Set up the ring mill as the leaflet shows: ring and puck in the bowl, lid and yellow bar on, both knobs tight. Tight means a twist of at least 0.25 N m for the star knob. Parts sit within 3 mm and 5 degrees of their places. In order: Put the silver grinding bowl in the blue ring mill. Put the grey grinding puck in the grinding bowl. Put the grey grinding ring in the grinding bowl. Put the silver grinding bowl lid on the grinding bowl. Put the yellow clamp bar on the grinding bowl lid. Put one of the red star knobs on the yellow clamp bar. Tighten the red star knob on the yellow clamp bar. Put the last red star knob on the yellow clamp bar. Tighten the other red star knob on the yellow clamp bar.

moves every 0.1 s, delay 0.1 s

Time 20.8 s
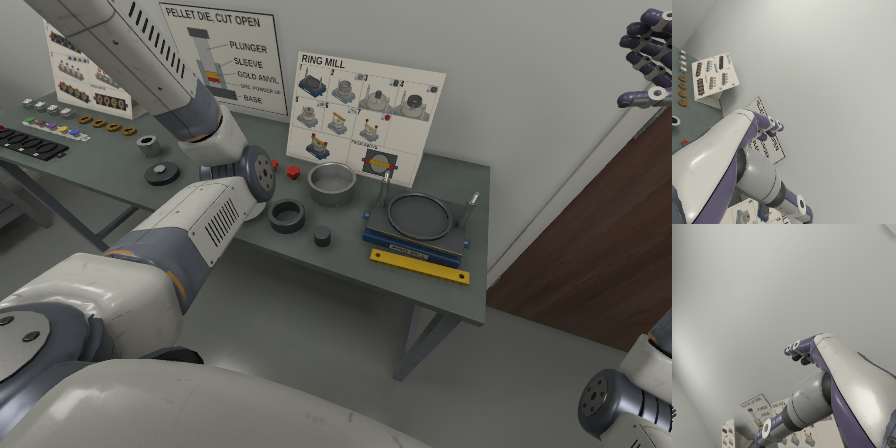C550 R590527336409495542540456581096t515488623i521606624m504606625r487607622l472604602e599608254 L445494375555504583583498445096t515512623i521394624m504394625r487393622l472396602e459572336

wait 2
Li501500500r500511501l500502501
Li502500500m501500500r500542494l502524507
Li502500500m502500500r502564467l506554496
Li502500500m502500500r503551448l507561468
Lr502524456l504538454
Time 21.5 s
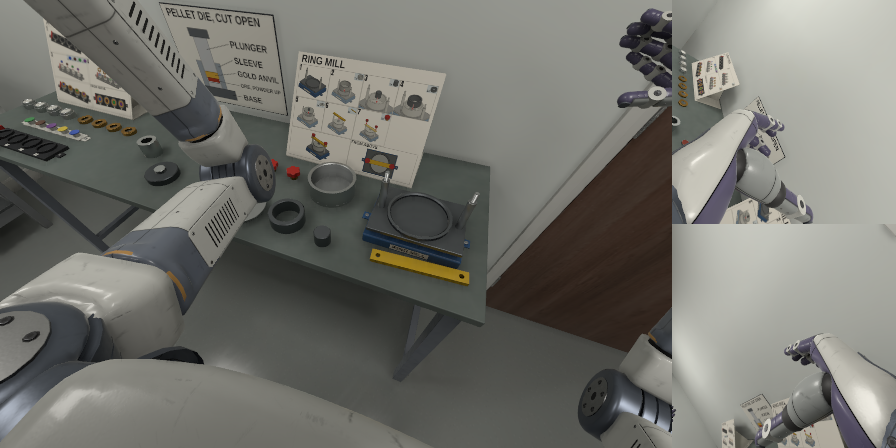C550 R590527336409495542540456581096t515488623i521606624m504606625r487607622l472604602e599608254 L445494375555504583583498445096t515512623i523394624m505394625r488437614l474422609e459572336

Ll502512463
Ll500500486
Lr500499495l501500495
Lr500499496
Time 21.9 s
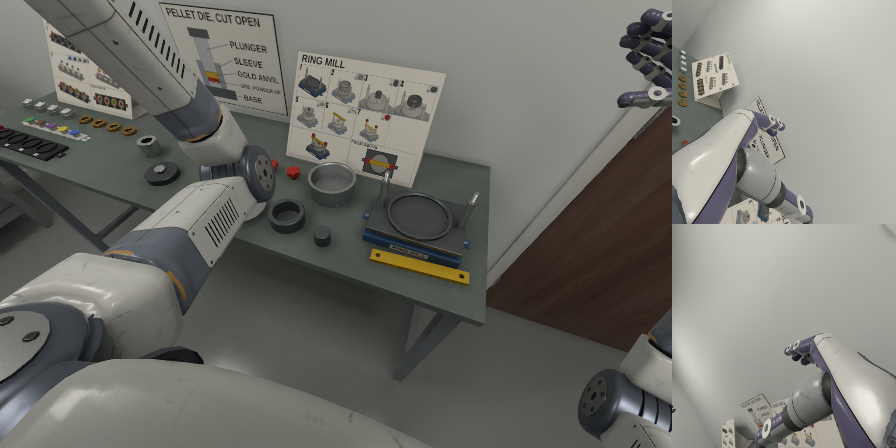C550 R590527336409495542540456581096t515488623i521606624m504606625r487607622l472604602e599608254 L445494375555504583583499445096t515512623i524395624m506394625r490461570l479461562e459572336

Ri501500500r500489501l500498501
Ri502500500m501500500r500458494l502476507 Ll500500499
Rm502500500r502437467l506446496
Rm502500500r503449447l507439468
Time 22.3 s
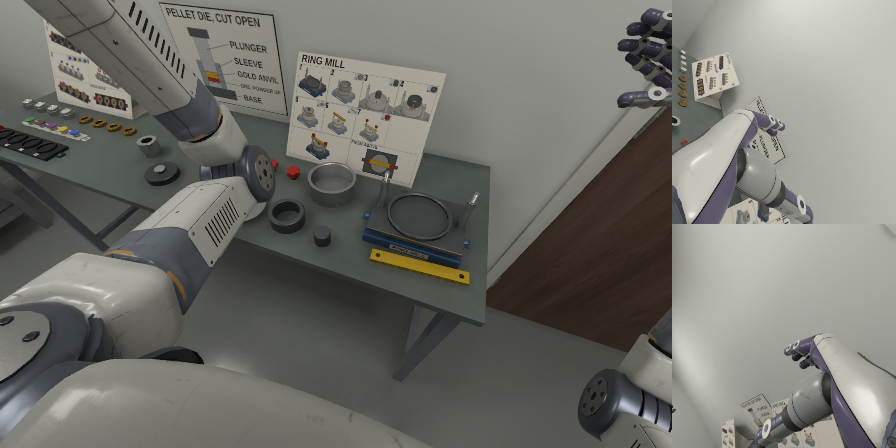C550 R590527336409495542540456581096t515488623i522605624m504606625r487591622l472598605e599608254 L445494375555504583583499445096t515512623i524395624m506394625r490460566l479461560e459572336

Ri501500500r502476456l504462454
Rr501496479l502488463
Rl501500486
Rr500501495l501500495
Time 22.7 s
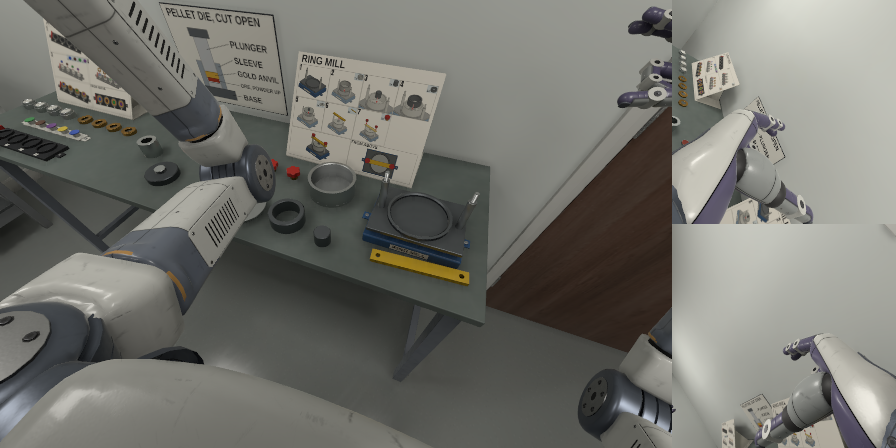C550 R590527336409495542540456581096t515488623i524605624m506606625r490539571l478539565e599608254 L445494375555504583583499445096t515512623i524395624m506394625r490460566l479461560e459572336

R500498500r500500498 L500498500
R500492500r500500498e500492500 L500492500e500492500
R500484500r500500499l500500499e500483500 L500484500e500484500
R500476500e500476500 L500476499e500476500
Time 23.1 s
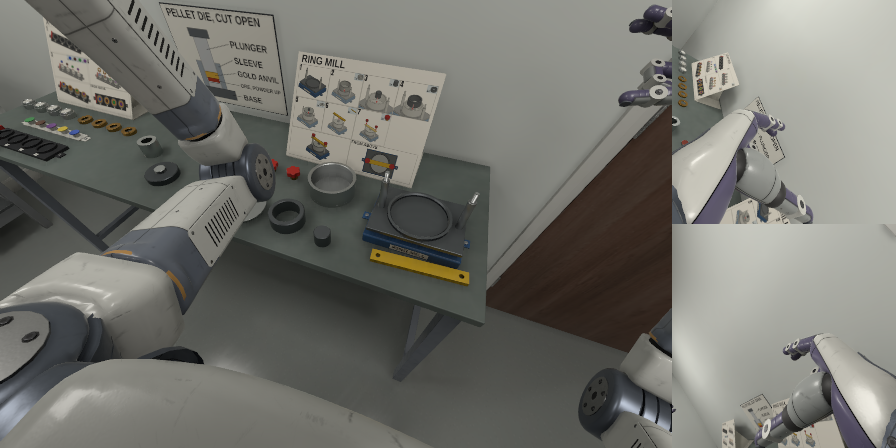C550 R590527336409495542540456581096t515488623i524605624m506606625r490540568l479539561e599608255 L445493375555504583583498445096t515512623i524395624m506394625r490460566l479461560e459571336

R500471499e502473502 L500471499e500471501
R500471500e502473502 L500471500e500471502
R500475500e501476501 L500475501e500475501
R500479500e500478499 L500479501e500479500
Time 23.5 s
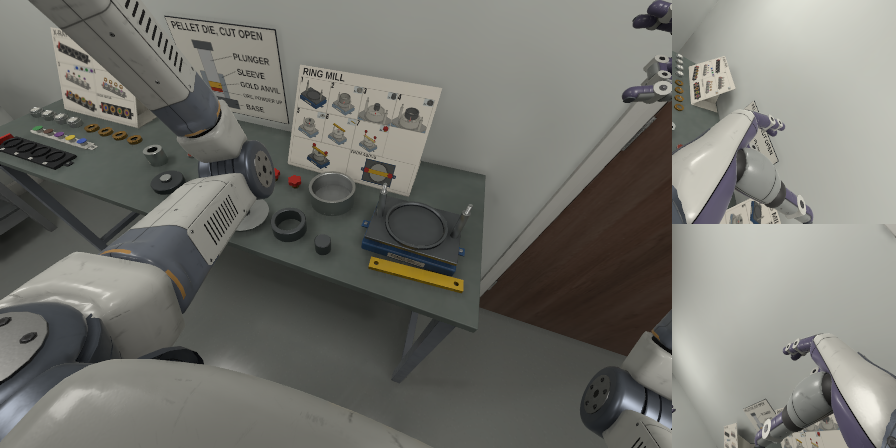C550 R590525336409495542540456581096t515488623i524605624m506606625r490540567l479539560e600607255 L446492375555504583583499445096t515512623i524395624m506394625r490460566l479461560e459570337

R500478500e500478499 L500479500e500479500
R500477500e500477500 L500478499e500478500
R500477500e500477500 L500477499e500477500
R500480500e498479499 L500479500e500479499
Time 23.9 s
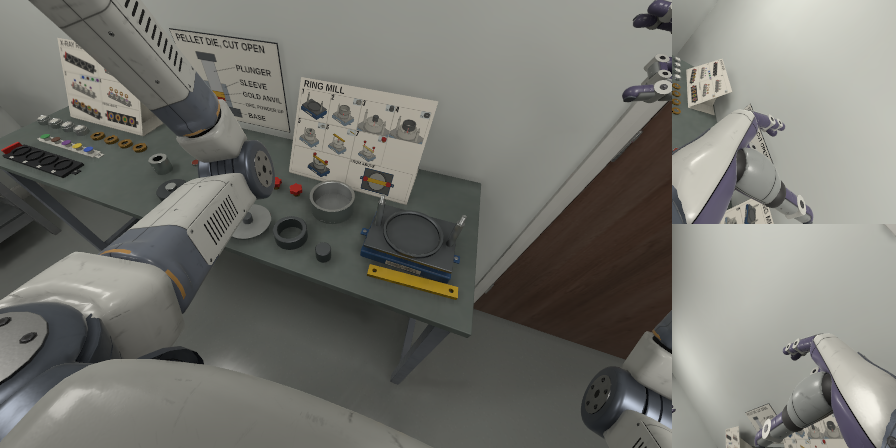C550 R590525336409495542540456581096t515488623i524605624m506606625r490540567l479539560e600607255 L445492375555504583583499445096t515512623i524395624m506394625r490460566l479461560e459570337

R500486500e497483497 L500486501e500486498
L500494501
hold
L500500500
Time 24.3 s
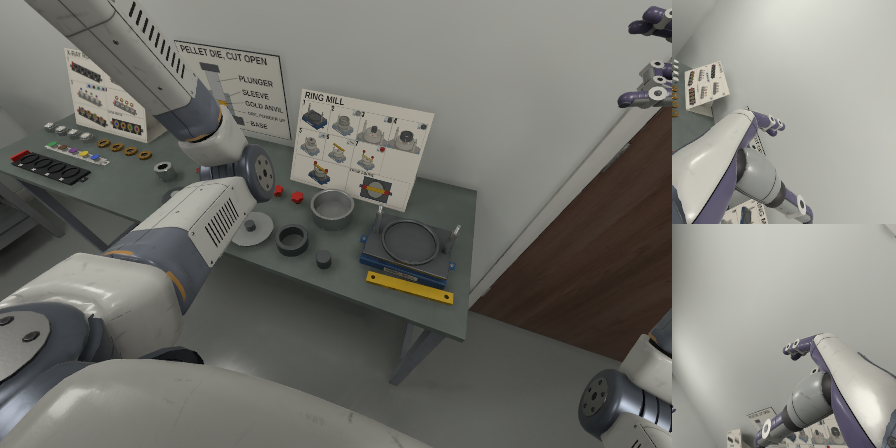C550 R590527336409495542540456581096t515488623i524605624m506606625r490540567l479539560e599608254 L445494375555504583583499445096t515512623i524395624m506394625r490460566l479461560e459572336

hold
hold
hold
B500503497
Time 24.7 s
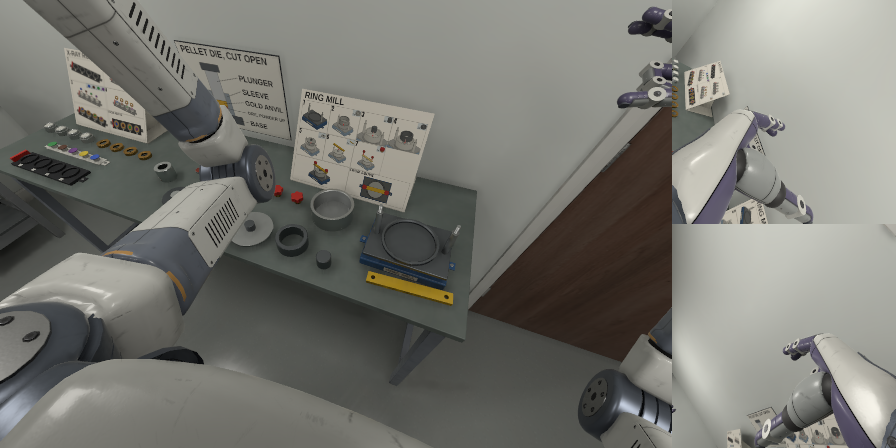C550 R590527336409495542540456581096t515488623i524605624m506606625r490540567l479539560e599608254 L445494375555504583583499445096t515512623i524395624m506394625r490460566l479461560e459572336

B500513488
B500526477
B499538465
B498548455
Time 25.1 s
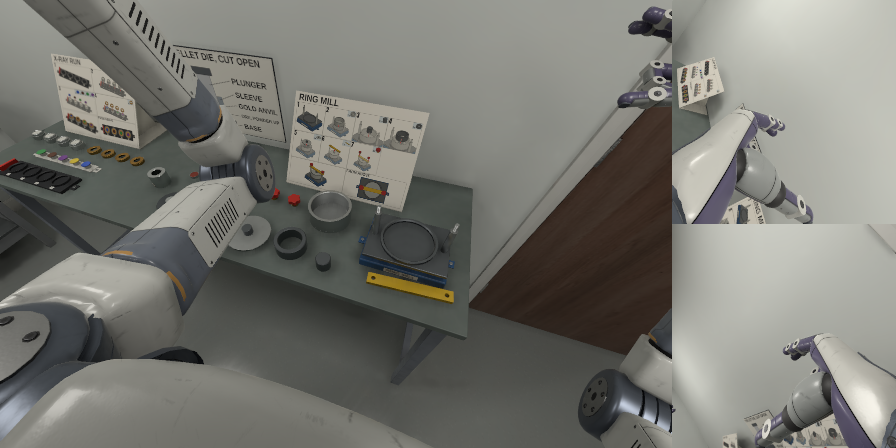C550 R590528336409495542540456581096t515488623i524605624m506606625r490540567l479539560e599608256 L445494375555504583583499445096t515512623i524395624m506394625r490460566l479461560e458572335

B497556449
B494563443
B491565441
B488563441
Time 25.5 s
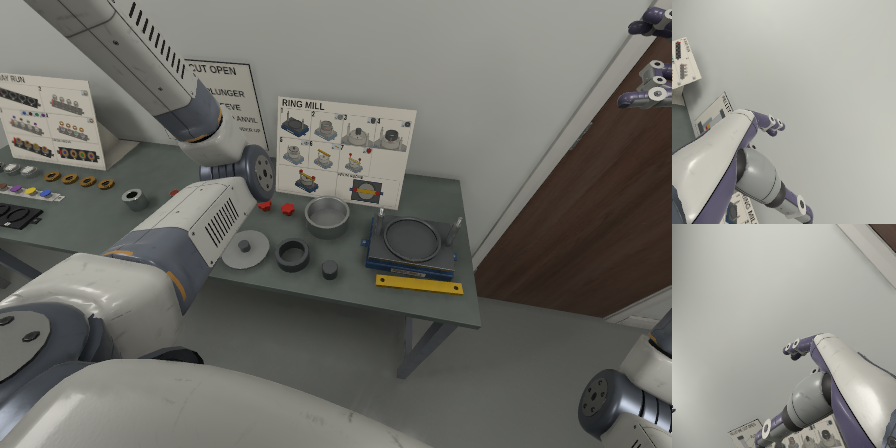C550 R590527336409495542540456581096t515488623i524605624m506606625r490540567l479539560e602608256 L445494375555504583583499445096t515512623i524395624m506394625r490460566l479461560e460572335

B486559444
B486553449
B486544457
B487533467
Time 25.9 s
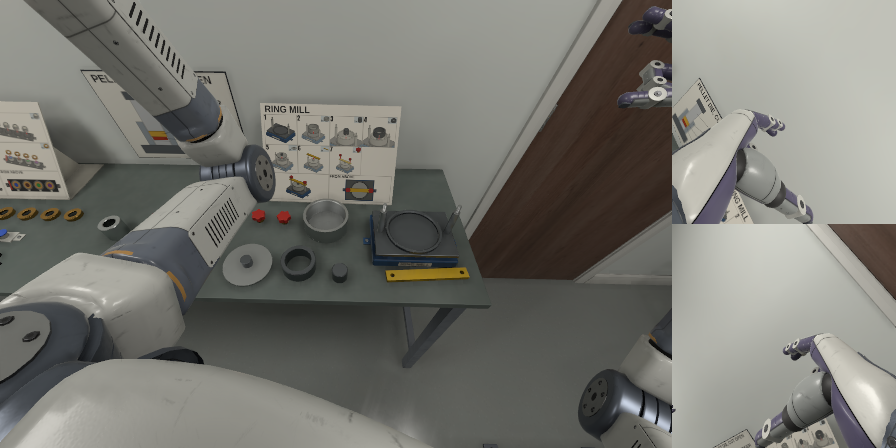C550 R590527336409495542540456581096t515488623i524605624m506606625r490540567l479539560e602608256 L445494375555504583583498445096t515512623i524395624m506394625r490460566l479461560e460572336

B491521478
B496510489
hold
hold
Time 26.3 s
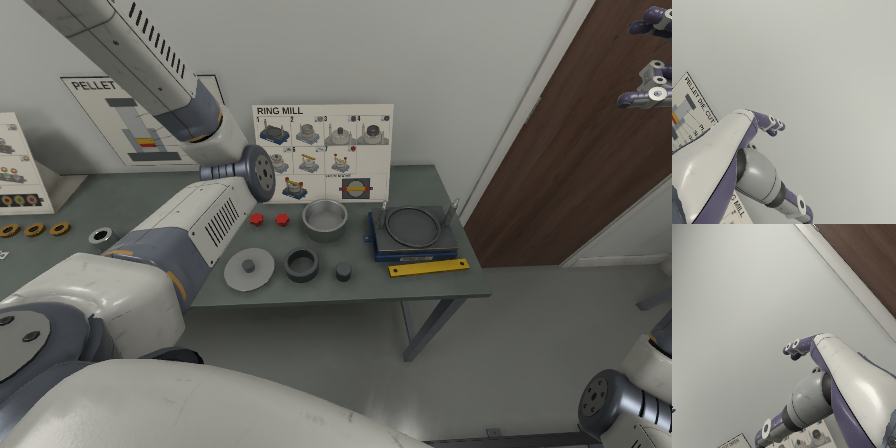C550 R590527336409495542540456581096t515488623i524605624m506606625r490540567l479539560e600608255 L445494375555503583583498445096t515512623i524395624m506394625r490460566l479461560e460572337

hold
hold
hold
B500500500
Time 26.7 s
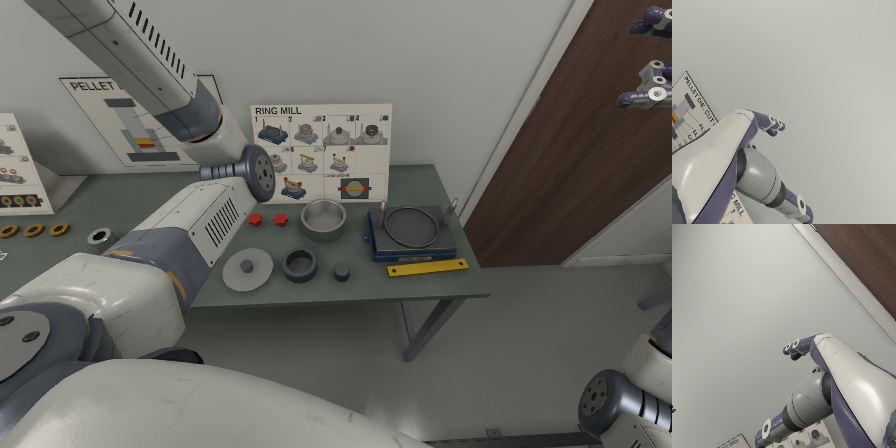C550 R590527336409495542540456581096t515488623i524605624m506606625r490540567l479539560e599608254 L445494375555504583583499445096t515512623i524395624m506394625r490460566l479461560e459572336

L502501502500501502500
L507503504499502506500
L511505507498503511500
L513508509497504516500e495505499
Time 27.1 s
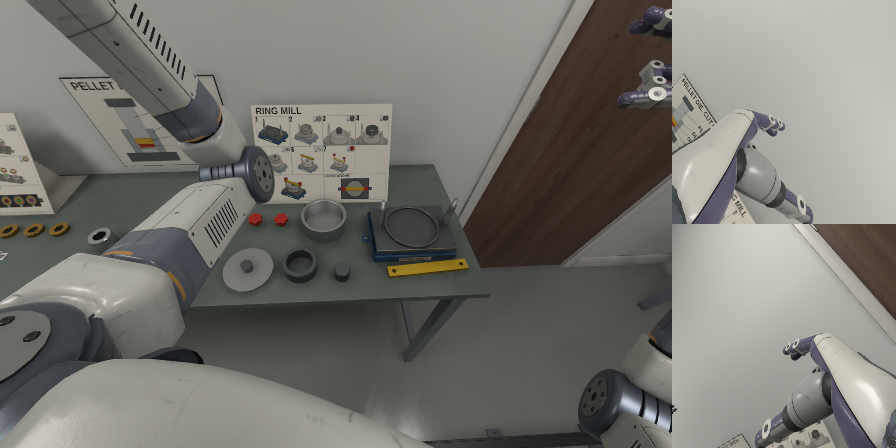C550 R590527336409495542540456581096t515488623i524605624m506606625r490540567l479539560e599608254 L447495376556507582582502443096t515512623i524395624m506394625r490460566l479461560e458572336

L517512512497506521500e494507498
L522516514496509526500e492509498
L526521516496511531500e489510498
L528526518496512535500e487512497
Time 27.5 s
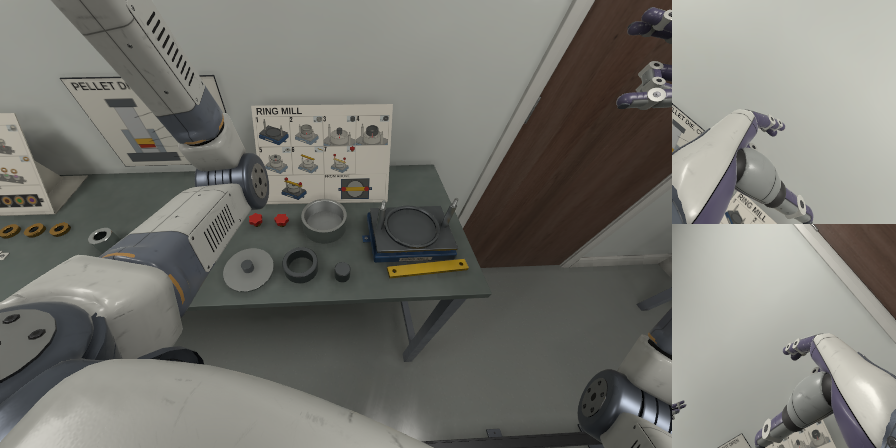C550 R590528336409495542540456581096t515488623i524605624m506606625r490540567l479539560e599608254 L454501380558528576573523436096t515512623i524395624m506394625r490460566l479461560e456575336

L529532519496514538500e486513496
L529537519495517541500e485513496
L529543518495520543500e483514495
L528549518495522544500e482515494
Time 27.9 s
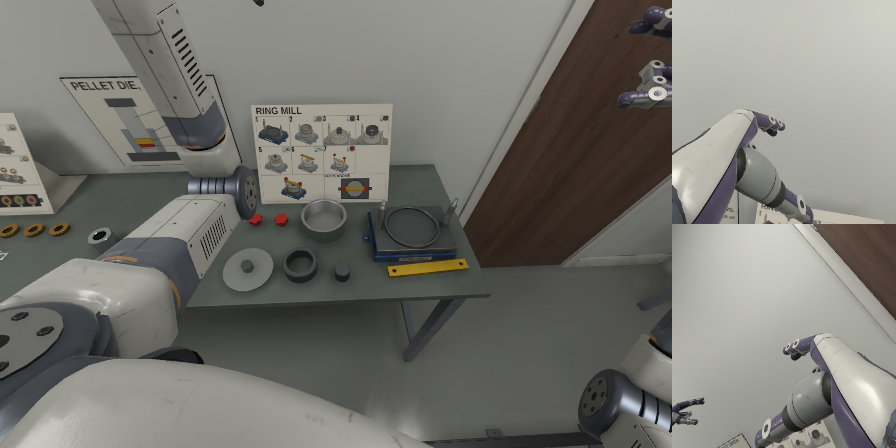C550 R590527336409495542540456581096t515488623i524605624m506606625r490540567l479539560e599608254 L465515387548562562538549422096t515512623i524394624m506394625r490460566l479461560e451579334

L526554516496524544500e481515493
L524559515496527544500e480516492
L520563512497530543500e479515491
L516566510497532541500e479515490
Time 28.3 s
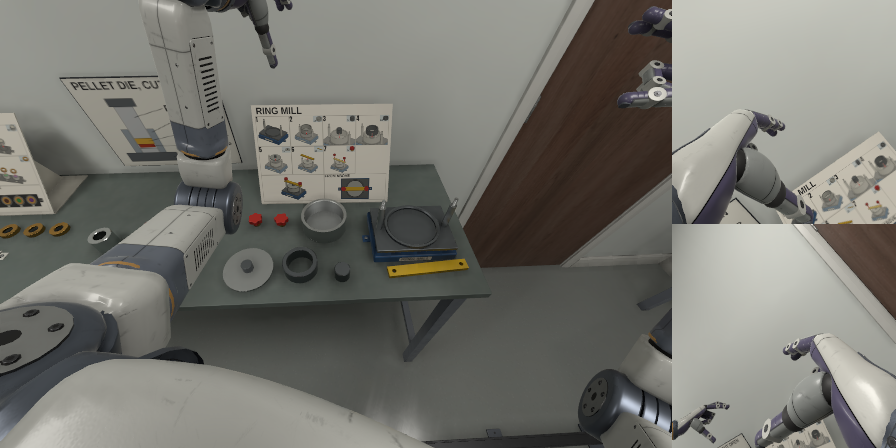C550 R590527336409495542540456581096t515488623i524605624m506606625r490540567l479539560e599608254 L474537393521586546478550416096t515512623i524394624m506394625r490460566l479461560e443585332

L513568507497534539500e479514490
L510568505496535536500e479513490
L506568503497536532500e480511490
L503566500497536528500
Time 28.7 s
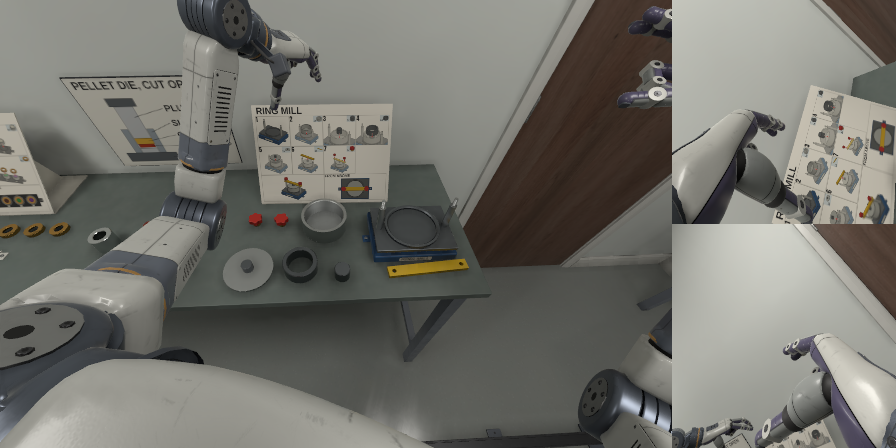C550 R590527336409495542540456581096t515488623i524605624m506606625r490540567l479539560e599608254 L478564395493592539424520438096t515512623i524394624m506394625r490460566l479461560e435591328

R500500500 L500565498497536524500
L498561496497535521500
L497558494496533517500
L496554492496531514500
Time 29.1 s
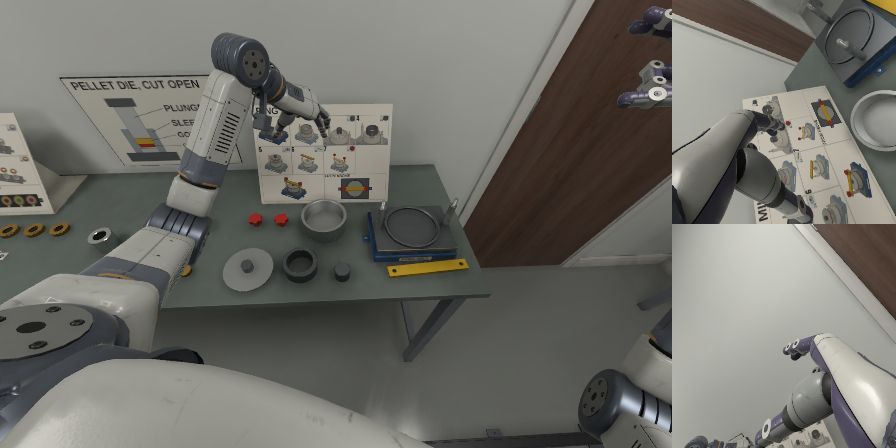C550 R590527336409495542540456581096t515488623i524605624m506606625r490540567l479539560e599608254 L478589394482589542402490481096t515512623i524394624m506394625r490460566l479461560e427595324

L495549492497528510500e483505490
L494544491497525508500e484503491
L493539492497522506500e486503492
L494533492498519504500e490503493
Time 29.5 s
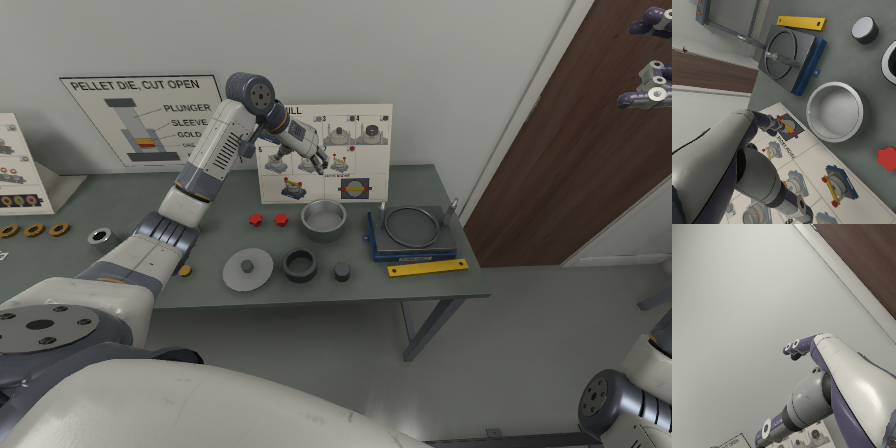C550 R590527336409495542540456581096t515488623i524605624m506606625r490540567l479539560e599608254 L476608391486589544405476518096t515512623i524394624m506394625r490460566l479461560e421597320

L495526493498516502500e491502494
L497521493498512502500e493501496
L497515496499508501500
L498509498499505501500
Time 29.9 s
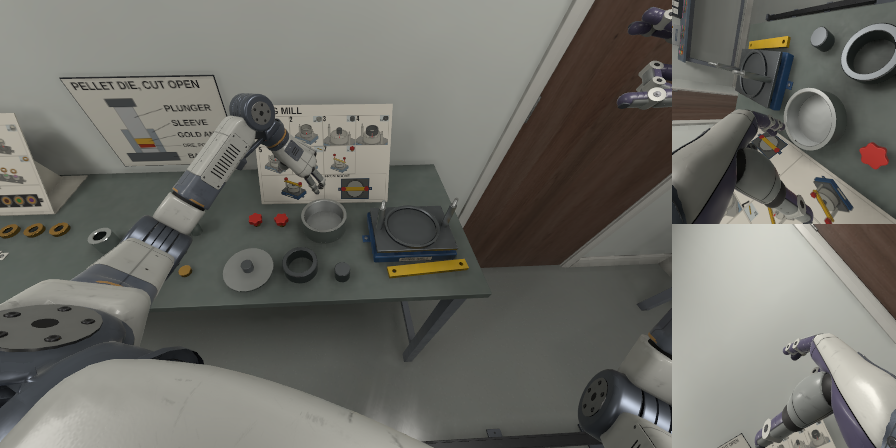C550 R590527336409495542540456581096t515488623i524605624m506606625r490540567l479539560e599608254 L474618388491589544411473537096t515512623i524394624m506394625r490460566l479461560e418598318

L499504499
hold
hold
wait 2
R497498500500499502500
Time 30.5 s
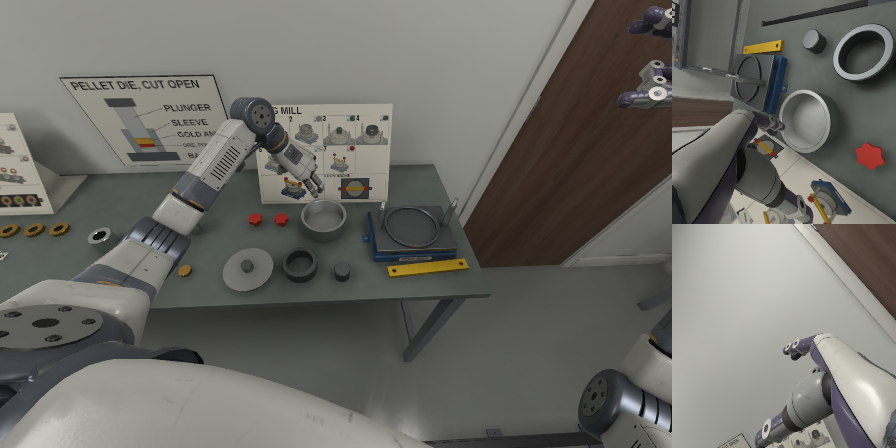C550 R590527336409495542540456581096t515488623i524605624m506606625r490540567l479539560e599608254 L474620388492590544413473540096t515512623i524394624m506394625r490460566l479461560e417598317

R493493499500496506500e500499501
R488488497500492511500e501499501
R484483496500488515500e501498501
R481478495499484520500e500498502
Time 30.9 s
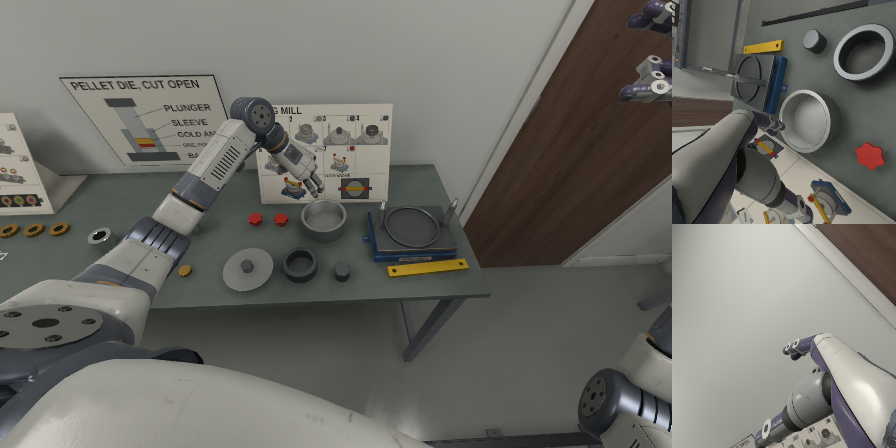C550 R588525336408488537538459583096t515488623i524605624m506606625r490540567l479539560e599608255 L474620388492590544413473540096t515512623i524394624m506394625r490460566l479461560e417598317

R478474494497480525500e499497503
R478472493495476530500e499498504
R478471493492472534500e499498504
R481472495489468537500e499498504
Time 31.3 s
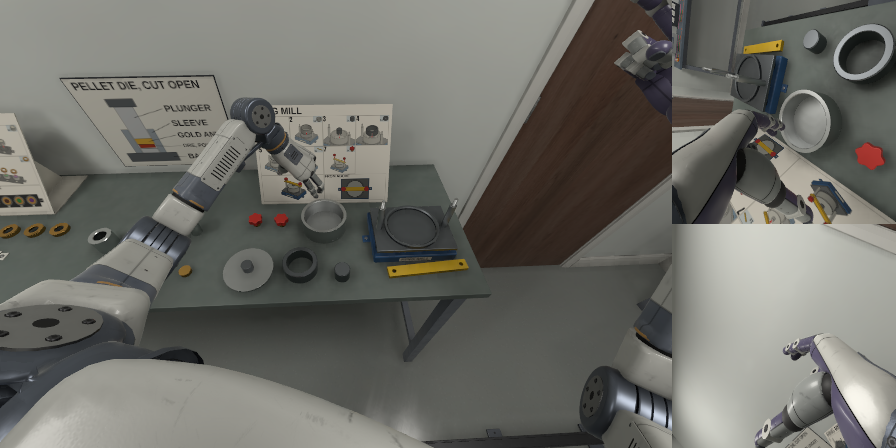C550 R579514332410459514527473593096t515488623i524605624m506606625r490540567l479539560e599607256 L474620388492590544413473540096t515512623i524394624m506394625r490460566l479461560e417598317

R484474498485464540500e499497505 L500499500
R487478504481460543500e499497505
R490485512477457545500e499497505
R490495522472455546500e499497505
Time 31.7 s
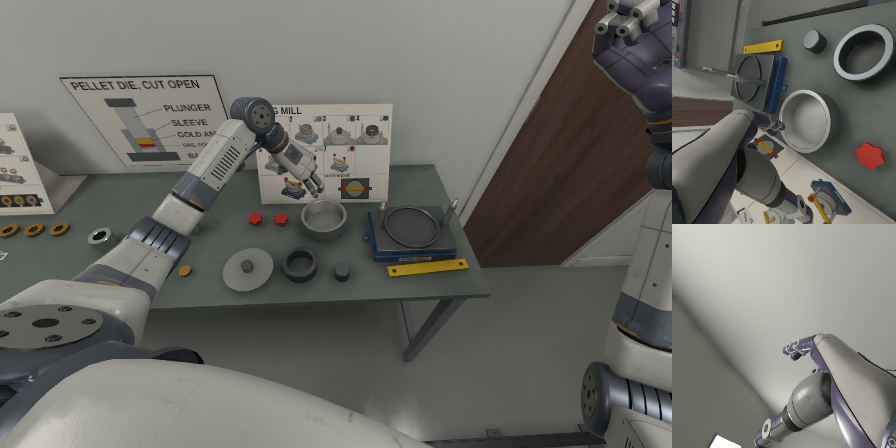C550 R574502331443418490488496599096t515488623i524605624m506606625r490540567l479539560e599606258 L474620388492590544413473540096t515512623i524394624m506394625r490460566l479461560e417598317

R488506532467452547500e499497505
R483519540463452548500e500496505
R476532546460452548500
R467546548456454548500
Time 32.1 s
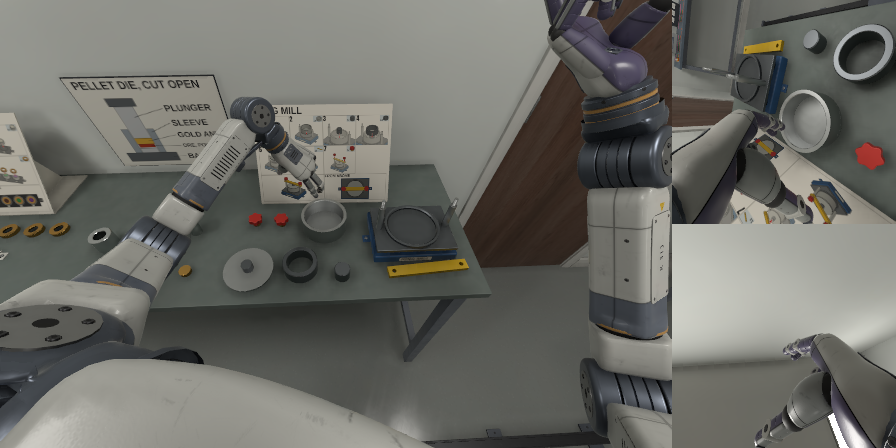C550 R572502343505401514429506570096t515488623i524605624m506606625r490540567l479539560e598605260 L474619388492590544413473540096t515512623i524394624m506394625r490460566l479461560e417598317

R458559546453457546500
R448572541449459545500
R442581531447464543500
R437586518446468540500
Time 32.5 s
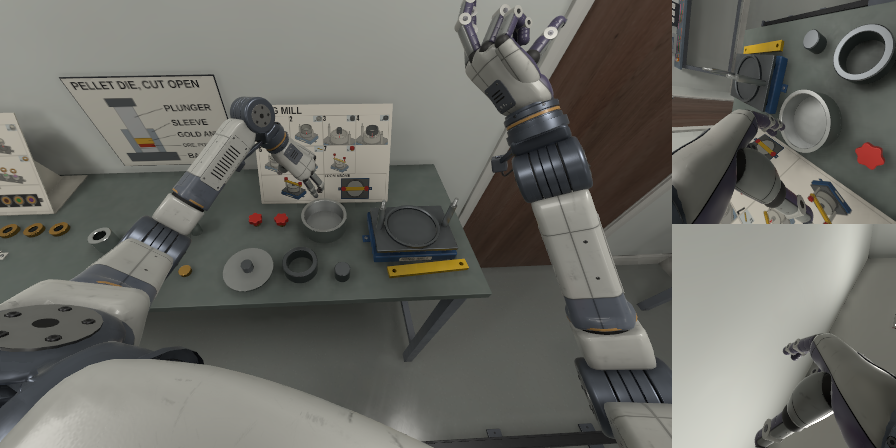C550 R558526363530445578405478522096t515488623i524605624m506606625r490540567l479539560e598603261 L474619388492590544413473540096t515512623i524394624m506394625r490460566l479461560e417598317

R436589504446473536500e501496503
R437588491446478532500e502495503
R442584480447483527500e503494503
R449575471450486522500e502495504
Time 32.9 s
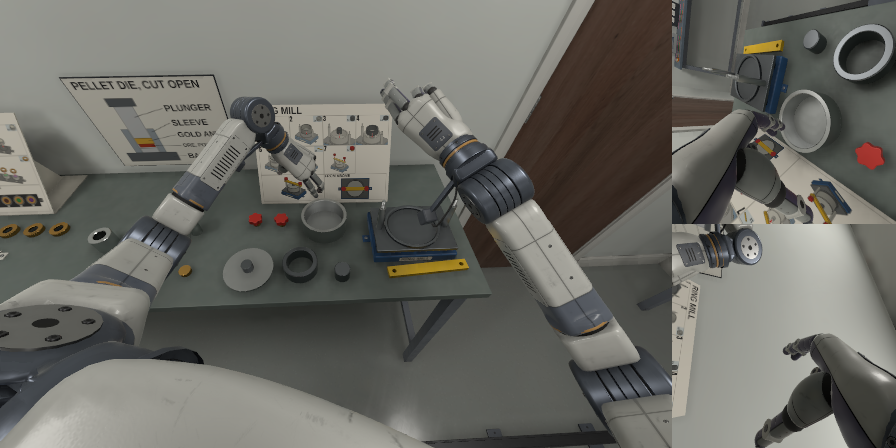C550 R532563368504523597419444517096t515488623i524605624m506606625r490540567l479539560e598603263 L474619388492590544413473540096t515512623i524394624m506394625r490460566l479461560e417598317

R456568465453490518500e502495503
R463559463457493514500e502496503
R471548464463495511500e501496503
R477539466469496508500e501497502
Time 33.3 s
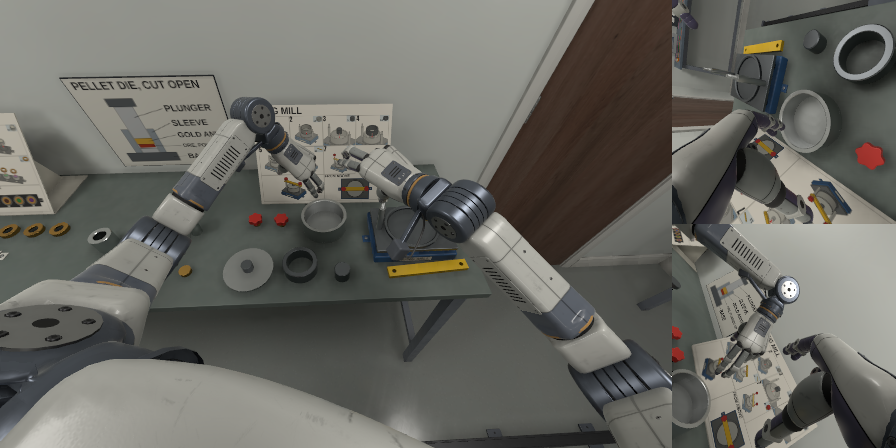C550 R513593354479574564431443543096t515488623i524605624m506606625r490540567l479539560e598602264 L474620388492590544413473540096t515512623i524394624m506394625r490460566l479461560e417598317

R484529472476498505500e501498501
R489521479482499503500e500498502
R494512487489499502500
hold
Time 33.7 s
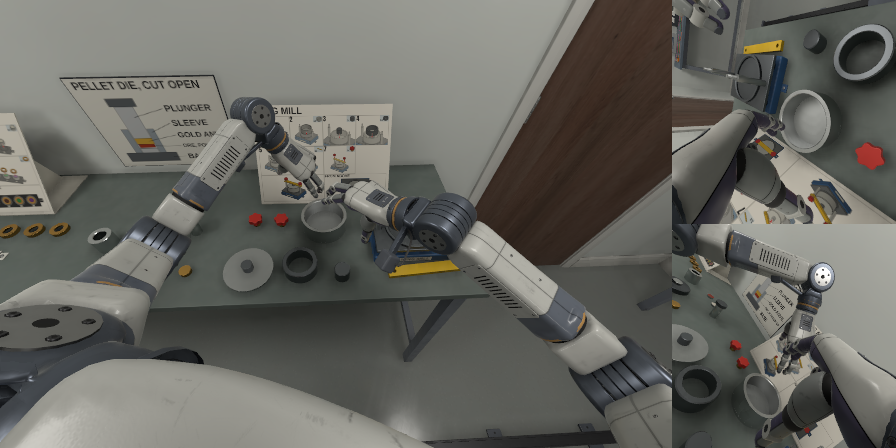C550 R505606341470589534433455560096t515488623i524605624m506606625r490540567l479539560e598601264 L474619388492590544413473540096t515512623i524394624m506394625r490460566l479461560e417598317

R499501499
hold
hold
R499504509501499495500t500510501i500486501m500489500 L500512500t500490501i500514501m500511500
R498508518502498491500t500512501i500485501m500488500 L500524500t500488501i500515501m500512500
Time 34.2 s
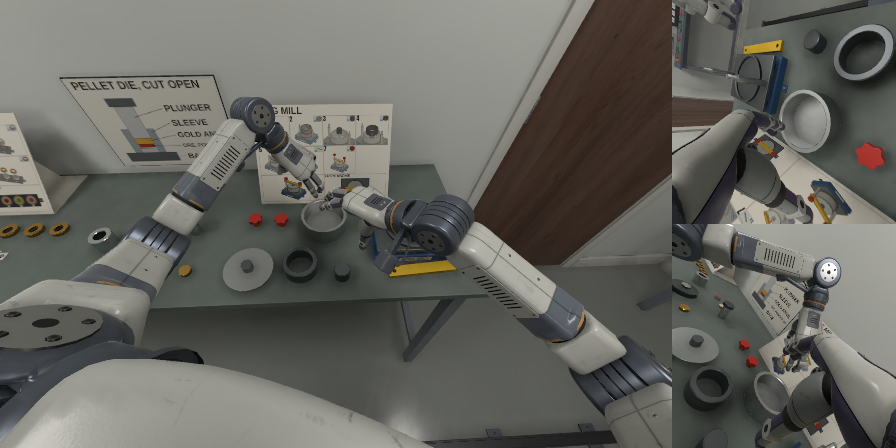C550 R504607340469590530433457561096t515488623i524605624m506606625r490540567l479539560e598601264 L474619388492590544413473540096t515512623i524394624m506394625r490460566l479461560e417598317

R496514529502497486500t500513501i500487500m500488500 L500530500500500499500t500487501i500513500m500512500
R496518535503496483500t500512500i500489500m500488500 L499525501t500488500i500511500m500512500
R494520539504495481500t500513500i500488500m500488500 L500516500t500487500i500512500m500512500
R495521539504495481500t500512500i500488500m500488500 Lt500488500i500512500m500512500
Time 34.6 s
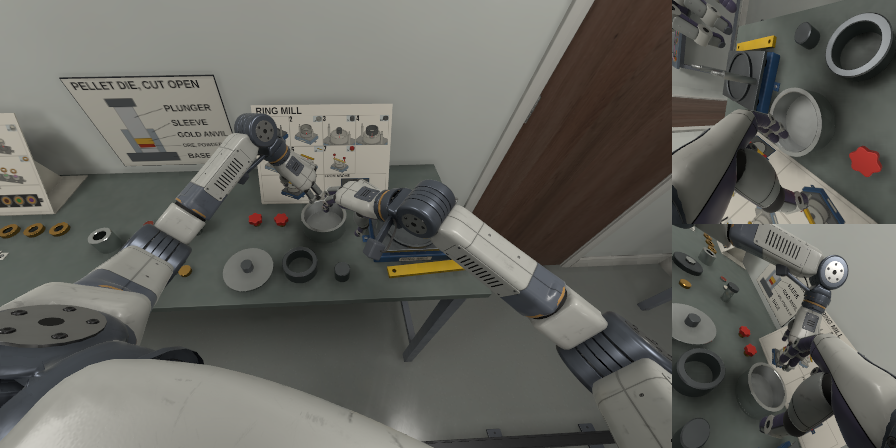C550 R504612350483593531425467557072t515503624i524588625m506592625r490540567l479539560e593596272 L474629388493590544412474540073t515497624i524412625m506408625r490460566l479461560e417601314

R495523538504496480500t500511500i500488500m500488500 Lt500489500i500512500m500512500
R495525537504496480500t500510500i500489500m500488500 Lt500490500i500511500m500512500
R495527534504496481500t500510500i500495500m500489500 Lt500490500i500505500m500511500
R495528529504496483500t500508500i500496500m500495500e471483518 Lt500492500i500504500m500505500
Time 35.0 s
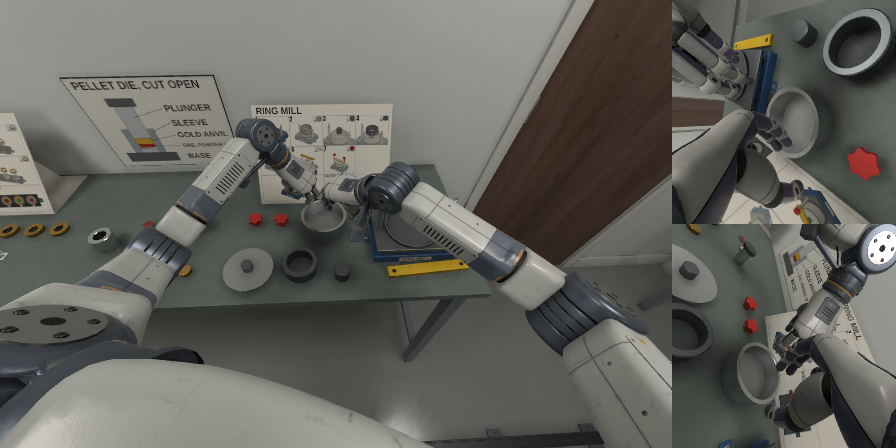C550 R502622365506593535415486551042t515517624i524572626m506576625r490540567l479539560e582588283 L474631388493590544412473540043t515483624i524428626m506424625r490460566l479461560e417602314

R497526518503497488500t500503500m500496500e482484513 Lt500497500m500504500
R499522508502498493500i500499500m500499500e491488508 Li500501500m500501500
R500514501t500506499i500495499m500495499r500501499l500501499e498495503 Lt500493499i499505499m500505499r500500499l500500499
Rt500501500i500499500m500499500 Lt500499500i500501500m500501500r500500499
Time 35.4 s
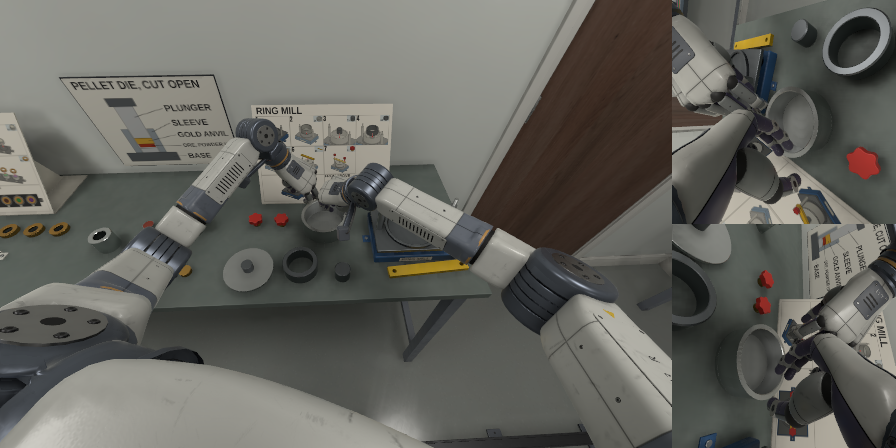C550 R502632373521590539412500547031t515523624i524569626m506569625r490540567l479539560e574583289 L474631388493590544412474540031t515477625i524431626m506431625r490460566l479461560e417602314

Rt500508499i500496499m500496499r500500499 Lt500492498i500504499m500504499r500500499
Rt500499500i500502500m500502500l500500501 Lt500502500i500498500m500498500r500500501l501500500
Lr500500501
R502506500r500500501 L501507500
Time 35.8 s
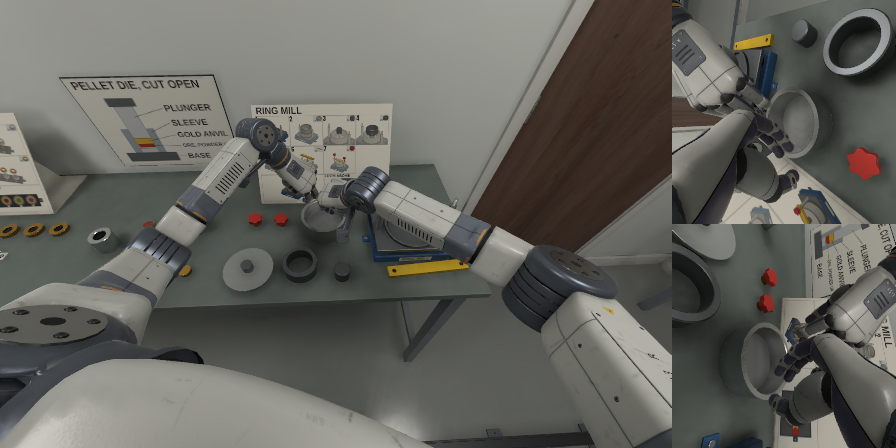C550 R502633373521589539412500547022t515529624i524566625m506566625r490540566l479540559e573582289 L474630388493590544412474540022t515471623i524434625m506434625r490460566l478461559e417602314

R505518501 L504518501
R507531501 L506531502
R506538502 L506538502
R504538501 L505538501
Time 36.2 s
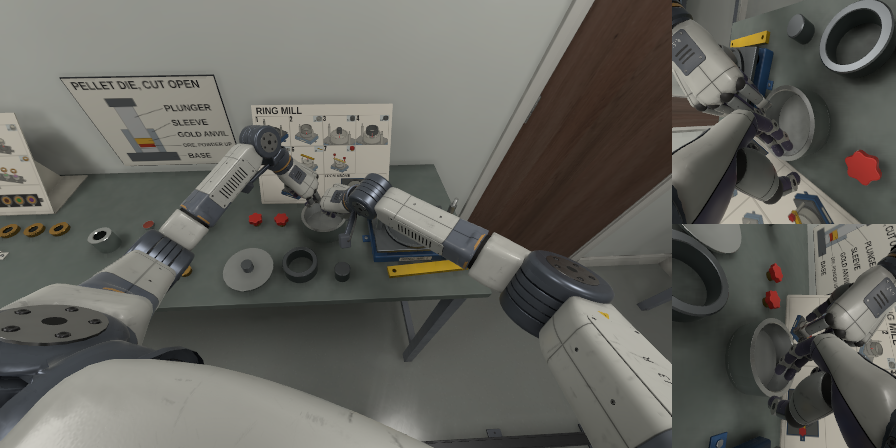C550 R503639374521589539412500547028t515526624i524568625m506569625r490540566l478539560e573585288 L475636388493590544412474540028t515475624i523432625m506431625r490460566l479461559e418603313

R501532500 L502533500
R500522499 L500521500
L499511499
R500503500
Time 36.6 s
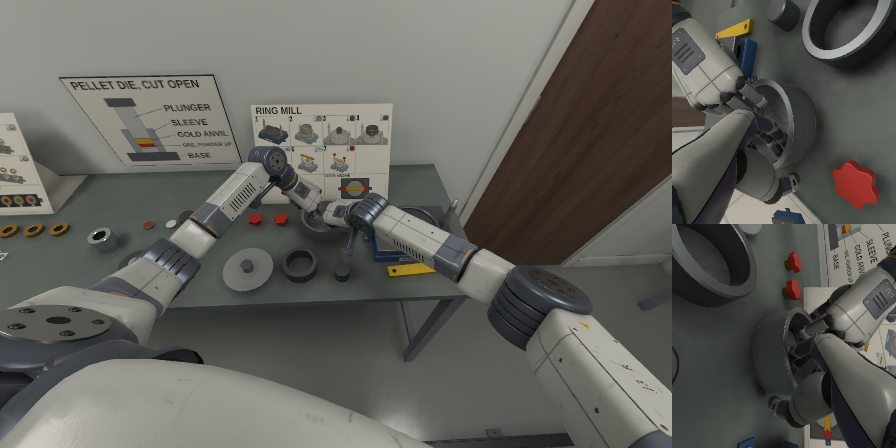C550 R504651374521590539412500547028t515526624i524568625m506569625r490540566l478539560e570590286 L476649388493590544412474540028t515475624i523432625m506431625r490460566l479461559e420607311

hold
hold
R505501498 L496500503
R510501496i501502501 L492500506
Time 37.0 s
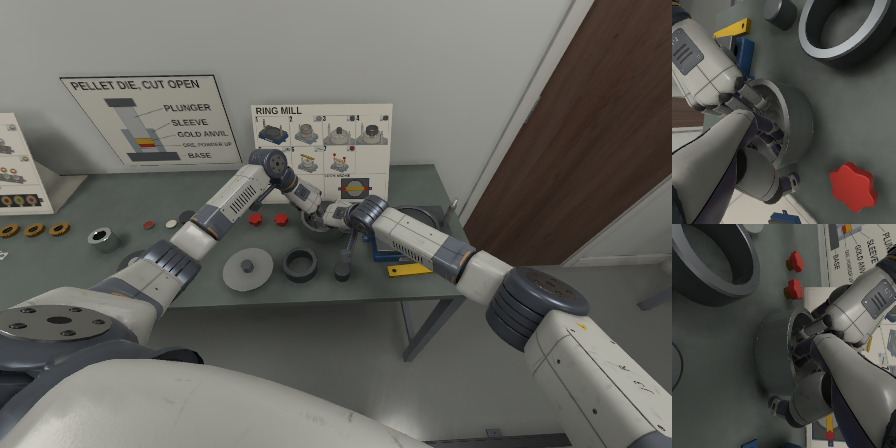C550 R504652374521589540412500547027t515526624i523567625m506569625r490540566l478539560e570591286 L476650388493590544412474540028t515475624i523432625m506431625r490460566l479461559e420607311

R512501495 L489499507
R512502495 L489500506
R511502495i500499500 L488500506m500503500
R511503496m500497500 L487501507i500505500
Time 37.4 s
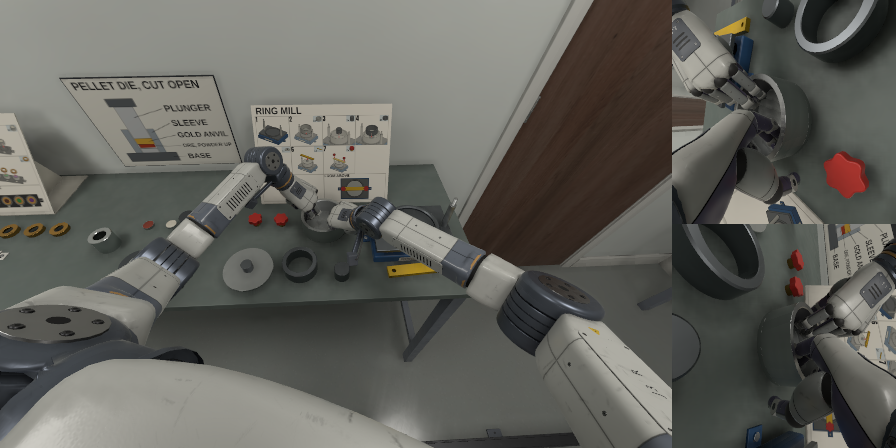C550 R507652372520589540411499546031t515526624i524572626m506572626r490540566l478539560e573591285 L473649390494590544412474541034t515475624i524427626m506426626r490460566l479461559e419606312

R510503497i499494499 L488502507i500508499m500508499
R509503498i499491499m500491498 L489503507i499511499m500511498
Ri499489498m500489497 Li499514498m500515497
Ri499487498m500487497 Li499516497m499517496
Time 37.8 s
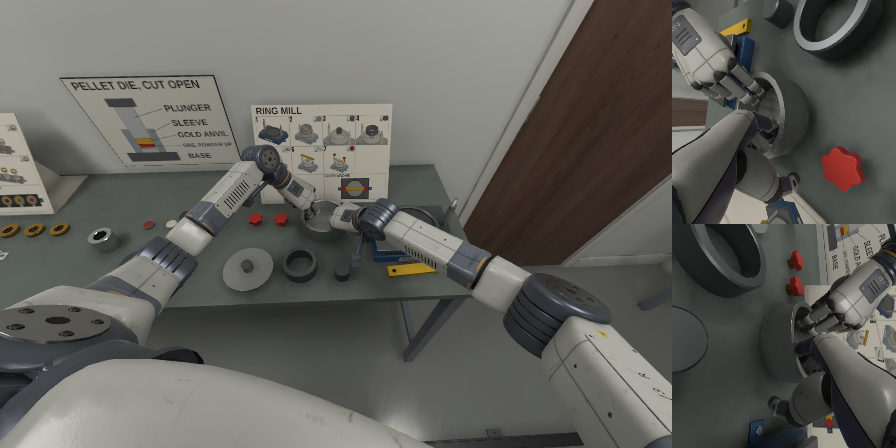C550 R509651371520589540411499546036t515525624i524577627m506577627r490540566l478539560e576592284 L472649391495590543412476541039t515475624i525422627m507422627r490460566l479461559e419606312

Ri499485497m500485496 Li498518497m499519496
Ri499484497m500484496 Li498520496m499520495
Ri499482497m499483495 Li498521496m499521494
Ri499481496m499482494 L489503506i498522496m499522494
Ri498480496m499481494 Li497522495m499523493
Ri498479495m499480493 Li497523495m498524493
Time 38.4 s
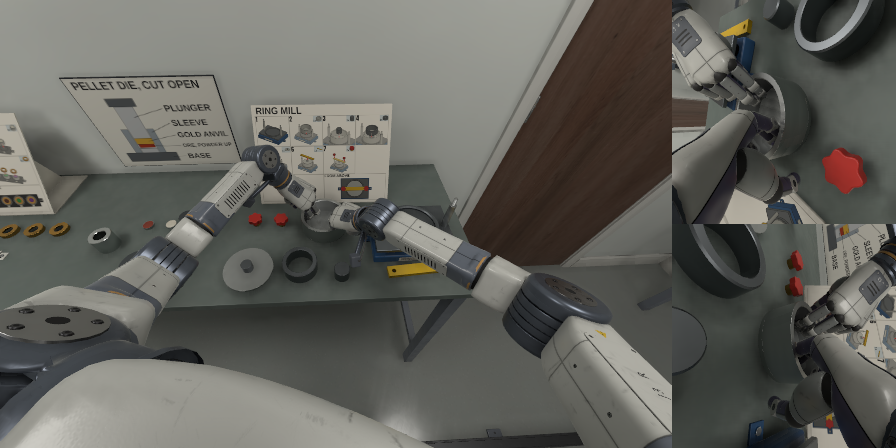C550 R508651371520589540411499546035t515525624i525575626m507575627r490540566l478539560e575592284 L473649390496590543412476542036t515475624i525425626m507425627r490460566l479461559e419606312

R510504497i498478495m498479493 L486502507i497523494m498524492
R513504496i498478494m498479493 L484502509i497524493m498525491
R514504495i497477494m499478492 L482502510502498503500i497524493m499525491
Ri497476493m499477491 Li497525492m499526490
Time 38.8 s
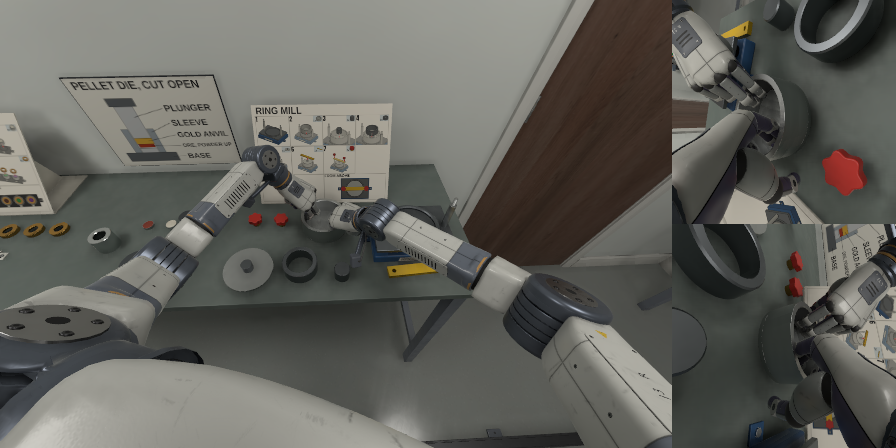C550 R508651371519589541411498546034t515525624i525575626m506574627r490540566l478539560e576592283 L473649390497591542413477543034t515475624i524427626m506426627r490460566l479461559e419606311

Ri497474493m499475491 Li497526492m499527489
Ri498473492m498475490 Li497527492m499528489
Ri497472491m499474489 Li497528491m499529488
Ri497471491m499473489 Lt501494500
Ri497470490m499472488 Lt502479497m498529488
Ri497469490m498472488 Lt504471491
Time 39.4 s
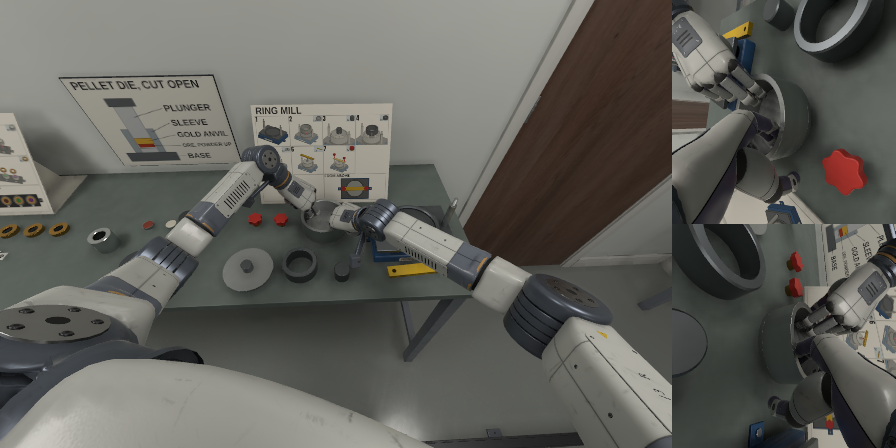C550 R508651371519589541411498546033t515525624i524574626m507574626r490540566l478539560e576592283 L473649390497591542413477543031t516472624i524427626m507426626r490460566l479461559e419606311

Ri496469489m497471487 Lt505471489
R515504496i495468488m497471487 Lt505476488
Ri496468488m498470486 Lt503483491
Ri498467488 Lt504477486
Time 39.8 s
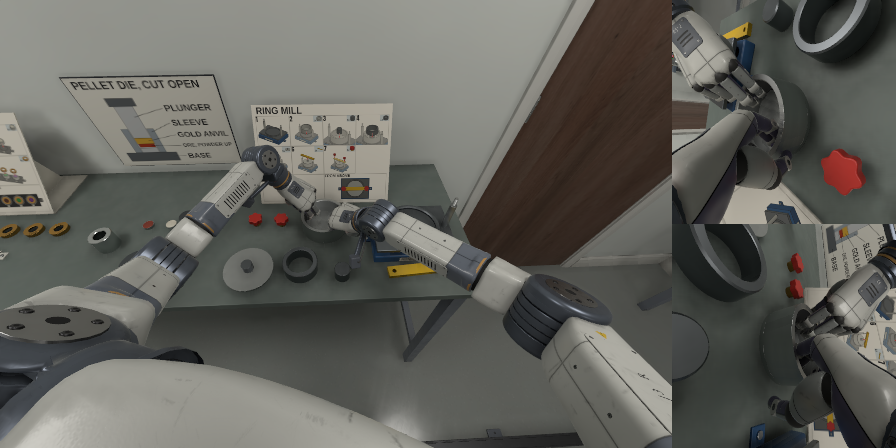C550 R508651370519590540411498546032t515525624i522573626m504572626r490540566l478539560e576592283 L473650390497591542413477543005t519446617i523427626m506426626r490460566l479461559e419606311

Rm503470486 Lt504476482
Ri496469488m507471486 Lt505474478
Ri493471488m507472486 Lt505475478
hold
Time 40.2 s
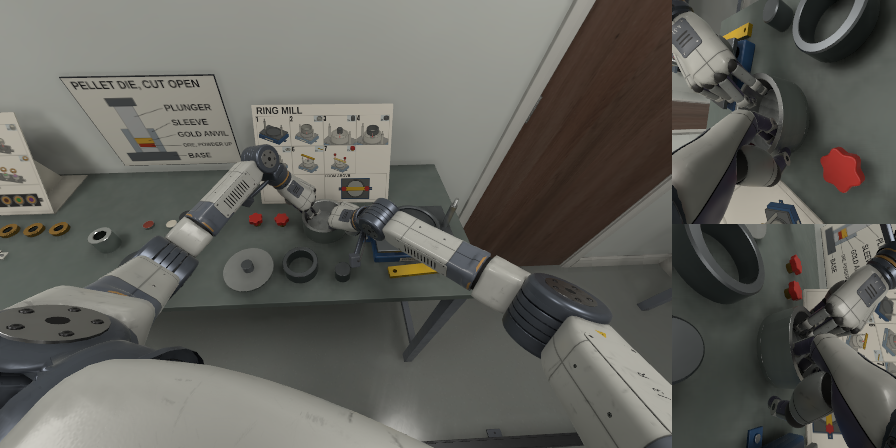C550 R507651371518590541411498545028t515525624i528568626m502568625r490540566l478539560e576592283 L473649390498591542413478544005t520442616i523423626m506422627r490460566l479461559e419605311

hold
hold
Rt501513500
Rt504526494i491472488
Rt505529490
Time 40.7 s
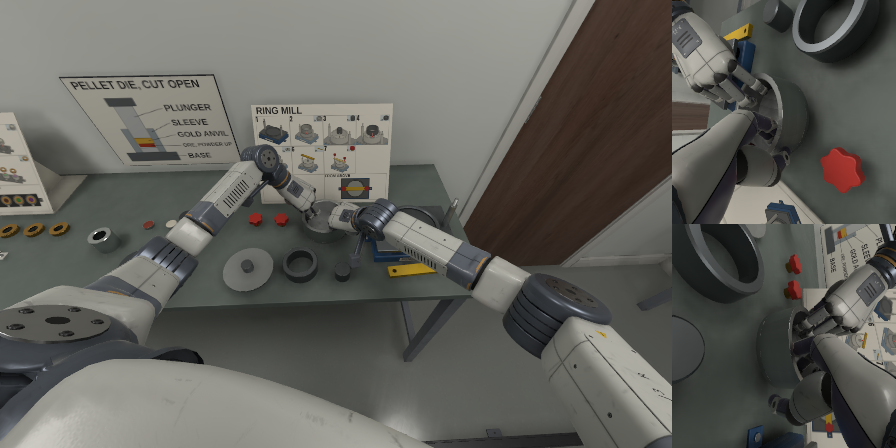C550 R507651371518589541411497546021t516531624i529568625m502568625r490540566l478539560e576592283 L473649390498591542413478544005t520442615i523422626m506422627r490460566l479461559e419605311

Rt505529487m503474486
hold
Rt504523486
Rt504526481
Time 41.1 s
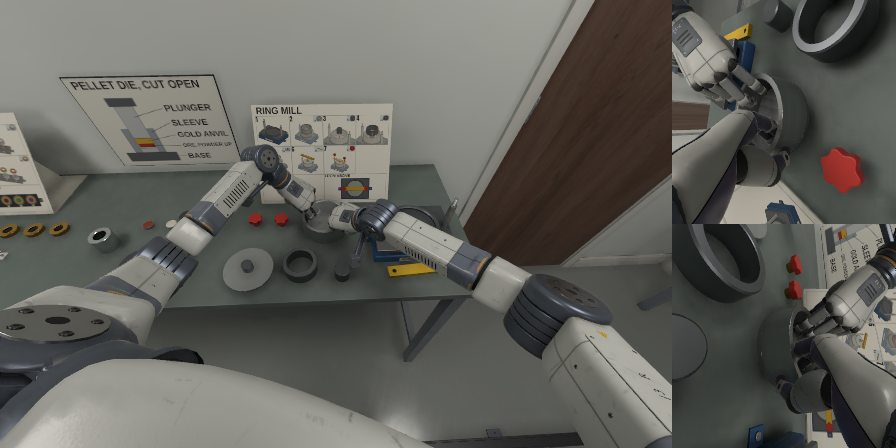C550 R508651371518589541411498545002t519552618i527569626m502569625r490540566l478539560e576592283 L473649390498591542413478544005t520442615i523423626m506422627r490460566l479461559e419605312

Rt504526480
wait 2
R516501498 L485497510
R516496498 L485492510
R516490498e513491500 L485487510
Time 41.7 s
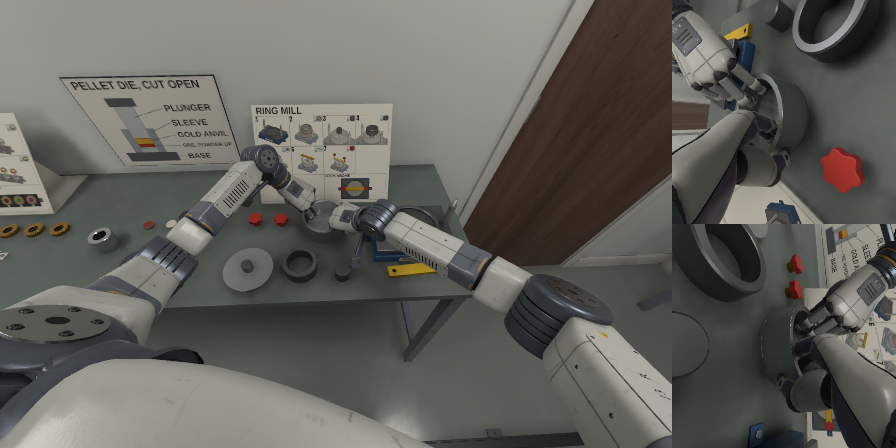C550 R508651370519589541411498545001t520555617i527571626m502571626r490540566l478539560e576592283 L473649390498591542413478544005t520442615i523422626m506422627r490460566l479461559e419605312

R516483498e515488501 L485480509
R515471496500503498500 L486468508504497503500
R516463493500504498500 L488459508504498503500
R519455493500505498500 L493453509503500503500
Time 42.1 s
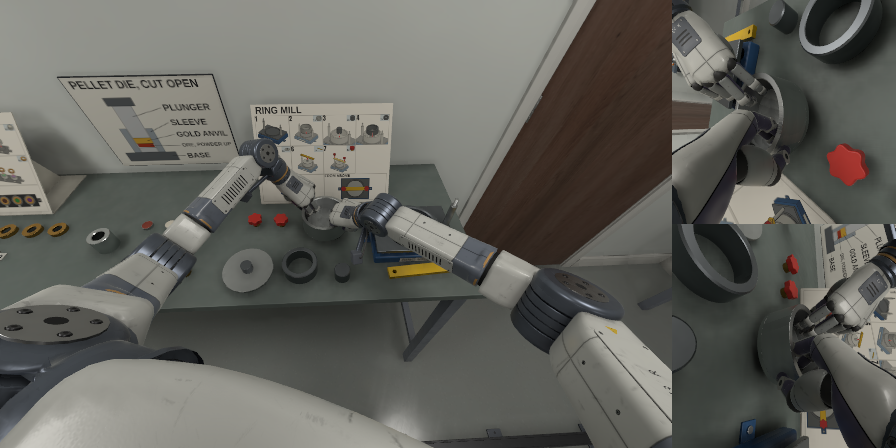C551 R508646370520590540411499546001t520556616i528573626m502572626r490540566l478539560e578588283 L473644389497591542413477544005t520440614i523421626m506420627r490460566l479461559e418604311

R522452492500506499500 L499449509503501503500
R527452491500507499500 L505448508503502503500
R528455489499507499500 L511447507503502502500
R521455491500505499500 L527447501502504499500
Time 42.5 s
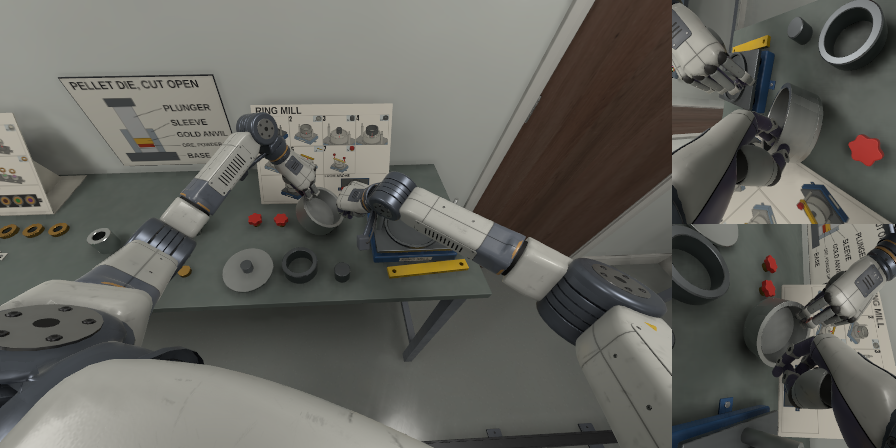C550 R515629368523589539414500552000t518568608i526557622m505545613r490540566l478539560e586582284 L473629392495590543416473546000t521442615i523428626m506426628r490460566l479461559e419598317

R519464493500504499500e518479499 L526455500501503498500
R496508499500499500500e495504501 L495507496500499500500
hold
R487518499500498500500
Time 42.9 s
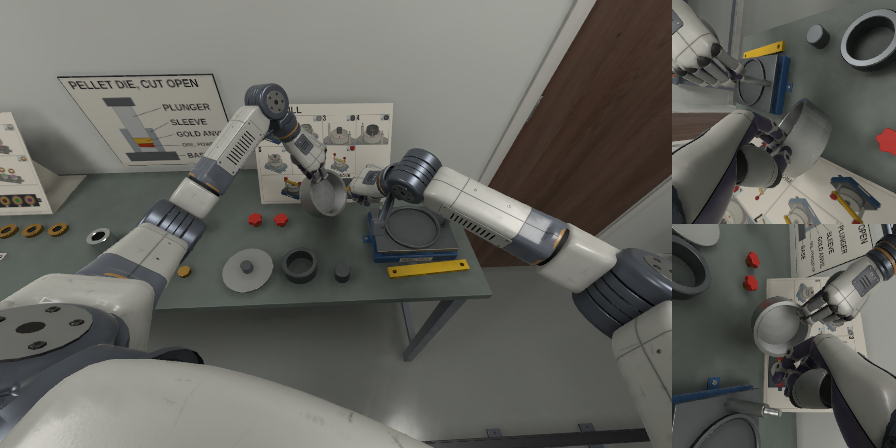C551 R520618366525589538417500555000t517569607i524551619m505543612r490540566l478539560e591577283 L479619393495589545418471549000t521442615i522430625m505429628r490460566l479461559e423594322

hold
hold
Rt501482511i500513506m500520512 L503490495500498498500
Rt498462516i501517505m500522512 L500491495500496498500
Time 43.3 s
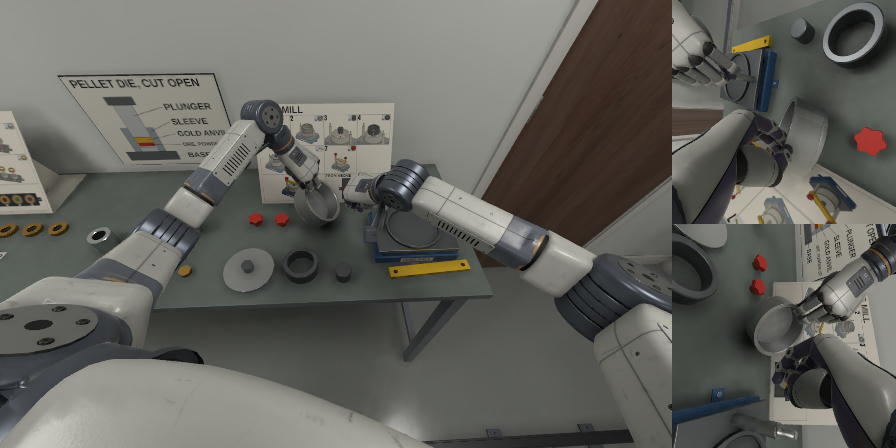C551 R518623367524589538416500554000t517569607i524551619m505543612r490540566l478539560e590580282 L476625392493590544417470548000t524441614i523428626m505430627r490460566l479461559e422596319

R500499498t498463515i501516504m500520510 L495494494500492498500
Rt498467511m501512504 L491496493500489498500
Rt498483504i500503501m502506502 L490497490500486498500
Rt499491502i499501501 L490498489500485498500
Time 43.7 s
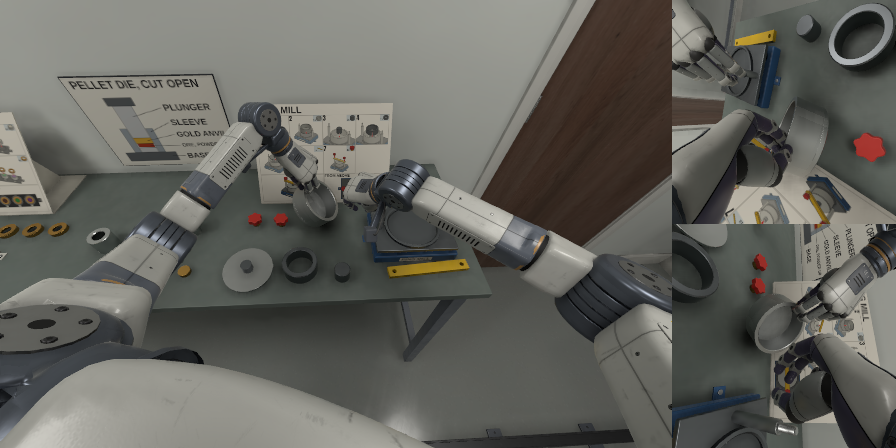C551 R518623367524589538416500554018t515533623i525568625m505565624r490540566l478539560e590580283 L474625391489590543413471540000t524441614i523428626m505430627r490460566l479461559e419597317

Rt500496501i499500500 L490495486500484498500
Rt501499500i499499500 L489497486500484499500
Ri499499500 L488501486500484499500
L488504485500484499500
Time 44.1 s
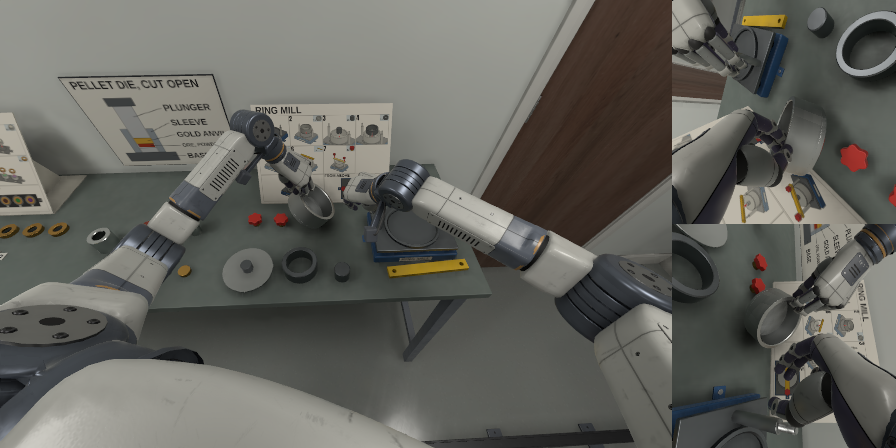C550 R518623367524589538416500554029t514525624i524569625m507568625r490540566l478539560e589580283 L469626387481590540407471521000t524441614i522428626m505430627r490460566l479461559e414600313

L491504485500486499500
L494504487501488499500
L496503490501491499500
L497502493500494499500
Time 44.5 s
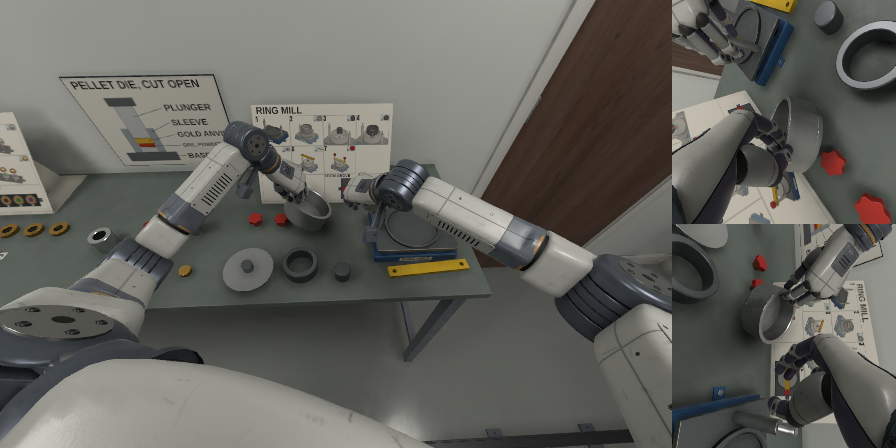C550 R518623367524589538416500554028t515525624i524568625m507568625r490540566l478539560e590580283 L465629383474590536404471502000t524442615i522429626m505432627r490460566l479461559e409603308

L499500496500497500500
hold
L501499499
hold
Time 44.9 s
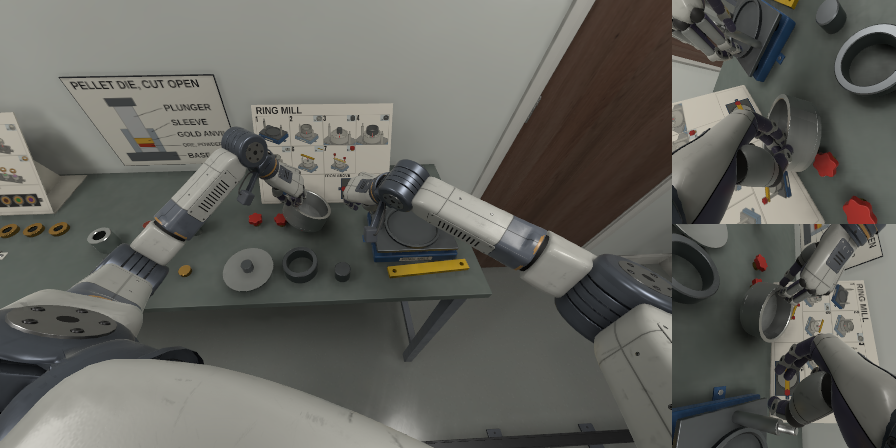C550 R518623367524589538416500554028t515525624i524568625m507568625r490540566l478539560e590580283 L464631381473590534404472497000t525442615i522429626m505432626r490460566l479461559e408604306

hold
hold
L501502496
L502506493
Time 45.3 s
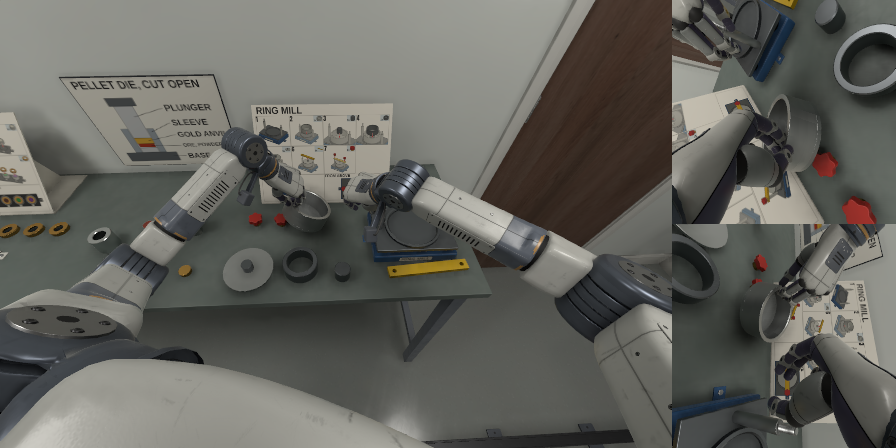C550 R518623367524589538416500554028t515525624i524568625m507568625r490540566l478539560e590580284 L464631381473590534404472498000t525442615i522429626m505433626r490460566l479461559e408604306

L506508492
L511507494
L514506496
L514506497
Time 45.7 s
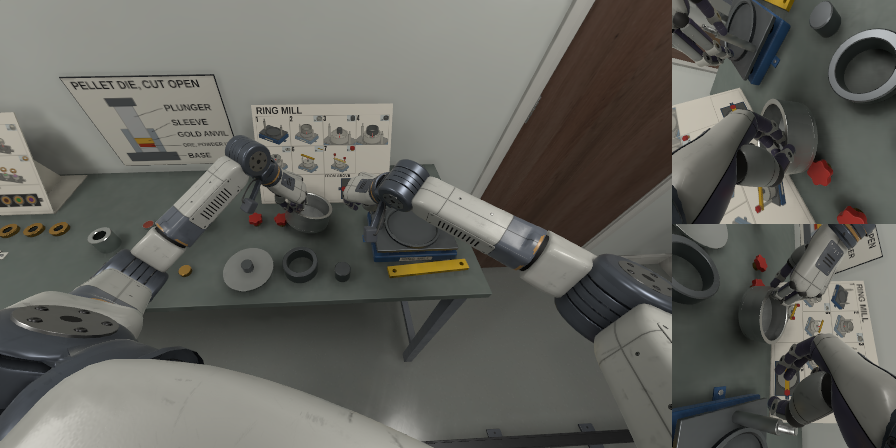C550 R518623367524589538416500554028t515525624i524568625m507568625r490540566l478539560e590580284 L466634379473590535404472497000t527443615i522430626m505440623r490460566l479461559e408605304

L512507497m500514492
L511508495
L509510495i499524492m501512494
L507511495m501510495
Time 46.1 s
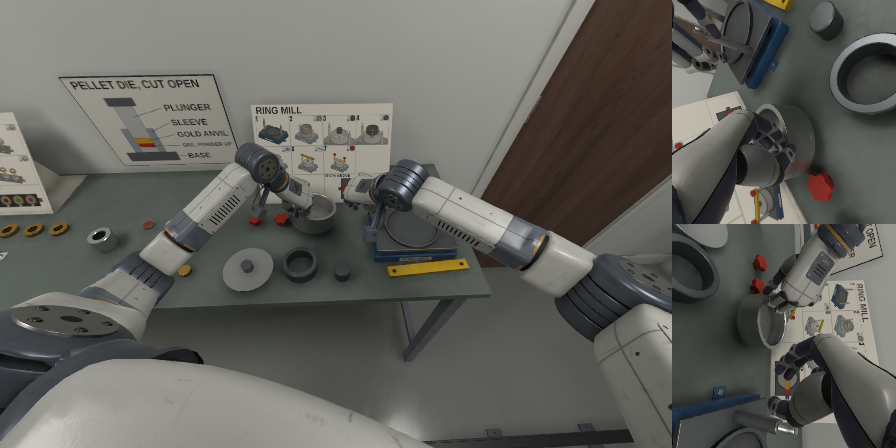C550 R518623367524589538416500554028t515525624i524568625m507569625r490540566l478539560e590580283 L470638377472590534404472497000t529443615i521431625m503444621r490460566l479461559e410607303

L505512495t494475480i500523492m501508496
L504511495
L503509496
L503507497
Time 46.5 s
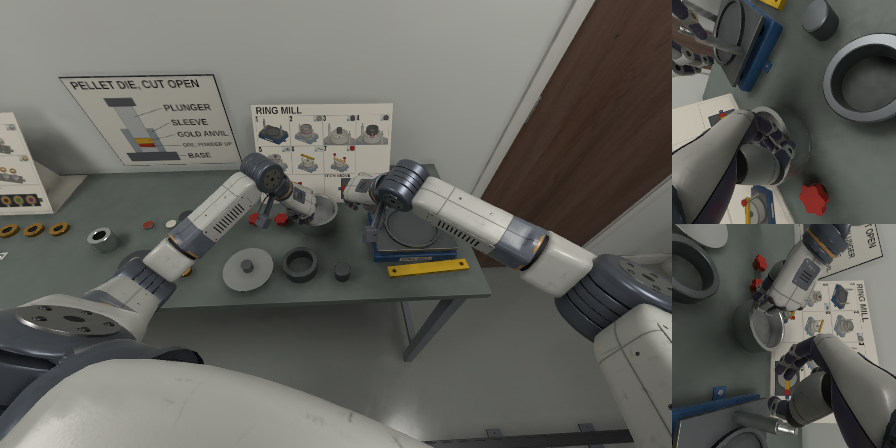C550 R518623367524589538416500554028t515525624i524568625m507568625r490540566l478539560e590580284 L471643376472589535404472497000t531440613i521430626m505451617r490460566l479461559e410609302

L503510497
L502512497
L502512497
hold
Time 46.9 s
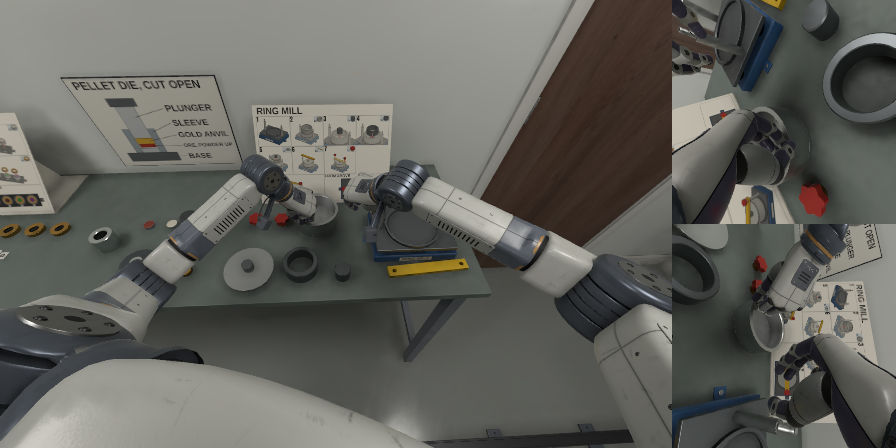C550 R518623367524589538416500554028t515525624i524568625m507568625r490540566l478539560e590580284 L472643377473589536404473496000t531440613i521430626m505452617r490460566l479461559e410610302

hold
Lt497489492i500513497
L502509498t500499500i500500501
L502506498t500502500i500498500m500498500
L502502498t500504501i500495500m500495501e503503499
L501500497t495521506i501489499m500486504
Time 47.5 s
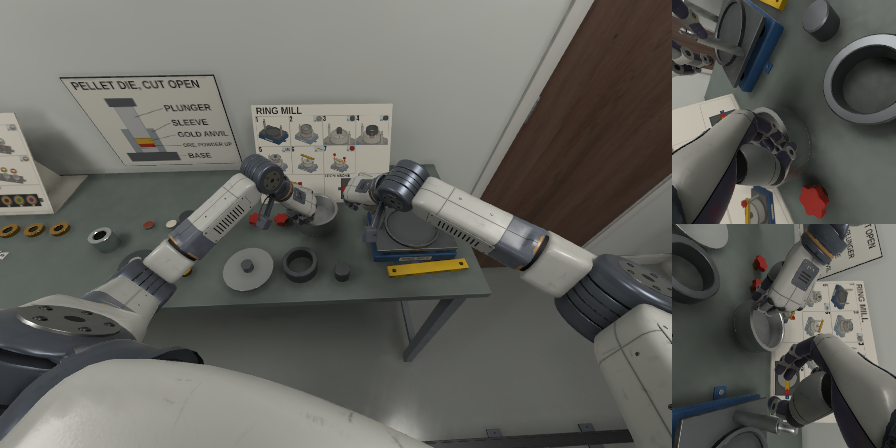C550 R518623367524589538416500554028t515525624i524568625m507568625r490540566l478539560e589580284 L472643376473590535404473497000t531442614i520429626m505451617r490460566l479461559e410609302

L500497498t490532509i502489499m500485506
L499488499500501501500t486533508i503490499m501486505
R498500500 L499478501500504500500t489518505i504495500m501491504
R491502505499499499500 L498475509500510500500i502502500m501494502
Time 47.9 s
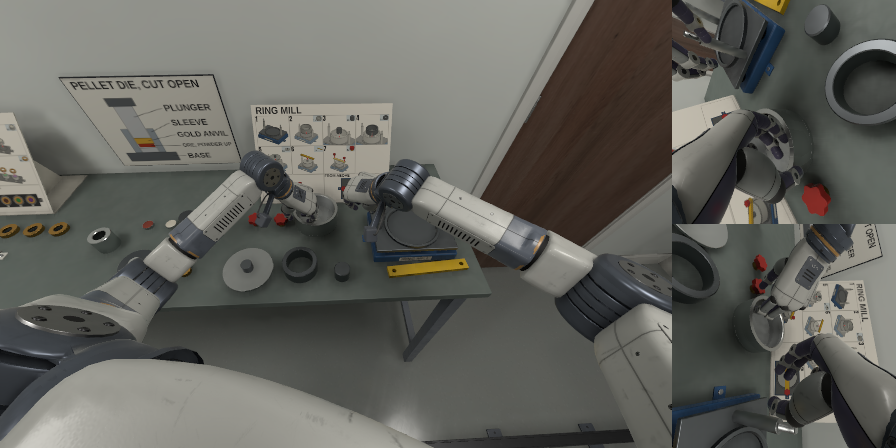C550 R518623367524589538416500554028t515525624i524568625m507568625r490540566l478539560e589580284 L472640376473590535404472498034t520474623i522416625m505434623r490460566l479461559e411609302

R480505511498499498500 L497479519500516499500i501507500
R468510518497498497500 L495485527500520499500t499500500i500510500
R460514521497497496500e453486521 L494490530501521499500i500510500m500499500
R460520521497496496500e449486519 L495496530501520499500t499501500
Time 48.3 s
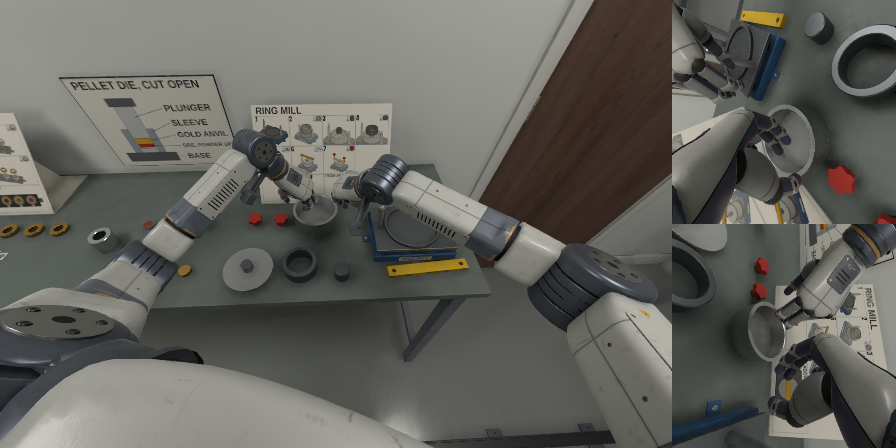C550 R509626372526590536415504552028t515525624i524568625m507569625r490540566l478539560e581579288 L471632383482590540406473519035t516477624i524424625m506430625r490460566l479461559e411604308

R466522519498497496500 L496503527501519499500
R479524511499498498500 L498511517501513500500
R491521505 L499515508501507500500
R499514501 L500512501
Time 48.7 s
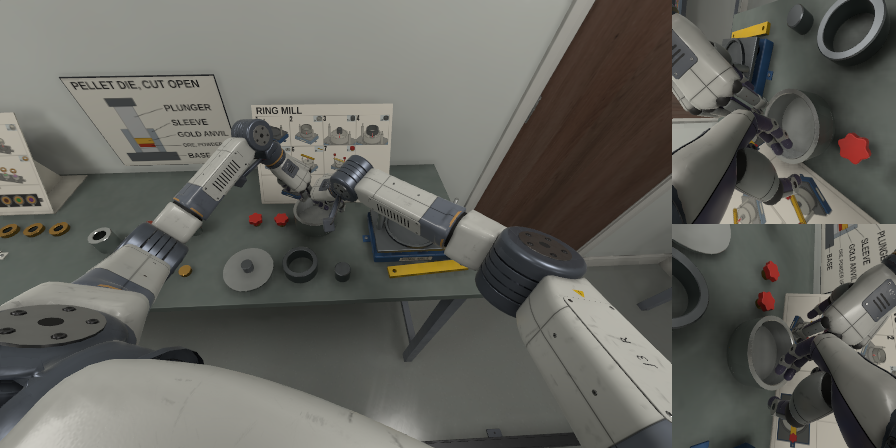C550 R498634378529589534413509549028t515525624i524568625m507569625r490540566l478539560e563577293 L470634392492589544412473538034t515478624i524429625m506429625r490460566l479461559e416600315

L500505500500501500500
hold
L500500500
hold
R500504500 L500504500t500496499i500501500m500501500
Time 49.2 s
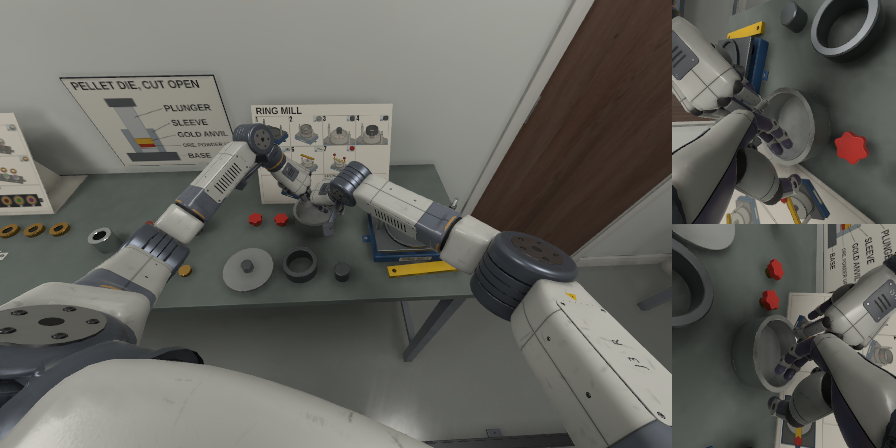C550 R498637378529589535413509549028t515525624i524568625m507569625r490540566l478539560e561579293 L470636393493589544412473540034t515478624i524429625m506429625r490460566l479461559e416600315

R500512500 L500512500t501485497i499507499m500506499r500499498l500499499
R500522500 L500521500t500494499i499503500m500502500r500500499l500499500
R500529500 L500527500t501483495i499509498m500509497r500500498l500500498
R500528500 L500527500t499507502i500498501m500499501r500500501l500500501
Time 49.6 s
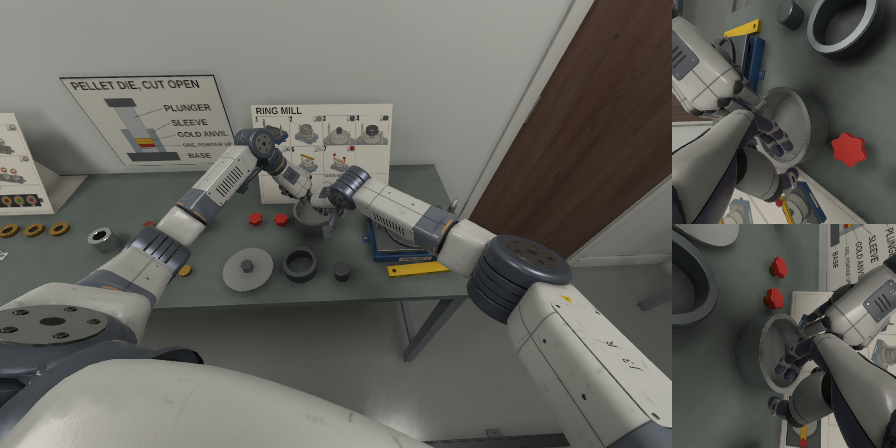C550 R498641378528589535413509549028t515525624i524568625m507569625r490540566l478539560e560581292 L470640393493589544412473540020t516468623i523433625m506433624r490460565l479460559e416602314

R500523500 L500522500
R500514500 L500514500t499512503
Lt500505501
Lt500501500
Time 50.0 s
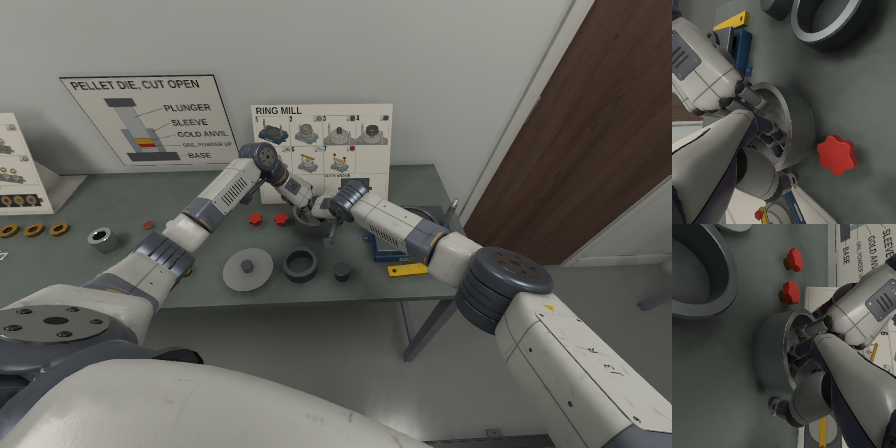C550 R498650378529589535413509549028t515525624i524568625m507569625r490540566l478539560e557585290 L470649393493589544412473540027t515474624i523432626m506432625r490460566l479461559e418604312

hold
hold
R505500498 L496499502
R509499496 L492499504
R512499494 L489499506
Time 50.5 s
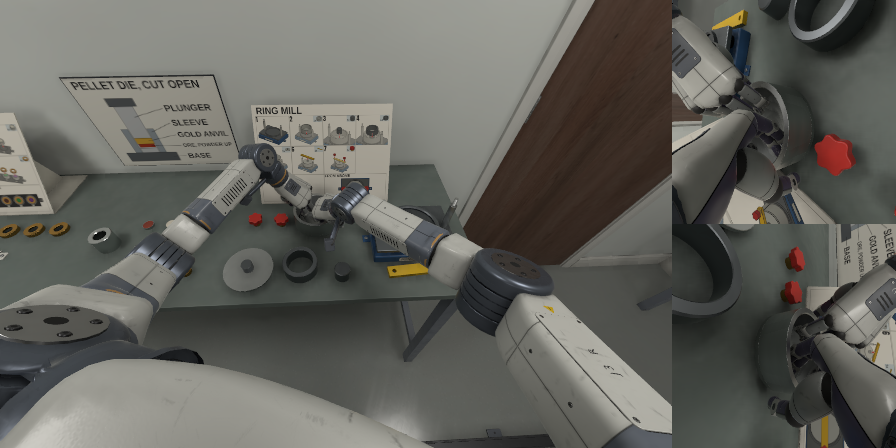C550 R499650378529589535413509549028t515525624i524568625m507569625r490540566l478539560e557585290 L469649393493589544412473540028t515475624i523432626m506432625r490460566l479460560e418604312

R510499494 L490500506
R511501495 L489500506i500502499
R511502495499500499500i500494499m499495499e512498499 L488501506501500501500i500505499m500503499
R511502496i499490498m499492498 L488501506i500508499m500506499
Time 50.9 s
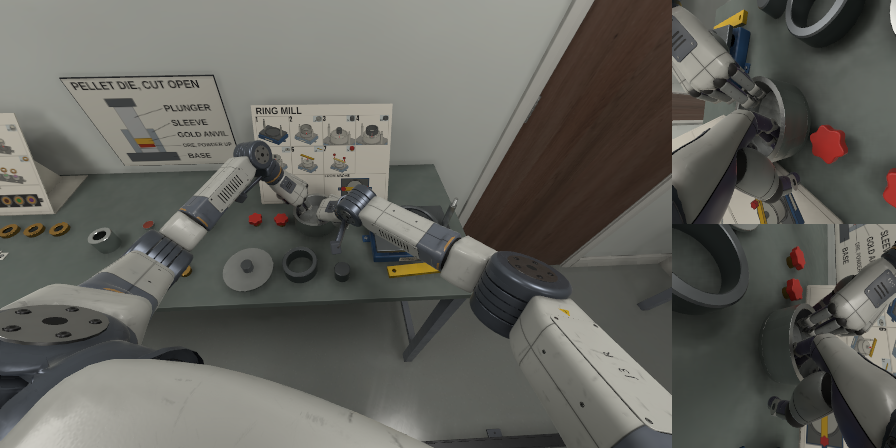C550 R501650376528589536413508548036t515525624i524577627m507576627r490540566l478539560e563586290 L466649395494590544412474540035t515475624i524425626m506426626r490460566l479460560e417603313

Ri499486498m499489497 Li500511498m500509498
R508503498i499483497m499485496 L490502505i499514498m500511498
Ri499480497m499483496 Li499516497m500513497
Ri499478496m499482495 Li499518497m499514497
Ri499476495m499480494 Li498519497m499516497
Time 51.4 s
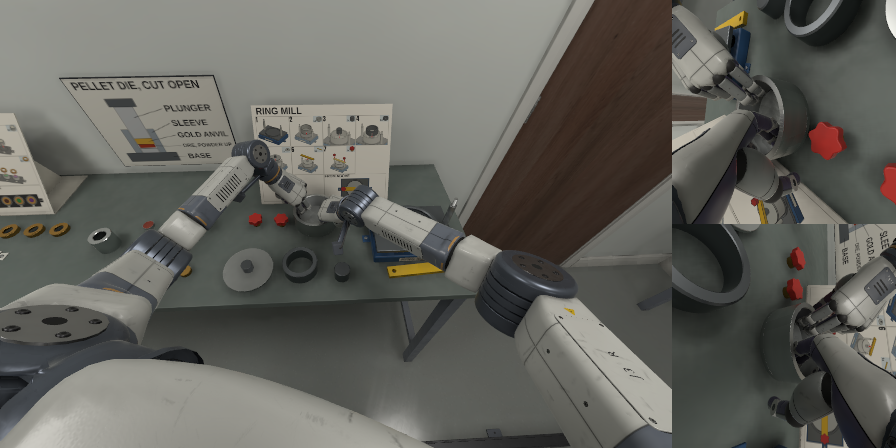C550 R502650375527589535413508548038t515525624i524579627m506578627r490540566l478539560e564585289 L466649395495590544412475541037t515475624i525423626m507424626r490460566l479460560e417603313

Ri499475494m500479493 Li498521496m499517496
Ri498474494m500478493 Li498522496m499518496
Ri497472493m499477492 Li498523495m498519495
Ri497472492m498476492 L489502505i497523494m498519495
Ri497471491m498476491 Li497524494m498520494
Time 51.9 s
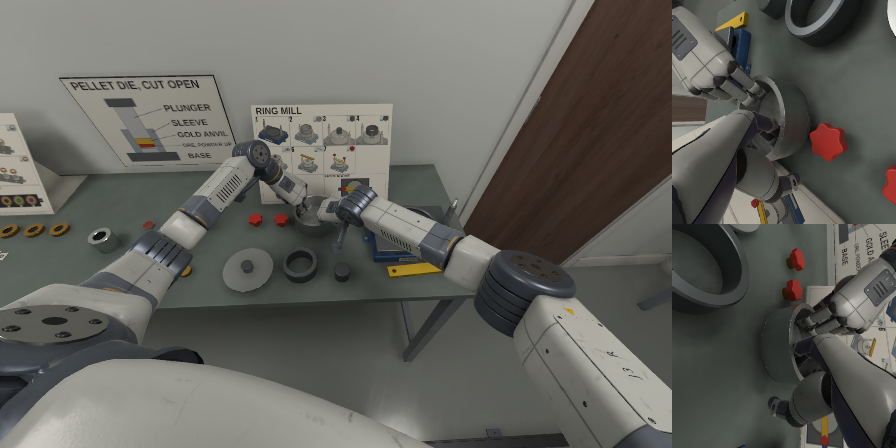C550 R501650375527589535413508548036t515525624i525577626m507575627r490540566l478539560e564585289 L466649395496590544412475541034t515475624i525425626m507426626r490460566l479460560e417603313

R512503497i497470491m499475491 L487501506i497525493m499520494
R515503496i496470490m499475490 L485501507i497525493m499521493
Ri496469490 L484501507i497526493m499521493
R516503496i496468489m498475489 Li497527492m498522493
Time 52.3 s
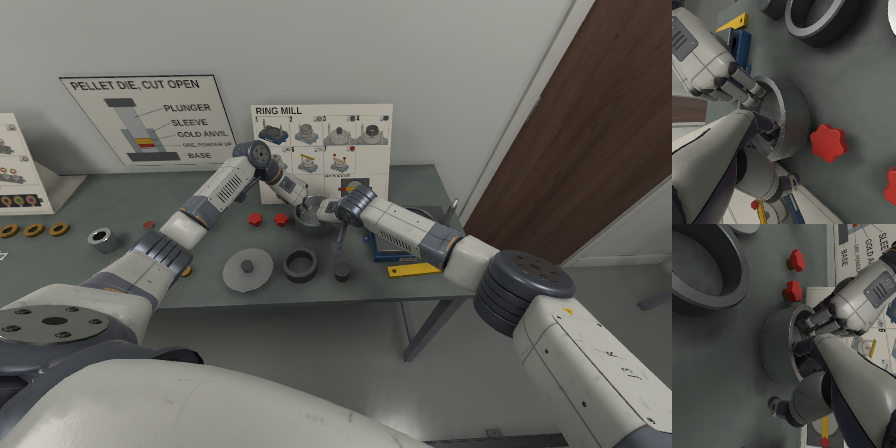C550 R501650375527590536412507548034t515525624i525575626m508573626r490540566l478539560e564585289 L467649394496590544412476542033t515475624i525427626m507427626r490460566l479460560e417603313

Ri496467489m497474489 Li496527492m498523492
Ri495466488m497473488 Li496528491m499524492
Ri494466488 Li496529490m499525491
Rm499472488 Lt501493500
Rm499472487 Lt503477496
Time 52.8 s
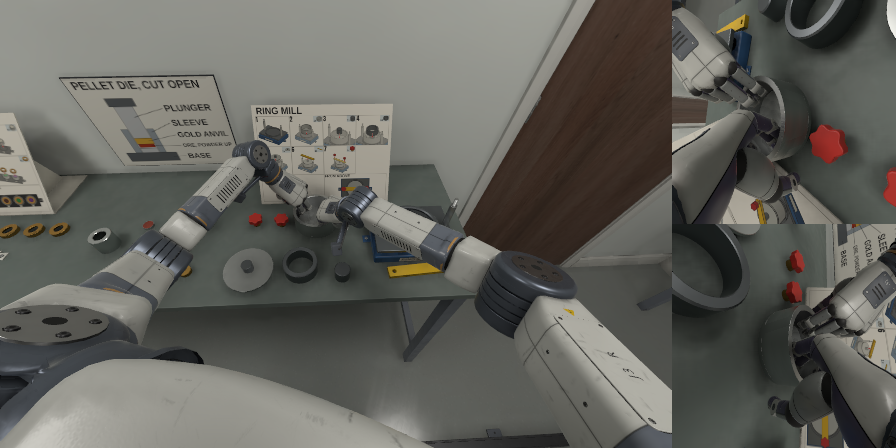C550 R501650375526590536412507548033t515525624i526574626m506572626r490540566l478539560e564586289 L467649394497590543412476542033t515475624i523427626m506427626r490460566l479460560e417603313

Ri495466487 Lt505470490
Rm500472487 Lt505470488
Rm500471486 Lt504478489
Lt503482490
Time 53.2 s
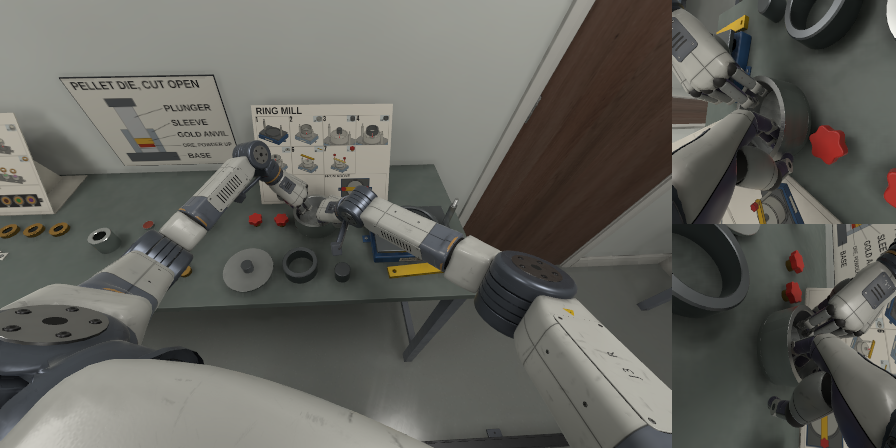C550 R501649375526590536412507548031t515525624i531572626m507570625r490540566l478539560e564585289 L467649394497590543413477543006t519448617i523427626m506427626r490460566l479460560e417603313

Lt504476484
L483501510t504474479
Lt504473476
hold
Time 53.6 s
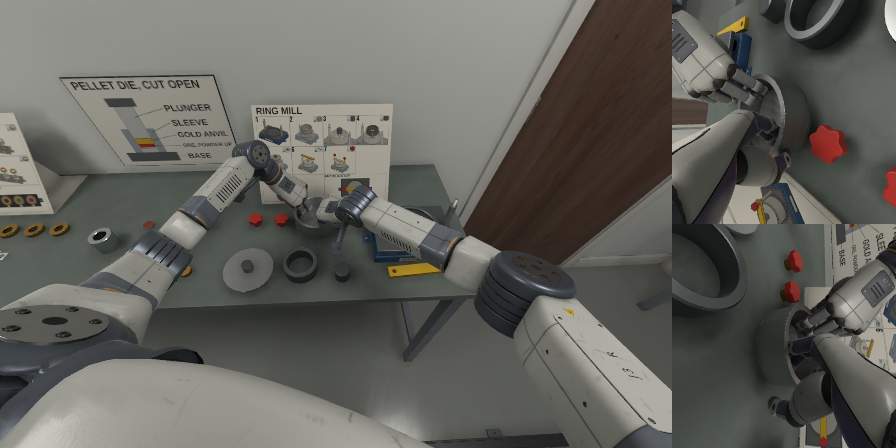C550 R501649375526589536413506548028t515525624i533570625m512567625r490540566l478539560e564586289 L467649394497590543413477543005t520443616i523424626m506423627r490460566l479460560e417603313

hold
Rm493476488
hold
Ri487471488m494477489
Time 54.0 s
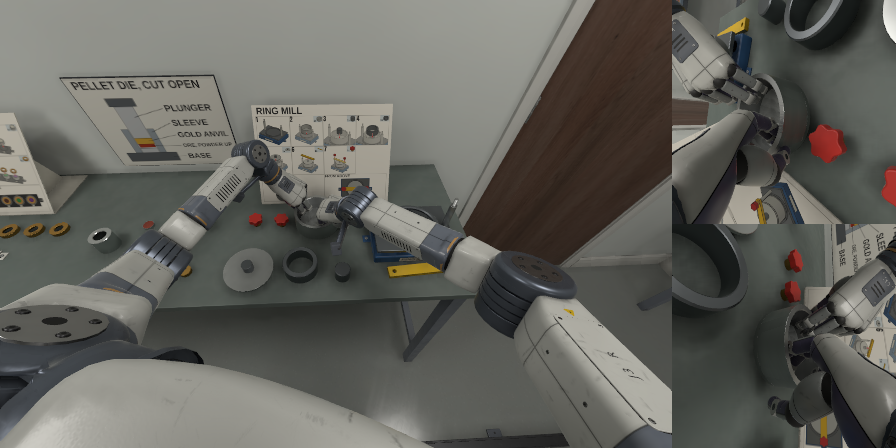C550 R501649375526589536413506548027t515525624i533569625m511566624r490540566l478539560e564586289 L467649394498590543413477543005t520441615i523422626m506421627r490460566l479460560e417603313

Rt502516500i487471488
Rt504528493
Rt505531489
Rt505528486m505476488
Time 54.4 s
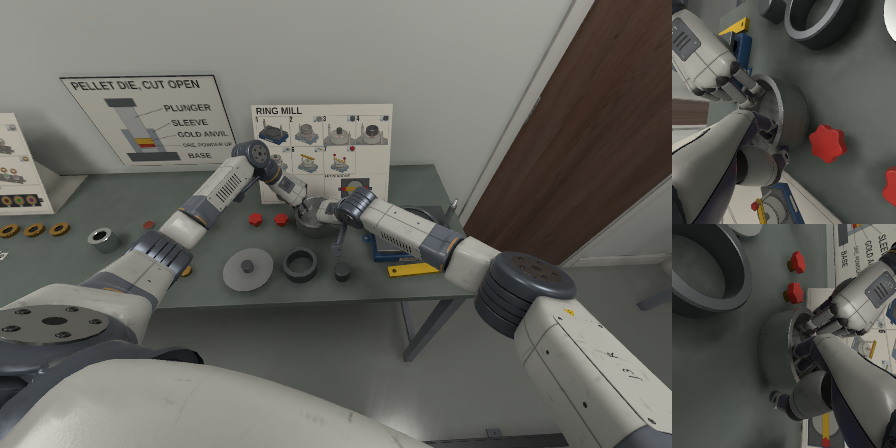C550 R501650374526590536412507547014t517538624i521568625m500567625r490540566l478539560e564586289 L467649394498590543413477543004t520440614i523421626m506421627r490460566l479460560e417603313

R517502500t504520489
Rt504526482
Rt503528477
hold
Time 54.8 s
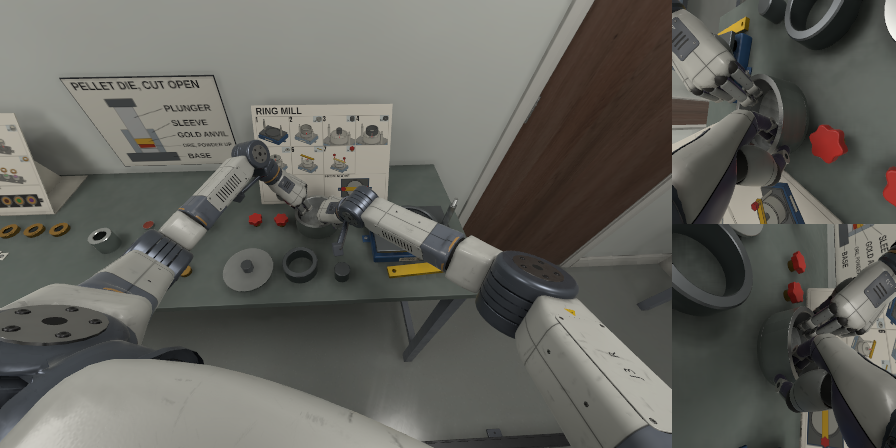C550 R501650375526590536412507547001t521553618i519569625m504569625r490540566l478539560e564586289 L467649394498590543413477543004t520440614i523421626m506421627r490460566l479460560e417603313

hold
hold
R513501500 L485499508
R513498500 L485497508
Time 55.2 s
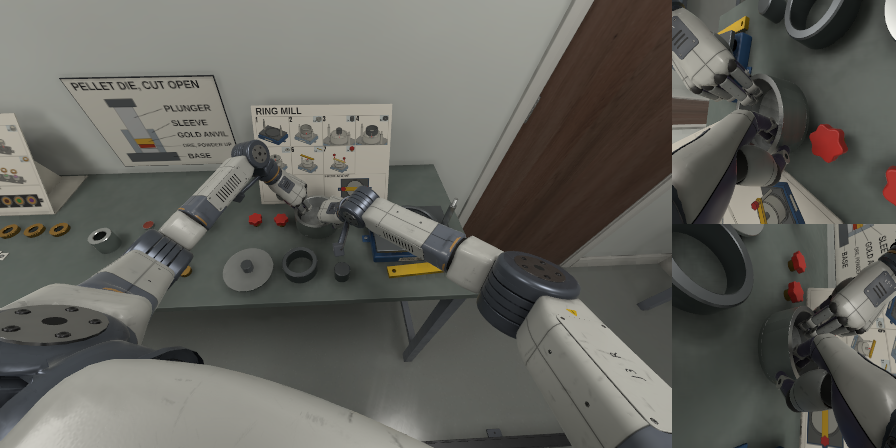C550 R501650375526589536412507547000t522556616i519571625m504571626r490540566l478539560e565586289 L466649394497590543413477543005t520440614i523421626m506421627r490460566l479460560e417603313

R513495500 L485493508
R513491499 L485490508
R513488498 L486486507
R513487498 L487484506
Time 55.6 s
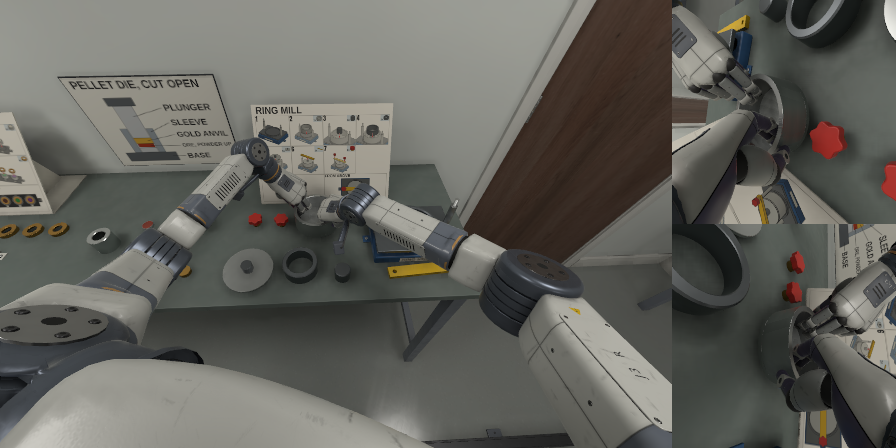C551 R502648374527590535412508546000t522558614i519573626m504573627r490540566l478539560e566585288 L466648394497590543413476543005t520440614i523420626m506420628r490460566l479460560e417602312

R513489498 L487485505
R513491498 L487488505
L487491506
hold
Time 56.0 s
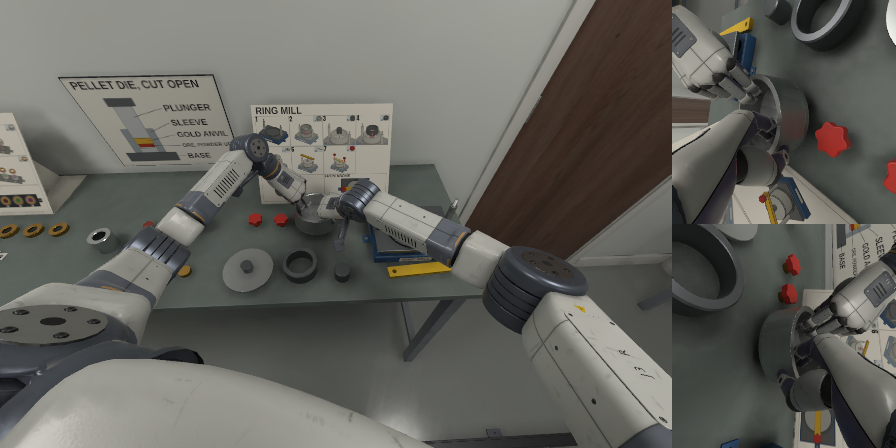C551 R502645374527590535412508546000t522558614i519574626m504573627r490540566l478539560e567583289 L466645394496590543413476543005t520440614i523420626m506420628r490460566l479460560e416601313

hold
hold
R513488498 L487485505
R513479498 L488476506503498503500
R515468497500504499500 L491465507503499503500
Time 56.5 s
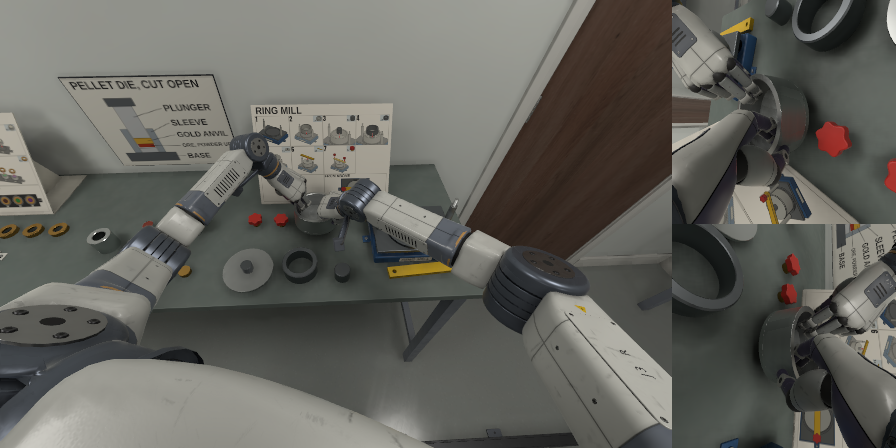C551 R502645374527590535412508546000t522559614i519574626m504573627r490540566l478539560e567583289 L466644394496590543413476543005t520440614i523420626m506420628r490460566l479460560e416601313

R519462494500506498500 L495459506503500503500
R524457493500507498500e527479501 L502454505503501503500
R529456491500507498500e530477500 L507454504503502503500
R533457490500507499500e532479498 L512455504503502502500
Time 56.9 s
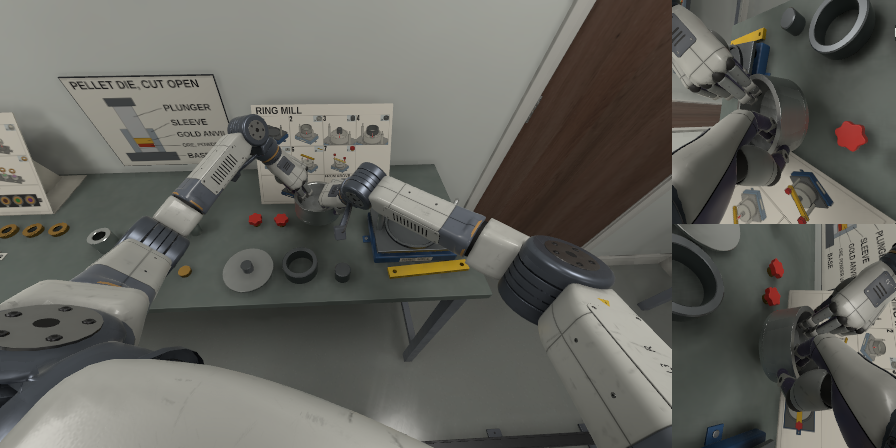C551 R504632373528590534413508549000t522559614i519574626m504574627r490540566l478539560e572578290 L469632394497590543415475546005t520439614i523420626m506420628r490460566l479460560e417597317

R535459489500507499500e532480496 L514457504503501502500
R537461488500507498500 L516459503502501503500
R538462488500507498500 L518459502503501503500
R540463487499508498500 L520461502503502502500
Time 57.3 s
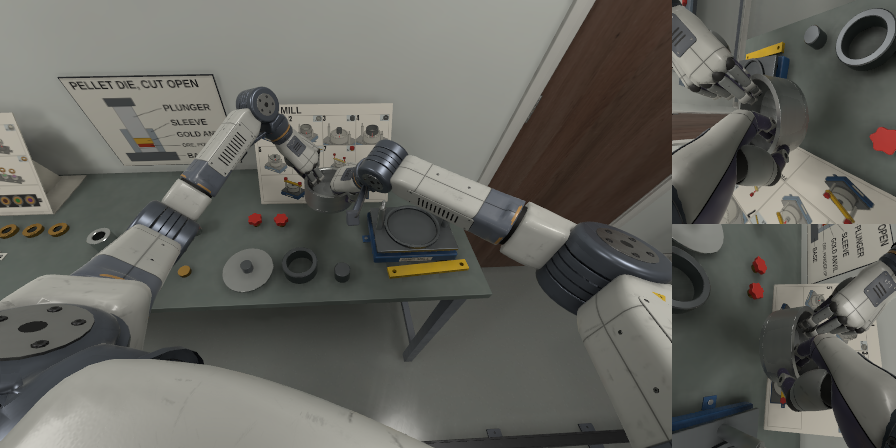C551 R512618370530590533416508554000t522560613i519575626m504574627r490540566l478539560e582571289 L479617393500590543417476551005t520439614i523420626m506419628r490460566l479460560e422593322

R541465487499508499500 L522463502503502502500
R543466486500508499500 L524465502503501502500
R544468485500507498500 L526466501503501503500
R545469485500507498500 L527468500503501502500
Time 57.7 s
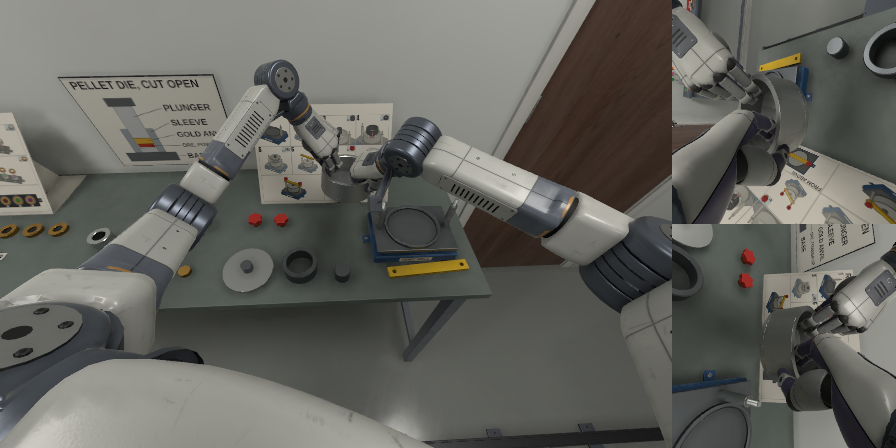C551 R524606366532590531420508560000t522560613i519575626m504575627r490540566l478539560e592565286 L491605392503590543421476556005t520439613i523419626m506419628r490460566l479460560e431588328

R545471484499507499500e531484483 L528470500503501502500
R547474484499507499500e531485481 L529474500503501502500
R548477484499507498500e531486479 L531476501503502502500
R549482483500508498500e531489477 L533481500503502502500
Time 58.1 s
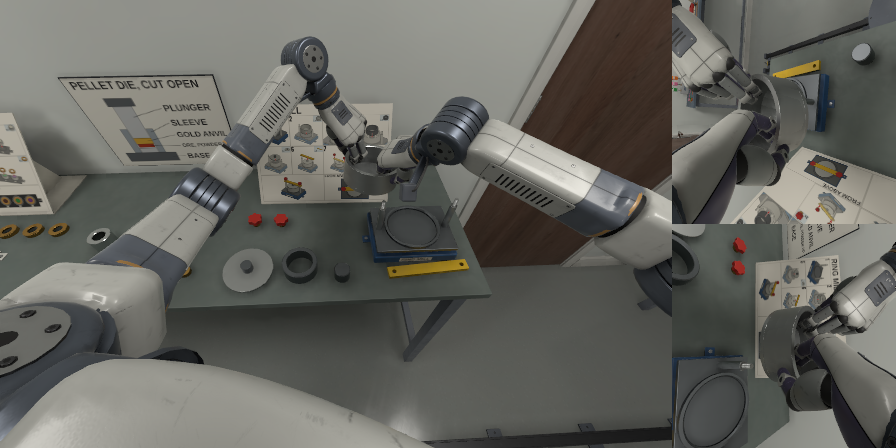C551 R537597362533590529424508564000t522560613i519575626m504575627r490540566l478539560e602561280 L507596390505590543424475560005t520439613i523419626m506419628r490460566l479460560e442582332

R550487483500508499500 L533486500503501502500
R550495482500507499500 L533495500503501502500
R548503483499507499500 L532502501503501501500
R543515483499507498500 L528514501503502501500
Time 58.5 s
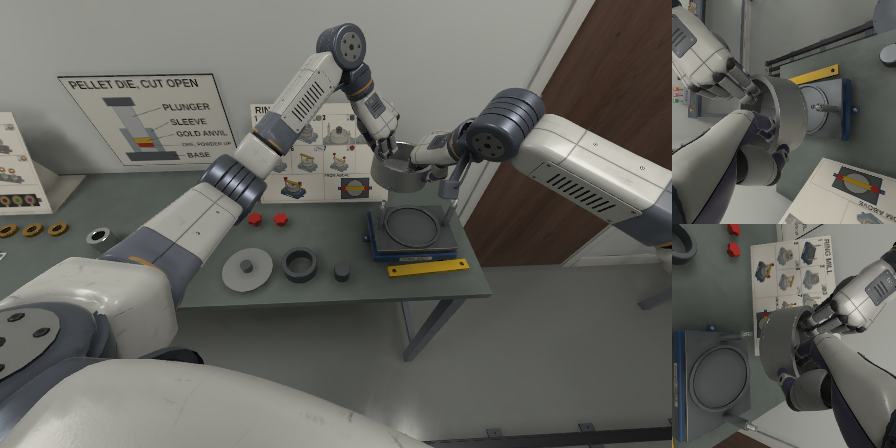C551 R553593358535590527428508569000t522560613i519575626m504575627r490540566l478539560e612558272 L524592387507590543428475565005t520438613i523419626m506419628r490460566l479460560e455578334

R537524485499508498500 L522524503503502501500
R528532486499507498500 L513532505503502502500
R520537488500507499500 L506536508503501502500
R514539490500507499500 L500538509503501501500
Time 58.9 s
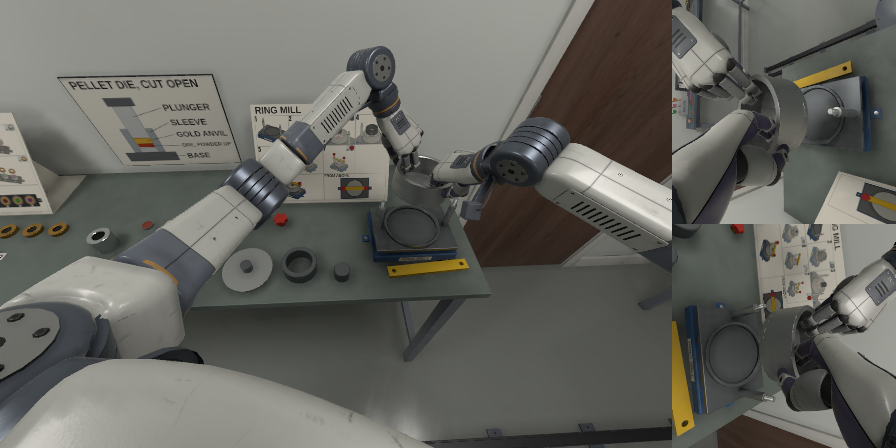C550 R564602354537590524432508573000t522560613i519575626m504575627r490540566l478539560e618563265 L537602385510590542432475569005t520439613i523419626m506419628r490460566l479460560e464580332

R511540491499507499500 L496539510503501501500
R509538492e500515493 L492537509
R508534493 L490533509
R508525493500503498500 L489524509
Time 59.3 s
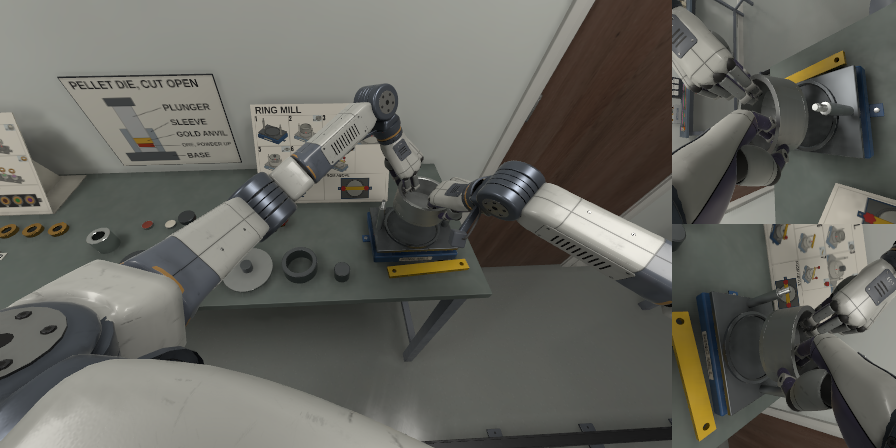C551 R566619353538590522436508576000t522560613i519575626m504575627r490540566l478539560e618572262 L540619385512590541435476572005t520439613i523419626m506419628r490460566l479460560e466585329

R508517493 L489515509
R508507493 L489505509
hold
R508497493
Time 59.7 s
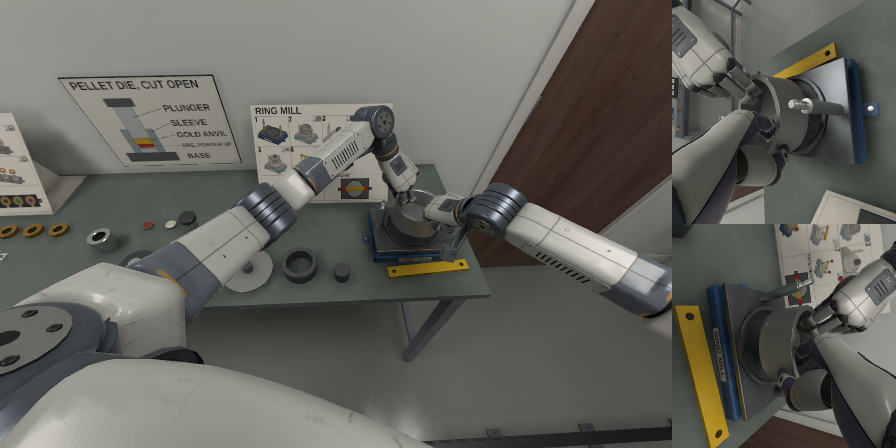C551 R566628353538590522436508577000t522560613i519575626m504575627r490540566l478539560e617576261 L540628385512590541435476572005t520439613i523419626m506419628r490460566l479460560e466588327

hold
hold
R506503491502502495500 L487501508506498498500
R504510490504502493500 L485508506508498496500
R502514489504503493500 L484513505508497496500
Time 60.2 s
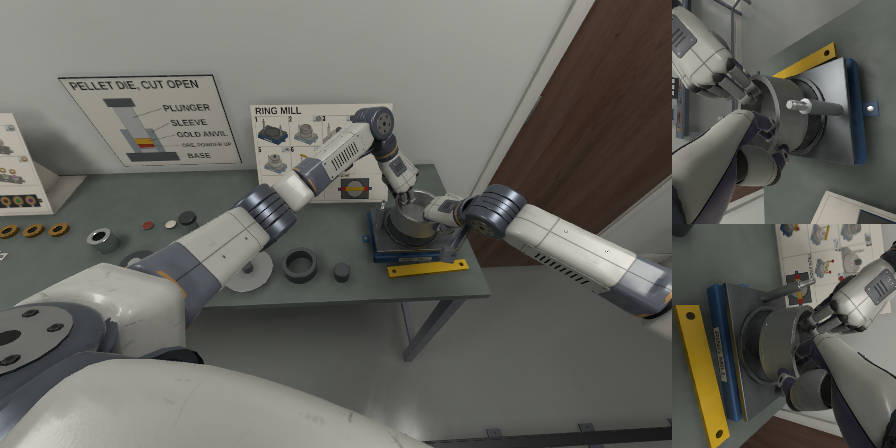C551 R566629353539589523436508577000t522560613i519575626m504575627r490540566l478539560e617576261 L540628385514590542435476572005t520439613i523419626m506419628r490460566l479460560e465589327

R504513492503503495500 L485511507507497498500
R506512493 L488510509505497499500
R508512493 L489509509
R508507493 L490505509
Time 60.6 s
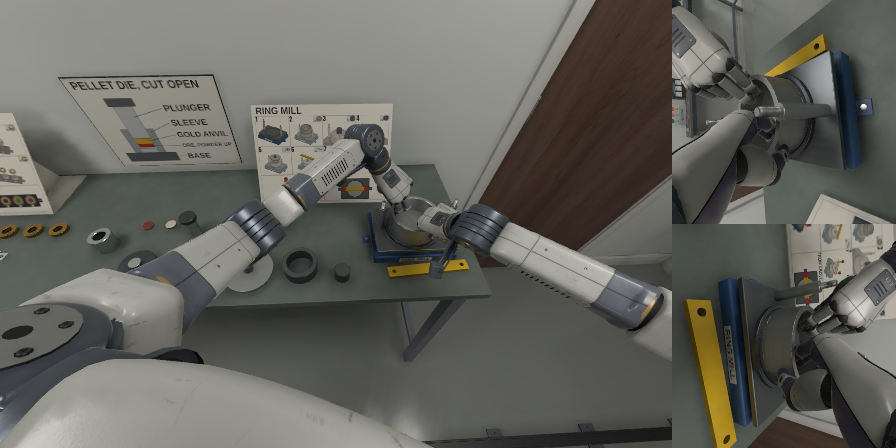C551 R565635352544586527437508577000t522560613i519575626m505575627r490540566l478539560e616581261 L539635384519587546434476571005t520439613i523419626m506419628r490460566l479460560e461596324

R508506493499503498500 L489505509
hold
hold
Rt501516487i501476493m501476491 L492502506t503483485i499525495m499524493
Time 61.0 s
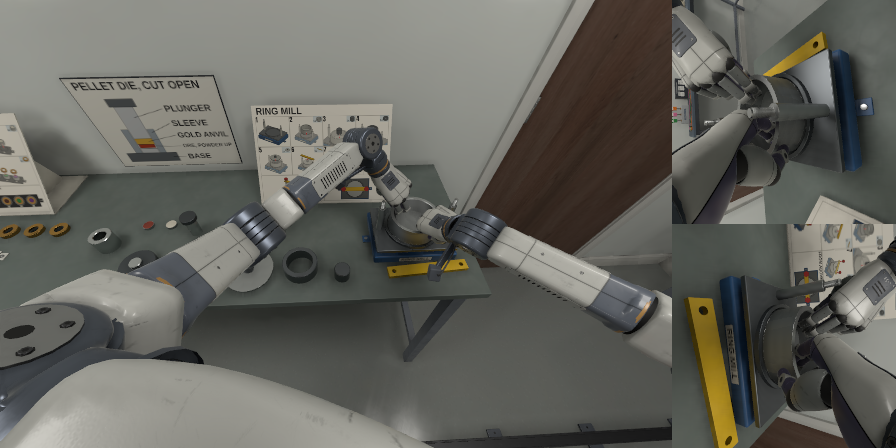C550 R565636352544585528437507577000t522560613i518575626m504575627r490540566l478539560e615582261 L539636385520586547434477571005t519439613i522419626m506420628r490460566l479460560e461597324

R508504494t500506496i500490499m500491498 L495502503t501494496i500510500m500509499
R506504496t500499500i500501500m500501500 L498502499t500501500i500499500m500499500
R504504499t500496501i500502500m500502500 L501502496t500503500i500497500m500497500
R502504502t500494501i500503499m500503499 L504502494t500504500i500495499m500495499
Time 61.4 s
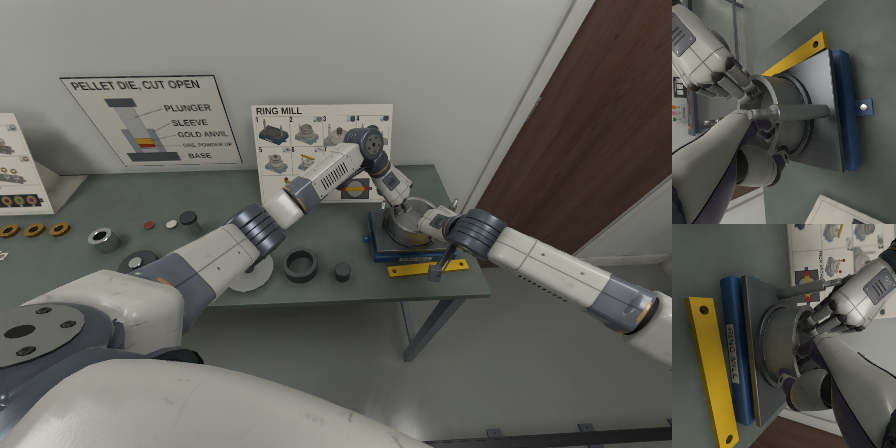C550 R565636352545585528438508578002t522560613i518578626m504578628r490540566l478539560e616582261 L539636385519586548433475570007t519440614i522418627m506418628r490460566l479460560e461597324

R499503504t497475508i502503499m501500498 L507501492t498536509i501483499m500487498
R497501505t495472510i504503500m502498498 L508500493t497549509i501487499m500493498
R496499505t495474508i504499500m502496499 L505499495t497548506i501495499m500501498
R496499504t496484504i503495500m501494500 L502500497t498522501i501503499m500507499
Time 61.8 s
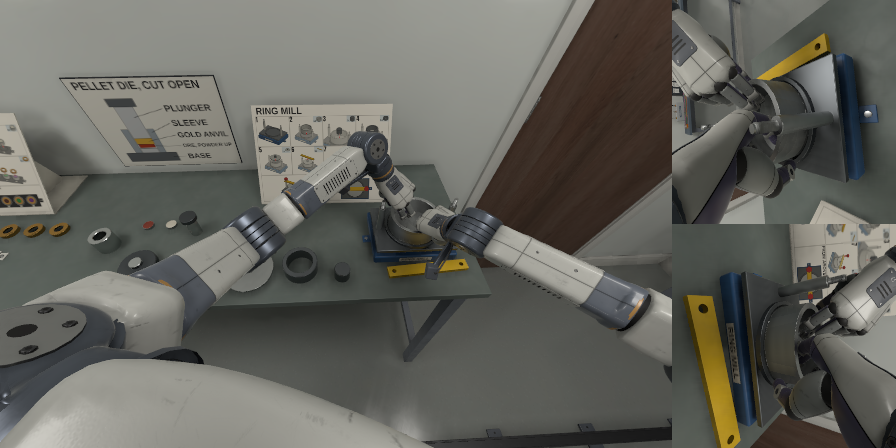C550 R565637353546585526439509579025t519540620i520582625m505579626r490540566l478539560e614582263 L541636382517585549432474569049t517470623i523405626m506408626r490460566l479460560e460598323

R497500504t498491502i502491500m500494500 L502500497t499504501i501505500
R497500503i501492500 L502500498t499497501i500506500
R497500503 L502497498i500507500
R498500502t500499500m500499500 L501488499i500506500
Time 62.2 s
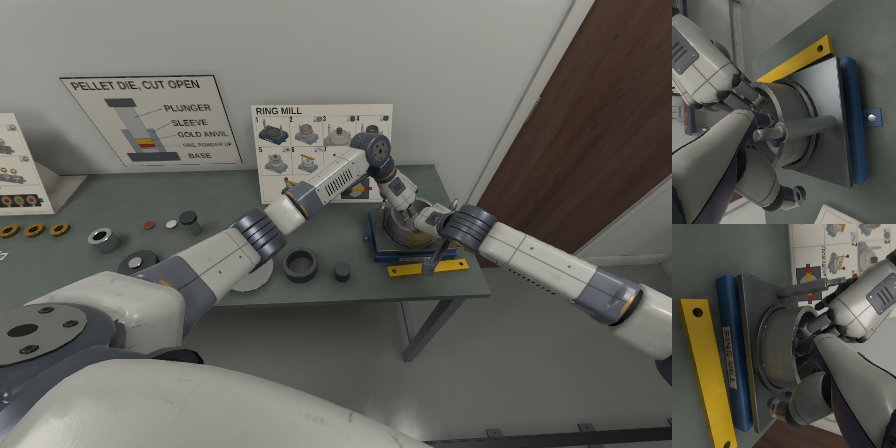C550 R564637355546585526439509579035t515524624i523574625m506573626r490540566l478539560e613583264 L542636381517585549432474569064t515491625i524409625m506415625r490460566l479460560e461599323

R498498502 L500476498
R499488501 L494465493499498499500m501500500
R501476500500500501500e506486502 L487462485498496498500i500501500
R506463497502501503500e513481496 L475471473496494497500
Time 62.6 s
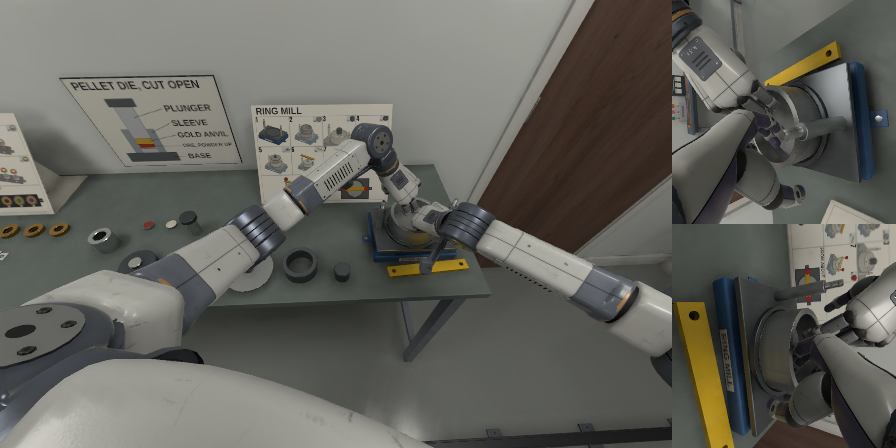C550 R563636355546585526439509579034t515523624i523572625m506572626r490540566l478539560e612582265 L541628380517585549432474568060t515490625i524415625m506415625r490460566l479460560e460597324

R514456493503503507500e520480487 L467483464495493496500
R527459486505505511500 L462494458494492495500
R540466480506506515500 L461498456494492495500
R547474475507506516500 L462501456494492495500
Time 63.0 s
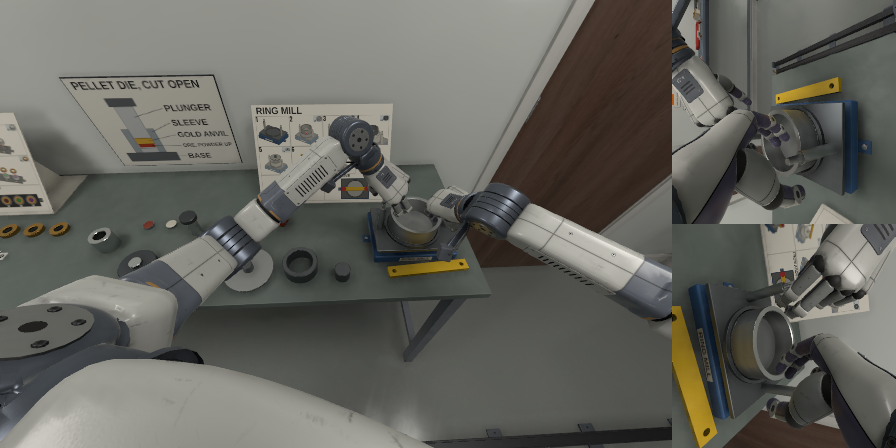C550 R568620353540587528441501581034t515523624i523572625m506572626r490540566l478539560e620575260 L530620367517587546425481563060t515490625i524416625m507415625r490460566l479460560e446604320

R550476474507506517500 L462504456494492496500
R548479475507506516500 L462508457494491496500e456520464
R544482478507506515500 L462512458494491495500e457518459
R535487482505505512500 L465519462494492495500e458516456
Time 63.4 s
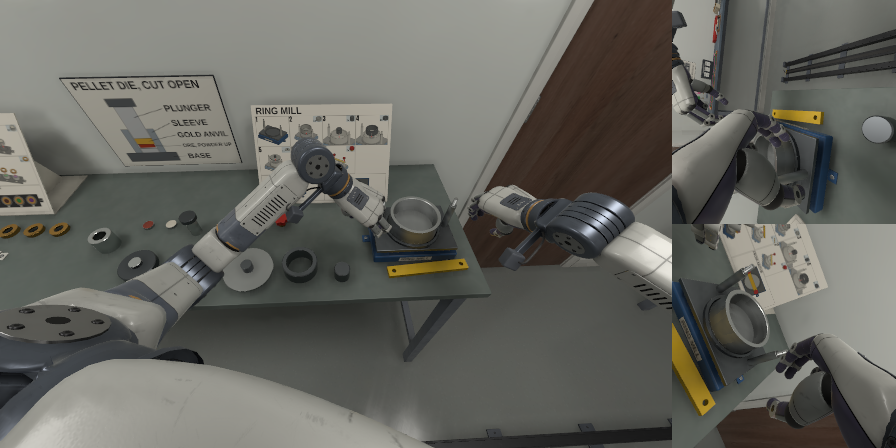C550 R586611344523591534450481584034t515523624i523572625m506572626r490540566l478539560e632572237 L515621350518589542417491555060t515490625i524416625m507415625r490460566l479460560e427612309

R525491487503503508500 L471525468495493496500e462512457
R514496494502502504500 L482527480496495498500e475509467
L492524492498497499500
L499514500
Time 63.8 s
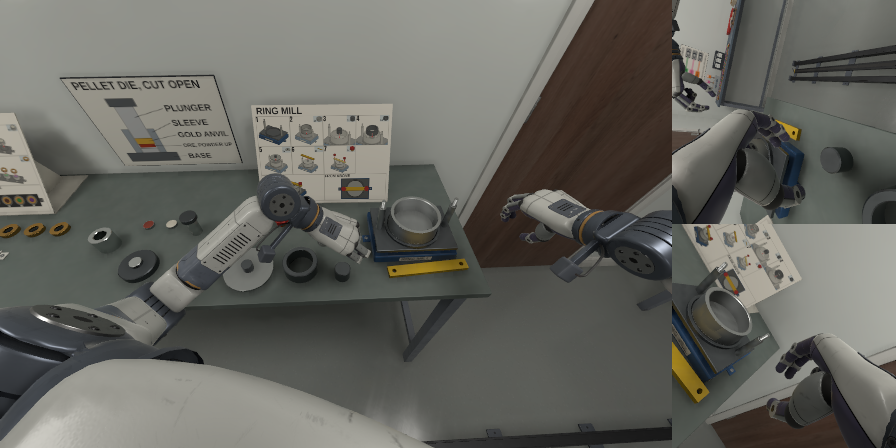C550 R597607338513591539457470585034t515523624i523572625m506572626r490540566l478539560e636568225 L504629337519591538412499547060t515490625i524416625m507415625r490460566l479460560e413617293

R500500501 L500506501
hold
hold
hold
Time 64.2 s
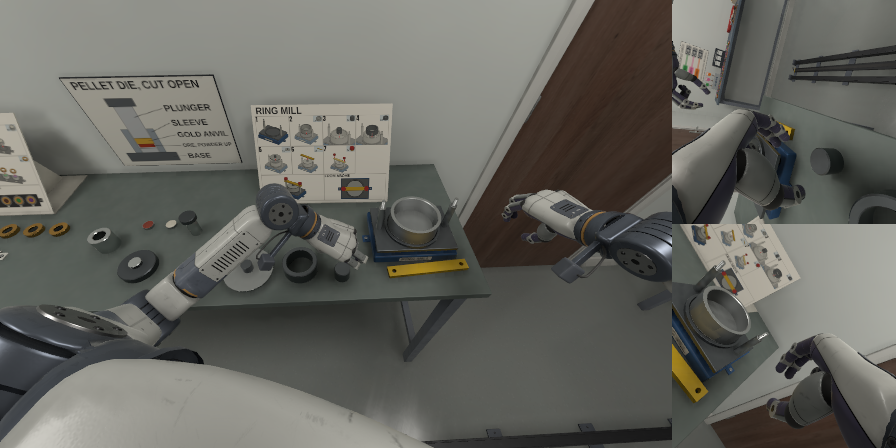C550 R597607338513591539458470585034t515523624i523572625m506572626r490540566l478539560e635568224 L503633337519591537411500546060t515490625i524416625m507415625r490460566l479460560e412618290

L500512500
L500525500
L500536500
L500538500
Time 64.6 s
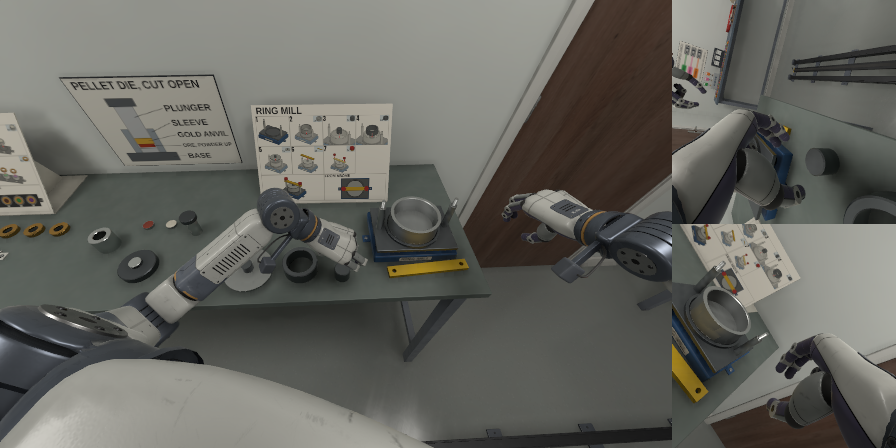C550 R597607338513591539458470585034t515523624i523572625m506572626r490540566l478539560e635568224 L503637337519591537411500546060t515490625i524416625m507415625r490460566l479460560e412619289

L500534499
L500526499e502506489
L500515500
hold
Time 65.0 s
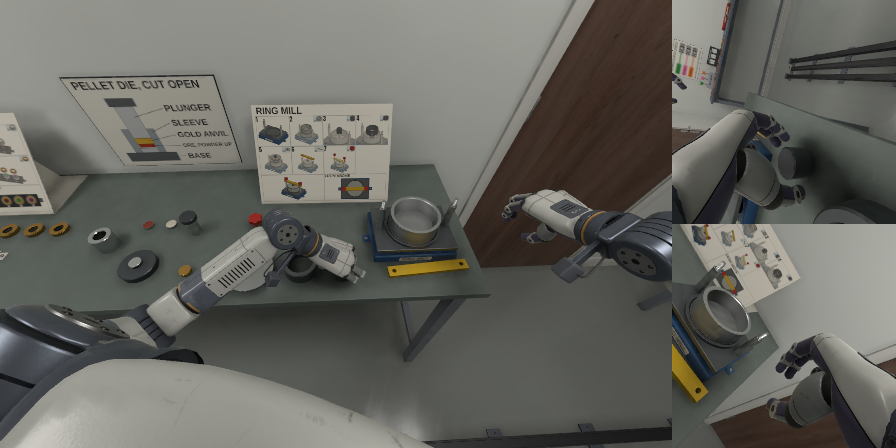C550 R597607338513591539458470585034t515523624i523572625m506572626r490540566l478539560e636568224 L503650337519591537411500546060t515490625i524416625m507415625r490460566l479460560e412621284

hold
L500500500
hold
Lt500497500i500505500m500505500
hold
Lt500497500i500505500m500505500
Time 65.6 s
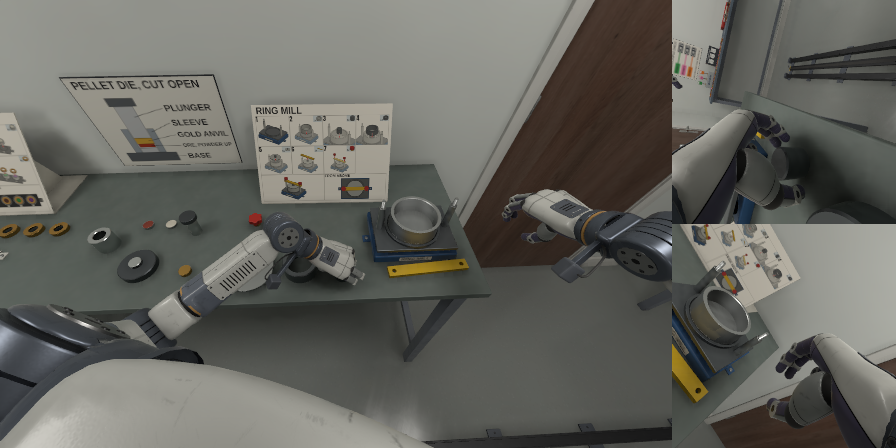C550 R597607338513591539458470585034t515523624i523572625m506572626r490540566l478539560e636568224 L503652337519591537411499546056t515489625i524418625m507418626r490460566l479460560e412621283

Lt500496500i500505500m500505500
Li500505500m500505500
Lt500496500i500505500m500506500
Lt500496500i500505500m500506500
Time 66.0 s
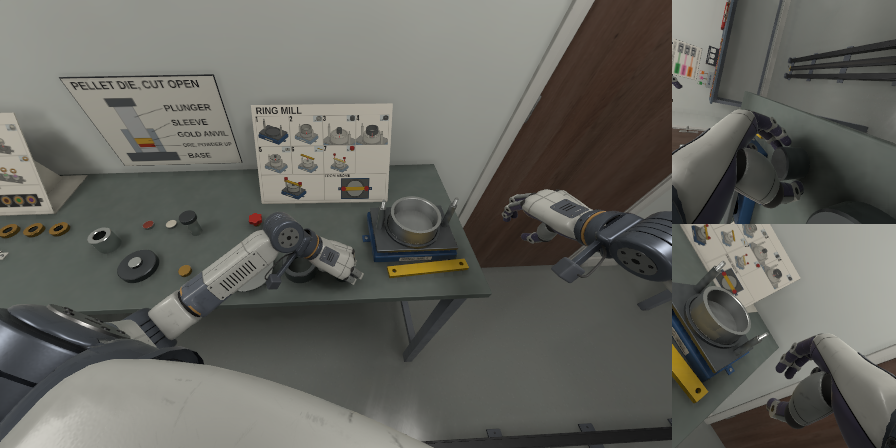C550 R597607338513591539458470585034t515523624i523572625m506572626r490540566l478539560e636568224 L503652337519591537411500546046t515485625i524424625m507424626r490460566l479460560e412621283

Lt500496500i500505500m500506500
Lt500495500i500505500m500501500
Lt500495500i500505500
Lt500493498i500503499m500505498
Lt502479495i499509498m499512496r500500498l500500498
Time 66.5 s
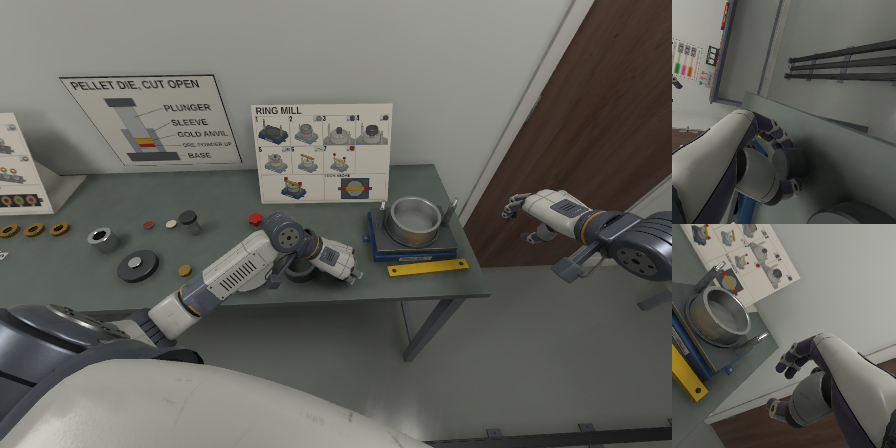C550 R597607338513591539458470585034t515523624i523572625m506572626r490540566l478539560e636568224 L503652337519591537411500546038t515481625i524429626m507428626r490460566l479460560e412621283

Lt502473492i498513496m499515495r500500497l501500497
Lm499513496
Lt502474493i498514497m500514496r500500497l501499497
Lr500500497
Ll500500498
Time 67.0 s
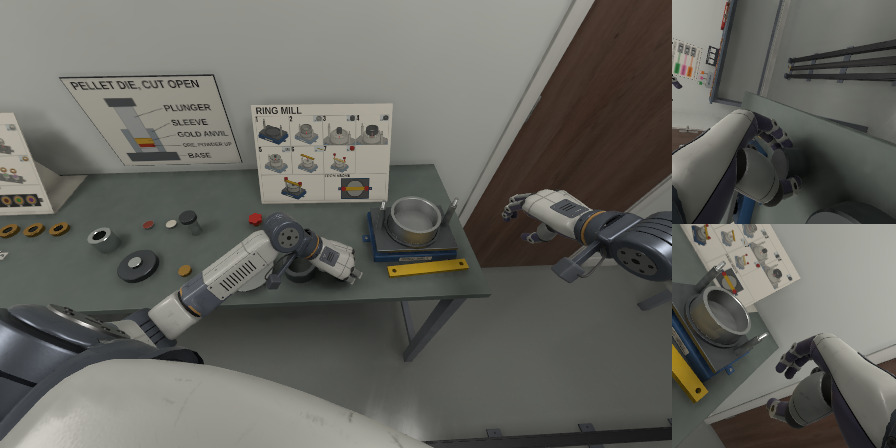C550 R597607338513591539458470585034t515523624i523572625m506572626r490540566l478539560e636568224 L503652337519591537411500546035t515479624i524430625m506429625r490460563l479460556e412621283

Lm499514495r500500497l500500498
hold
L500498500r500499497l500499498
L500488500
L502475501
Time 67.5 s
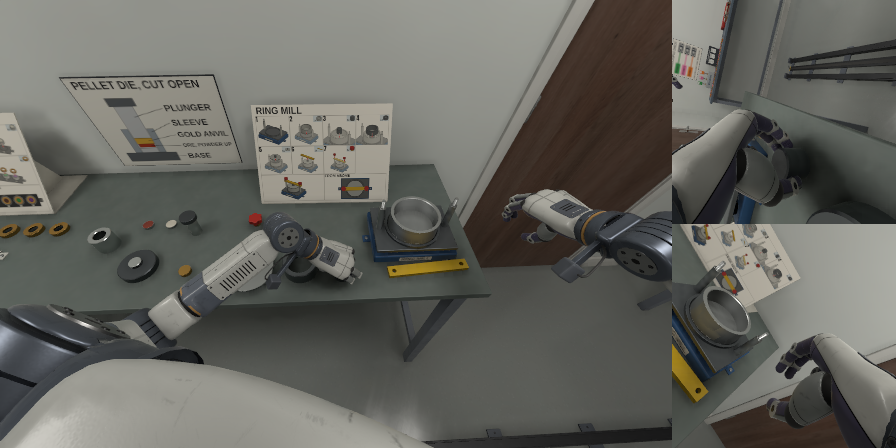C550 R597607338513591539458470585034t515523624i523572625m506572626r490540566l478539560e636568224 L503652337519591537411500546035t515479624i524430626m506430626r490460559l479459553e412621283

R500500500 L508461506t502470491i498515496m500515495r500499498l500499498
L516454510t502466489i498517495m499517494
L525454516t503463487i498519494m499518493
L531457519r499498499e538495536
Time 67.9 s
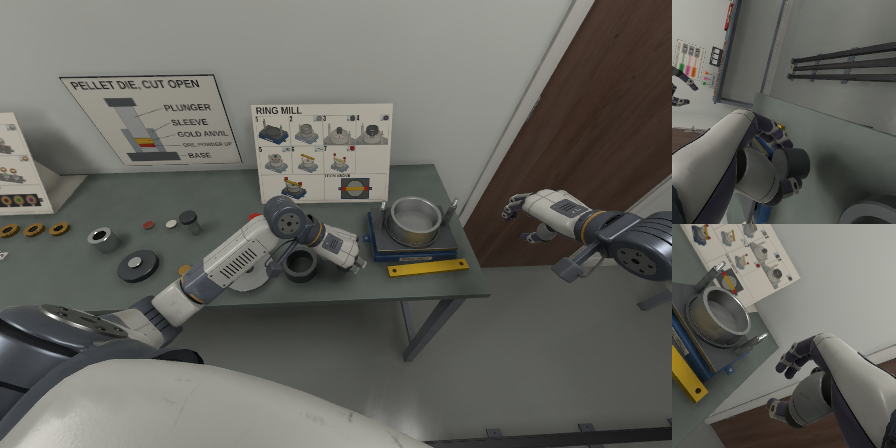C550 R597607338513591539458470585034t515523624i523572625m506572626r490540566l478539560e636568224 L506639339519591537411499546035t515479624i524430626m506430626r490458556l478458551e415619290

L536462522
L538465524t502464487
L540468525
L540472526
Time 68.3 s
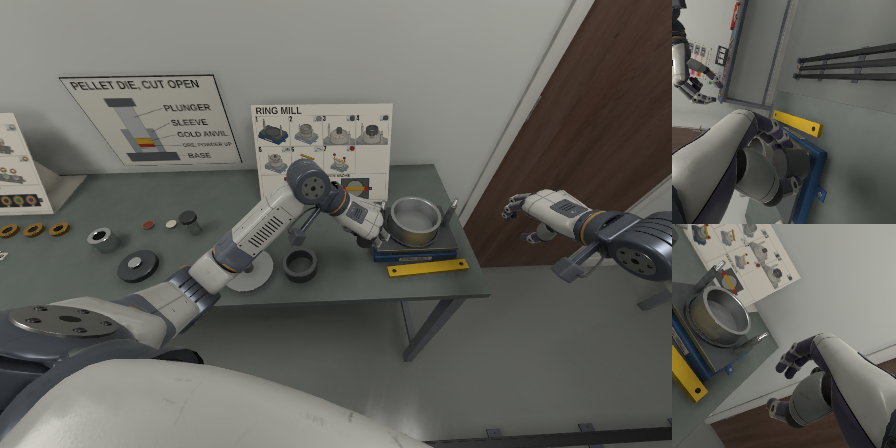C550 R597607338513591539458470585034t515523624i523572625m506572626r490540566l478539560e635568224 L519624347519591537411499546034t515479624i524431626m506430626r490457556l478458551e430616304

L542475526
L543478528
L545483528
L545491528e539475519
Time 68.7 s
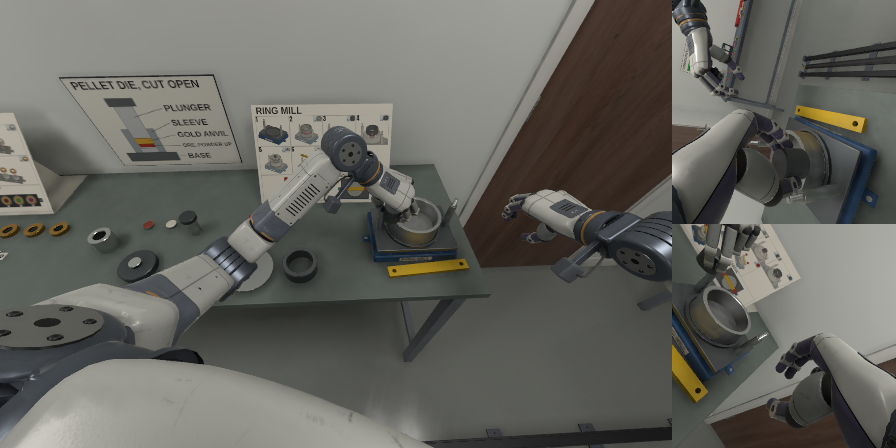C550 R597607338513591539458470585034t515523624i523572625m506572626r490540566l478539560e636568224 L536615358519591537411499546034t515479624i524431626m506430626r490457556l478458551e448609316

L540507525e527478515
L531524520e514483511
L517539512e503497502
L506544505
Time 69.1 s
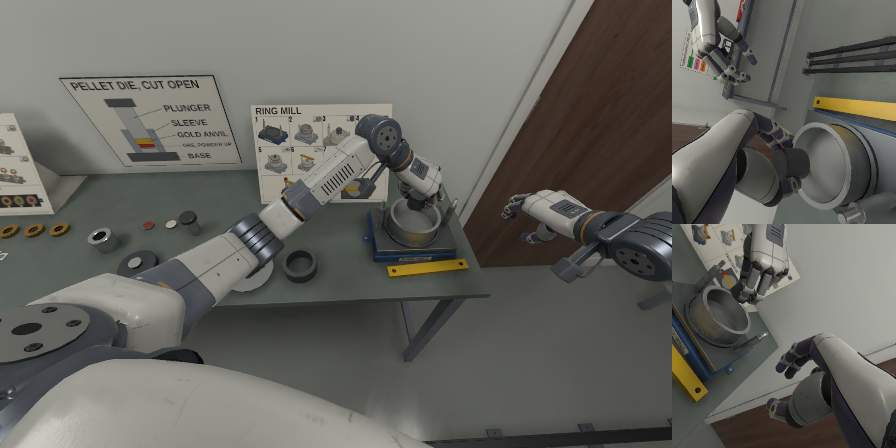C550 R597607338513591539458470585034t515523624i523572625m506572626r490540566l478539560e635568224 L551617368518591537411499546034t515479624i524431626m506430626r490457556l478458551e460600322

L499540500
L499529499
L499515499
hold
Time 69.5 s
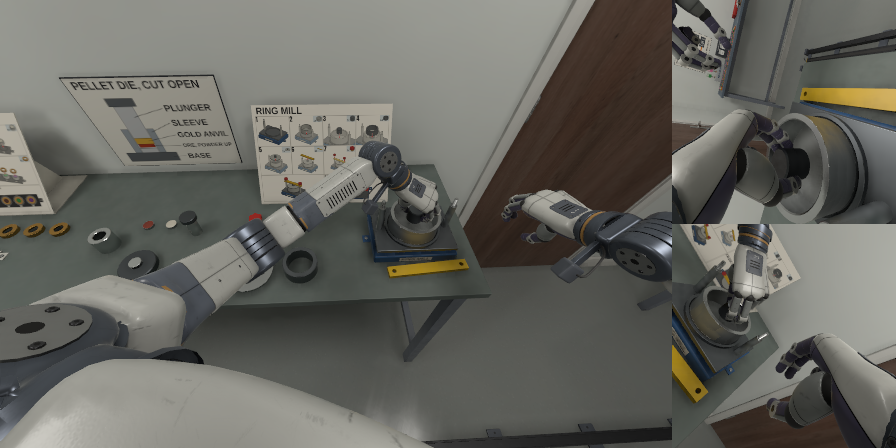C550 R597607338513591539458470585034t515523624i523572625m506572626r490540566l478539560e636568224 L553632369519591537411500546034t515479624i524431625m506430626r490457556l478458551e460603320

hold
hold
hold
hold
L500502498
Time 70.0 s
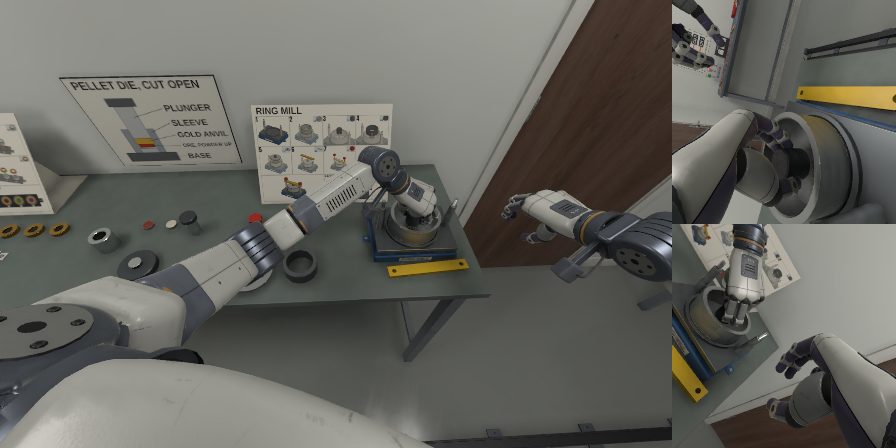C550 R597607338513591539458470585034t515523624i523572625m506572626r490540566l478539560e635568224 L553634369519591537411500546034t515479624i524431625m506430626r490457556l478458551e459604319

L500505497
L500508497
L500507499
L500504499
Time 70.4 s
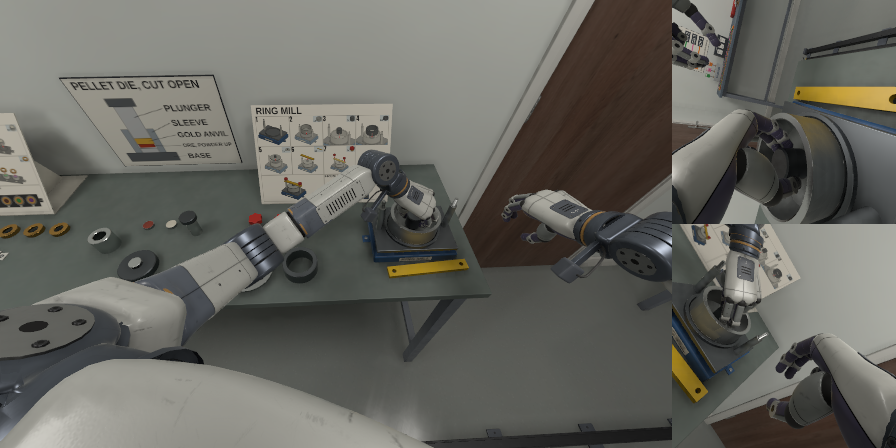C550 R597607338513591539458470585034t515523624i523572625m506572626r490540566l478539560e635568224 L553636368519591537411499546034t515479624i524431625m506430626r490457556l478458551e459605318

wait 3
Rt500499500i500501500m500499499
Rt500492501i499510502m500491494
Rt499479502i496522502m499476477
Rt500472500i495525500m500475462
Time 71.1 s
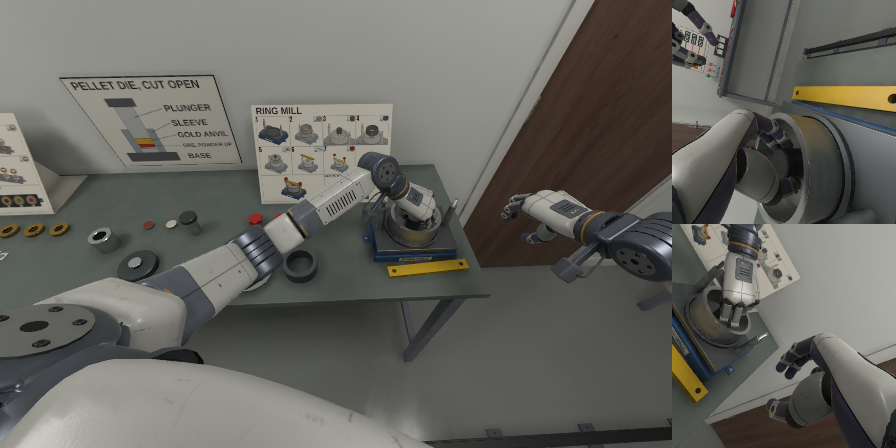C550 R597607338513591539458470585036t515521625i523574626m506569624r490540566l478539560e636568224 L553637368519591537411500546034t515479624i524431625m506430626r490457556l478458551e459605318

Rt500474497i494523496m500484462
Ri495513496m501495476
Rm501498490
Rm500499494
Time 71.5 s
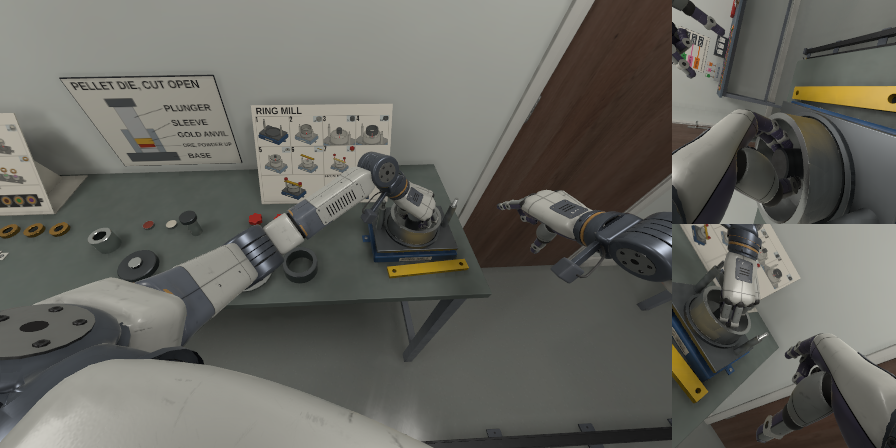C550 R597607338513591539458470585068t515491624i517603625m506544581r490540566l478539560e635568224 L553637368519591537411500546034t515479624i524431625m506430626r490457556l478458551e459605318

Rm500500495
hold
hold
hold
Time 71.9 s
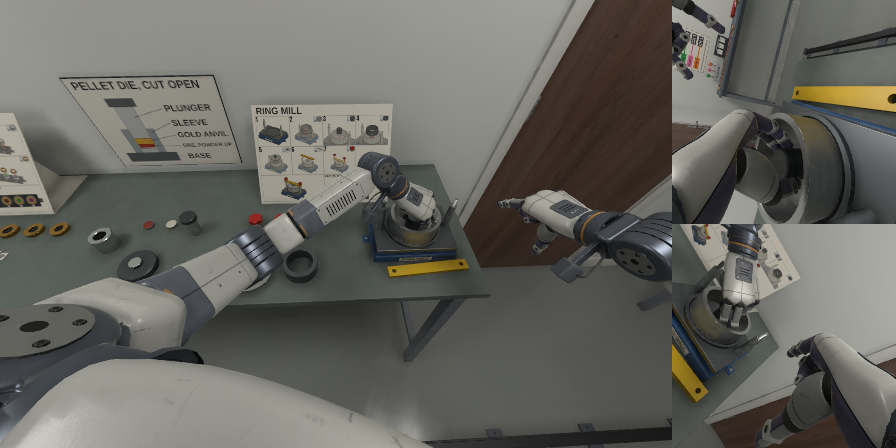C550 R597607338513591539458470585071t515488623i515605624m506544574r490540566l478539560e635568224 L553637368519591537411500546034t515479624i524431625m506430626r490457556l478458551e459605318

hold
hold
L500499500
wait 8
Rt500516501i500482502 L500500500t501481496i498510498m500510497
Lt499500500i500501500m500501500
Rt500514501i500485501 L500501500t500502500i500498500m500498500
Rt500511500i500491500 Lt500504500i500496500m500496500
Rt500510500i500491500m500500499r500500499l500500499 Lt500508499i500490499m500490499r500501502l500501501
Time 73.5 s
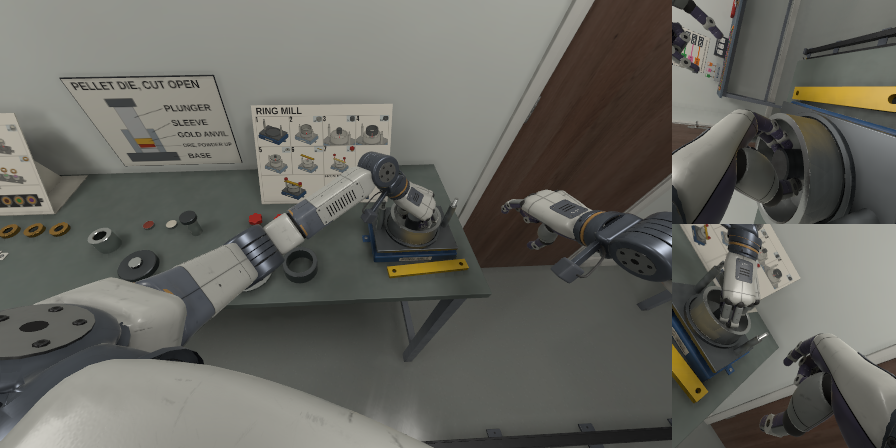C550 R597607338513591539458470585047t515503624i515588626m506544574r490540566l478539560e635568224 L553637368519591537411500546038t514482625i524430626m506429626r490457556l478458551e459605318

Rt500505500i500497500m500500501 Lt501509499i500489499m500489499r501504504l501503503
Rt501511499i501490499m500500499 Lt501505500i500493500m500493500r500501505l500501504
Rt500499500i500501500m500500501 Lt500501500m500498500r500501503l500501503
R494501499500499500500t500499500r500500501 Lt500498500r500499505l501501506
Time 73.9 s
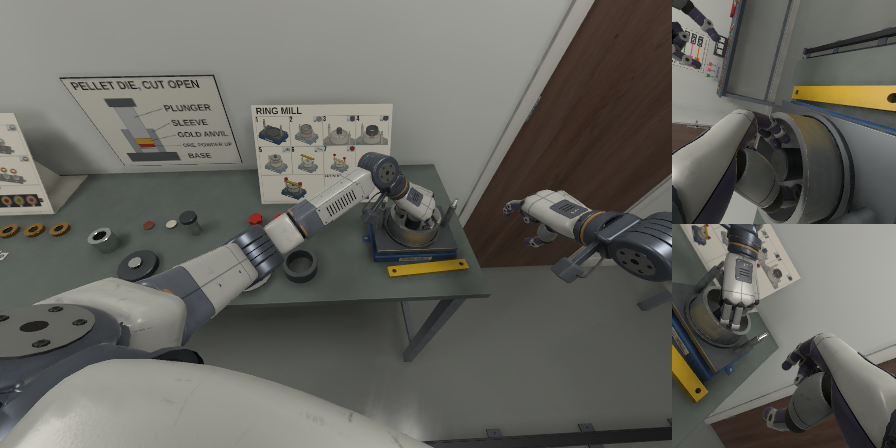C550 R597607338513591539458470585034t515513625i515580626m506543574r490540566l478539559e636568224 L553637368519591537411500546056t515490624i524419625m506419625r490460559l478460553e459605318

R483503499499497499500 Lt500498500
R468506498499495498500t500498500 Lm501499500
R455509498499494498500 L500499500r500500502
R447510497499493497500
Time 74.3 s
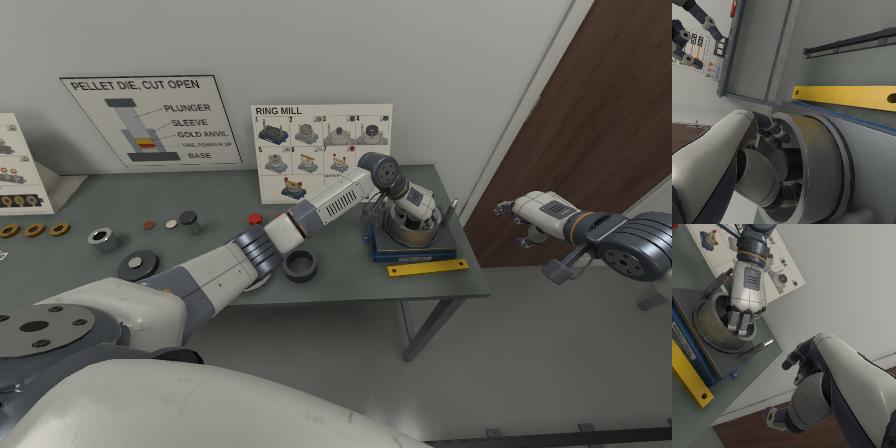C550 R590608338513591538454471584035t515512625i515582626m506544575r490540566l478539559e635570227 L553637368519591537411500546054t515488624i524419625m506419625r490459564l479461559e459605318

R443510497499492497500 Lr500501501
R442511496499492497500 Lr500501501
R442512496499492497500
R443511496498492497500e482515533 L500494500
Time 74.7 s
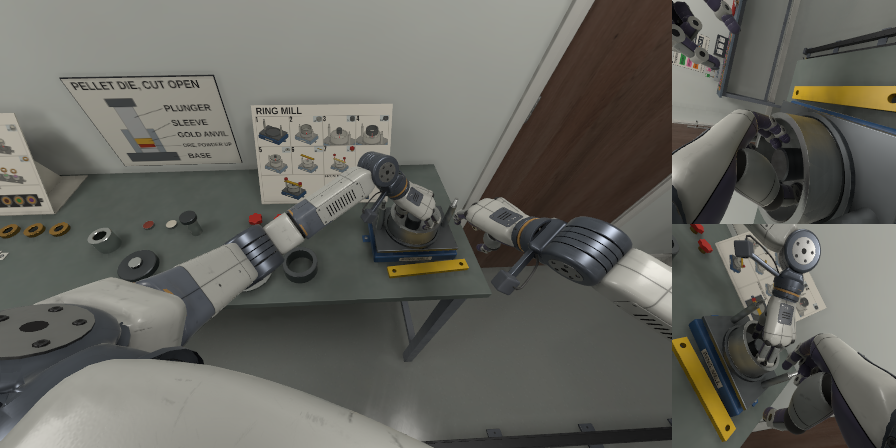C550 R569612337513591538445474579036t515511624i515582626m506544575r490540566l478539559e630577236 L553637368519591537411500546054t515488624i524419625m507419625r490459566l479461559e459605318

R442512496498492497500e479514535 L500483500
R442511497499492497500 L498469500
R442512497499492497500 L494456499499501499500
R442512497499492497500 L486451498498502499500m499500500
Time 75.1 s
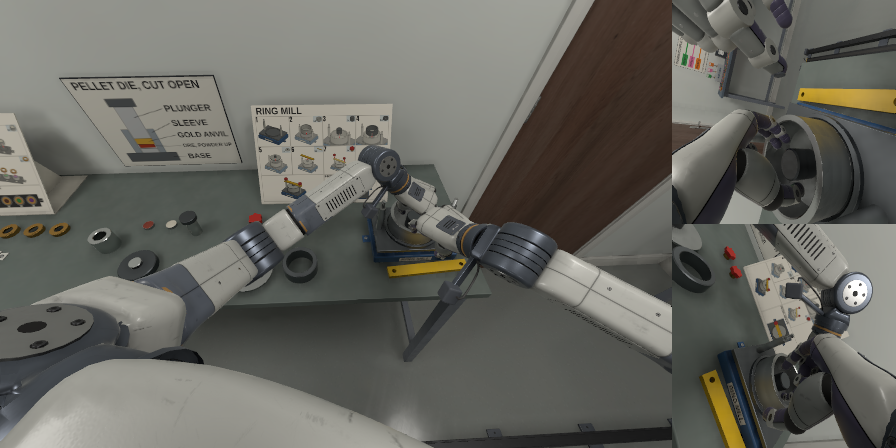C550 R546617335512592538436478573036t515511624i515582626m506544575r490540566l478539559e622583250 L553631368519591537411500546055t515488624i524419625m507418625r490460566l479461559e459604320

R443513497499492497500 L474452497498503499500
R442513496499492497500 L462462495498503499500
R442513496499492497500e463512531 L452472493499503499500
R442514496499492497500e461509530 L446484492498503499500
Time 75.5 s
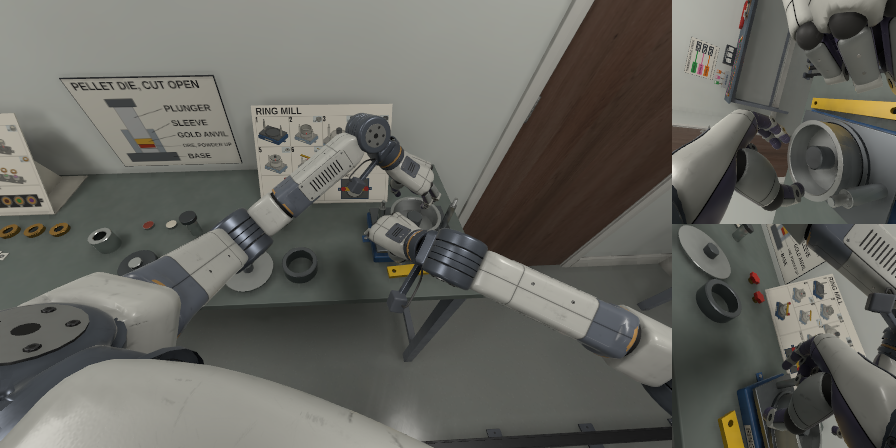C550 R524622334512592538427482566036t515511624i515582626m506544575r490540566l478539559e609590263 L544613367522591535413502549055t515488624i524419625m506418625r490460566l479461559e452599324

R444515497499492497500 L443494491498503499500
R445516497499492498500 L442501491498503499500
R448518497499492498500 L442506491
R459520497499494498500 L443509492498502499500
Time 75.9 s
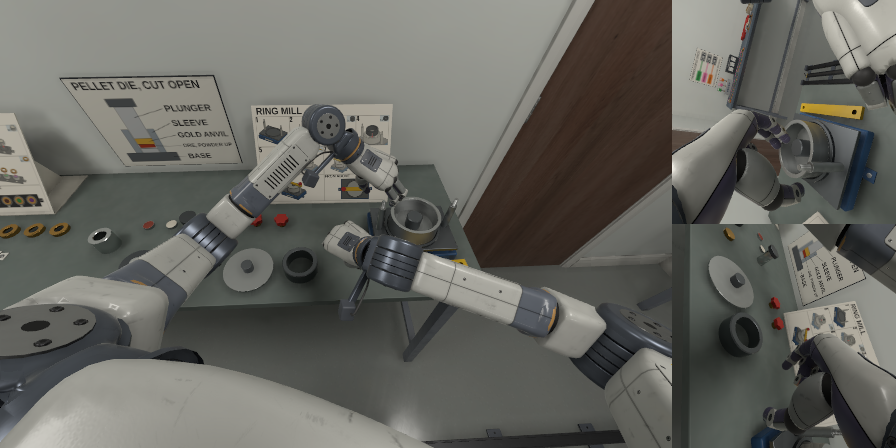C550 R502628333512592538420486558036t515511624i515582626m506544575r490540566l478539559e593594273 L523609364524591533415504552055t515488624i524419625m506418625r490460566l479461559e434601321

R477521498499496499500 L443513491498503499500
R492516499 L444515492498503499500
R499509500 L446517492498503500500
L446519492498503500500
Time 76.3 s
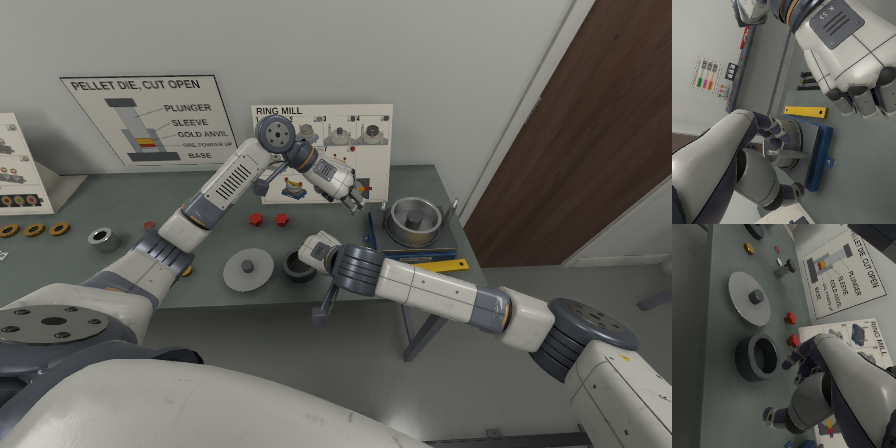C550 R491635332511592537416489554036t515511624i515582626m506544575r490540566l478539559e585597276 L501613360527591530417507555055t515488624i524419625m506418625r490460566l479461559e416603312

L446521492498503499500
L446522492498503499500e466498470
L447524492498502499500
L451526492498502500500
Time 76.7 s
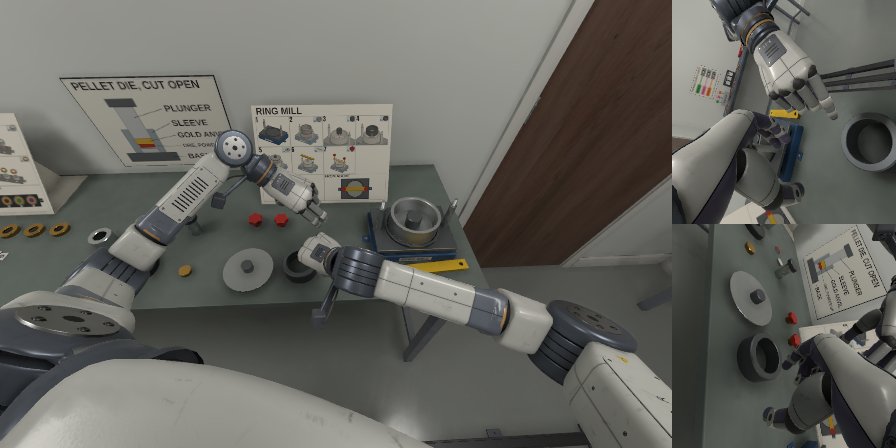C550 R490636332511592537416488554036t515511624i515582626m506544575r490540566l478539559e584598276 L479621357530592527419509558055t515488624i524419625m506418625r490460566l479461559e400602301

L455528493498502500500
L465527495499502500500
L479526497
L493519499500501500500
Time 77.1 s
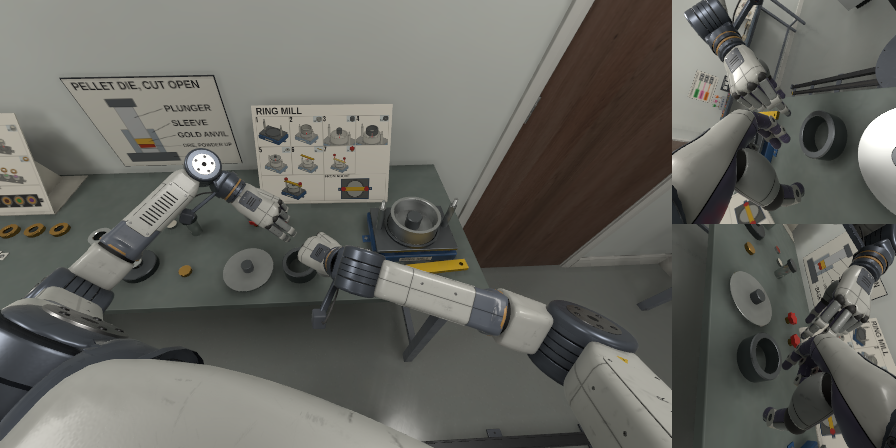C550 R490636332511592537416488554036t515511624i515582626m506544575r490540566l478539559e584598276 L462631354531592524421511560055t515488624i524419625m506418625r490460566l479461559e391600291

R501500500
hold
L500500500
hold
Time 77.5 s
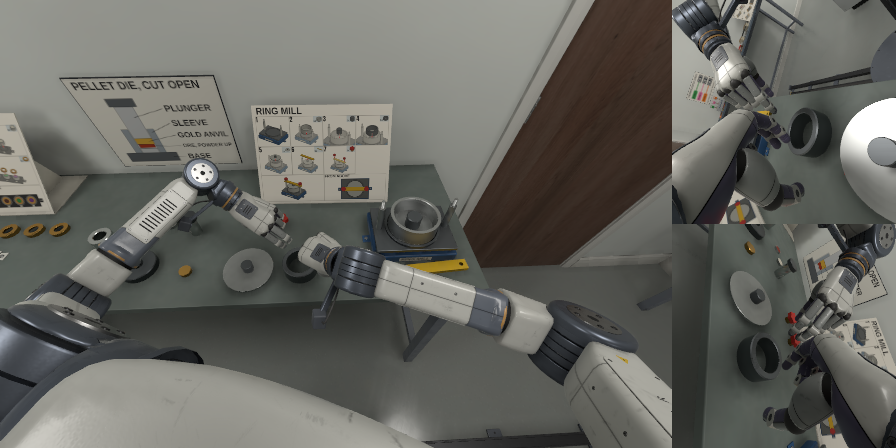C550 R491636332511592537416488554036t515511624i515582626m506544575r490540566l478539559e584598276 L460636354532592524421511561055t515488624i524419625m506418625r490460566l479461559e391601289

hold
Lt500503501i499496501m500505498
Lt500510501i497488501m499518489
Lt500518500i495481499m499532472
Lt500520498i494481497m500532461
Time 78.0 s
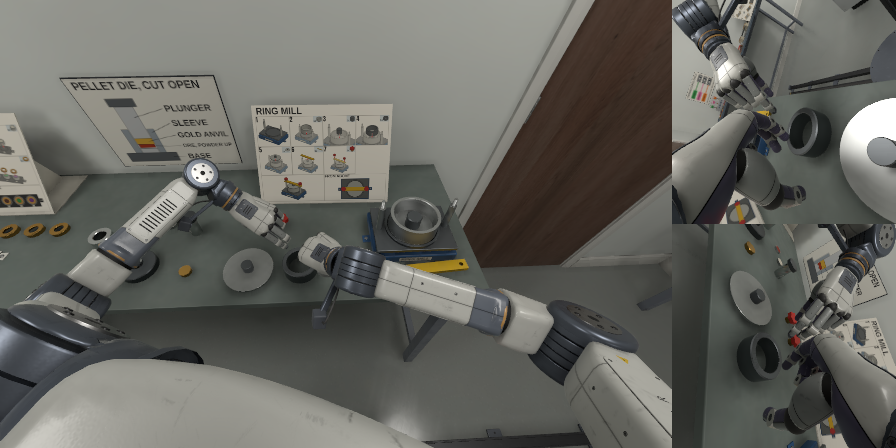C550 R491636332511592537416488554036t515511624i515582626m506544575r490540566l478539559e584598276 L460636354531592524421511561059t515494625i522410627m505431618r490460566l479461559e391601289

Lt500515498i494488497m501519463
Li498494499m501506481
Li498498500m501502492
Lm500500496
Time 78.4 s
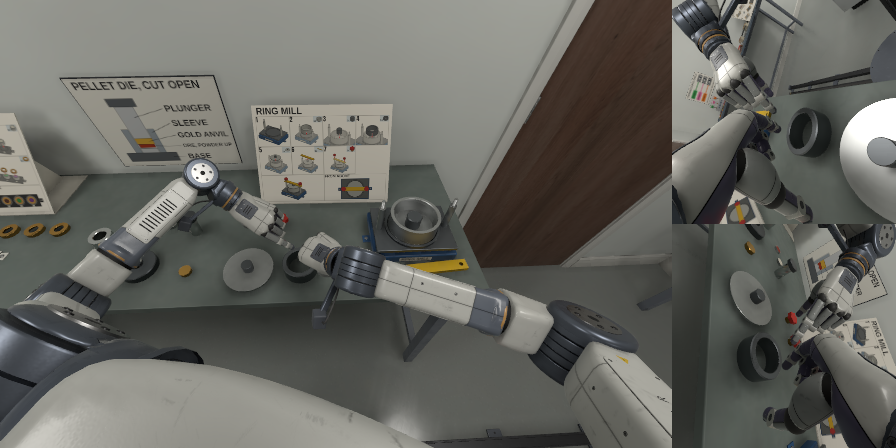C550 R491636332511592537416488554036t515511624i515582626m506544575r490540566l478539559e584598276 L460636354531592524421511561072t515512623i516394624m506456578r490460566l479461559e391601290

Lm500500496
Lt500495501i499505501
R498504501 L502504499t500489501i500512501
R497508502 L503508498t500487501i500512501
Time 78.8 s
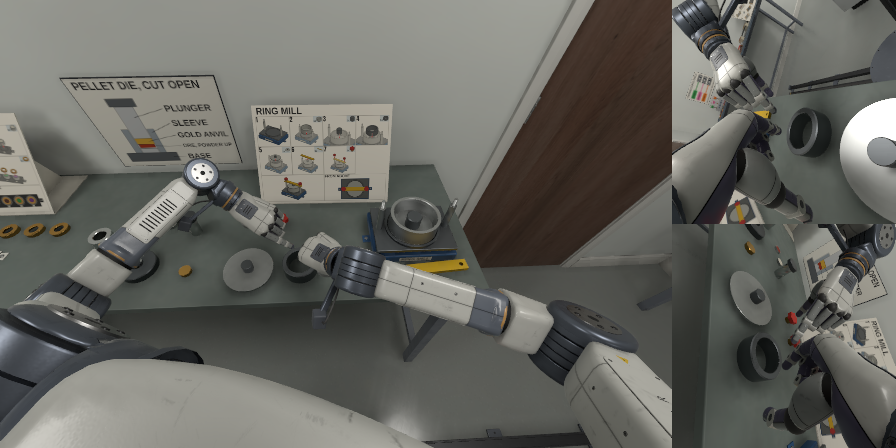C550 R491636332511592537416488554036t515511624i515582626m506544575r490540566l478539559e584598276 L460636354531592524421511561067t515509624i515400625m506457575r490460566l479461559e391601290

R496511502 L504511497t500487500i500508499
R497511502 L503511497t500488500i500509499
R496511502 L503511497t500495500i500504500
R497511502 L503510497t501482499i501518499m500500498r500500498l500499498
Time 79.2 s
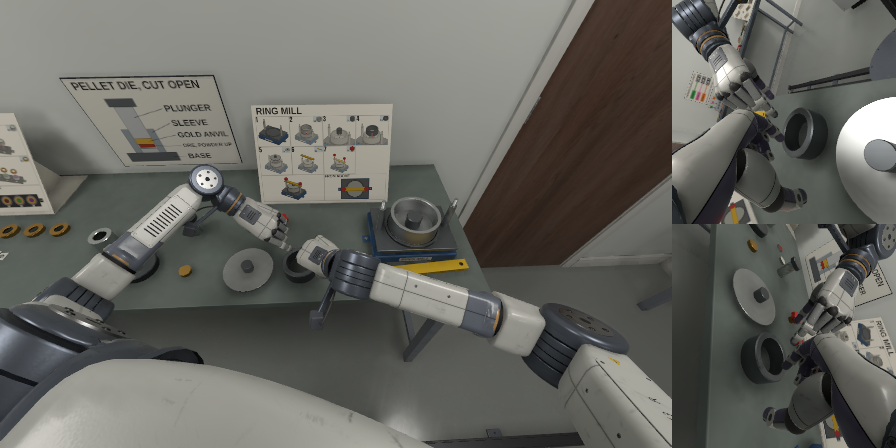C550 R489640333511592537416488554036t515511624i515582626m506544575r490540566l478539559e583599275 L461640353531592524421511561044t515493624i515413625m506457574r490460566l479461559e391603289

R497510502 L503510498t500494500i500506500m500500499r499500500l500499500
R497510502e496501501 L503511498t501480498i502520498m500500498r500500498l500500499
R497511502 L503511498t499505500i499494500m500500501r500500501l500500501
R498511501 L502511498
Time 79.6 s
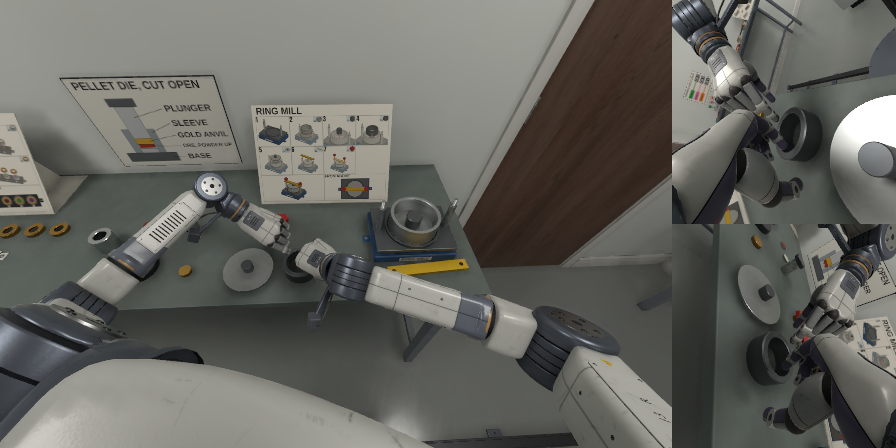C550 R488644334511592537416488554036t515511624i515582626m506544575r490540566l478539559e581601275 L462644352531592524421511561021t516478624i516429625m506457573r490460565l479461558e392604288

R499512500 L501511499
R499511500 L501511500i500496500
R500511500 L500511500
R500510501 L500510500
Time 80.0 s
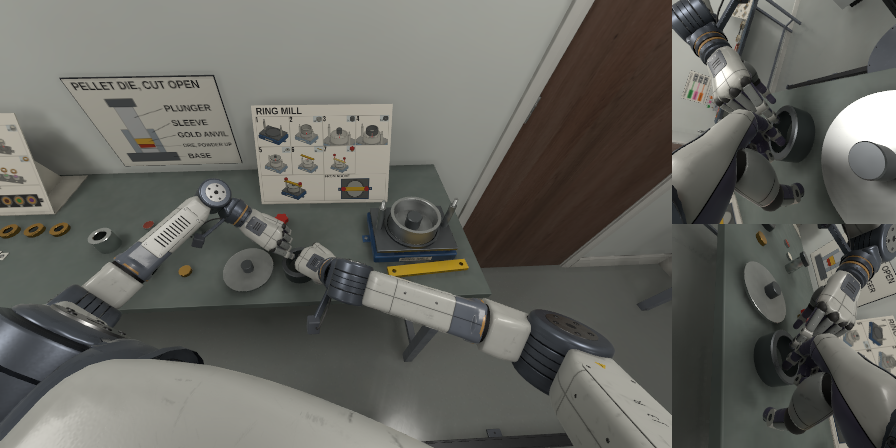C550 R487649334511592537416488554036t515511624i515582626m506544575r490540566l478539559e580602274 L463649352531592524421511561036t515488624i515418625m506457574r490460566l479461559e393606287

R500507500 L500507500
hold
hold
R501500500
hold
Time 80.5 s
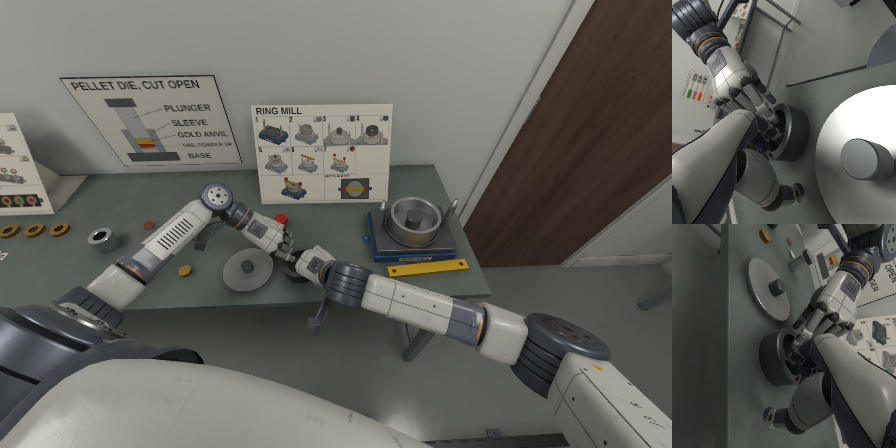C550 R487651334511592537416488554036t515511624i515582626m506544575r490540566l478539559e579604273 L463651352531592524421511561036t515488624i515418625m506457574r490460566l479461559e394607287

hold
R503500498 L497500502
R506500496 L494500504
R508500494 L492500506
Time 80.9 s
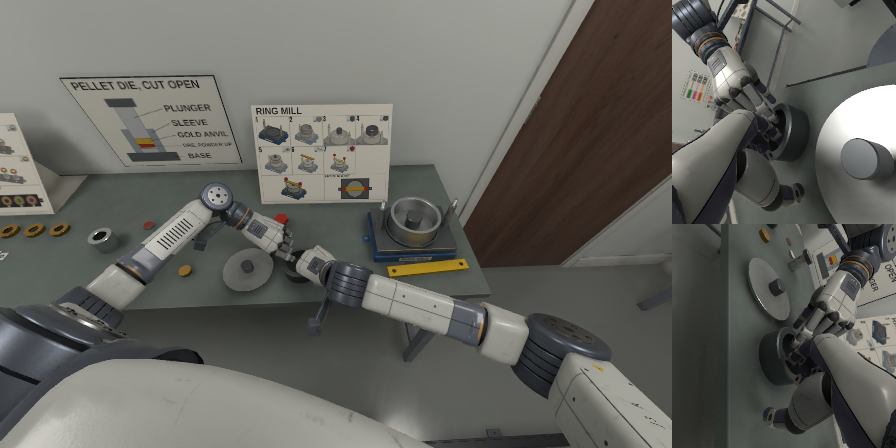C550 R488651334511592537416488554036t515511624i515582626m506544575r490540566l478539559e580604273 L463651352531592524421511561036t515488624i515418625m506457574r490460566l479461559e394607287

R508500494 L492500506
R508500495 L492500506
R507500495i500492500 L493499505i500507500
Ri500488500 L494499504i500511501
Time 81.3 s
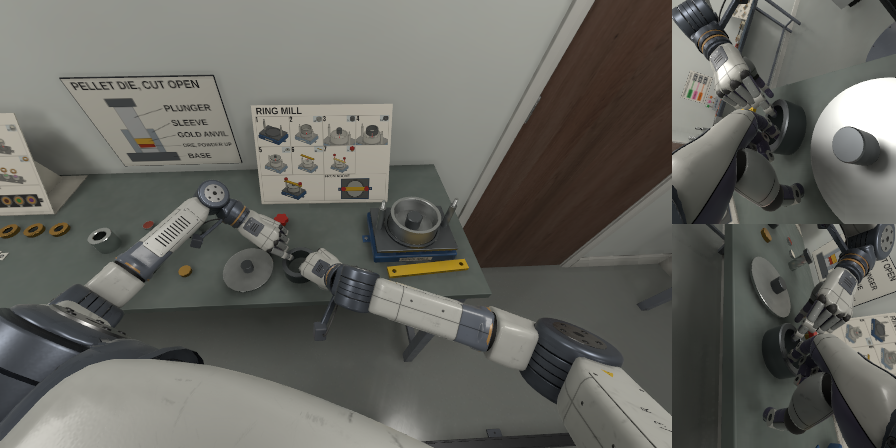C550 R490651332511592537416488554041t515511624i515591625m506544575r490540566l478539559e583604271 L460651353532592524422511561041t515488624i515410625m506457574r490460566l479461559e394606287

Ri500484500 Li500515501
R503499498i501482500 Li501518501
Ri501479500 Li501521500
Ri501478499 Li501523500
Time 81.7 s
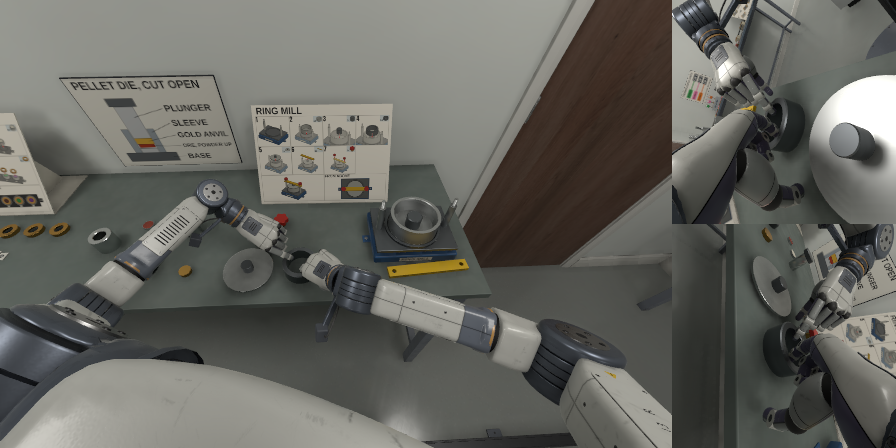C550 R491651331511592537416489554042t515511624i515593625m506544575r490540566l478539559e583604271 L459651354532592524422511561043t515489624i514406625m506457574r490460566l479461559e394606287

Ri501476499 Li501526500
Ri501474499 Li501527499
R504500498i501473498 Li502529499
Ri501471498 Li502531498
Ri502470497 Li502532498
Ri502468497 Li503534497
Ri502467497 Li503535496
Ri503466496 Li503536495
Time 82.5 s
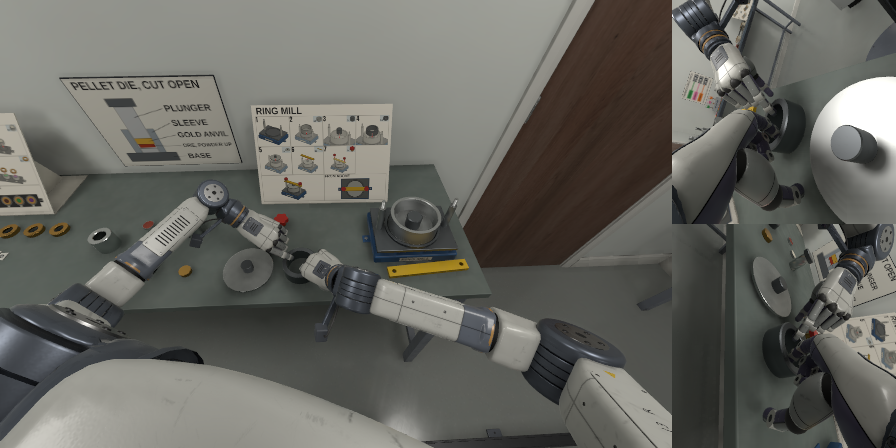C550 R491651332511592537416489553041t515511624i515591625m506544575r490540566l478539559e583604271 L460651353532592523422512561041t515489624i514409625m506457574r490460566l479461559e394606287

Ri503465495 Li503537495
Ri503464495 Li503538494
Ri503462494 Li504538494
hold
R506498497 L493497505
R506494497 L493493505
R506487497 L493485505
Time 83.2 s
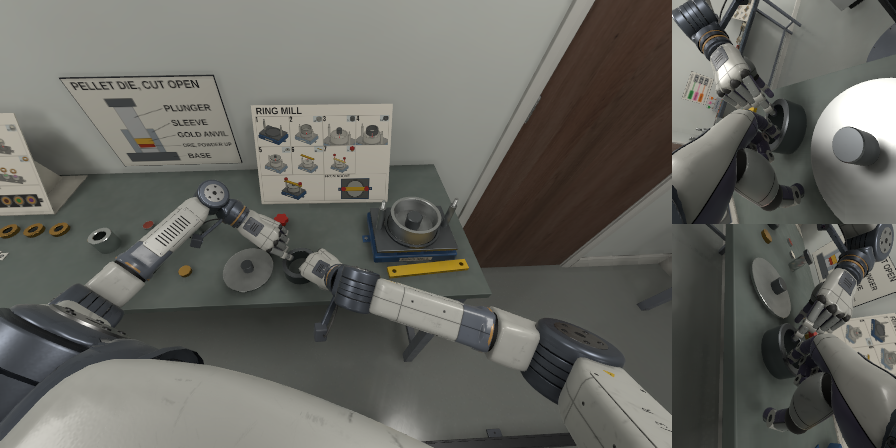C550 R490650332511592537416488553040t515511624i515588625m506544575r490540566l478539559e583604271 L460651353532592523422512561040t515488624i515411625m506457574r490460566l479461559e394606287

R507478497 L494475506
R509469498 L496466507
R514460499500502499500e514480509 L501458509501500501500
R519456501e518476509 L507454511501501501500
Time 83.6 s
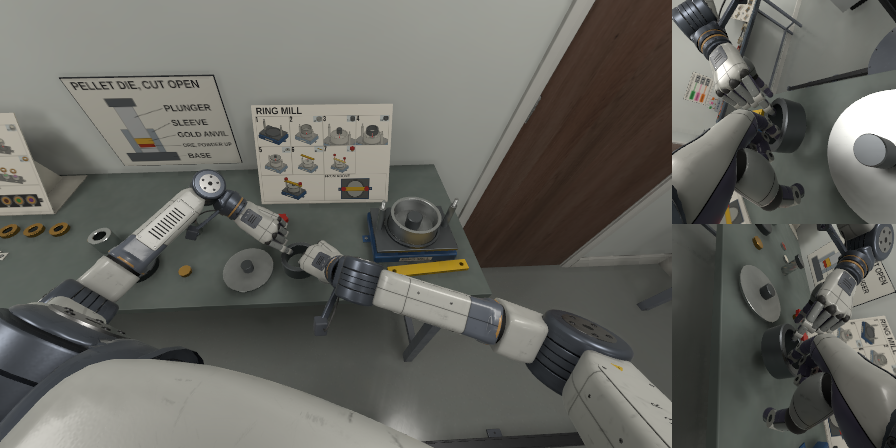C550 R491641332511592537416488553040t515511624i515588625m506544575r490540566l478539559e584601273 L461642353532592523422512561040t515488624i516411625m506457574r490460566l479461559e393604288

R526455504500502500500e523475506 L515453514500501500500
R533459505500502500500e527476502 L521456516500501500500
R538462507500503500500e530475498 L527459518501501500500
R541465508 L530463519501501500500
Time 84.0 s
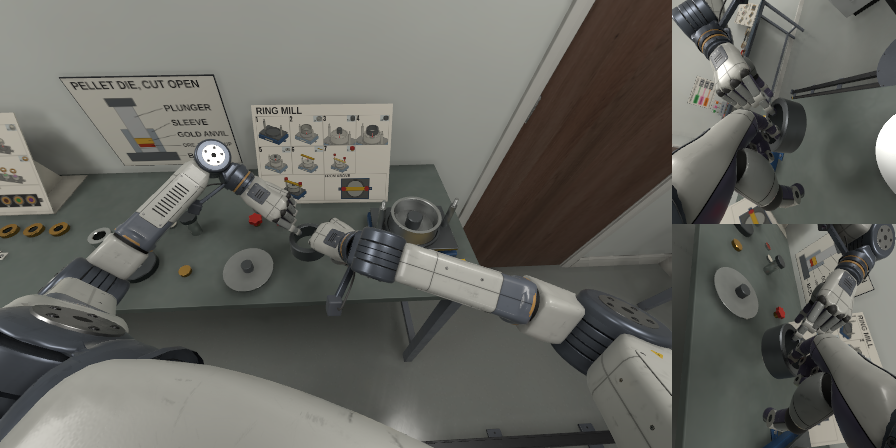C550 R499624334512592537418488555040t515511624i515588625m506544575r490540566l478539559e590592277 L470625357532592522424512563040t515488624i516411625m506457574r490460566l479461559e396601297

R544468509500502500500 L533467519501501500500
R546472510500502500500 L535470520i502538493
R548475511 L536473521500501501500
R550477511500502499500 L538475522
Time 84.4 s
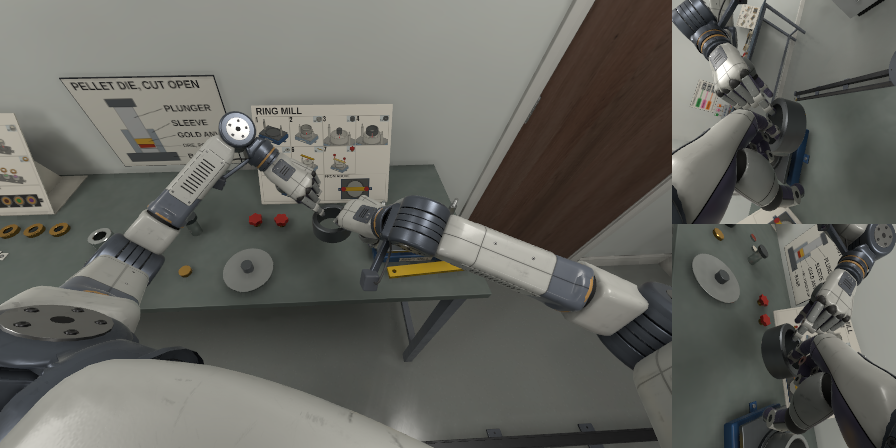C550 R514614339513592536419489557040t515511624i515588625m506544575r490540566l478539559e601583275 L485614362533592521425512565040t515488624i515411625m506457574r490460566l479461559e407600309

R550479511500503499500 L539477522501501500500
R551482511 L540480522
R552485511500502500500 L540482522501500500500
R553487512501502500500 L541485522500500500500
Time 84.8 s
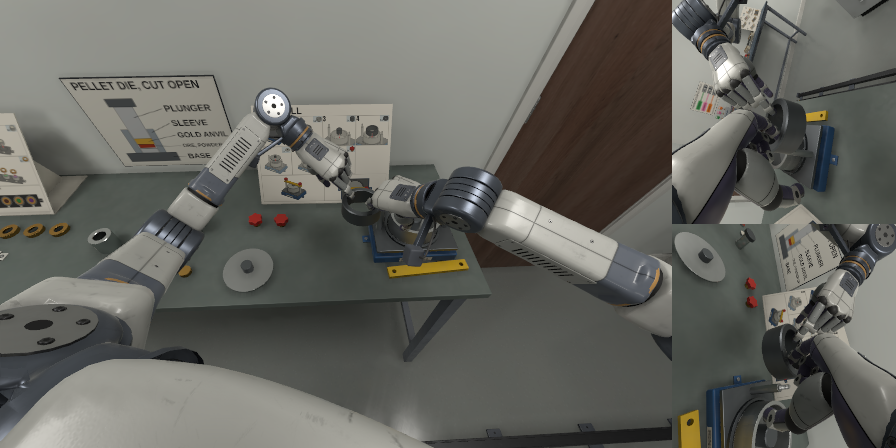C550 R530606345514592536420489559040t515511624i515588625m506544575r490540566l478539559e610576270 L503607368533592520427511567040t515488624i514411625m506457574r490460566l479461559e422597320

R554490512500503500500 L542489523501500500500
R555495512 L542493523501500500500
R554499512500502500500 L541497523501500500500
R553505512501502500500 L540503523501500499500
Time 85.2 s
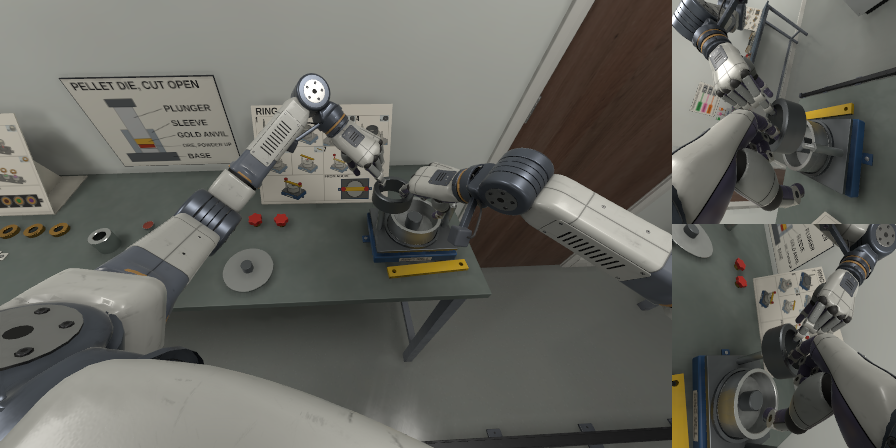C550 R549604351515592535422489561040t515511624i515588625m506544575r490540566l478539559e618572263 L521604375533592519428511569040t515488624i514411625m506457574r490460566l479461559e440592328

R550514511501503500500e514498481 L538512522501500499500
R544523508 L532522520501501500500
R532532504500502500500 L519531516
R520536500i503464493 L506535511
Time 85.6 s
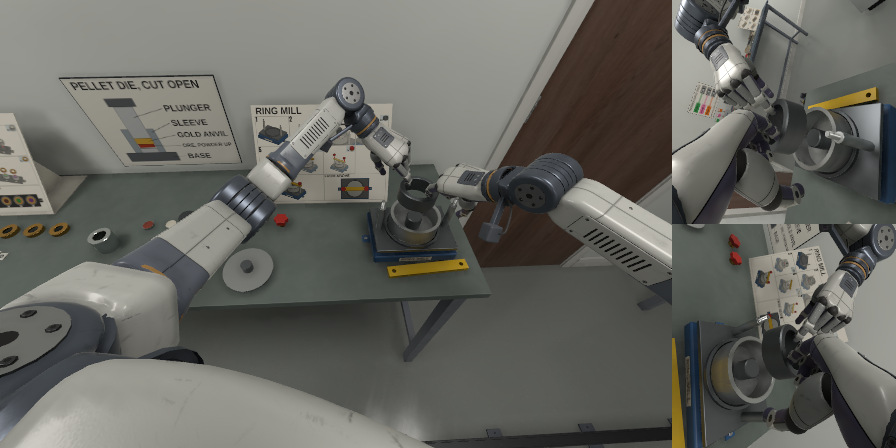C550 R564610356515592536423488563039t515511624i515587625m506544575r490540566l478539559e622571257 L538610381534592518431511571039t515488624i514412625m506457574r490460566l479461559e457586331

R511531497 L497530508
R507521496 L493520507
R507509496 L492508506
R508503495500501499500
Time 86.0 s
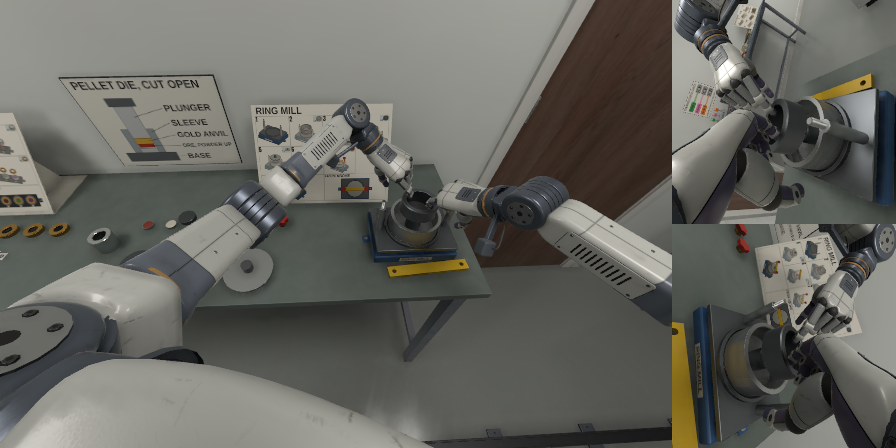C550 R566621357515592535423488563039t515511624i514587625m506544575r490540566l478539559e621577256 L540621382534592519431511571039t515488624i514412625m506457574r490460566l479461559e462588329

hold
hold
R507500496
hold
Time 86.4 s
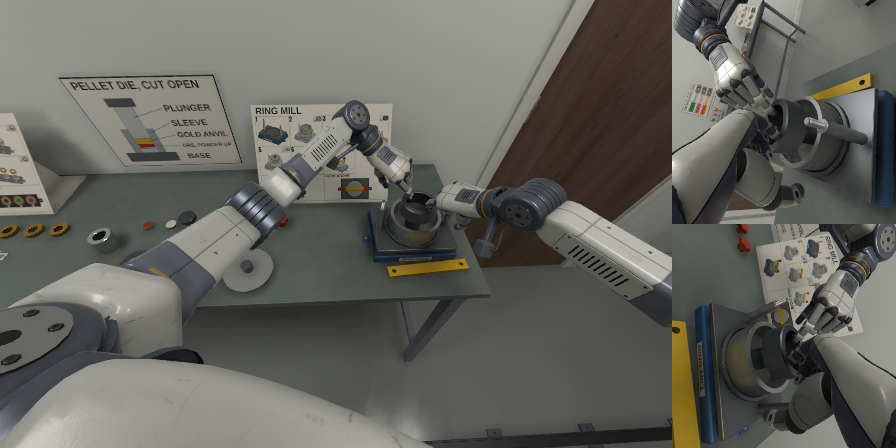C550 R566621357516592535424489563039t515511624i514587625m506544575r490540566l478539559e621577256 L540622382534592519431511571039t515488624i514412625m506457574r490460566l479461559e461589329

hold
hold
R508507496 L493506507
R509516496 L493515507
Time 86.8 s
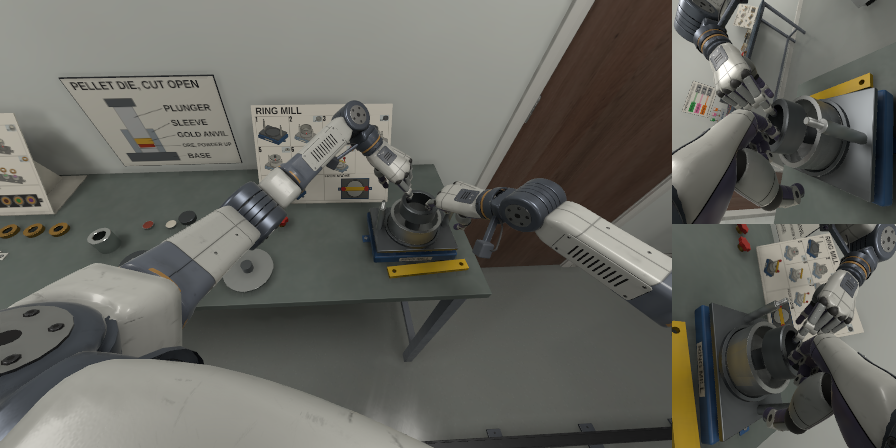C550 R566622357516592535424489563039t515511624i514587625m506544575r490540566l478539559e621577256 L540622382534592519431511571039t515488624i514412625m506457574r490460566l479461559e461589329

R509524496 L493523507
R508525496 L492523507
R507522496 L492521506
R507518496 L492517506
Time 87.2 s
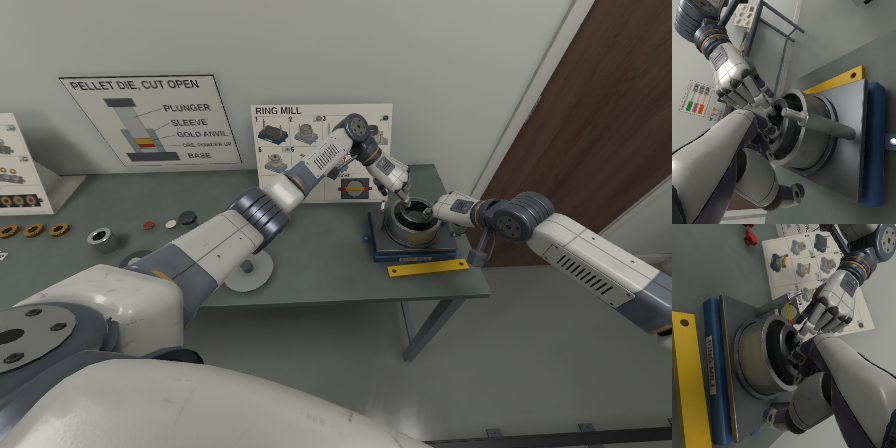C550 R567630357516592535424489564039t515511624i514587625m506544575r490540566l478539559e620581255 L540631382534592519431511571039t515488624i514412625m506457574r490460566l479461559e463590328

R507514495 L492513506
R508510495 L492509506
R508506495i505465494
hold
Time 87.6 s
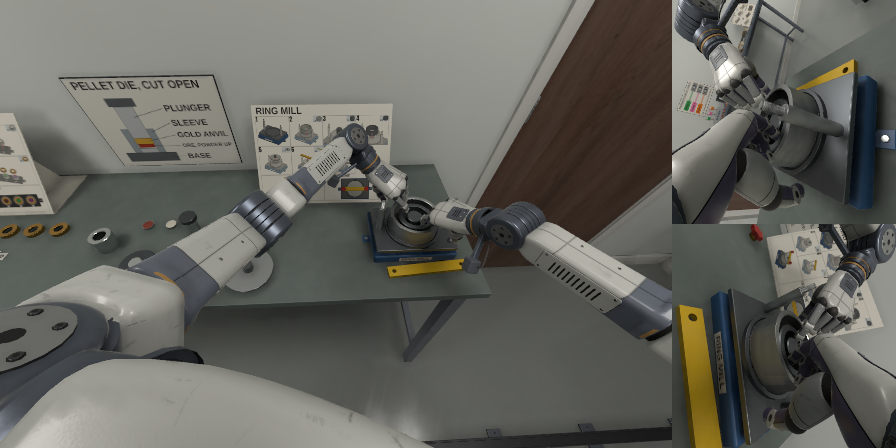C550 R567635357516592535424489564039t515511624i514586625m506544575r490540566l478539559e619583255 L541636382534592519431512571039t515488624i514412625m506457574r490460566l479461559e464592327

Li504536494
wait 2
R506502496t500493500i502472496 L493500505t500509500i502528497
R504501497 L495500504501499500500i502528498
R503501498500500500500i502473497 L496500503i502527498
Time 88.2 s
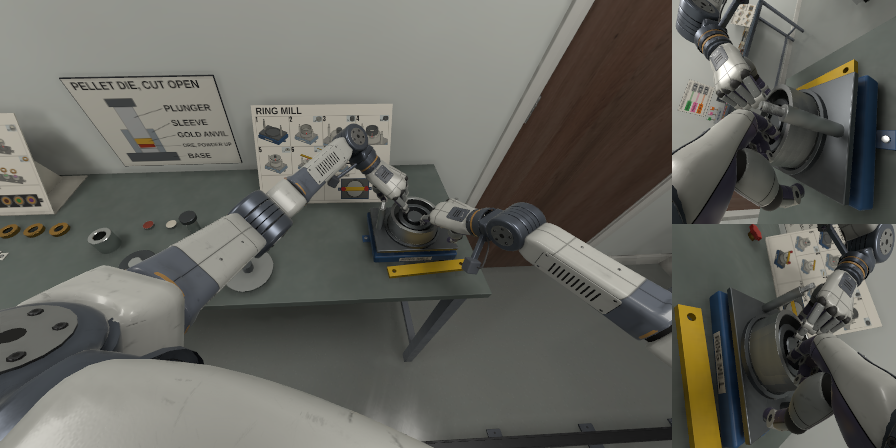C550 R567635357516592536424488564040t515510625i516586625m506544575r490540566l478539559e619584255 L541636382535592519431512571041t515490624i515413625m506457574r490460566l479461559e464592327

R503500498 L498500502500500500500i503526498
R503500498i501475497 L498501502i502524498
R503500498i501477497 L498501502i502522498
Ri501479498 Li501520498
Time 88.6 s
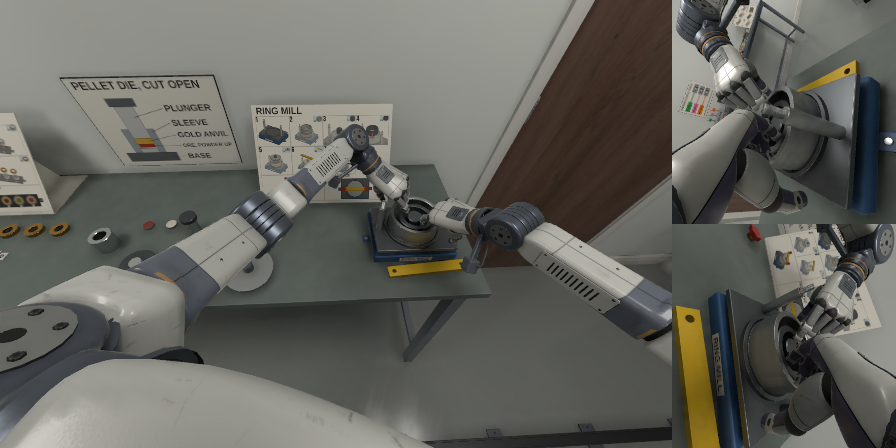C550 R566635358515592536424487564043t515505625i516583626m506544575r490540566l478539559e619584255 L542636381535592518431512571046t515497624i515416626m506457574r490460566l479461559e464592327

R504500498i501481498 Li502518498
Ri501483498 Li501516499
Ri501484498 Li501515499
Ri501485498 Li501513499
Ri501487499 Li501512499
Ri501488499 L496501503i501511499
R503500498i501489499 Li501510499
Ri501490499 L496501502i501509500
R502500498i500491499 L495501502i501508500
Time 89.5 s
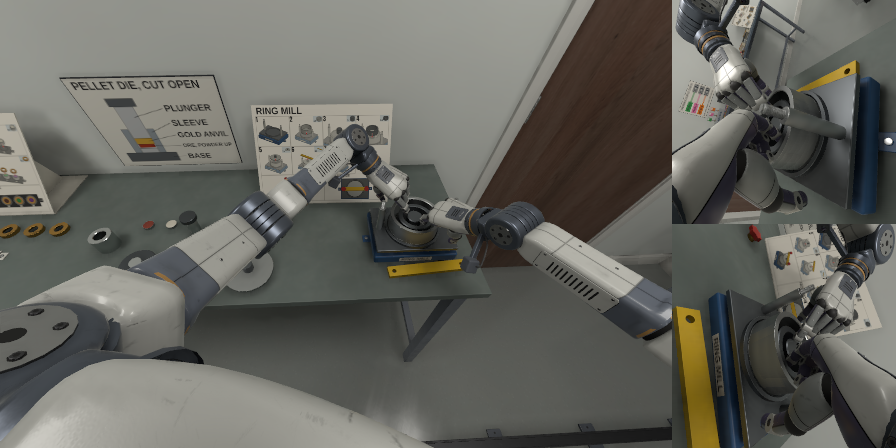C550 R566635358515592536424488564044t515504624i515583626m506544575r490540566l478539559e618584256 L541636381535592518431512571047t515497624i515415626m506457574r490460566l479461559e464592327

Ri500492499 Li501508500
Ri500493500 Li501507500
hold
Ri501494500 Li501507500
R501500499i501494500 Li501507500
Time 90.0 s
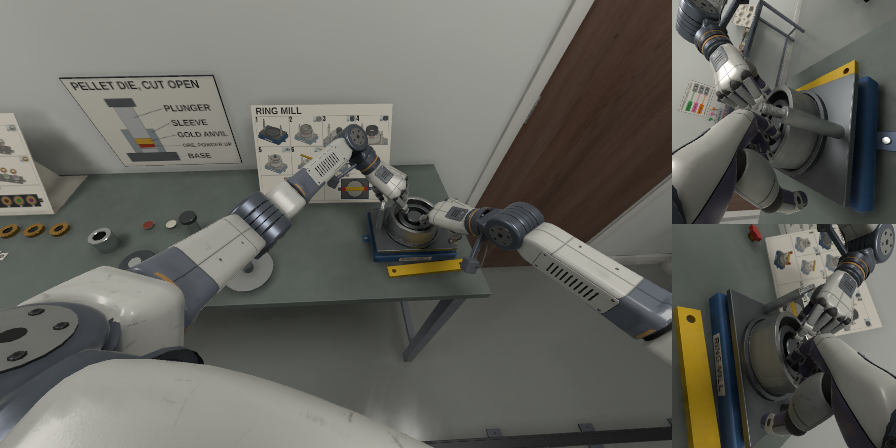C550 R566635357515592536424488564045t515504624i515585626m506544575r490540566l478539559e618584255 L541636382535592519431512571048t515497624i515412626m506457574r490460566l479461559e464592327

Ri500495500 Li501506500
R500500499i500496500
L497500501i501506501
R499500499i500497500 L496500501i501505501
Ri500498500
L497501500
Ri501499500 Li501506500
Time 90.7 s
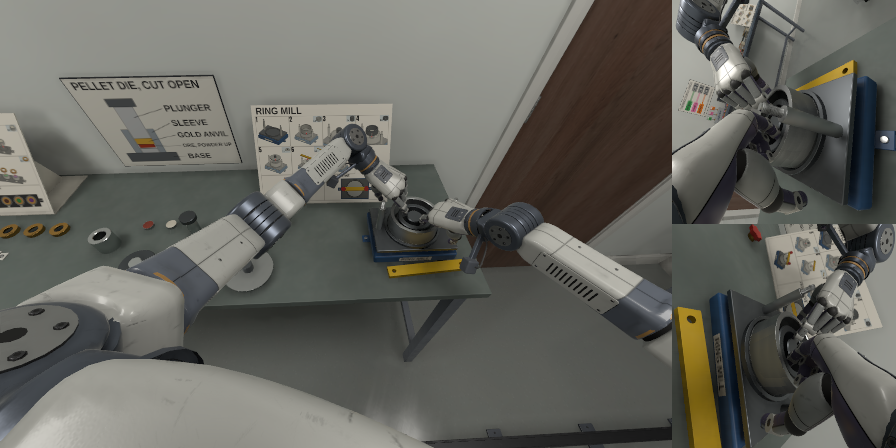C550 R566635357515592536424488564045t515504624i515586626m506544575r490540566l478539559e618584255 L540636382535592519431512571049t515497624i515410626m506457574r490460566l479461559e463592327

Ri501499500
Ri501500500
Li500505500
R500496500 L498497501i500504500
R500491500i500499500 L498492501
R500484500i500499500 L498485501
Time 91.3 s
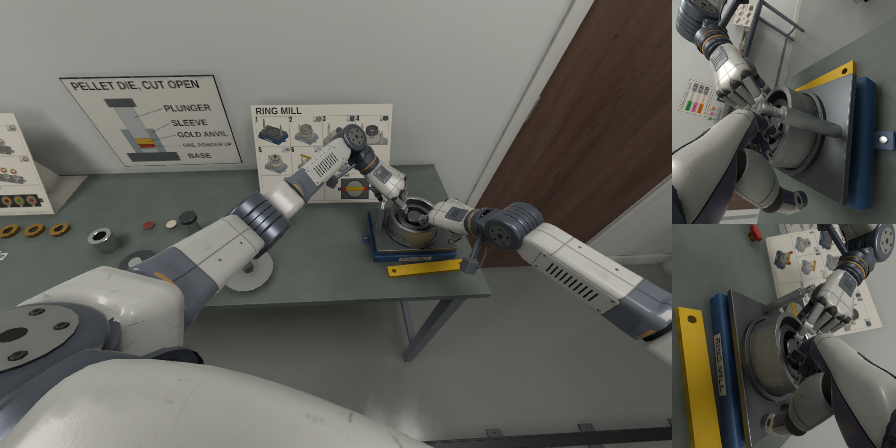C550 R566635357516592536424488564046t515504624i515588625m506544575r490540566l478539559e618584255 L540636382535592519431512571049t515497624i515411625m506457574r490460566l479461559e463592327

R502481498 L497481502i500504501
R503481497i500501500 L496480503i500503501
R503483497 L497482504i500497500
R503488498i500502500e505490499 L498488503i500496499
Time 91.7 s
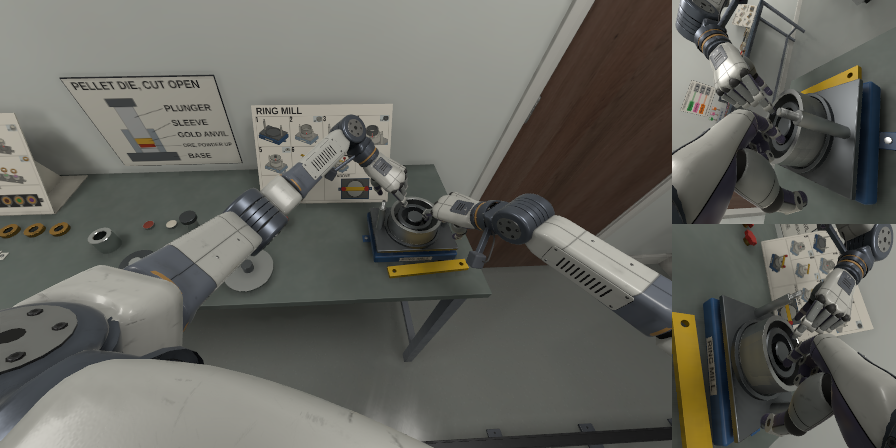C550 R567628357516592536424488564046t515504624i515587625m506544575r490540566l478539559e620581255 L539629383535592519431512571047t515497624i515414626m506457574r490460566l479461559e462591328

R502494498e503493500 L499494502i500496499
hold
hold
hold
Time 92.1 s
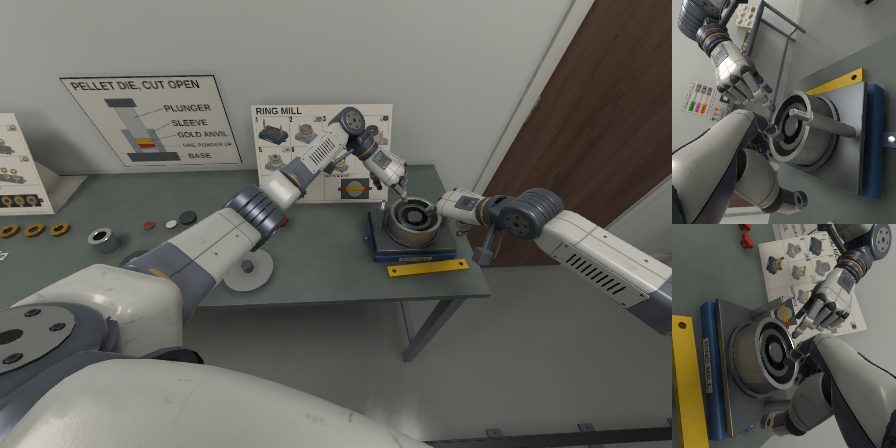C550 R567625356516592536424488564047t515504624i515589625m506544575r490540566l478539559e622579254 L538626383535592519431512571049t515497624i515410625m506457574r490460566l479461559e461590329

R502489496501502502500 L499489499500498501500
R506478489501505504500 L495477497499495501500
R512470475502509506500 L484466492499491501500e471505501
R517469462503512508500 L472464487498488502500
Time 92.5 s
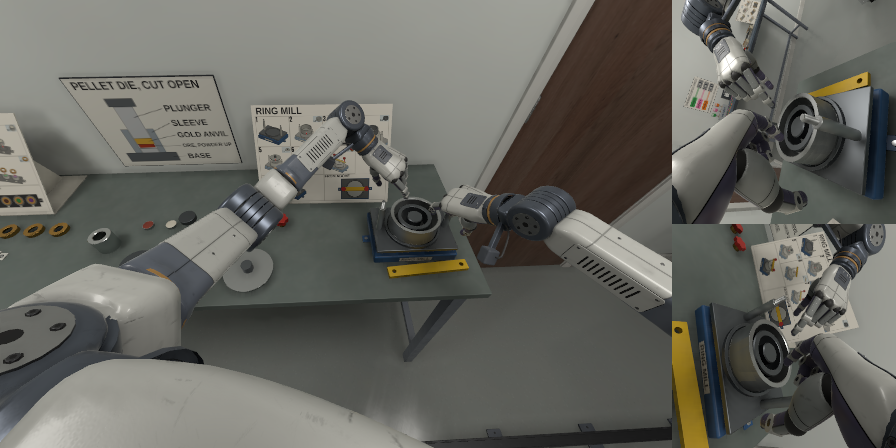C550 R569620353514592536427485567047t515504624i515589625m506544575r490540566l478539559e623578252 L537620383533592520427511568049t515497624i515410625m506457574r490460566l479461559e460590329

R519471455504513509500 L460469481497486502500
R519475456504513509500 L454479478497486502500
R516483465503510508500 L449490477497486503500
R511489476502507506500 L448496478497487503500
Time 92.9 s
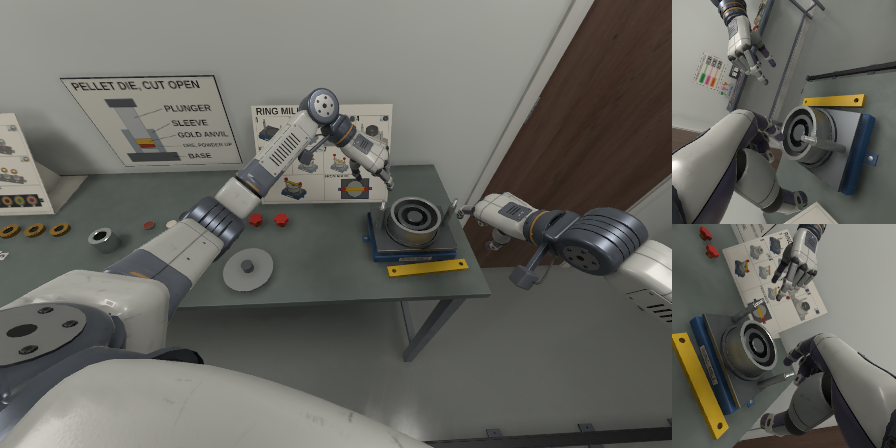C550 R576609337510591539442473577047t515504624i515589625m506544575r490540566l478539559e631576234 L521610376526594523416510553049t515497624i515410625m506457574r490460566l479461559e442595327

R506495488 L447501478496487502500
L447504478496486502500
L447506477497486503500
R500500500 L448508477497486503500
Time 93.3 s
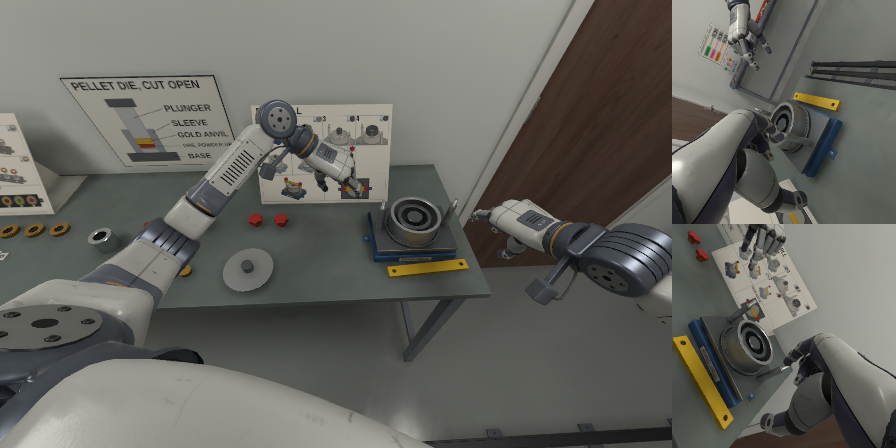C550 R578607332508591540447470579047t515504624i515589625m506544575r490540566l478539559e634574226 L500610367519595523407509536049t515497624i515410625m506457574r490460566l479461559e420599318

L448510477497486503500
L449512478497486502500
L449513478497487503500
L449515478497487503500
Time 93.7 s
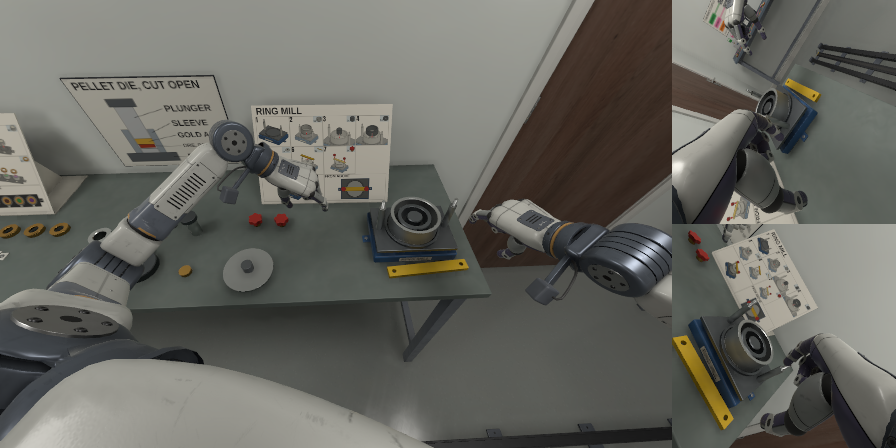C550 R578607332508591540446470579047t515504624i515589625m506544575r490540566l478539559e634574226 L480614358511597523402507517049t515497624i515410625m506457574r490460566l479461559e400599304

L449516478497486503500
L450517478497486503500e463486451
L450518478497486503500e472493448
L451520479497486503500e481501447
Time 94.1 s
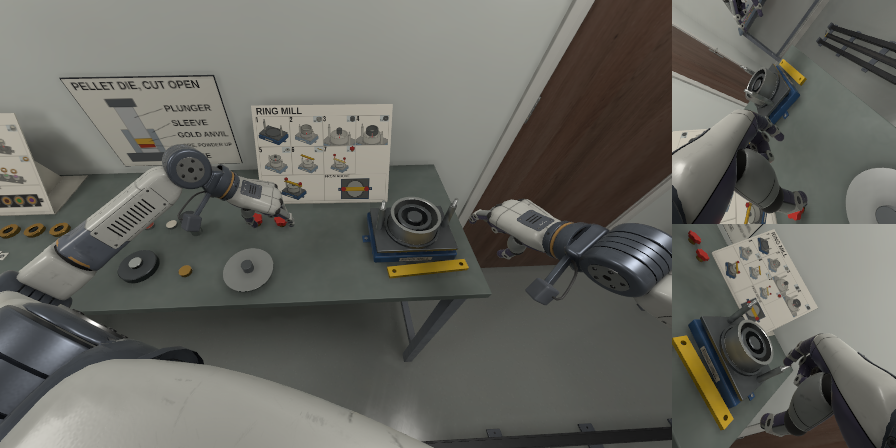C550 R578607332508591540446470579047t515504624i515589625m506544575r490540566l478539559e634574226 L460620349503598521400504498049t515497624i515410625m506457574r490460566l479461559e382593286

L453523480497486503500
L458525482497488503500
L472524488498492502500
L487522494499496501500
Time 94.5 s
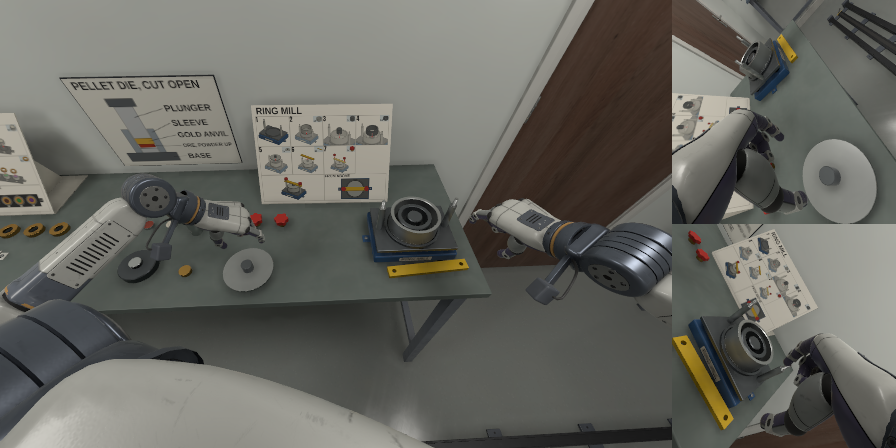C550 R578607332508591540446470579047t515504624i515589625m506544575r490540566l478539559e634574226 L442628342497598518402501481049t515497624i515410625m506457574r490460566l479461559e377594266

L497514499
hold
L500501500500500501500
hold
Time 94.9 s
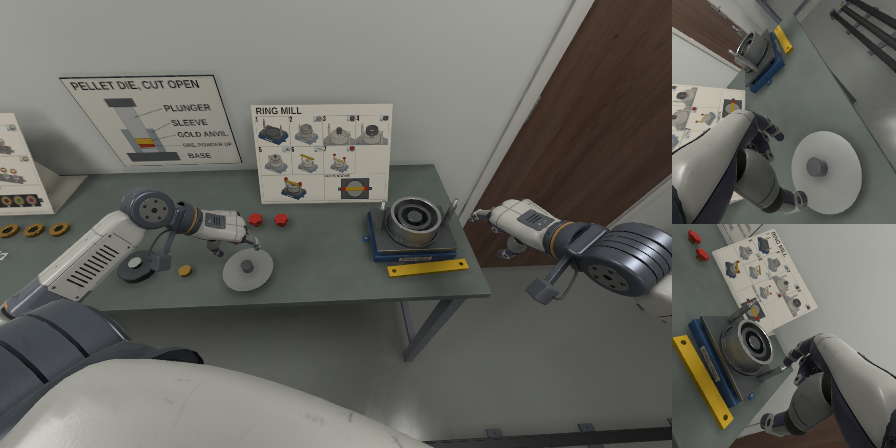C550 R578607332508591540446470579047t515504624i515589625m506544575r490540566l478539559e634574225 L440633341496598517402500479049t515497624i515410625m506457574r490460566l479461559e378596261

hold
Li500499500m500500501
Lt500504501i502495501m500499512
Lt500509500i505490500m499487533
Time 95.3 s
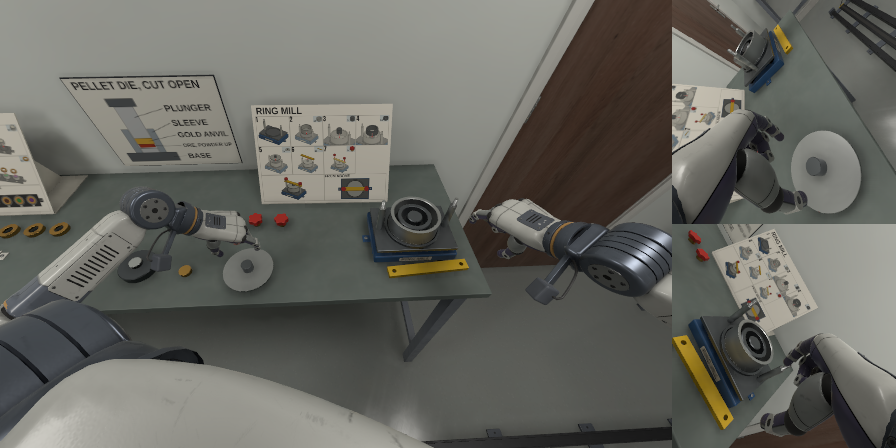C550 R578607332508591540446470579047t515504624i515589625m506544575r490540566l478539559e634574226 L440633341496598517402499479050t515497624i515409625m506457575r490460566l479461559e378596261

Lt501512499i506489499m499456547
Lt501511498i506492499m500443537
Li504494499m501452517
Lm501475502
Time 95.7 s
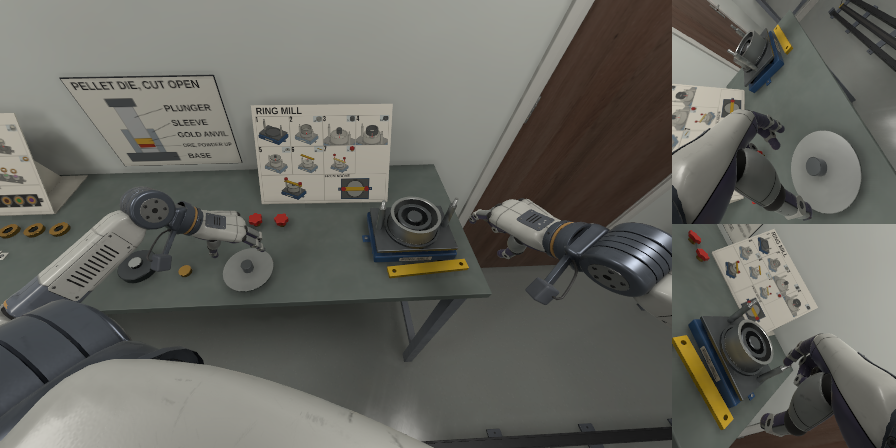C550 R578607332508591540446470579047t515504624i515589625m506544575r490540566l478539559e634574226 L440633341496598517402499479093t515510623i522396625m505410625r490460566l479461559e378596261

Lm501490500
Lm501496500
hold
hold
L500504500t499483501i500511501m500512499
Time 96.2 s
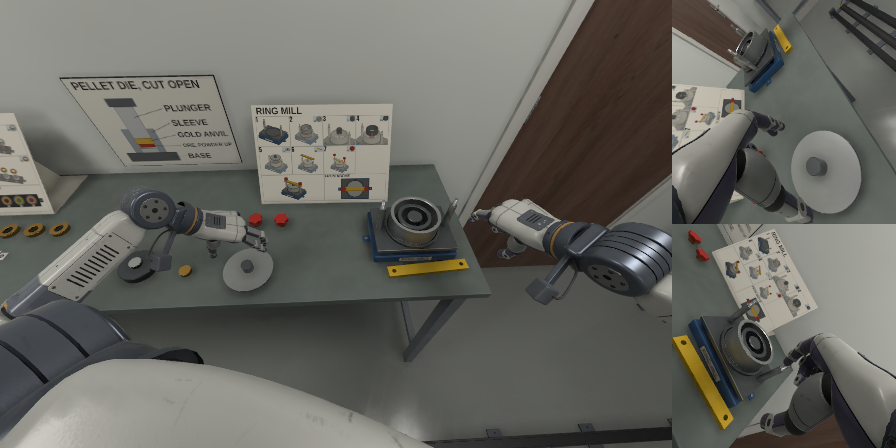C550 R578607332508591540446470579047t515504624i515589625m506544575r490540566l478539559e634574226 L440633341496598517402499479096t516512623i524394624m507394626r490460566l479461559e378596261

L500508500
L500511500t500485501i500513500m500511500
L500511500t500486500i500511500m500512500
L500511500t500487500i500512500m500512500
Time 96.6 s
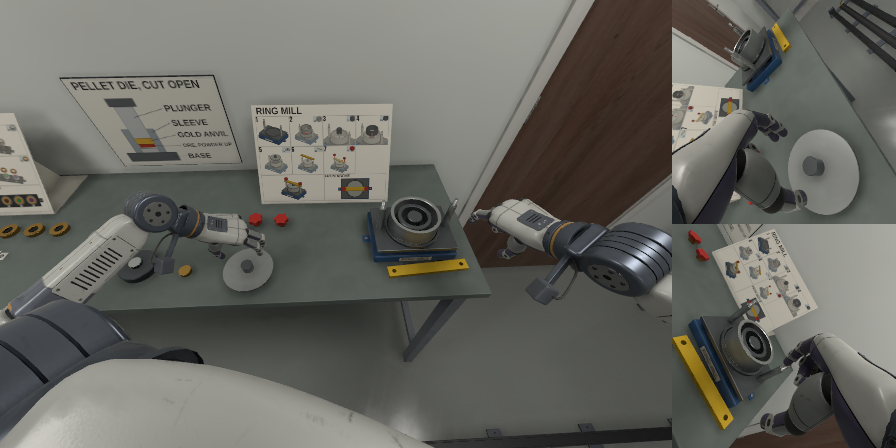C550 R578607332508591540446470579047t515504624i515589625m506544575r490540566l478539559e634574226 L440636341496598517402500479073t515495624i523408625m507406625r490460566l479461559e378597261

L500510500t500494500i500512500m500512500
L500510501t500496500i500510500m500510500
L500511500t500498500i500505500m500505500
L500511500t500497500i500503500m500504500
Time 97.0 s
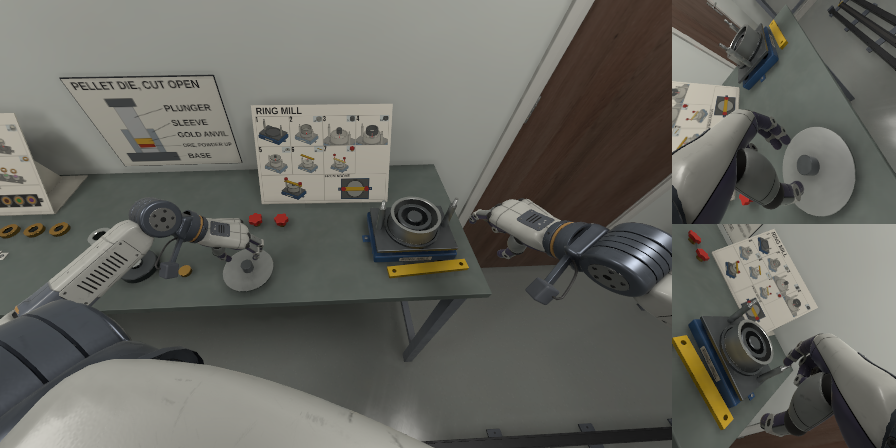C550 R578607332508591540446470579047t515504624i515589625m506544575r490540566l478539559e634574226 L440640341496598517402500479049t515485624i523422625m506421625r490460566l479461559e379598260

L500511500i500502500
L500510500t501487498i500508499m500507498r500500498l500500499
L500510500t500495500i500503500m500503500r500500499l501500500
L500510500t500502500i500498500m500499500r500500501l500500501
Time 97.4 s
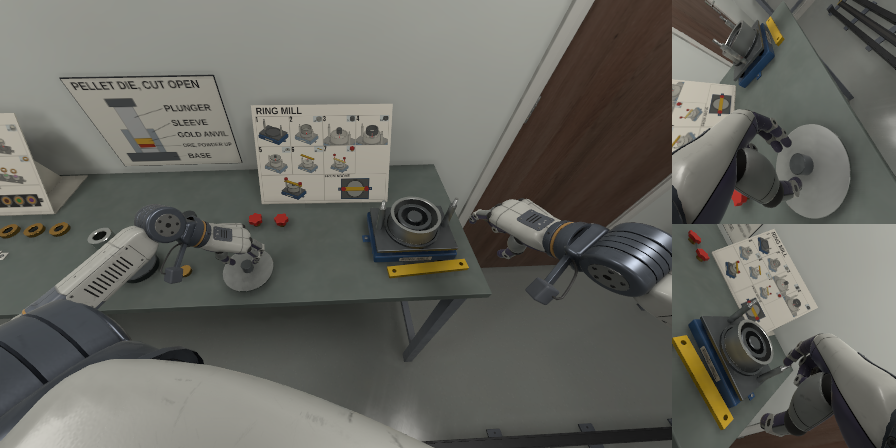C550 R578607332508591540446470579047t515504624i515589625m506544575r490540566l478539559e634574226 L440645341496598517402499479036t515478624i523428625m506426624r490460565l478461559e380599259

L500510500
L500510500r500500501
L500511500
L500511500
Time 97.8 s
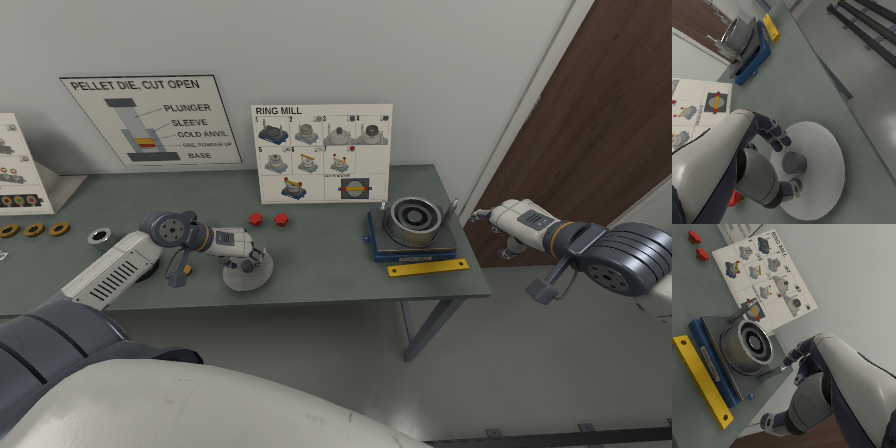C550 R578607332508591540446470579047t515504624i515589625m506544575r490540566l478539559e634574226 L440649341496598517402499479044t515483624i523424625m507424625r490460566l478461560e381601259

L500510500
L500506500
hold
hold
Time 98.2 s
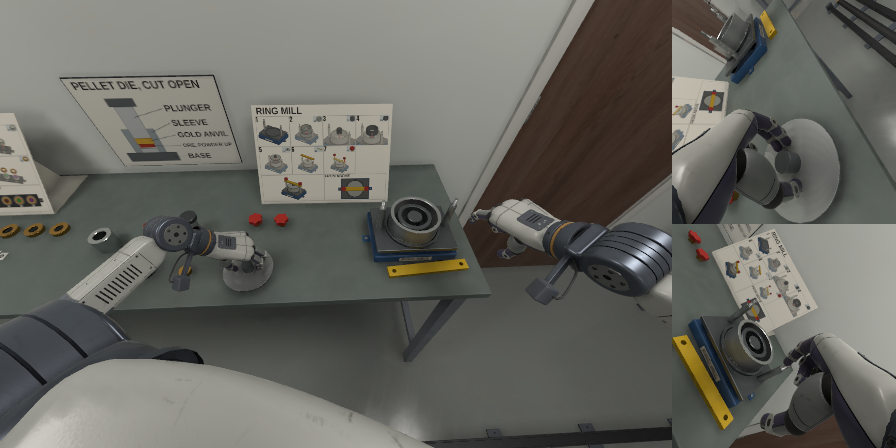C550 R578607332508591540446470579047t515504624i515589625m506544575r490540566l478539559e634574226 L440652341496598517402500479044t515483624i523424625m507424625r490460566l478461560e381602259

Lt500495500i500505500m500504500
hold
Lt500495500m500504500
Lt500496500i500505500m500504500
Li500505500m500504500
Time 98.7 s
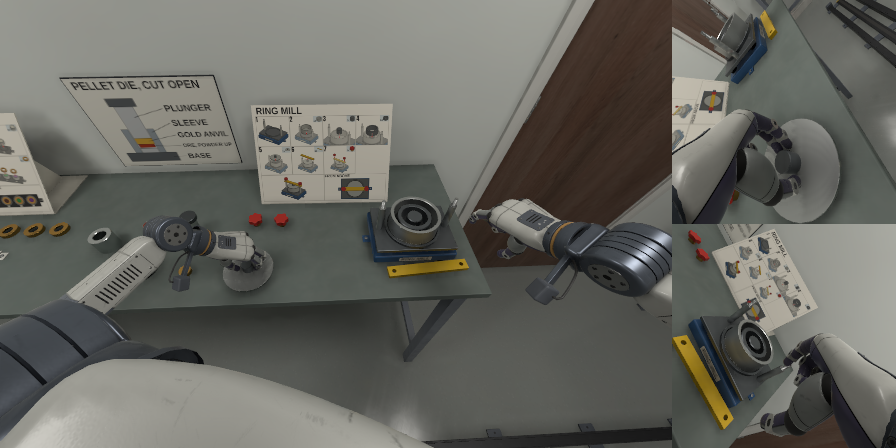C550 R578607332508591540446470579047t515504624i515589625m506544575r490540566l478539559e634574226 L440652341496598517402500479035t515478624i523429625m506428625r490460566l478461560e381602258

Lt500497500i500505500m500504500
Lt500497500i500505500m500504500
Lt500497500i500505500m500504500
Lt500497500i500501500m500504500
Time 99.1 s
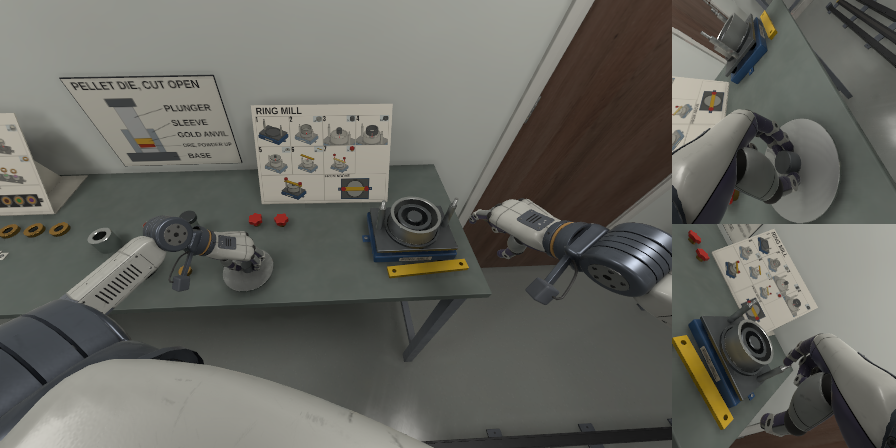C550 R578607332508591540446470579047t515504624i515589625m506544575r490540566l478539559e634574226 L440652341496598517402500479027t515475624i524434626m506432625r490460566l478461560e381602258

Lt499500500i500501500m499500500
Lt501488497i499507498m500505498r500500498l501500498
Lt502475492i498513496m499511495r500500497
Lt504468487i498518493m500516493r500500497l501500497
Li498517494r500500497
Lt503469488i498518494m499516494r500500497l501500497
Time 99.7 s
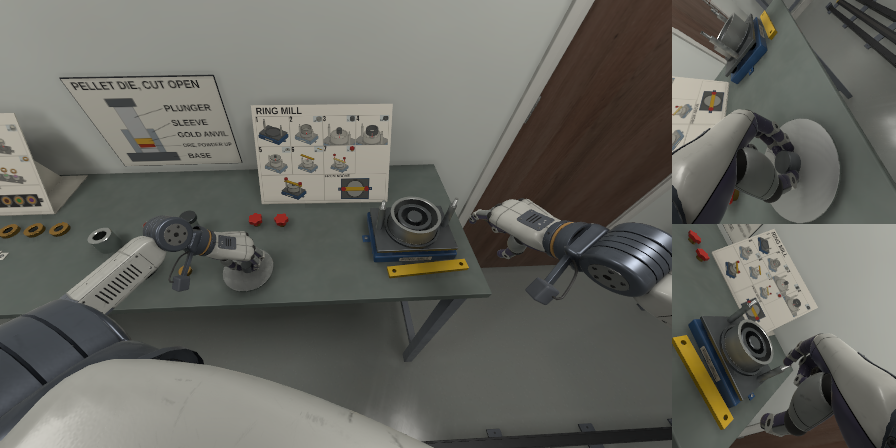C550 R578607332508591540446470579047t515504624i515589625m506544575r490540566l478539559e634574226 L440652341496598517402500479022t515471624i524436625m506434625r490460563l479461557e381602258

Li497518494r500500497
Lr500500497l500500498
Lr500500497l500500498
L500499501
L500496501t504469487r500499498l500499498
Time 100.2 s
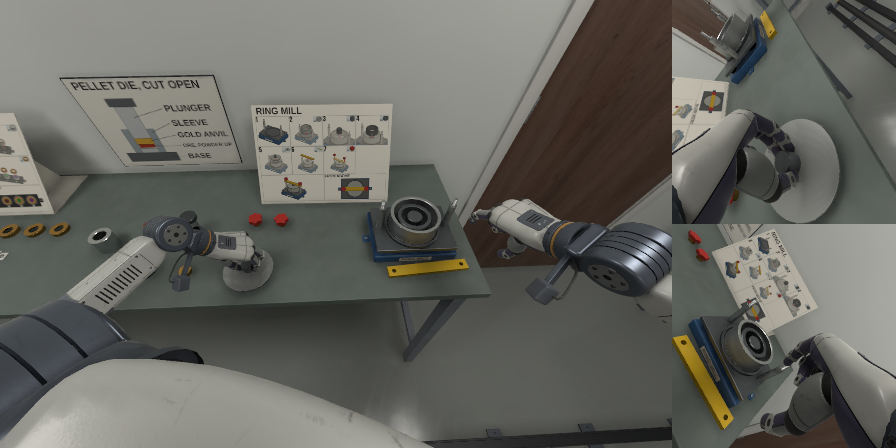C550 R578607332508591540446470579047t515504624i515589625m506544575r490540566l478539559e634574226 L440652341496598517402500479021t515472624i524436625m505435625r490460559l479460554e381602258

L500493501
L500489501
L501483501r499499499l500499499
R501499499500501500500 L504477500
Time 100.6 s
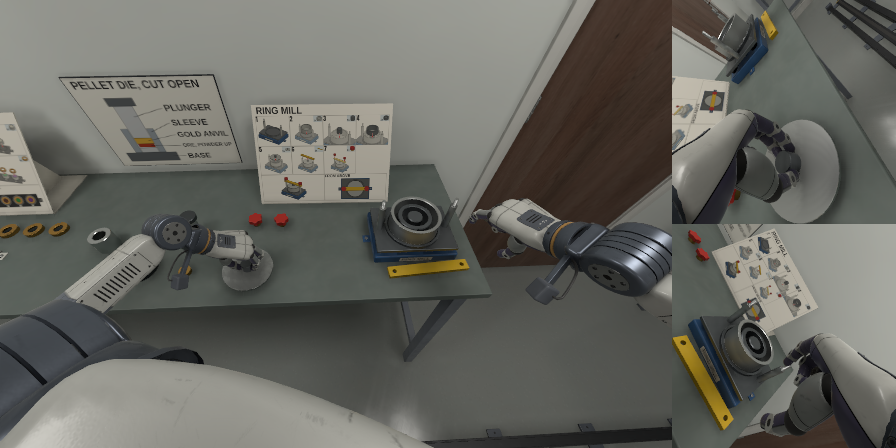C550 R578607332508591540446470579047t515504624i515589625m506544575r490540566l478539559e634574225 L440650341496599517402499479021t516471624i525437625m505434626r490459558l479459552e381601258

L511473501
R500500499500500500500 L521467504m501516492r500499499l500499499
L530467507
L536468508
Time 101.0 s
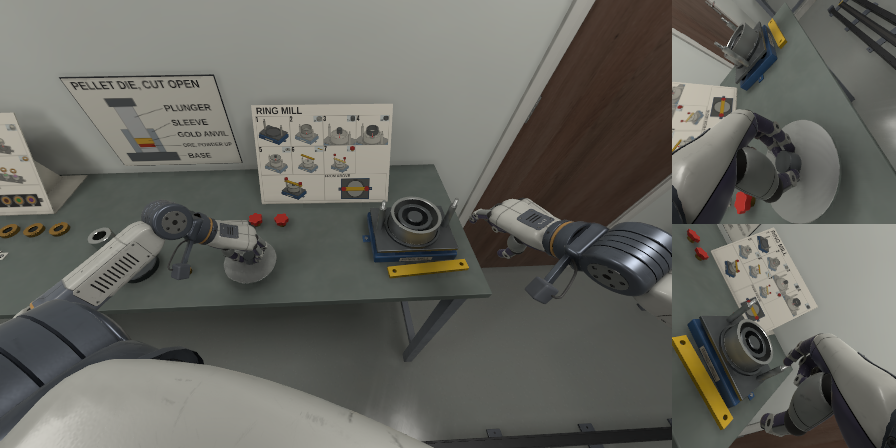C550 R578607332508591540447470579047t515504624i515589625m506544575r490540566l478539559e634574226 L445641342496598517402499479021t516471624i525437625m505435626r490458556l478458551e380599262

R501500499 L538472508e509504532
L538473508e513506533
L538473508e516506535
L538474508e518505536
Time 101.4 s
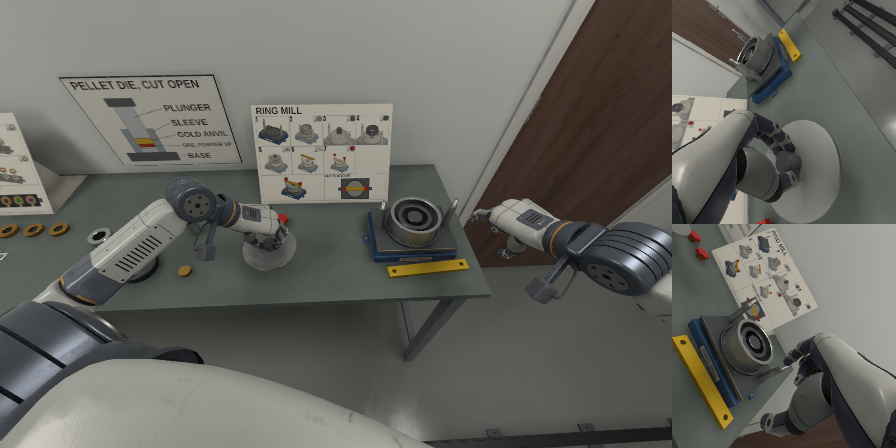C550 R578607332508591540447470579047t515504624i515589625m506544575r490540566l478539559e634574226 L460632346496598517402499479021t516471624i525437625m506434626r490458556l478458551e383600275

L539474509e522507536
L540475509e526508536
L540475509
L540476509
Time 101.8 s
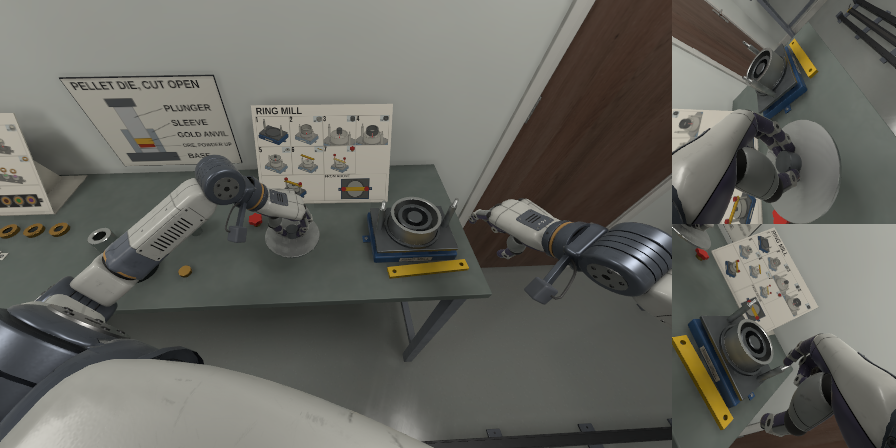C550 R578607332508591540447470579047t515504624i515589625m506544575r490540566l478539559e634574225 L475624349495598517402499479021t516471624i525437625m506434626r490458556l478458551e392603289

L539476509
L540476509501500499500
L540477508
L540477509
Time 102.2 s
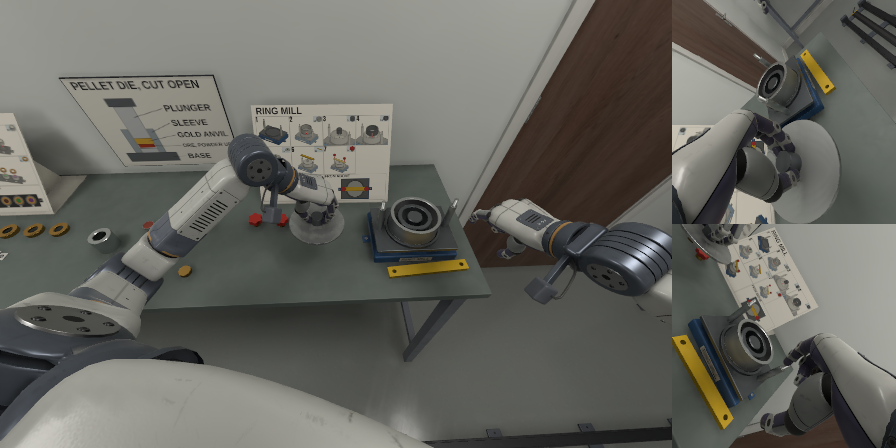C550 R578607332508591540447470579047t515504624i515589625m506544575r490540566l478539559e634574225 L490616353496598517402499479021t516471624i525437625m506434626r490458556l478458551e406605302

L541478509
L541478509
L541479508
L541480508
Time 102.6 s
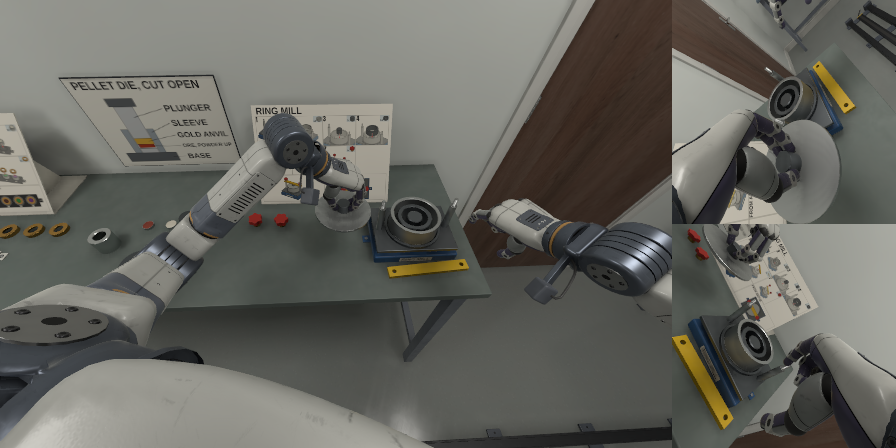C550 R578607332508591540447470579047t515504624i515589625m506544575r490540566l478539559e634574225 L506609357496598517402500479021t516471624i525437625m506434626r490458556l478458551e421605313

L542481508
L542482509t501470488r500499500
L542484509
L542486509
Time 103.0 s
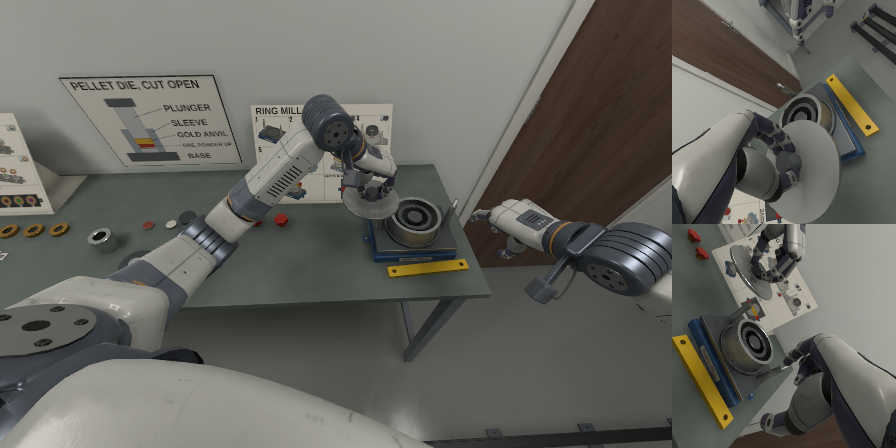C550 R578607332508591540447470579047t515504624i515589625m506544575r490540566l478539559e634574225 L522604361496598517402500479021t516471624i525437625m506434626r490457556l478458551e437601321

L543488509
L543490509
L542495509
L542500509
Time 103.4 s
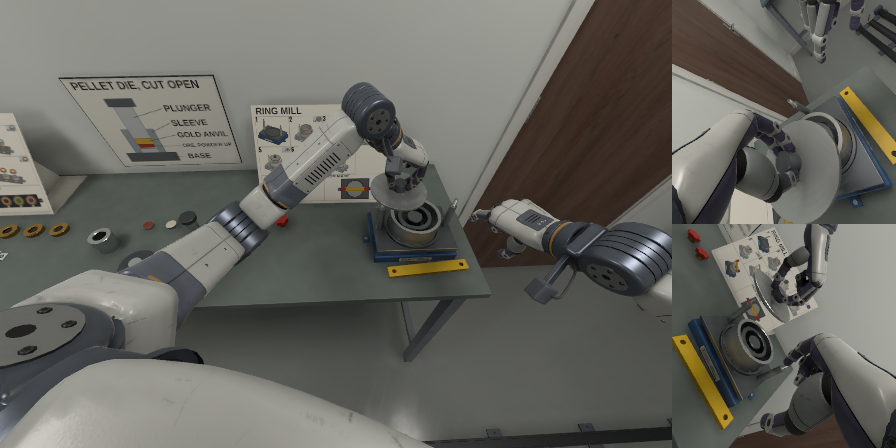C550 R578607332508591540447470579047t515504624i515589625m506544575r490540566l478539559e634574225 L539601365496598517402499479021t516471624i525437625m506434626r490457556l478458551e452596325

L536510507e524491503
L528521505e514497500
L517528503e506504496
L508529501e501510493
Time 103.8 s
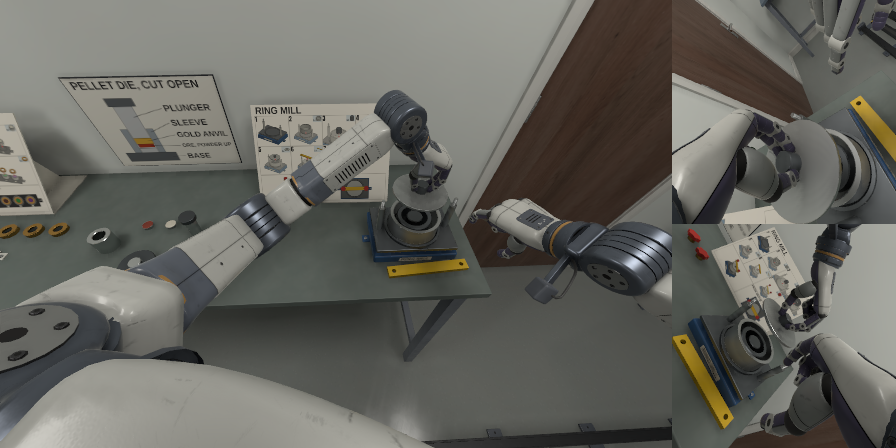C550 R578607332508591540447470579047t515504624i515589625m506544575r490540566l478539559e633574226 L552608369496598517402499479021t516471624i525437625m506434626r490457556l478458551e462593326

L502524499e497511493
L499517498e496509495
L499508498e497505497
Le499502499
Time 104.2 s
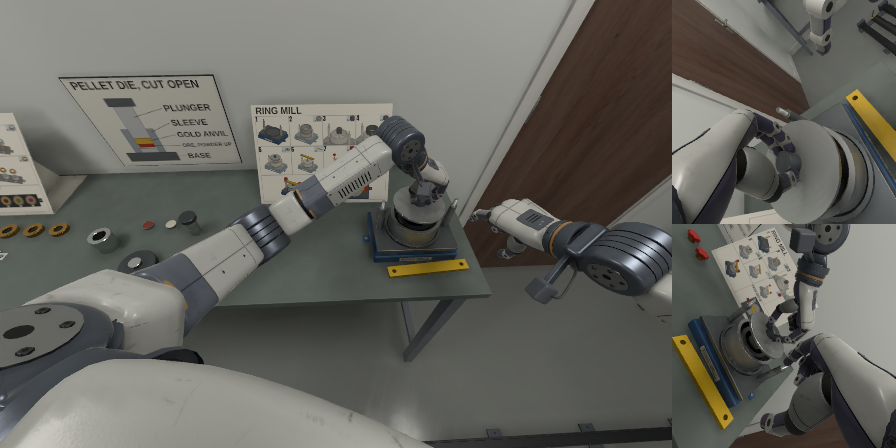C550 R578607332508591540447470579047t515504624i515589625m506544575r490540566l478539559e634574225 L554619369496598517402500479021t516471624i525437625m506434626r490457556l478458551e463597323

hold
L500495498
Lm500517491
hold
hold
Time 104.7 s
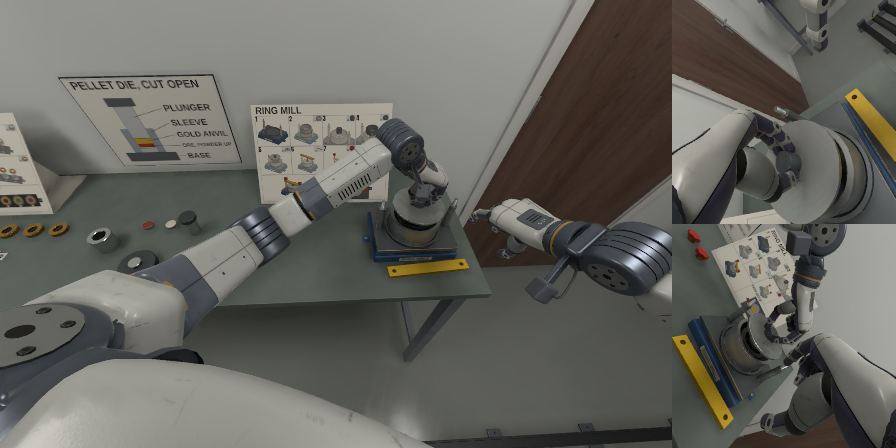C550 R578607332508591540447470579047t515504624i515589625m506544575r490540566l478539559e634574225 L554619369496598517402500479021t516471624i525437625m506434626r490457556l478458551e463598323

L499495498
L499494497
hold
hold
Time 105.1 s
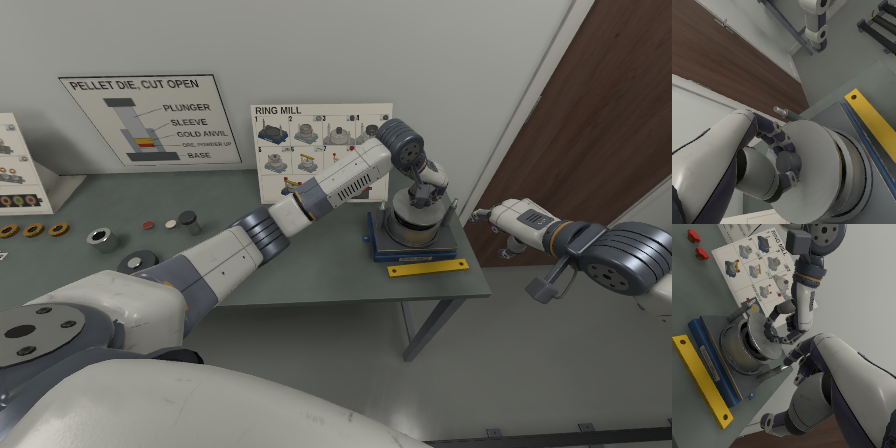C550 R578607332508591540447470579047t515504624i515589625m506544575r490540566l478539559e634574225 L554619369496598517402500479021t516472624i525437625m507434625r490457556l478458551e462598323

hold
L499501499499500499500
L499506498499500498500
L499510498499500498500
L500508498
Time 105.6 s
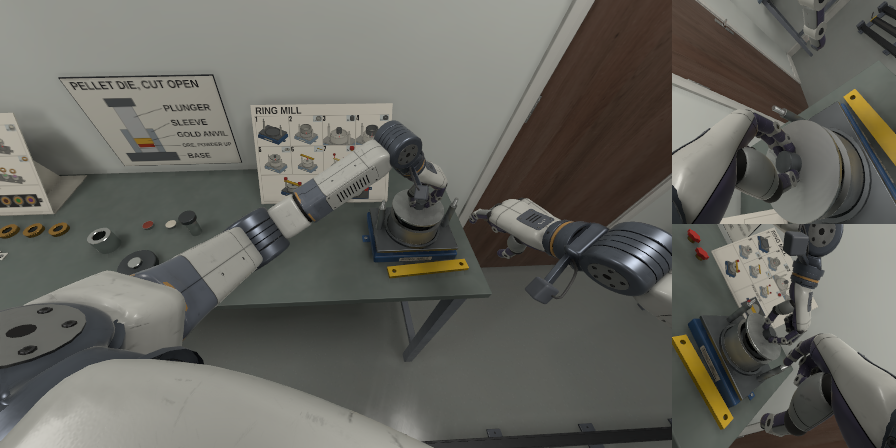C550 R578607332508591540447470579047t515504624i515589625m506544575r490540566l478539559e634574225 L553621369497599516402501479021t516472624i525437625m507434625r490457556l478458551e462599322

L499508499
L499507499t503469488
L499503499
hold
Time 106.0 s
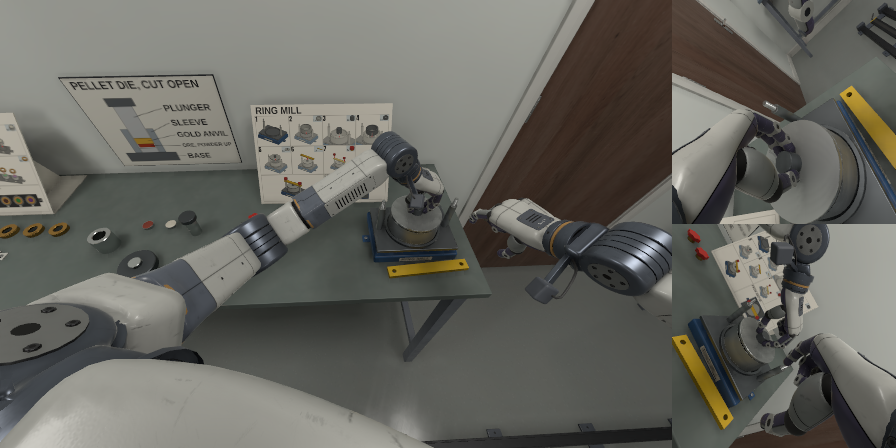C550 R578607332508591540447470579047t515504624i515589625m506544575r490540566l478539559e634574225 L553626369498599516402502479021t516472624i525437625m507435625r490457556l478458551e461601321

L500499499
hold
hold
L500496499
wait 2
R500499499
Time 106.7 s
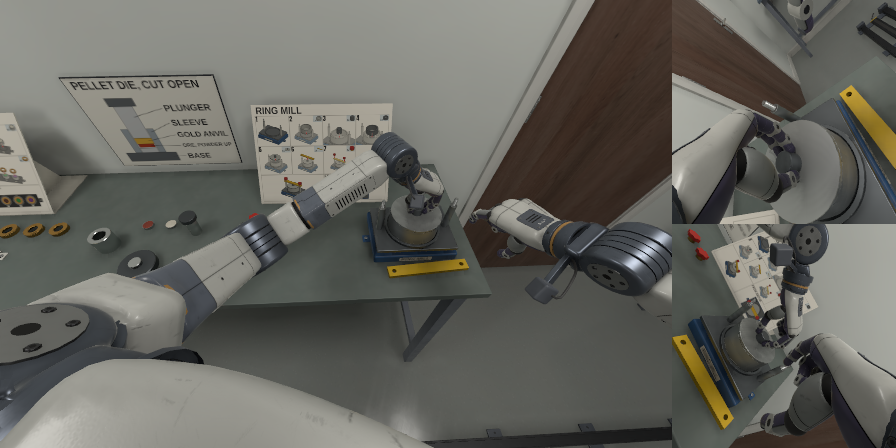C550 R578607332508591540447470579047t515504624i515589625m506544575r490540566l478539559e634574226 L553626369498599516402502479021t516472624i525438625m507435625r490457556l478458551e461601321

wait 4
R496505499498503501500t500493500i500508500 L500501499t502477492i497512496m499511495
R492511499495506502500t500489500i500511500 L499502499t501493499i499503499m500503499
R486519500492509504500 L499502499t500501500i500499500m500499500
R484524501490512505500 Lt500503500i500496500m501497500
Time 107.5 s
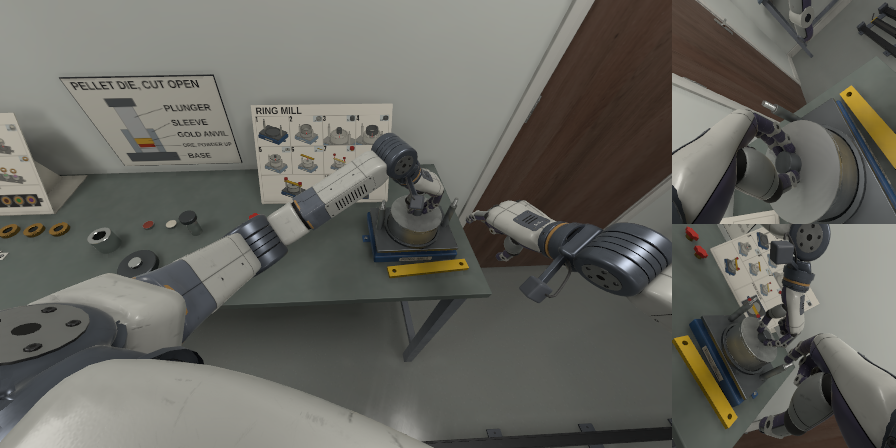C550 R577609332508593537450472582057t515498625i515596626m506544575r490540566l478539559e633576227 L554626369499599516402502479022t515473624i525437625m507434625r490457556l478458551e461601321

R483528502489513506500 Lt500505500i500494500m500495500
R482529501488514506500 Lt500511500i500486500m500488500r500502504l500500503
R482530501488514506500 Lt500509500i499489500m499490500r500501504l501502505
R483529501488514505500 L500500500t500505500i499494500m499495500r500502507l501503506
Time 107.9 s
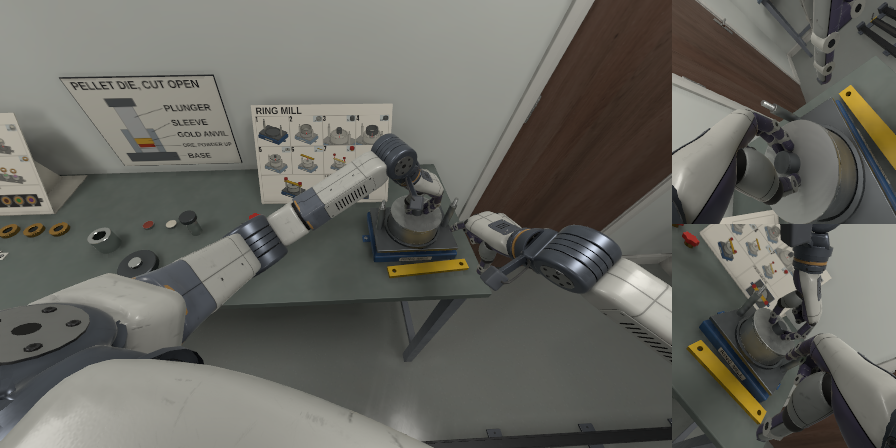C550 R570620332506597522467481592063t515493624i515600625m506544575r490540566l478539559e628583235 L553626369498599516402502479035t515478624i525430625m507428625r490458557l478458551e461601321

R486529501489513505500 Li499499500m499501500l500501503
R488527501490512505500 L500498500t500499500r500501505l500500502
R493525501493508503500 L500489500m500501500r500500502l500500502
R497520500496504501500 L498478500r500500502
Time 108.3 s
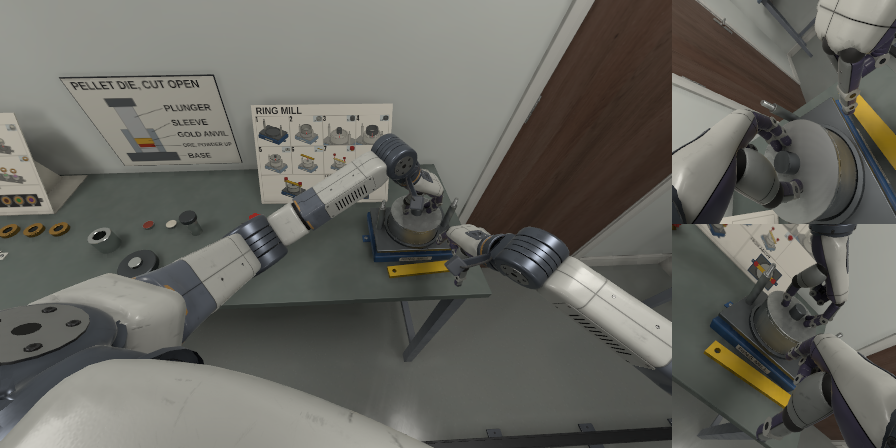C550 R564631331500600506485494599063t515493624i515600625m506544575r490540566l478539559e622591241 L553626369498599516402502479045t515483624i524424625m506424625r490460564l478460557e461601321

R500511500 L489468501502498498500
R500504499 L476464502504497495500
L462467504505496494500l501501501
L452474504505496494500
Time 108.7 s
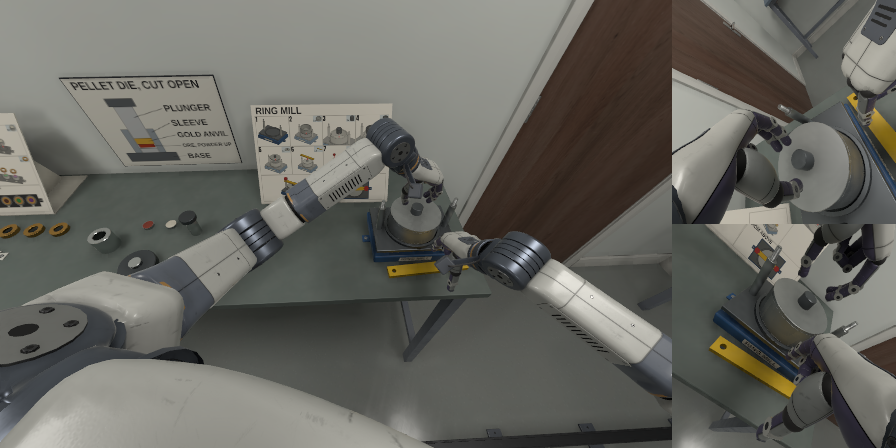C550 R563636332500600502489498599063t515493624i515600625m506544575r490540566l478539559e620593242 L549615369501598519403505477045t515483624i524423625m506424625r490460566l478460559e457599323

L447481505505496494500
L446486506506496493500
L445489506506495493500
R500500500 L445492506506495494500
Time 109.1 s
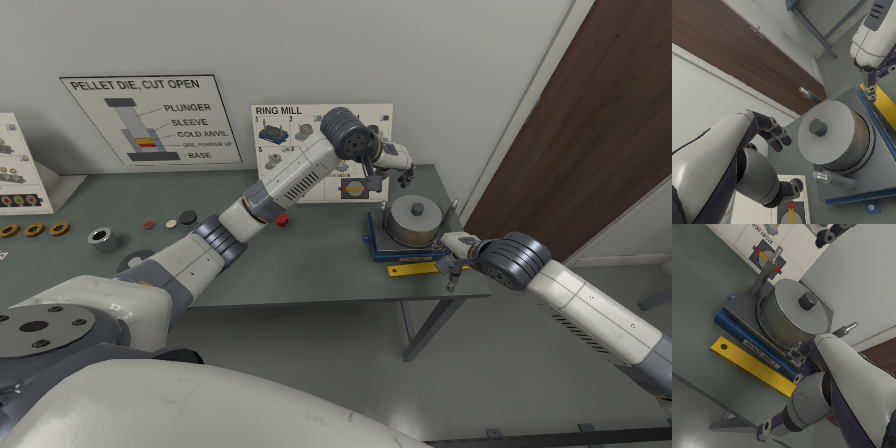C550 R563636331500600502489498599063t515493624i515600625m506544575r490540566l478539559e620593242 L530607372508596526405516472045t515483624i524423625m506424625r490460566l479461560e439602321

L447497505505496494500
L452501505505496495500
L463505504504497496500
L477507503503498497500
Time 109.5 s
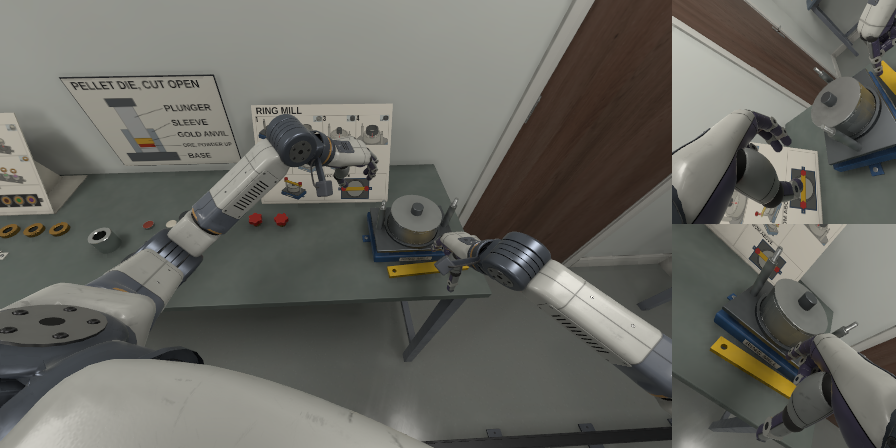C550 R563636331500600503488497599063t515493624i515600625m506544575r490540566l478539559e620593242 L510605374515593535409526468045t515483624i524423625m506424625r490460566l479461560e419604313

L489506502
hold
hold
hold
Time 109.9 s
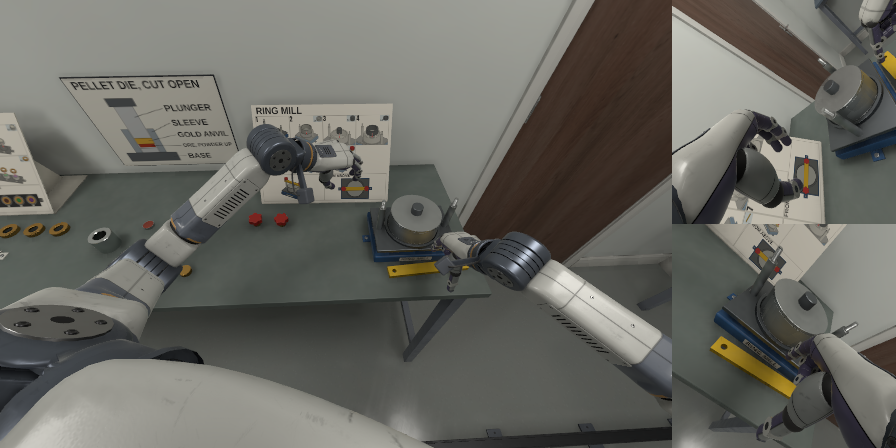C550 R563636331500600502488498599063t515493624i515600625m506544575r490540566l478539559e620593242 L504607375517591537410530467045t515483624i524423625m506424625r490460566l479461560e413604309

hold
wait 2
L500501501
L500502501
hold
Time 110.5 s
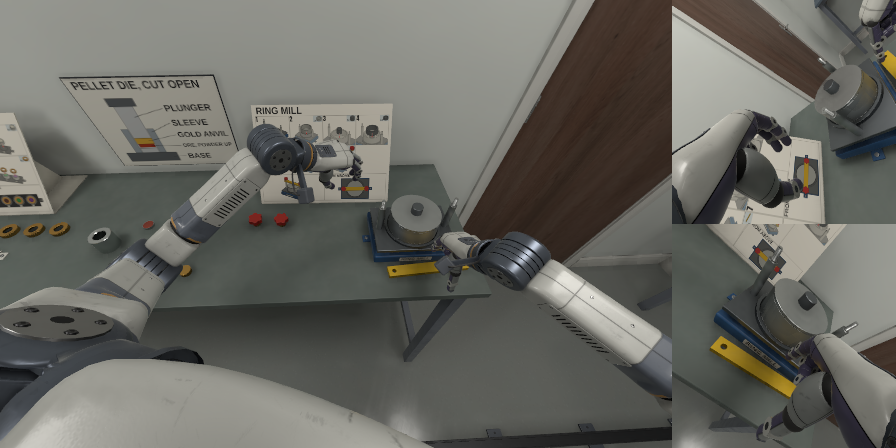C550 R563636331500600502488498599063t515493624i515600625m506544575r490540566l478539559e620593242 L504607375516591537410529467045t515483624i524423625m506424625r490460566l479461560e413604309

hold
hold
R500509500
R500519500e498505497
R500529500e496508496
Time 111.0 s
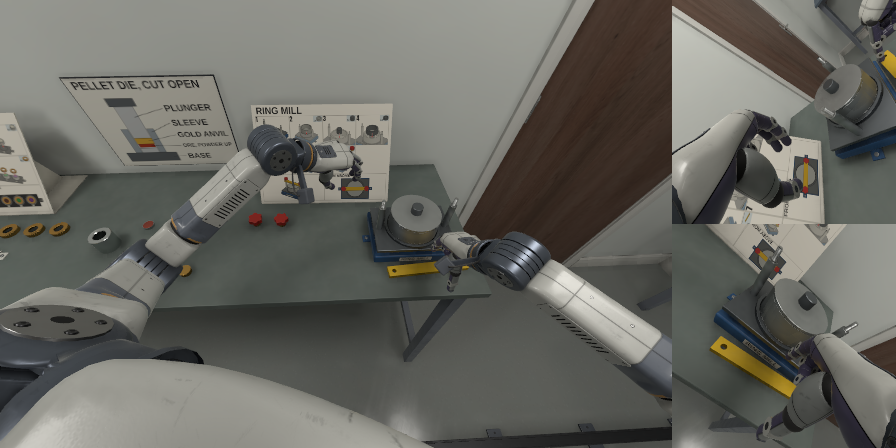C550 R563637332500600503488497599063t515493624i515600625m506544575r490540566l478539559e620594242 L504607375516591537410529467045t515483624i524423625m506424625r490460566l479461560e413604309

R500531501e495510496
R500528500e495510496
R500520500
R500511500
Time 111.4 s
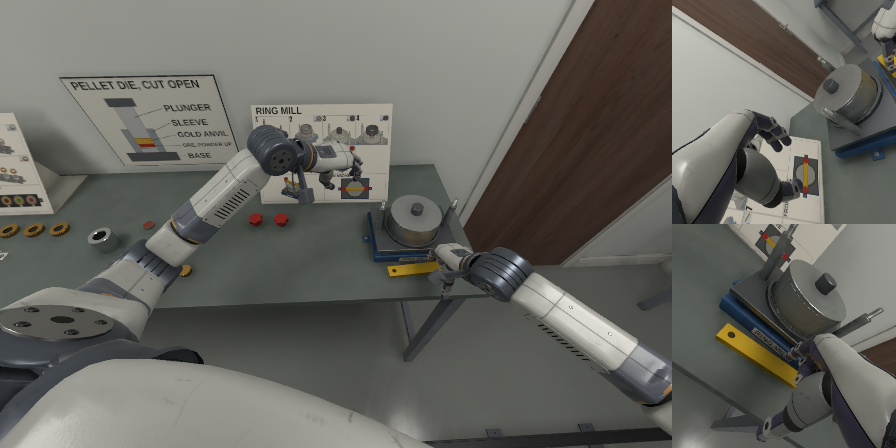C550 R563648332500600502488498599063t515493624i515600625m506544575r490540566l478539559e618597241 L504607375516591537410529467045t515483624i524423625m506424625r490460566l479461560e413604309

hold
hold
hold
R500502503
R500504507
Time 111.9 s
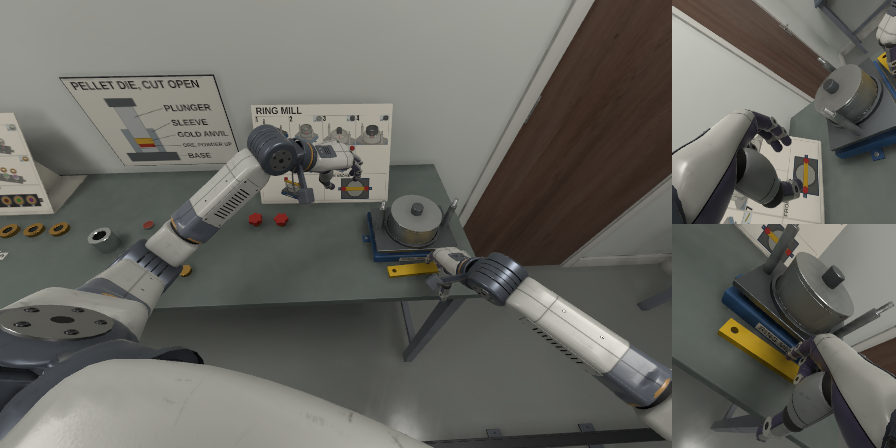C550 R563651332500600502488498599063t515493624i515600625m506544575r490540566l478539559e618598240 L504607375516591537410529467045t515483624i524423625m506424625r490460566l479461560e413604309

R499506506
R499506503
R499506500
R500506500
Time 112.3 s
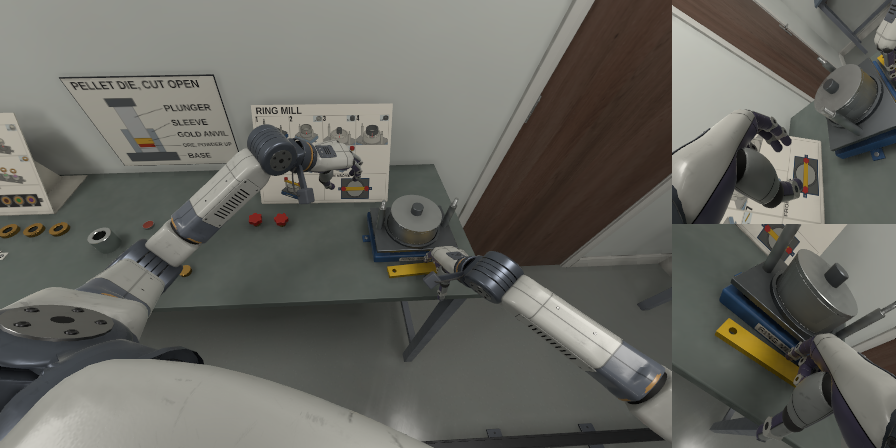C550 R563653333500600502488498599064t515493624i515601625m506544575r490540566l478539559e616599242 L504607375516591537410529467045t515483624i524423625m506424625r490460566l479461560e413604309

R500505499
hold
R501502495i500498501
R501501492
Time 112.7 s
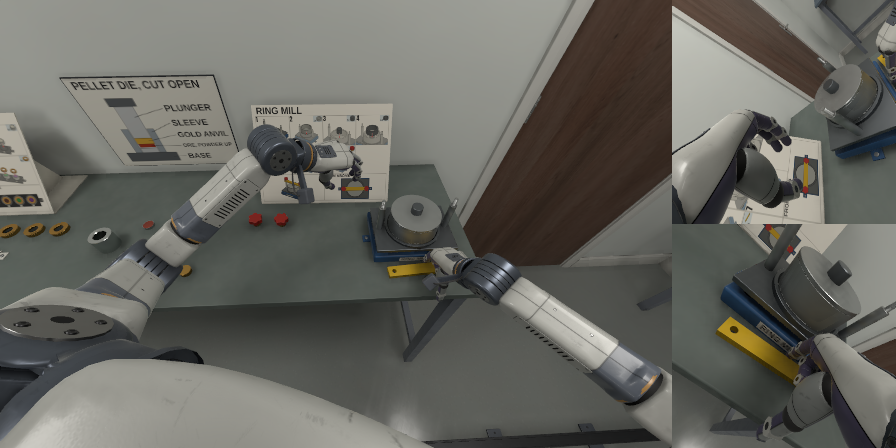C550 R563655334500600503488497599065t515493624i515602625m506544575r490540566l478539559e616600241 L504607375516591537410529467045t515483624i524423625m506424625r490460566l479461560e413604309

R502501489
R502501489i500494502
R502501488i500494502
R502501488i499493502
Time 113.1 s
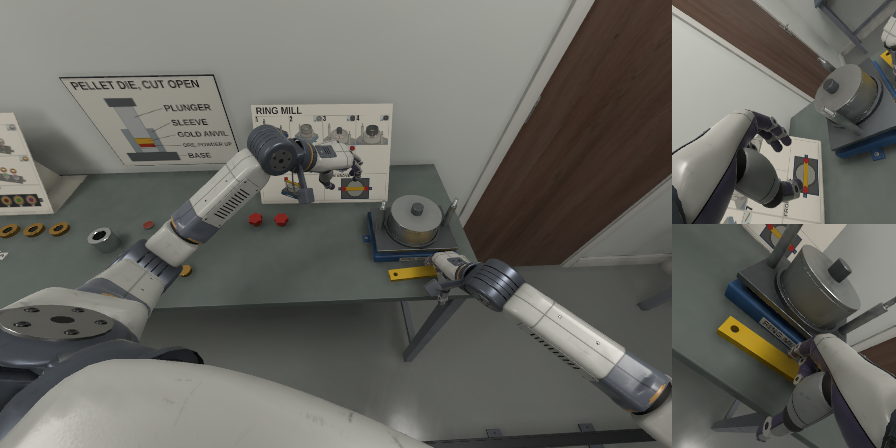C550 R564655330500600503488497599065t515493624i515603624m506544575r490540566l478539559e617600239 L504607375517591537410530467045t515483624i524423625m506424625r490460566l479461560e413604309

R501501489
R501501489i500493502
Ri500494501
R501500497
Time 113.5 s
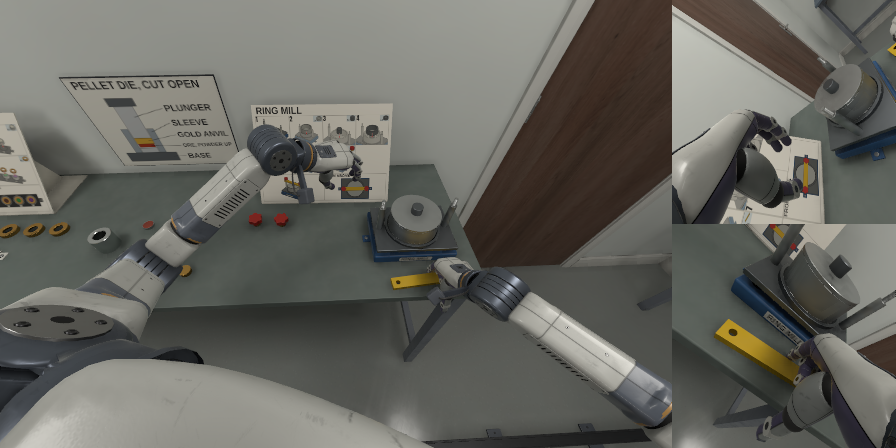C550 R564655326500600503488497599063t515493624i514599626m506544575r490540566l478539559e619599235 L504607375516591537410529467045t515483624i524423625m506424625r490460566l479461560e413604309

Ri500497500
Ri500499500
hold
R500499502499499500500t500512500i501501500
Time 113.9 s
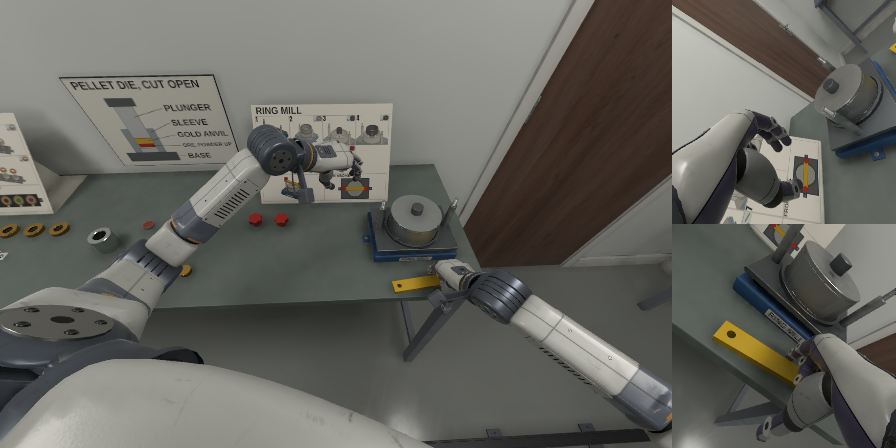C550 R564655325500600502488498599062t515493624i515597626m506544575r490540566l478539559e619599235 L504607375516591537410529467045t515483624i524423625m506424625r490460566l479461560e413604309

R501498506498496500500
R501497508498495500500t500510500i500501500
R501498507t500509500
R500499504t500511500
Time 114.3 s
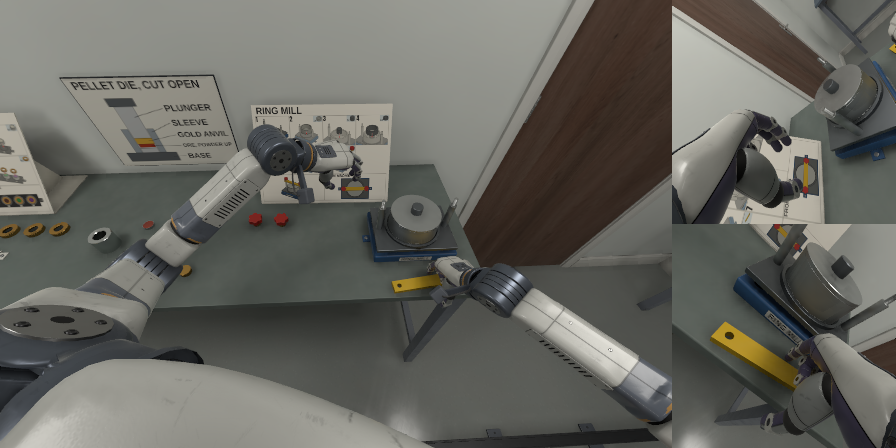C550 R564654327500600500485500599051t515505625i515598626m506544575r490540566l478539559e619598237 L504607375516591537410529467045t515483624i524423625m506424625r490460566l479461560e413604309

R500500503
R500500503t500499500i500497501
R500500504t500510499i500482502m500500498r500500498l501500499
R499500504t499501500i500490500m500500499r500500499l501500500
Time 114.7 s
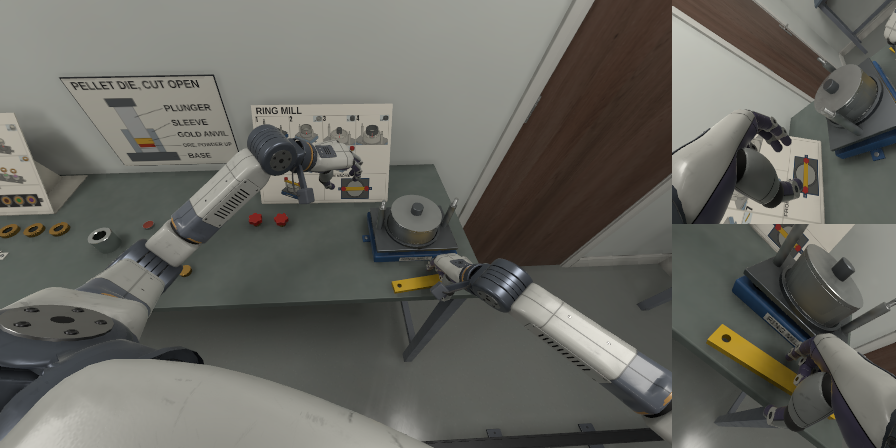C550 R564654329500600500484500599042t515514625i515598626m506544575r490540566l478539559e619598238 L504607375516591537410529467045t515483624i524423625m506424625r490460566l479461560e413604309

R499500504
R499500503t500499500i500500498m500500501r500500501
R499500503i500493499
R499500503i500490500
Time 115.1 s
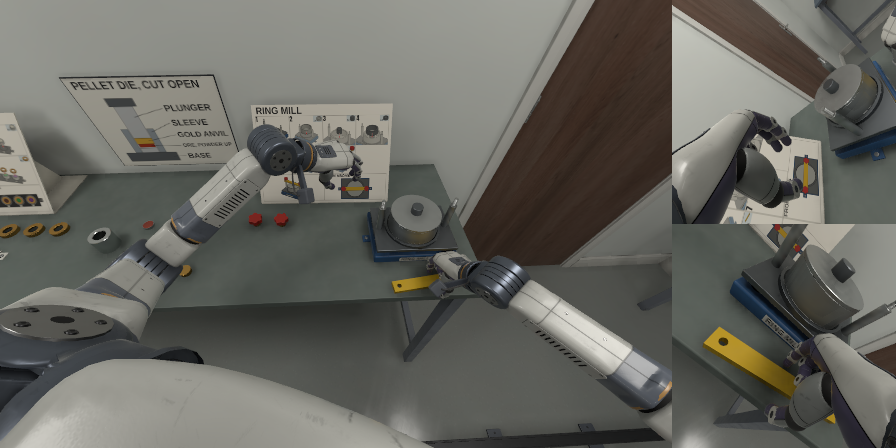C550 R564654330500600500484500599034t515516625i515587626m506544574r490540566l479539559e618598239 L504607375516591537410529467045t515483624i524423625m506424625r490460566l479461560e413604309

R499500504t501508499m500500499
R500501504t502523495i502480497m500500497r500500497l500500498
R500502503t500505499i501493499m500500499r500500499l500499500
R500503503t499492501i500502500m500500501r500500501l500500501
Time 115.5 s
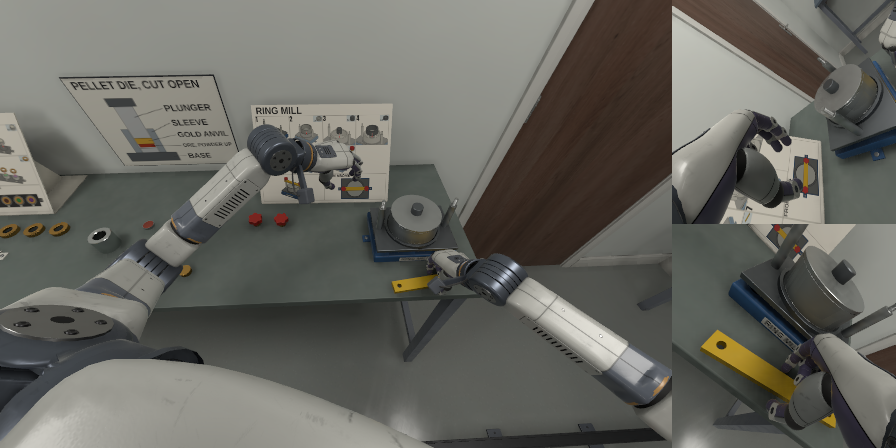C550 R564654331500600500484500599018t516525623i515574625m506544573r490540566l479539559e617598241 L504607375516591537410529467045t515483624i524423625m506424625r490460566l479461560e413604309

R500503502t499486502i499506501r500500502
R500503502t499491501l500500501
Rt500497500
Ri499503500
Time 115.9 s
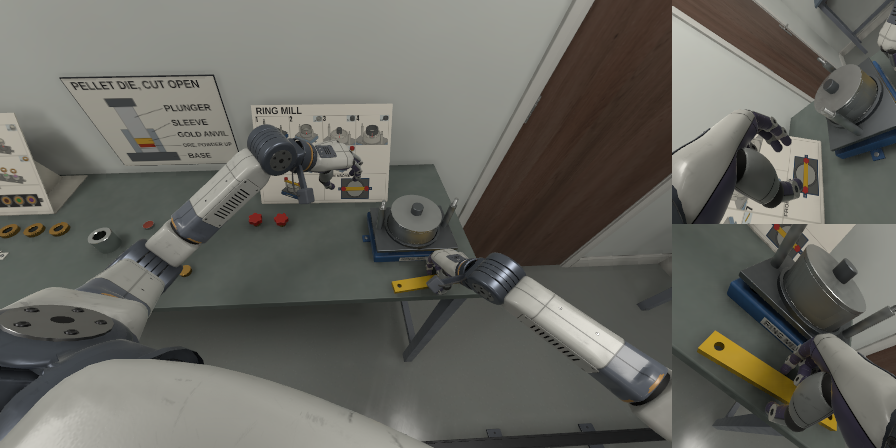C550 R564655332500600500484500599027t515517624i515574625m506543574r490540566l479539560e617599241 L504607375516591537410529467045t515483624i524423625m506424625r490460566l479461560e413604309

R500502500
Ri499504500
Rt500505500i500496500
hold
Rt500505500
R500503500t500504500i500495500
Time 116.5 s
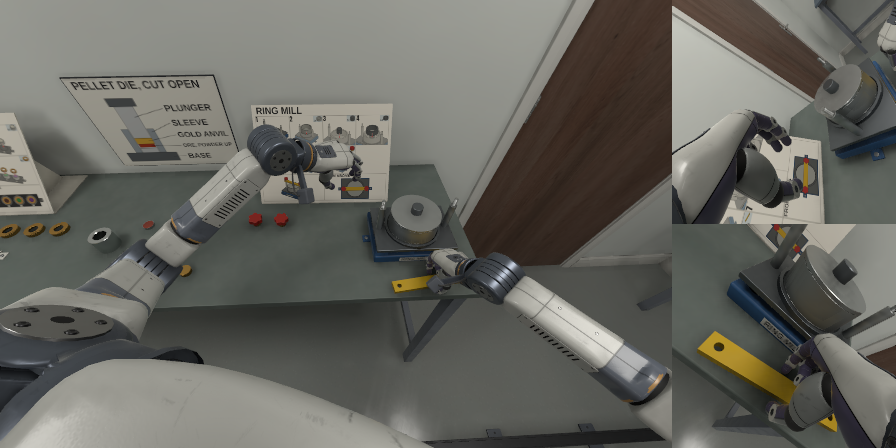C550 R564655332500600501484499599024t515520624i515574625m506543574r490540566l479539560e617599241 L504607375516591537410529467045t515483624i524423625m506424625r490460566l479461560e413604309

Rt500504500i500495500
Rt500504500i500495500
Rt500504500i500494500
Rt500504500i500493500
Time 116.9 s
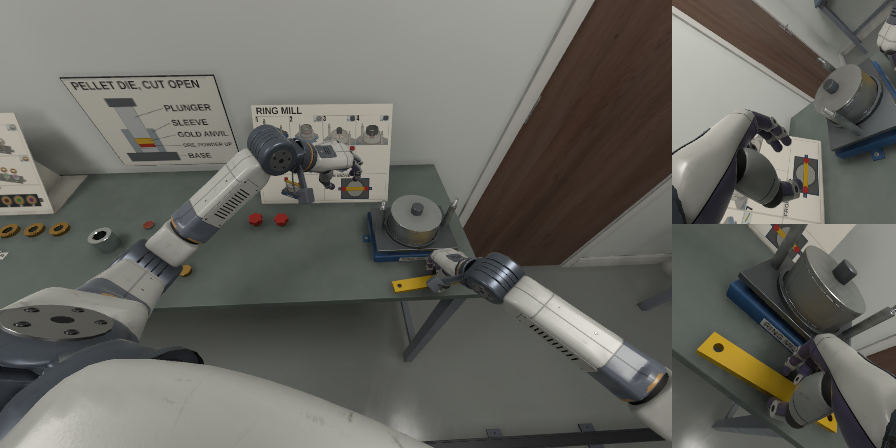C550 R564655333500600501484499599019t515524624i515571626m506543574r490540566l479539560e617599241 L504607375516591537410530467045t515483624i524423625m506424625r490460566l479461560e413604309

Rt500499500
Rt500499500i501492500
Ri501492500
Ri501491499
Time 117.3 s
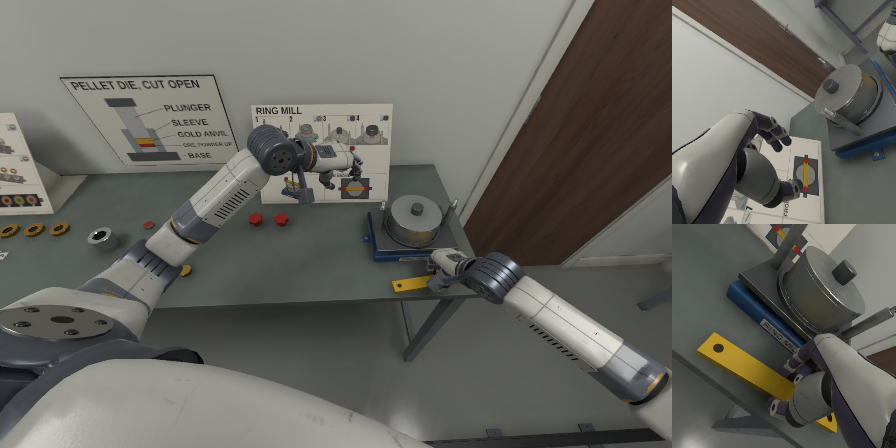C550 R564655333500600501484499599017t515524625i515568626m506543574r490540566l479539560e617599241 L504607375516591537410530467045t515483624i524423625m506424625r490460566l479461560e413604309

Rt501508499i502489497r500500499
Rt502522494i504476491m500500498r500500497l500500498
Rt504535487i507465483m500500497l501500497
Rt504538484i507462480m500500497r500500497
Rt504538484i508462480m500500497r500500497l501501497
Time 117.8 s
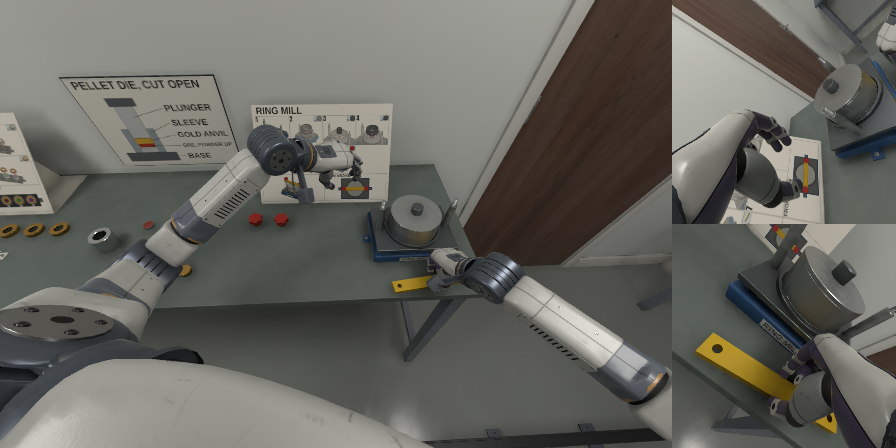C550 R564655333500600501484499599013t515525624i515564626m506544572r490540564l479539558e617599241 L504607375516591537410529467045t515483624i524423625m506424625r490460566l479461560e413604309

Rm500500497r500500497
Rm500500497r500500497l500500498
Rm500500497r500500497l500500498
hold
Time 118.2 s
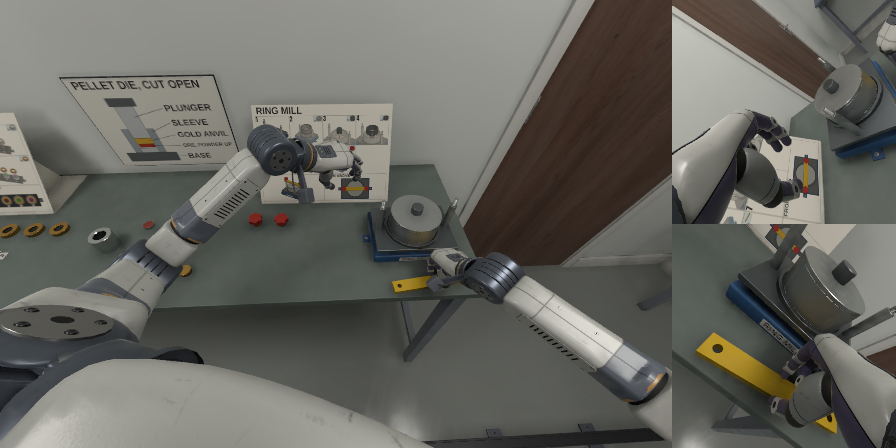C550 R564655333500600501484499599013t515526624i515564626m506544569r490540561l479540555e617599241 L504607375516591537410530467045t515483624i524423625m506424625r490460566l479461560e413604309

Rm500500497r500501497l500501498
R501500498
R500495498m500500497l500501498
R500485499e505491504
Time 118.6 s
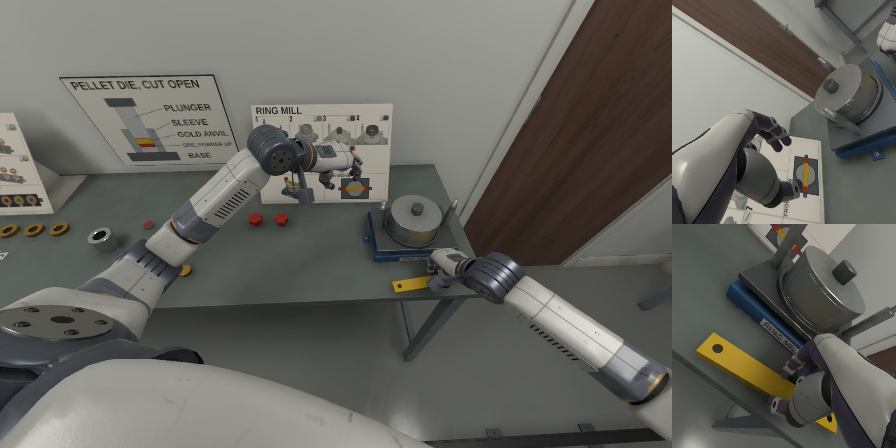C550 R564655332500600501484499599013t515526624i515564626m506544565r491541557l479540553e617599241 L504607375516591537410529467045t515483624i524423625m506424625r490460566l479461560e413604309

R500471502m500501498r499501499l500501499
R499458506500501500500
R497449510500502500500
R494447516500503500500r500502499
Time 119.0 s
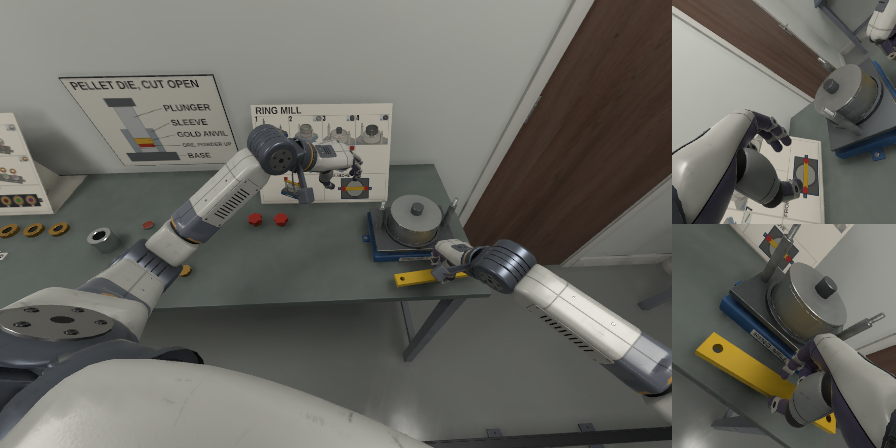C550 R563644333500600500485500599013t515526624i515564626m506545563r490541556l478542551e619595243 L504607375516591537410529467045t515483624i524423625m506424625r490460566l479461560e412604309

R493448522500503500500 L500500500
R492452526500503500500
R492454530500503500500
R491456533500503500500e486480536
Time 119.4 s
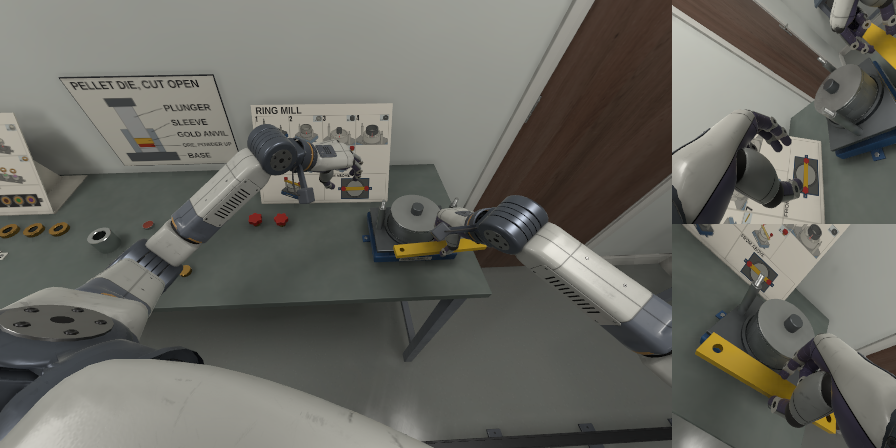C550 R561625342500600500489500599013t515526624i515564626m506545563r490543556l478542551e617589252 L504607375516591537410529467045t515483624i524423625m506424625r490460566l479461560e413604309

R490458535500503500500e484477537
R489462537500503500500
R489465539500503500500
R489473540500503500500
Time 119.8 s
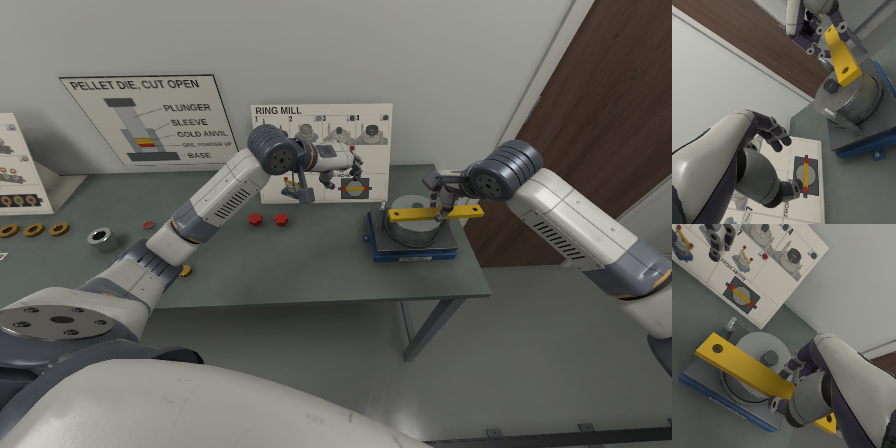C550 R557610356499600500493500600013t515526624i515564626m506545563r490543556l478542551e611581266 L504607375516591537410529467045t515483624i524423625m506424625r490460566l479461560e413604309

R490486537501503499500
R492501527
R496513513
R499514503
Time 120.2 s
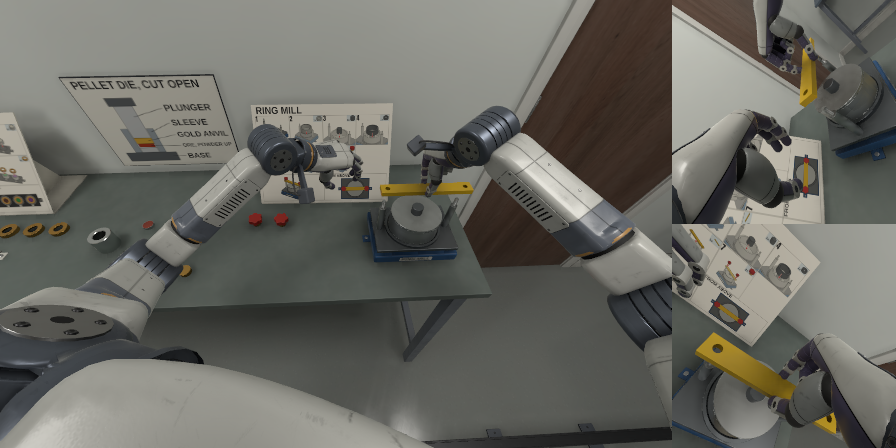C550 R554606369500600500496500600013t515526624i515564626m506545563r490543556l478542551e602576277 L504607375516591537410529467045t515483624i524423625m506424625r490460566l479461560e413604309

R501509499
hold
hold
R499498499
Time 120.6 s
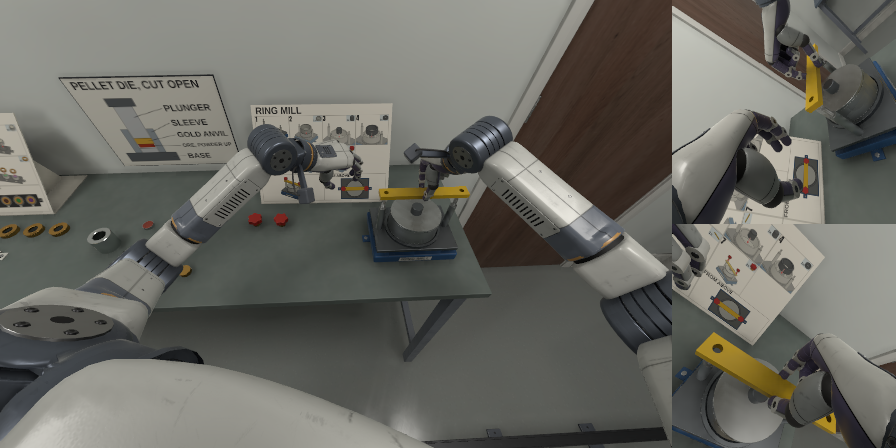C550 R554610370500600500496500600013t515526624i515564626m506545563r490543556l478542551e601578277 L504607375516591537410529467045t515483624i524423625m506424625r490460566l479461560e413604309

hold
R499501500
R498504501501500499500
R498506501
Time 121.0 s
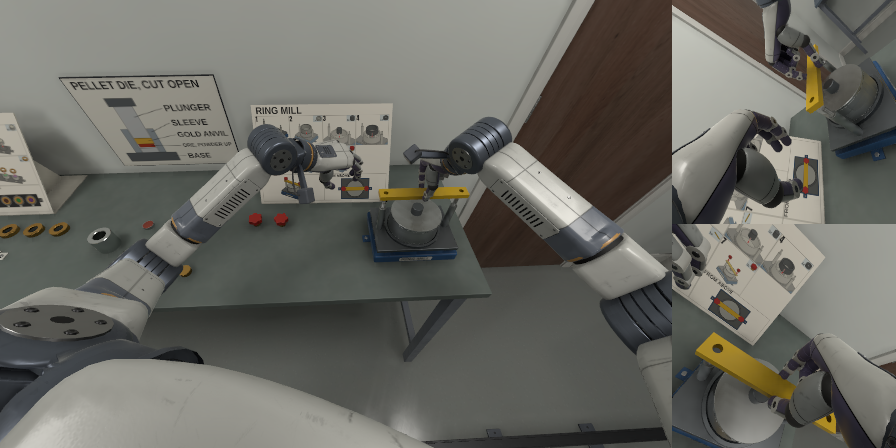C550 R554611370500600500496500600013t515526624i515564626m506545563r490543556l478542551e601579277 L504607375516591537410529467045t515483624i524423625m506424625r490460566l479461560e413604309

R498504500501500500500
R500502500
R500499499
hold
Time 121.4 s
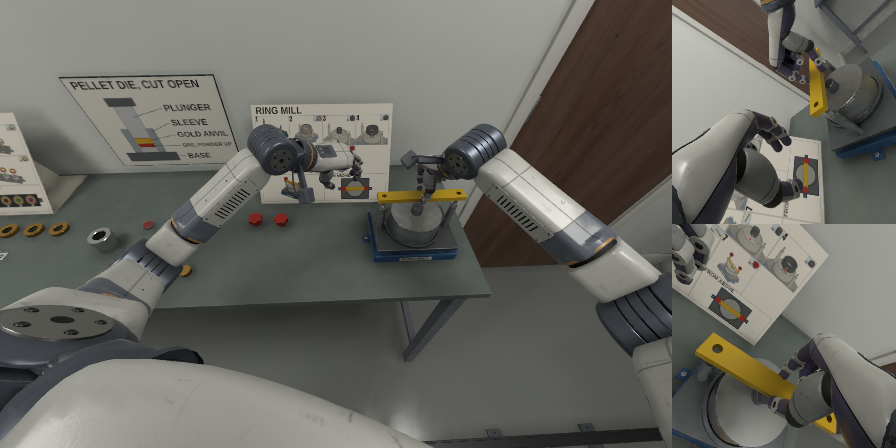C550 R553613370500600501496499600013t515526624i515564626m506545563r490543556l478542551e600580277 L504607375516591537410529467045t515483624i524423625m506424625r490460566l479461560e413604309

hold
hold
hold
hold
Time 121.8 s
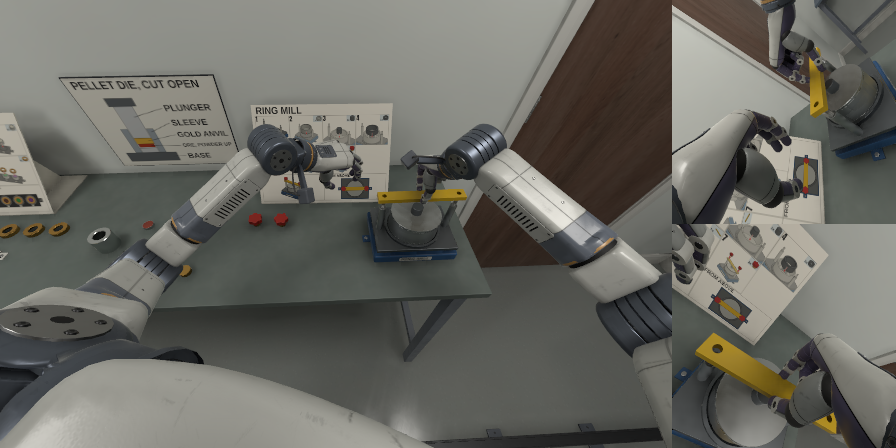C550 R553613370500600501496499600013t515526624i515564626m506545563r490543556l478542551e600580277 L504607375516591537410529467045t515483624i524423625m506424625r490460566l479461560e413604309

hold
hold
R500499499
R500501500
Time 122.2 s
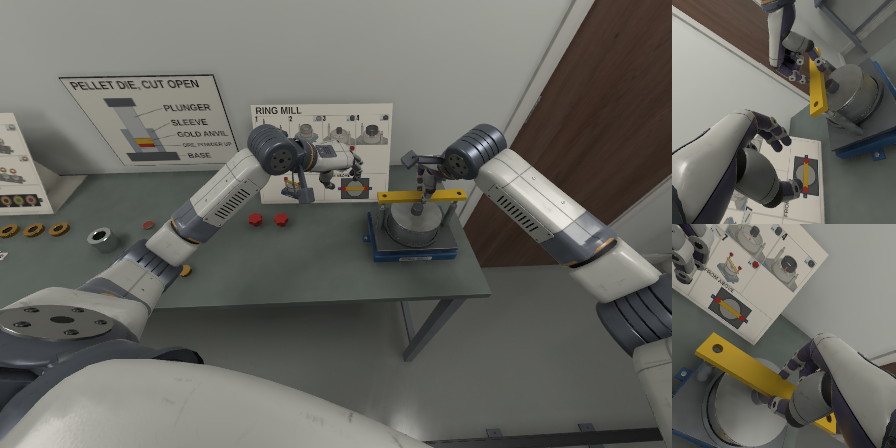C550 R553613370500600501496499600013t515526624i515564626m506545563r490543556l478542551e600580277 L504607375516591537410529467045t515483624i524423625m506424625r490460566l479461560e413604309

R501503500
R500504500
R500504499
R499502499
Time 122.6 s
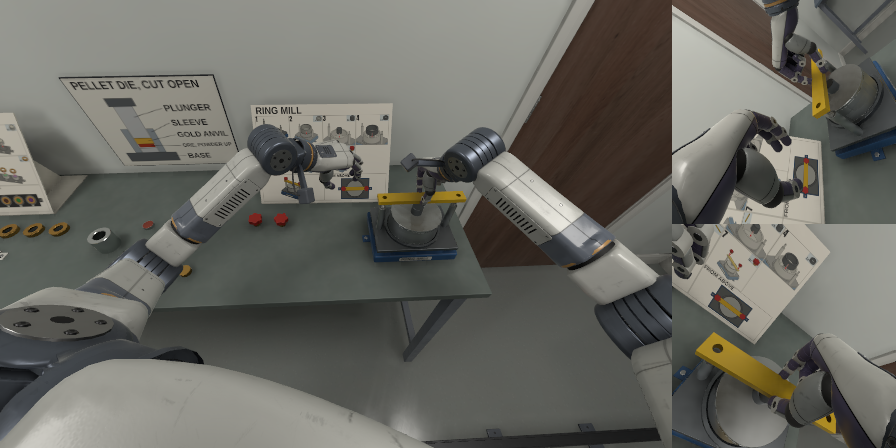C550 R554615370500600501496499600013t515526624i515564626m506545563r490543556l478542551e600581276 L504607375516591537410529467045t515483624i524423625m506424625r490460566l479461560e413604309

R500500499
hold
hold
hold
R499503500499501500500
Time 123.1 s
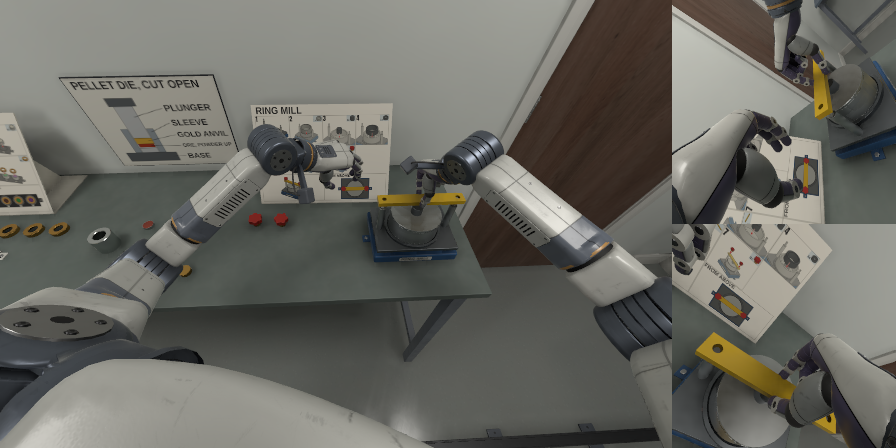C550 R554616370500600501496499600013t515526624i515564626m506545563r490543556l478542551e600581276 L504607375516591537410529467045t515483624i524423625m506424625r490460566l479461560e413604309

R499508500
R499511499500500500500
R500510499
R500506499
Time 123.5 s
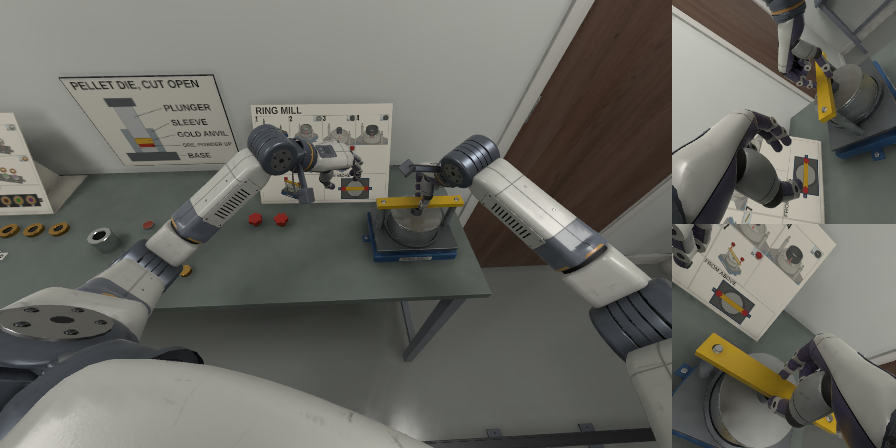C550 R553619370500600501497499600013t515526624i515564626m506545563r490543556l478542551e599583276 L504607375516591537410529467045t515483624i524423625m506424625r490460566l479461560e413604309

hold
hold
hold
Ri508463481 Lt500501500i500499500m500501500
Lt500507501i498491502m499510495
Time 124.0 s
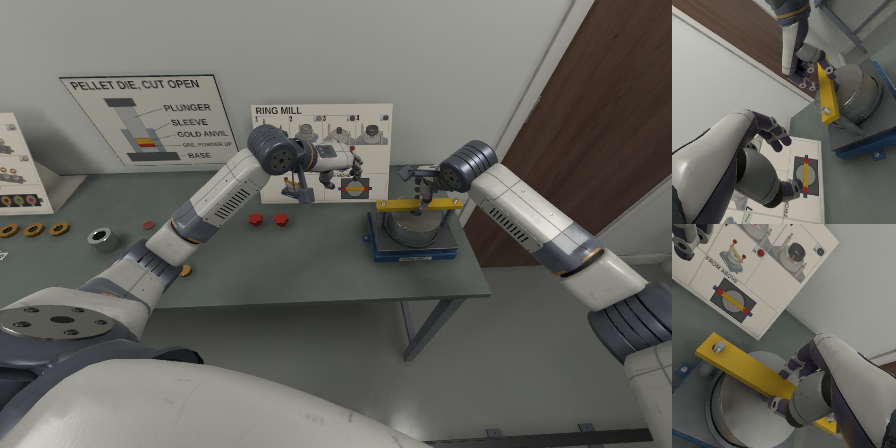C550 R553621370500600501496499600013t515526624i515564626m506545563r490543556l478542551e599584276 L504607375516591537410529467045t515483624i524423625m506424625r490460566l479461560e413604309

Lt499517501i495482501m499525479
Lt500525500i495475499m500531460
Lt500522498i494480497m500519461
Li495489497m501507473
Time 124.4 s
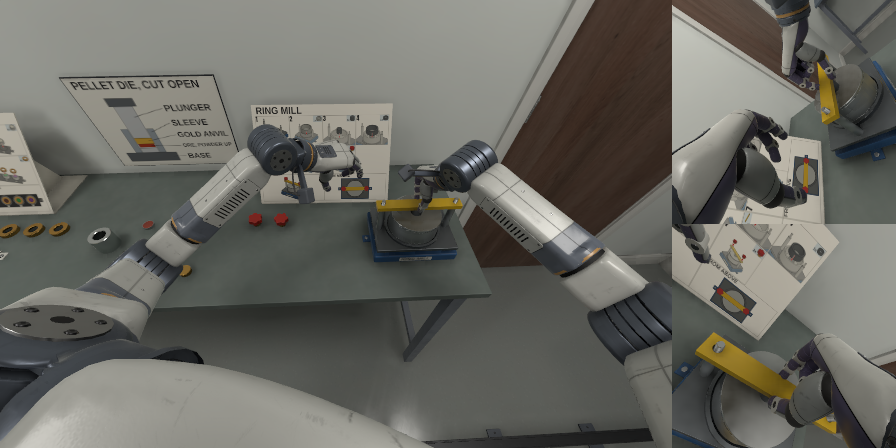C550 R553621370500600501496499600013t515526624i515564626m506545563r490543556l478542551e599584276 L504607375516591537410529467057t515499626i520405627m505449604r490460566l479461560e413604309

Lm501501488
Lt500502499m501501494
hold
R500498500
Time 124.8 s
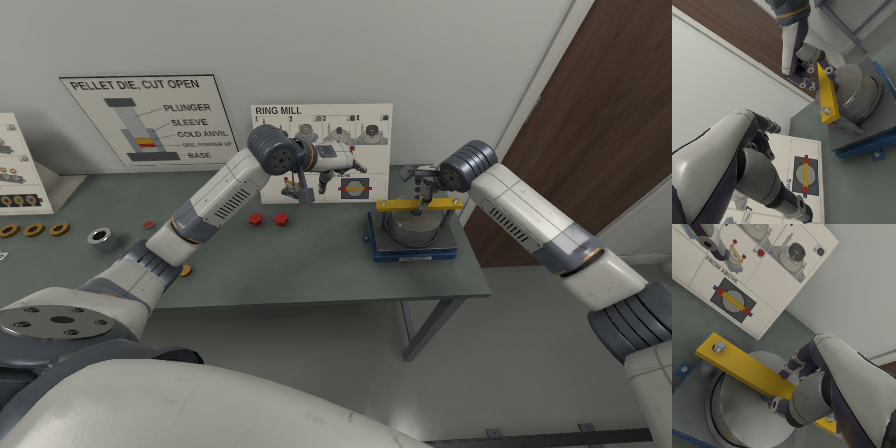C550 R553621370500600501496499600013t515526624i515564626m506545563r490543556l478542551e599584276 L504607375516591537410529467072t515511623i515394624m506456576r490460566l479461560e413604309

hold
hold
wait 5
R500500500t503528490i505473489 L495502501499496500500t500487502i500506502
R500501500t500508498i501492498 L489504502497492499500t500482502i500512502
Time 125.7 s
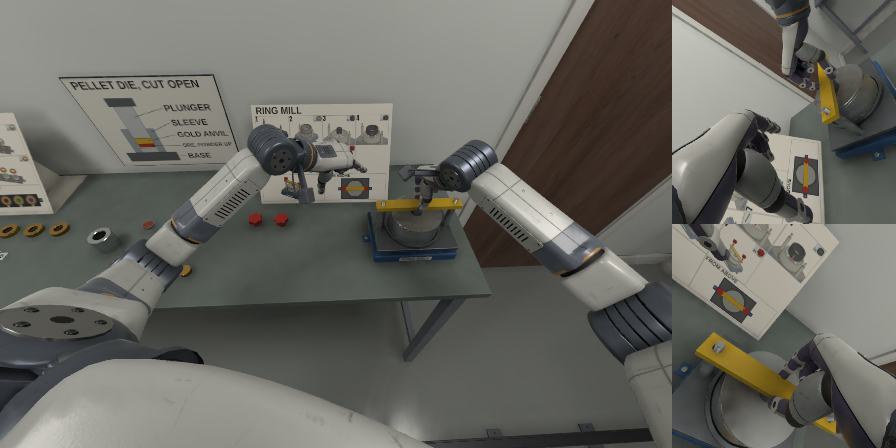C550 R553621370500600501496499600013t515526624i515564626m506545563r490543556l478542551e599584276 L504607375516591537410529467072t515512623i515394624m507456574r490460566l479461560e413604309

Rt500499500i500501500 L482506503495487499500t500484501i500512501
Rt500497500i500503500 L477508504494484499500t500488500i500511500
Rt500495500i500506500m500500501 L475509505494482499500t500489500i500510500
Rt500489500i500513499m500501504r500499502l500498504 L475510505493482499500t500492500i500512500
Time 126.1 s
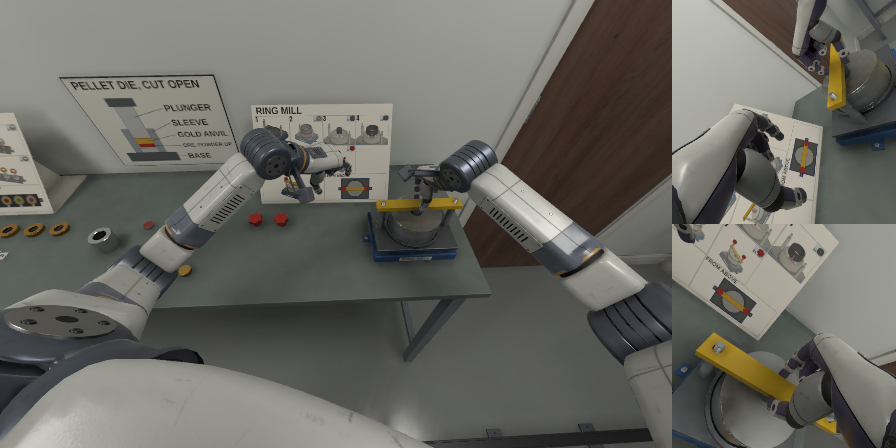C550 R553621370500600501496499600018t515523625i515567626m506545563r490543556l478542551e599584276 L496610377511594534418528450045t515492624i515410625m507456574r490460566l479461560e411606306

Rt500492500i500510499m500499506r500498506l500499503 L475510505493482499500t500494500i500503500
Rt500497500i500505500m500500506r500498505l501498506 L475511504493482499500t501484498i501512499m500500497r500500498l500499498
R500499500m500500505r500497504l501499504 L475511505494481499500t500499500i500503500m499500500r499500500l500499500
R500497500t500502500i500499500m500499505r500498503l501499504 L474511505493481499500t501487498i501518498m500500498r500500498l500500499
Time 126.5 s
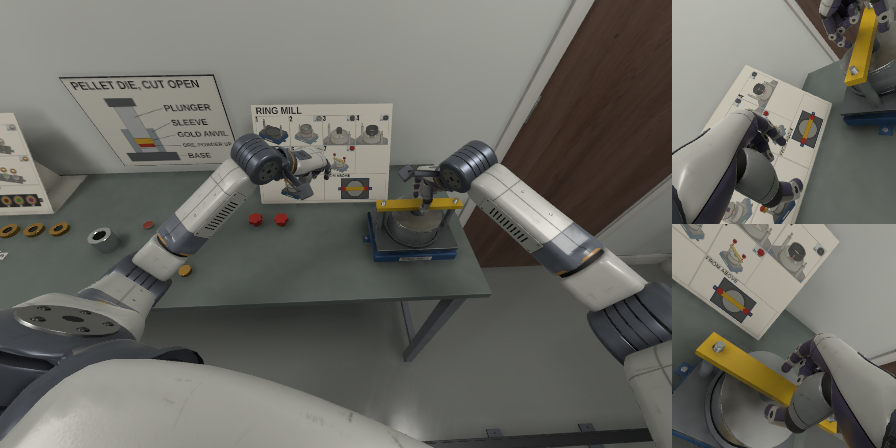C550 R553621370500600501496499600030t515515624i515577626m506545569r490541561l478540556e599584276 L486614378506596526434523429025t515479624i516421625m507456573r490460565l479461559e409607303

R500490500m500499504r500499503 L474511505493481499500t499508501i499498500m500500502r500500501l500500501
R501482499t500501500l500500502 L475511505493482499500t500507500m500500501
R507476493503496498500 L475511505493482499500
R515475485507491496500r500501501 L475512505493482500500t500504500
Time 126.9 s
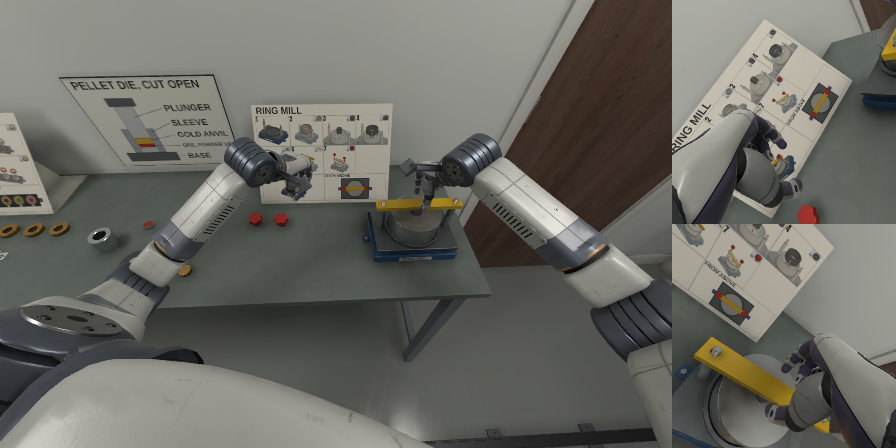C550 R554616370500600501496499600028t515517624i515576625m506544574r490539564l479539559e600582276 L476618380502598518454517413029t515484624i515423625m506456574r490460566l479461559e408609300

R524480477510488495500r500501501 L475512505494481500500
R528487472510486495500r500501501 L476513504494481499500
R530493471510486495500r500500501 L477513504493482499500
R530494471510486495500 L476515505493482499500
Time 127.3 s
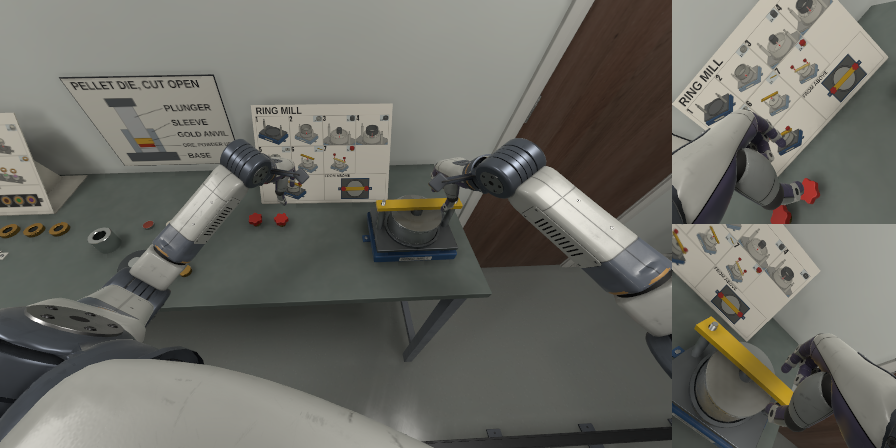C550 R563609361506599515479487597028t515517624i515576625m506544574r490540565l479539560e611581267 L466623382500600510478509403033t515486624i515421625m506456574r490460566l479461559e408611298

R530495471510486495500 L479516505494482500500
R530497471510486495500e531492453 L482518504494484500500
R529498472510486496500 L489518502496489500500
R527498474509487496500 L495517501498494500500
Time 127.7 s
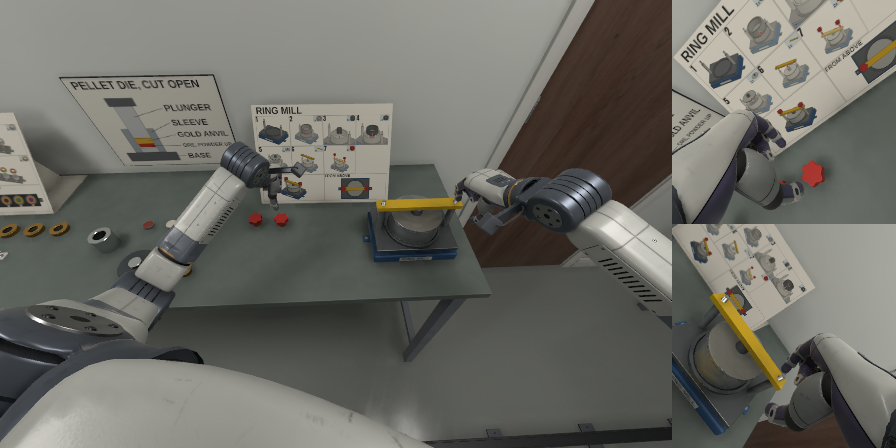C550 R575607351509595530460476588028t515517624i515576625m506544574r490540566l479539560e624580249 L458630383500600501501501400033t515486624i515421625m506456574r490460566l479461559e410612297

R521498480507490497500 L499511500
R514499487504494498500 L500504501
R507500494502497499500 L500501501
hold
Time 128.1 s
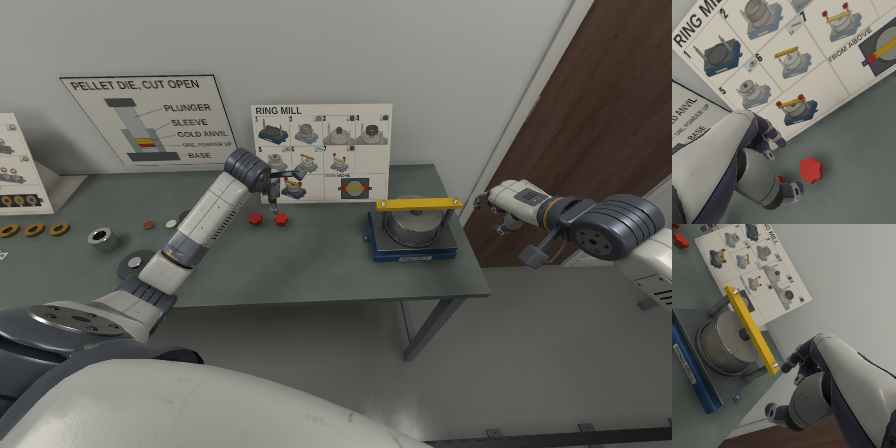C550 R582606344509591540449470581028t515517624i515576625m506544574r490540566l479539560e631577235 L457633383500600500504500400033t515486624i515421625m506456574r490460566l479461559e411614296

hold
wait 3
R500501500
R500501501
hold
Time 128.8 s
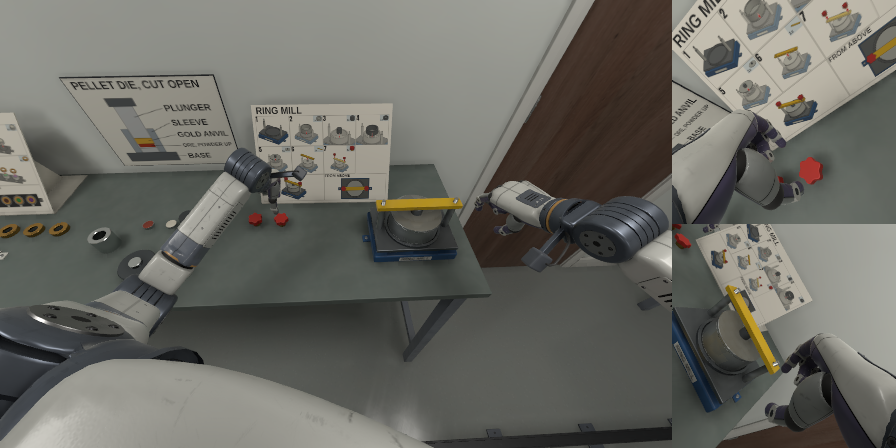C550 R583606343509591540448470580028t515517624i515576625m506544574r490540566l479539560e631577234 L457634383500600500504500400033t515486624i515421625m506456574r490460566l479461559e411614296

hold
hold
L500511500
L500523500
L500534499
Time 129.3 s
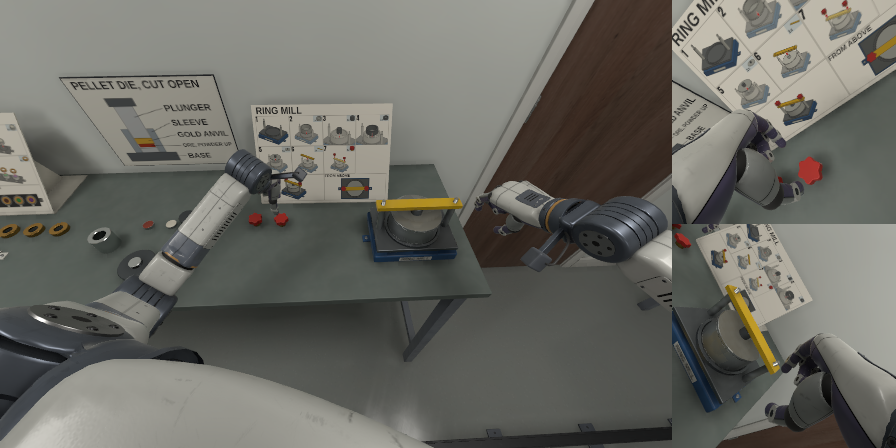C550 R583606344509591540448470580028t515517624i515576625m506544574r490540566l479539560e631577234 L457636383500600500504500400033t515486624i515421625m506456574r490460566l479461559e411614296

L500536500
L500532500
L500524500
L500513500
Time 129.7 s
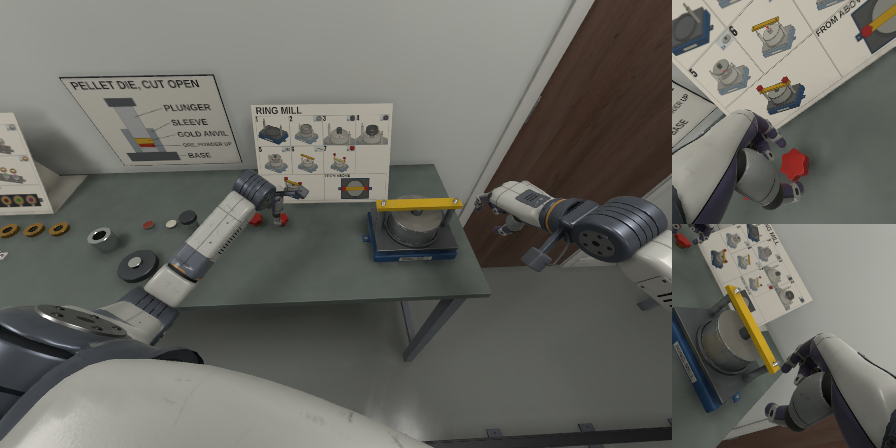C550 R583606344509591540448470580028t515517624i515576625m506544574r490540566l479539560e631577234 L457649383500600500504500400033t515486624i515421625m506456574r490460566l479461559e412617292

L501506499
hold
L500500500
hold
Lt500494500i500505500
hold
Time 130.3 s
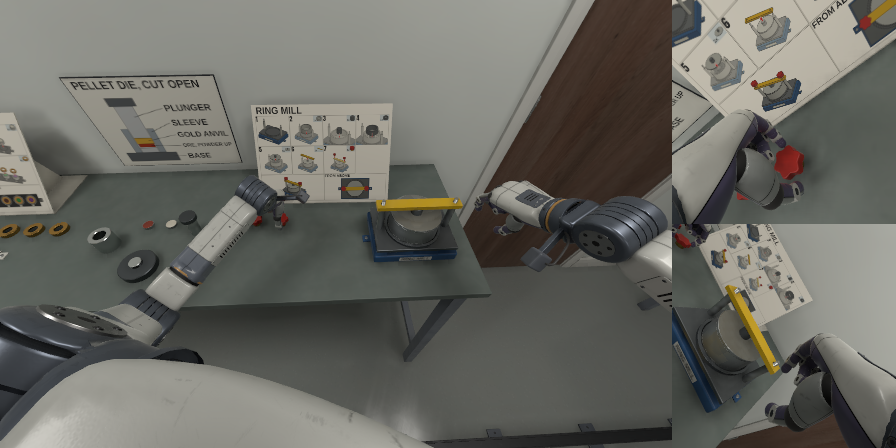C550 R583606344509591540448470580028t515517624i515576625m506544574r490540566l479539560e631577234 L457651383500600500504500400033t515486624i515421625m506456574r490460566l479461559e412618291

Lt500494500i500505500
Lt500496500i500505500
Lt500496500i500505500
Lt500496500i500501500
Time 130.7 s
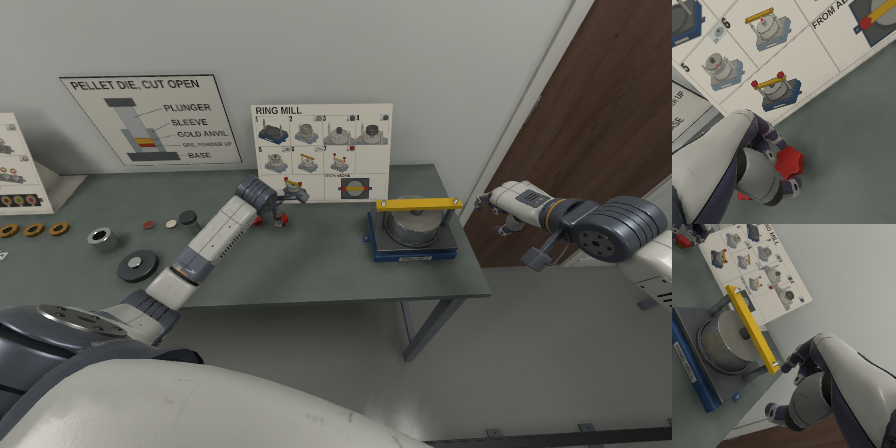C550 R583606344509591540448470580028t515517624i515576625m506544574r490540566l479539560e631577234 L457651383500600500504500400023t515479624i515427625m506457574r490460566l479461559e412618291

Lt500494499i501507499
Lt502480495i503520495m500500497r500500497l500500498
Lt503468489i505533488
Lt503465487i505535486m500500497r500500497l501500497
Lt504465487i504536485m500500497r500500497
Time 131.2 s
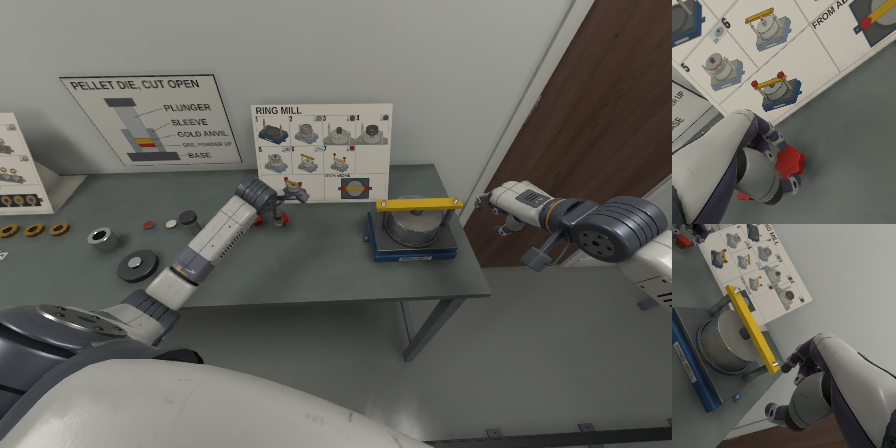C550 R583606344509591540448470580028t515517624i515576625m506544574r490540566l479539560e631577234 L457651383500600500504500400020t515477624i517428625m506456572r490460564l478461558e412618291

Lm500500497r500500497l501499498
Lm500500497r500500497l501499498
Lm500500497r500500497l500500498
Lm500500497l500500498
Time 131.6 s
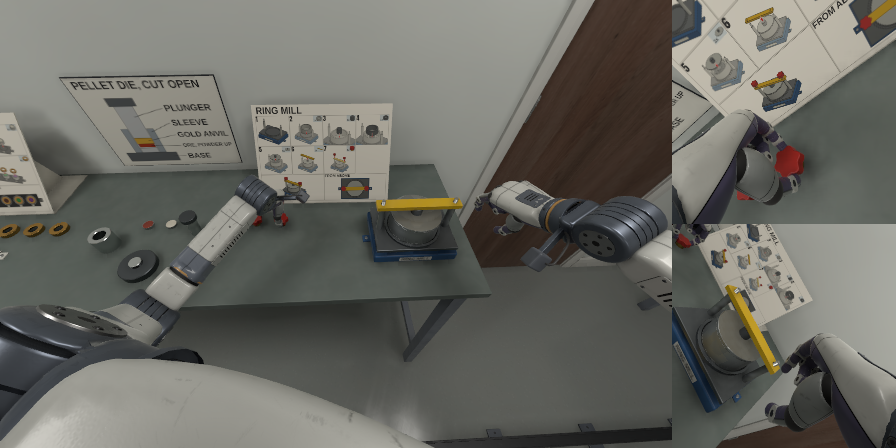C550 R583606344509591540448470580028t515517624i515576625m506544574r490540566l479539560e631577234 L457651383500600500504500400019t515477624i515429625m506456568r490460561l479460555e412618291

L500498500m500500497r500499497l500500498
L501488500
L504476499500501500500m500499498l500499498
L516467497500503500500
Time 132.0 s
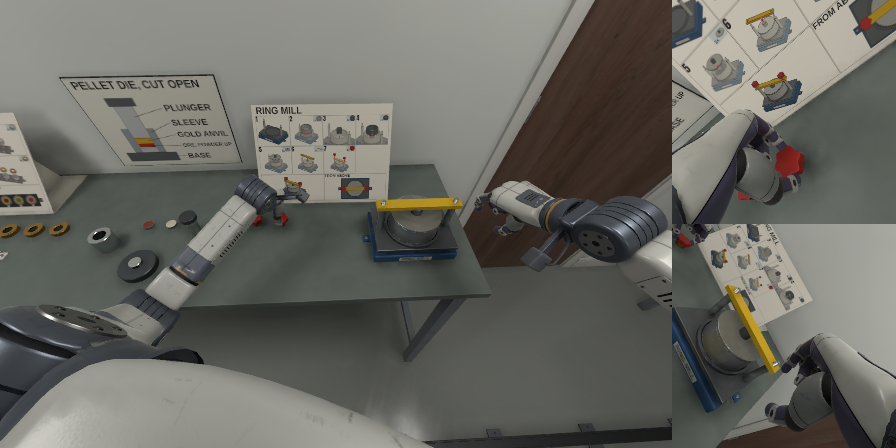C550 R583606344509591540448470580028t515517624i515576625m506544574r490540566l479539560e631577234 L458650383500600500504500400019t516477624i514429625m506456565r490459558l479460553e412617291

L530465494500505500500m500499498r499499499
L541465492500506500500
L545466492499506500500
L546467491499506500500r500498499l500499500
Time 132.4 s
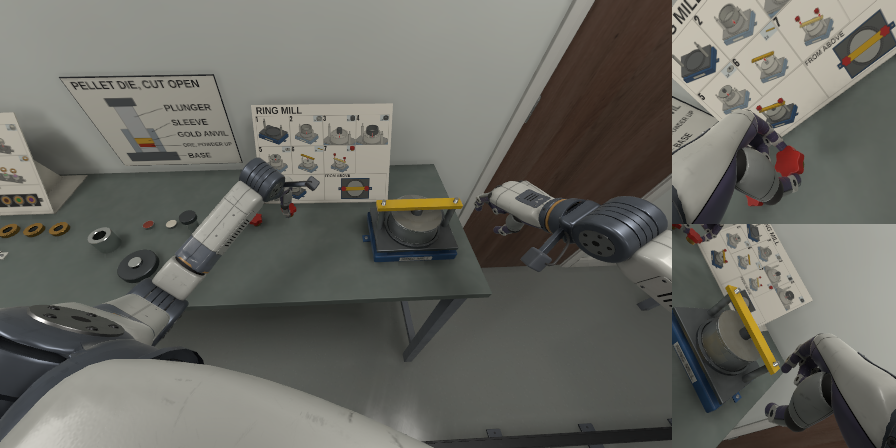C550 R583606344509591540448470580028t515517624i515576625m506544574r490540566l479539560e631577234 L467637381500600500499500400020t516477624i514429625m506455563r490458556l478459551e416616296

L546469491500506500500
L546470491500506500500
L547471491500507500500
L548471491500507500500
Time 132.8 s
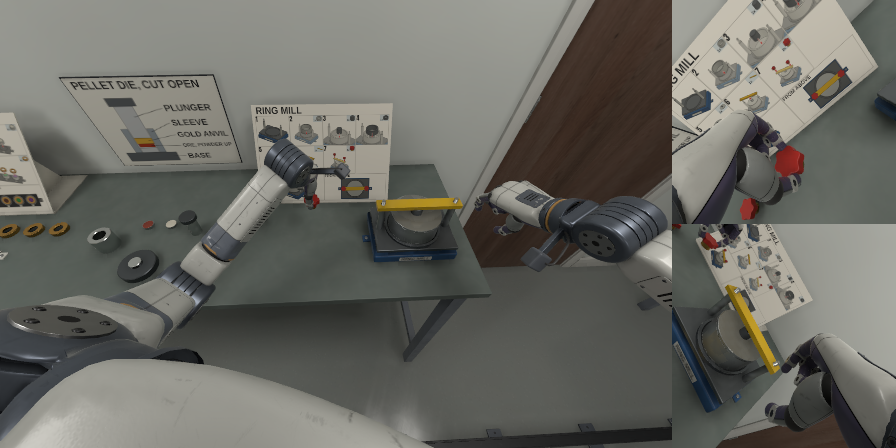C550 R583606344509591540448470580028t515517624i515576625m506544574r490540566l479539560e631577234 L485624377500600500491500400020t516477624i514429625m506455562r490457556l478458551e428615305

L548472491500506500500
L548472491499506500500
L548473490499506499500
L549474490500507499500
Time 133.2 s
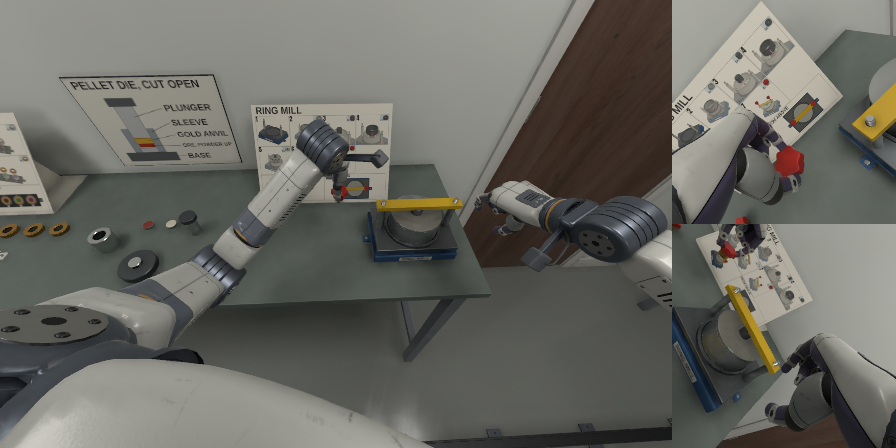C550 R583606344509591540448470580028t515517624i515576625m506544574r490540566l479539560e631577234 L504613374499600500482500402020t516477624i514429625m506455562r490457556l478458551e442612313

L549477490500506500500
L548483491500506500500e532483513
L543491492500505500500e520482513
L527504495t502465486e507490507
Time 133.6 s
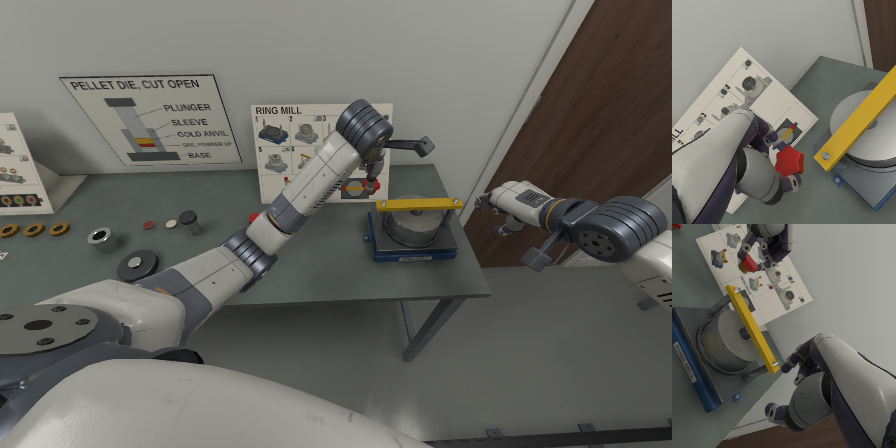C550 R583606344509591540448470580028t515517624i515576625m506544574r490540566l479539560e631577234 L523604370499600499474499403020t516477624i514429625m506455562r490457556l478458551e457606318

R500500500 L510514498
L500514499
hold
hold
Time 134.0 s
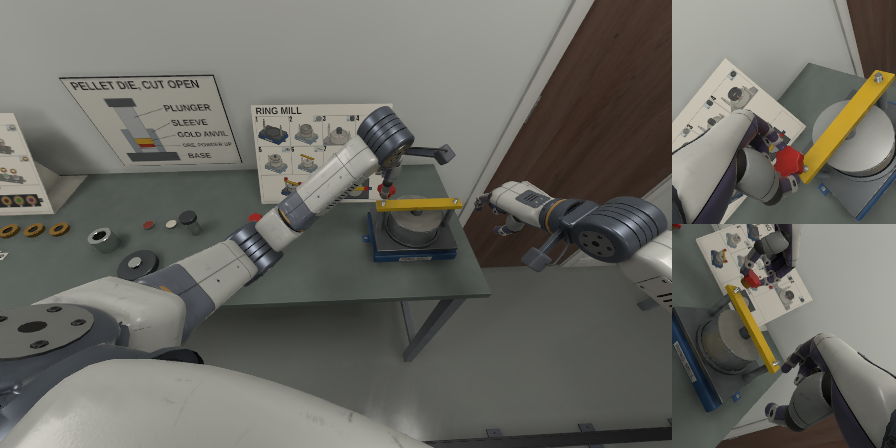C550 R583607344509591540448470580028t515517624i515576625m506544574r490540566l479539560e631577234 L530608368499600499471499404020t515476624i514429625m506455562r490457556l478458551e459604319

hold
hold
L500502501
L500505501
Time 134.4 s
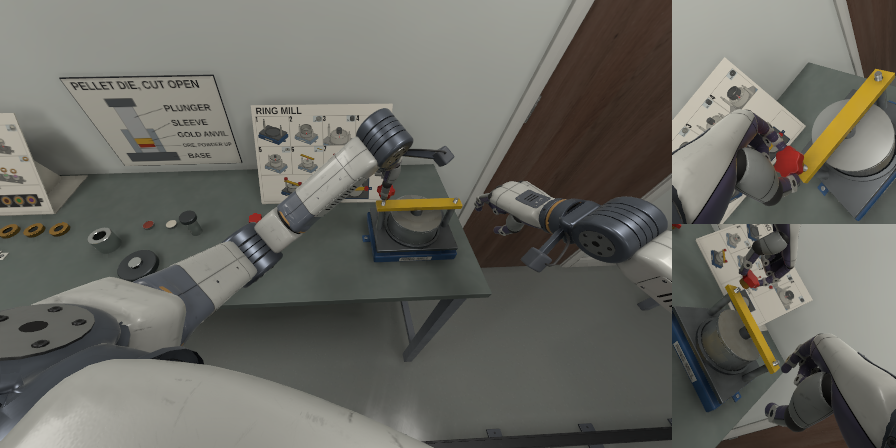C550 R583607344509591540448470580028t515517624i515576625m506544574r490540566l479539560e631577234 L530608368500600500471499404020t515476624i514429625m506455562r490457556l478458551e458605319

L500506501
L500506500500501500500
L500505500500505500500
L500504500500510500500
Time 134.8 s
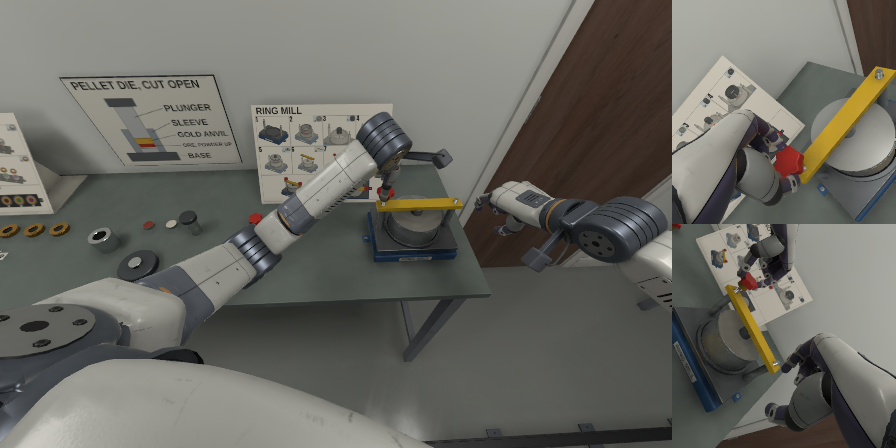C550 R583607344509591540448470580028t515517624i515576625m506544574r490540566l479539560e631577234 L530610369500600500471500404020t515476624i514429625m506455562r490457556l478458551e458605318

L500503500500515500500
L500502500500518500500
L500502500500519499500
L500502500500519499500
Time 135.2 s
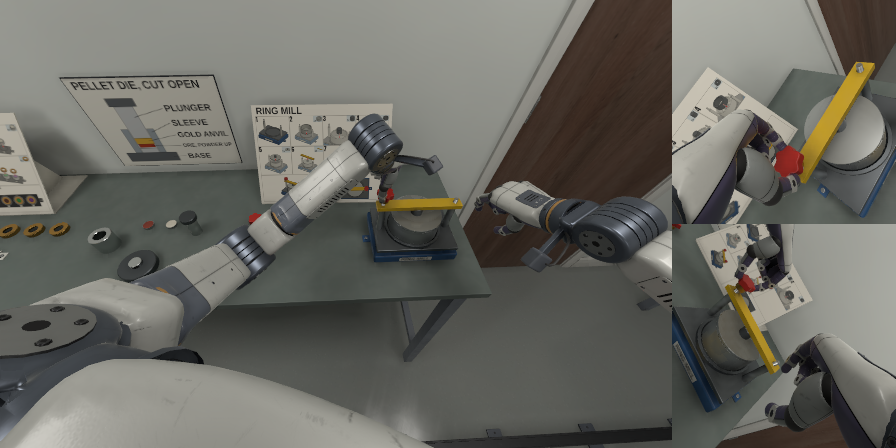C550 R583607344509591540448470580028t515517624i515576625m506544574r490540566l479539560e631577234 L530611369499600500454499411020t514476624i514429625m506455562r490457556l478458551e454606318

L500502500500519500500
L500502500500519500500
L500502500500519500500
L500502500500518499500
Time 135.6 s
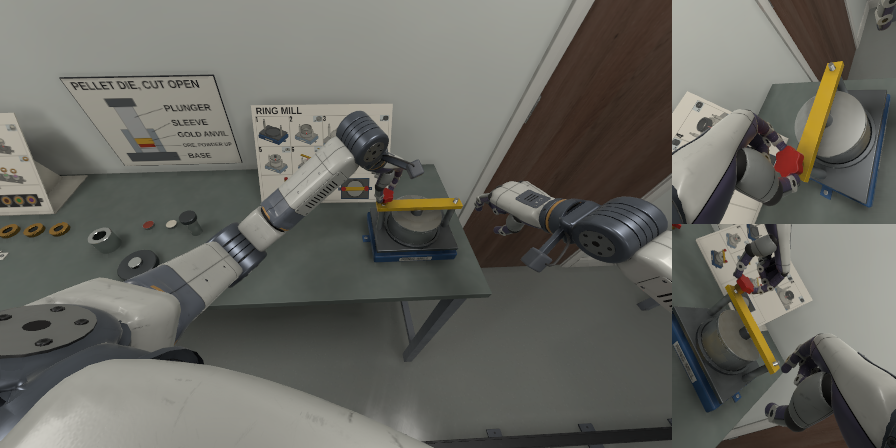C550 R583607344509591540448470580028t515517624i515576625m506544574r490540566l479539560e631577234 L530612369499600500433499426020t514476624i514429625m506455562r490457556l478458551e450605319

L500500500500513499500
hold
hold
hold
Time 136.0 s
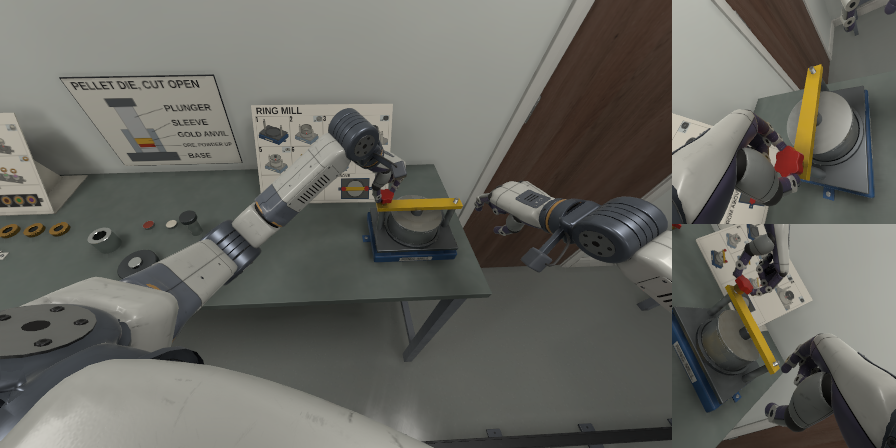C550 R583607344509591540448470580028t515517624i515576625m506544574r490540566l479539560e631577234 L530613369500600500421500439020t515477624i514429625m506455562r490457556l478458551e448604320

Lt502478494i504523494
Lt500496499i500504499
L501500500t500502500i500498500
Lt500504500i500497500
Lt500509500i500493500m500500502r500501501l500501501
Lt500509500i500491500m500501506r500501502l500500503
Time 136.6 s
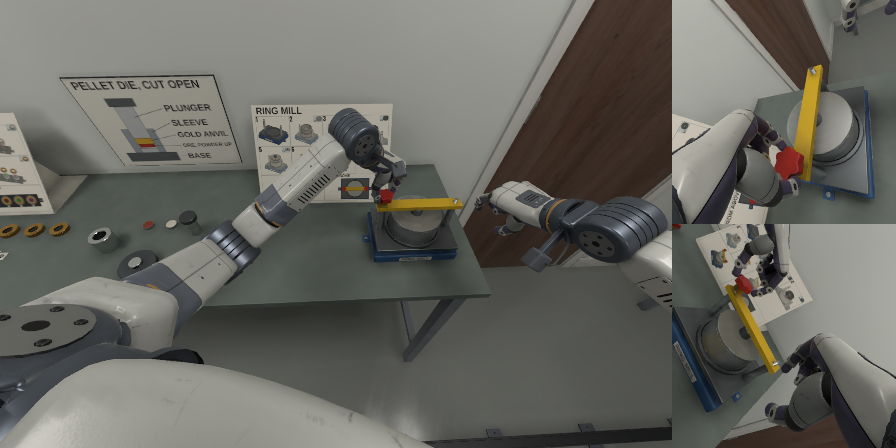C550 R583607344509591540448470580028t515517624i515576625m506544574r490540566l479539560e631577234 L530613369500600500421500439025t514480624i515426625m506455562r490457556l478458551e448604320

Lt500506500i500496500m500502507r500502506l500501504
Lt501501500m500501507r500501504l501502506
L500500495m500500506r500502506
L503500481500498500500r500501505l500500502
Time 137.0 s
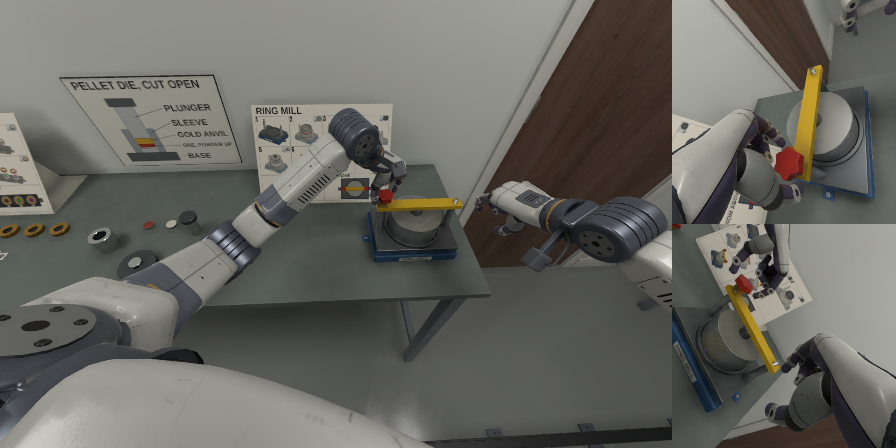C550 R583607344509591540448470580028t515517624i515576625m506544574r490540566l479539560e631577234 L530613369500600500421500439034t515487624i514420625m506457571r490459561l478460556e448604320

L501500470500497500500t500499500r500501503l500500502
L492499466500496500500m500500501r500500502
L479499472500496501500
L470500484500496501500l501501501
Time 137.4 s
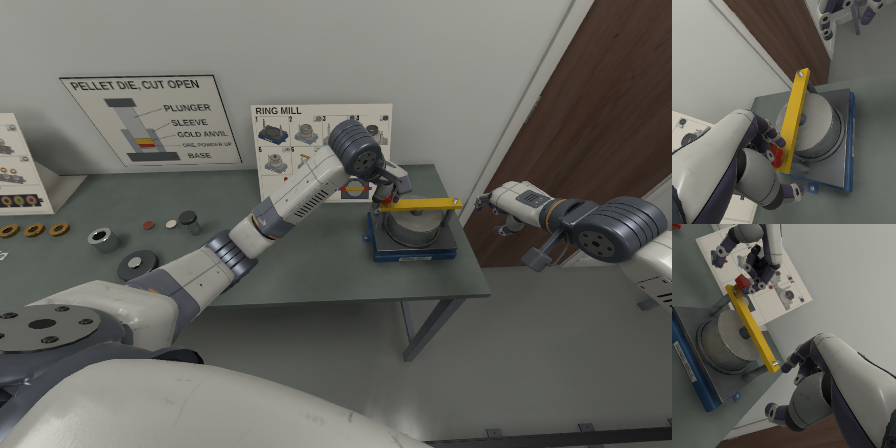C550 R583607344509591540448470580028t515517624i515576625m506544574r490540566l479539560e631577234 L529612358500600500423500436033t515486624i514421625m506457574r490460565l478460559e446607317

L468500499500497500500
L472501514499497500500
L482501524499497500500
L500500529500496500500
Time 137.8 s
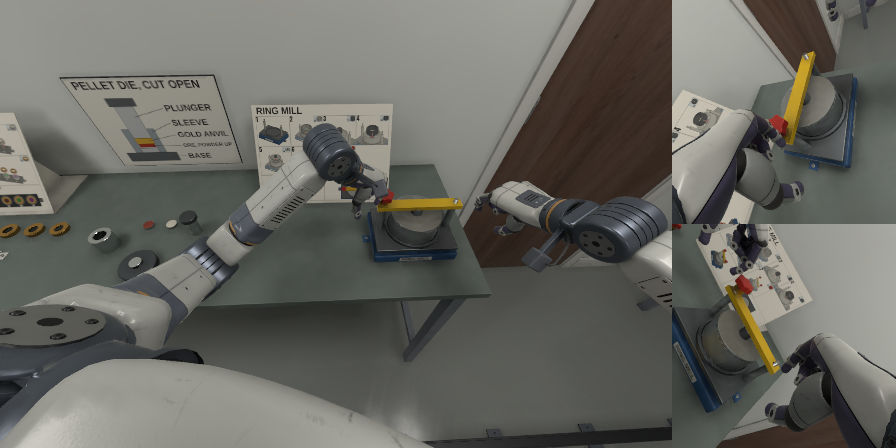C550 R583607344509591540448470580028t515517624i515576625m506544574r490540566l479539560e631577234 L518613358500600500426500432033t515486624i514421625m506457574r490460566l479461560e437609314

L515500527500496500500
L523500519500497500500
L525500509500497500500i501497500
L527500497500497500500
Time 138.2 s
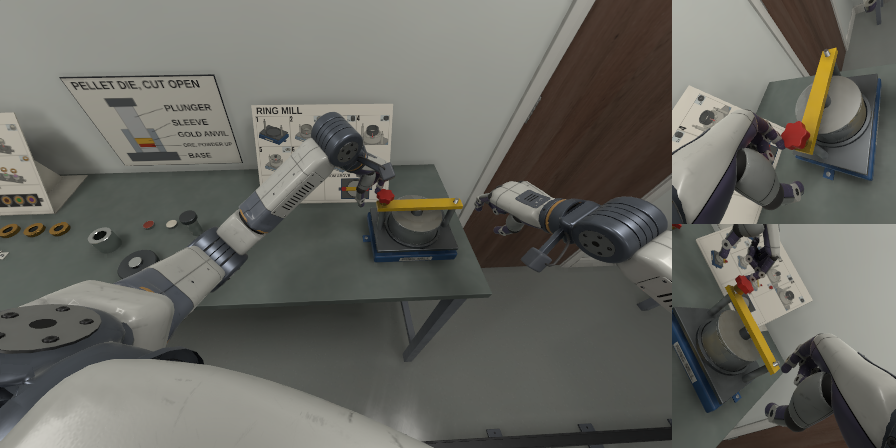C550 R583607344509591540448470580028t515517624i515576625m506544574r490540566l479539560e631577234 L522613368500600500430500428031t515486624i514424625m506457574r490460566l479461560e442606318

L526500486500497500500i502497500
L519500478501497500500i503501501
L509500474501497500500i503504501
L496500475500497500500i502507501
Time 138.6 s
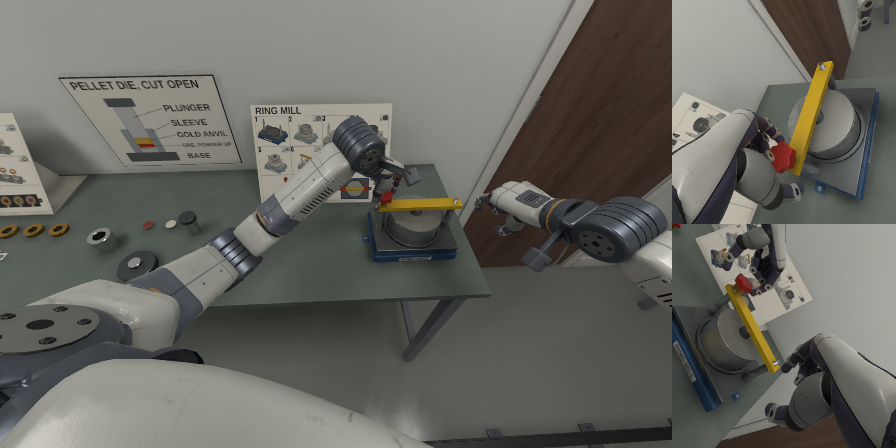C550 R583607344509591540448470580028t515517624i515576625m506544574r490540566l479539560e631577234 L530613363500600500434500425036t515486624i515414625m506457574r490460566l479461560e448607318

L487500481500497500500i501508500
L479501491500496500500i500510500
R499500500 L476501501500496501500i499509499
L476501512499495501500i499506499
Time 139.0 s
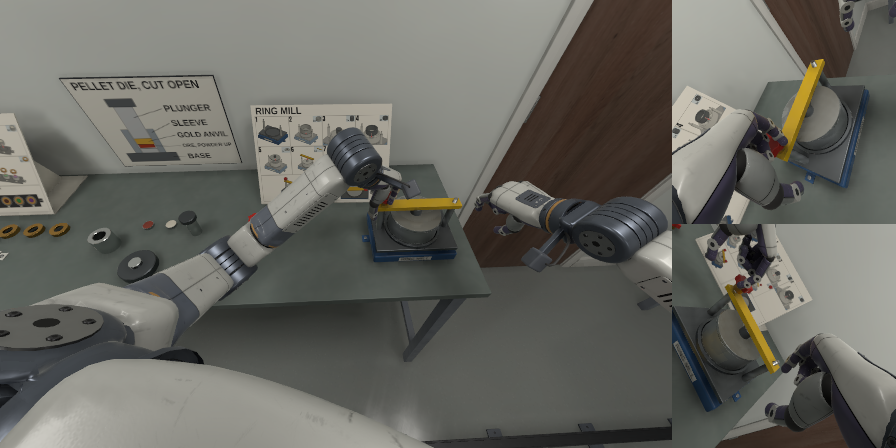C550 R583607344509591540448470580028t515517624i515576625m506544574r490540566l479539560e631577234 L526613357500600500437501423032t515486624i519422626m506457574r490460566l479461560e445610315

L482501520499495500500i498500499
L493502524500495500500i498495500
L504502523500496500500i497492501
L516502518500496501500i496489502
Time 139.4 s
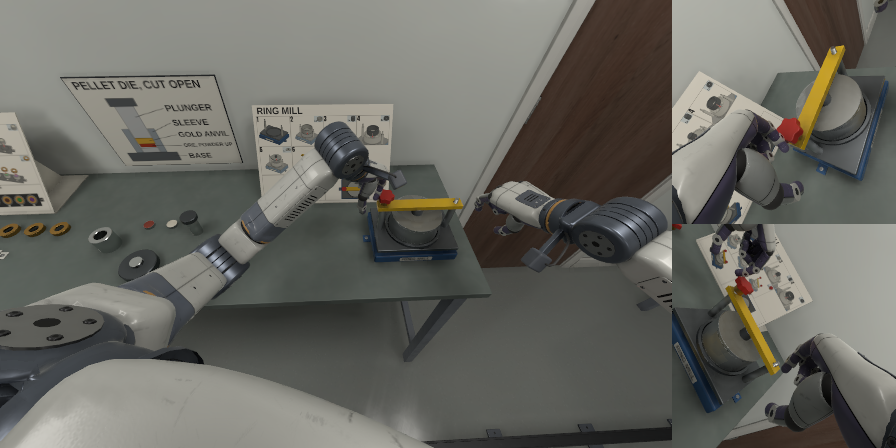C550 R583606344509591540448470580028t515517624i515576625m506544574r490540566l479539560e632577234 L521613364500600500441500419027t515486624i517432624m506457574r490460566l479461560e443609316

L524502509500496500500i497486502
L528501498500496500500i498486501
L527501487500497500500i500492500
L519500479500497500500
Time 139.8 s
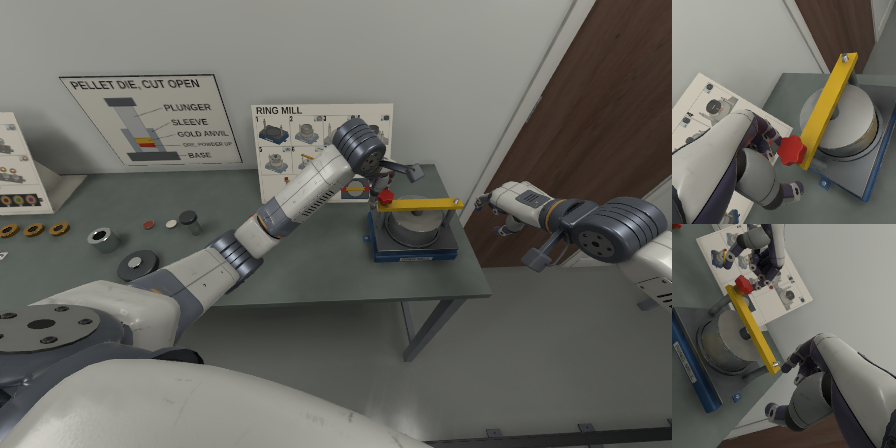C550 R583607343509591540448470580028t515517624i515576625m506544574r490540566l479539560e631577233 L528613366500600500446500416035t515486624i512415625m506457574r490460566l479461560e449607317

L508500476500497500500i502503500
L496500478500497500500i502506500
L487500483500497500500i501508500
L479501491500496500500i501511500
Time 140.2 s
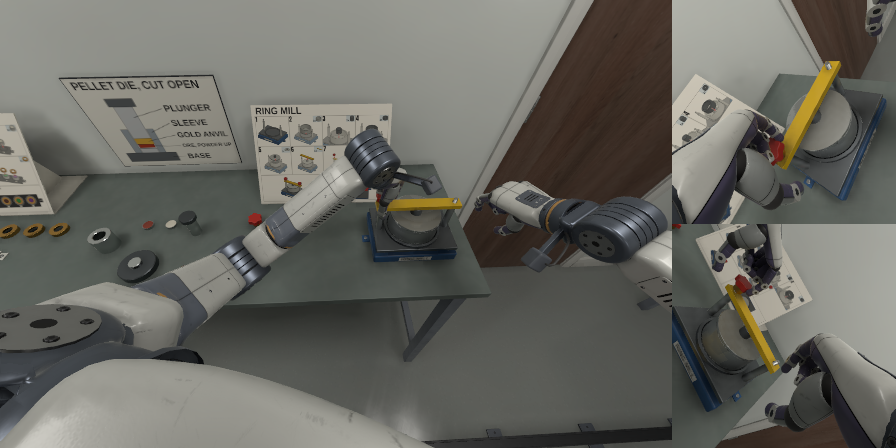C550 R583607344509591540448470580028t515517624i515576625m506544574r490540566l479539560e631577234 L530613358500600500449500414038t515486624i516411625m506457574r490460566l479461560e452610315

L475501501500495501500i499512500
L474501513500494501500i498511499e483498502
L479501522500494500500
L491502526499495500500i497496500
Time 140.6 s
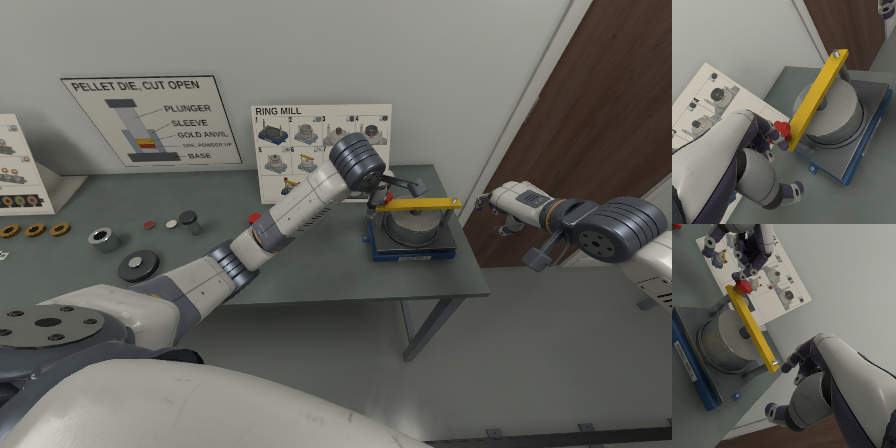C550 R583606344509591540448470580028t515517624i515576625m506544574r490540566l479539560e631577235 L523613359500600501454501411028t515486624i517430624m506457574r490460566l479461560e447611315

L505502523499496501500i496492501
L517502517500496501500i496490501
L525501509500496500500i498489501
L528501498500497499500i499490500
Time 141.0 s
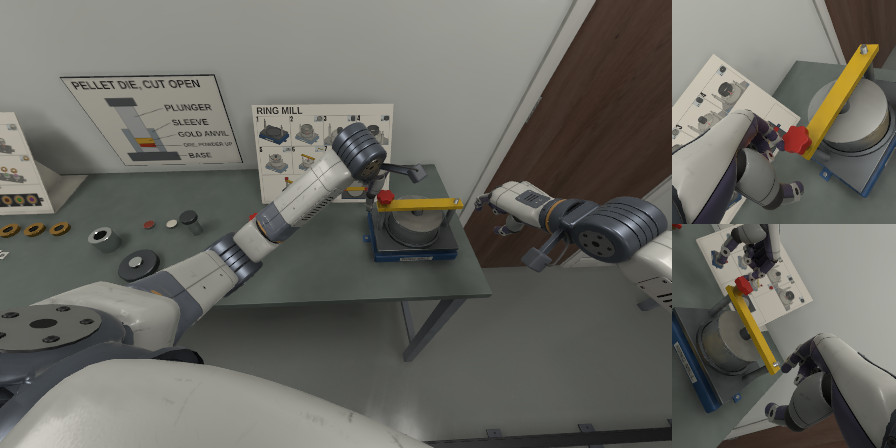C550 R583607344509591540448470580028t515517624i515576625m506544574r490540566l479539560e632577234 L524613366499600500460500409031t515486624i513423625m506457574r490460566l479461560e449609316

L527501488500497500500i500497500
L519500480500497500500i501501500
L508499477500497500500i502505501
L496500478500497500500i502508501
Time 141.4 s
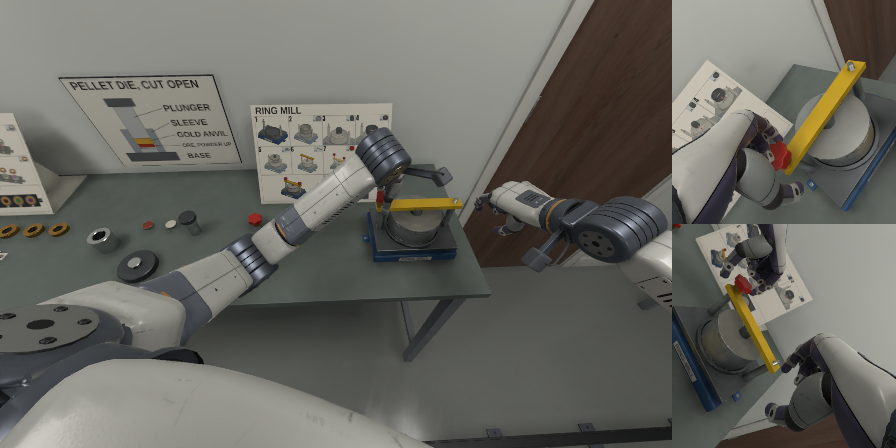C550 R583607344509591540448470580028t515517624i515576625m506544574r490540566l479539560e631577234 L532613362500600500464500407037t515486624i513411625m506457574r490460566l479461560e456608316

L486500482500497500500i502511501
L478501491500496500500i500514500
L473501501500495501500i499513499
L474501513500494501500i498507499
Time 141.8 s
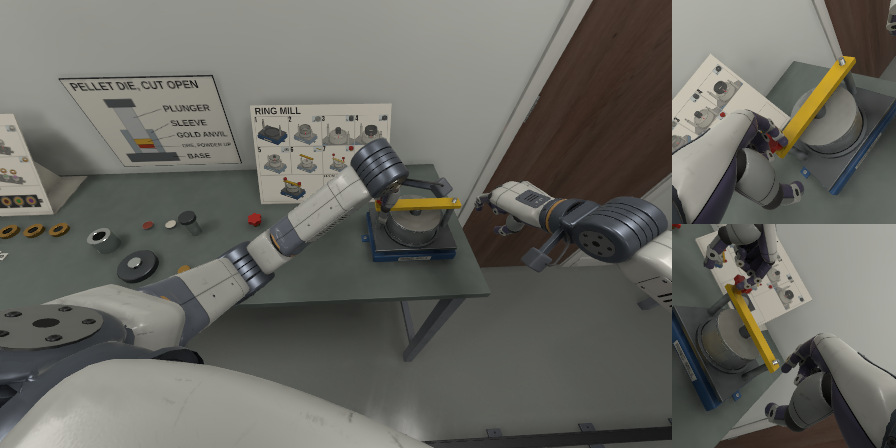C550 R582607344508591540448470580028t515517624i515576625m506544574r490540566l479539560e630577234 L528613356500600500467500406031t515486624i518425626m506457574r490460566l479461560e454611314

L482501520499495500500i497499500
L494502524499496500500i497494500
L506502523500496501500i497491501
L517502518500496501500i498488501
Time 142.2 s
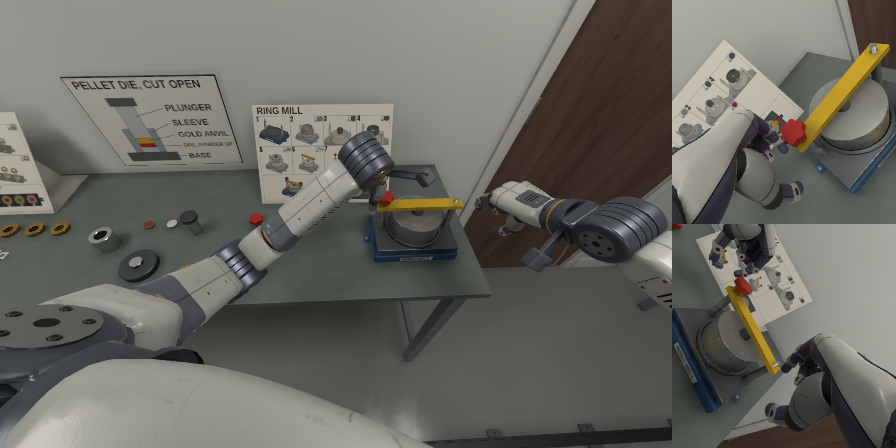C550 R583606344509591540448470580028t515517624i515576625m506544574r490540566l479539560e632577234 L523613362500600500472500404027t515486624i515432624m506457574r490460566l479461560e451611314

L525501509500496500500i499487501e519491508
L530501498500497499500i500491500e517489509
L527500489500497500500i501498500e512489509
L518499481500497500500i502502500e506491507
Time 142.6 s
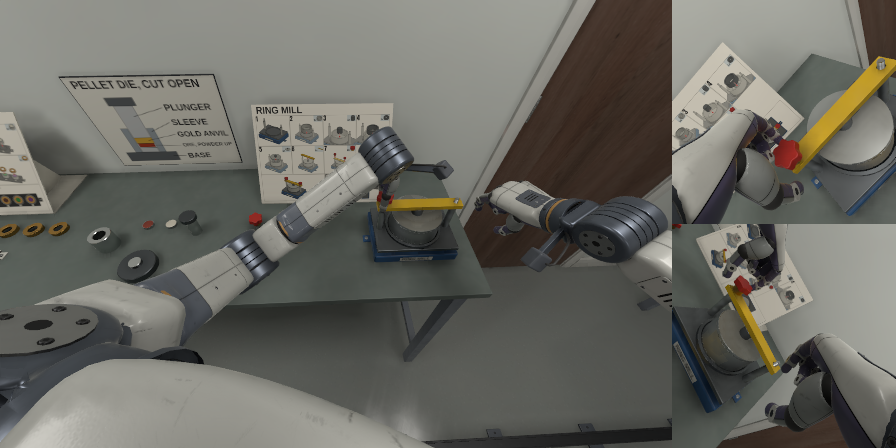C550 R583607343509591540448470580028t515517624i515576625m506544574r490540566l479539560e631577233 L531614365500600500478500402036t515486624i512414625m506457574r490460566l479461560e457607316

L507499477500497500500i502506501e499495504
L495500478500497500500i502509501e493501500
L485500483500497500500i501512500e489504497
L477501491500496500500i499513500e484506497
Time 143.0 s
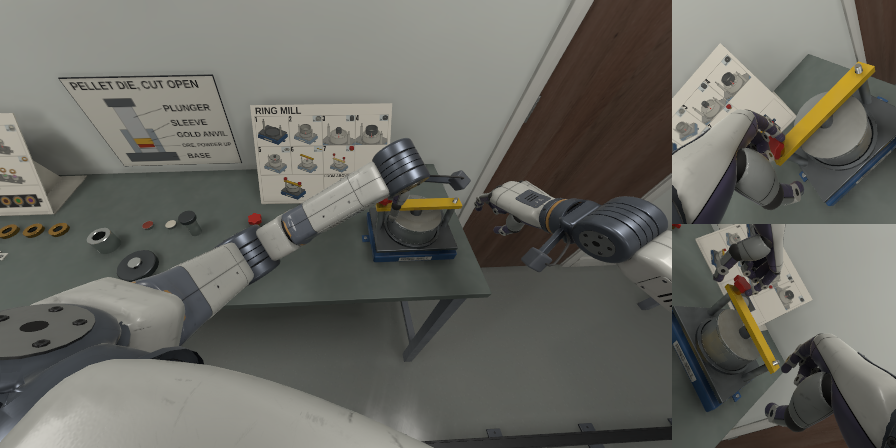C550 R583607344509591540448470580028t515517624i515576625m506544574r490540566l479539560e631577234 L533613357500600500482500402036t515486624i518413626m506457574r490460566l479461560e457605318

L473501501499495501500i498510499
L475501512499494500500i497502500
L483502520499495500500i497497500
L495503524500495500500i496493500
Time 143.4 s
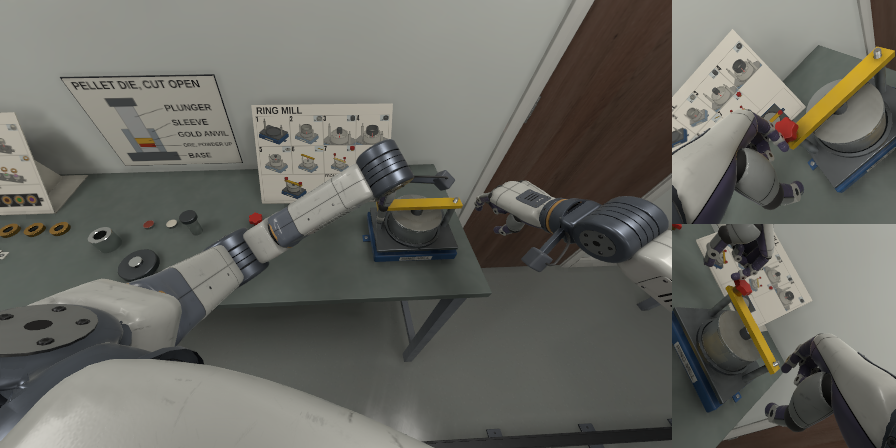C550 R583606344509591540448470580028t515517624i515576625m506544574r490540566l479539560e632577234 L525613358500600500487500401027t515486624i517431625m506457574r490460566l479461560e452607318

L507502523500496501500i497490501
L518502518500496501500i498488501
L523501511500498500500i499488501
L518501505
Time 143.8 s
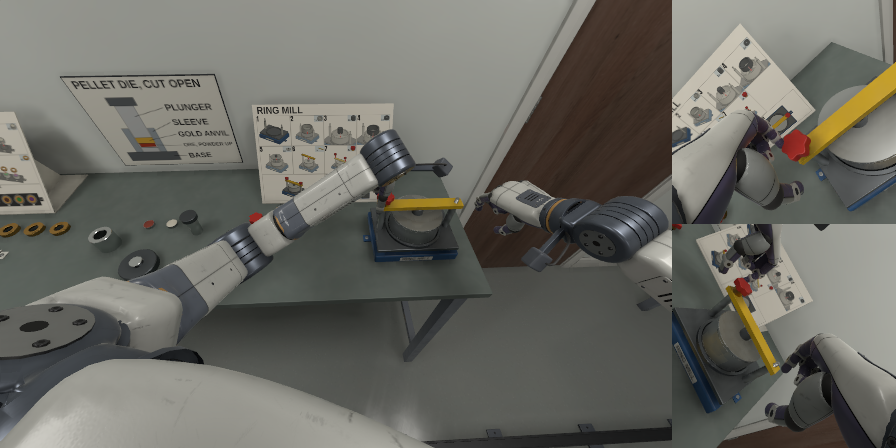C550 R583606344509591540448470580028t515517624i515576625m506544574r490540566l479539560e632577234 L527614365499600500493500400033t515486624i513419625m506457574r490460566l479461560e455605319

Li501500500
L501499499500500500500i502502500
Li502504500
Li502506500
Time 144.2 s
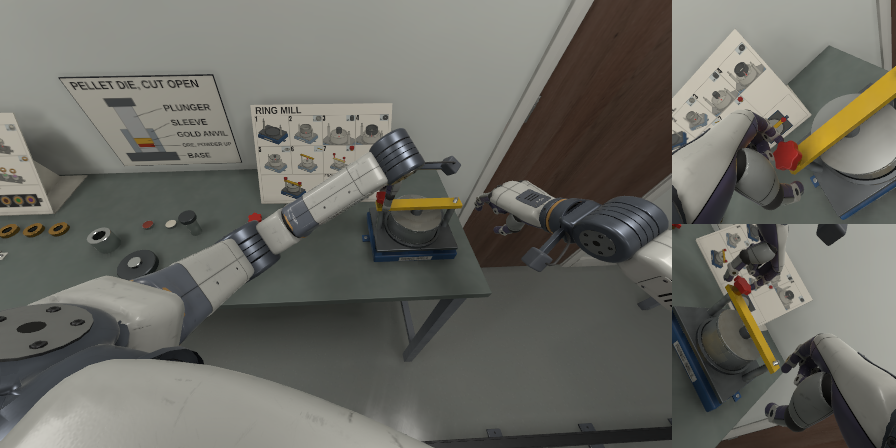C550 R583606344509591540448470580028t515517624i515576625m506544574r490540566l479539560e631577234 L530614366499600500494500400036t515486624i513414625m506457574r490460566l479461560e458604320

Li502507500
Li502508500
Li502509500
Li501509500
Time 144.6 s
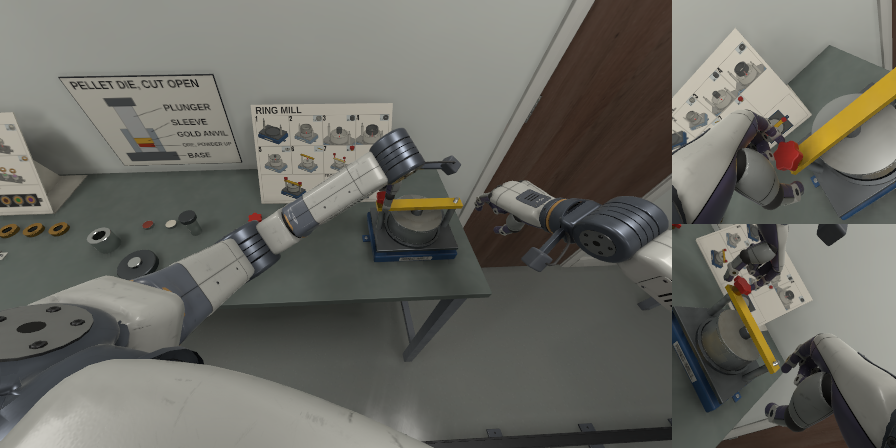C550 R583606344509591540448470580028t515517624i515576625m506544574r490540566l479539560e631577234 L530614366499600500494500400035t515486624i515415625m506457574r490460566l479461560e458604320

Li501510499
Li501511499
L501500498500502500500t500496500i500502500
L501500499500508500500i500500501
L501500500500513500500t500496500i500499500
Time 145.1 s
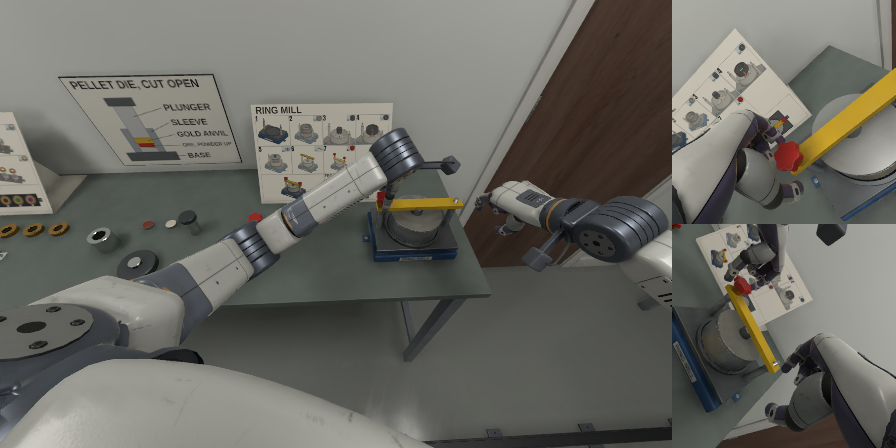C550 R583606343509591540448470580028t515517624i515576625m506544574r490540566l479539560e631577233 L530614366499600500492500400033t515484624i515416625m506457574r490460566l479461560e457604319

L500500503500515500500t500497500
L500500504500515499500t500497500i500499500
L500500504500514499500t500497500
L500501503500513500500t500497500
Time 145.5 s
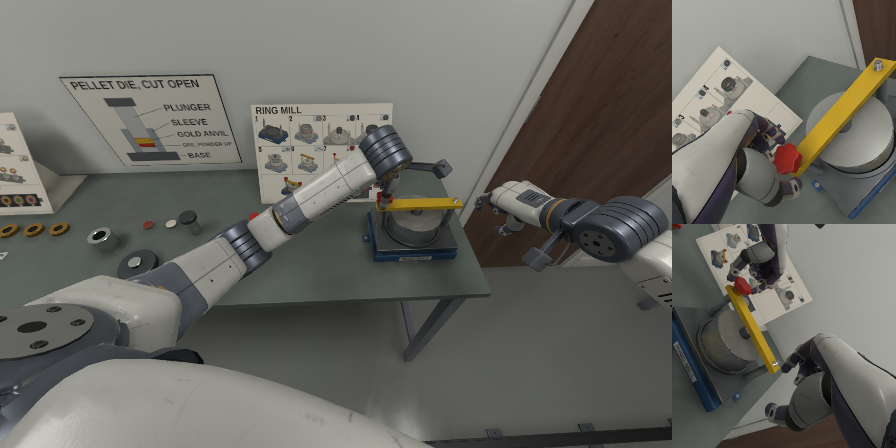C550 R583606344509591540448470580028t515517624i515576625m506544574r490540566l479539560e631577234 L530614367500600500472500404030t515480624i515415625m506457574r490460566l479461560e453603320

L500500503500513500500t500497500
L500500503500513500500i500499500
L500500502500512500500t500499500i501502500
L500501501500511499500t500489497i501513499m500500498r500500498l500500498
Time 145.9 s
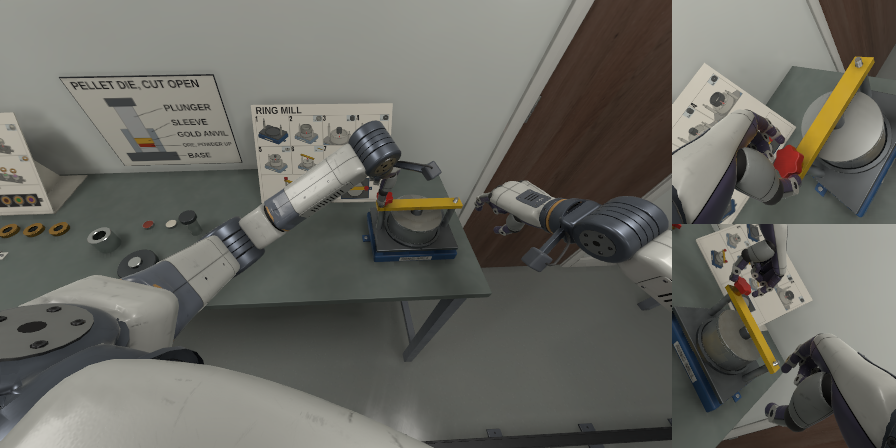C550 R583606344509591540448470580028t515517624i515576625m506544574r490540566l479539560e631577234 L530614368499600500456499410028t515478624i515414626m506457574r490460566l479461560e450603321

L500500501500510499500t502476493i502527496m500500497r500500497e491496502
L500500501500510500500t503465487i503536491m500500497r500500497l501500497
L500499502500513500500i503528492m500500497r500500497l501499497
L500499502500516500500t503462485i505532489m500500497r500500497
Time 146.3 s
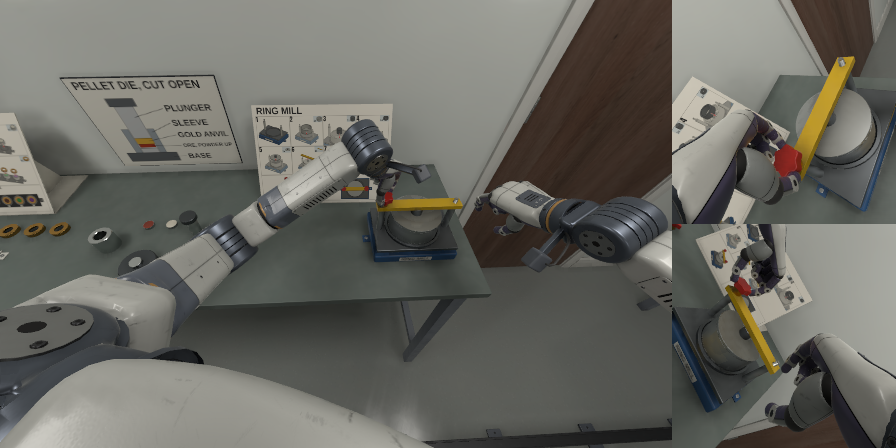C550 R583607344509591540448470580028t515517624i515576625m506544574r490540566l479539560e631577234 L530615368499600500443499418018t516474624i515426625m506457571r490460563l479461557e447602322

L500499502500518499500i505532489m500500497r500500497l500500498
L501500502500520499500m500500497r500500497l500500498
L501500501500523500500m500500497l500500498
L501500502501525500500m500500497r500499497l500499498
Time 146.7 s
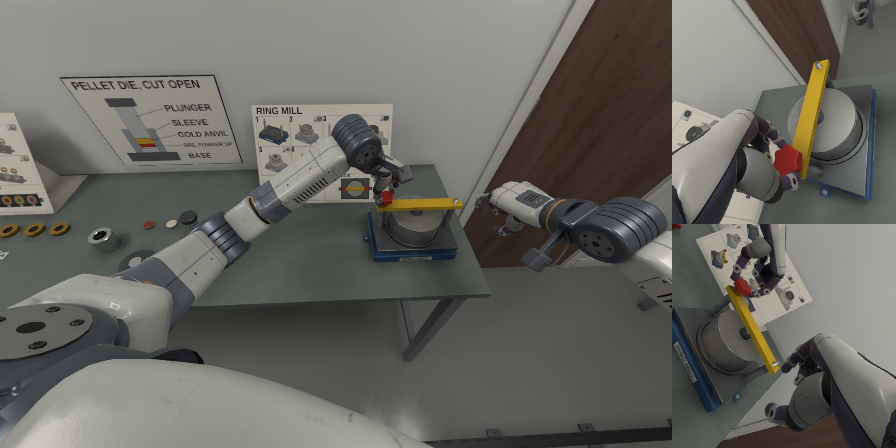C550 R583607344509591540448470580028t515517624i515576625m506544574r490540566l479539560e631577234 L530615368500600499424499434018t516474624i515426625m506456567r490460559l479460554e443600323

L501500502500527499500
L501500502500529499500m500499498l500499498
L502500501500531500500
L502500501500532500500t501462484m500499498r499499499l500499499
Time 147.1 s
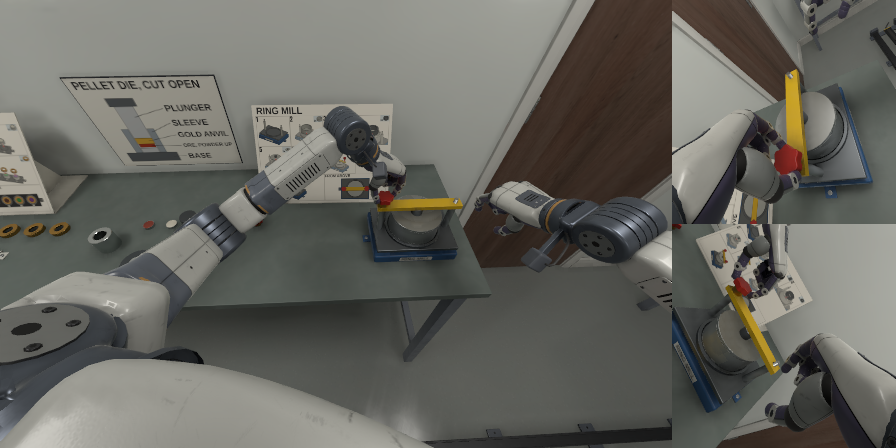C550 R583607344509591540448470580028t515517624i515576625m506544574r490540566l479539560e631577234 L530615368499600500406499466018t517474624i515426625m506456564r490459557l478459552e442597325

L502500501500533499500
L502500501500533499500
L502500500500533499500r500498499
L503500500500533500500
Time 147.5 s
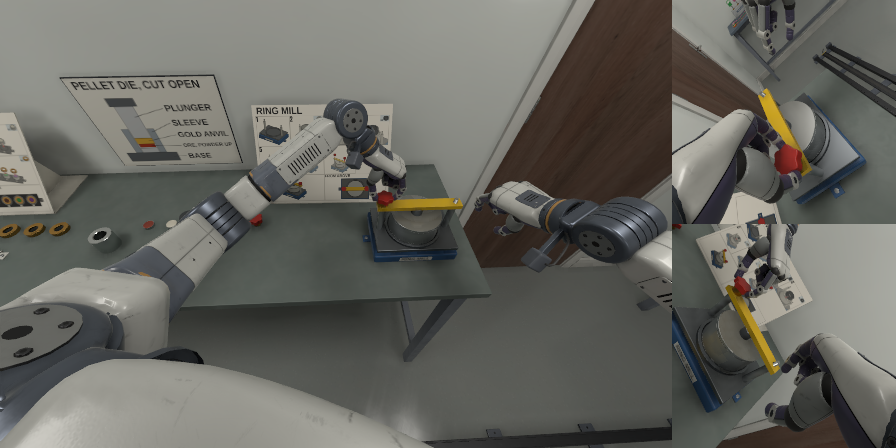C550 R583607344509591540448470580028t515517624i515576625m506544574r490540566l479539560e631577234 L530614369499600500400499509018t518474624i514426625m506455563r490458556l478458551e444593328

L503500499500533500500
L502500499500531499500t497463484
L502500498499523499500
L500500499500499500500
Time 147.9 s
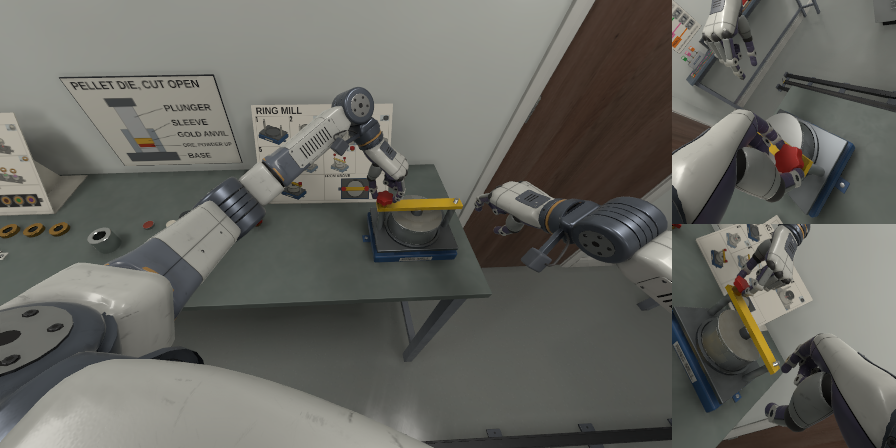C550 R583607344509591540448470580028t515517624i515576625m506544574r490540566l479539560e631577234 L530614369500600501412500548018t522473624i514426625m506455563r490457556l478458551e452587331

Lt493464484i506533488
hold
hold
Lt494464484i506535488
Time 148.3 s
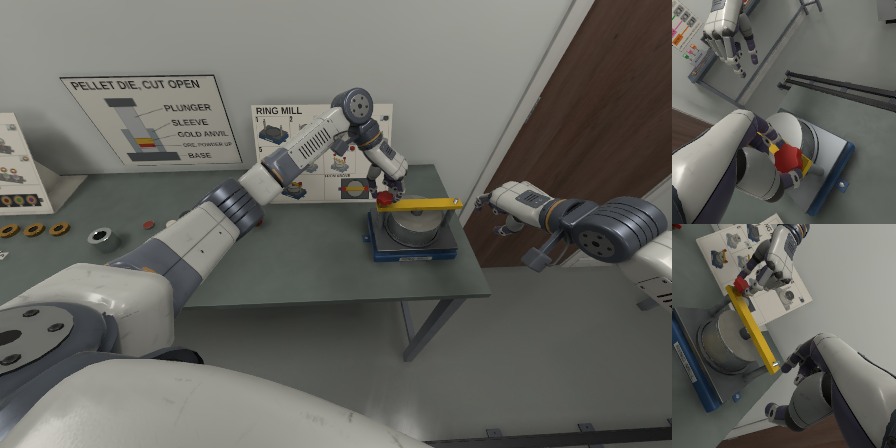C550 R583607344509591540448470580028t515517624i515576625m506544574r490540566l479539560e631577234 L530614369500600501409499542018t520472624i514425625m506455563r490457556l478458551e451588331

Lt499468487i505531490
R508500496500502500500 L501500499t496485496i501515497
R519500491500505500500 Lt499500500i496500500
R534500486500508500500 L501499499t500502500i498497500
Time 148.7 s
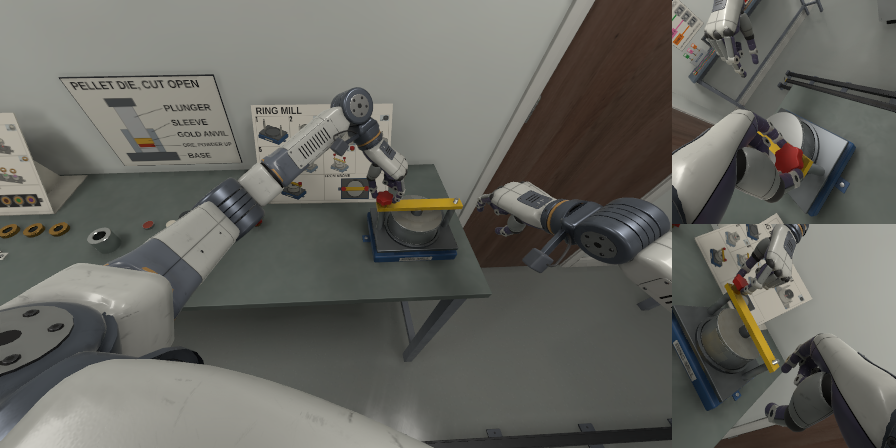C550 R585607343509591540450470581028t515517624i515576625m506544574r490540566l479539560e632577233 L530614369500600501409499542019t520473624i516425625m506455563r490457556l478458551e451588331

R546500482500510500500 Lt500504500i499496500
R554500480500512500500 Lt499512500i500492500m500501504r500501502l500501501
R555500478500513500500 Lt496513500i500495500m500502507r500502506l500500503
R554500479500513500500 Lt495509500i501500500m500501509r500501504l500501503
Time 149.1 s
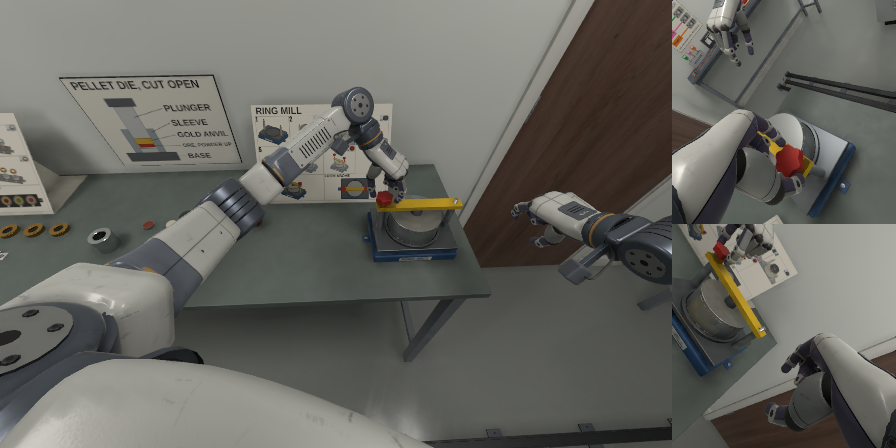C550 R602607336515591538462470587028t515517624i515576625m506544574r490540566l479539560e634573222 L530614369500600501410499543030t520482625i514418625m506456565r490458557l478459552e451587331

R552500479500512500500 Lt496502500i500504500r500503504l501502506
R542500483500510500500 Li500503500m500499504r500502504
R532500487500508500500 L500499500m500500503l500500503
R518500493 L500492500t500499500m500500502l500500502
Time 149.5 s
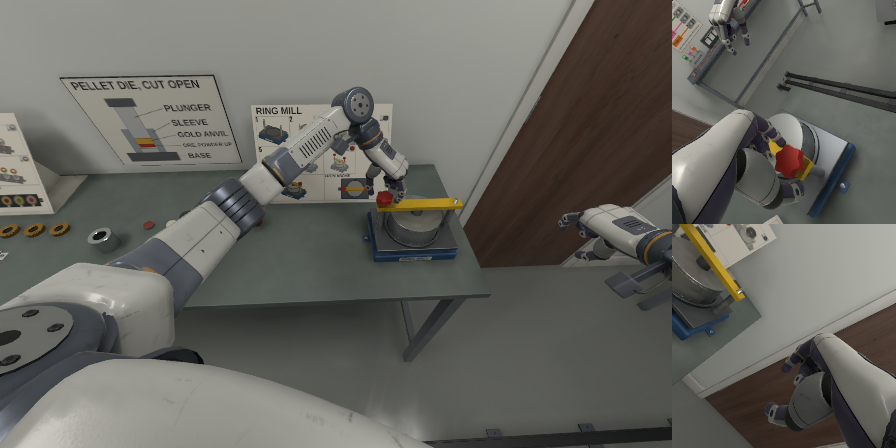C550 R621607328520591535475470592028t515517624i515576625m506544574r490540566l479539560e636568210 L530614369500600501410499543034t515487625i515421625m506456573r490461563l479461558e452587331

R508500498500502499500 L499481500r500500502
R501500500 L490476502500494500500
L478478503500487500500r500499501
L467487505500482500500r500499501
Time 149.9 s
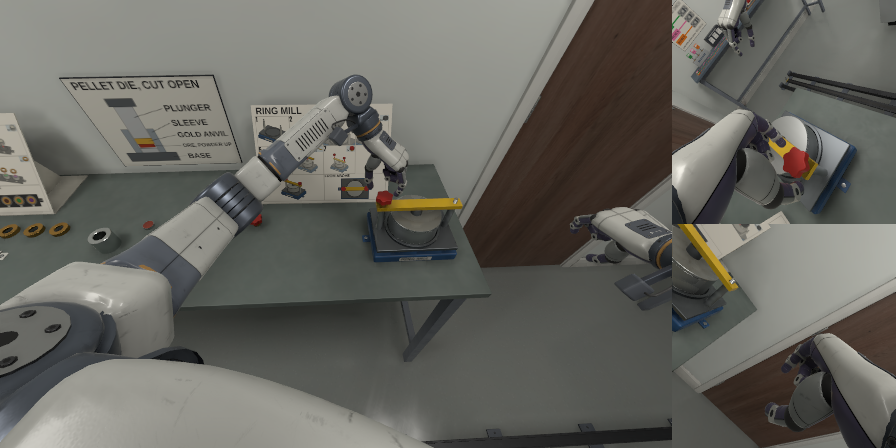C550 R624607327521591535478470593028t515517624i515576625m506544574r490540566l479539560e636567207 L527607369500600501408499539033t515486625i515421625m506457574r490461565l478461559e450585332

L461495506500480500500
L458502506500479500500
L458505506499479500500
L459507506499479500500
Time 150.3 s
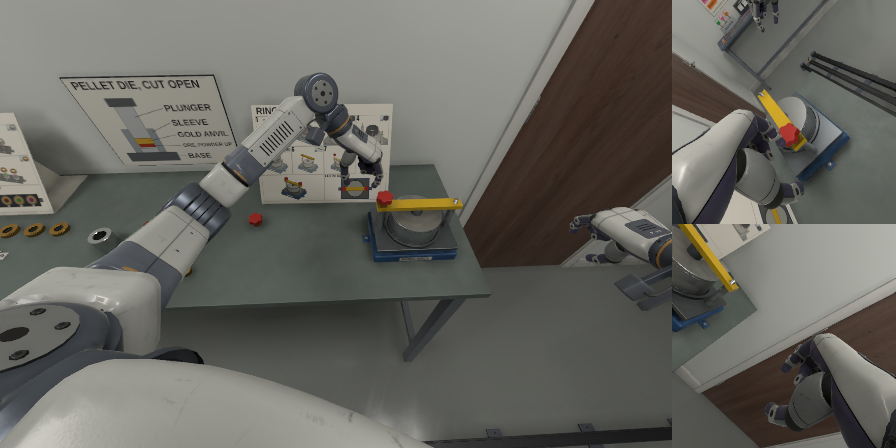C550 R624607327522591535478470593028t515517624i515576625m506544574r490540566l479539560e636567207 L513606372499600501401499513033t515486625i515421625m506457574r490460566l478461559e436588329

L460508506500480500500
L459509506500480500500
L459509506500480500500
L460509506500480500500
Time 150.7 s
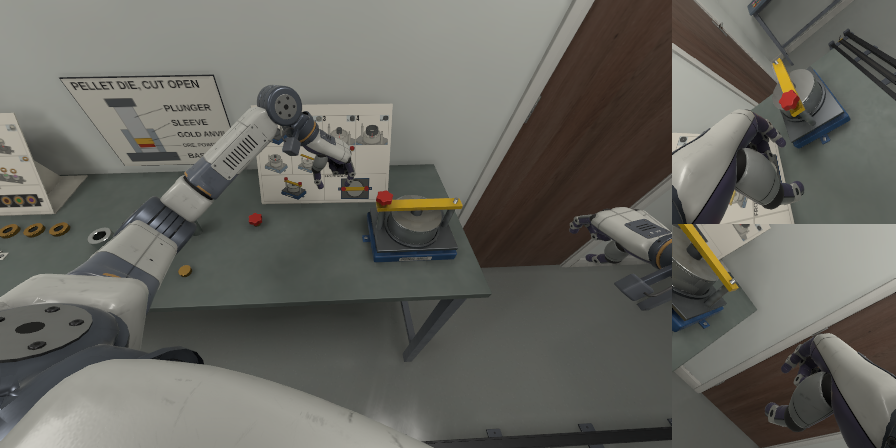C550 R624607327522591535478470593028t515517624i515576625m506544574r490540566l479539560e636567207 L496609374499600500401500485033t515486625i515421625m506457574r490460566l478461559e420592323

L460510506500480500500
L461511506500480500500
L460512506500480500500
L460512506500479500500
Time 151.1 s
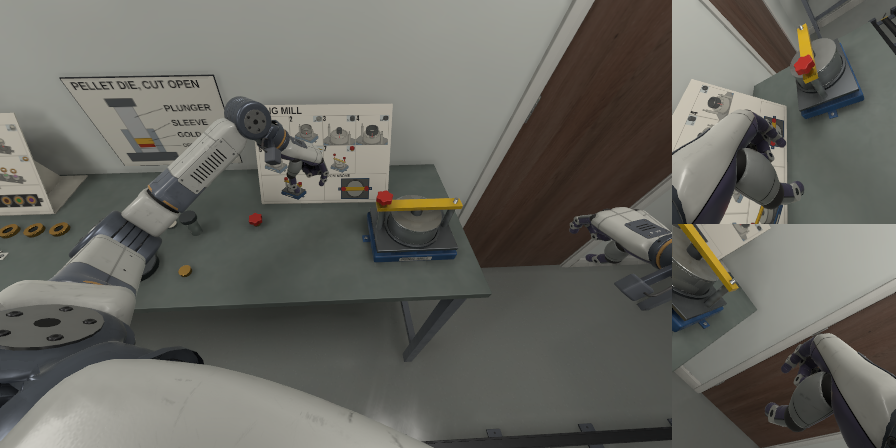C550 R624607327522591535478470593028t515517624i515576625m506544574r490540566l479539560e636567207 L481613377500600500409500458033t515486625i515421625m506457574r490460566l478461559e406592315

L460512506500479500500
L461513506500480500500
L461514506500480500500
L461514506500480500500
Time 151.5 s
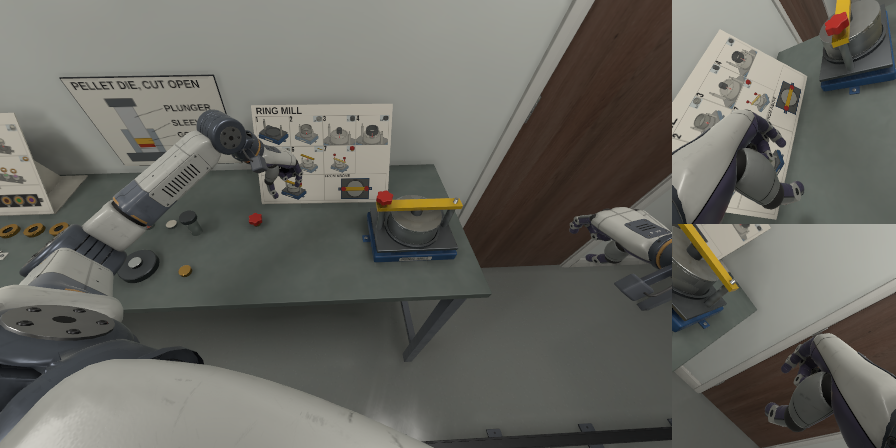C550 R624607327522591535478470593028t515517624i515576625m506544574r490540566l479539560e636567207 L465618379500600500424500435033t515486625i515421625m506457574r490460566l478461559e395591306

L460514506500479500500
L461515506500479500500
L462516506500480500500
L464518505500481500500
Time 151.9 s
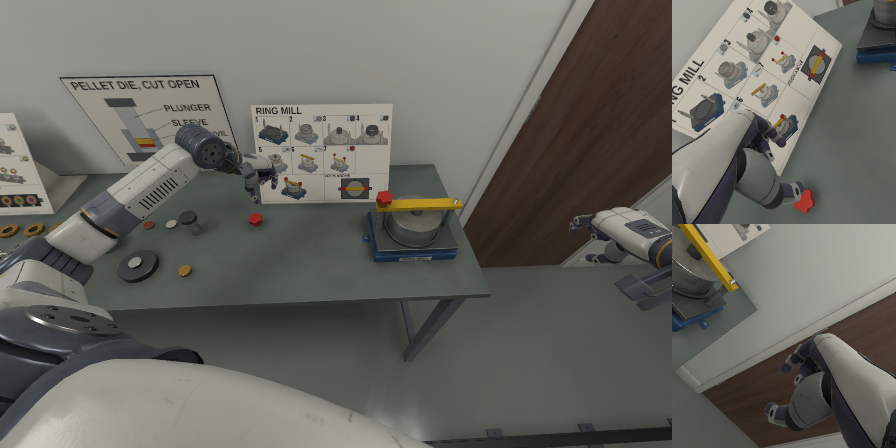C550 R624607327522591535478470593028t515517624i515576625m506544574r490540566l479539560e636567207 L450623381500600500445500416033t515486625i515421625m506457574r490460566l478461559e387588298

L466519505500481500500
L475520504500485500500
L487520502500492500500
L497516500500497501500
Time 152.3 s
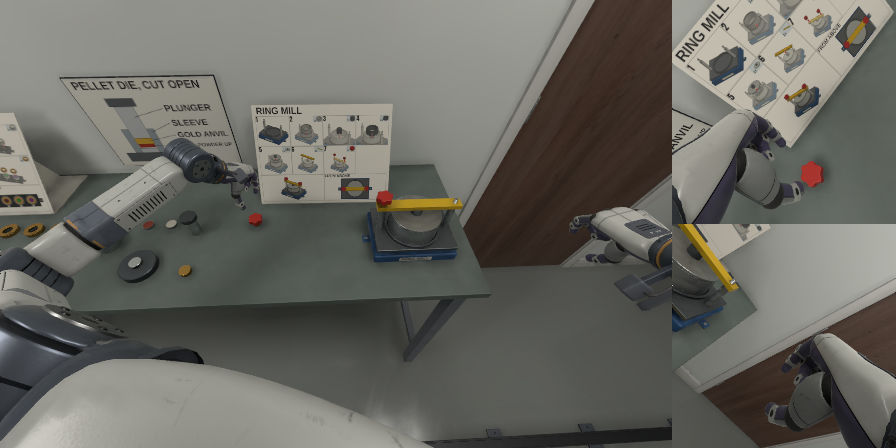C550 R624607327522591535478470593028t515517624i515576625m506544574r490540566l479539560e636567207 L438631383501600500465500406033t515486625i515421625m506457574r490460566l478461559e383587293

hold
hold
hold
L499511500
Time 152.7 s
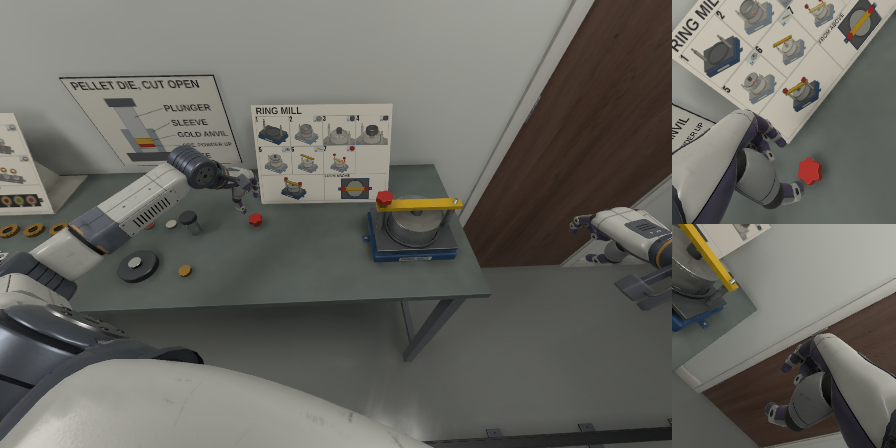C550 R624607327522591535478470593028t515517624i515576625m506544574r490540566l479539560e636567207 L438634383500600500467500406033t515486625i515421625m506457574r490460566l478461559e383589292

L498523500
L499534500500499500500
L500536501
L500532500
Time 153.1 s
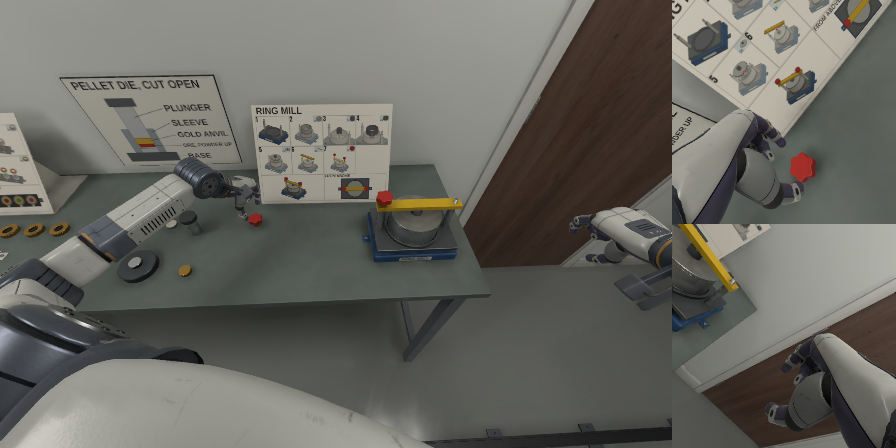C550 R624607327522591535478470593028t515517624i515576625m506544574r490540566l479539560e636567207 L437643383500600500467500405033t515486625i515421625m506457574r490460566l478461559e384592291

L500524500
L500513500
hold
hold
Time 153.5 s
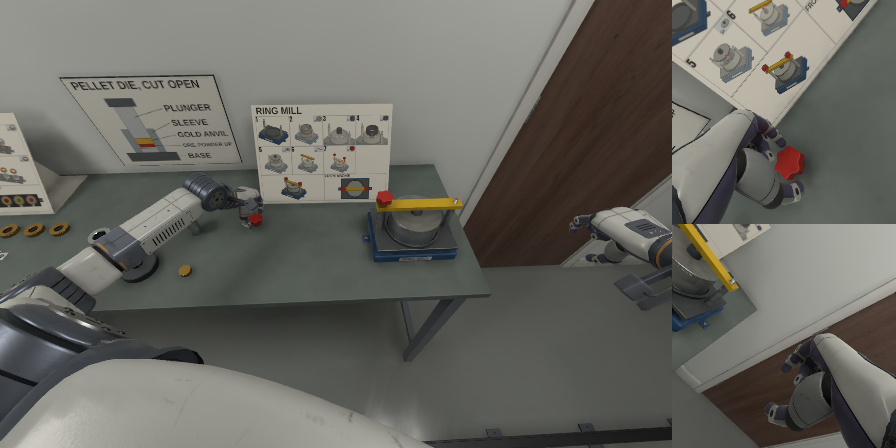C550 R624607327522591535478470593028t515517624i515576625m506544574r490540566l479539560e636567207 L438651383500600500468500405033t515486625i515421625m506457574r490460566l478461559e387597290

hold
Lt500495500i501505500
hold
Lt500495500i500505500
Lt500496500i500505500
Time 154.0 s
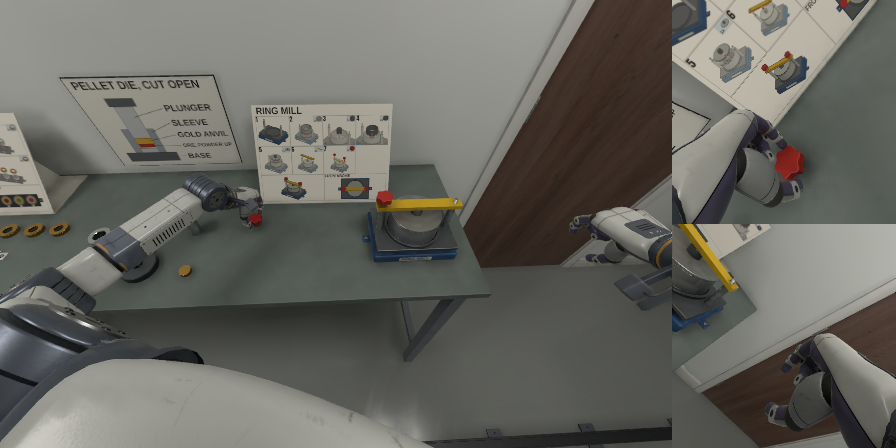C550 R624607327522591535478470593028t515517624i515576625m506544574r490540566l479539560e636567207 L438651383500600500468500405027t515482625i515425625m506457574r490460566l478461559e387597290

Lt500496500
Lt500496500i500505500
Lt500499500i500501500
Lt501486497i502514497m500500498r500500499l501500499
Lt502473492i504527492m500500497r500500497l501500497
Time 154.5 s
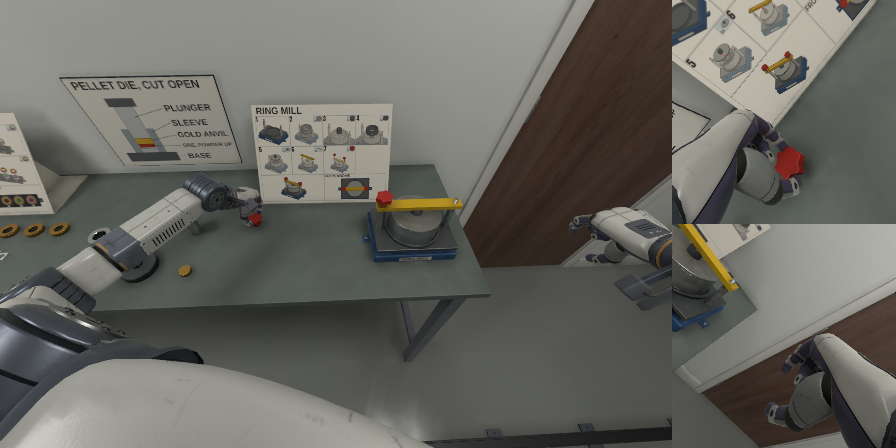C550 R624607327522591535478470593028t515517624i515576625m506544574r490540566l479539560e636567207 L438651383500600500468500405023t515479625i515427626m506457574r490460566l478461559e387597290

Lt503464487i505535486m500500497
Lm500500497r500500497
Lt504464486i505536485m500500497r500500497l501499498
Li505536485m500500497l501499498
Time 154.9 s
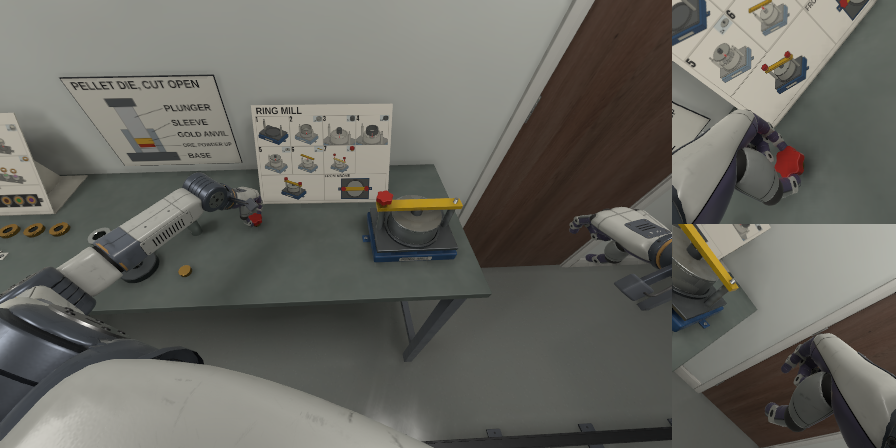C550 R624607327522591535478470593028t515517624i515576625m506544574r490540566l479539560e636567207 L437651383500600500468500405019t515477624i515429625m506457570r490460563l479461556e387597290

Lm500500497r500500497l500499498
hold
Li504536485m500500497r500499497l500500498
L500494500
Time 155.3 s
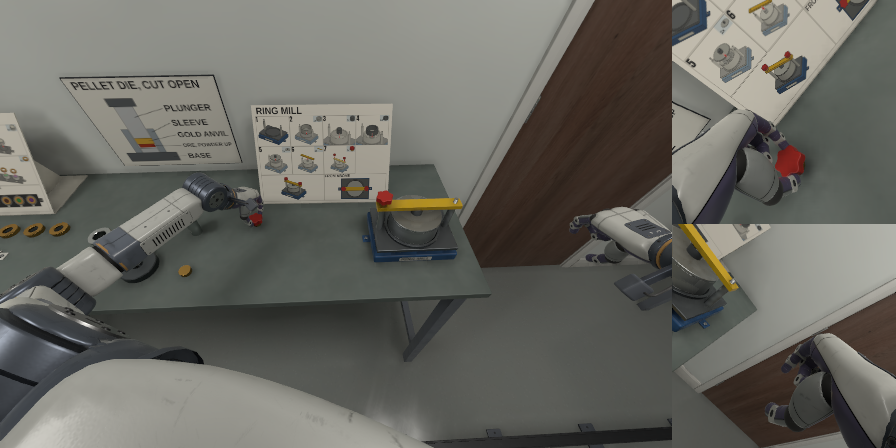C550 R624607327522591535478470593028t515517624i515576625m506544574r490540566l479539560e636567207 L437651383500600500468500405019t515476624i518429626m506457567r490460560l479460554e387597290

L501482500t505465487m500500497r500499498l500499498
L508469499
L521461498m500499498r499499498
L534461497
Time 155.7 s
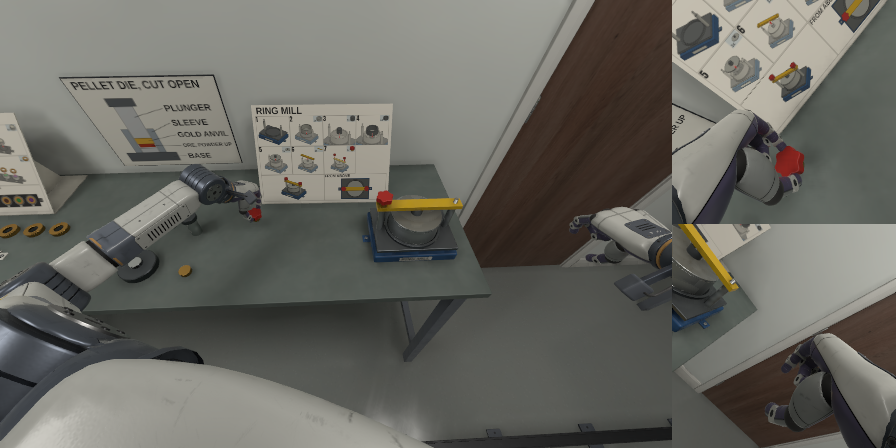C550 R624607327522591535478470593028t515517624i515576625m506544574r490540566l479539560e637567207 L440643383500600500468500405019t516477624i514429625m506456564r490459557l478459552e386594290

L543463497
L547467496t502464486m500499500r500498499l500500499
L549471496
L550473495
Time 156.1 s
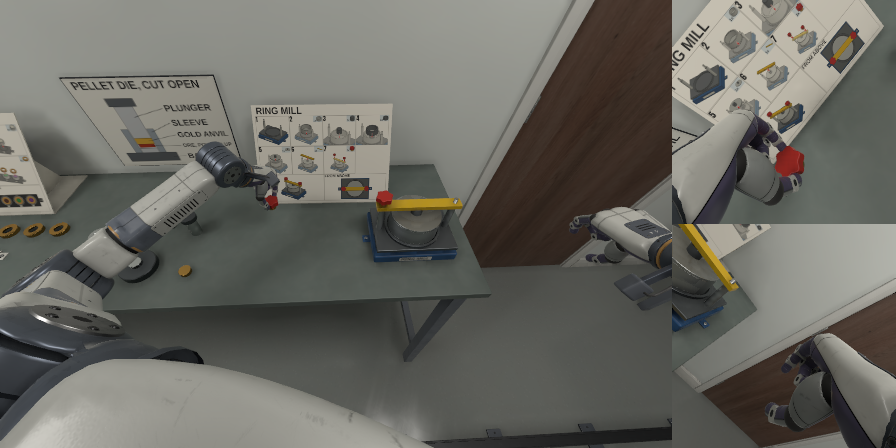C550 R624607327522591535478470593028t515517624i515576625m506544574r490540566l479539560e636567207 L456629382500600500468500405020t516477624i514429625m506455563r490457556l478459551e391596297

L551474496
L552475496500499500500
L552476496
L553477495
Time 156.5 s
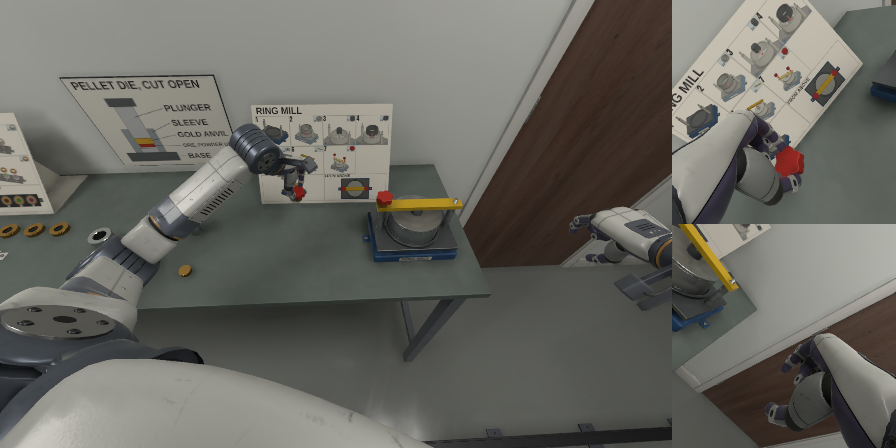C550 R624607327522591535478470593028t515517624i515576625m506544574r490540566l479539560e636567207 L476619380500600500468500405020t516477624i514429625m506455563r490457556l478459551e405600307

L553478495
L554479495
L553480495
L553481495
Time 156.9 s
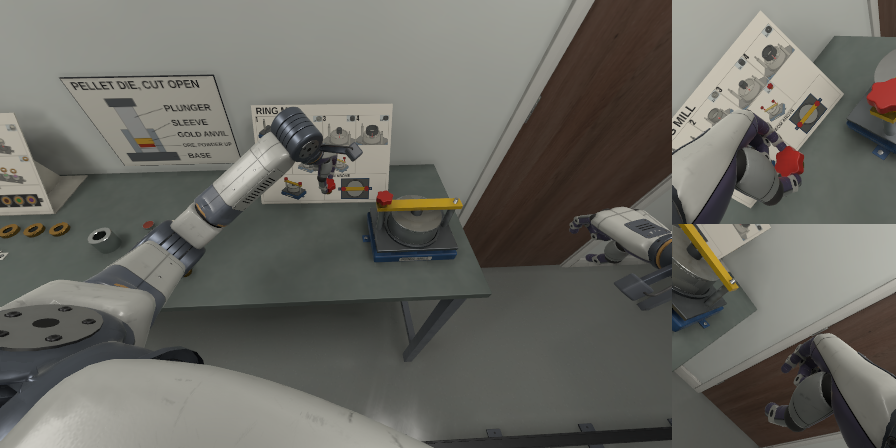C550 R624607327522591535478470593028t515517624i515576625m506544574r490540566l479539560e636567207 L497611378500600500469500405020t516477624i514429625m506455563r490457556l478459551e422601317

L554482495
L554482495500499500500t502465486e549488516
L555483495e549486514
L555484495
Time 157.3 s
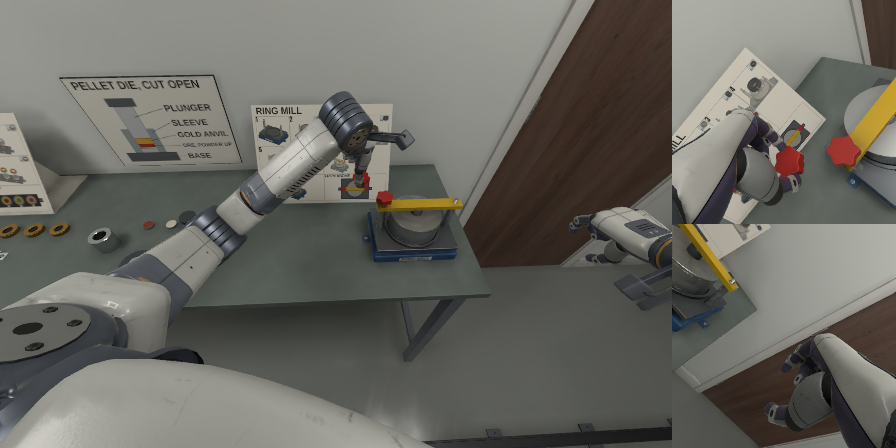C550 R624607327522591535478470593028t515517624i515576625m506544574r490540566l479539560e636567207 L518604376500600500469500405020t515477624i514429625m506455563r490457556l478459551e442598324

L555486495
L555486495e545478508
L555487495e538468511
L556489495e537464510
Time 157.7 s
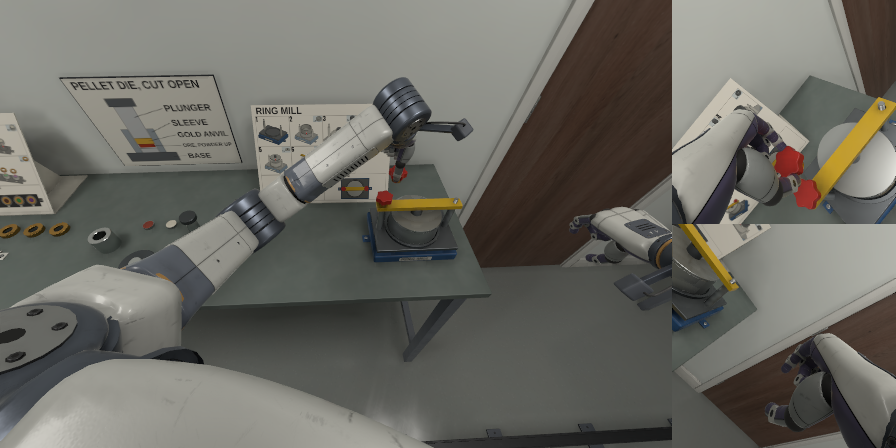C550 R624607327522591535478470593028t515517624i515576625m506544574r490540566l479539560e636567207 L539598374500600500470500405020t515477624i514429625m506455563r490457556l478459551e461591328

L556492495e542471502
L557496494500499499500e548478494
L557500494e547477491
L552509495e538474493
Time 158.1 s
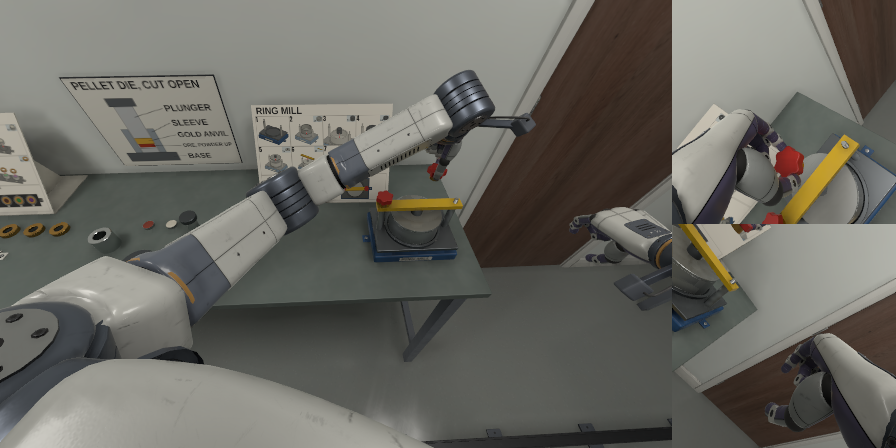C550 R624607327522591535478470593028t515517624i515576625m506544574r490540566l479539560e636567207 L562596372500600500470500405020t515477624i514429625m506455563r490457556l478459551e477579329

L543522496e527476495
L527530498e515485497
L513529500e505494499
L502521501e498499502
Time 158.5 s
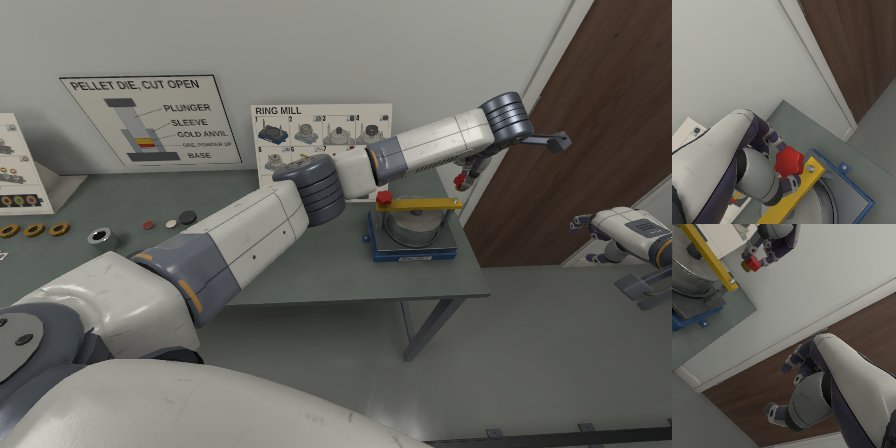C550 R624607327522591535478470593028t515517624i515576625m506544574r490540566l479539560e636567207 L577604370500600500471500404020t515477624i514429625m506455563r490457556l478459551e489571327

L499511500e497501502
Le498501501
Lt502465487
hold
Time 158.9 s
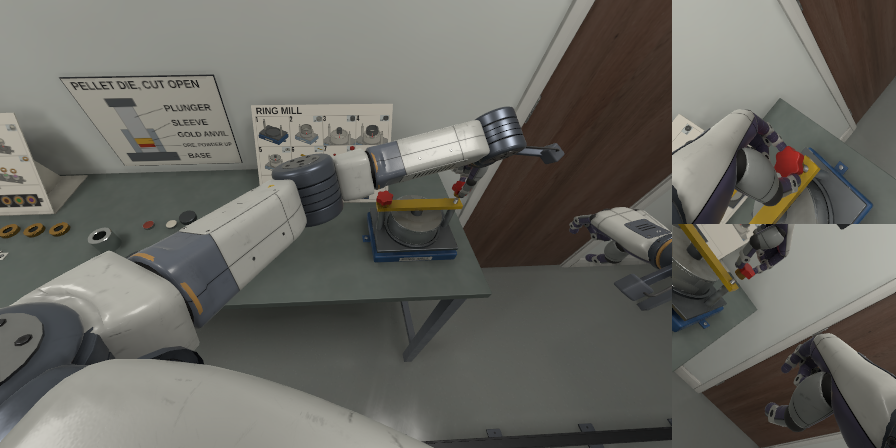C550 R624607327522591535478470593028t515517624i515576625m506544574r490540566l479539560e636567207 L577608370500600500471500404020t515477624i514429625m506455563r490457556l478459551e489570327

hold
L500502500
L501505500e500497501
L501506500e500495502
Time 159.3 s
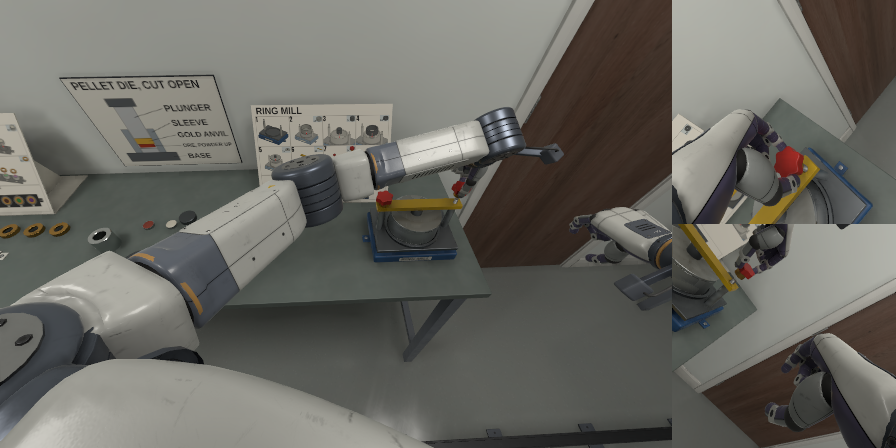C550 R624607327522591535478470593028t515517624i515576625m506544574r490540566l479539560e636567207 L577608370500600500470500404020t514477624i514429625m506455563r490457556l478459551e489571327

L500505500e499494503
L500504500500504500500e495494504
L500504500500510500500e491492507
L499503500500515500500
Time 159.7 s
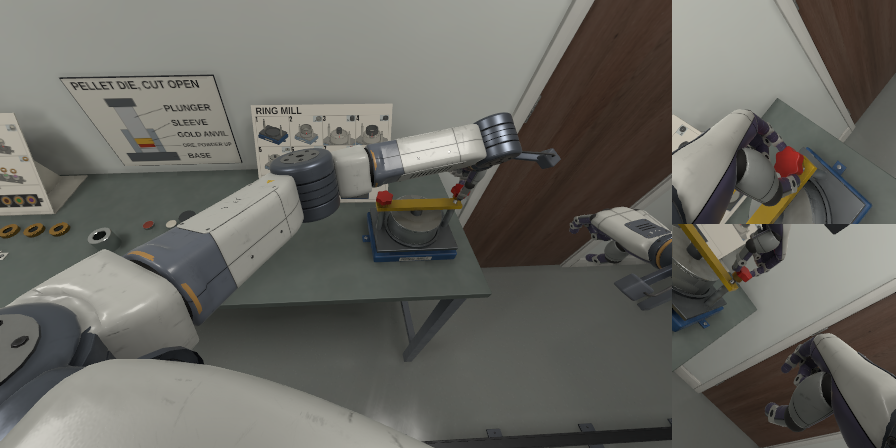C550 R624607327522591535478470593028t515517624i515576625m506544574r490540566l479539560e636567207 L577611370500600500467500406020t514477624i514429625m506455563r490457556l478459551e488569328

L499503500500518500500
L500502500500519500500
L500502500500519500500
L500502500500519500500
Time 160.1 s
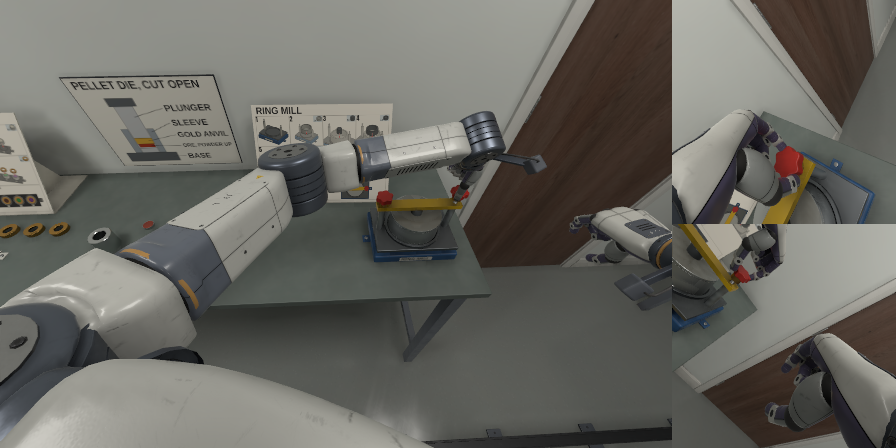C550 R624607327522591535478470593028t515517624i515576625m506544574r490540566l479539560e636567207 L577612370500600500446500416020t514477624i514429625m506455563r490457556l478459551e483568330

L499503500500519500500
L499502500500519500500
L499502500500518500500
L500501500500513499500
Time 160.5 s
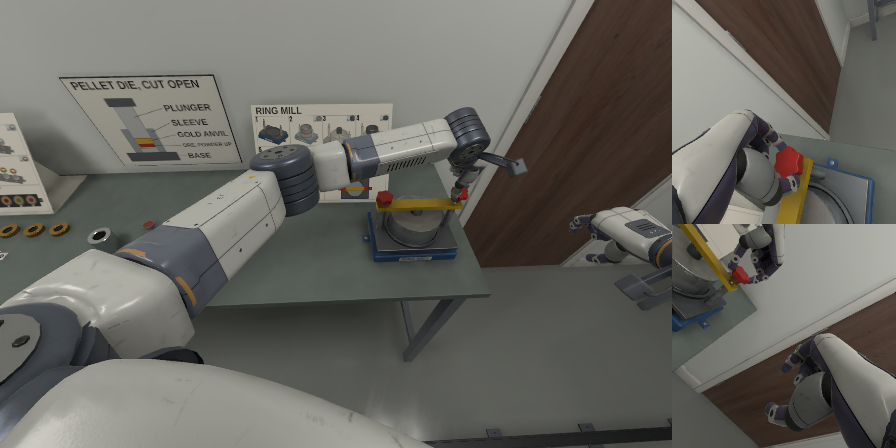C550 R624607327522591535478470593028t515517624i515576625m506544574r490540566l479539560e636567207 L577613370500600501426500433020t514477624i514429625m506455563r490457556l478459551e479569331

hold
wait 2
Lt502478494i504523493
Lt500496499i500504499
Lt500502500i500498500
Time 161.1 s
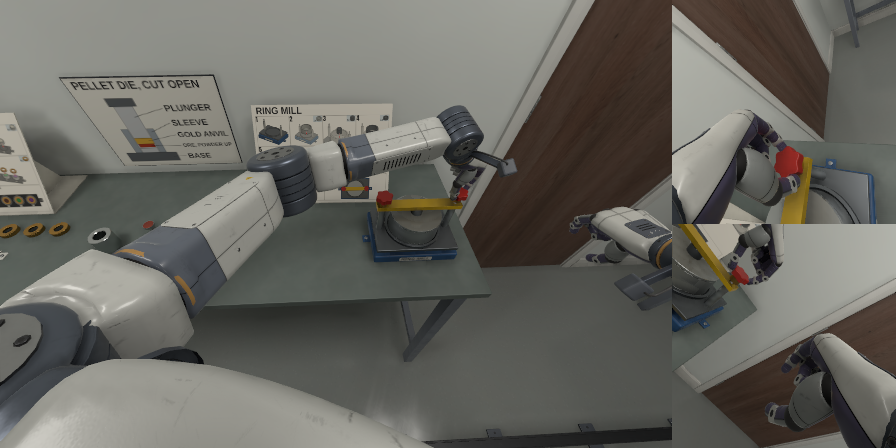C550 R624607327522591535478470593028t515517624i515576625m506544574r490540566l479539560e636567207 L577613370501600500421501439021t514477624i514429625m506455563r490457556l478459551e478570332

Lt500504500i500496500
Lt500509500i500493500m500501502r500501501l500501501
Lt501510500i501491500m500501505r500501502
Lt501505500i501496500m500502507r500502506l501502505
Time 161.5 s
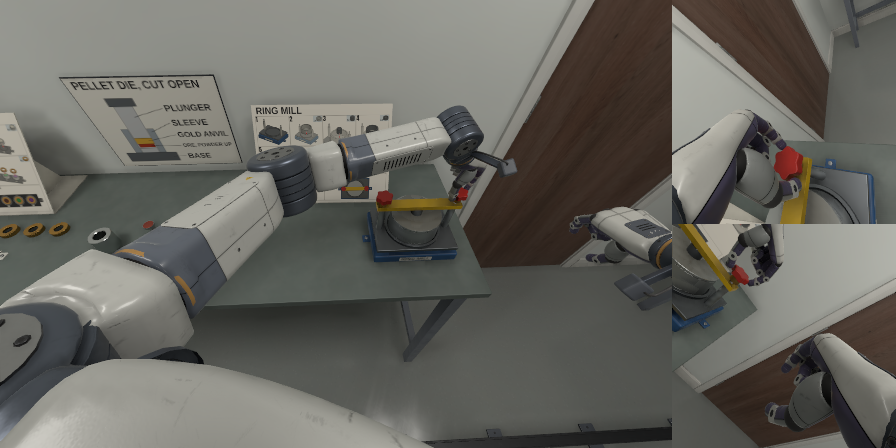C550 R624607327522591535478470593028t515517624i515576625m506544574r490540566l479539560e636567207 L577613370501600500421501439030t514484624i514423625m506455564r490457556l478459551e478570332

Lm500501507r500501504l501501504
L500500495m500500506r500502507
L502499482500499501500t500499500i500501500r500501505l500500502e498498501
L500499471500497501500m500500502e494500502
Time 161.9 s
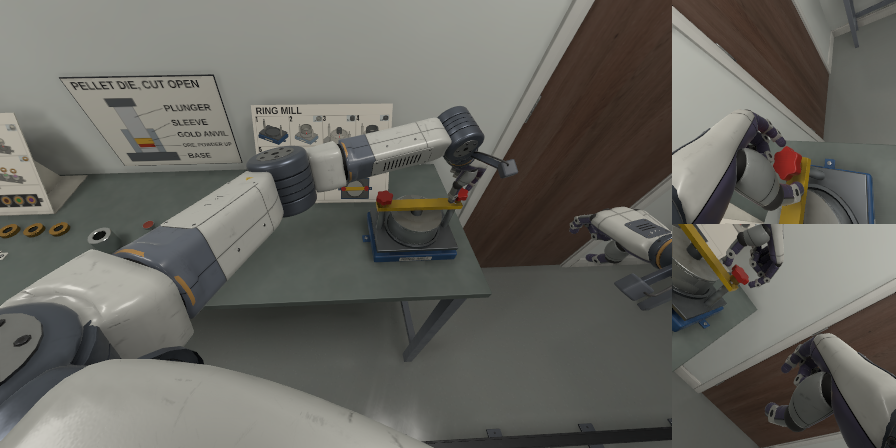C550 R624607327522591535478470593028t515517624i515576625m506544574r490540566l479539560e636567207 L577613369501600500421501439034t515487624i515420625m506457572r490460563l478460555e478570332

L491499467500496500500m500500501r500500502l500500502e485502505
L480500472499496500500
L470500484499497500500l501500502
L467500499499497500500
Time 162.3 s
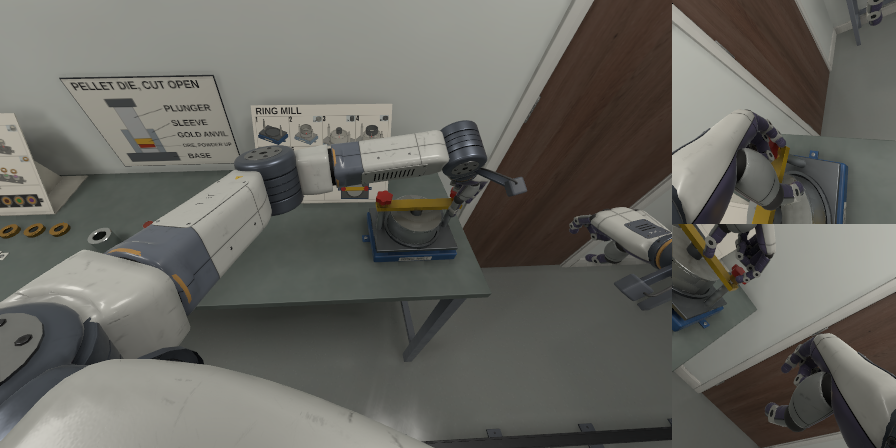C550 R624607327521591535478470593028t515517624i515576625m506544574r490540566l479539560e636567207 L573612358500600500424500435033t515486624i515420625m506457574r490460566l478461558e472571334

L471501514499496500500
L483500524500496501500l500500501
L501500529500496501500
L516500527500497500500
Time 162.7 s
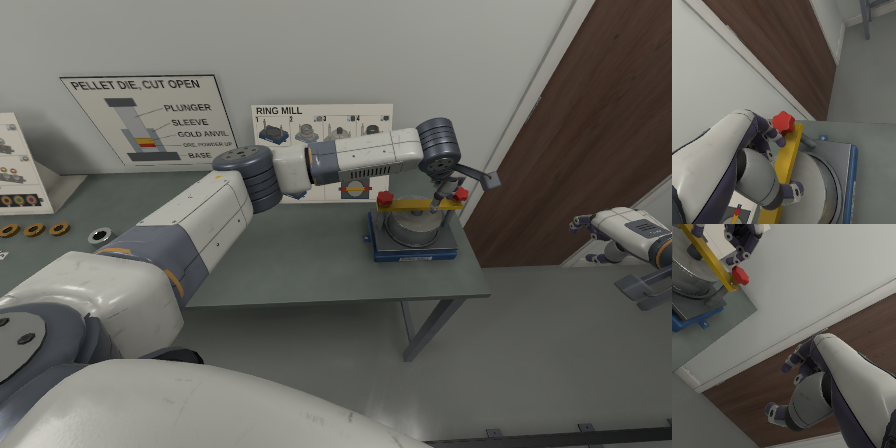C550 R624607327522591535478470593028t515517624i515576625m506544574r490540566l479539560e637567207 L564612363500600500427500431033t515486624i515420625m506456574r490460566l479461559e463572335

L523501519500497500500
L525500508500497500500
L526500496500497500500i501495500
L525500486500497500500
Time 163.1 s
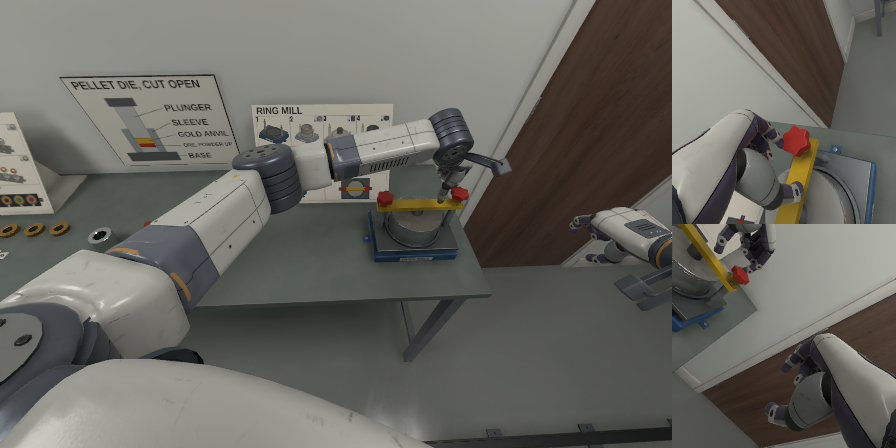C550 R624607327522591535478470593028t515517624i515576625m506544574r490540566l479539560e637567207 L571613370500600499431499428033t515486624i513421625m506456574r490460566l478461559e472571333

L519500477501497500500i502500500
L509499474501497500500i502504501e504501498
L497500475500497500500i502507501e494501502
L487500481500497500500i501509501
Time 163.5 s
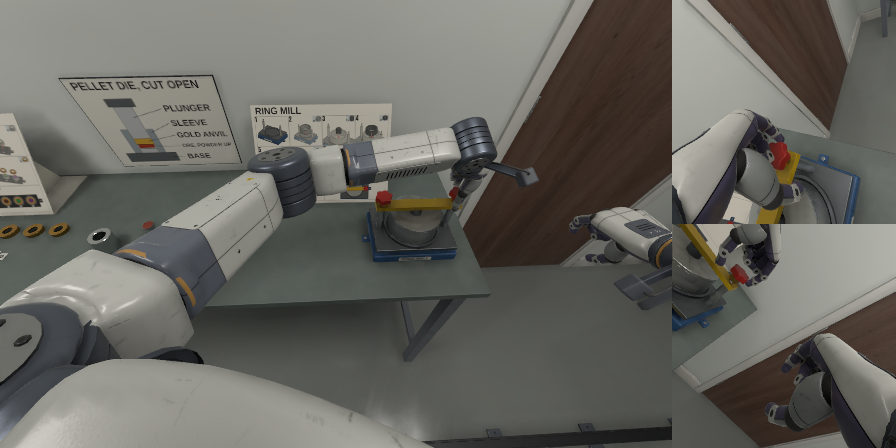C550 R624607327521591535478470593028t515517624i515576625m506544574r490540566l479539560e636567207 L576613363500600500434500424037t515486624i515413625m506456574r490460566l478461559e478571332

L479500490500496500500i501511500
L476501501500496500500i499510500
L477501513500495500500i499507499
L482502520500495500500i497501499
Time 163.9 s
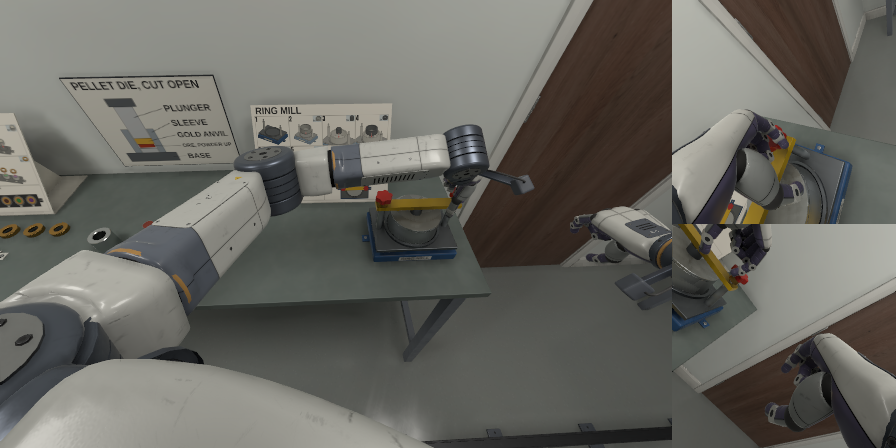C550 R624606327521591535478470593028t515517624i515576625m506544574r490540566l479539560e636567208 L570612360500600500437501422030t515486624i518427626m506456574r490460566l478461559e472571334

L493502524500495501500i498496500
L504503523499496501500i497492501
L515502517499496500500i498490501
L523502507500497500500i498487501
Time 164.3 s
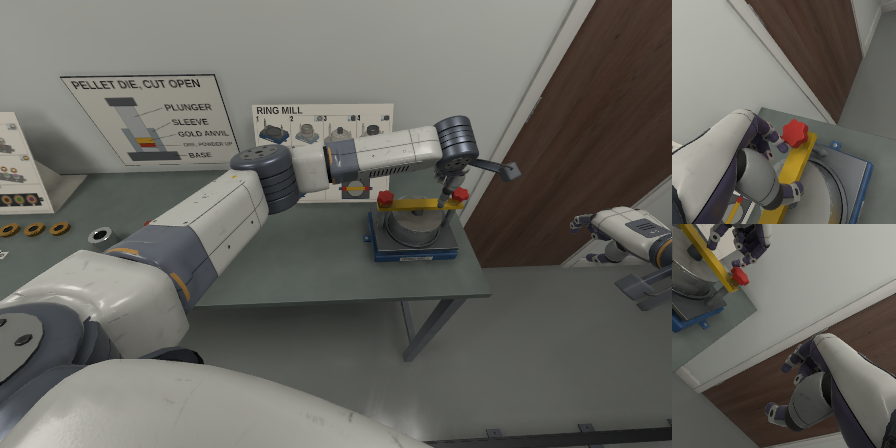C550 R624606327522591535478470593028t515517624i515576625m506544574r490540566l479539560e637567207 L568612368500600500442500418028t515486624i515430625m506456574r490460566l478461559e472571334

L527501497501497500500i500489500
L526501486500497500500i501493500
L519500478500497500500e516497494
L509499475500497500500i502503501
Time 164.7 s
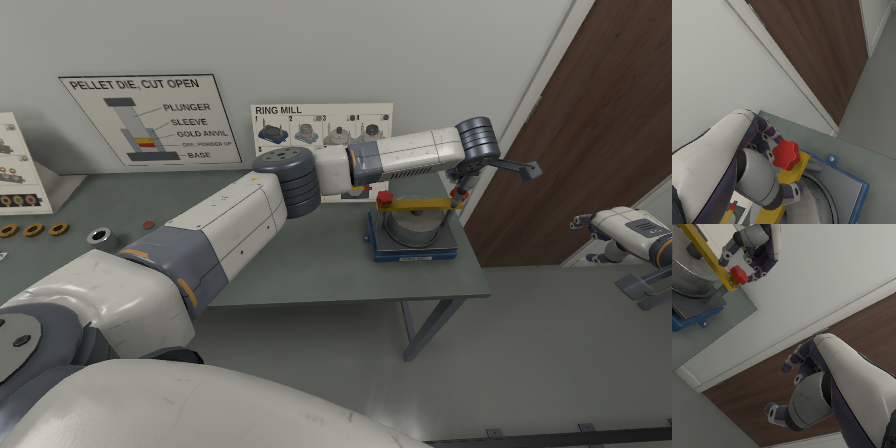C550 R624607327522591535478470593028t515517624i515576625m506544574r490540566l479539560e636567207 L576613366500600500447500415037t515486624i513413625m506456574r490460566l478461559e480570331

L497499476500497500500i502507501
L486501482500496500500i502510500
L479501491500496500500i500512500
L475501502500496500500i499512500
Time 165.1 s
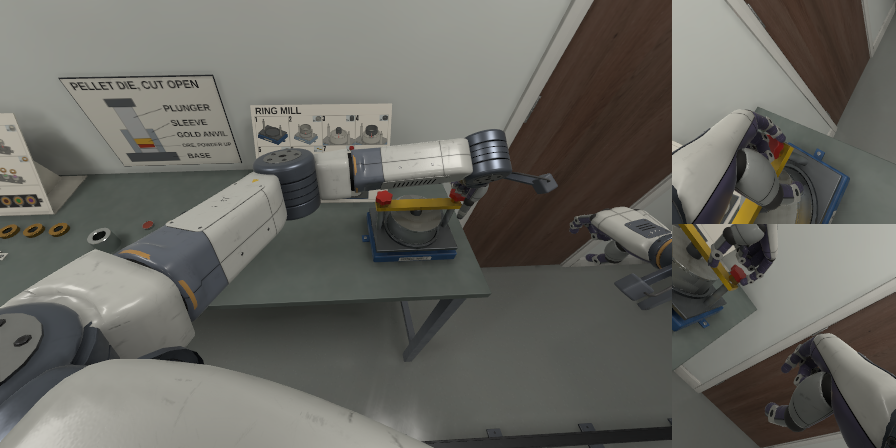C550 R624607327521591535478470593028t515517624i515576625m506544574r490540566l479539560e636567207 L576613358501600500450500413036t515486624i518415626m506456574r490460566l478461559e480571331

L475501513500495501500i498507500
L481502521500495501500
L493503524500495501500i497495500
L505503523500495500500i497492500
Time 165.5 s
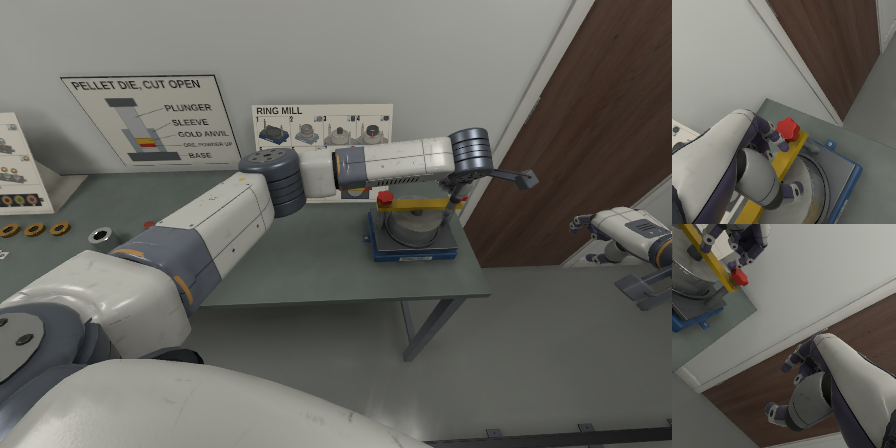C550 R624606327522591535478470593028t515517624i515576625m506544574r490540566l479539560e637567207 L569613363500600500454500411028t515486624i517431625m506456574r490460566l478461559e475572333

L517502517500496500500i497490500
L524501508500497500500i499488500
L528501497500497500500i500490500
L526500487500497500500i501496500e525491491
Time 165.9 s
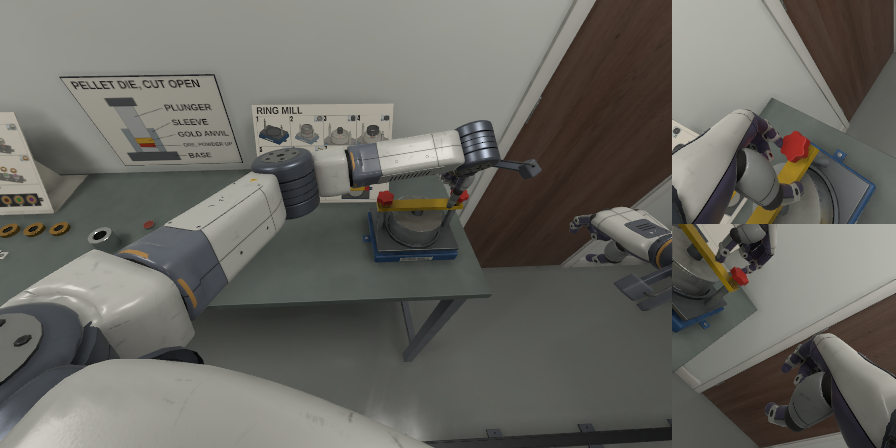C550 R624607327522591535478470593028t515517624i515576625m506544574r490540566l479539560e637567207 L574613368500600500460500408034t515486624i513418625m506456574r490460566l478461559e480571331

L518499479500497500500i502501501e516489495
L508499476500497500500i502505501e506490499
L496500477500497500500i502508501e496496503
L486500483500496500500i501511501
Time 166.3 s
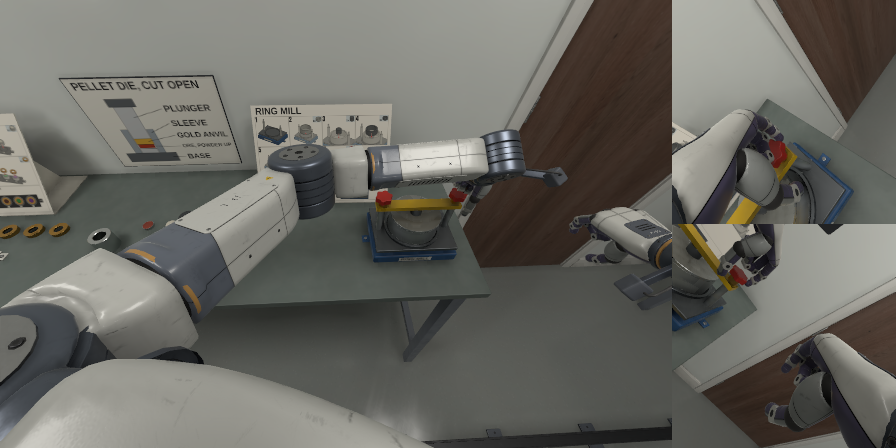C550 R624607327522591535478470593028t515517624i515576625m506544574r490540566l479539560e636567207 L579613361500600500464500407038t515486624i515410625m506456574r490460566l478461559e486567329

L478501491500496500500i499513500
L474501502500495500500i499512499
L474501513500495501500i498506499
L482501520499495501500i497499500
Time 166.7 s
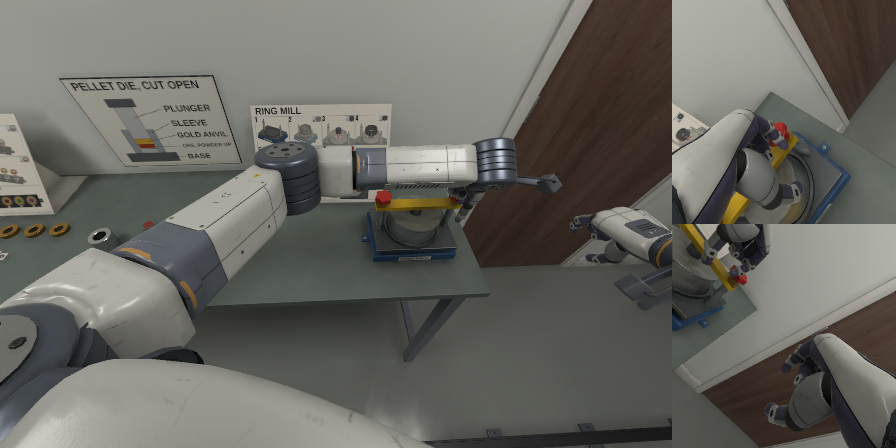C550 R624607327521591535478470593028t515517624i515576625m506544574r490540566l479539560e636567208 L572613359501600501468501405029t515486624i517428625m506456574r490460566l478461559e481568332

L494502524499495501500i497495501
L506502522500495500500i497492501
L517502517500496500500i498489501
L524502509500497500500i499488501e528493489
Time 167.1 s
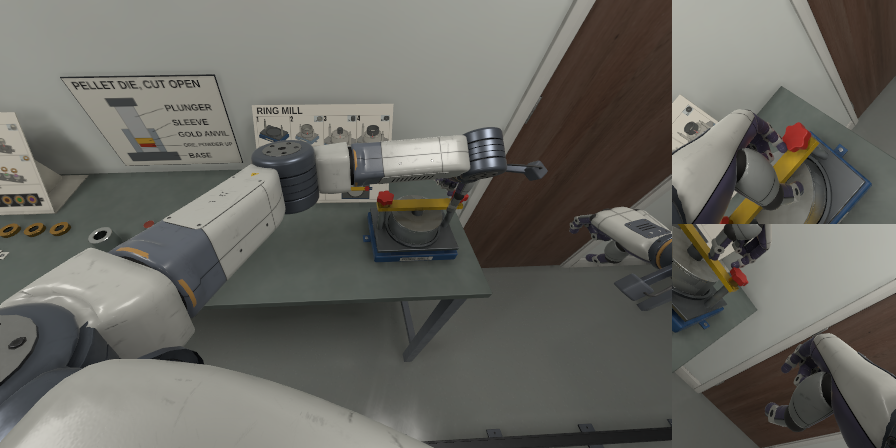C550 R624606327522591535478470593028t515517624i515576625m506544574r490540566l479539560e637567207 L571613366500600500474500403029t515486624i514429625m506456574r490460566l478461559e481568332

L529501497500498500500i500491500e530488488
L526500487500497500500i501497500e526487489
L518499480501497500500i502502500
L508499477500497500500i502506500
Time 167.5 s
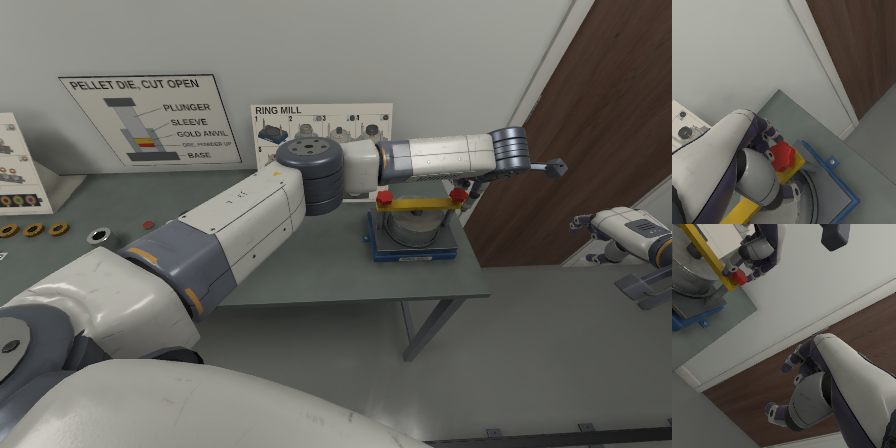C550 R624607327522591535478470593028t515517624i515576625m506544574r490540566l479539560e636567207 L579613365500600500479500402037t515486624i513412625m506456574r490460566l478461559e490564327

L496500477500497499500i502509500
L486500482500496500500i501512500
L477500491500495500500i499513500
L472501502500495501500i498510499
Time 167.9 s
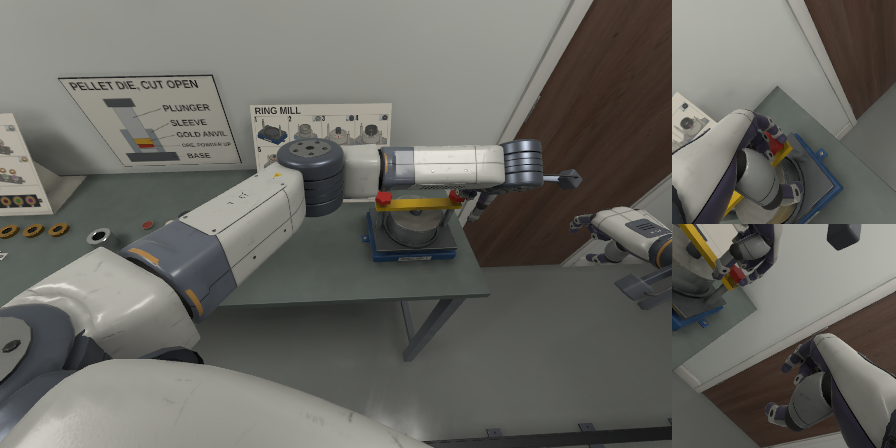C550 R624607327521591535478470593028t515517624i515576625m506544574r490540566l479539560e636567207 L578613357500600500482500402034t515486624i519419625m506456574r490460566l478461559e490564327

L474501513500495500500i498503500
L483502520500495501500i497498500
L495503523500495501500i497494501e502496500
L507502522500496501500i497490501e512494495
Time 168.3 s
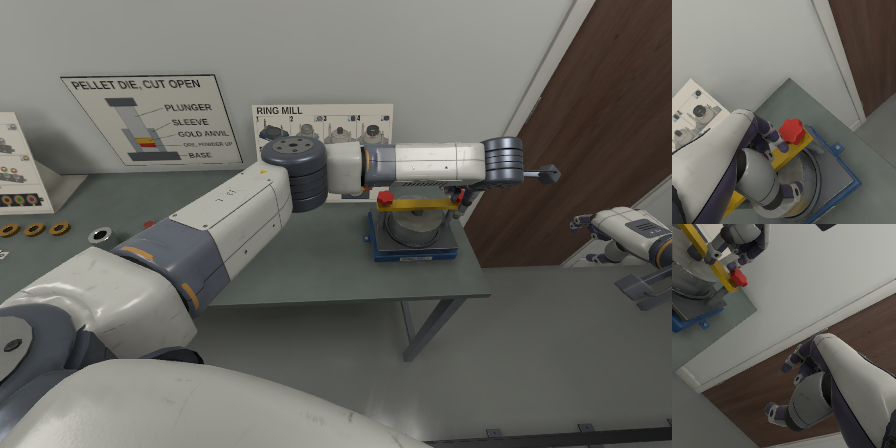C550 R624606327522591535478470593028t515517624i515576625m506544574r490540566l479539560e637567207 L571613362500600500488500401027t515486624i516431624m506456574r490460566l478461559e485565331

L518502517500496500500i498488501
L522501511i499489501
L517501503i500494500
L509500500500500500500i501500500
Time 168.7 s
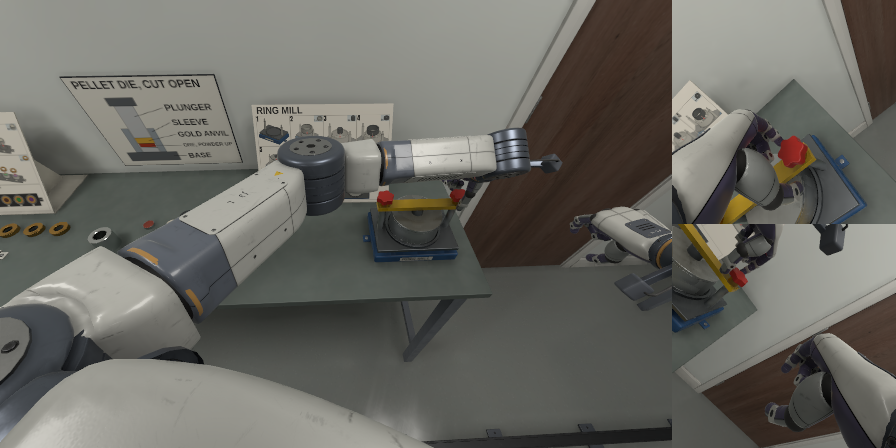C550 R624606327522591535478470593028t515517624i515576625m506544574r490540566l479539560e637567207 L576614368500600500493500400035t515486624i513416625m506456574r490460566l478461559e491563327

Li502502500
Li502504500
Li502505500
Li501506500
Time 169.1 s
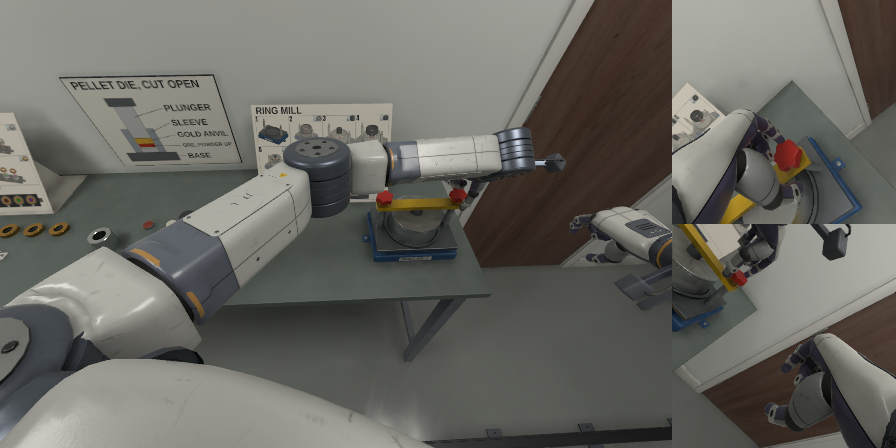C550 R624606327522591535478470593028t515517624i515576625m506544574r490540566l479539560e637567207 L577614368500600500493500400036t515486624i515415625m506456574r490460566l478461559e493563326

Li501506500
Lt500497500i500501500
L500500500500503500500t500496500
L500500503500507500500t500496500i501500500
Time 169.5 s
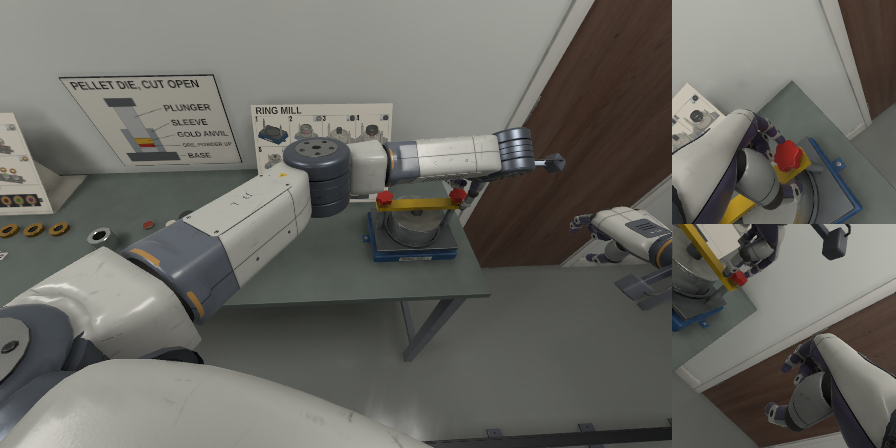C550 R624607327522591535478470593028t515517624i515576625m506544574r490540566l479539560e636567207 L577614368500600500493500400034t515485624i515416625m506456574r490460566l478461559e493563326

L500501506500509500500t500496500i500501500
L500501507500509499500t500497500
L500501505500508499500t500497500
L500500503500506500500t500497500
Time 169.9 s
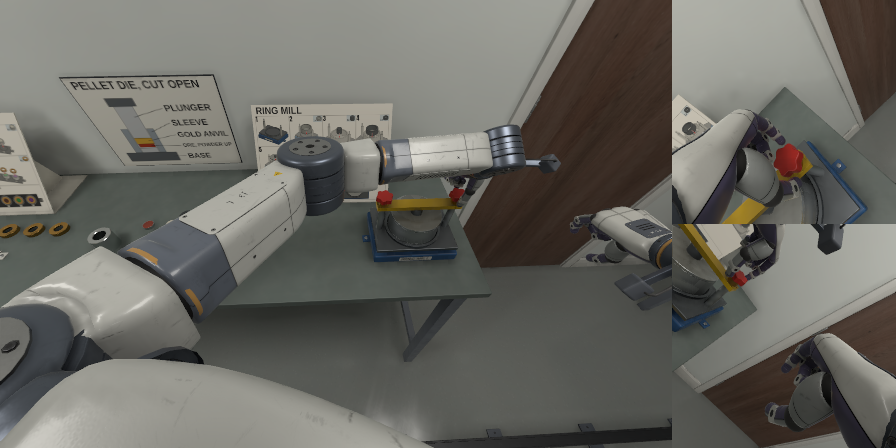C550 R624606327522591535478470593028t515517624i515576625m506544574r490540566l479539560e636567207 L577614370500600500482500402029t515481624i515417625m506456574r490460566l478461559e491564327

L500500501500506500500i500499500
L500500500500508500500t500497500
L500500500500511500500t500499500i500503500
L500500500500514500500t501489498i501515499m500500498r500500498l500500499
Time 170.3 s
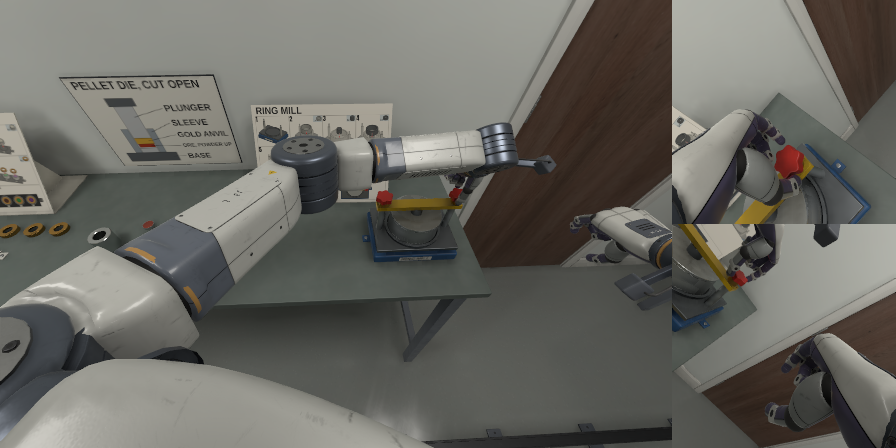C550 R624606327522591535478470593028t515517624i515576625m506544574r490540566l479539560e636567207 L577614370500600500472500404027t515478624i515416625m506456574r490460566l478461559e488564329

L499500501500517500500t502476493i503528495m500500497r500500497l501500497
L499500501500519500500t503465487i504535490m500500497r500500497e485499507
L500500501500522500500m500500497r500500497l501499497
L500500501500524500500t502463485i505534488m500500497r500500497l501500498
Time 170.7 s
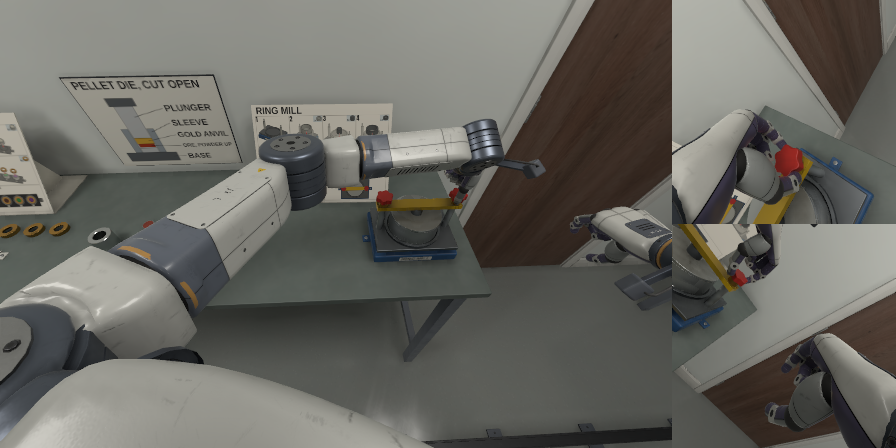C550 R624606327522591535478470593028t515517624i515576625m506544574r490540566l479539560e636567207 L577614370500600500451500413019t517475624i515426625m506456571r490460563l479461557e484565331

L500500501500526499500i505534488m500500497r500500497l500500498
L502500500499528499500m500500497r500500497l500500498
L504500497499531500500t503463485m500500497l500500498
L502500499500532500500t504463485m500500497r500499497l500499498
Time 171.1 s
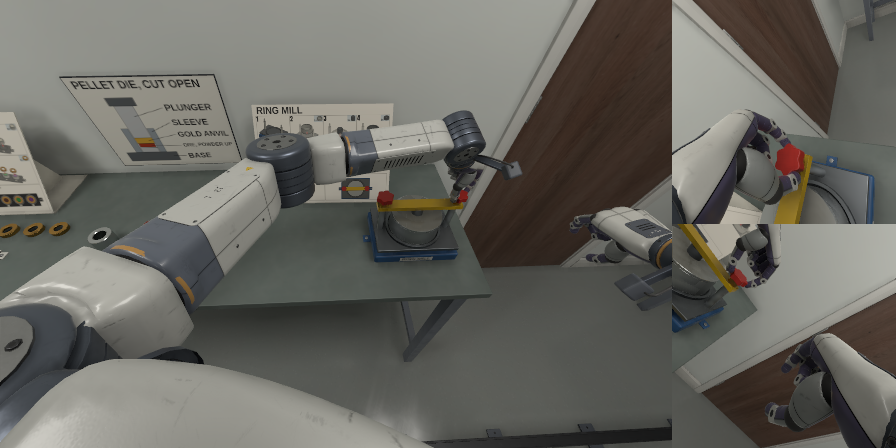C550 R624606327522591535478470593028t515517624i515576625m506544574r490540566l479539560e637567207 L577614370500600500424500435019t516475624i520427625m506456567r490460560l479460554e479565333

L502500499500527499500
L502500499500520499500m500499498l500499498
L502500497500514499500
L501500499500497500500t494464485m500499498r499499499l500499499
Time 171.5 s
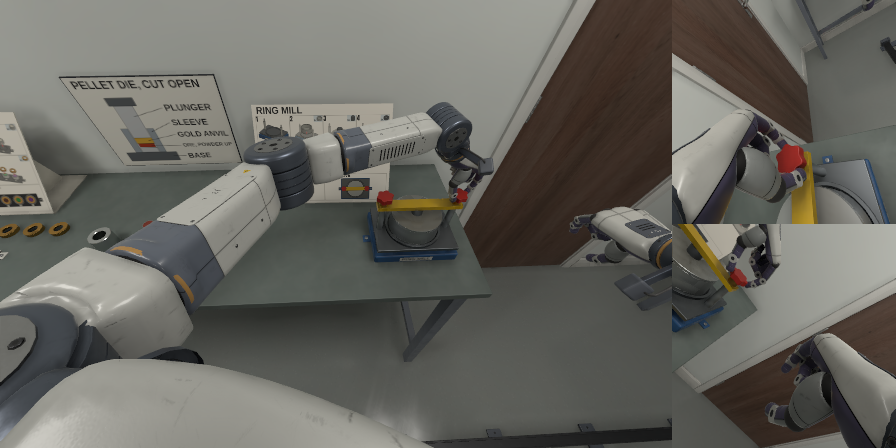C550 R624606327522591535478470593028t515517624i515576625m506544574r490540566l479539560e637567207 L577614371500600500407500462018t525474624i516426625m506456564r490459557l478459552e478567332

hold
Lt492464485r500498499
hold
hold
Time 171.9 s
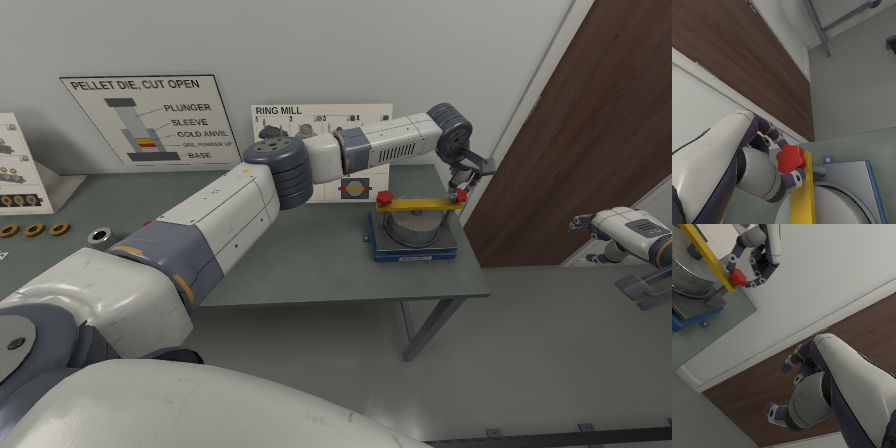C550 R624606327522591535478470593028t515517624i515576625m506544574r490540566l479539560e637567207 L576614371500600500410500457019t523474624i517426625m506455563r490458556l478458551e477567333

Lt497474491i502525493
Lt498492498i500508499
Lt500501500i500499500r500501500
Lt500503500i501497500
Lt499506500i501494500m500500501r500501501
Lt495511500i500491500m500501505r500502503l500500503
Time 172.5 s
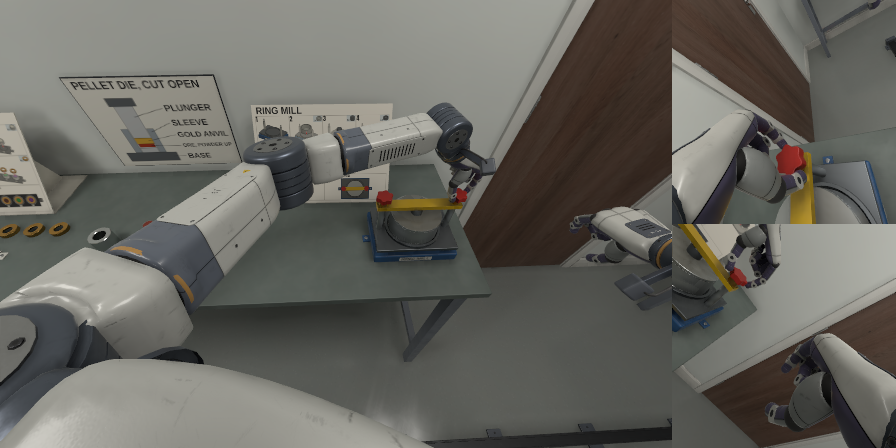C550 R624606327522591535478470593028t515517624i515576625m506544574r490540566l479539560e636567207 L577614371500600500409500457023t524477624i516424625m506455563r490458556l478458551e477567333

Lt493510500i499495500m500502507r500501506l500501504
Lt494505500i499501500m500502508l501502506
Lt496500500i499504500m500500506r500500503l500501503
Li499503500m500499504r500500502
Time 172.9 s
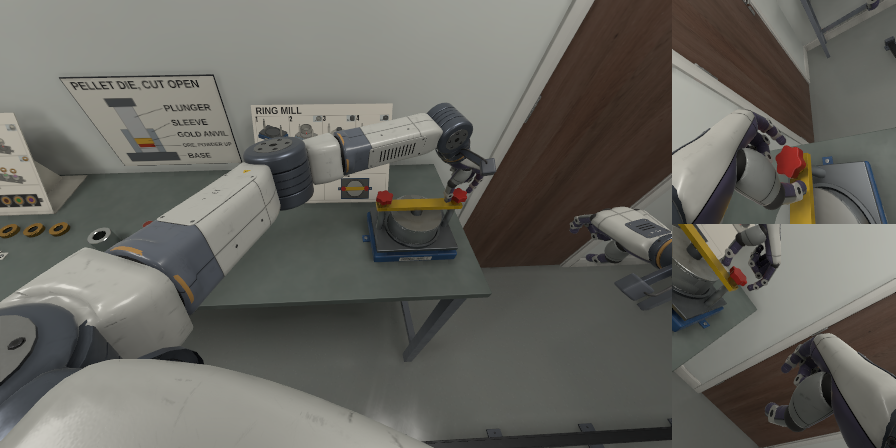C550 R624607327522591535478470593028t515517624i515576625m506544574r490540566l479539560e636567207 L577614371500600500409500458035t517487624i516418625m506457569r491460561l478459555e477567333

L500499500r500500502l500500502
Lm500500502
Lr500500502
Lr500500502
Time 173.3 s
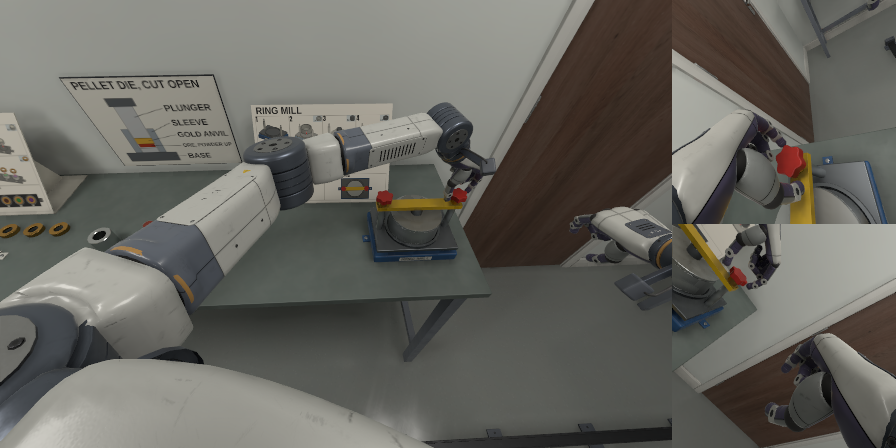C550 R624607327522591535478470593028t515517624i515576625m506544574r490540566l479539560e636567207 L577614371500600500409500458033t516486624i515421625m506456574r491460564l478460558e477567333

Ll500501501
hold
L500497500
L500489500l501500500
L498480497501501500500t499500500
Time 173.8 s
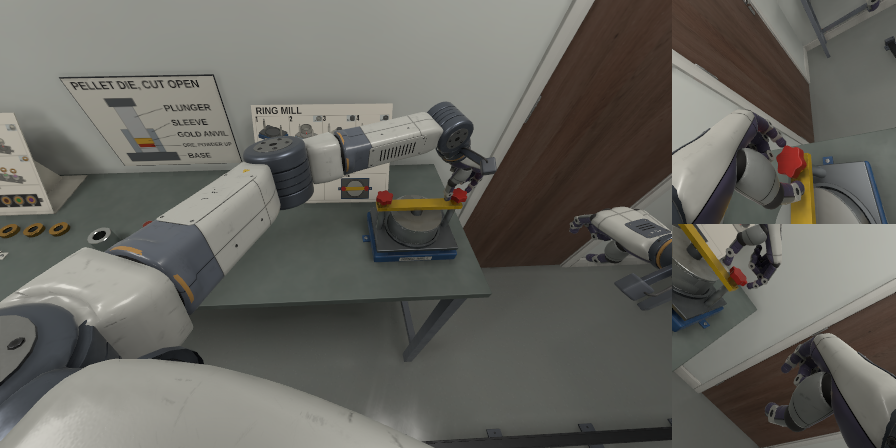C550 R624607327522591535478470593028t515517624i515576625m506544574r490540566l479539560e636567207 L577613371500600500409500458033t516486624i515421625m506457574r491460566l478461559e477567333

L494474486504503497500
L488473472507506495500
L482477460508508493500
L479483454509509492500e456500509
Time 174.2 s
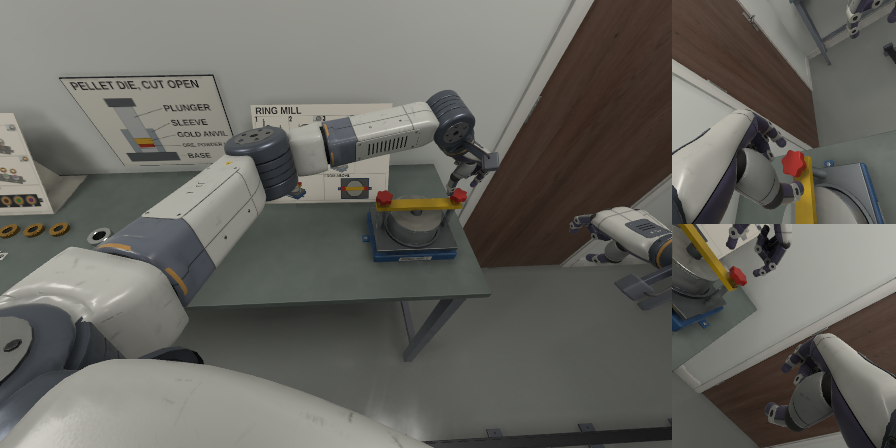C550 R624607327521591535478470593028t515517624i515576625m506544574r490540566l479539560e636567207 L574603364505600507407507463032t515486624i515421625m506457575r491460566l479461559e470564335

L478487451509509492500e458502506
L479489450509509492500
L479490450509509492500
L479492451509508493500
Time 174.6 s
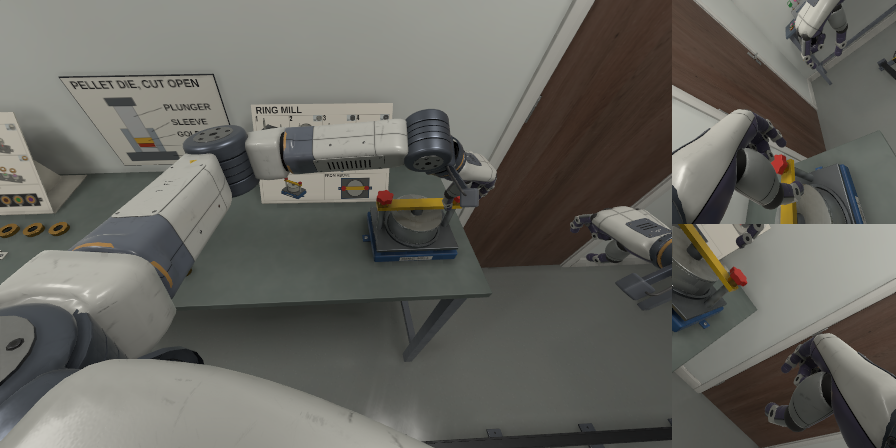C550 R624606327522591535478470593028t515517624i515576625m506544574r490540566l479539560e636567207 L566598346517597518405521476032t515486624i515421625m506457575r491460566l479461559e454565338

L480493454508508493500
L482493458508508494500
L487495468506506495500
L491497478504504497500
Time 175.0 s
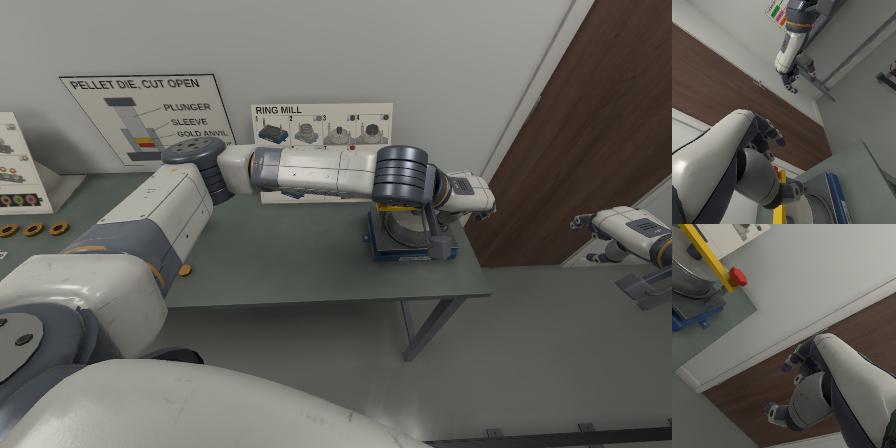C550 R624606327522591535478470593028t515517624i515576625m506544574r490540566l479539560e637567207 L559594329528592527406532489032t515486624i515421625m506457575r491460566l479461559e444570337

L496500490
L499500497
hold
L500500500
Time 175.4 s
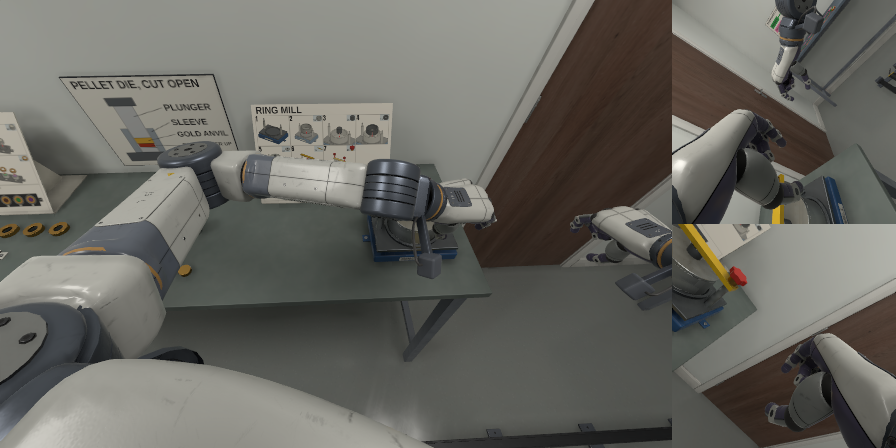C550 R624606327522591535478470593028t515517624i515576625m506544574r490540566l479539560e636567207 L557594325531591529406534492032t515486624i515421625m506457575r491460566l479461559e442571337

hold
hold
hold
hold
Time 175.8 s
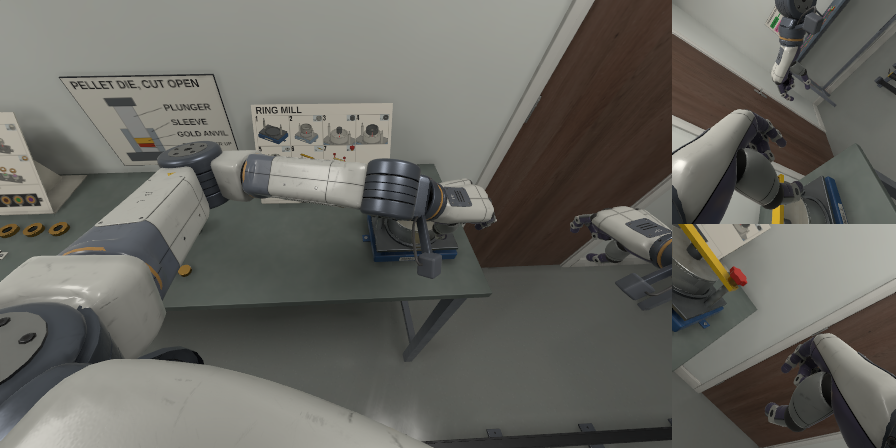C550 R624606327522591535478470593028t515517624i515576625m506544574r490540566l479539560e636567207 L557594325531591529406534492032t515486624i515421625m506457575r491460566l479461559e442571337

hold
hold
hold
hold
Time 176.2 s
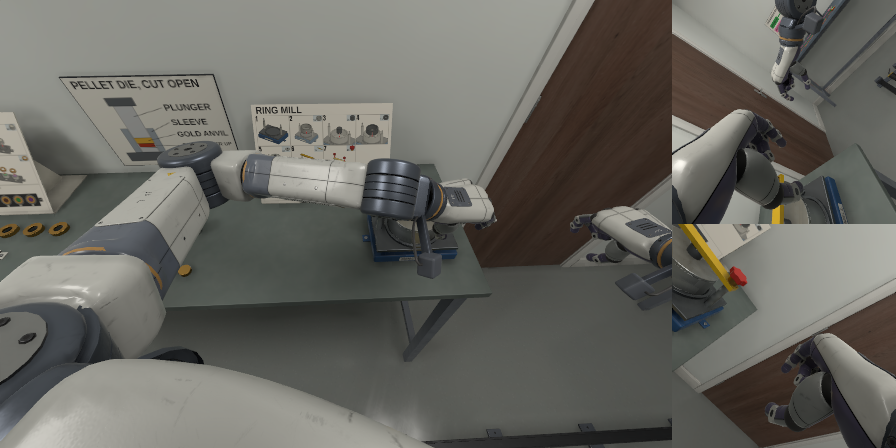C550 R624606327522591535478470593028t515517624i515576625m506544574r490540566l479539560e636567207 L557594325531591529406534492032t515486624i515421625m506457575r491460566l479461559e442571337

done
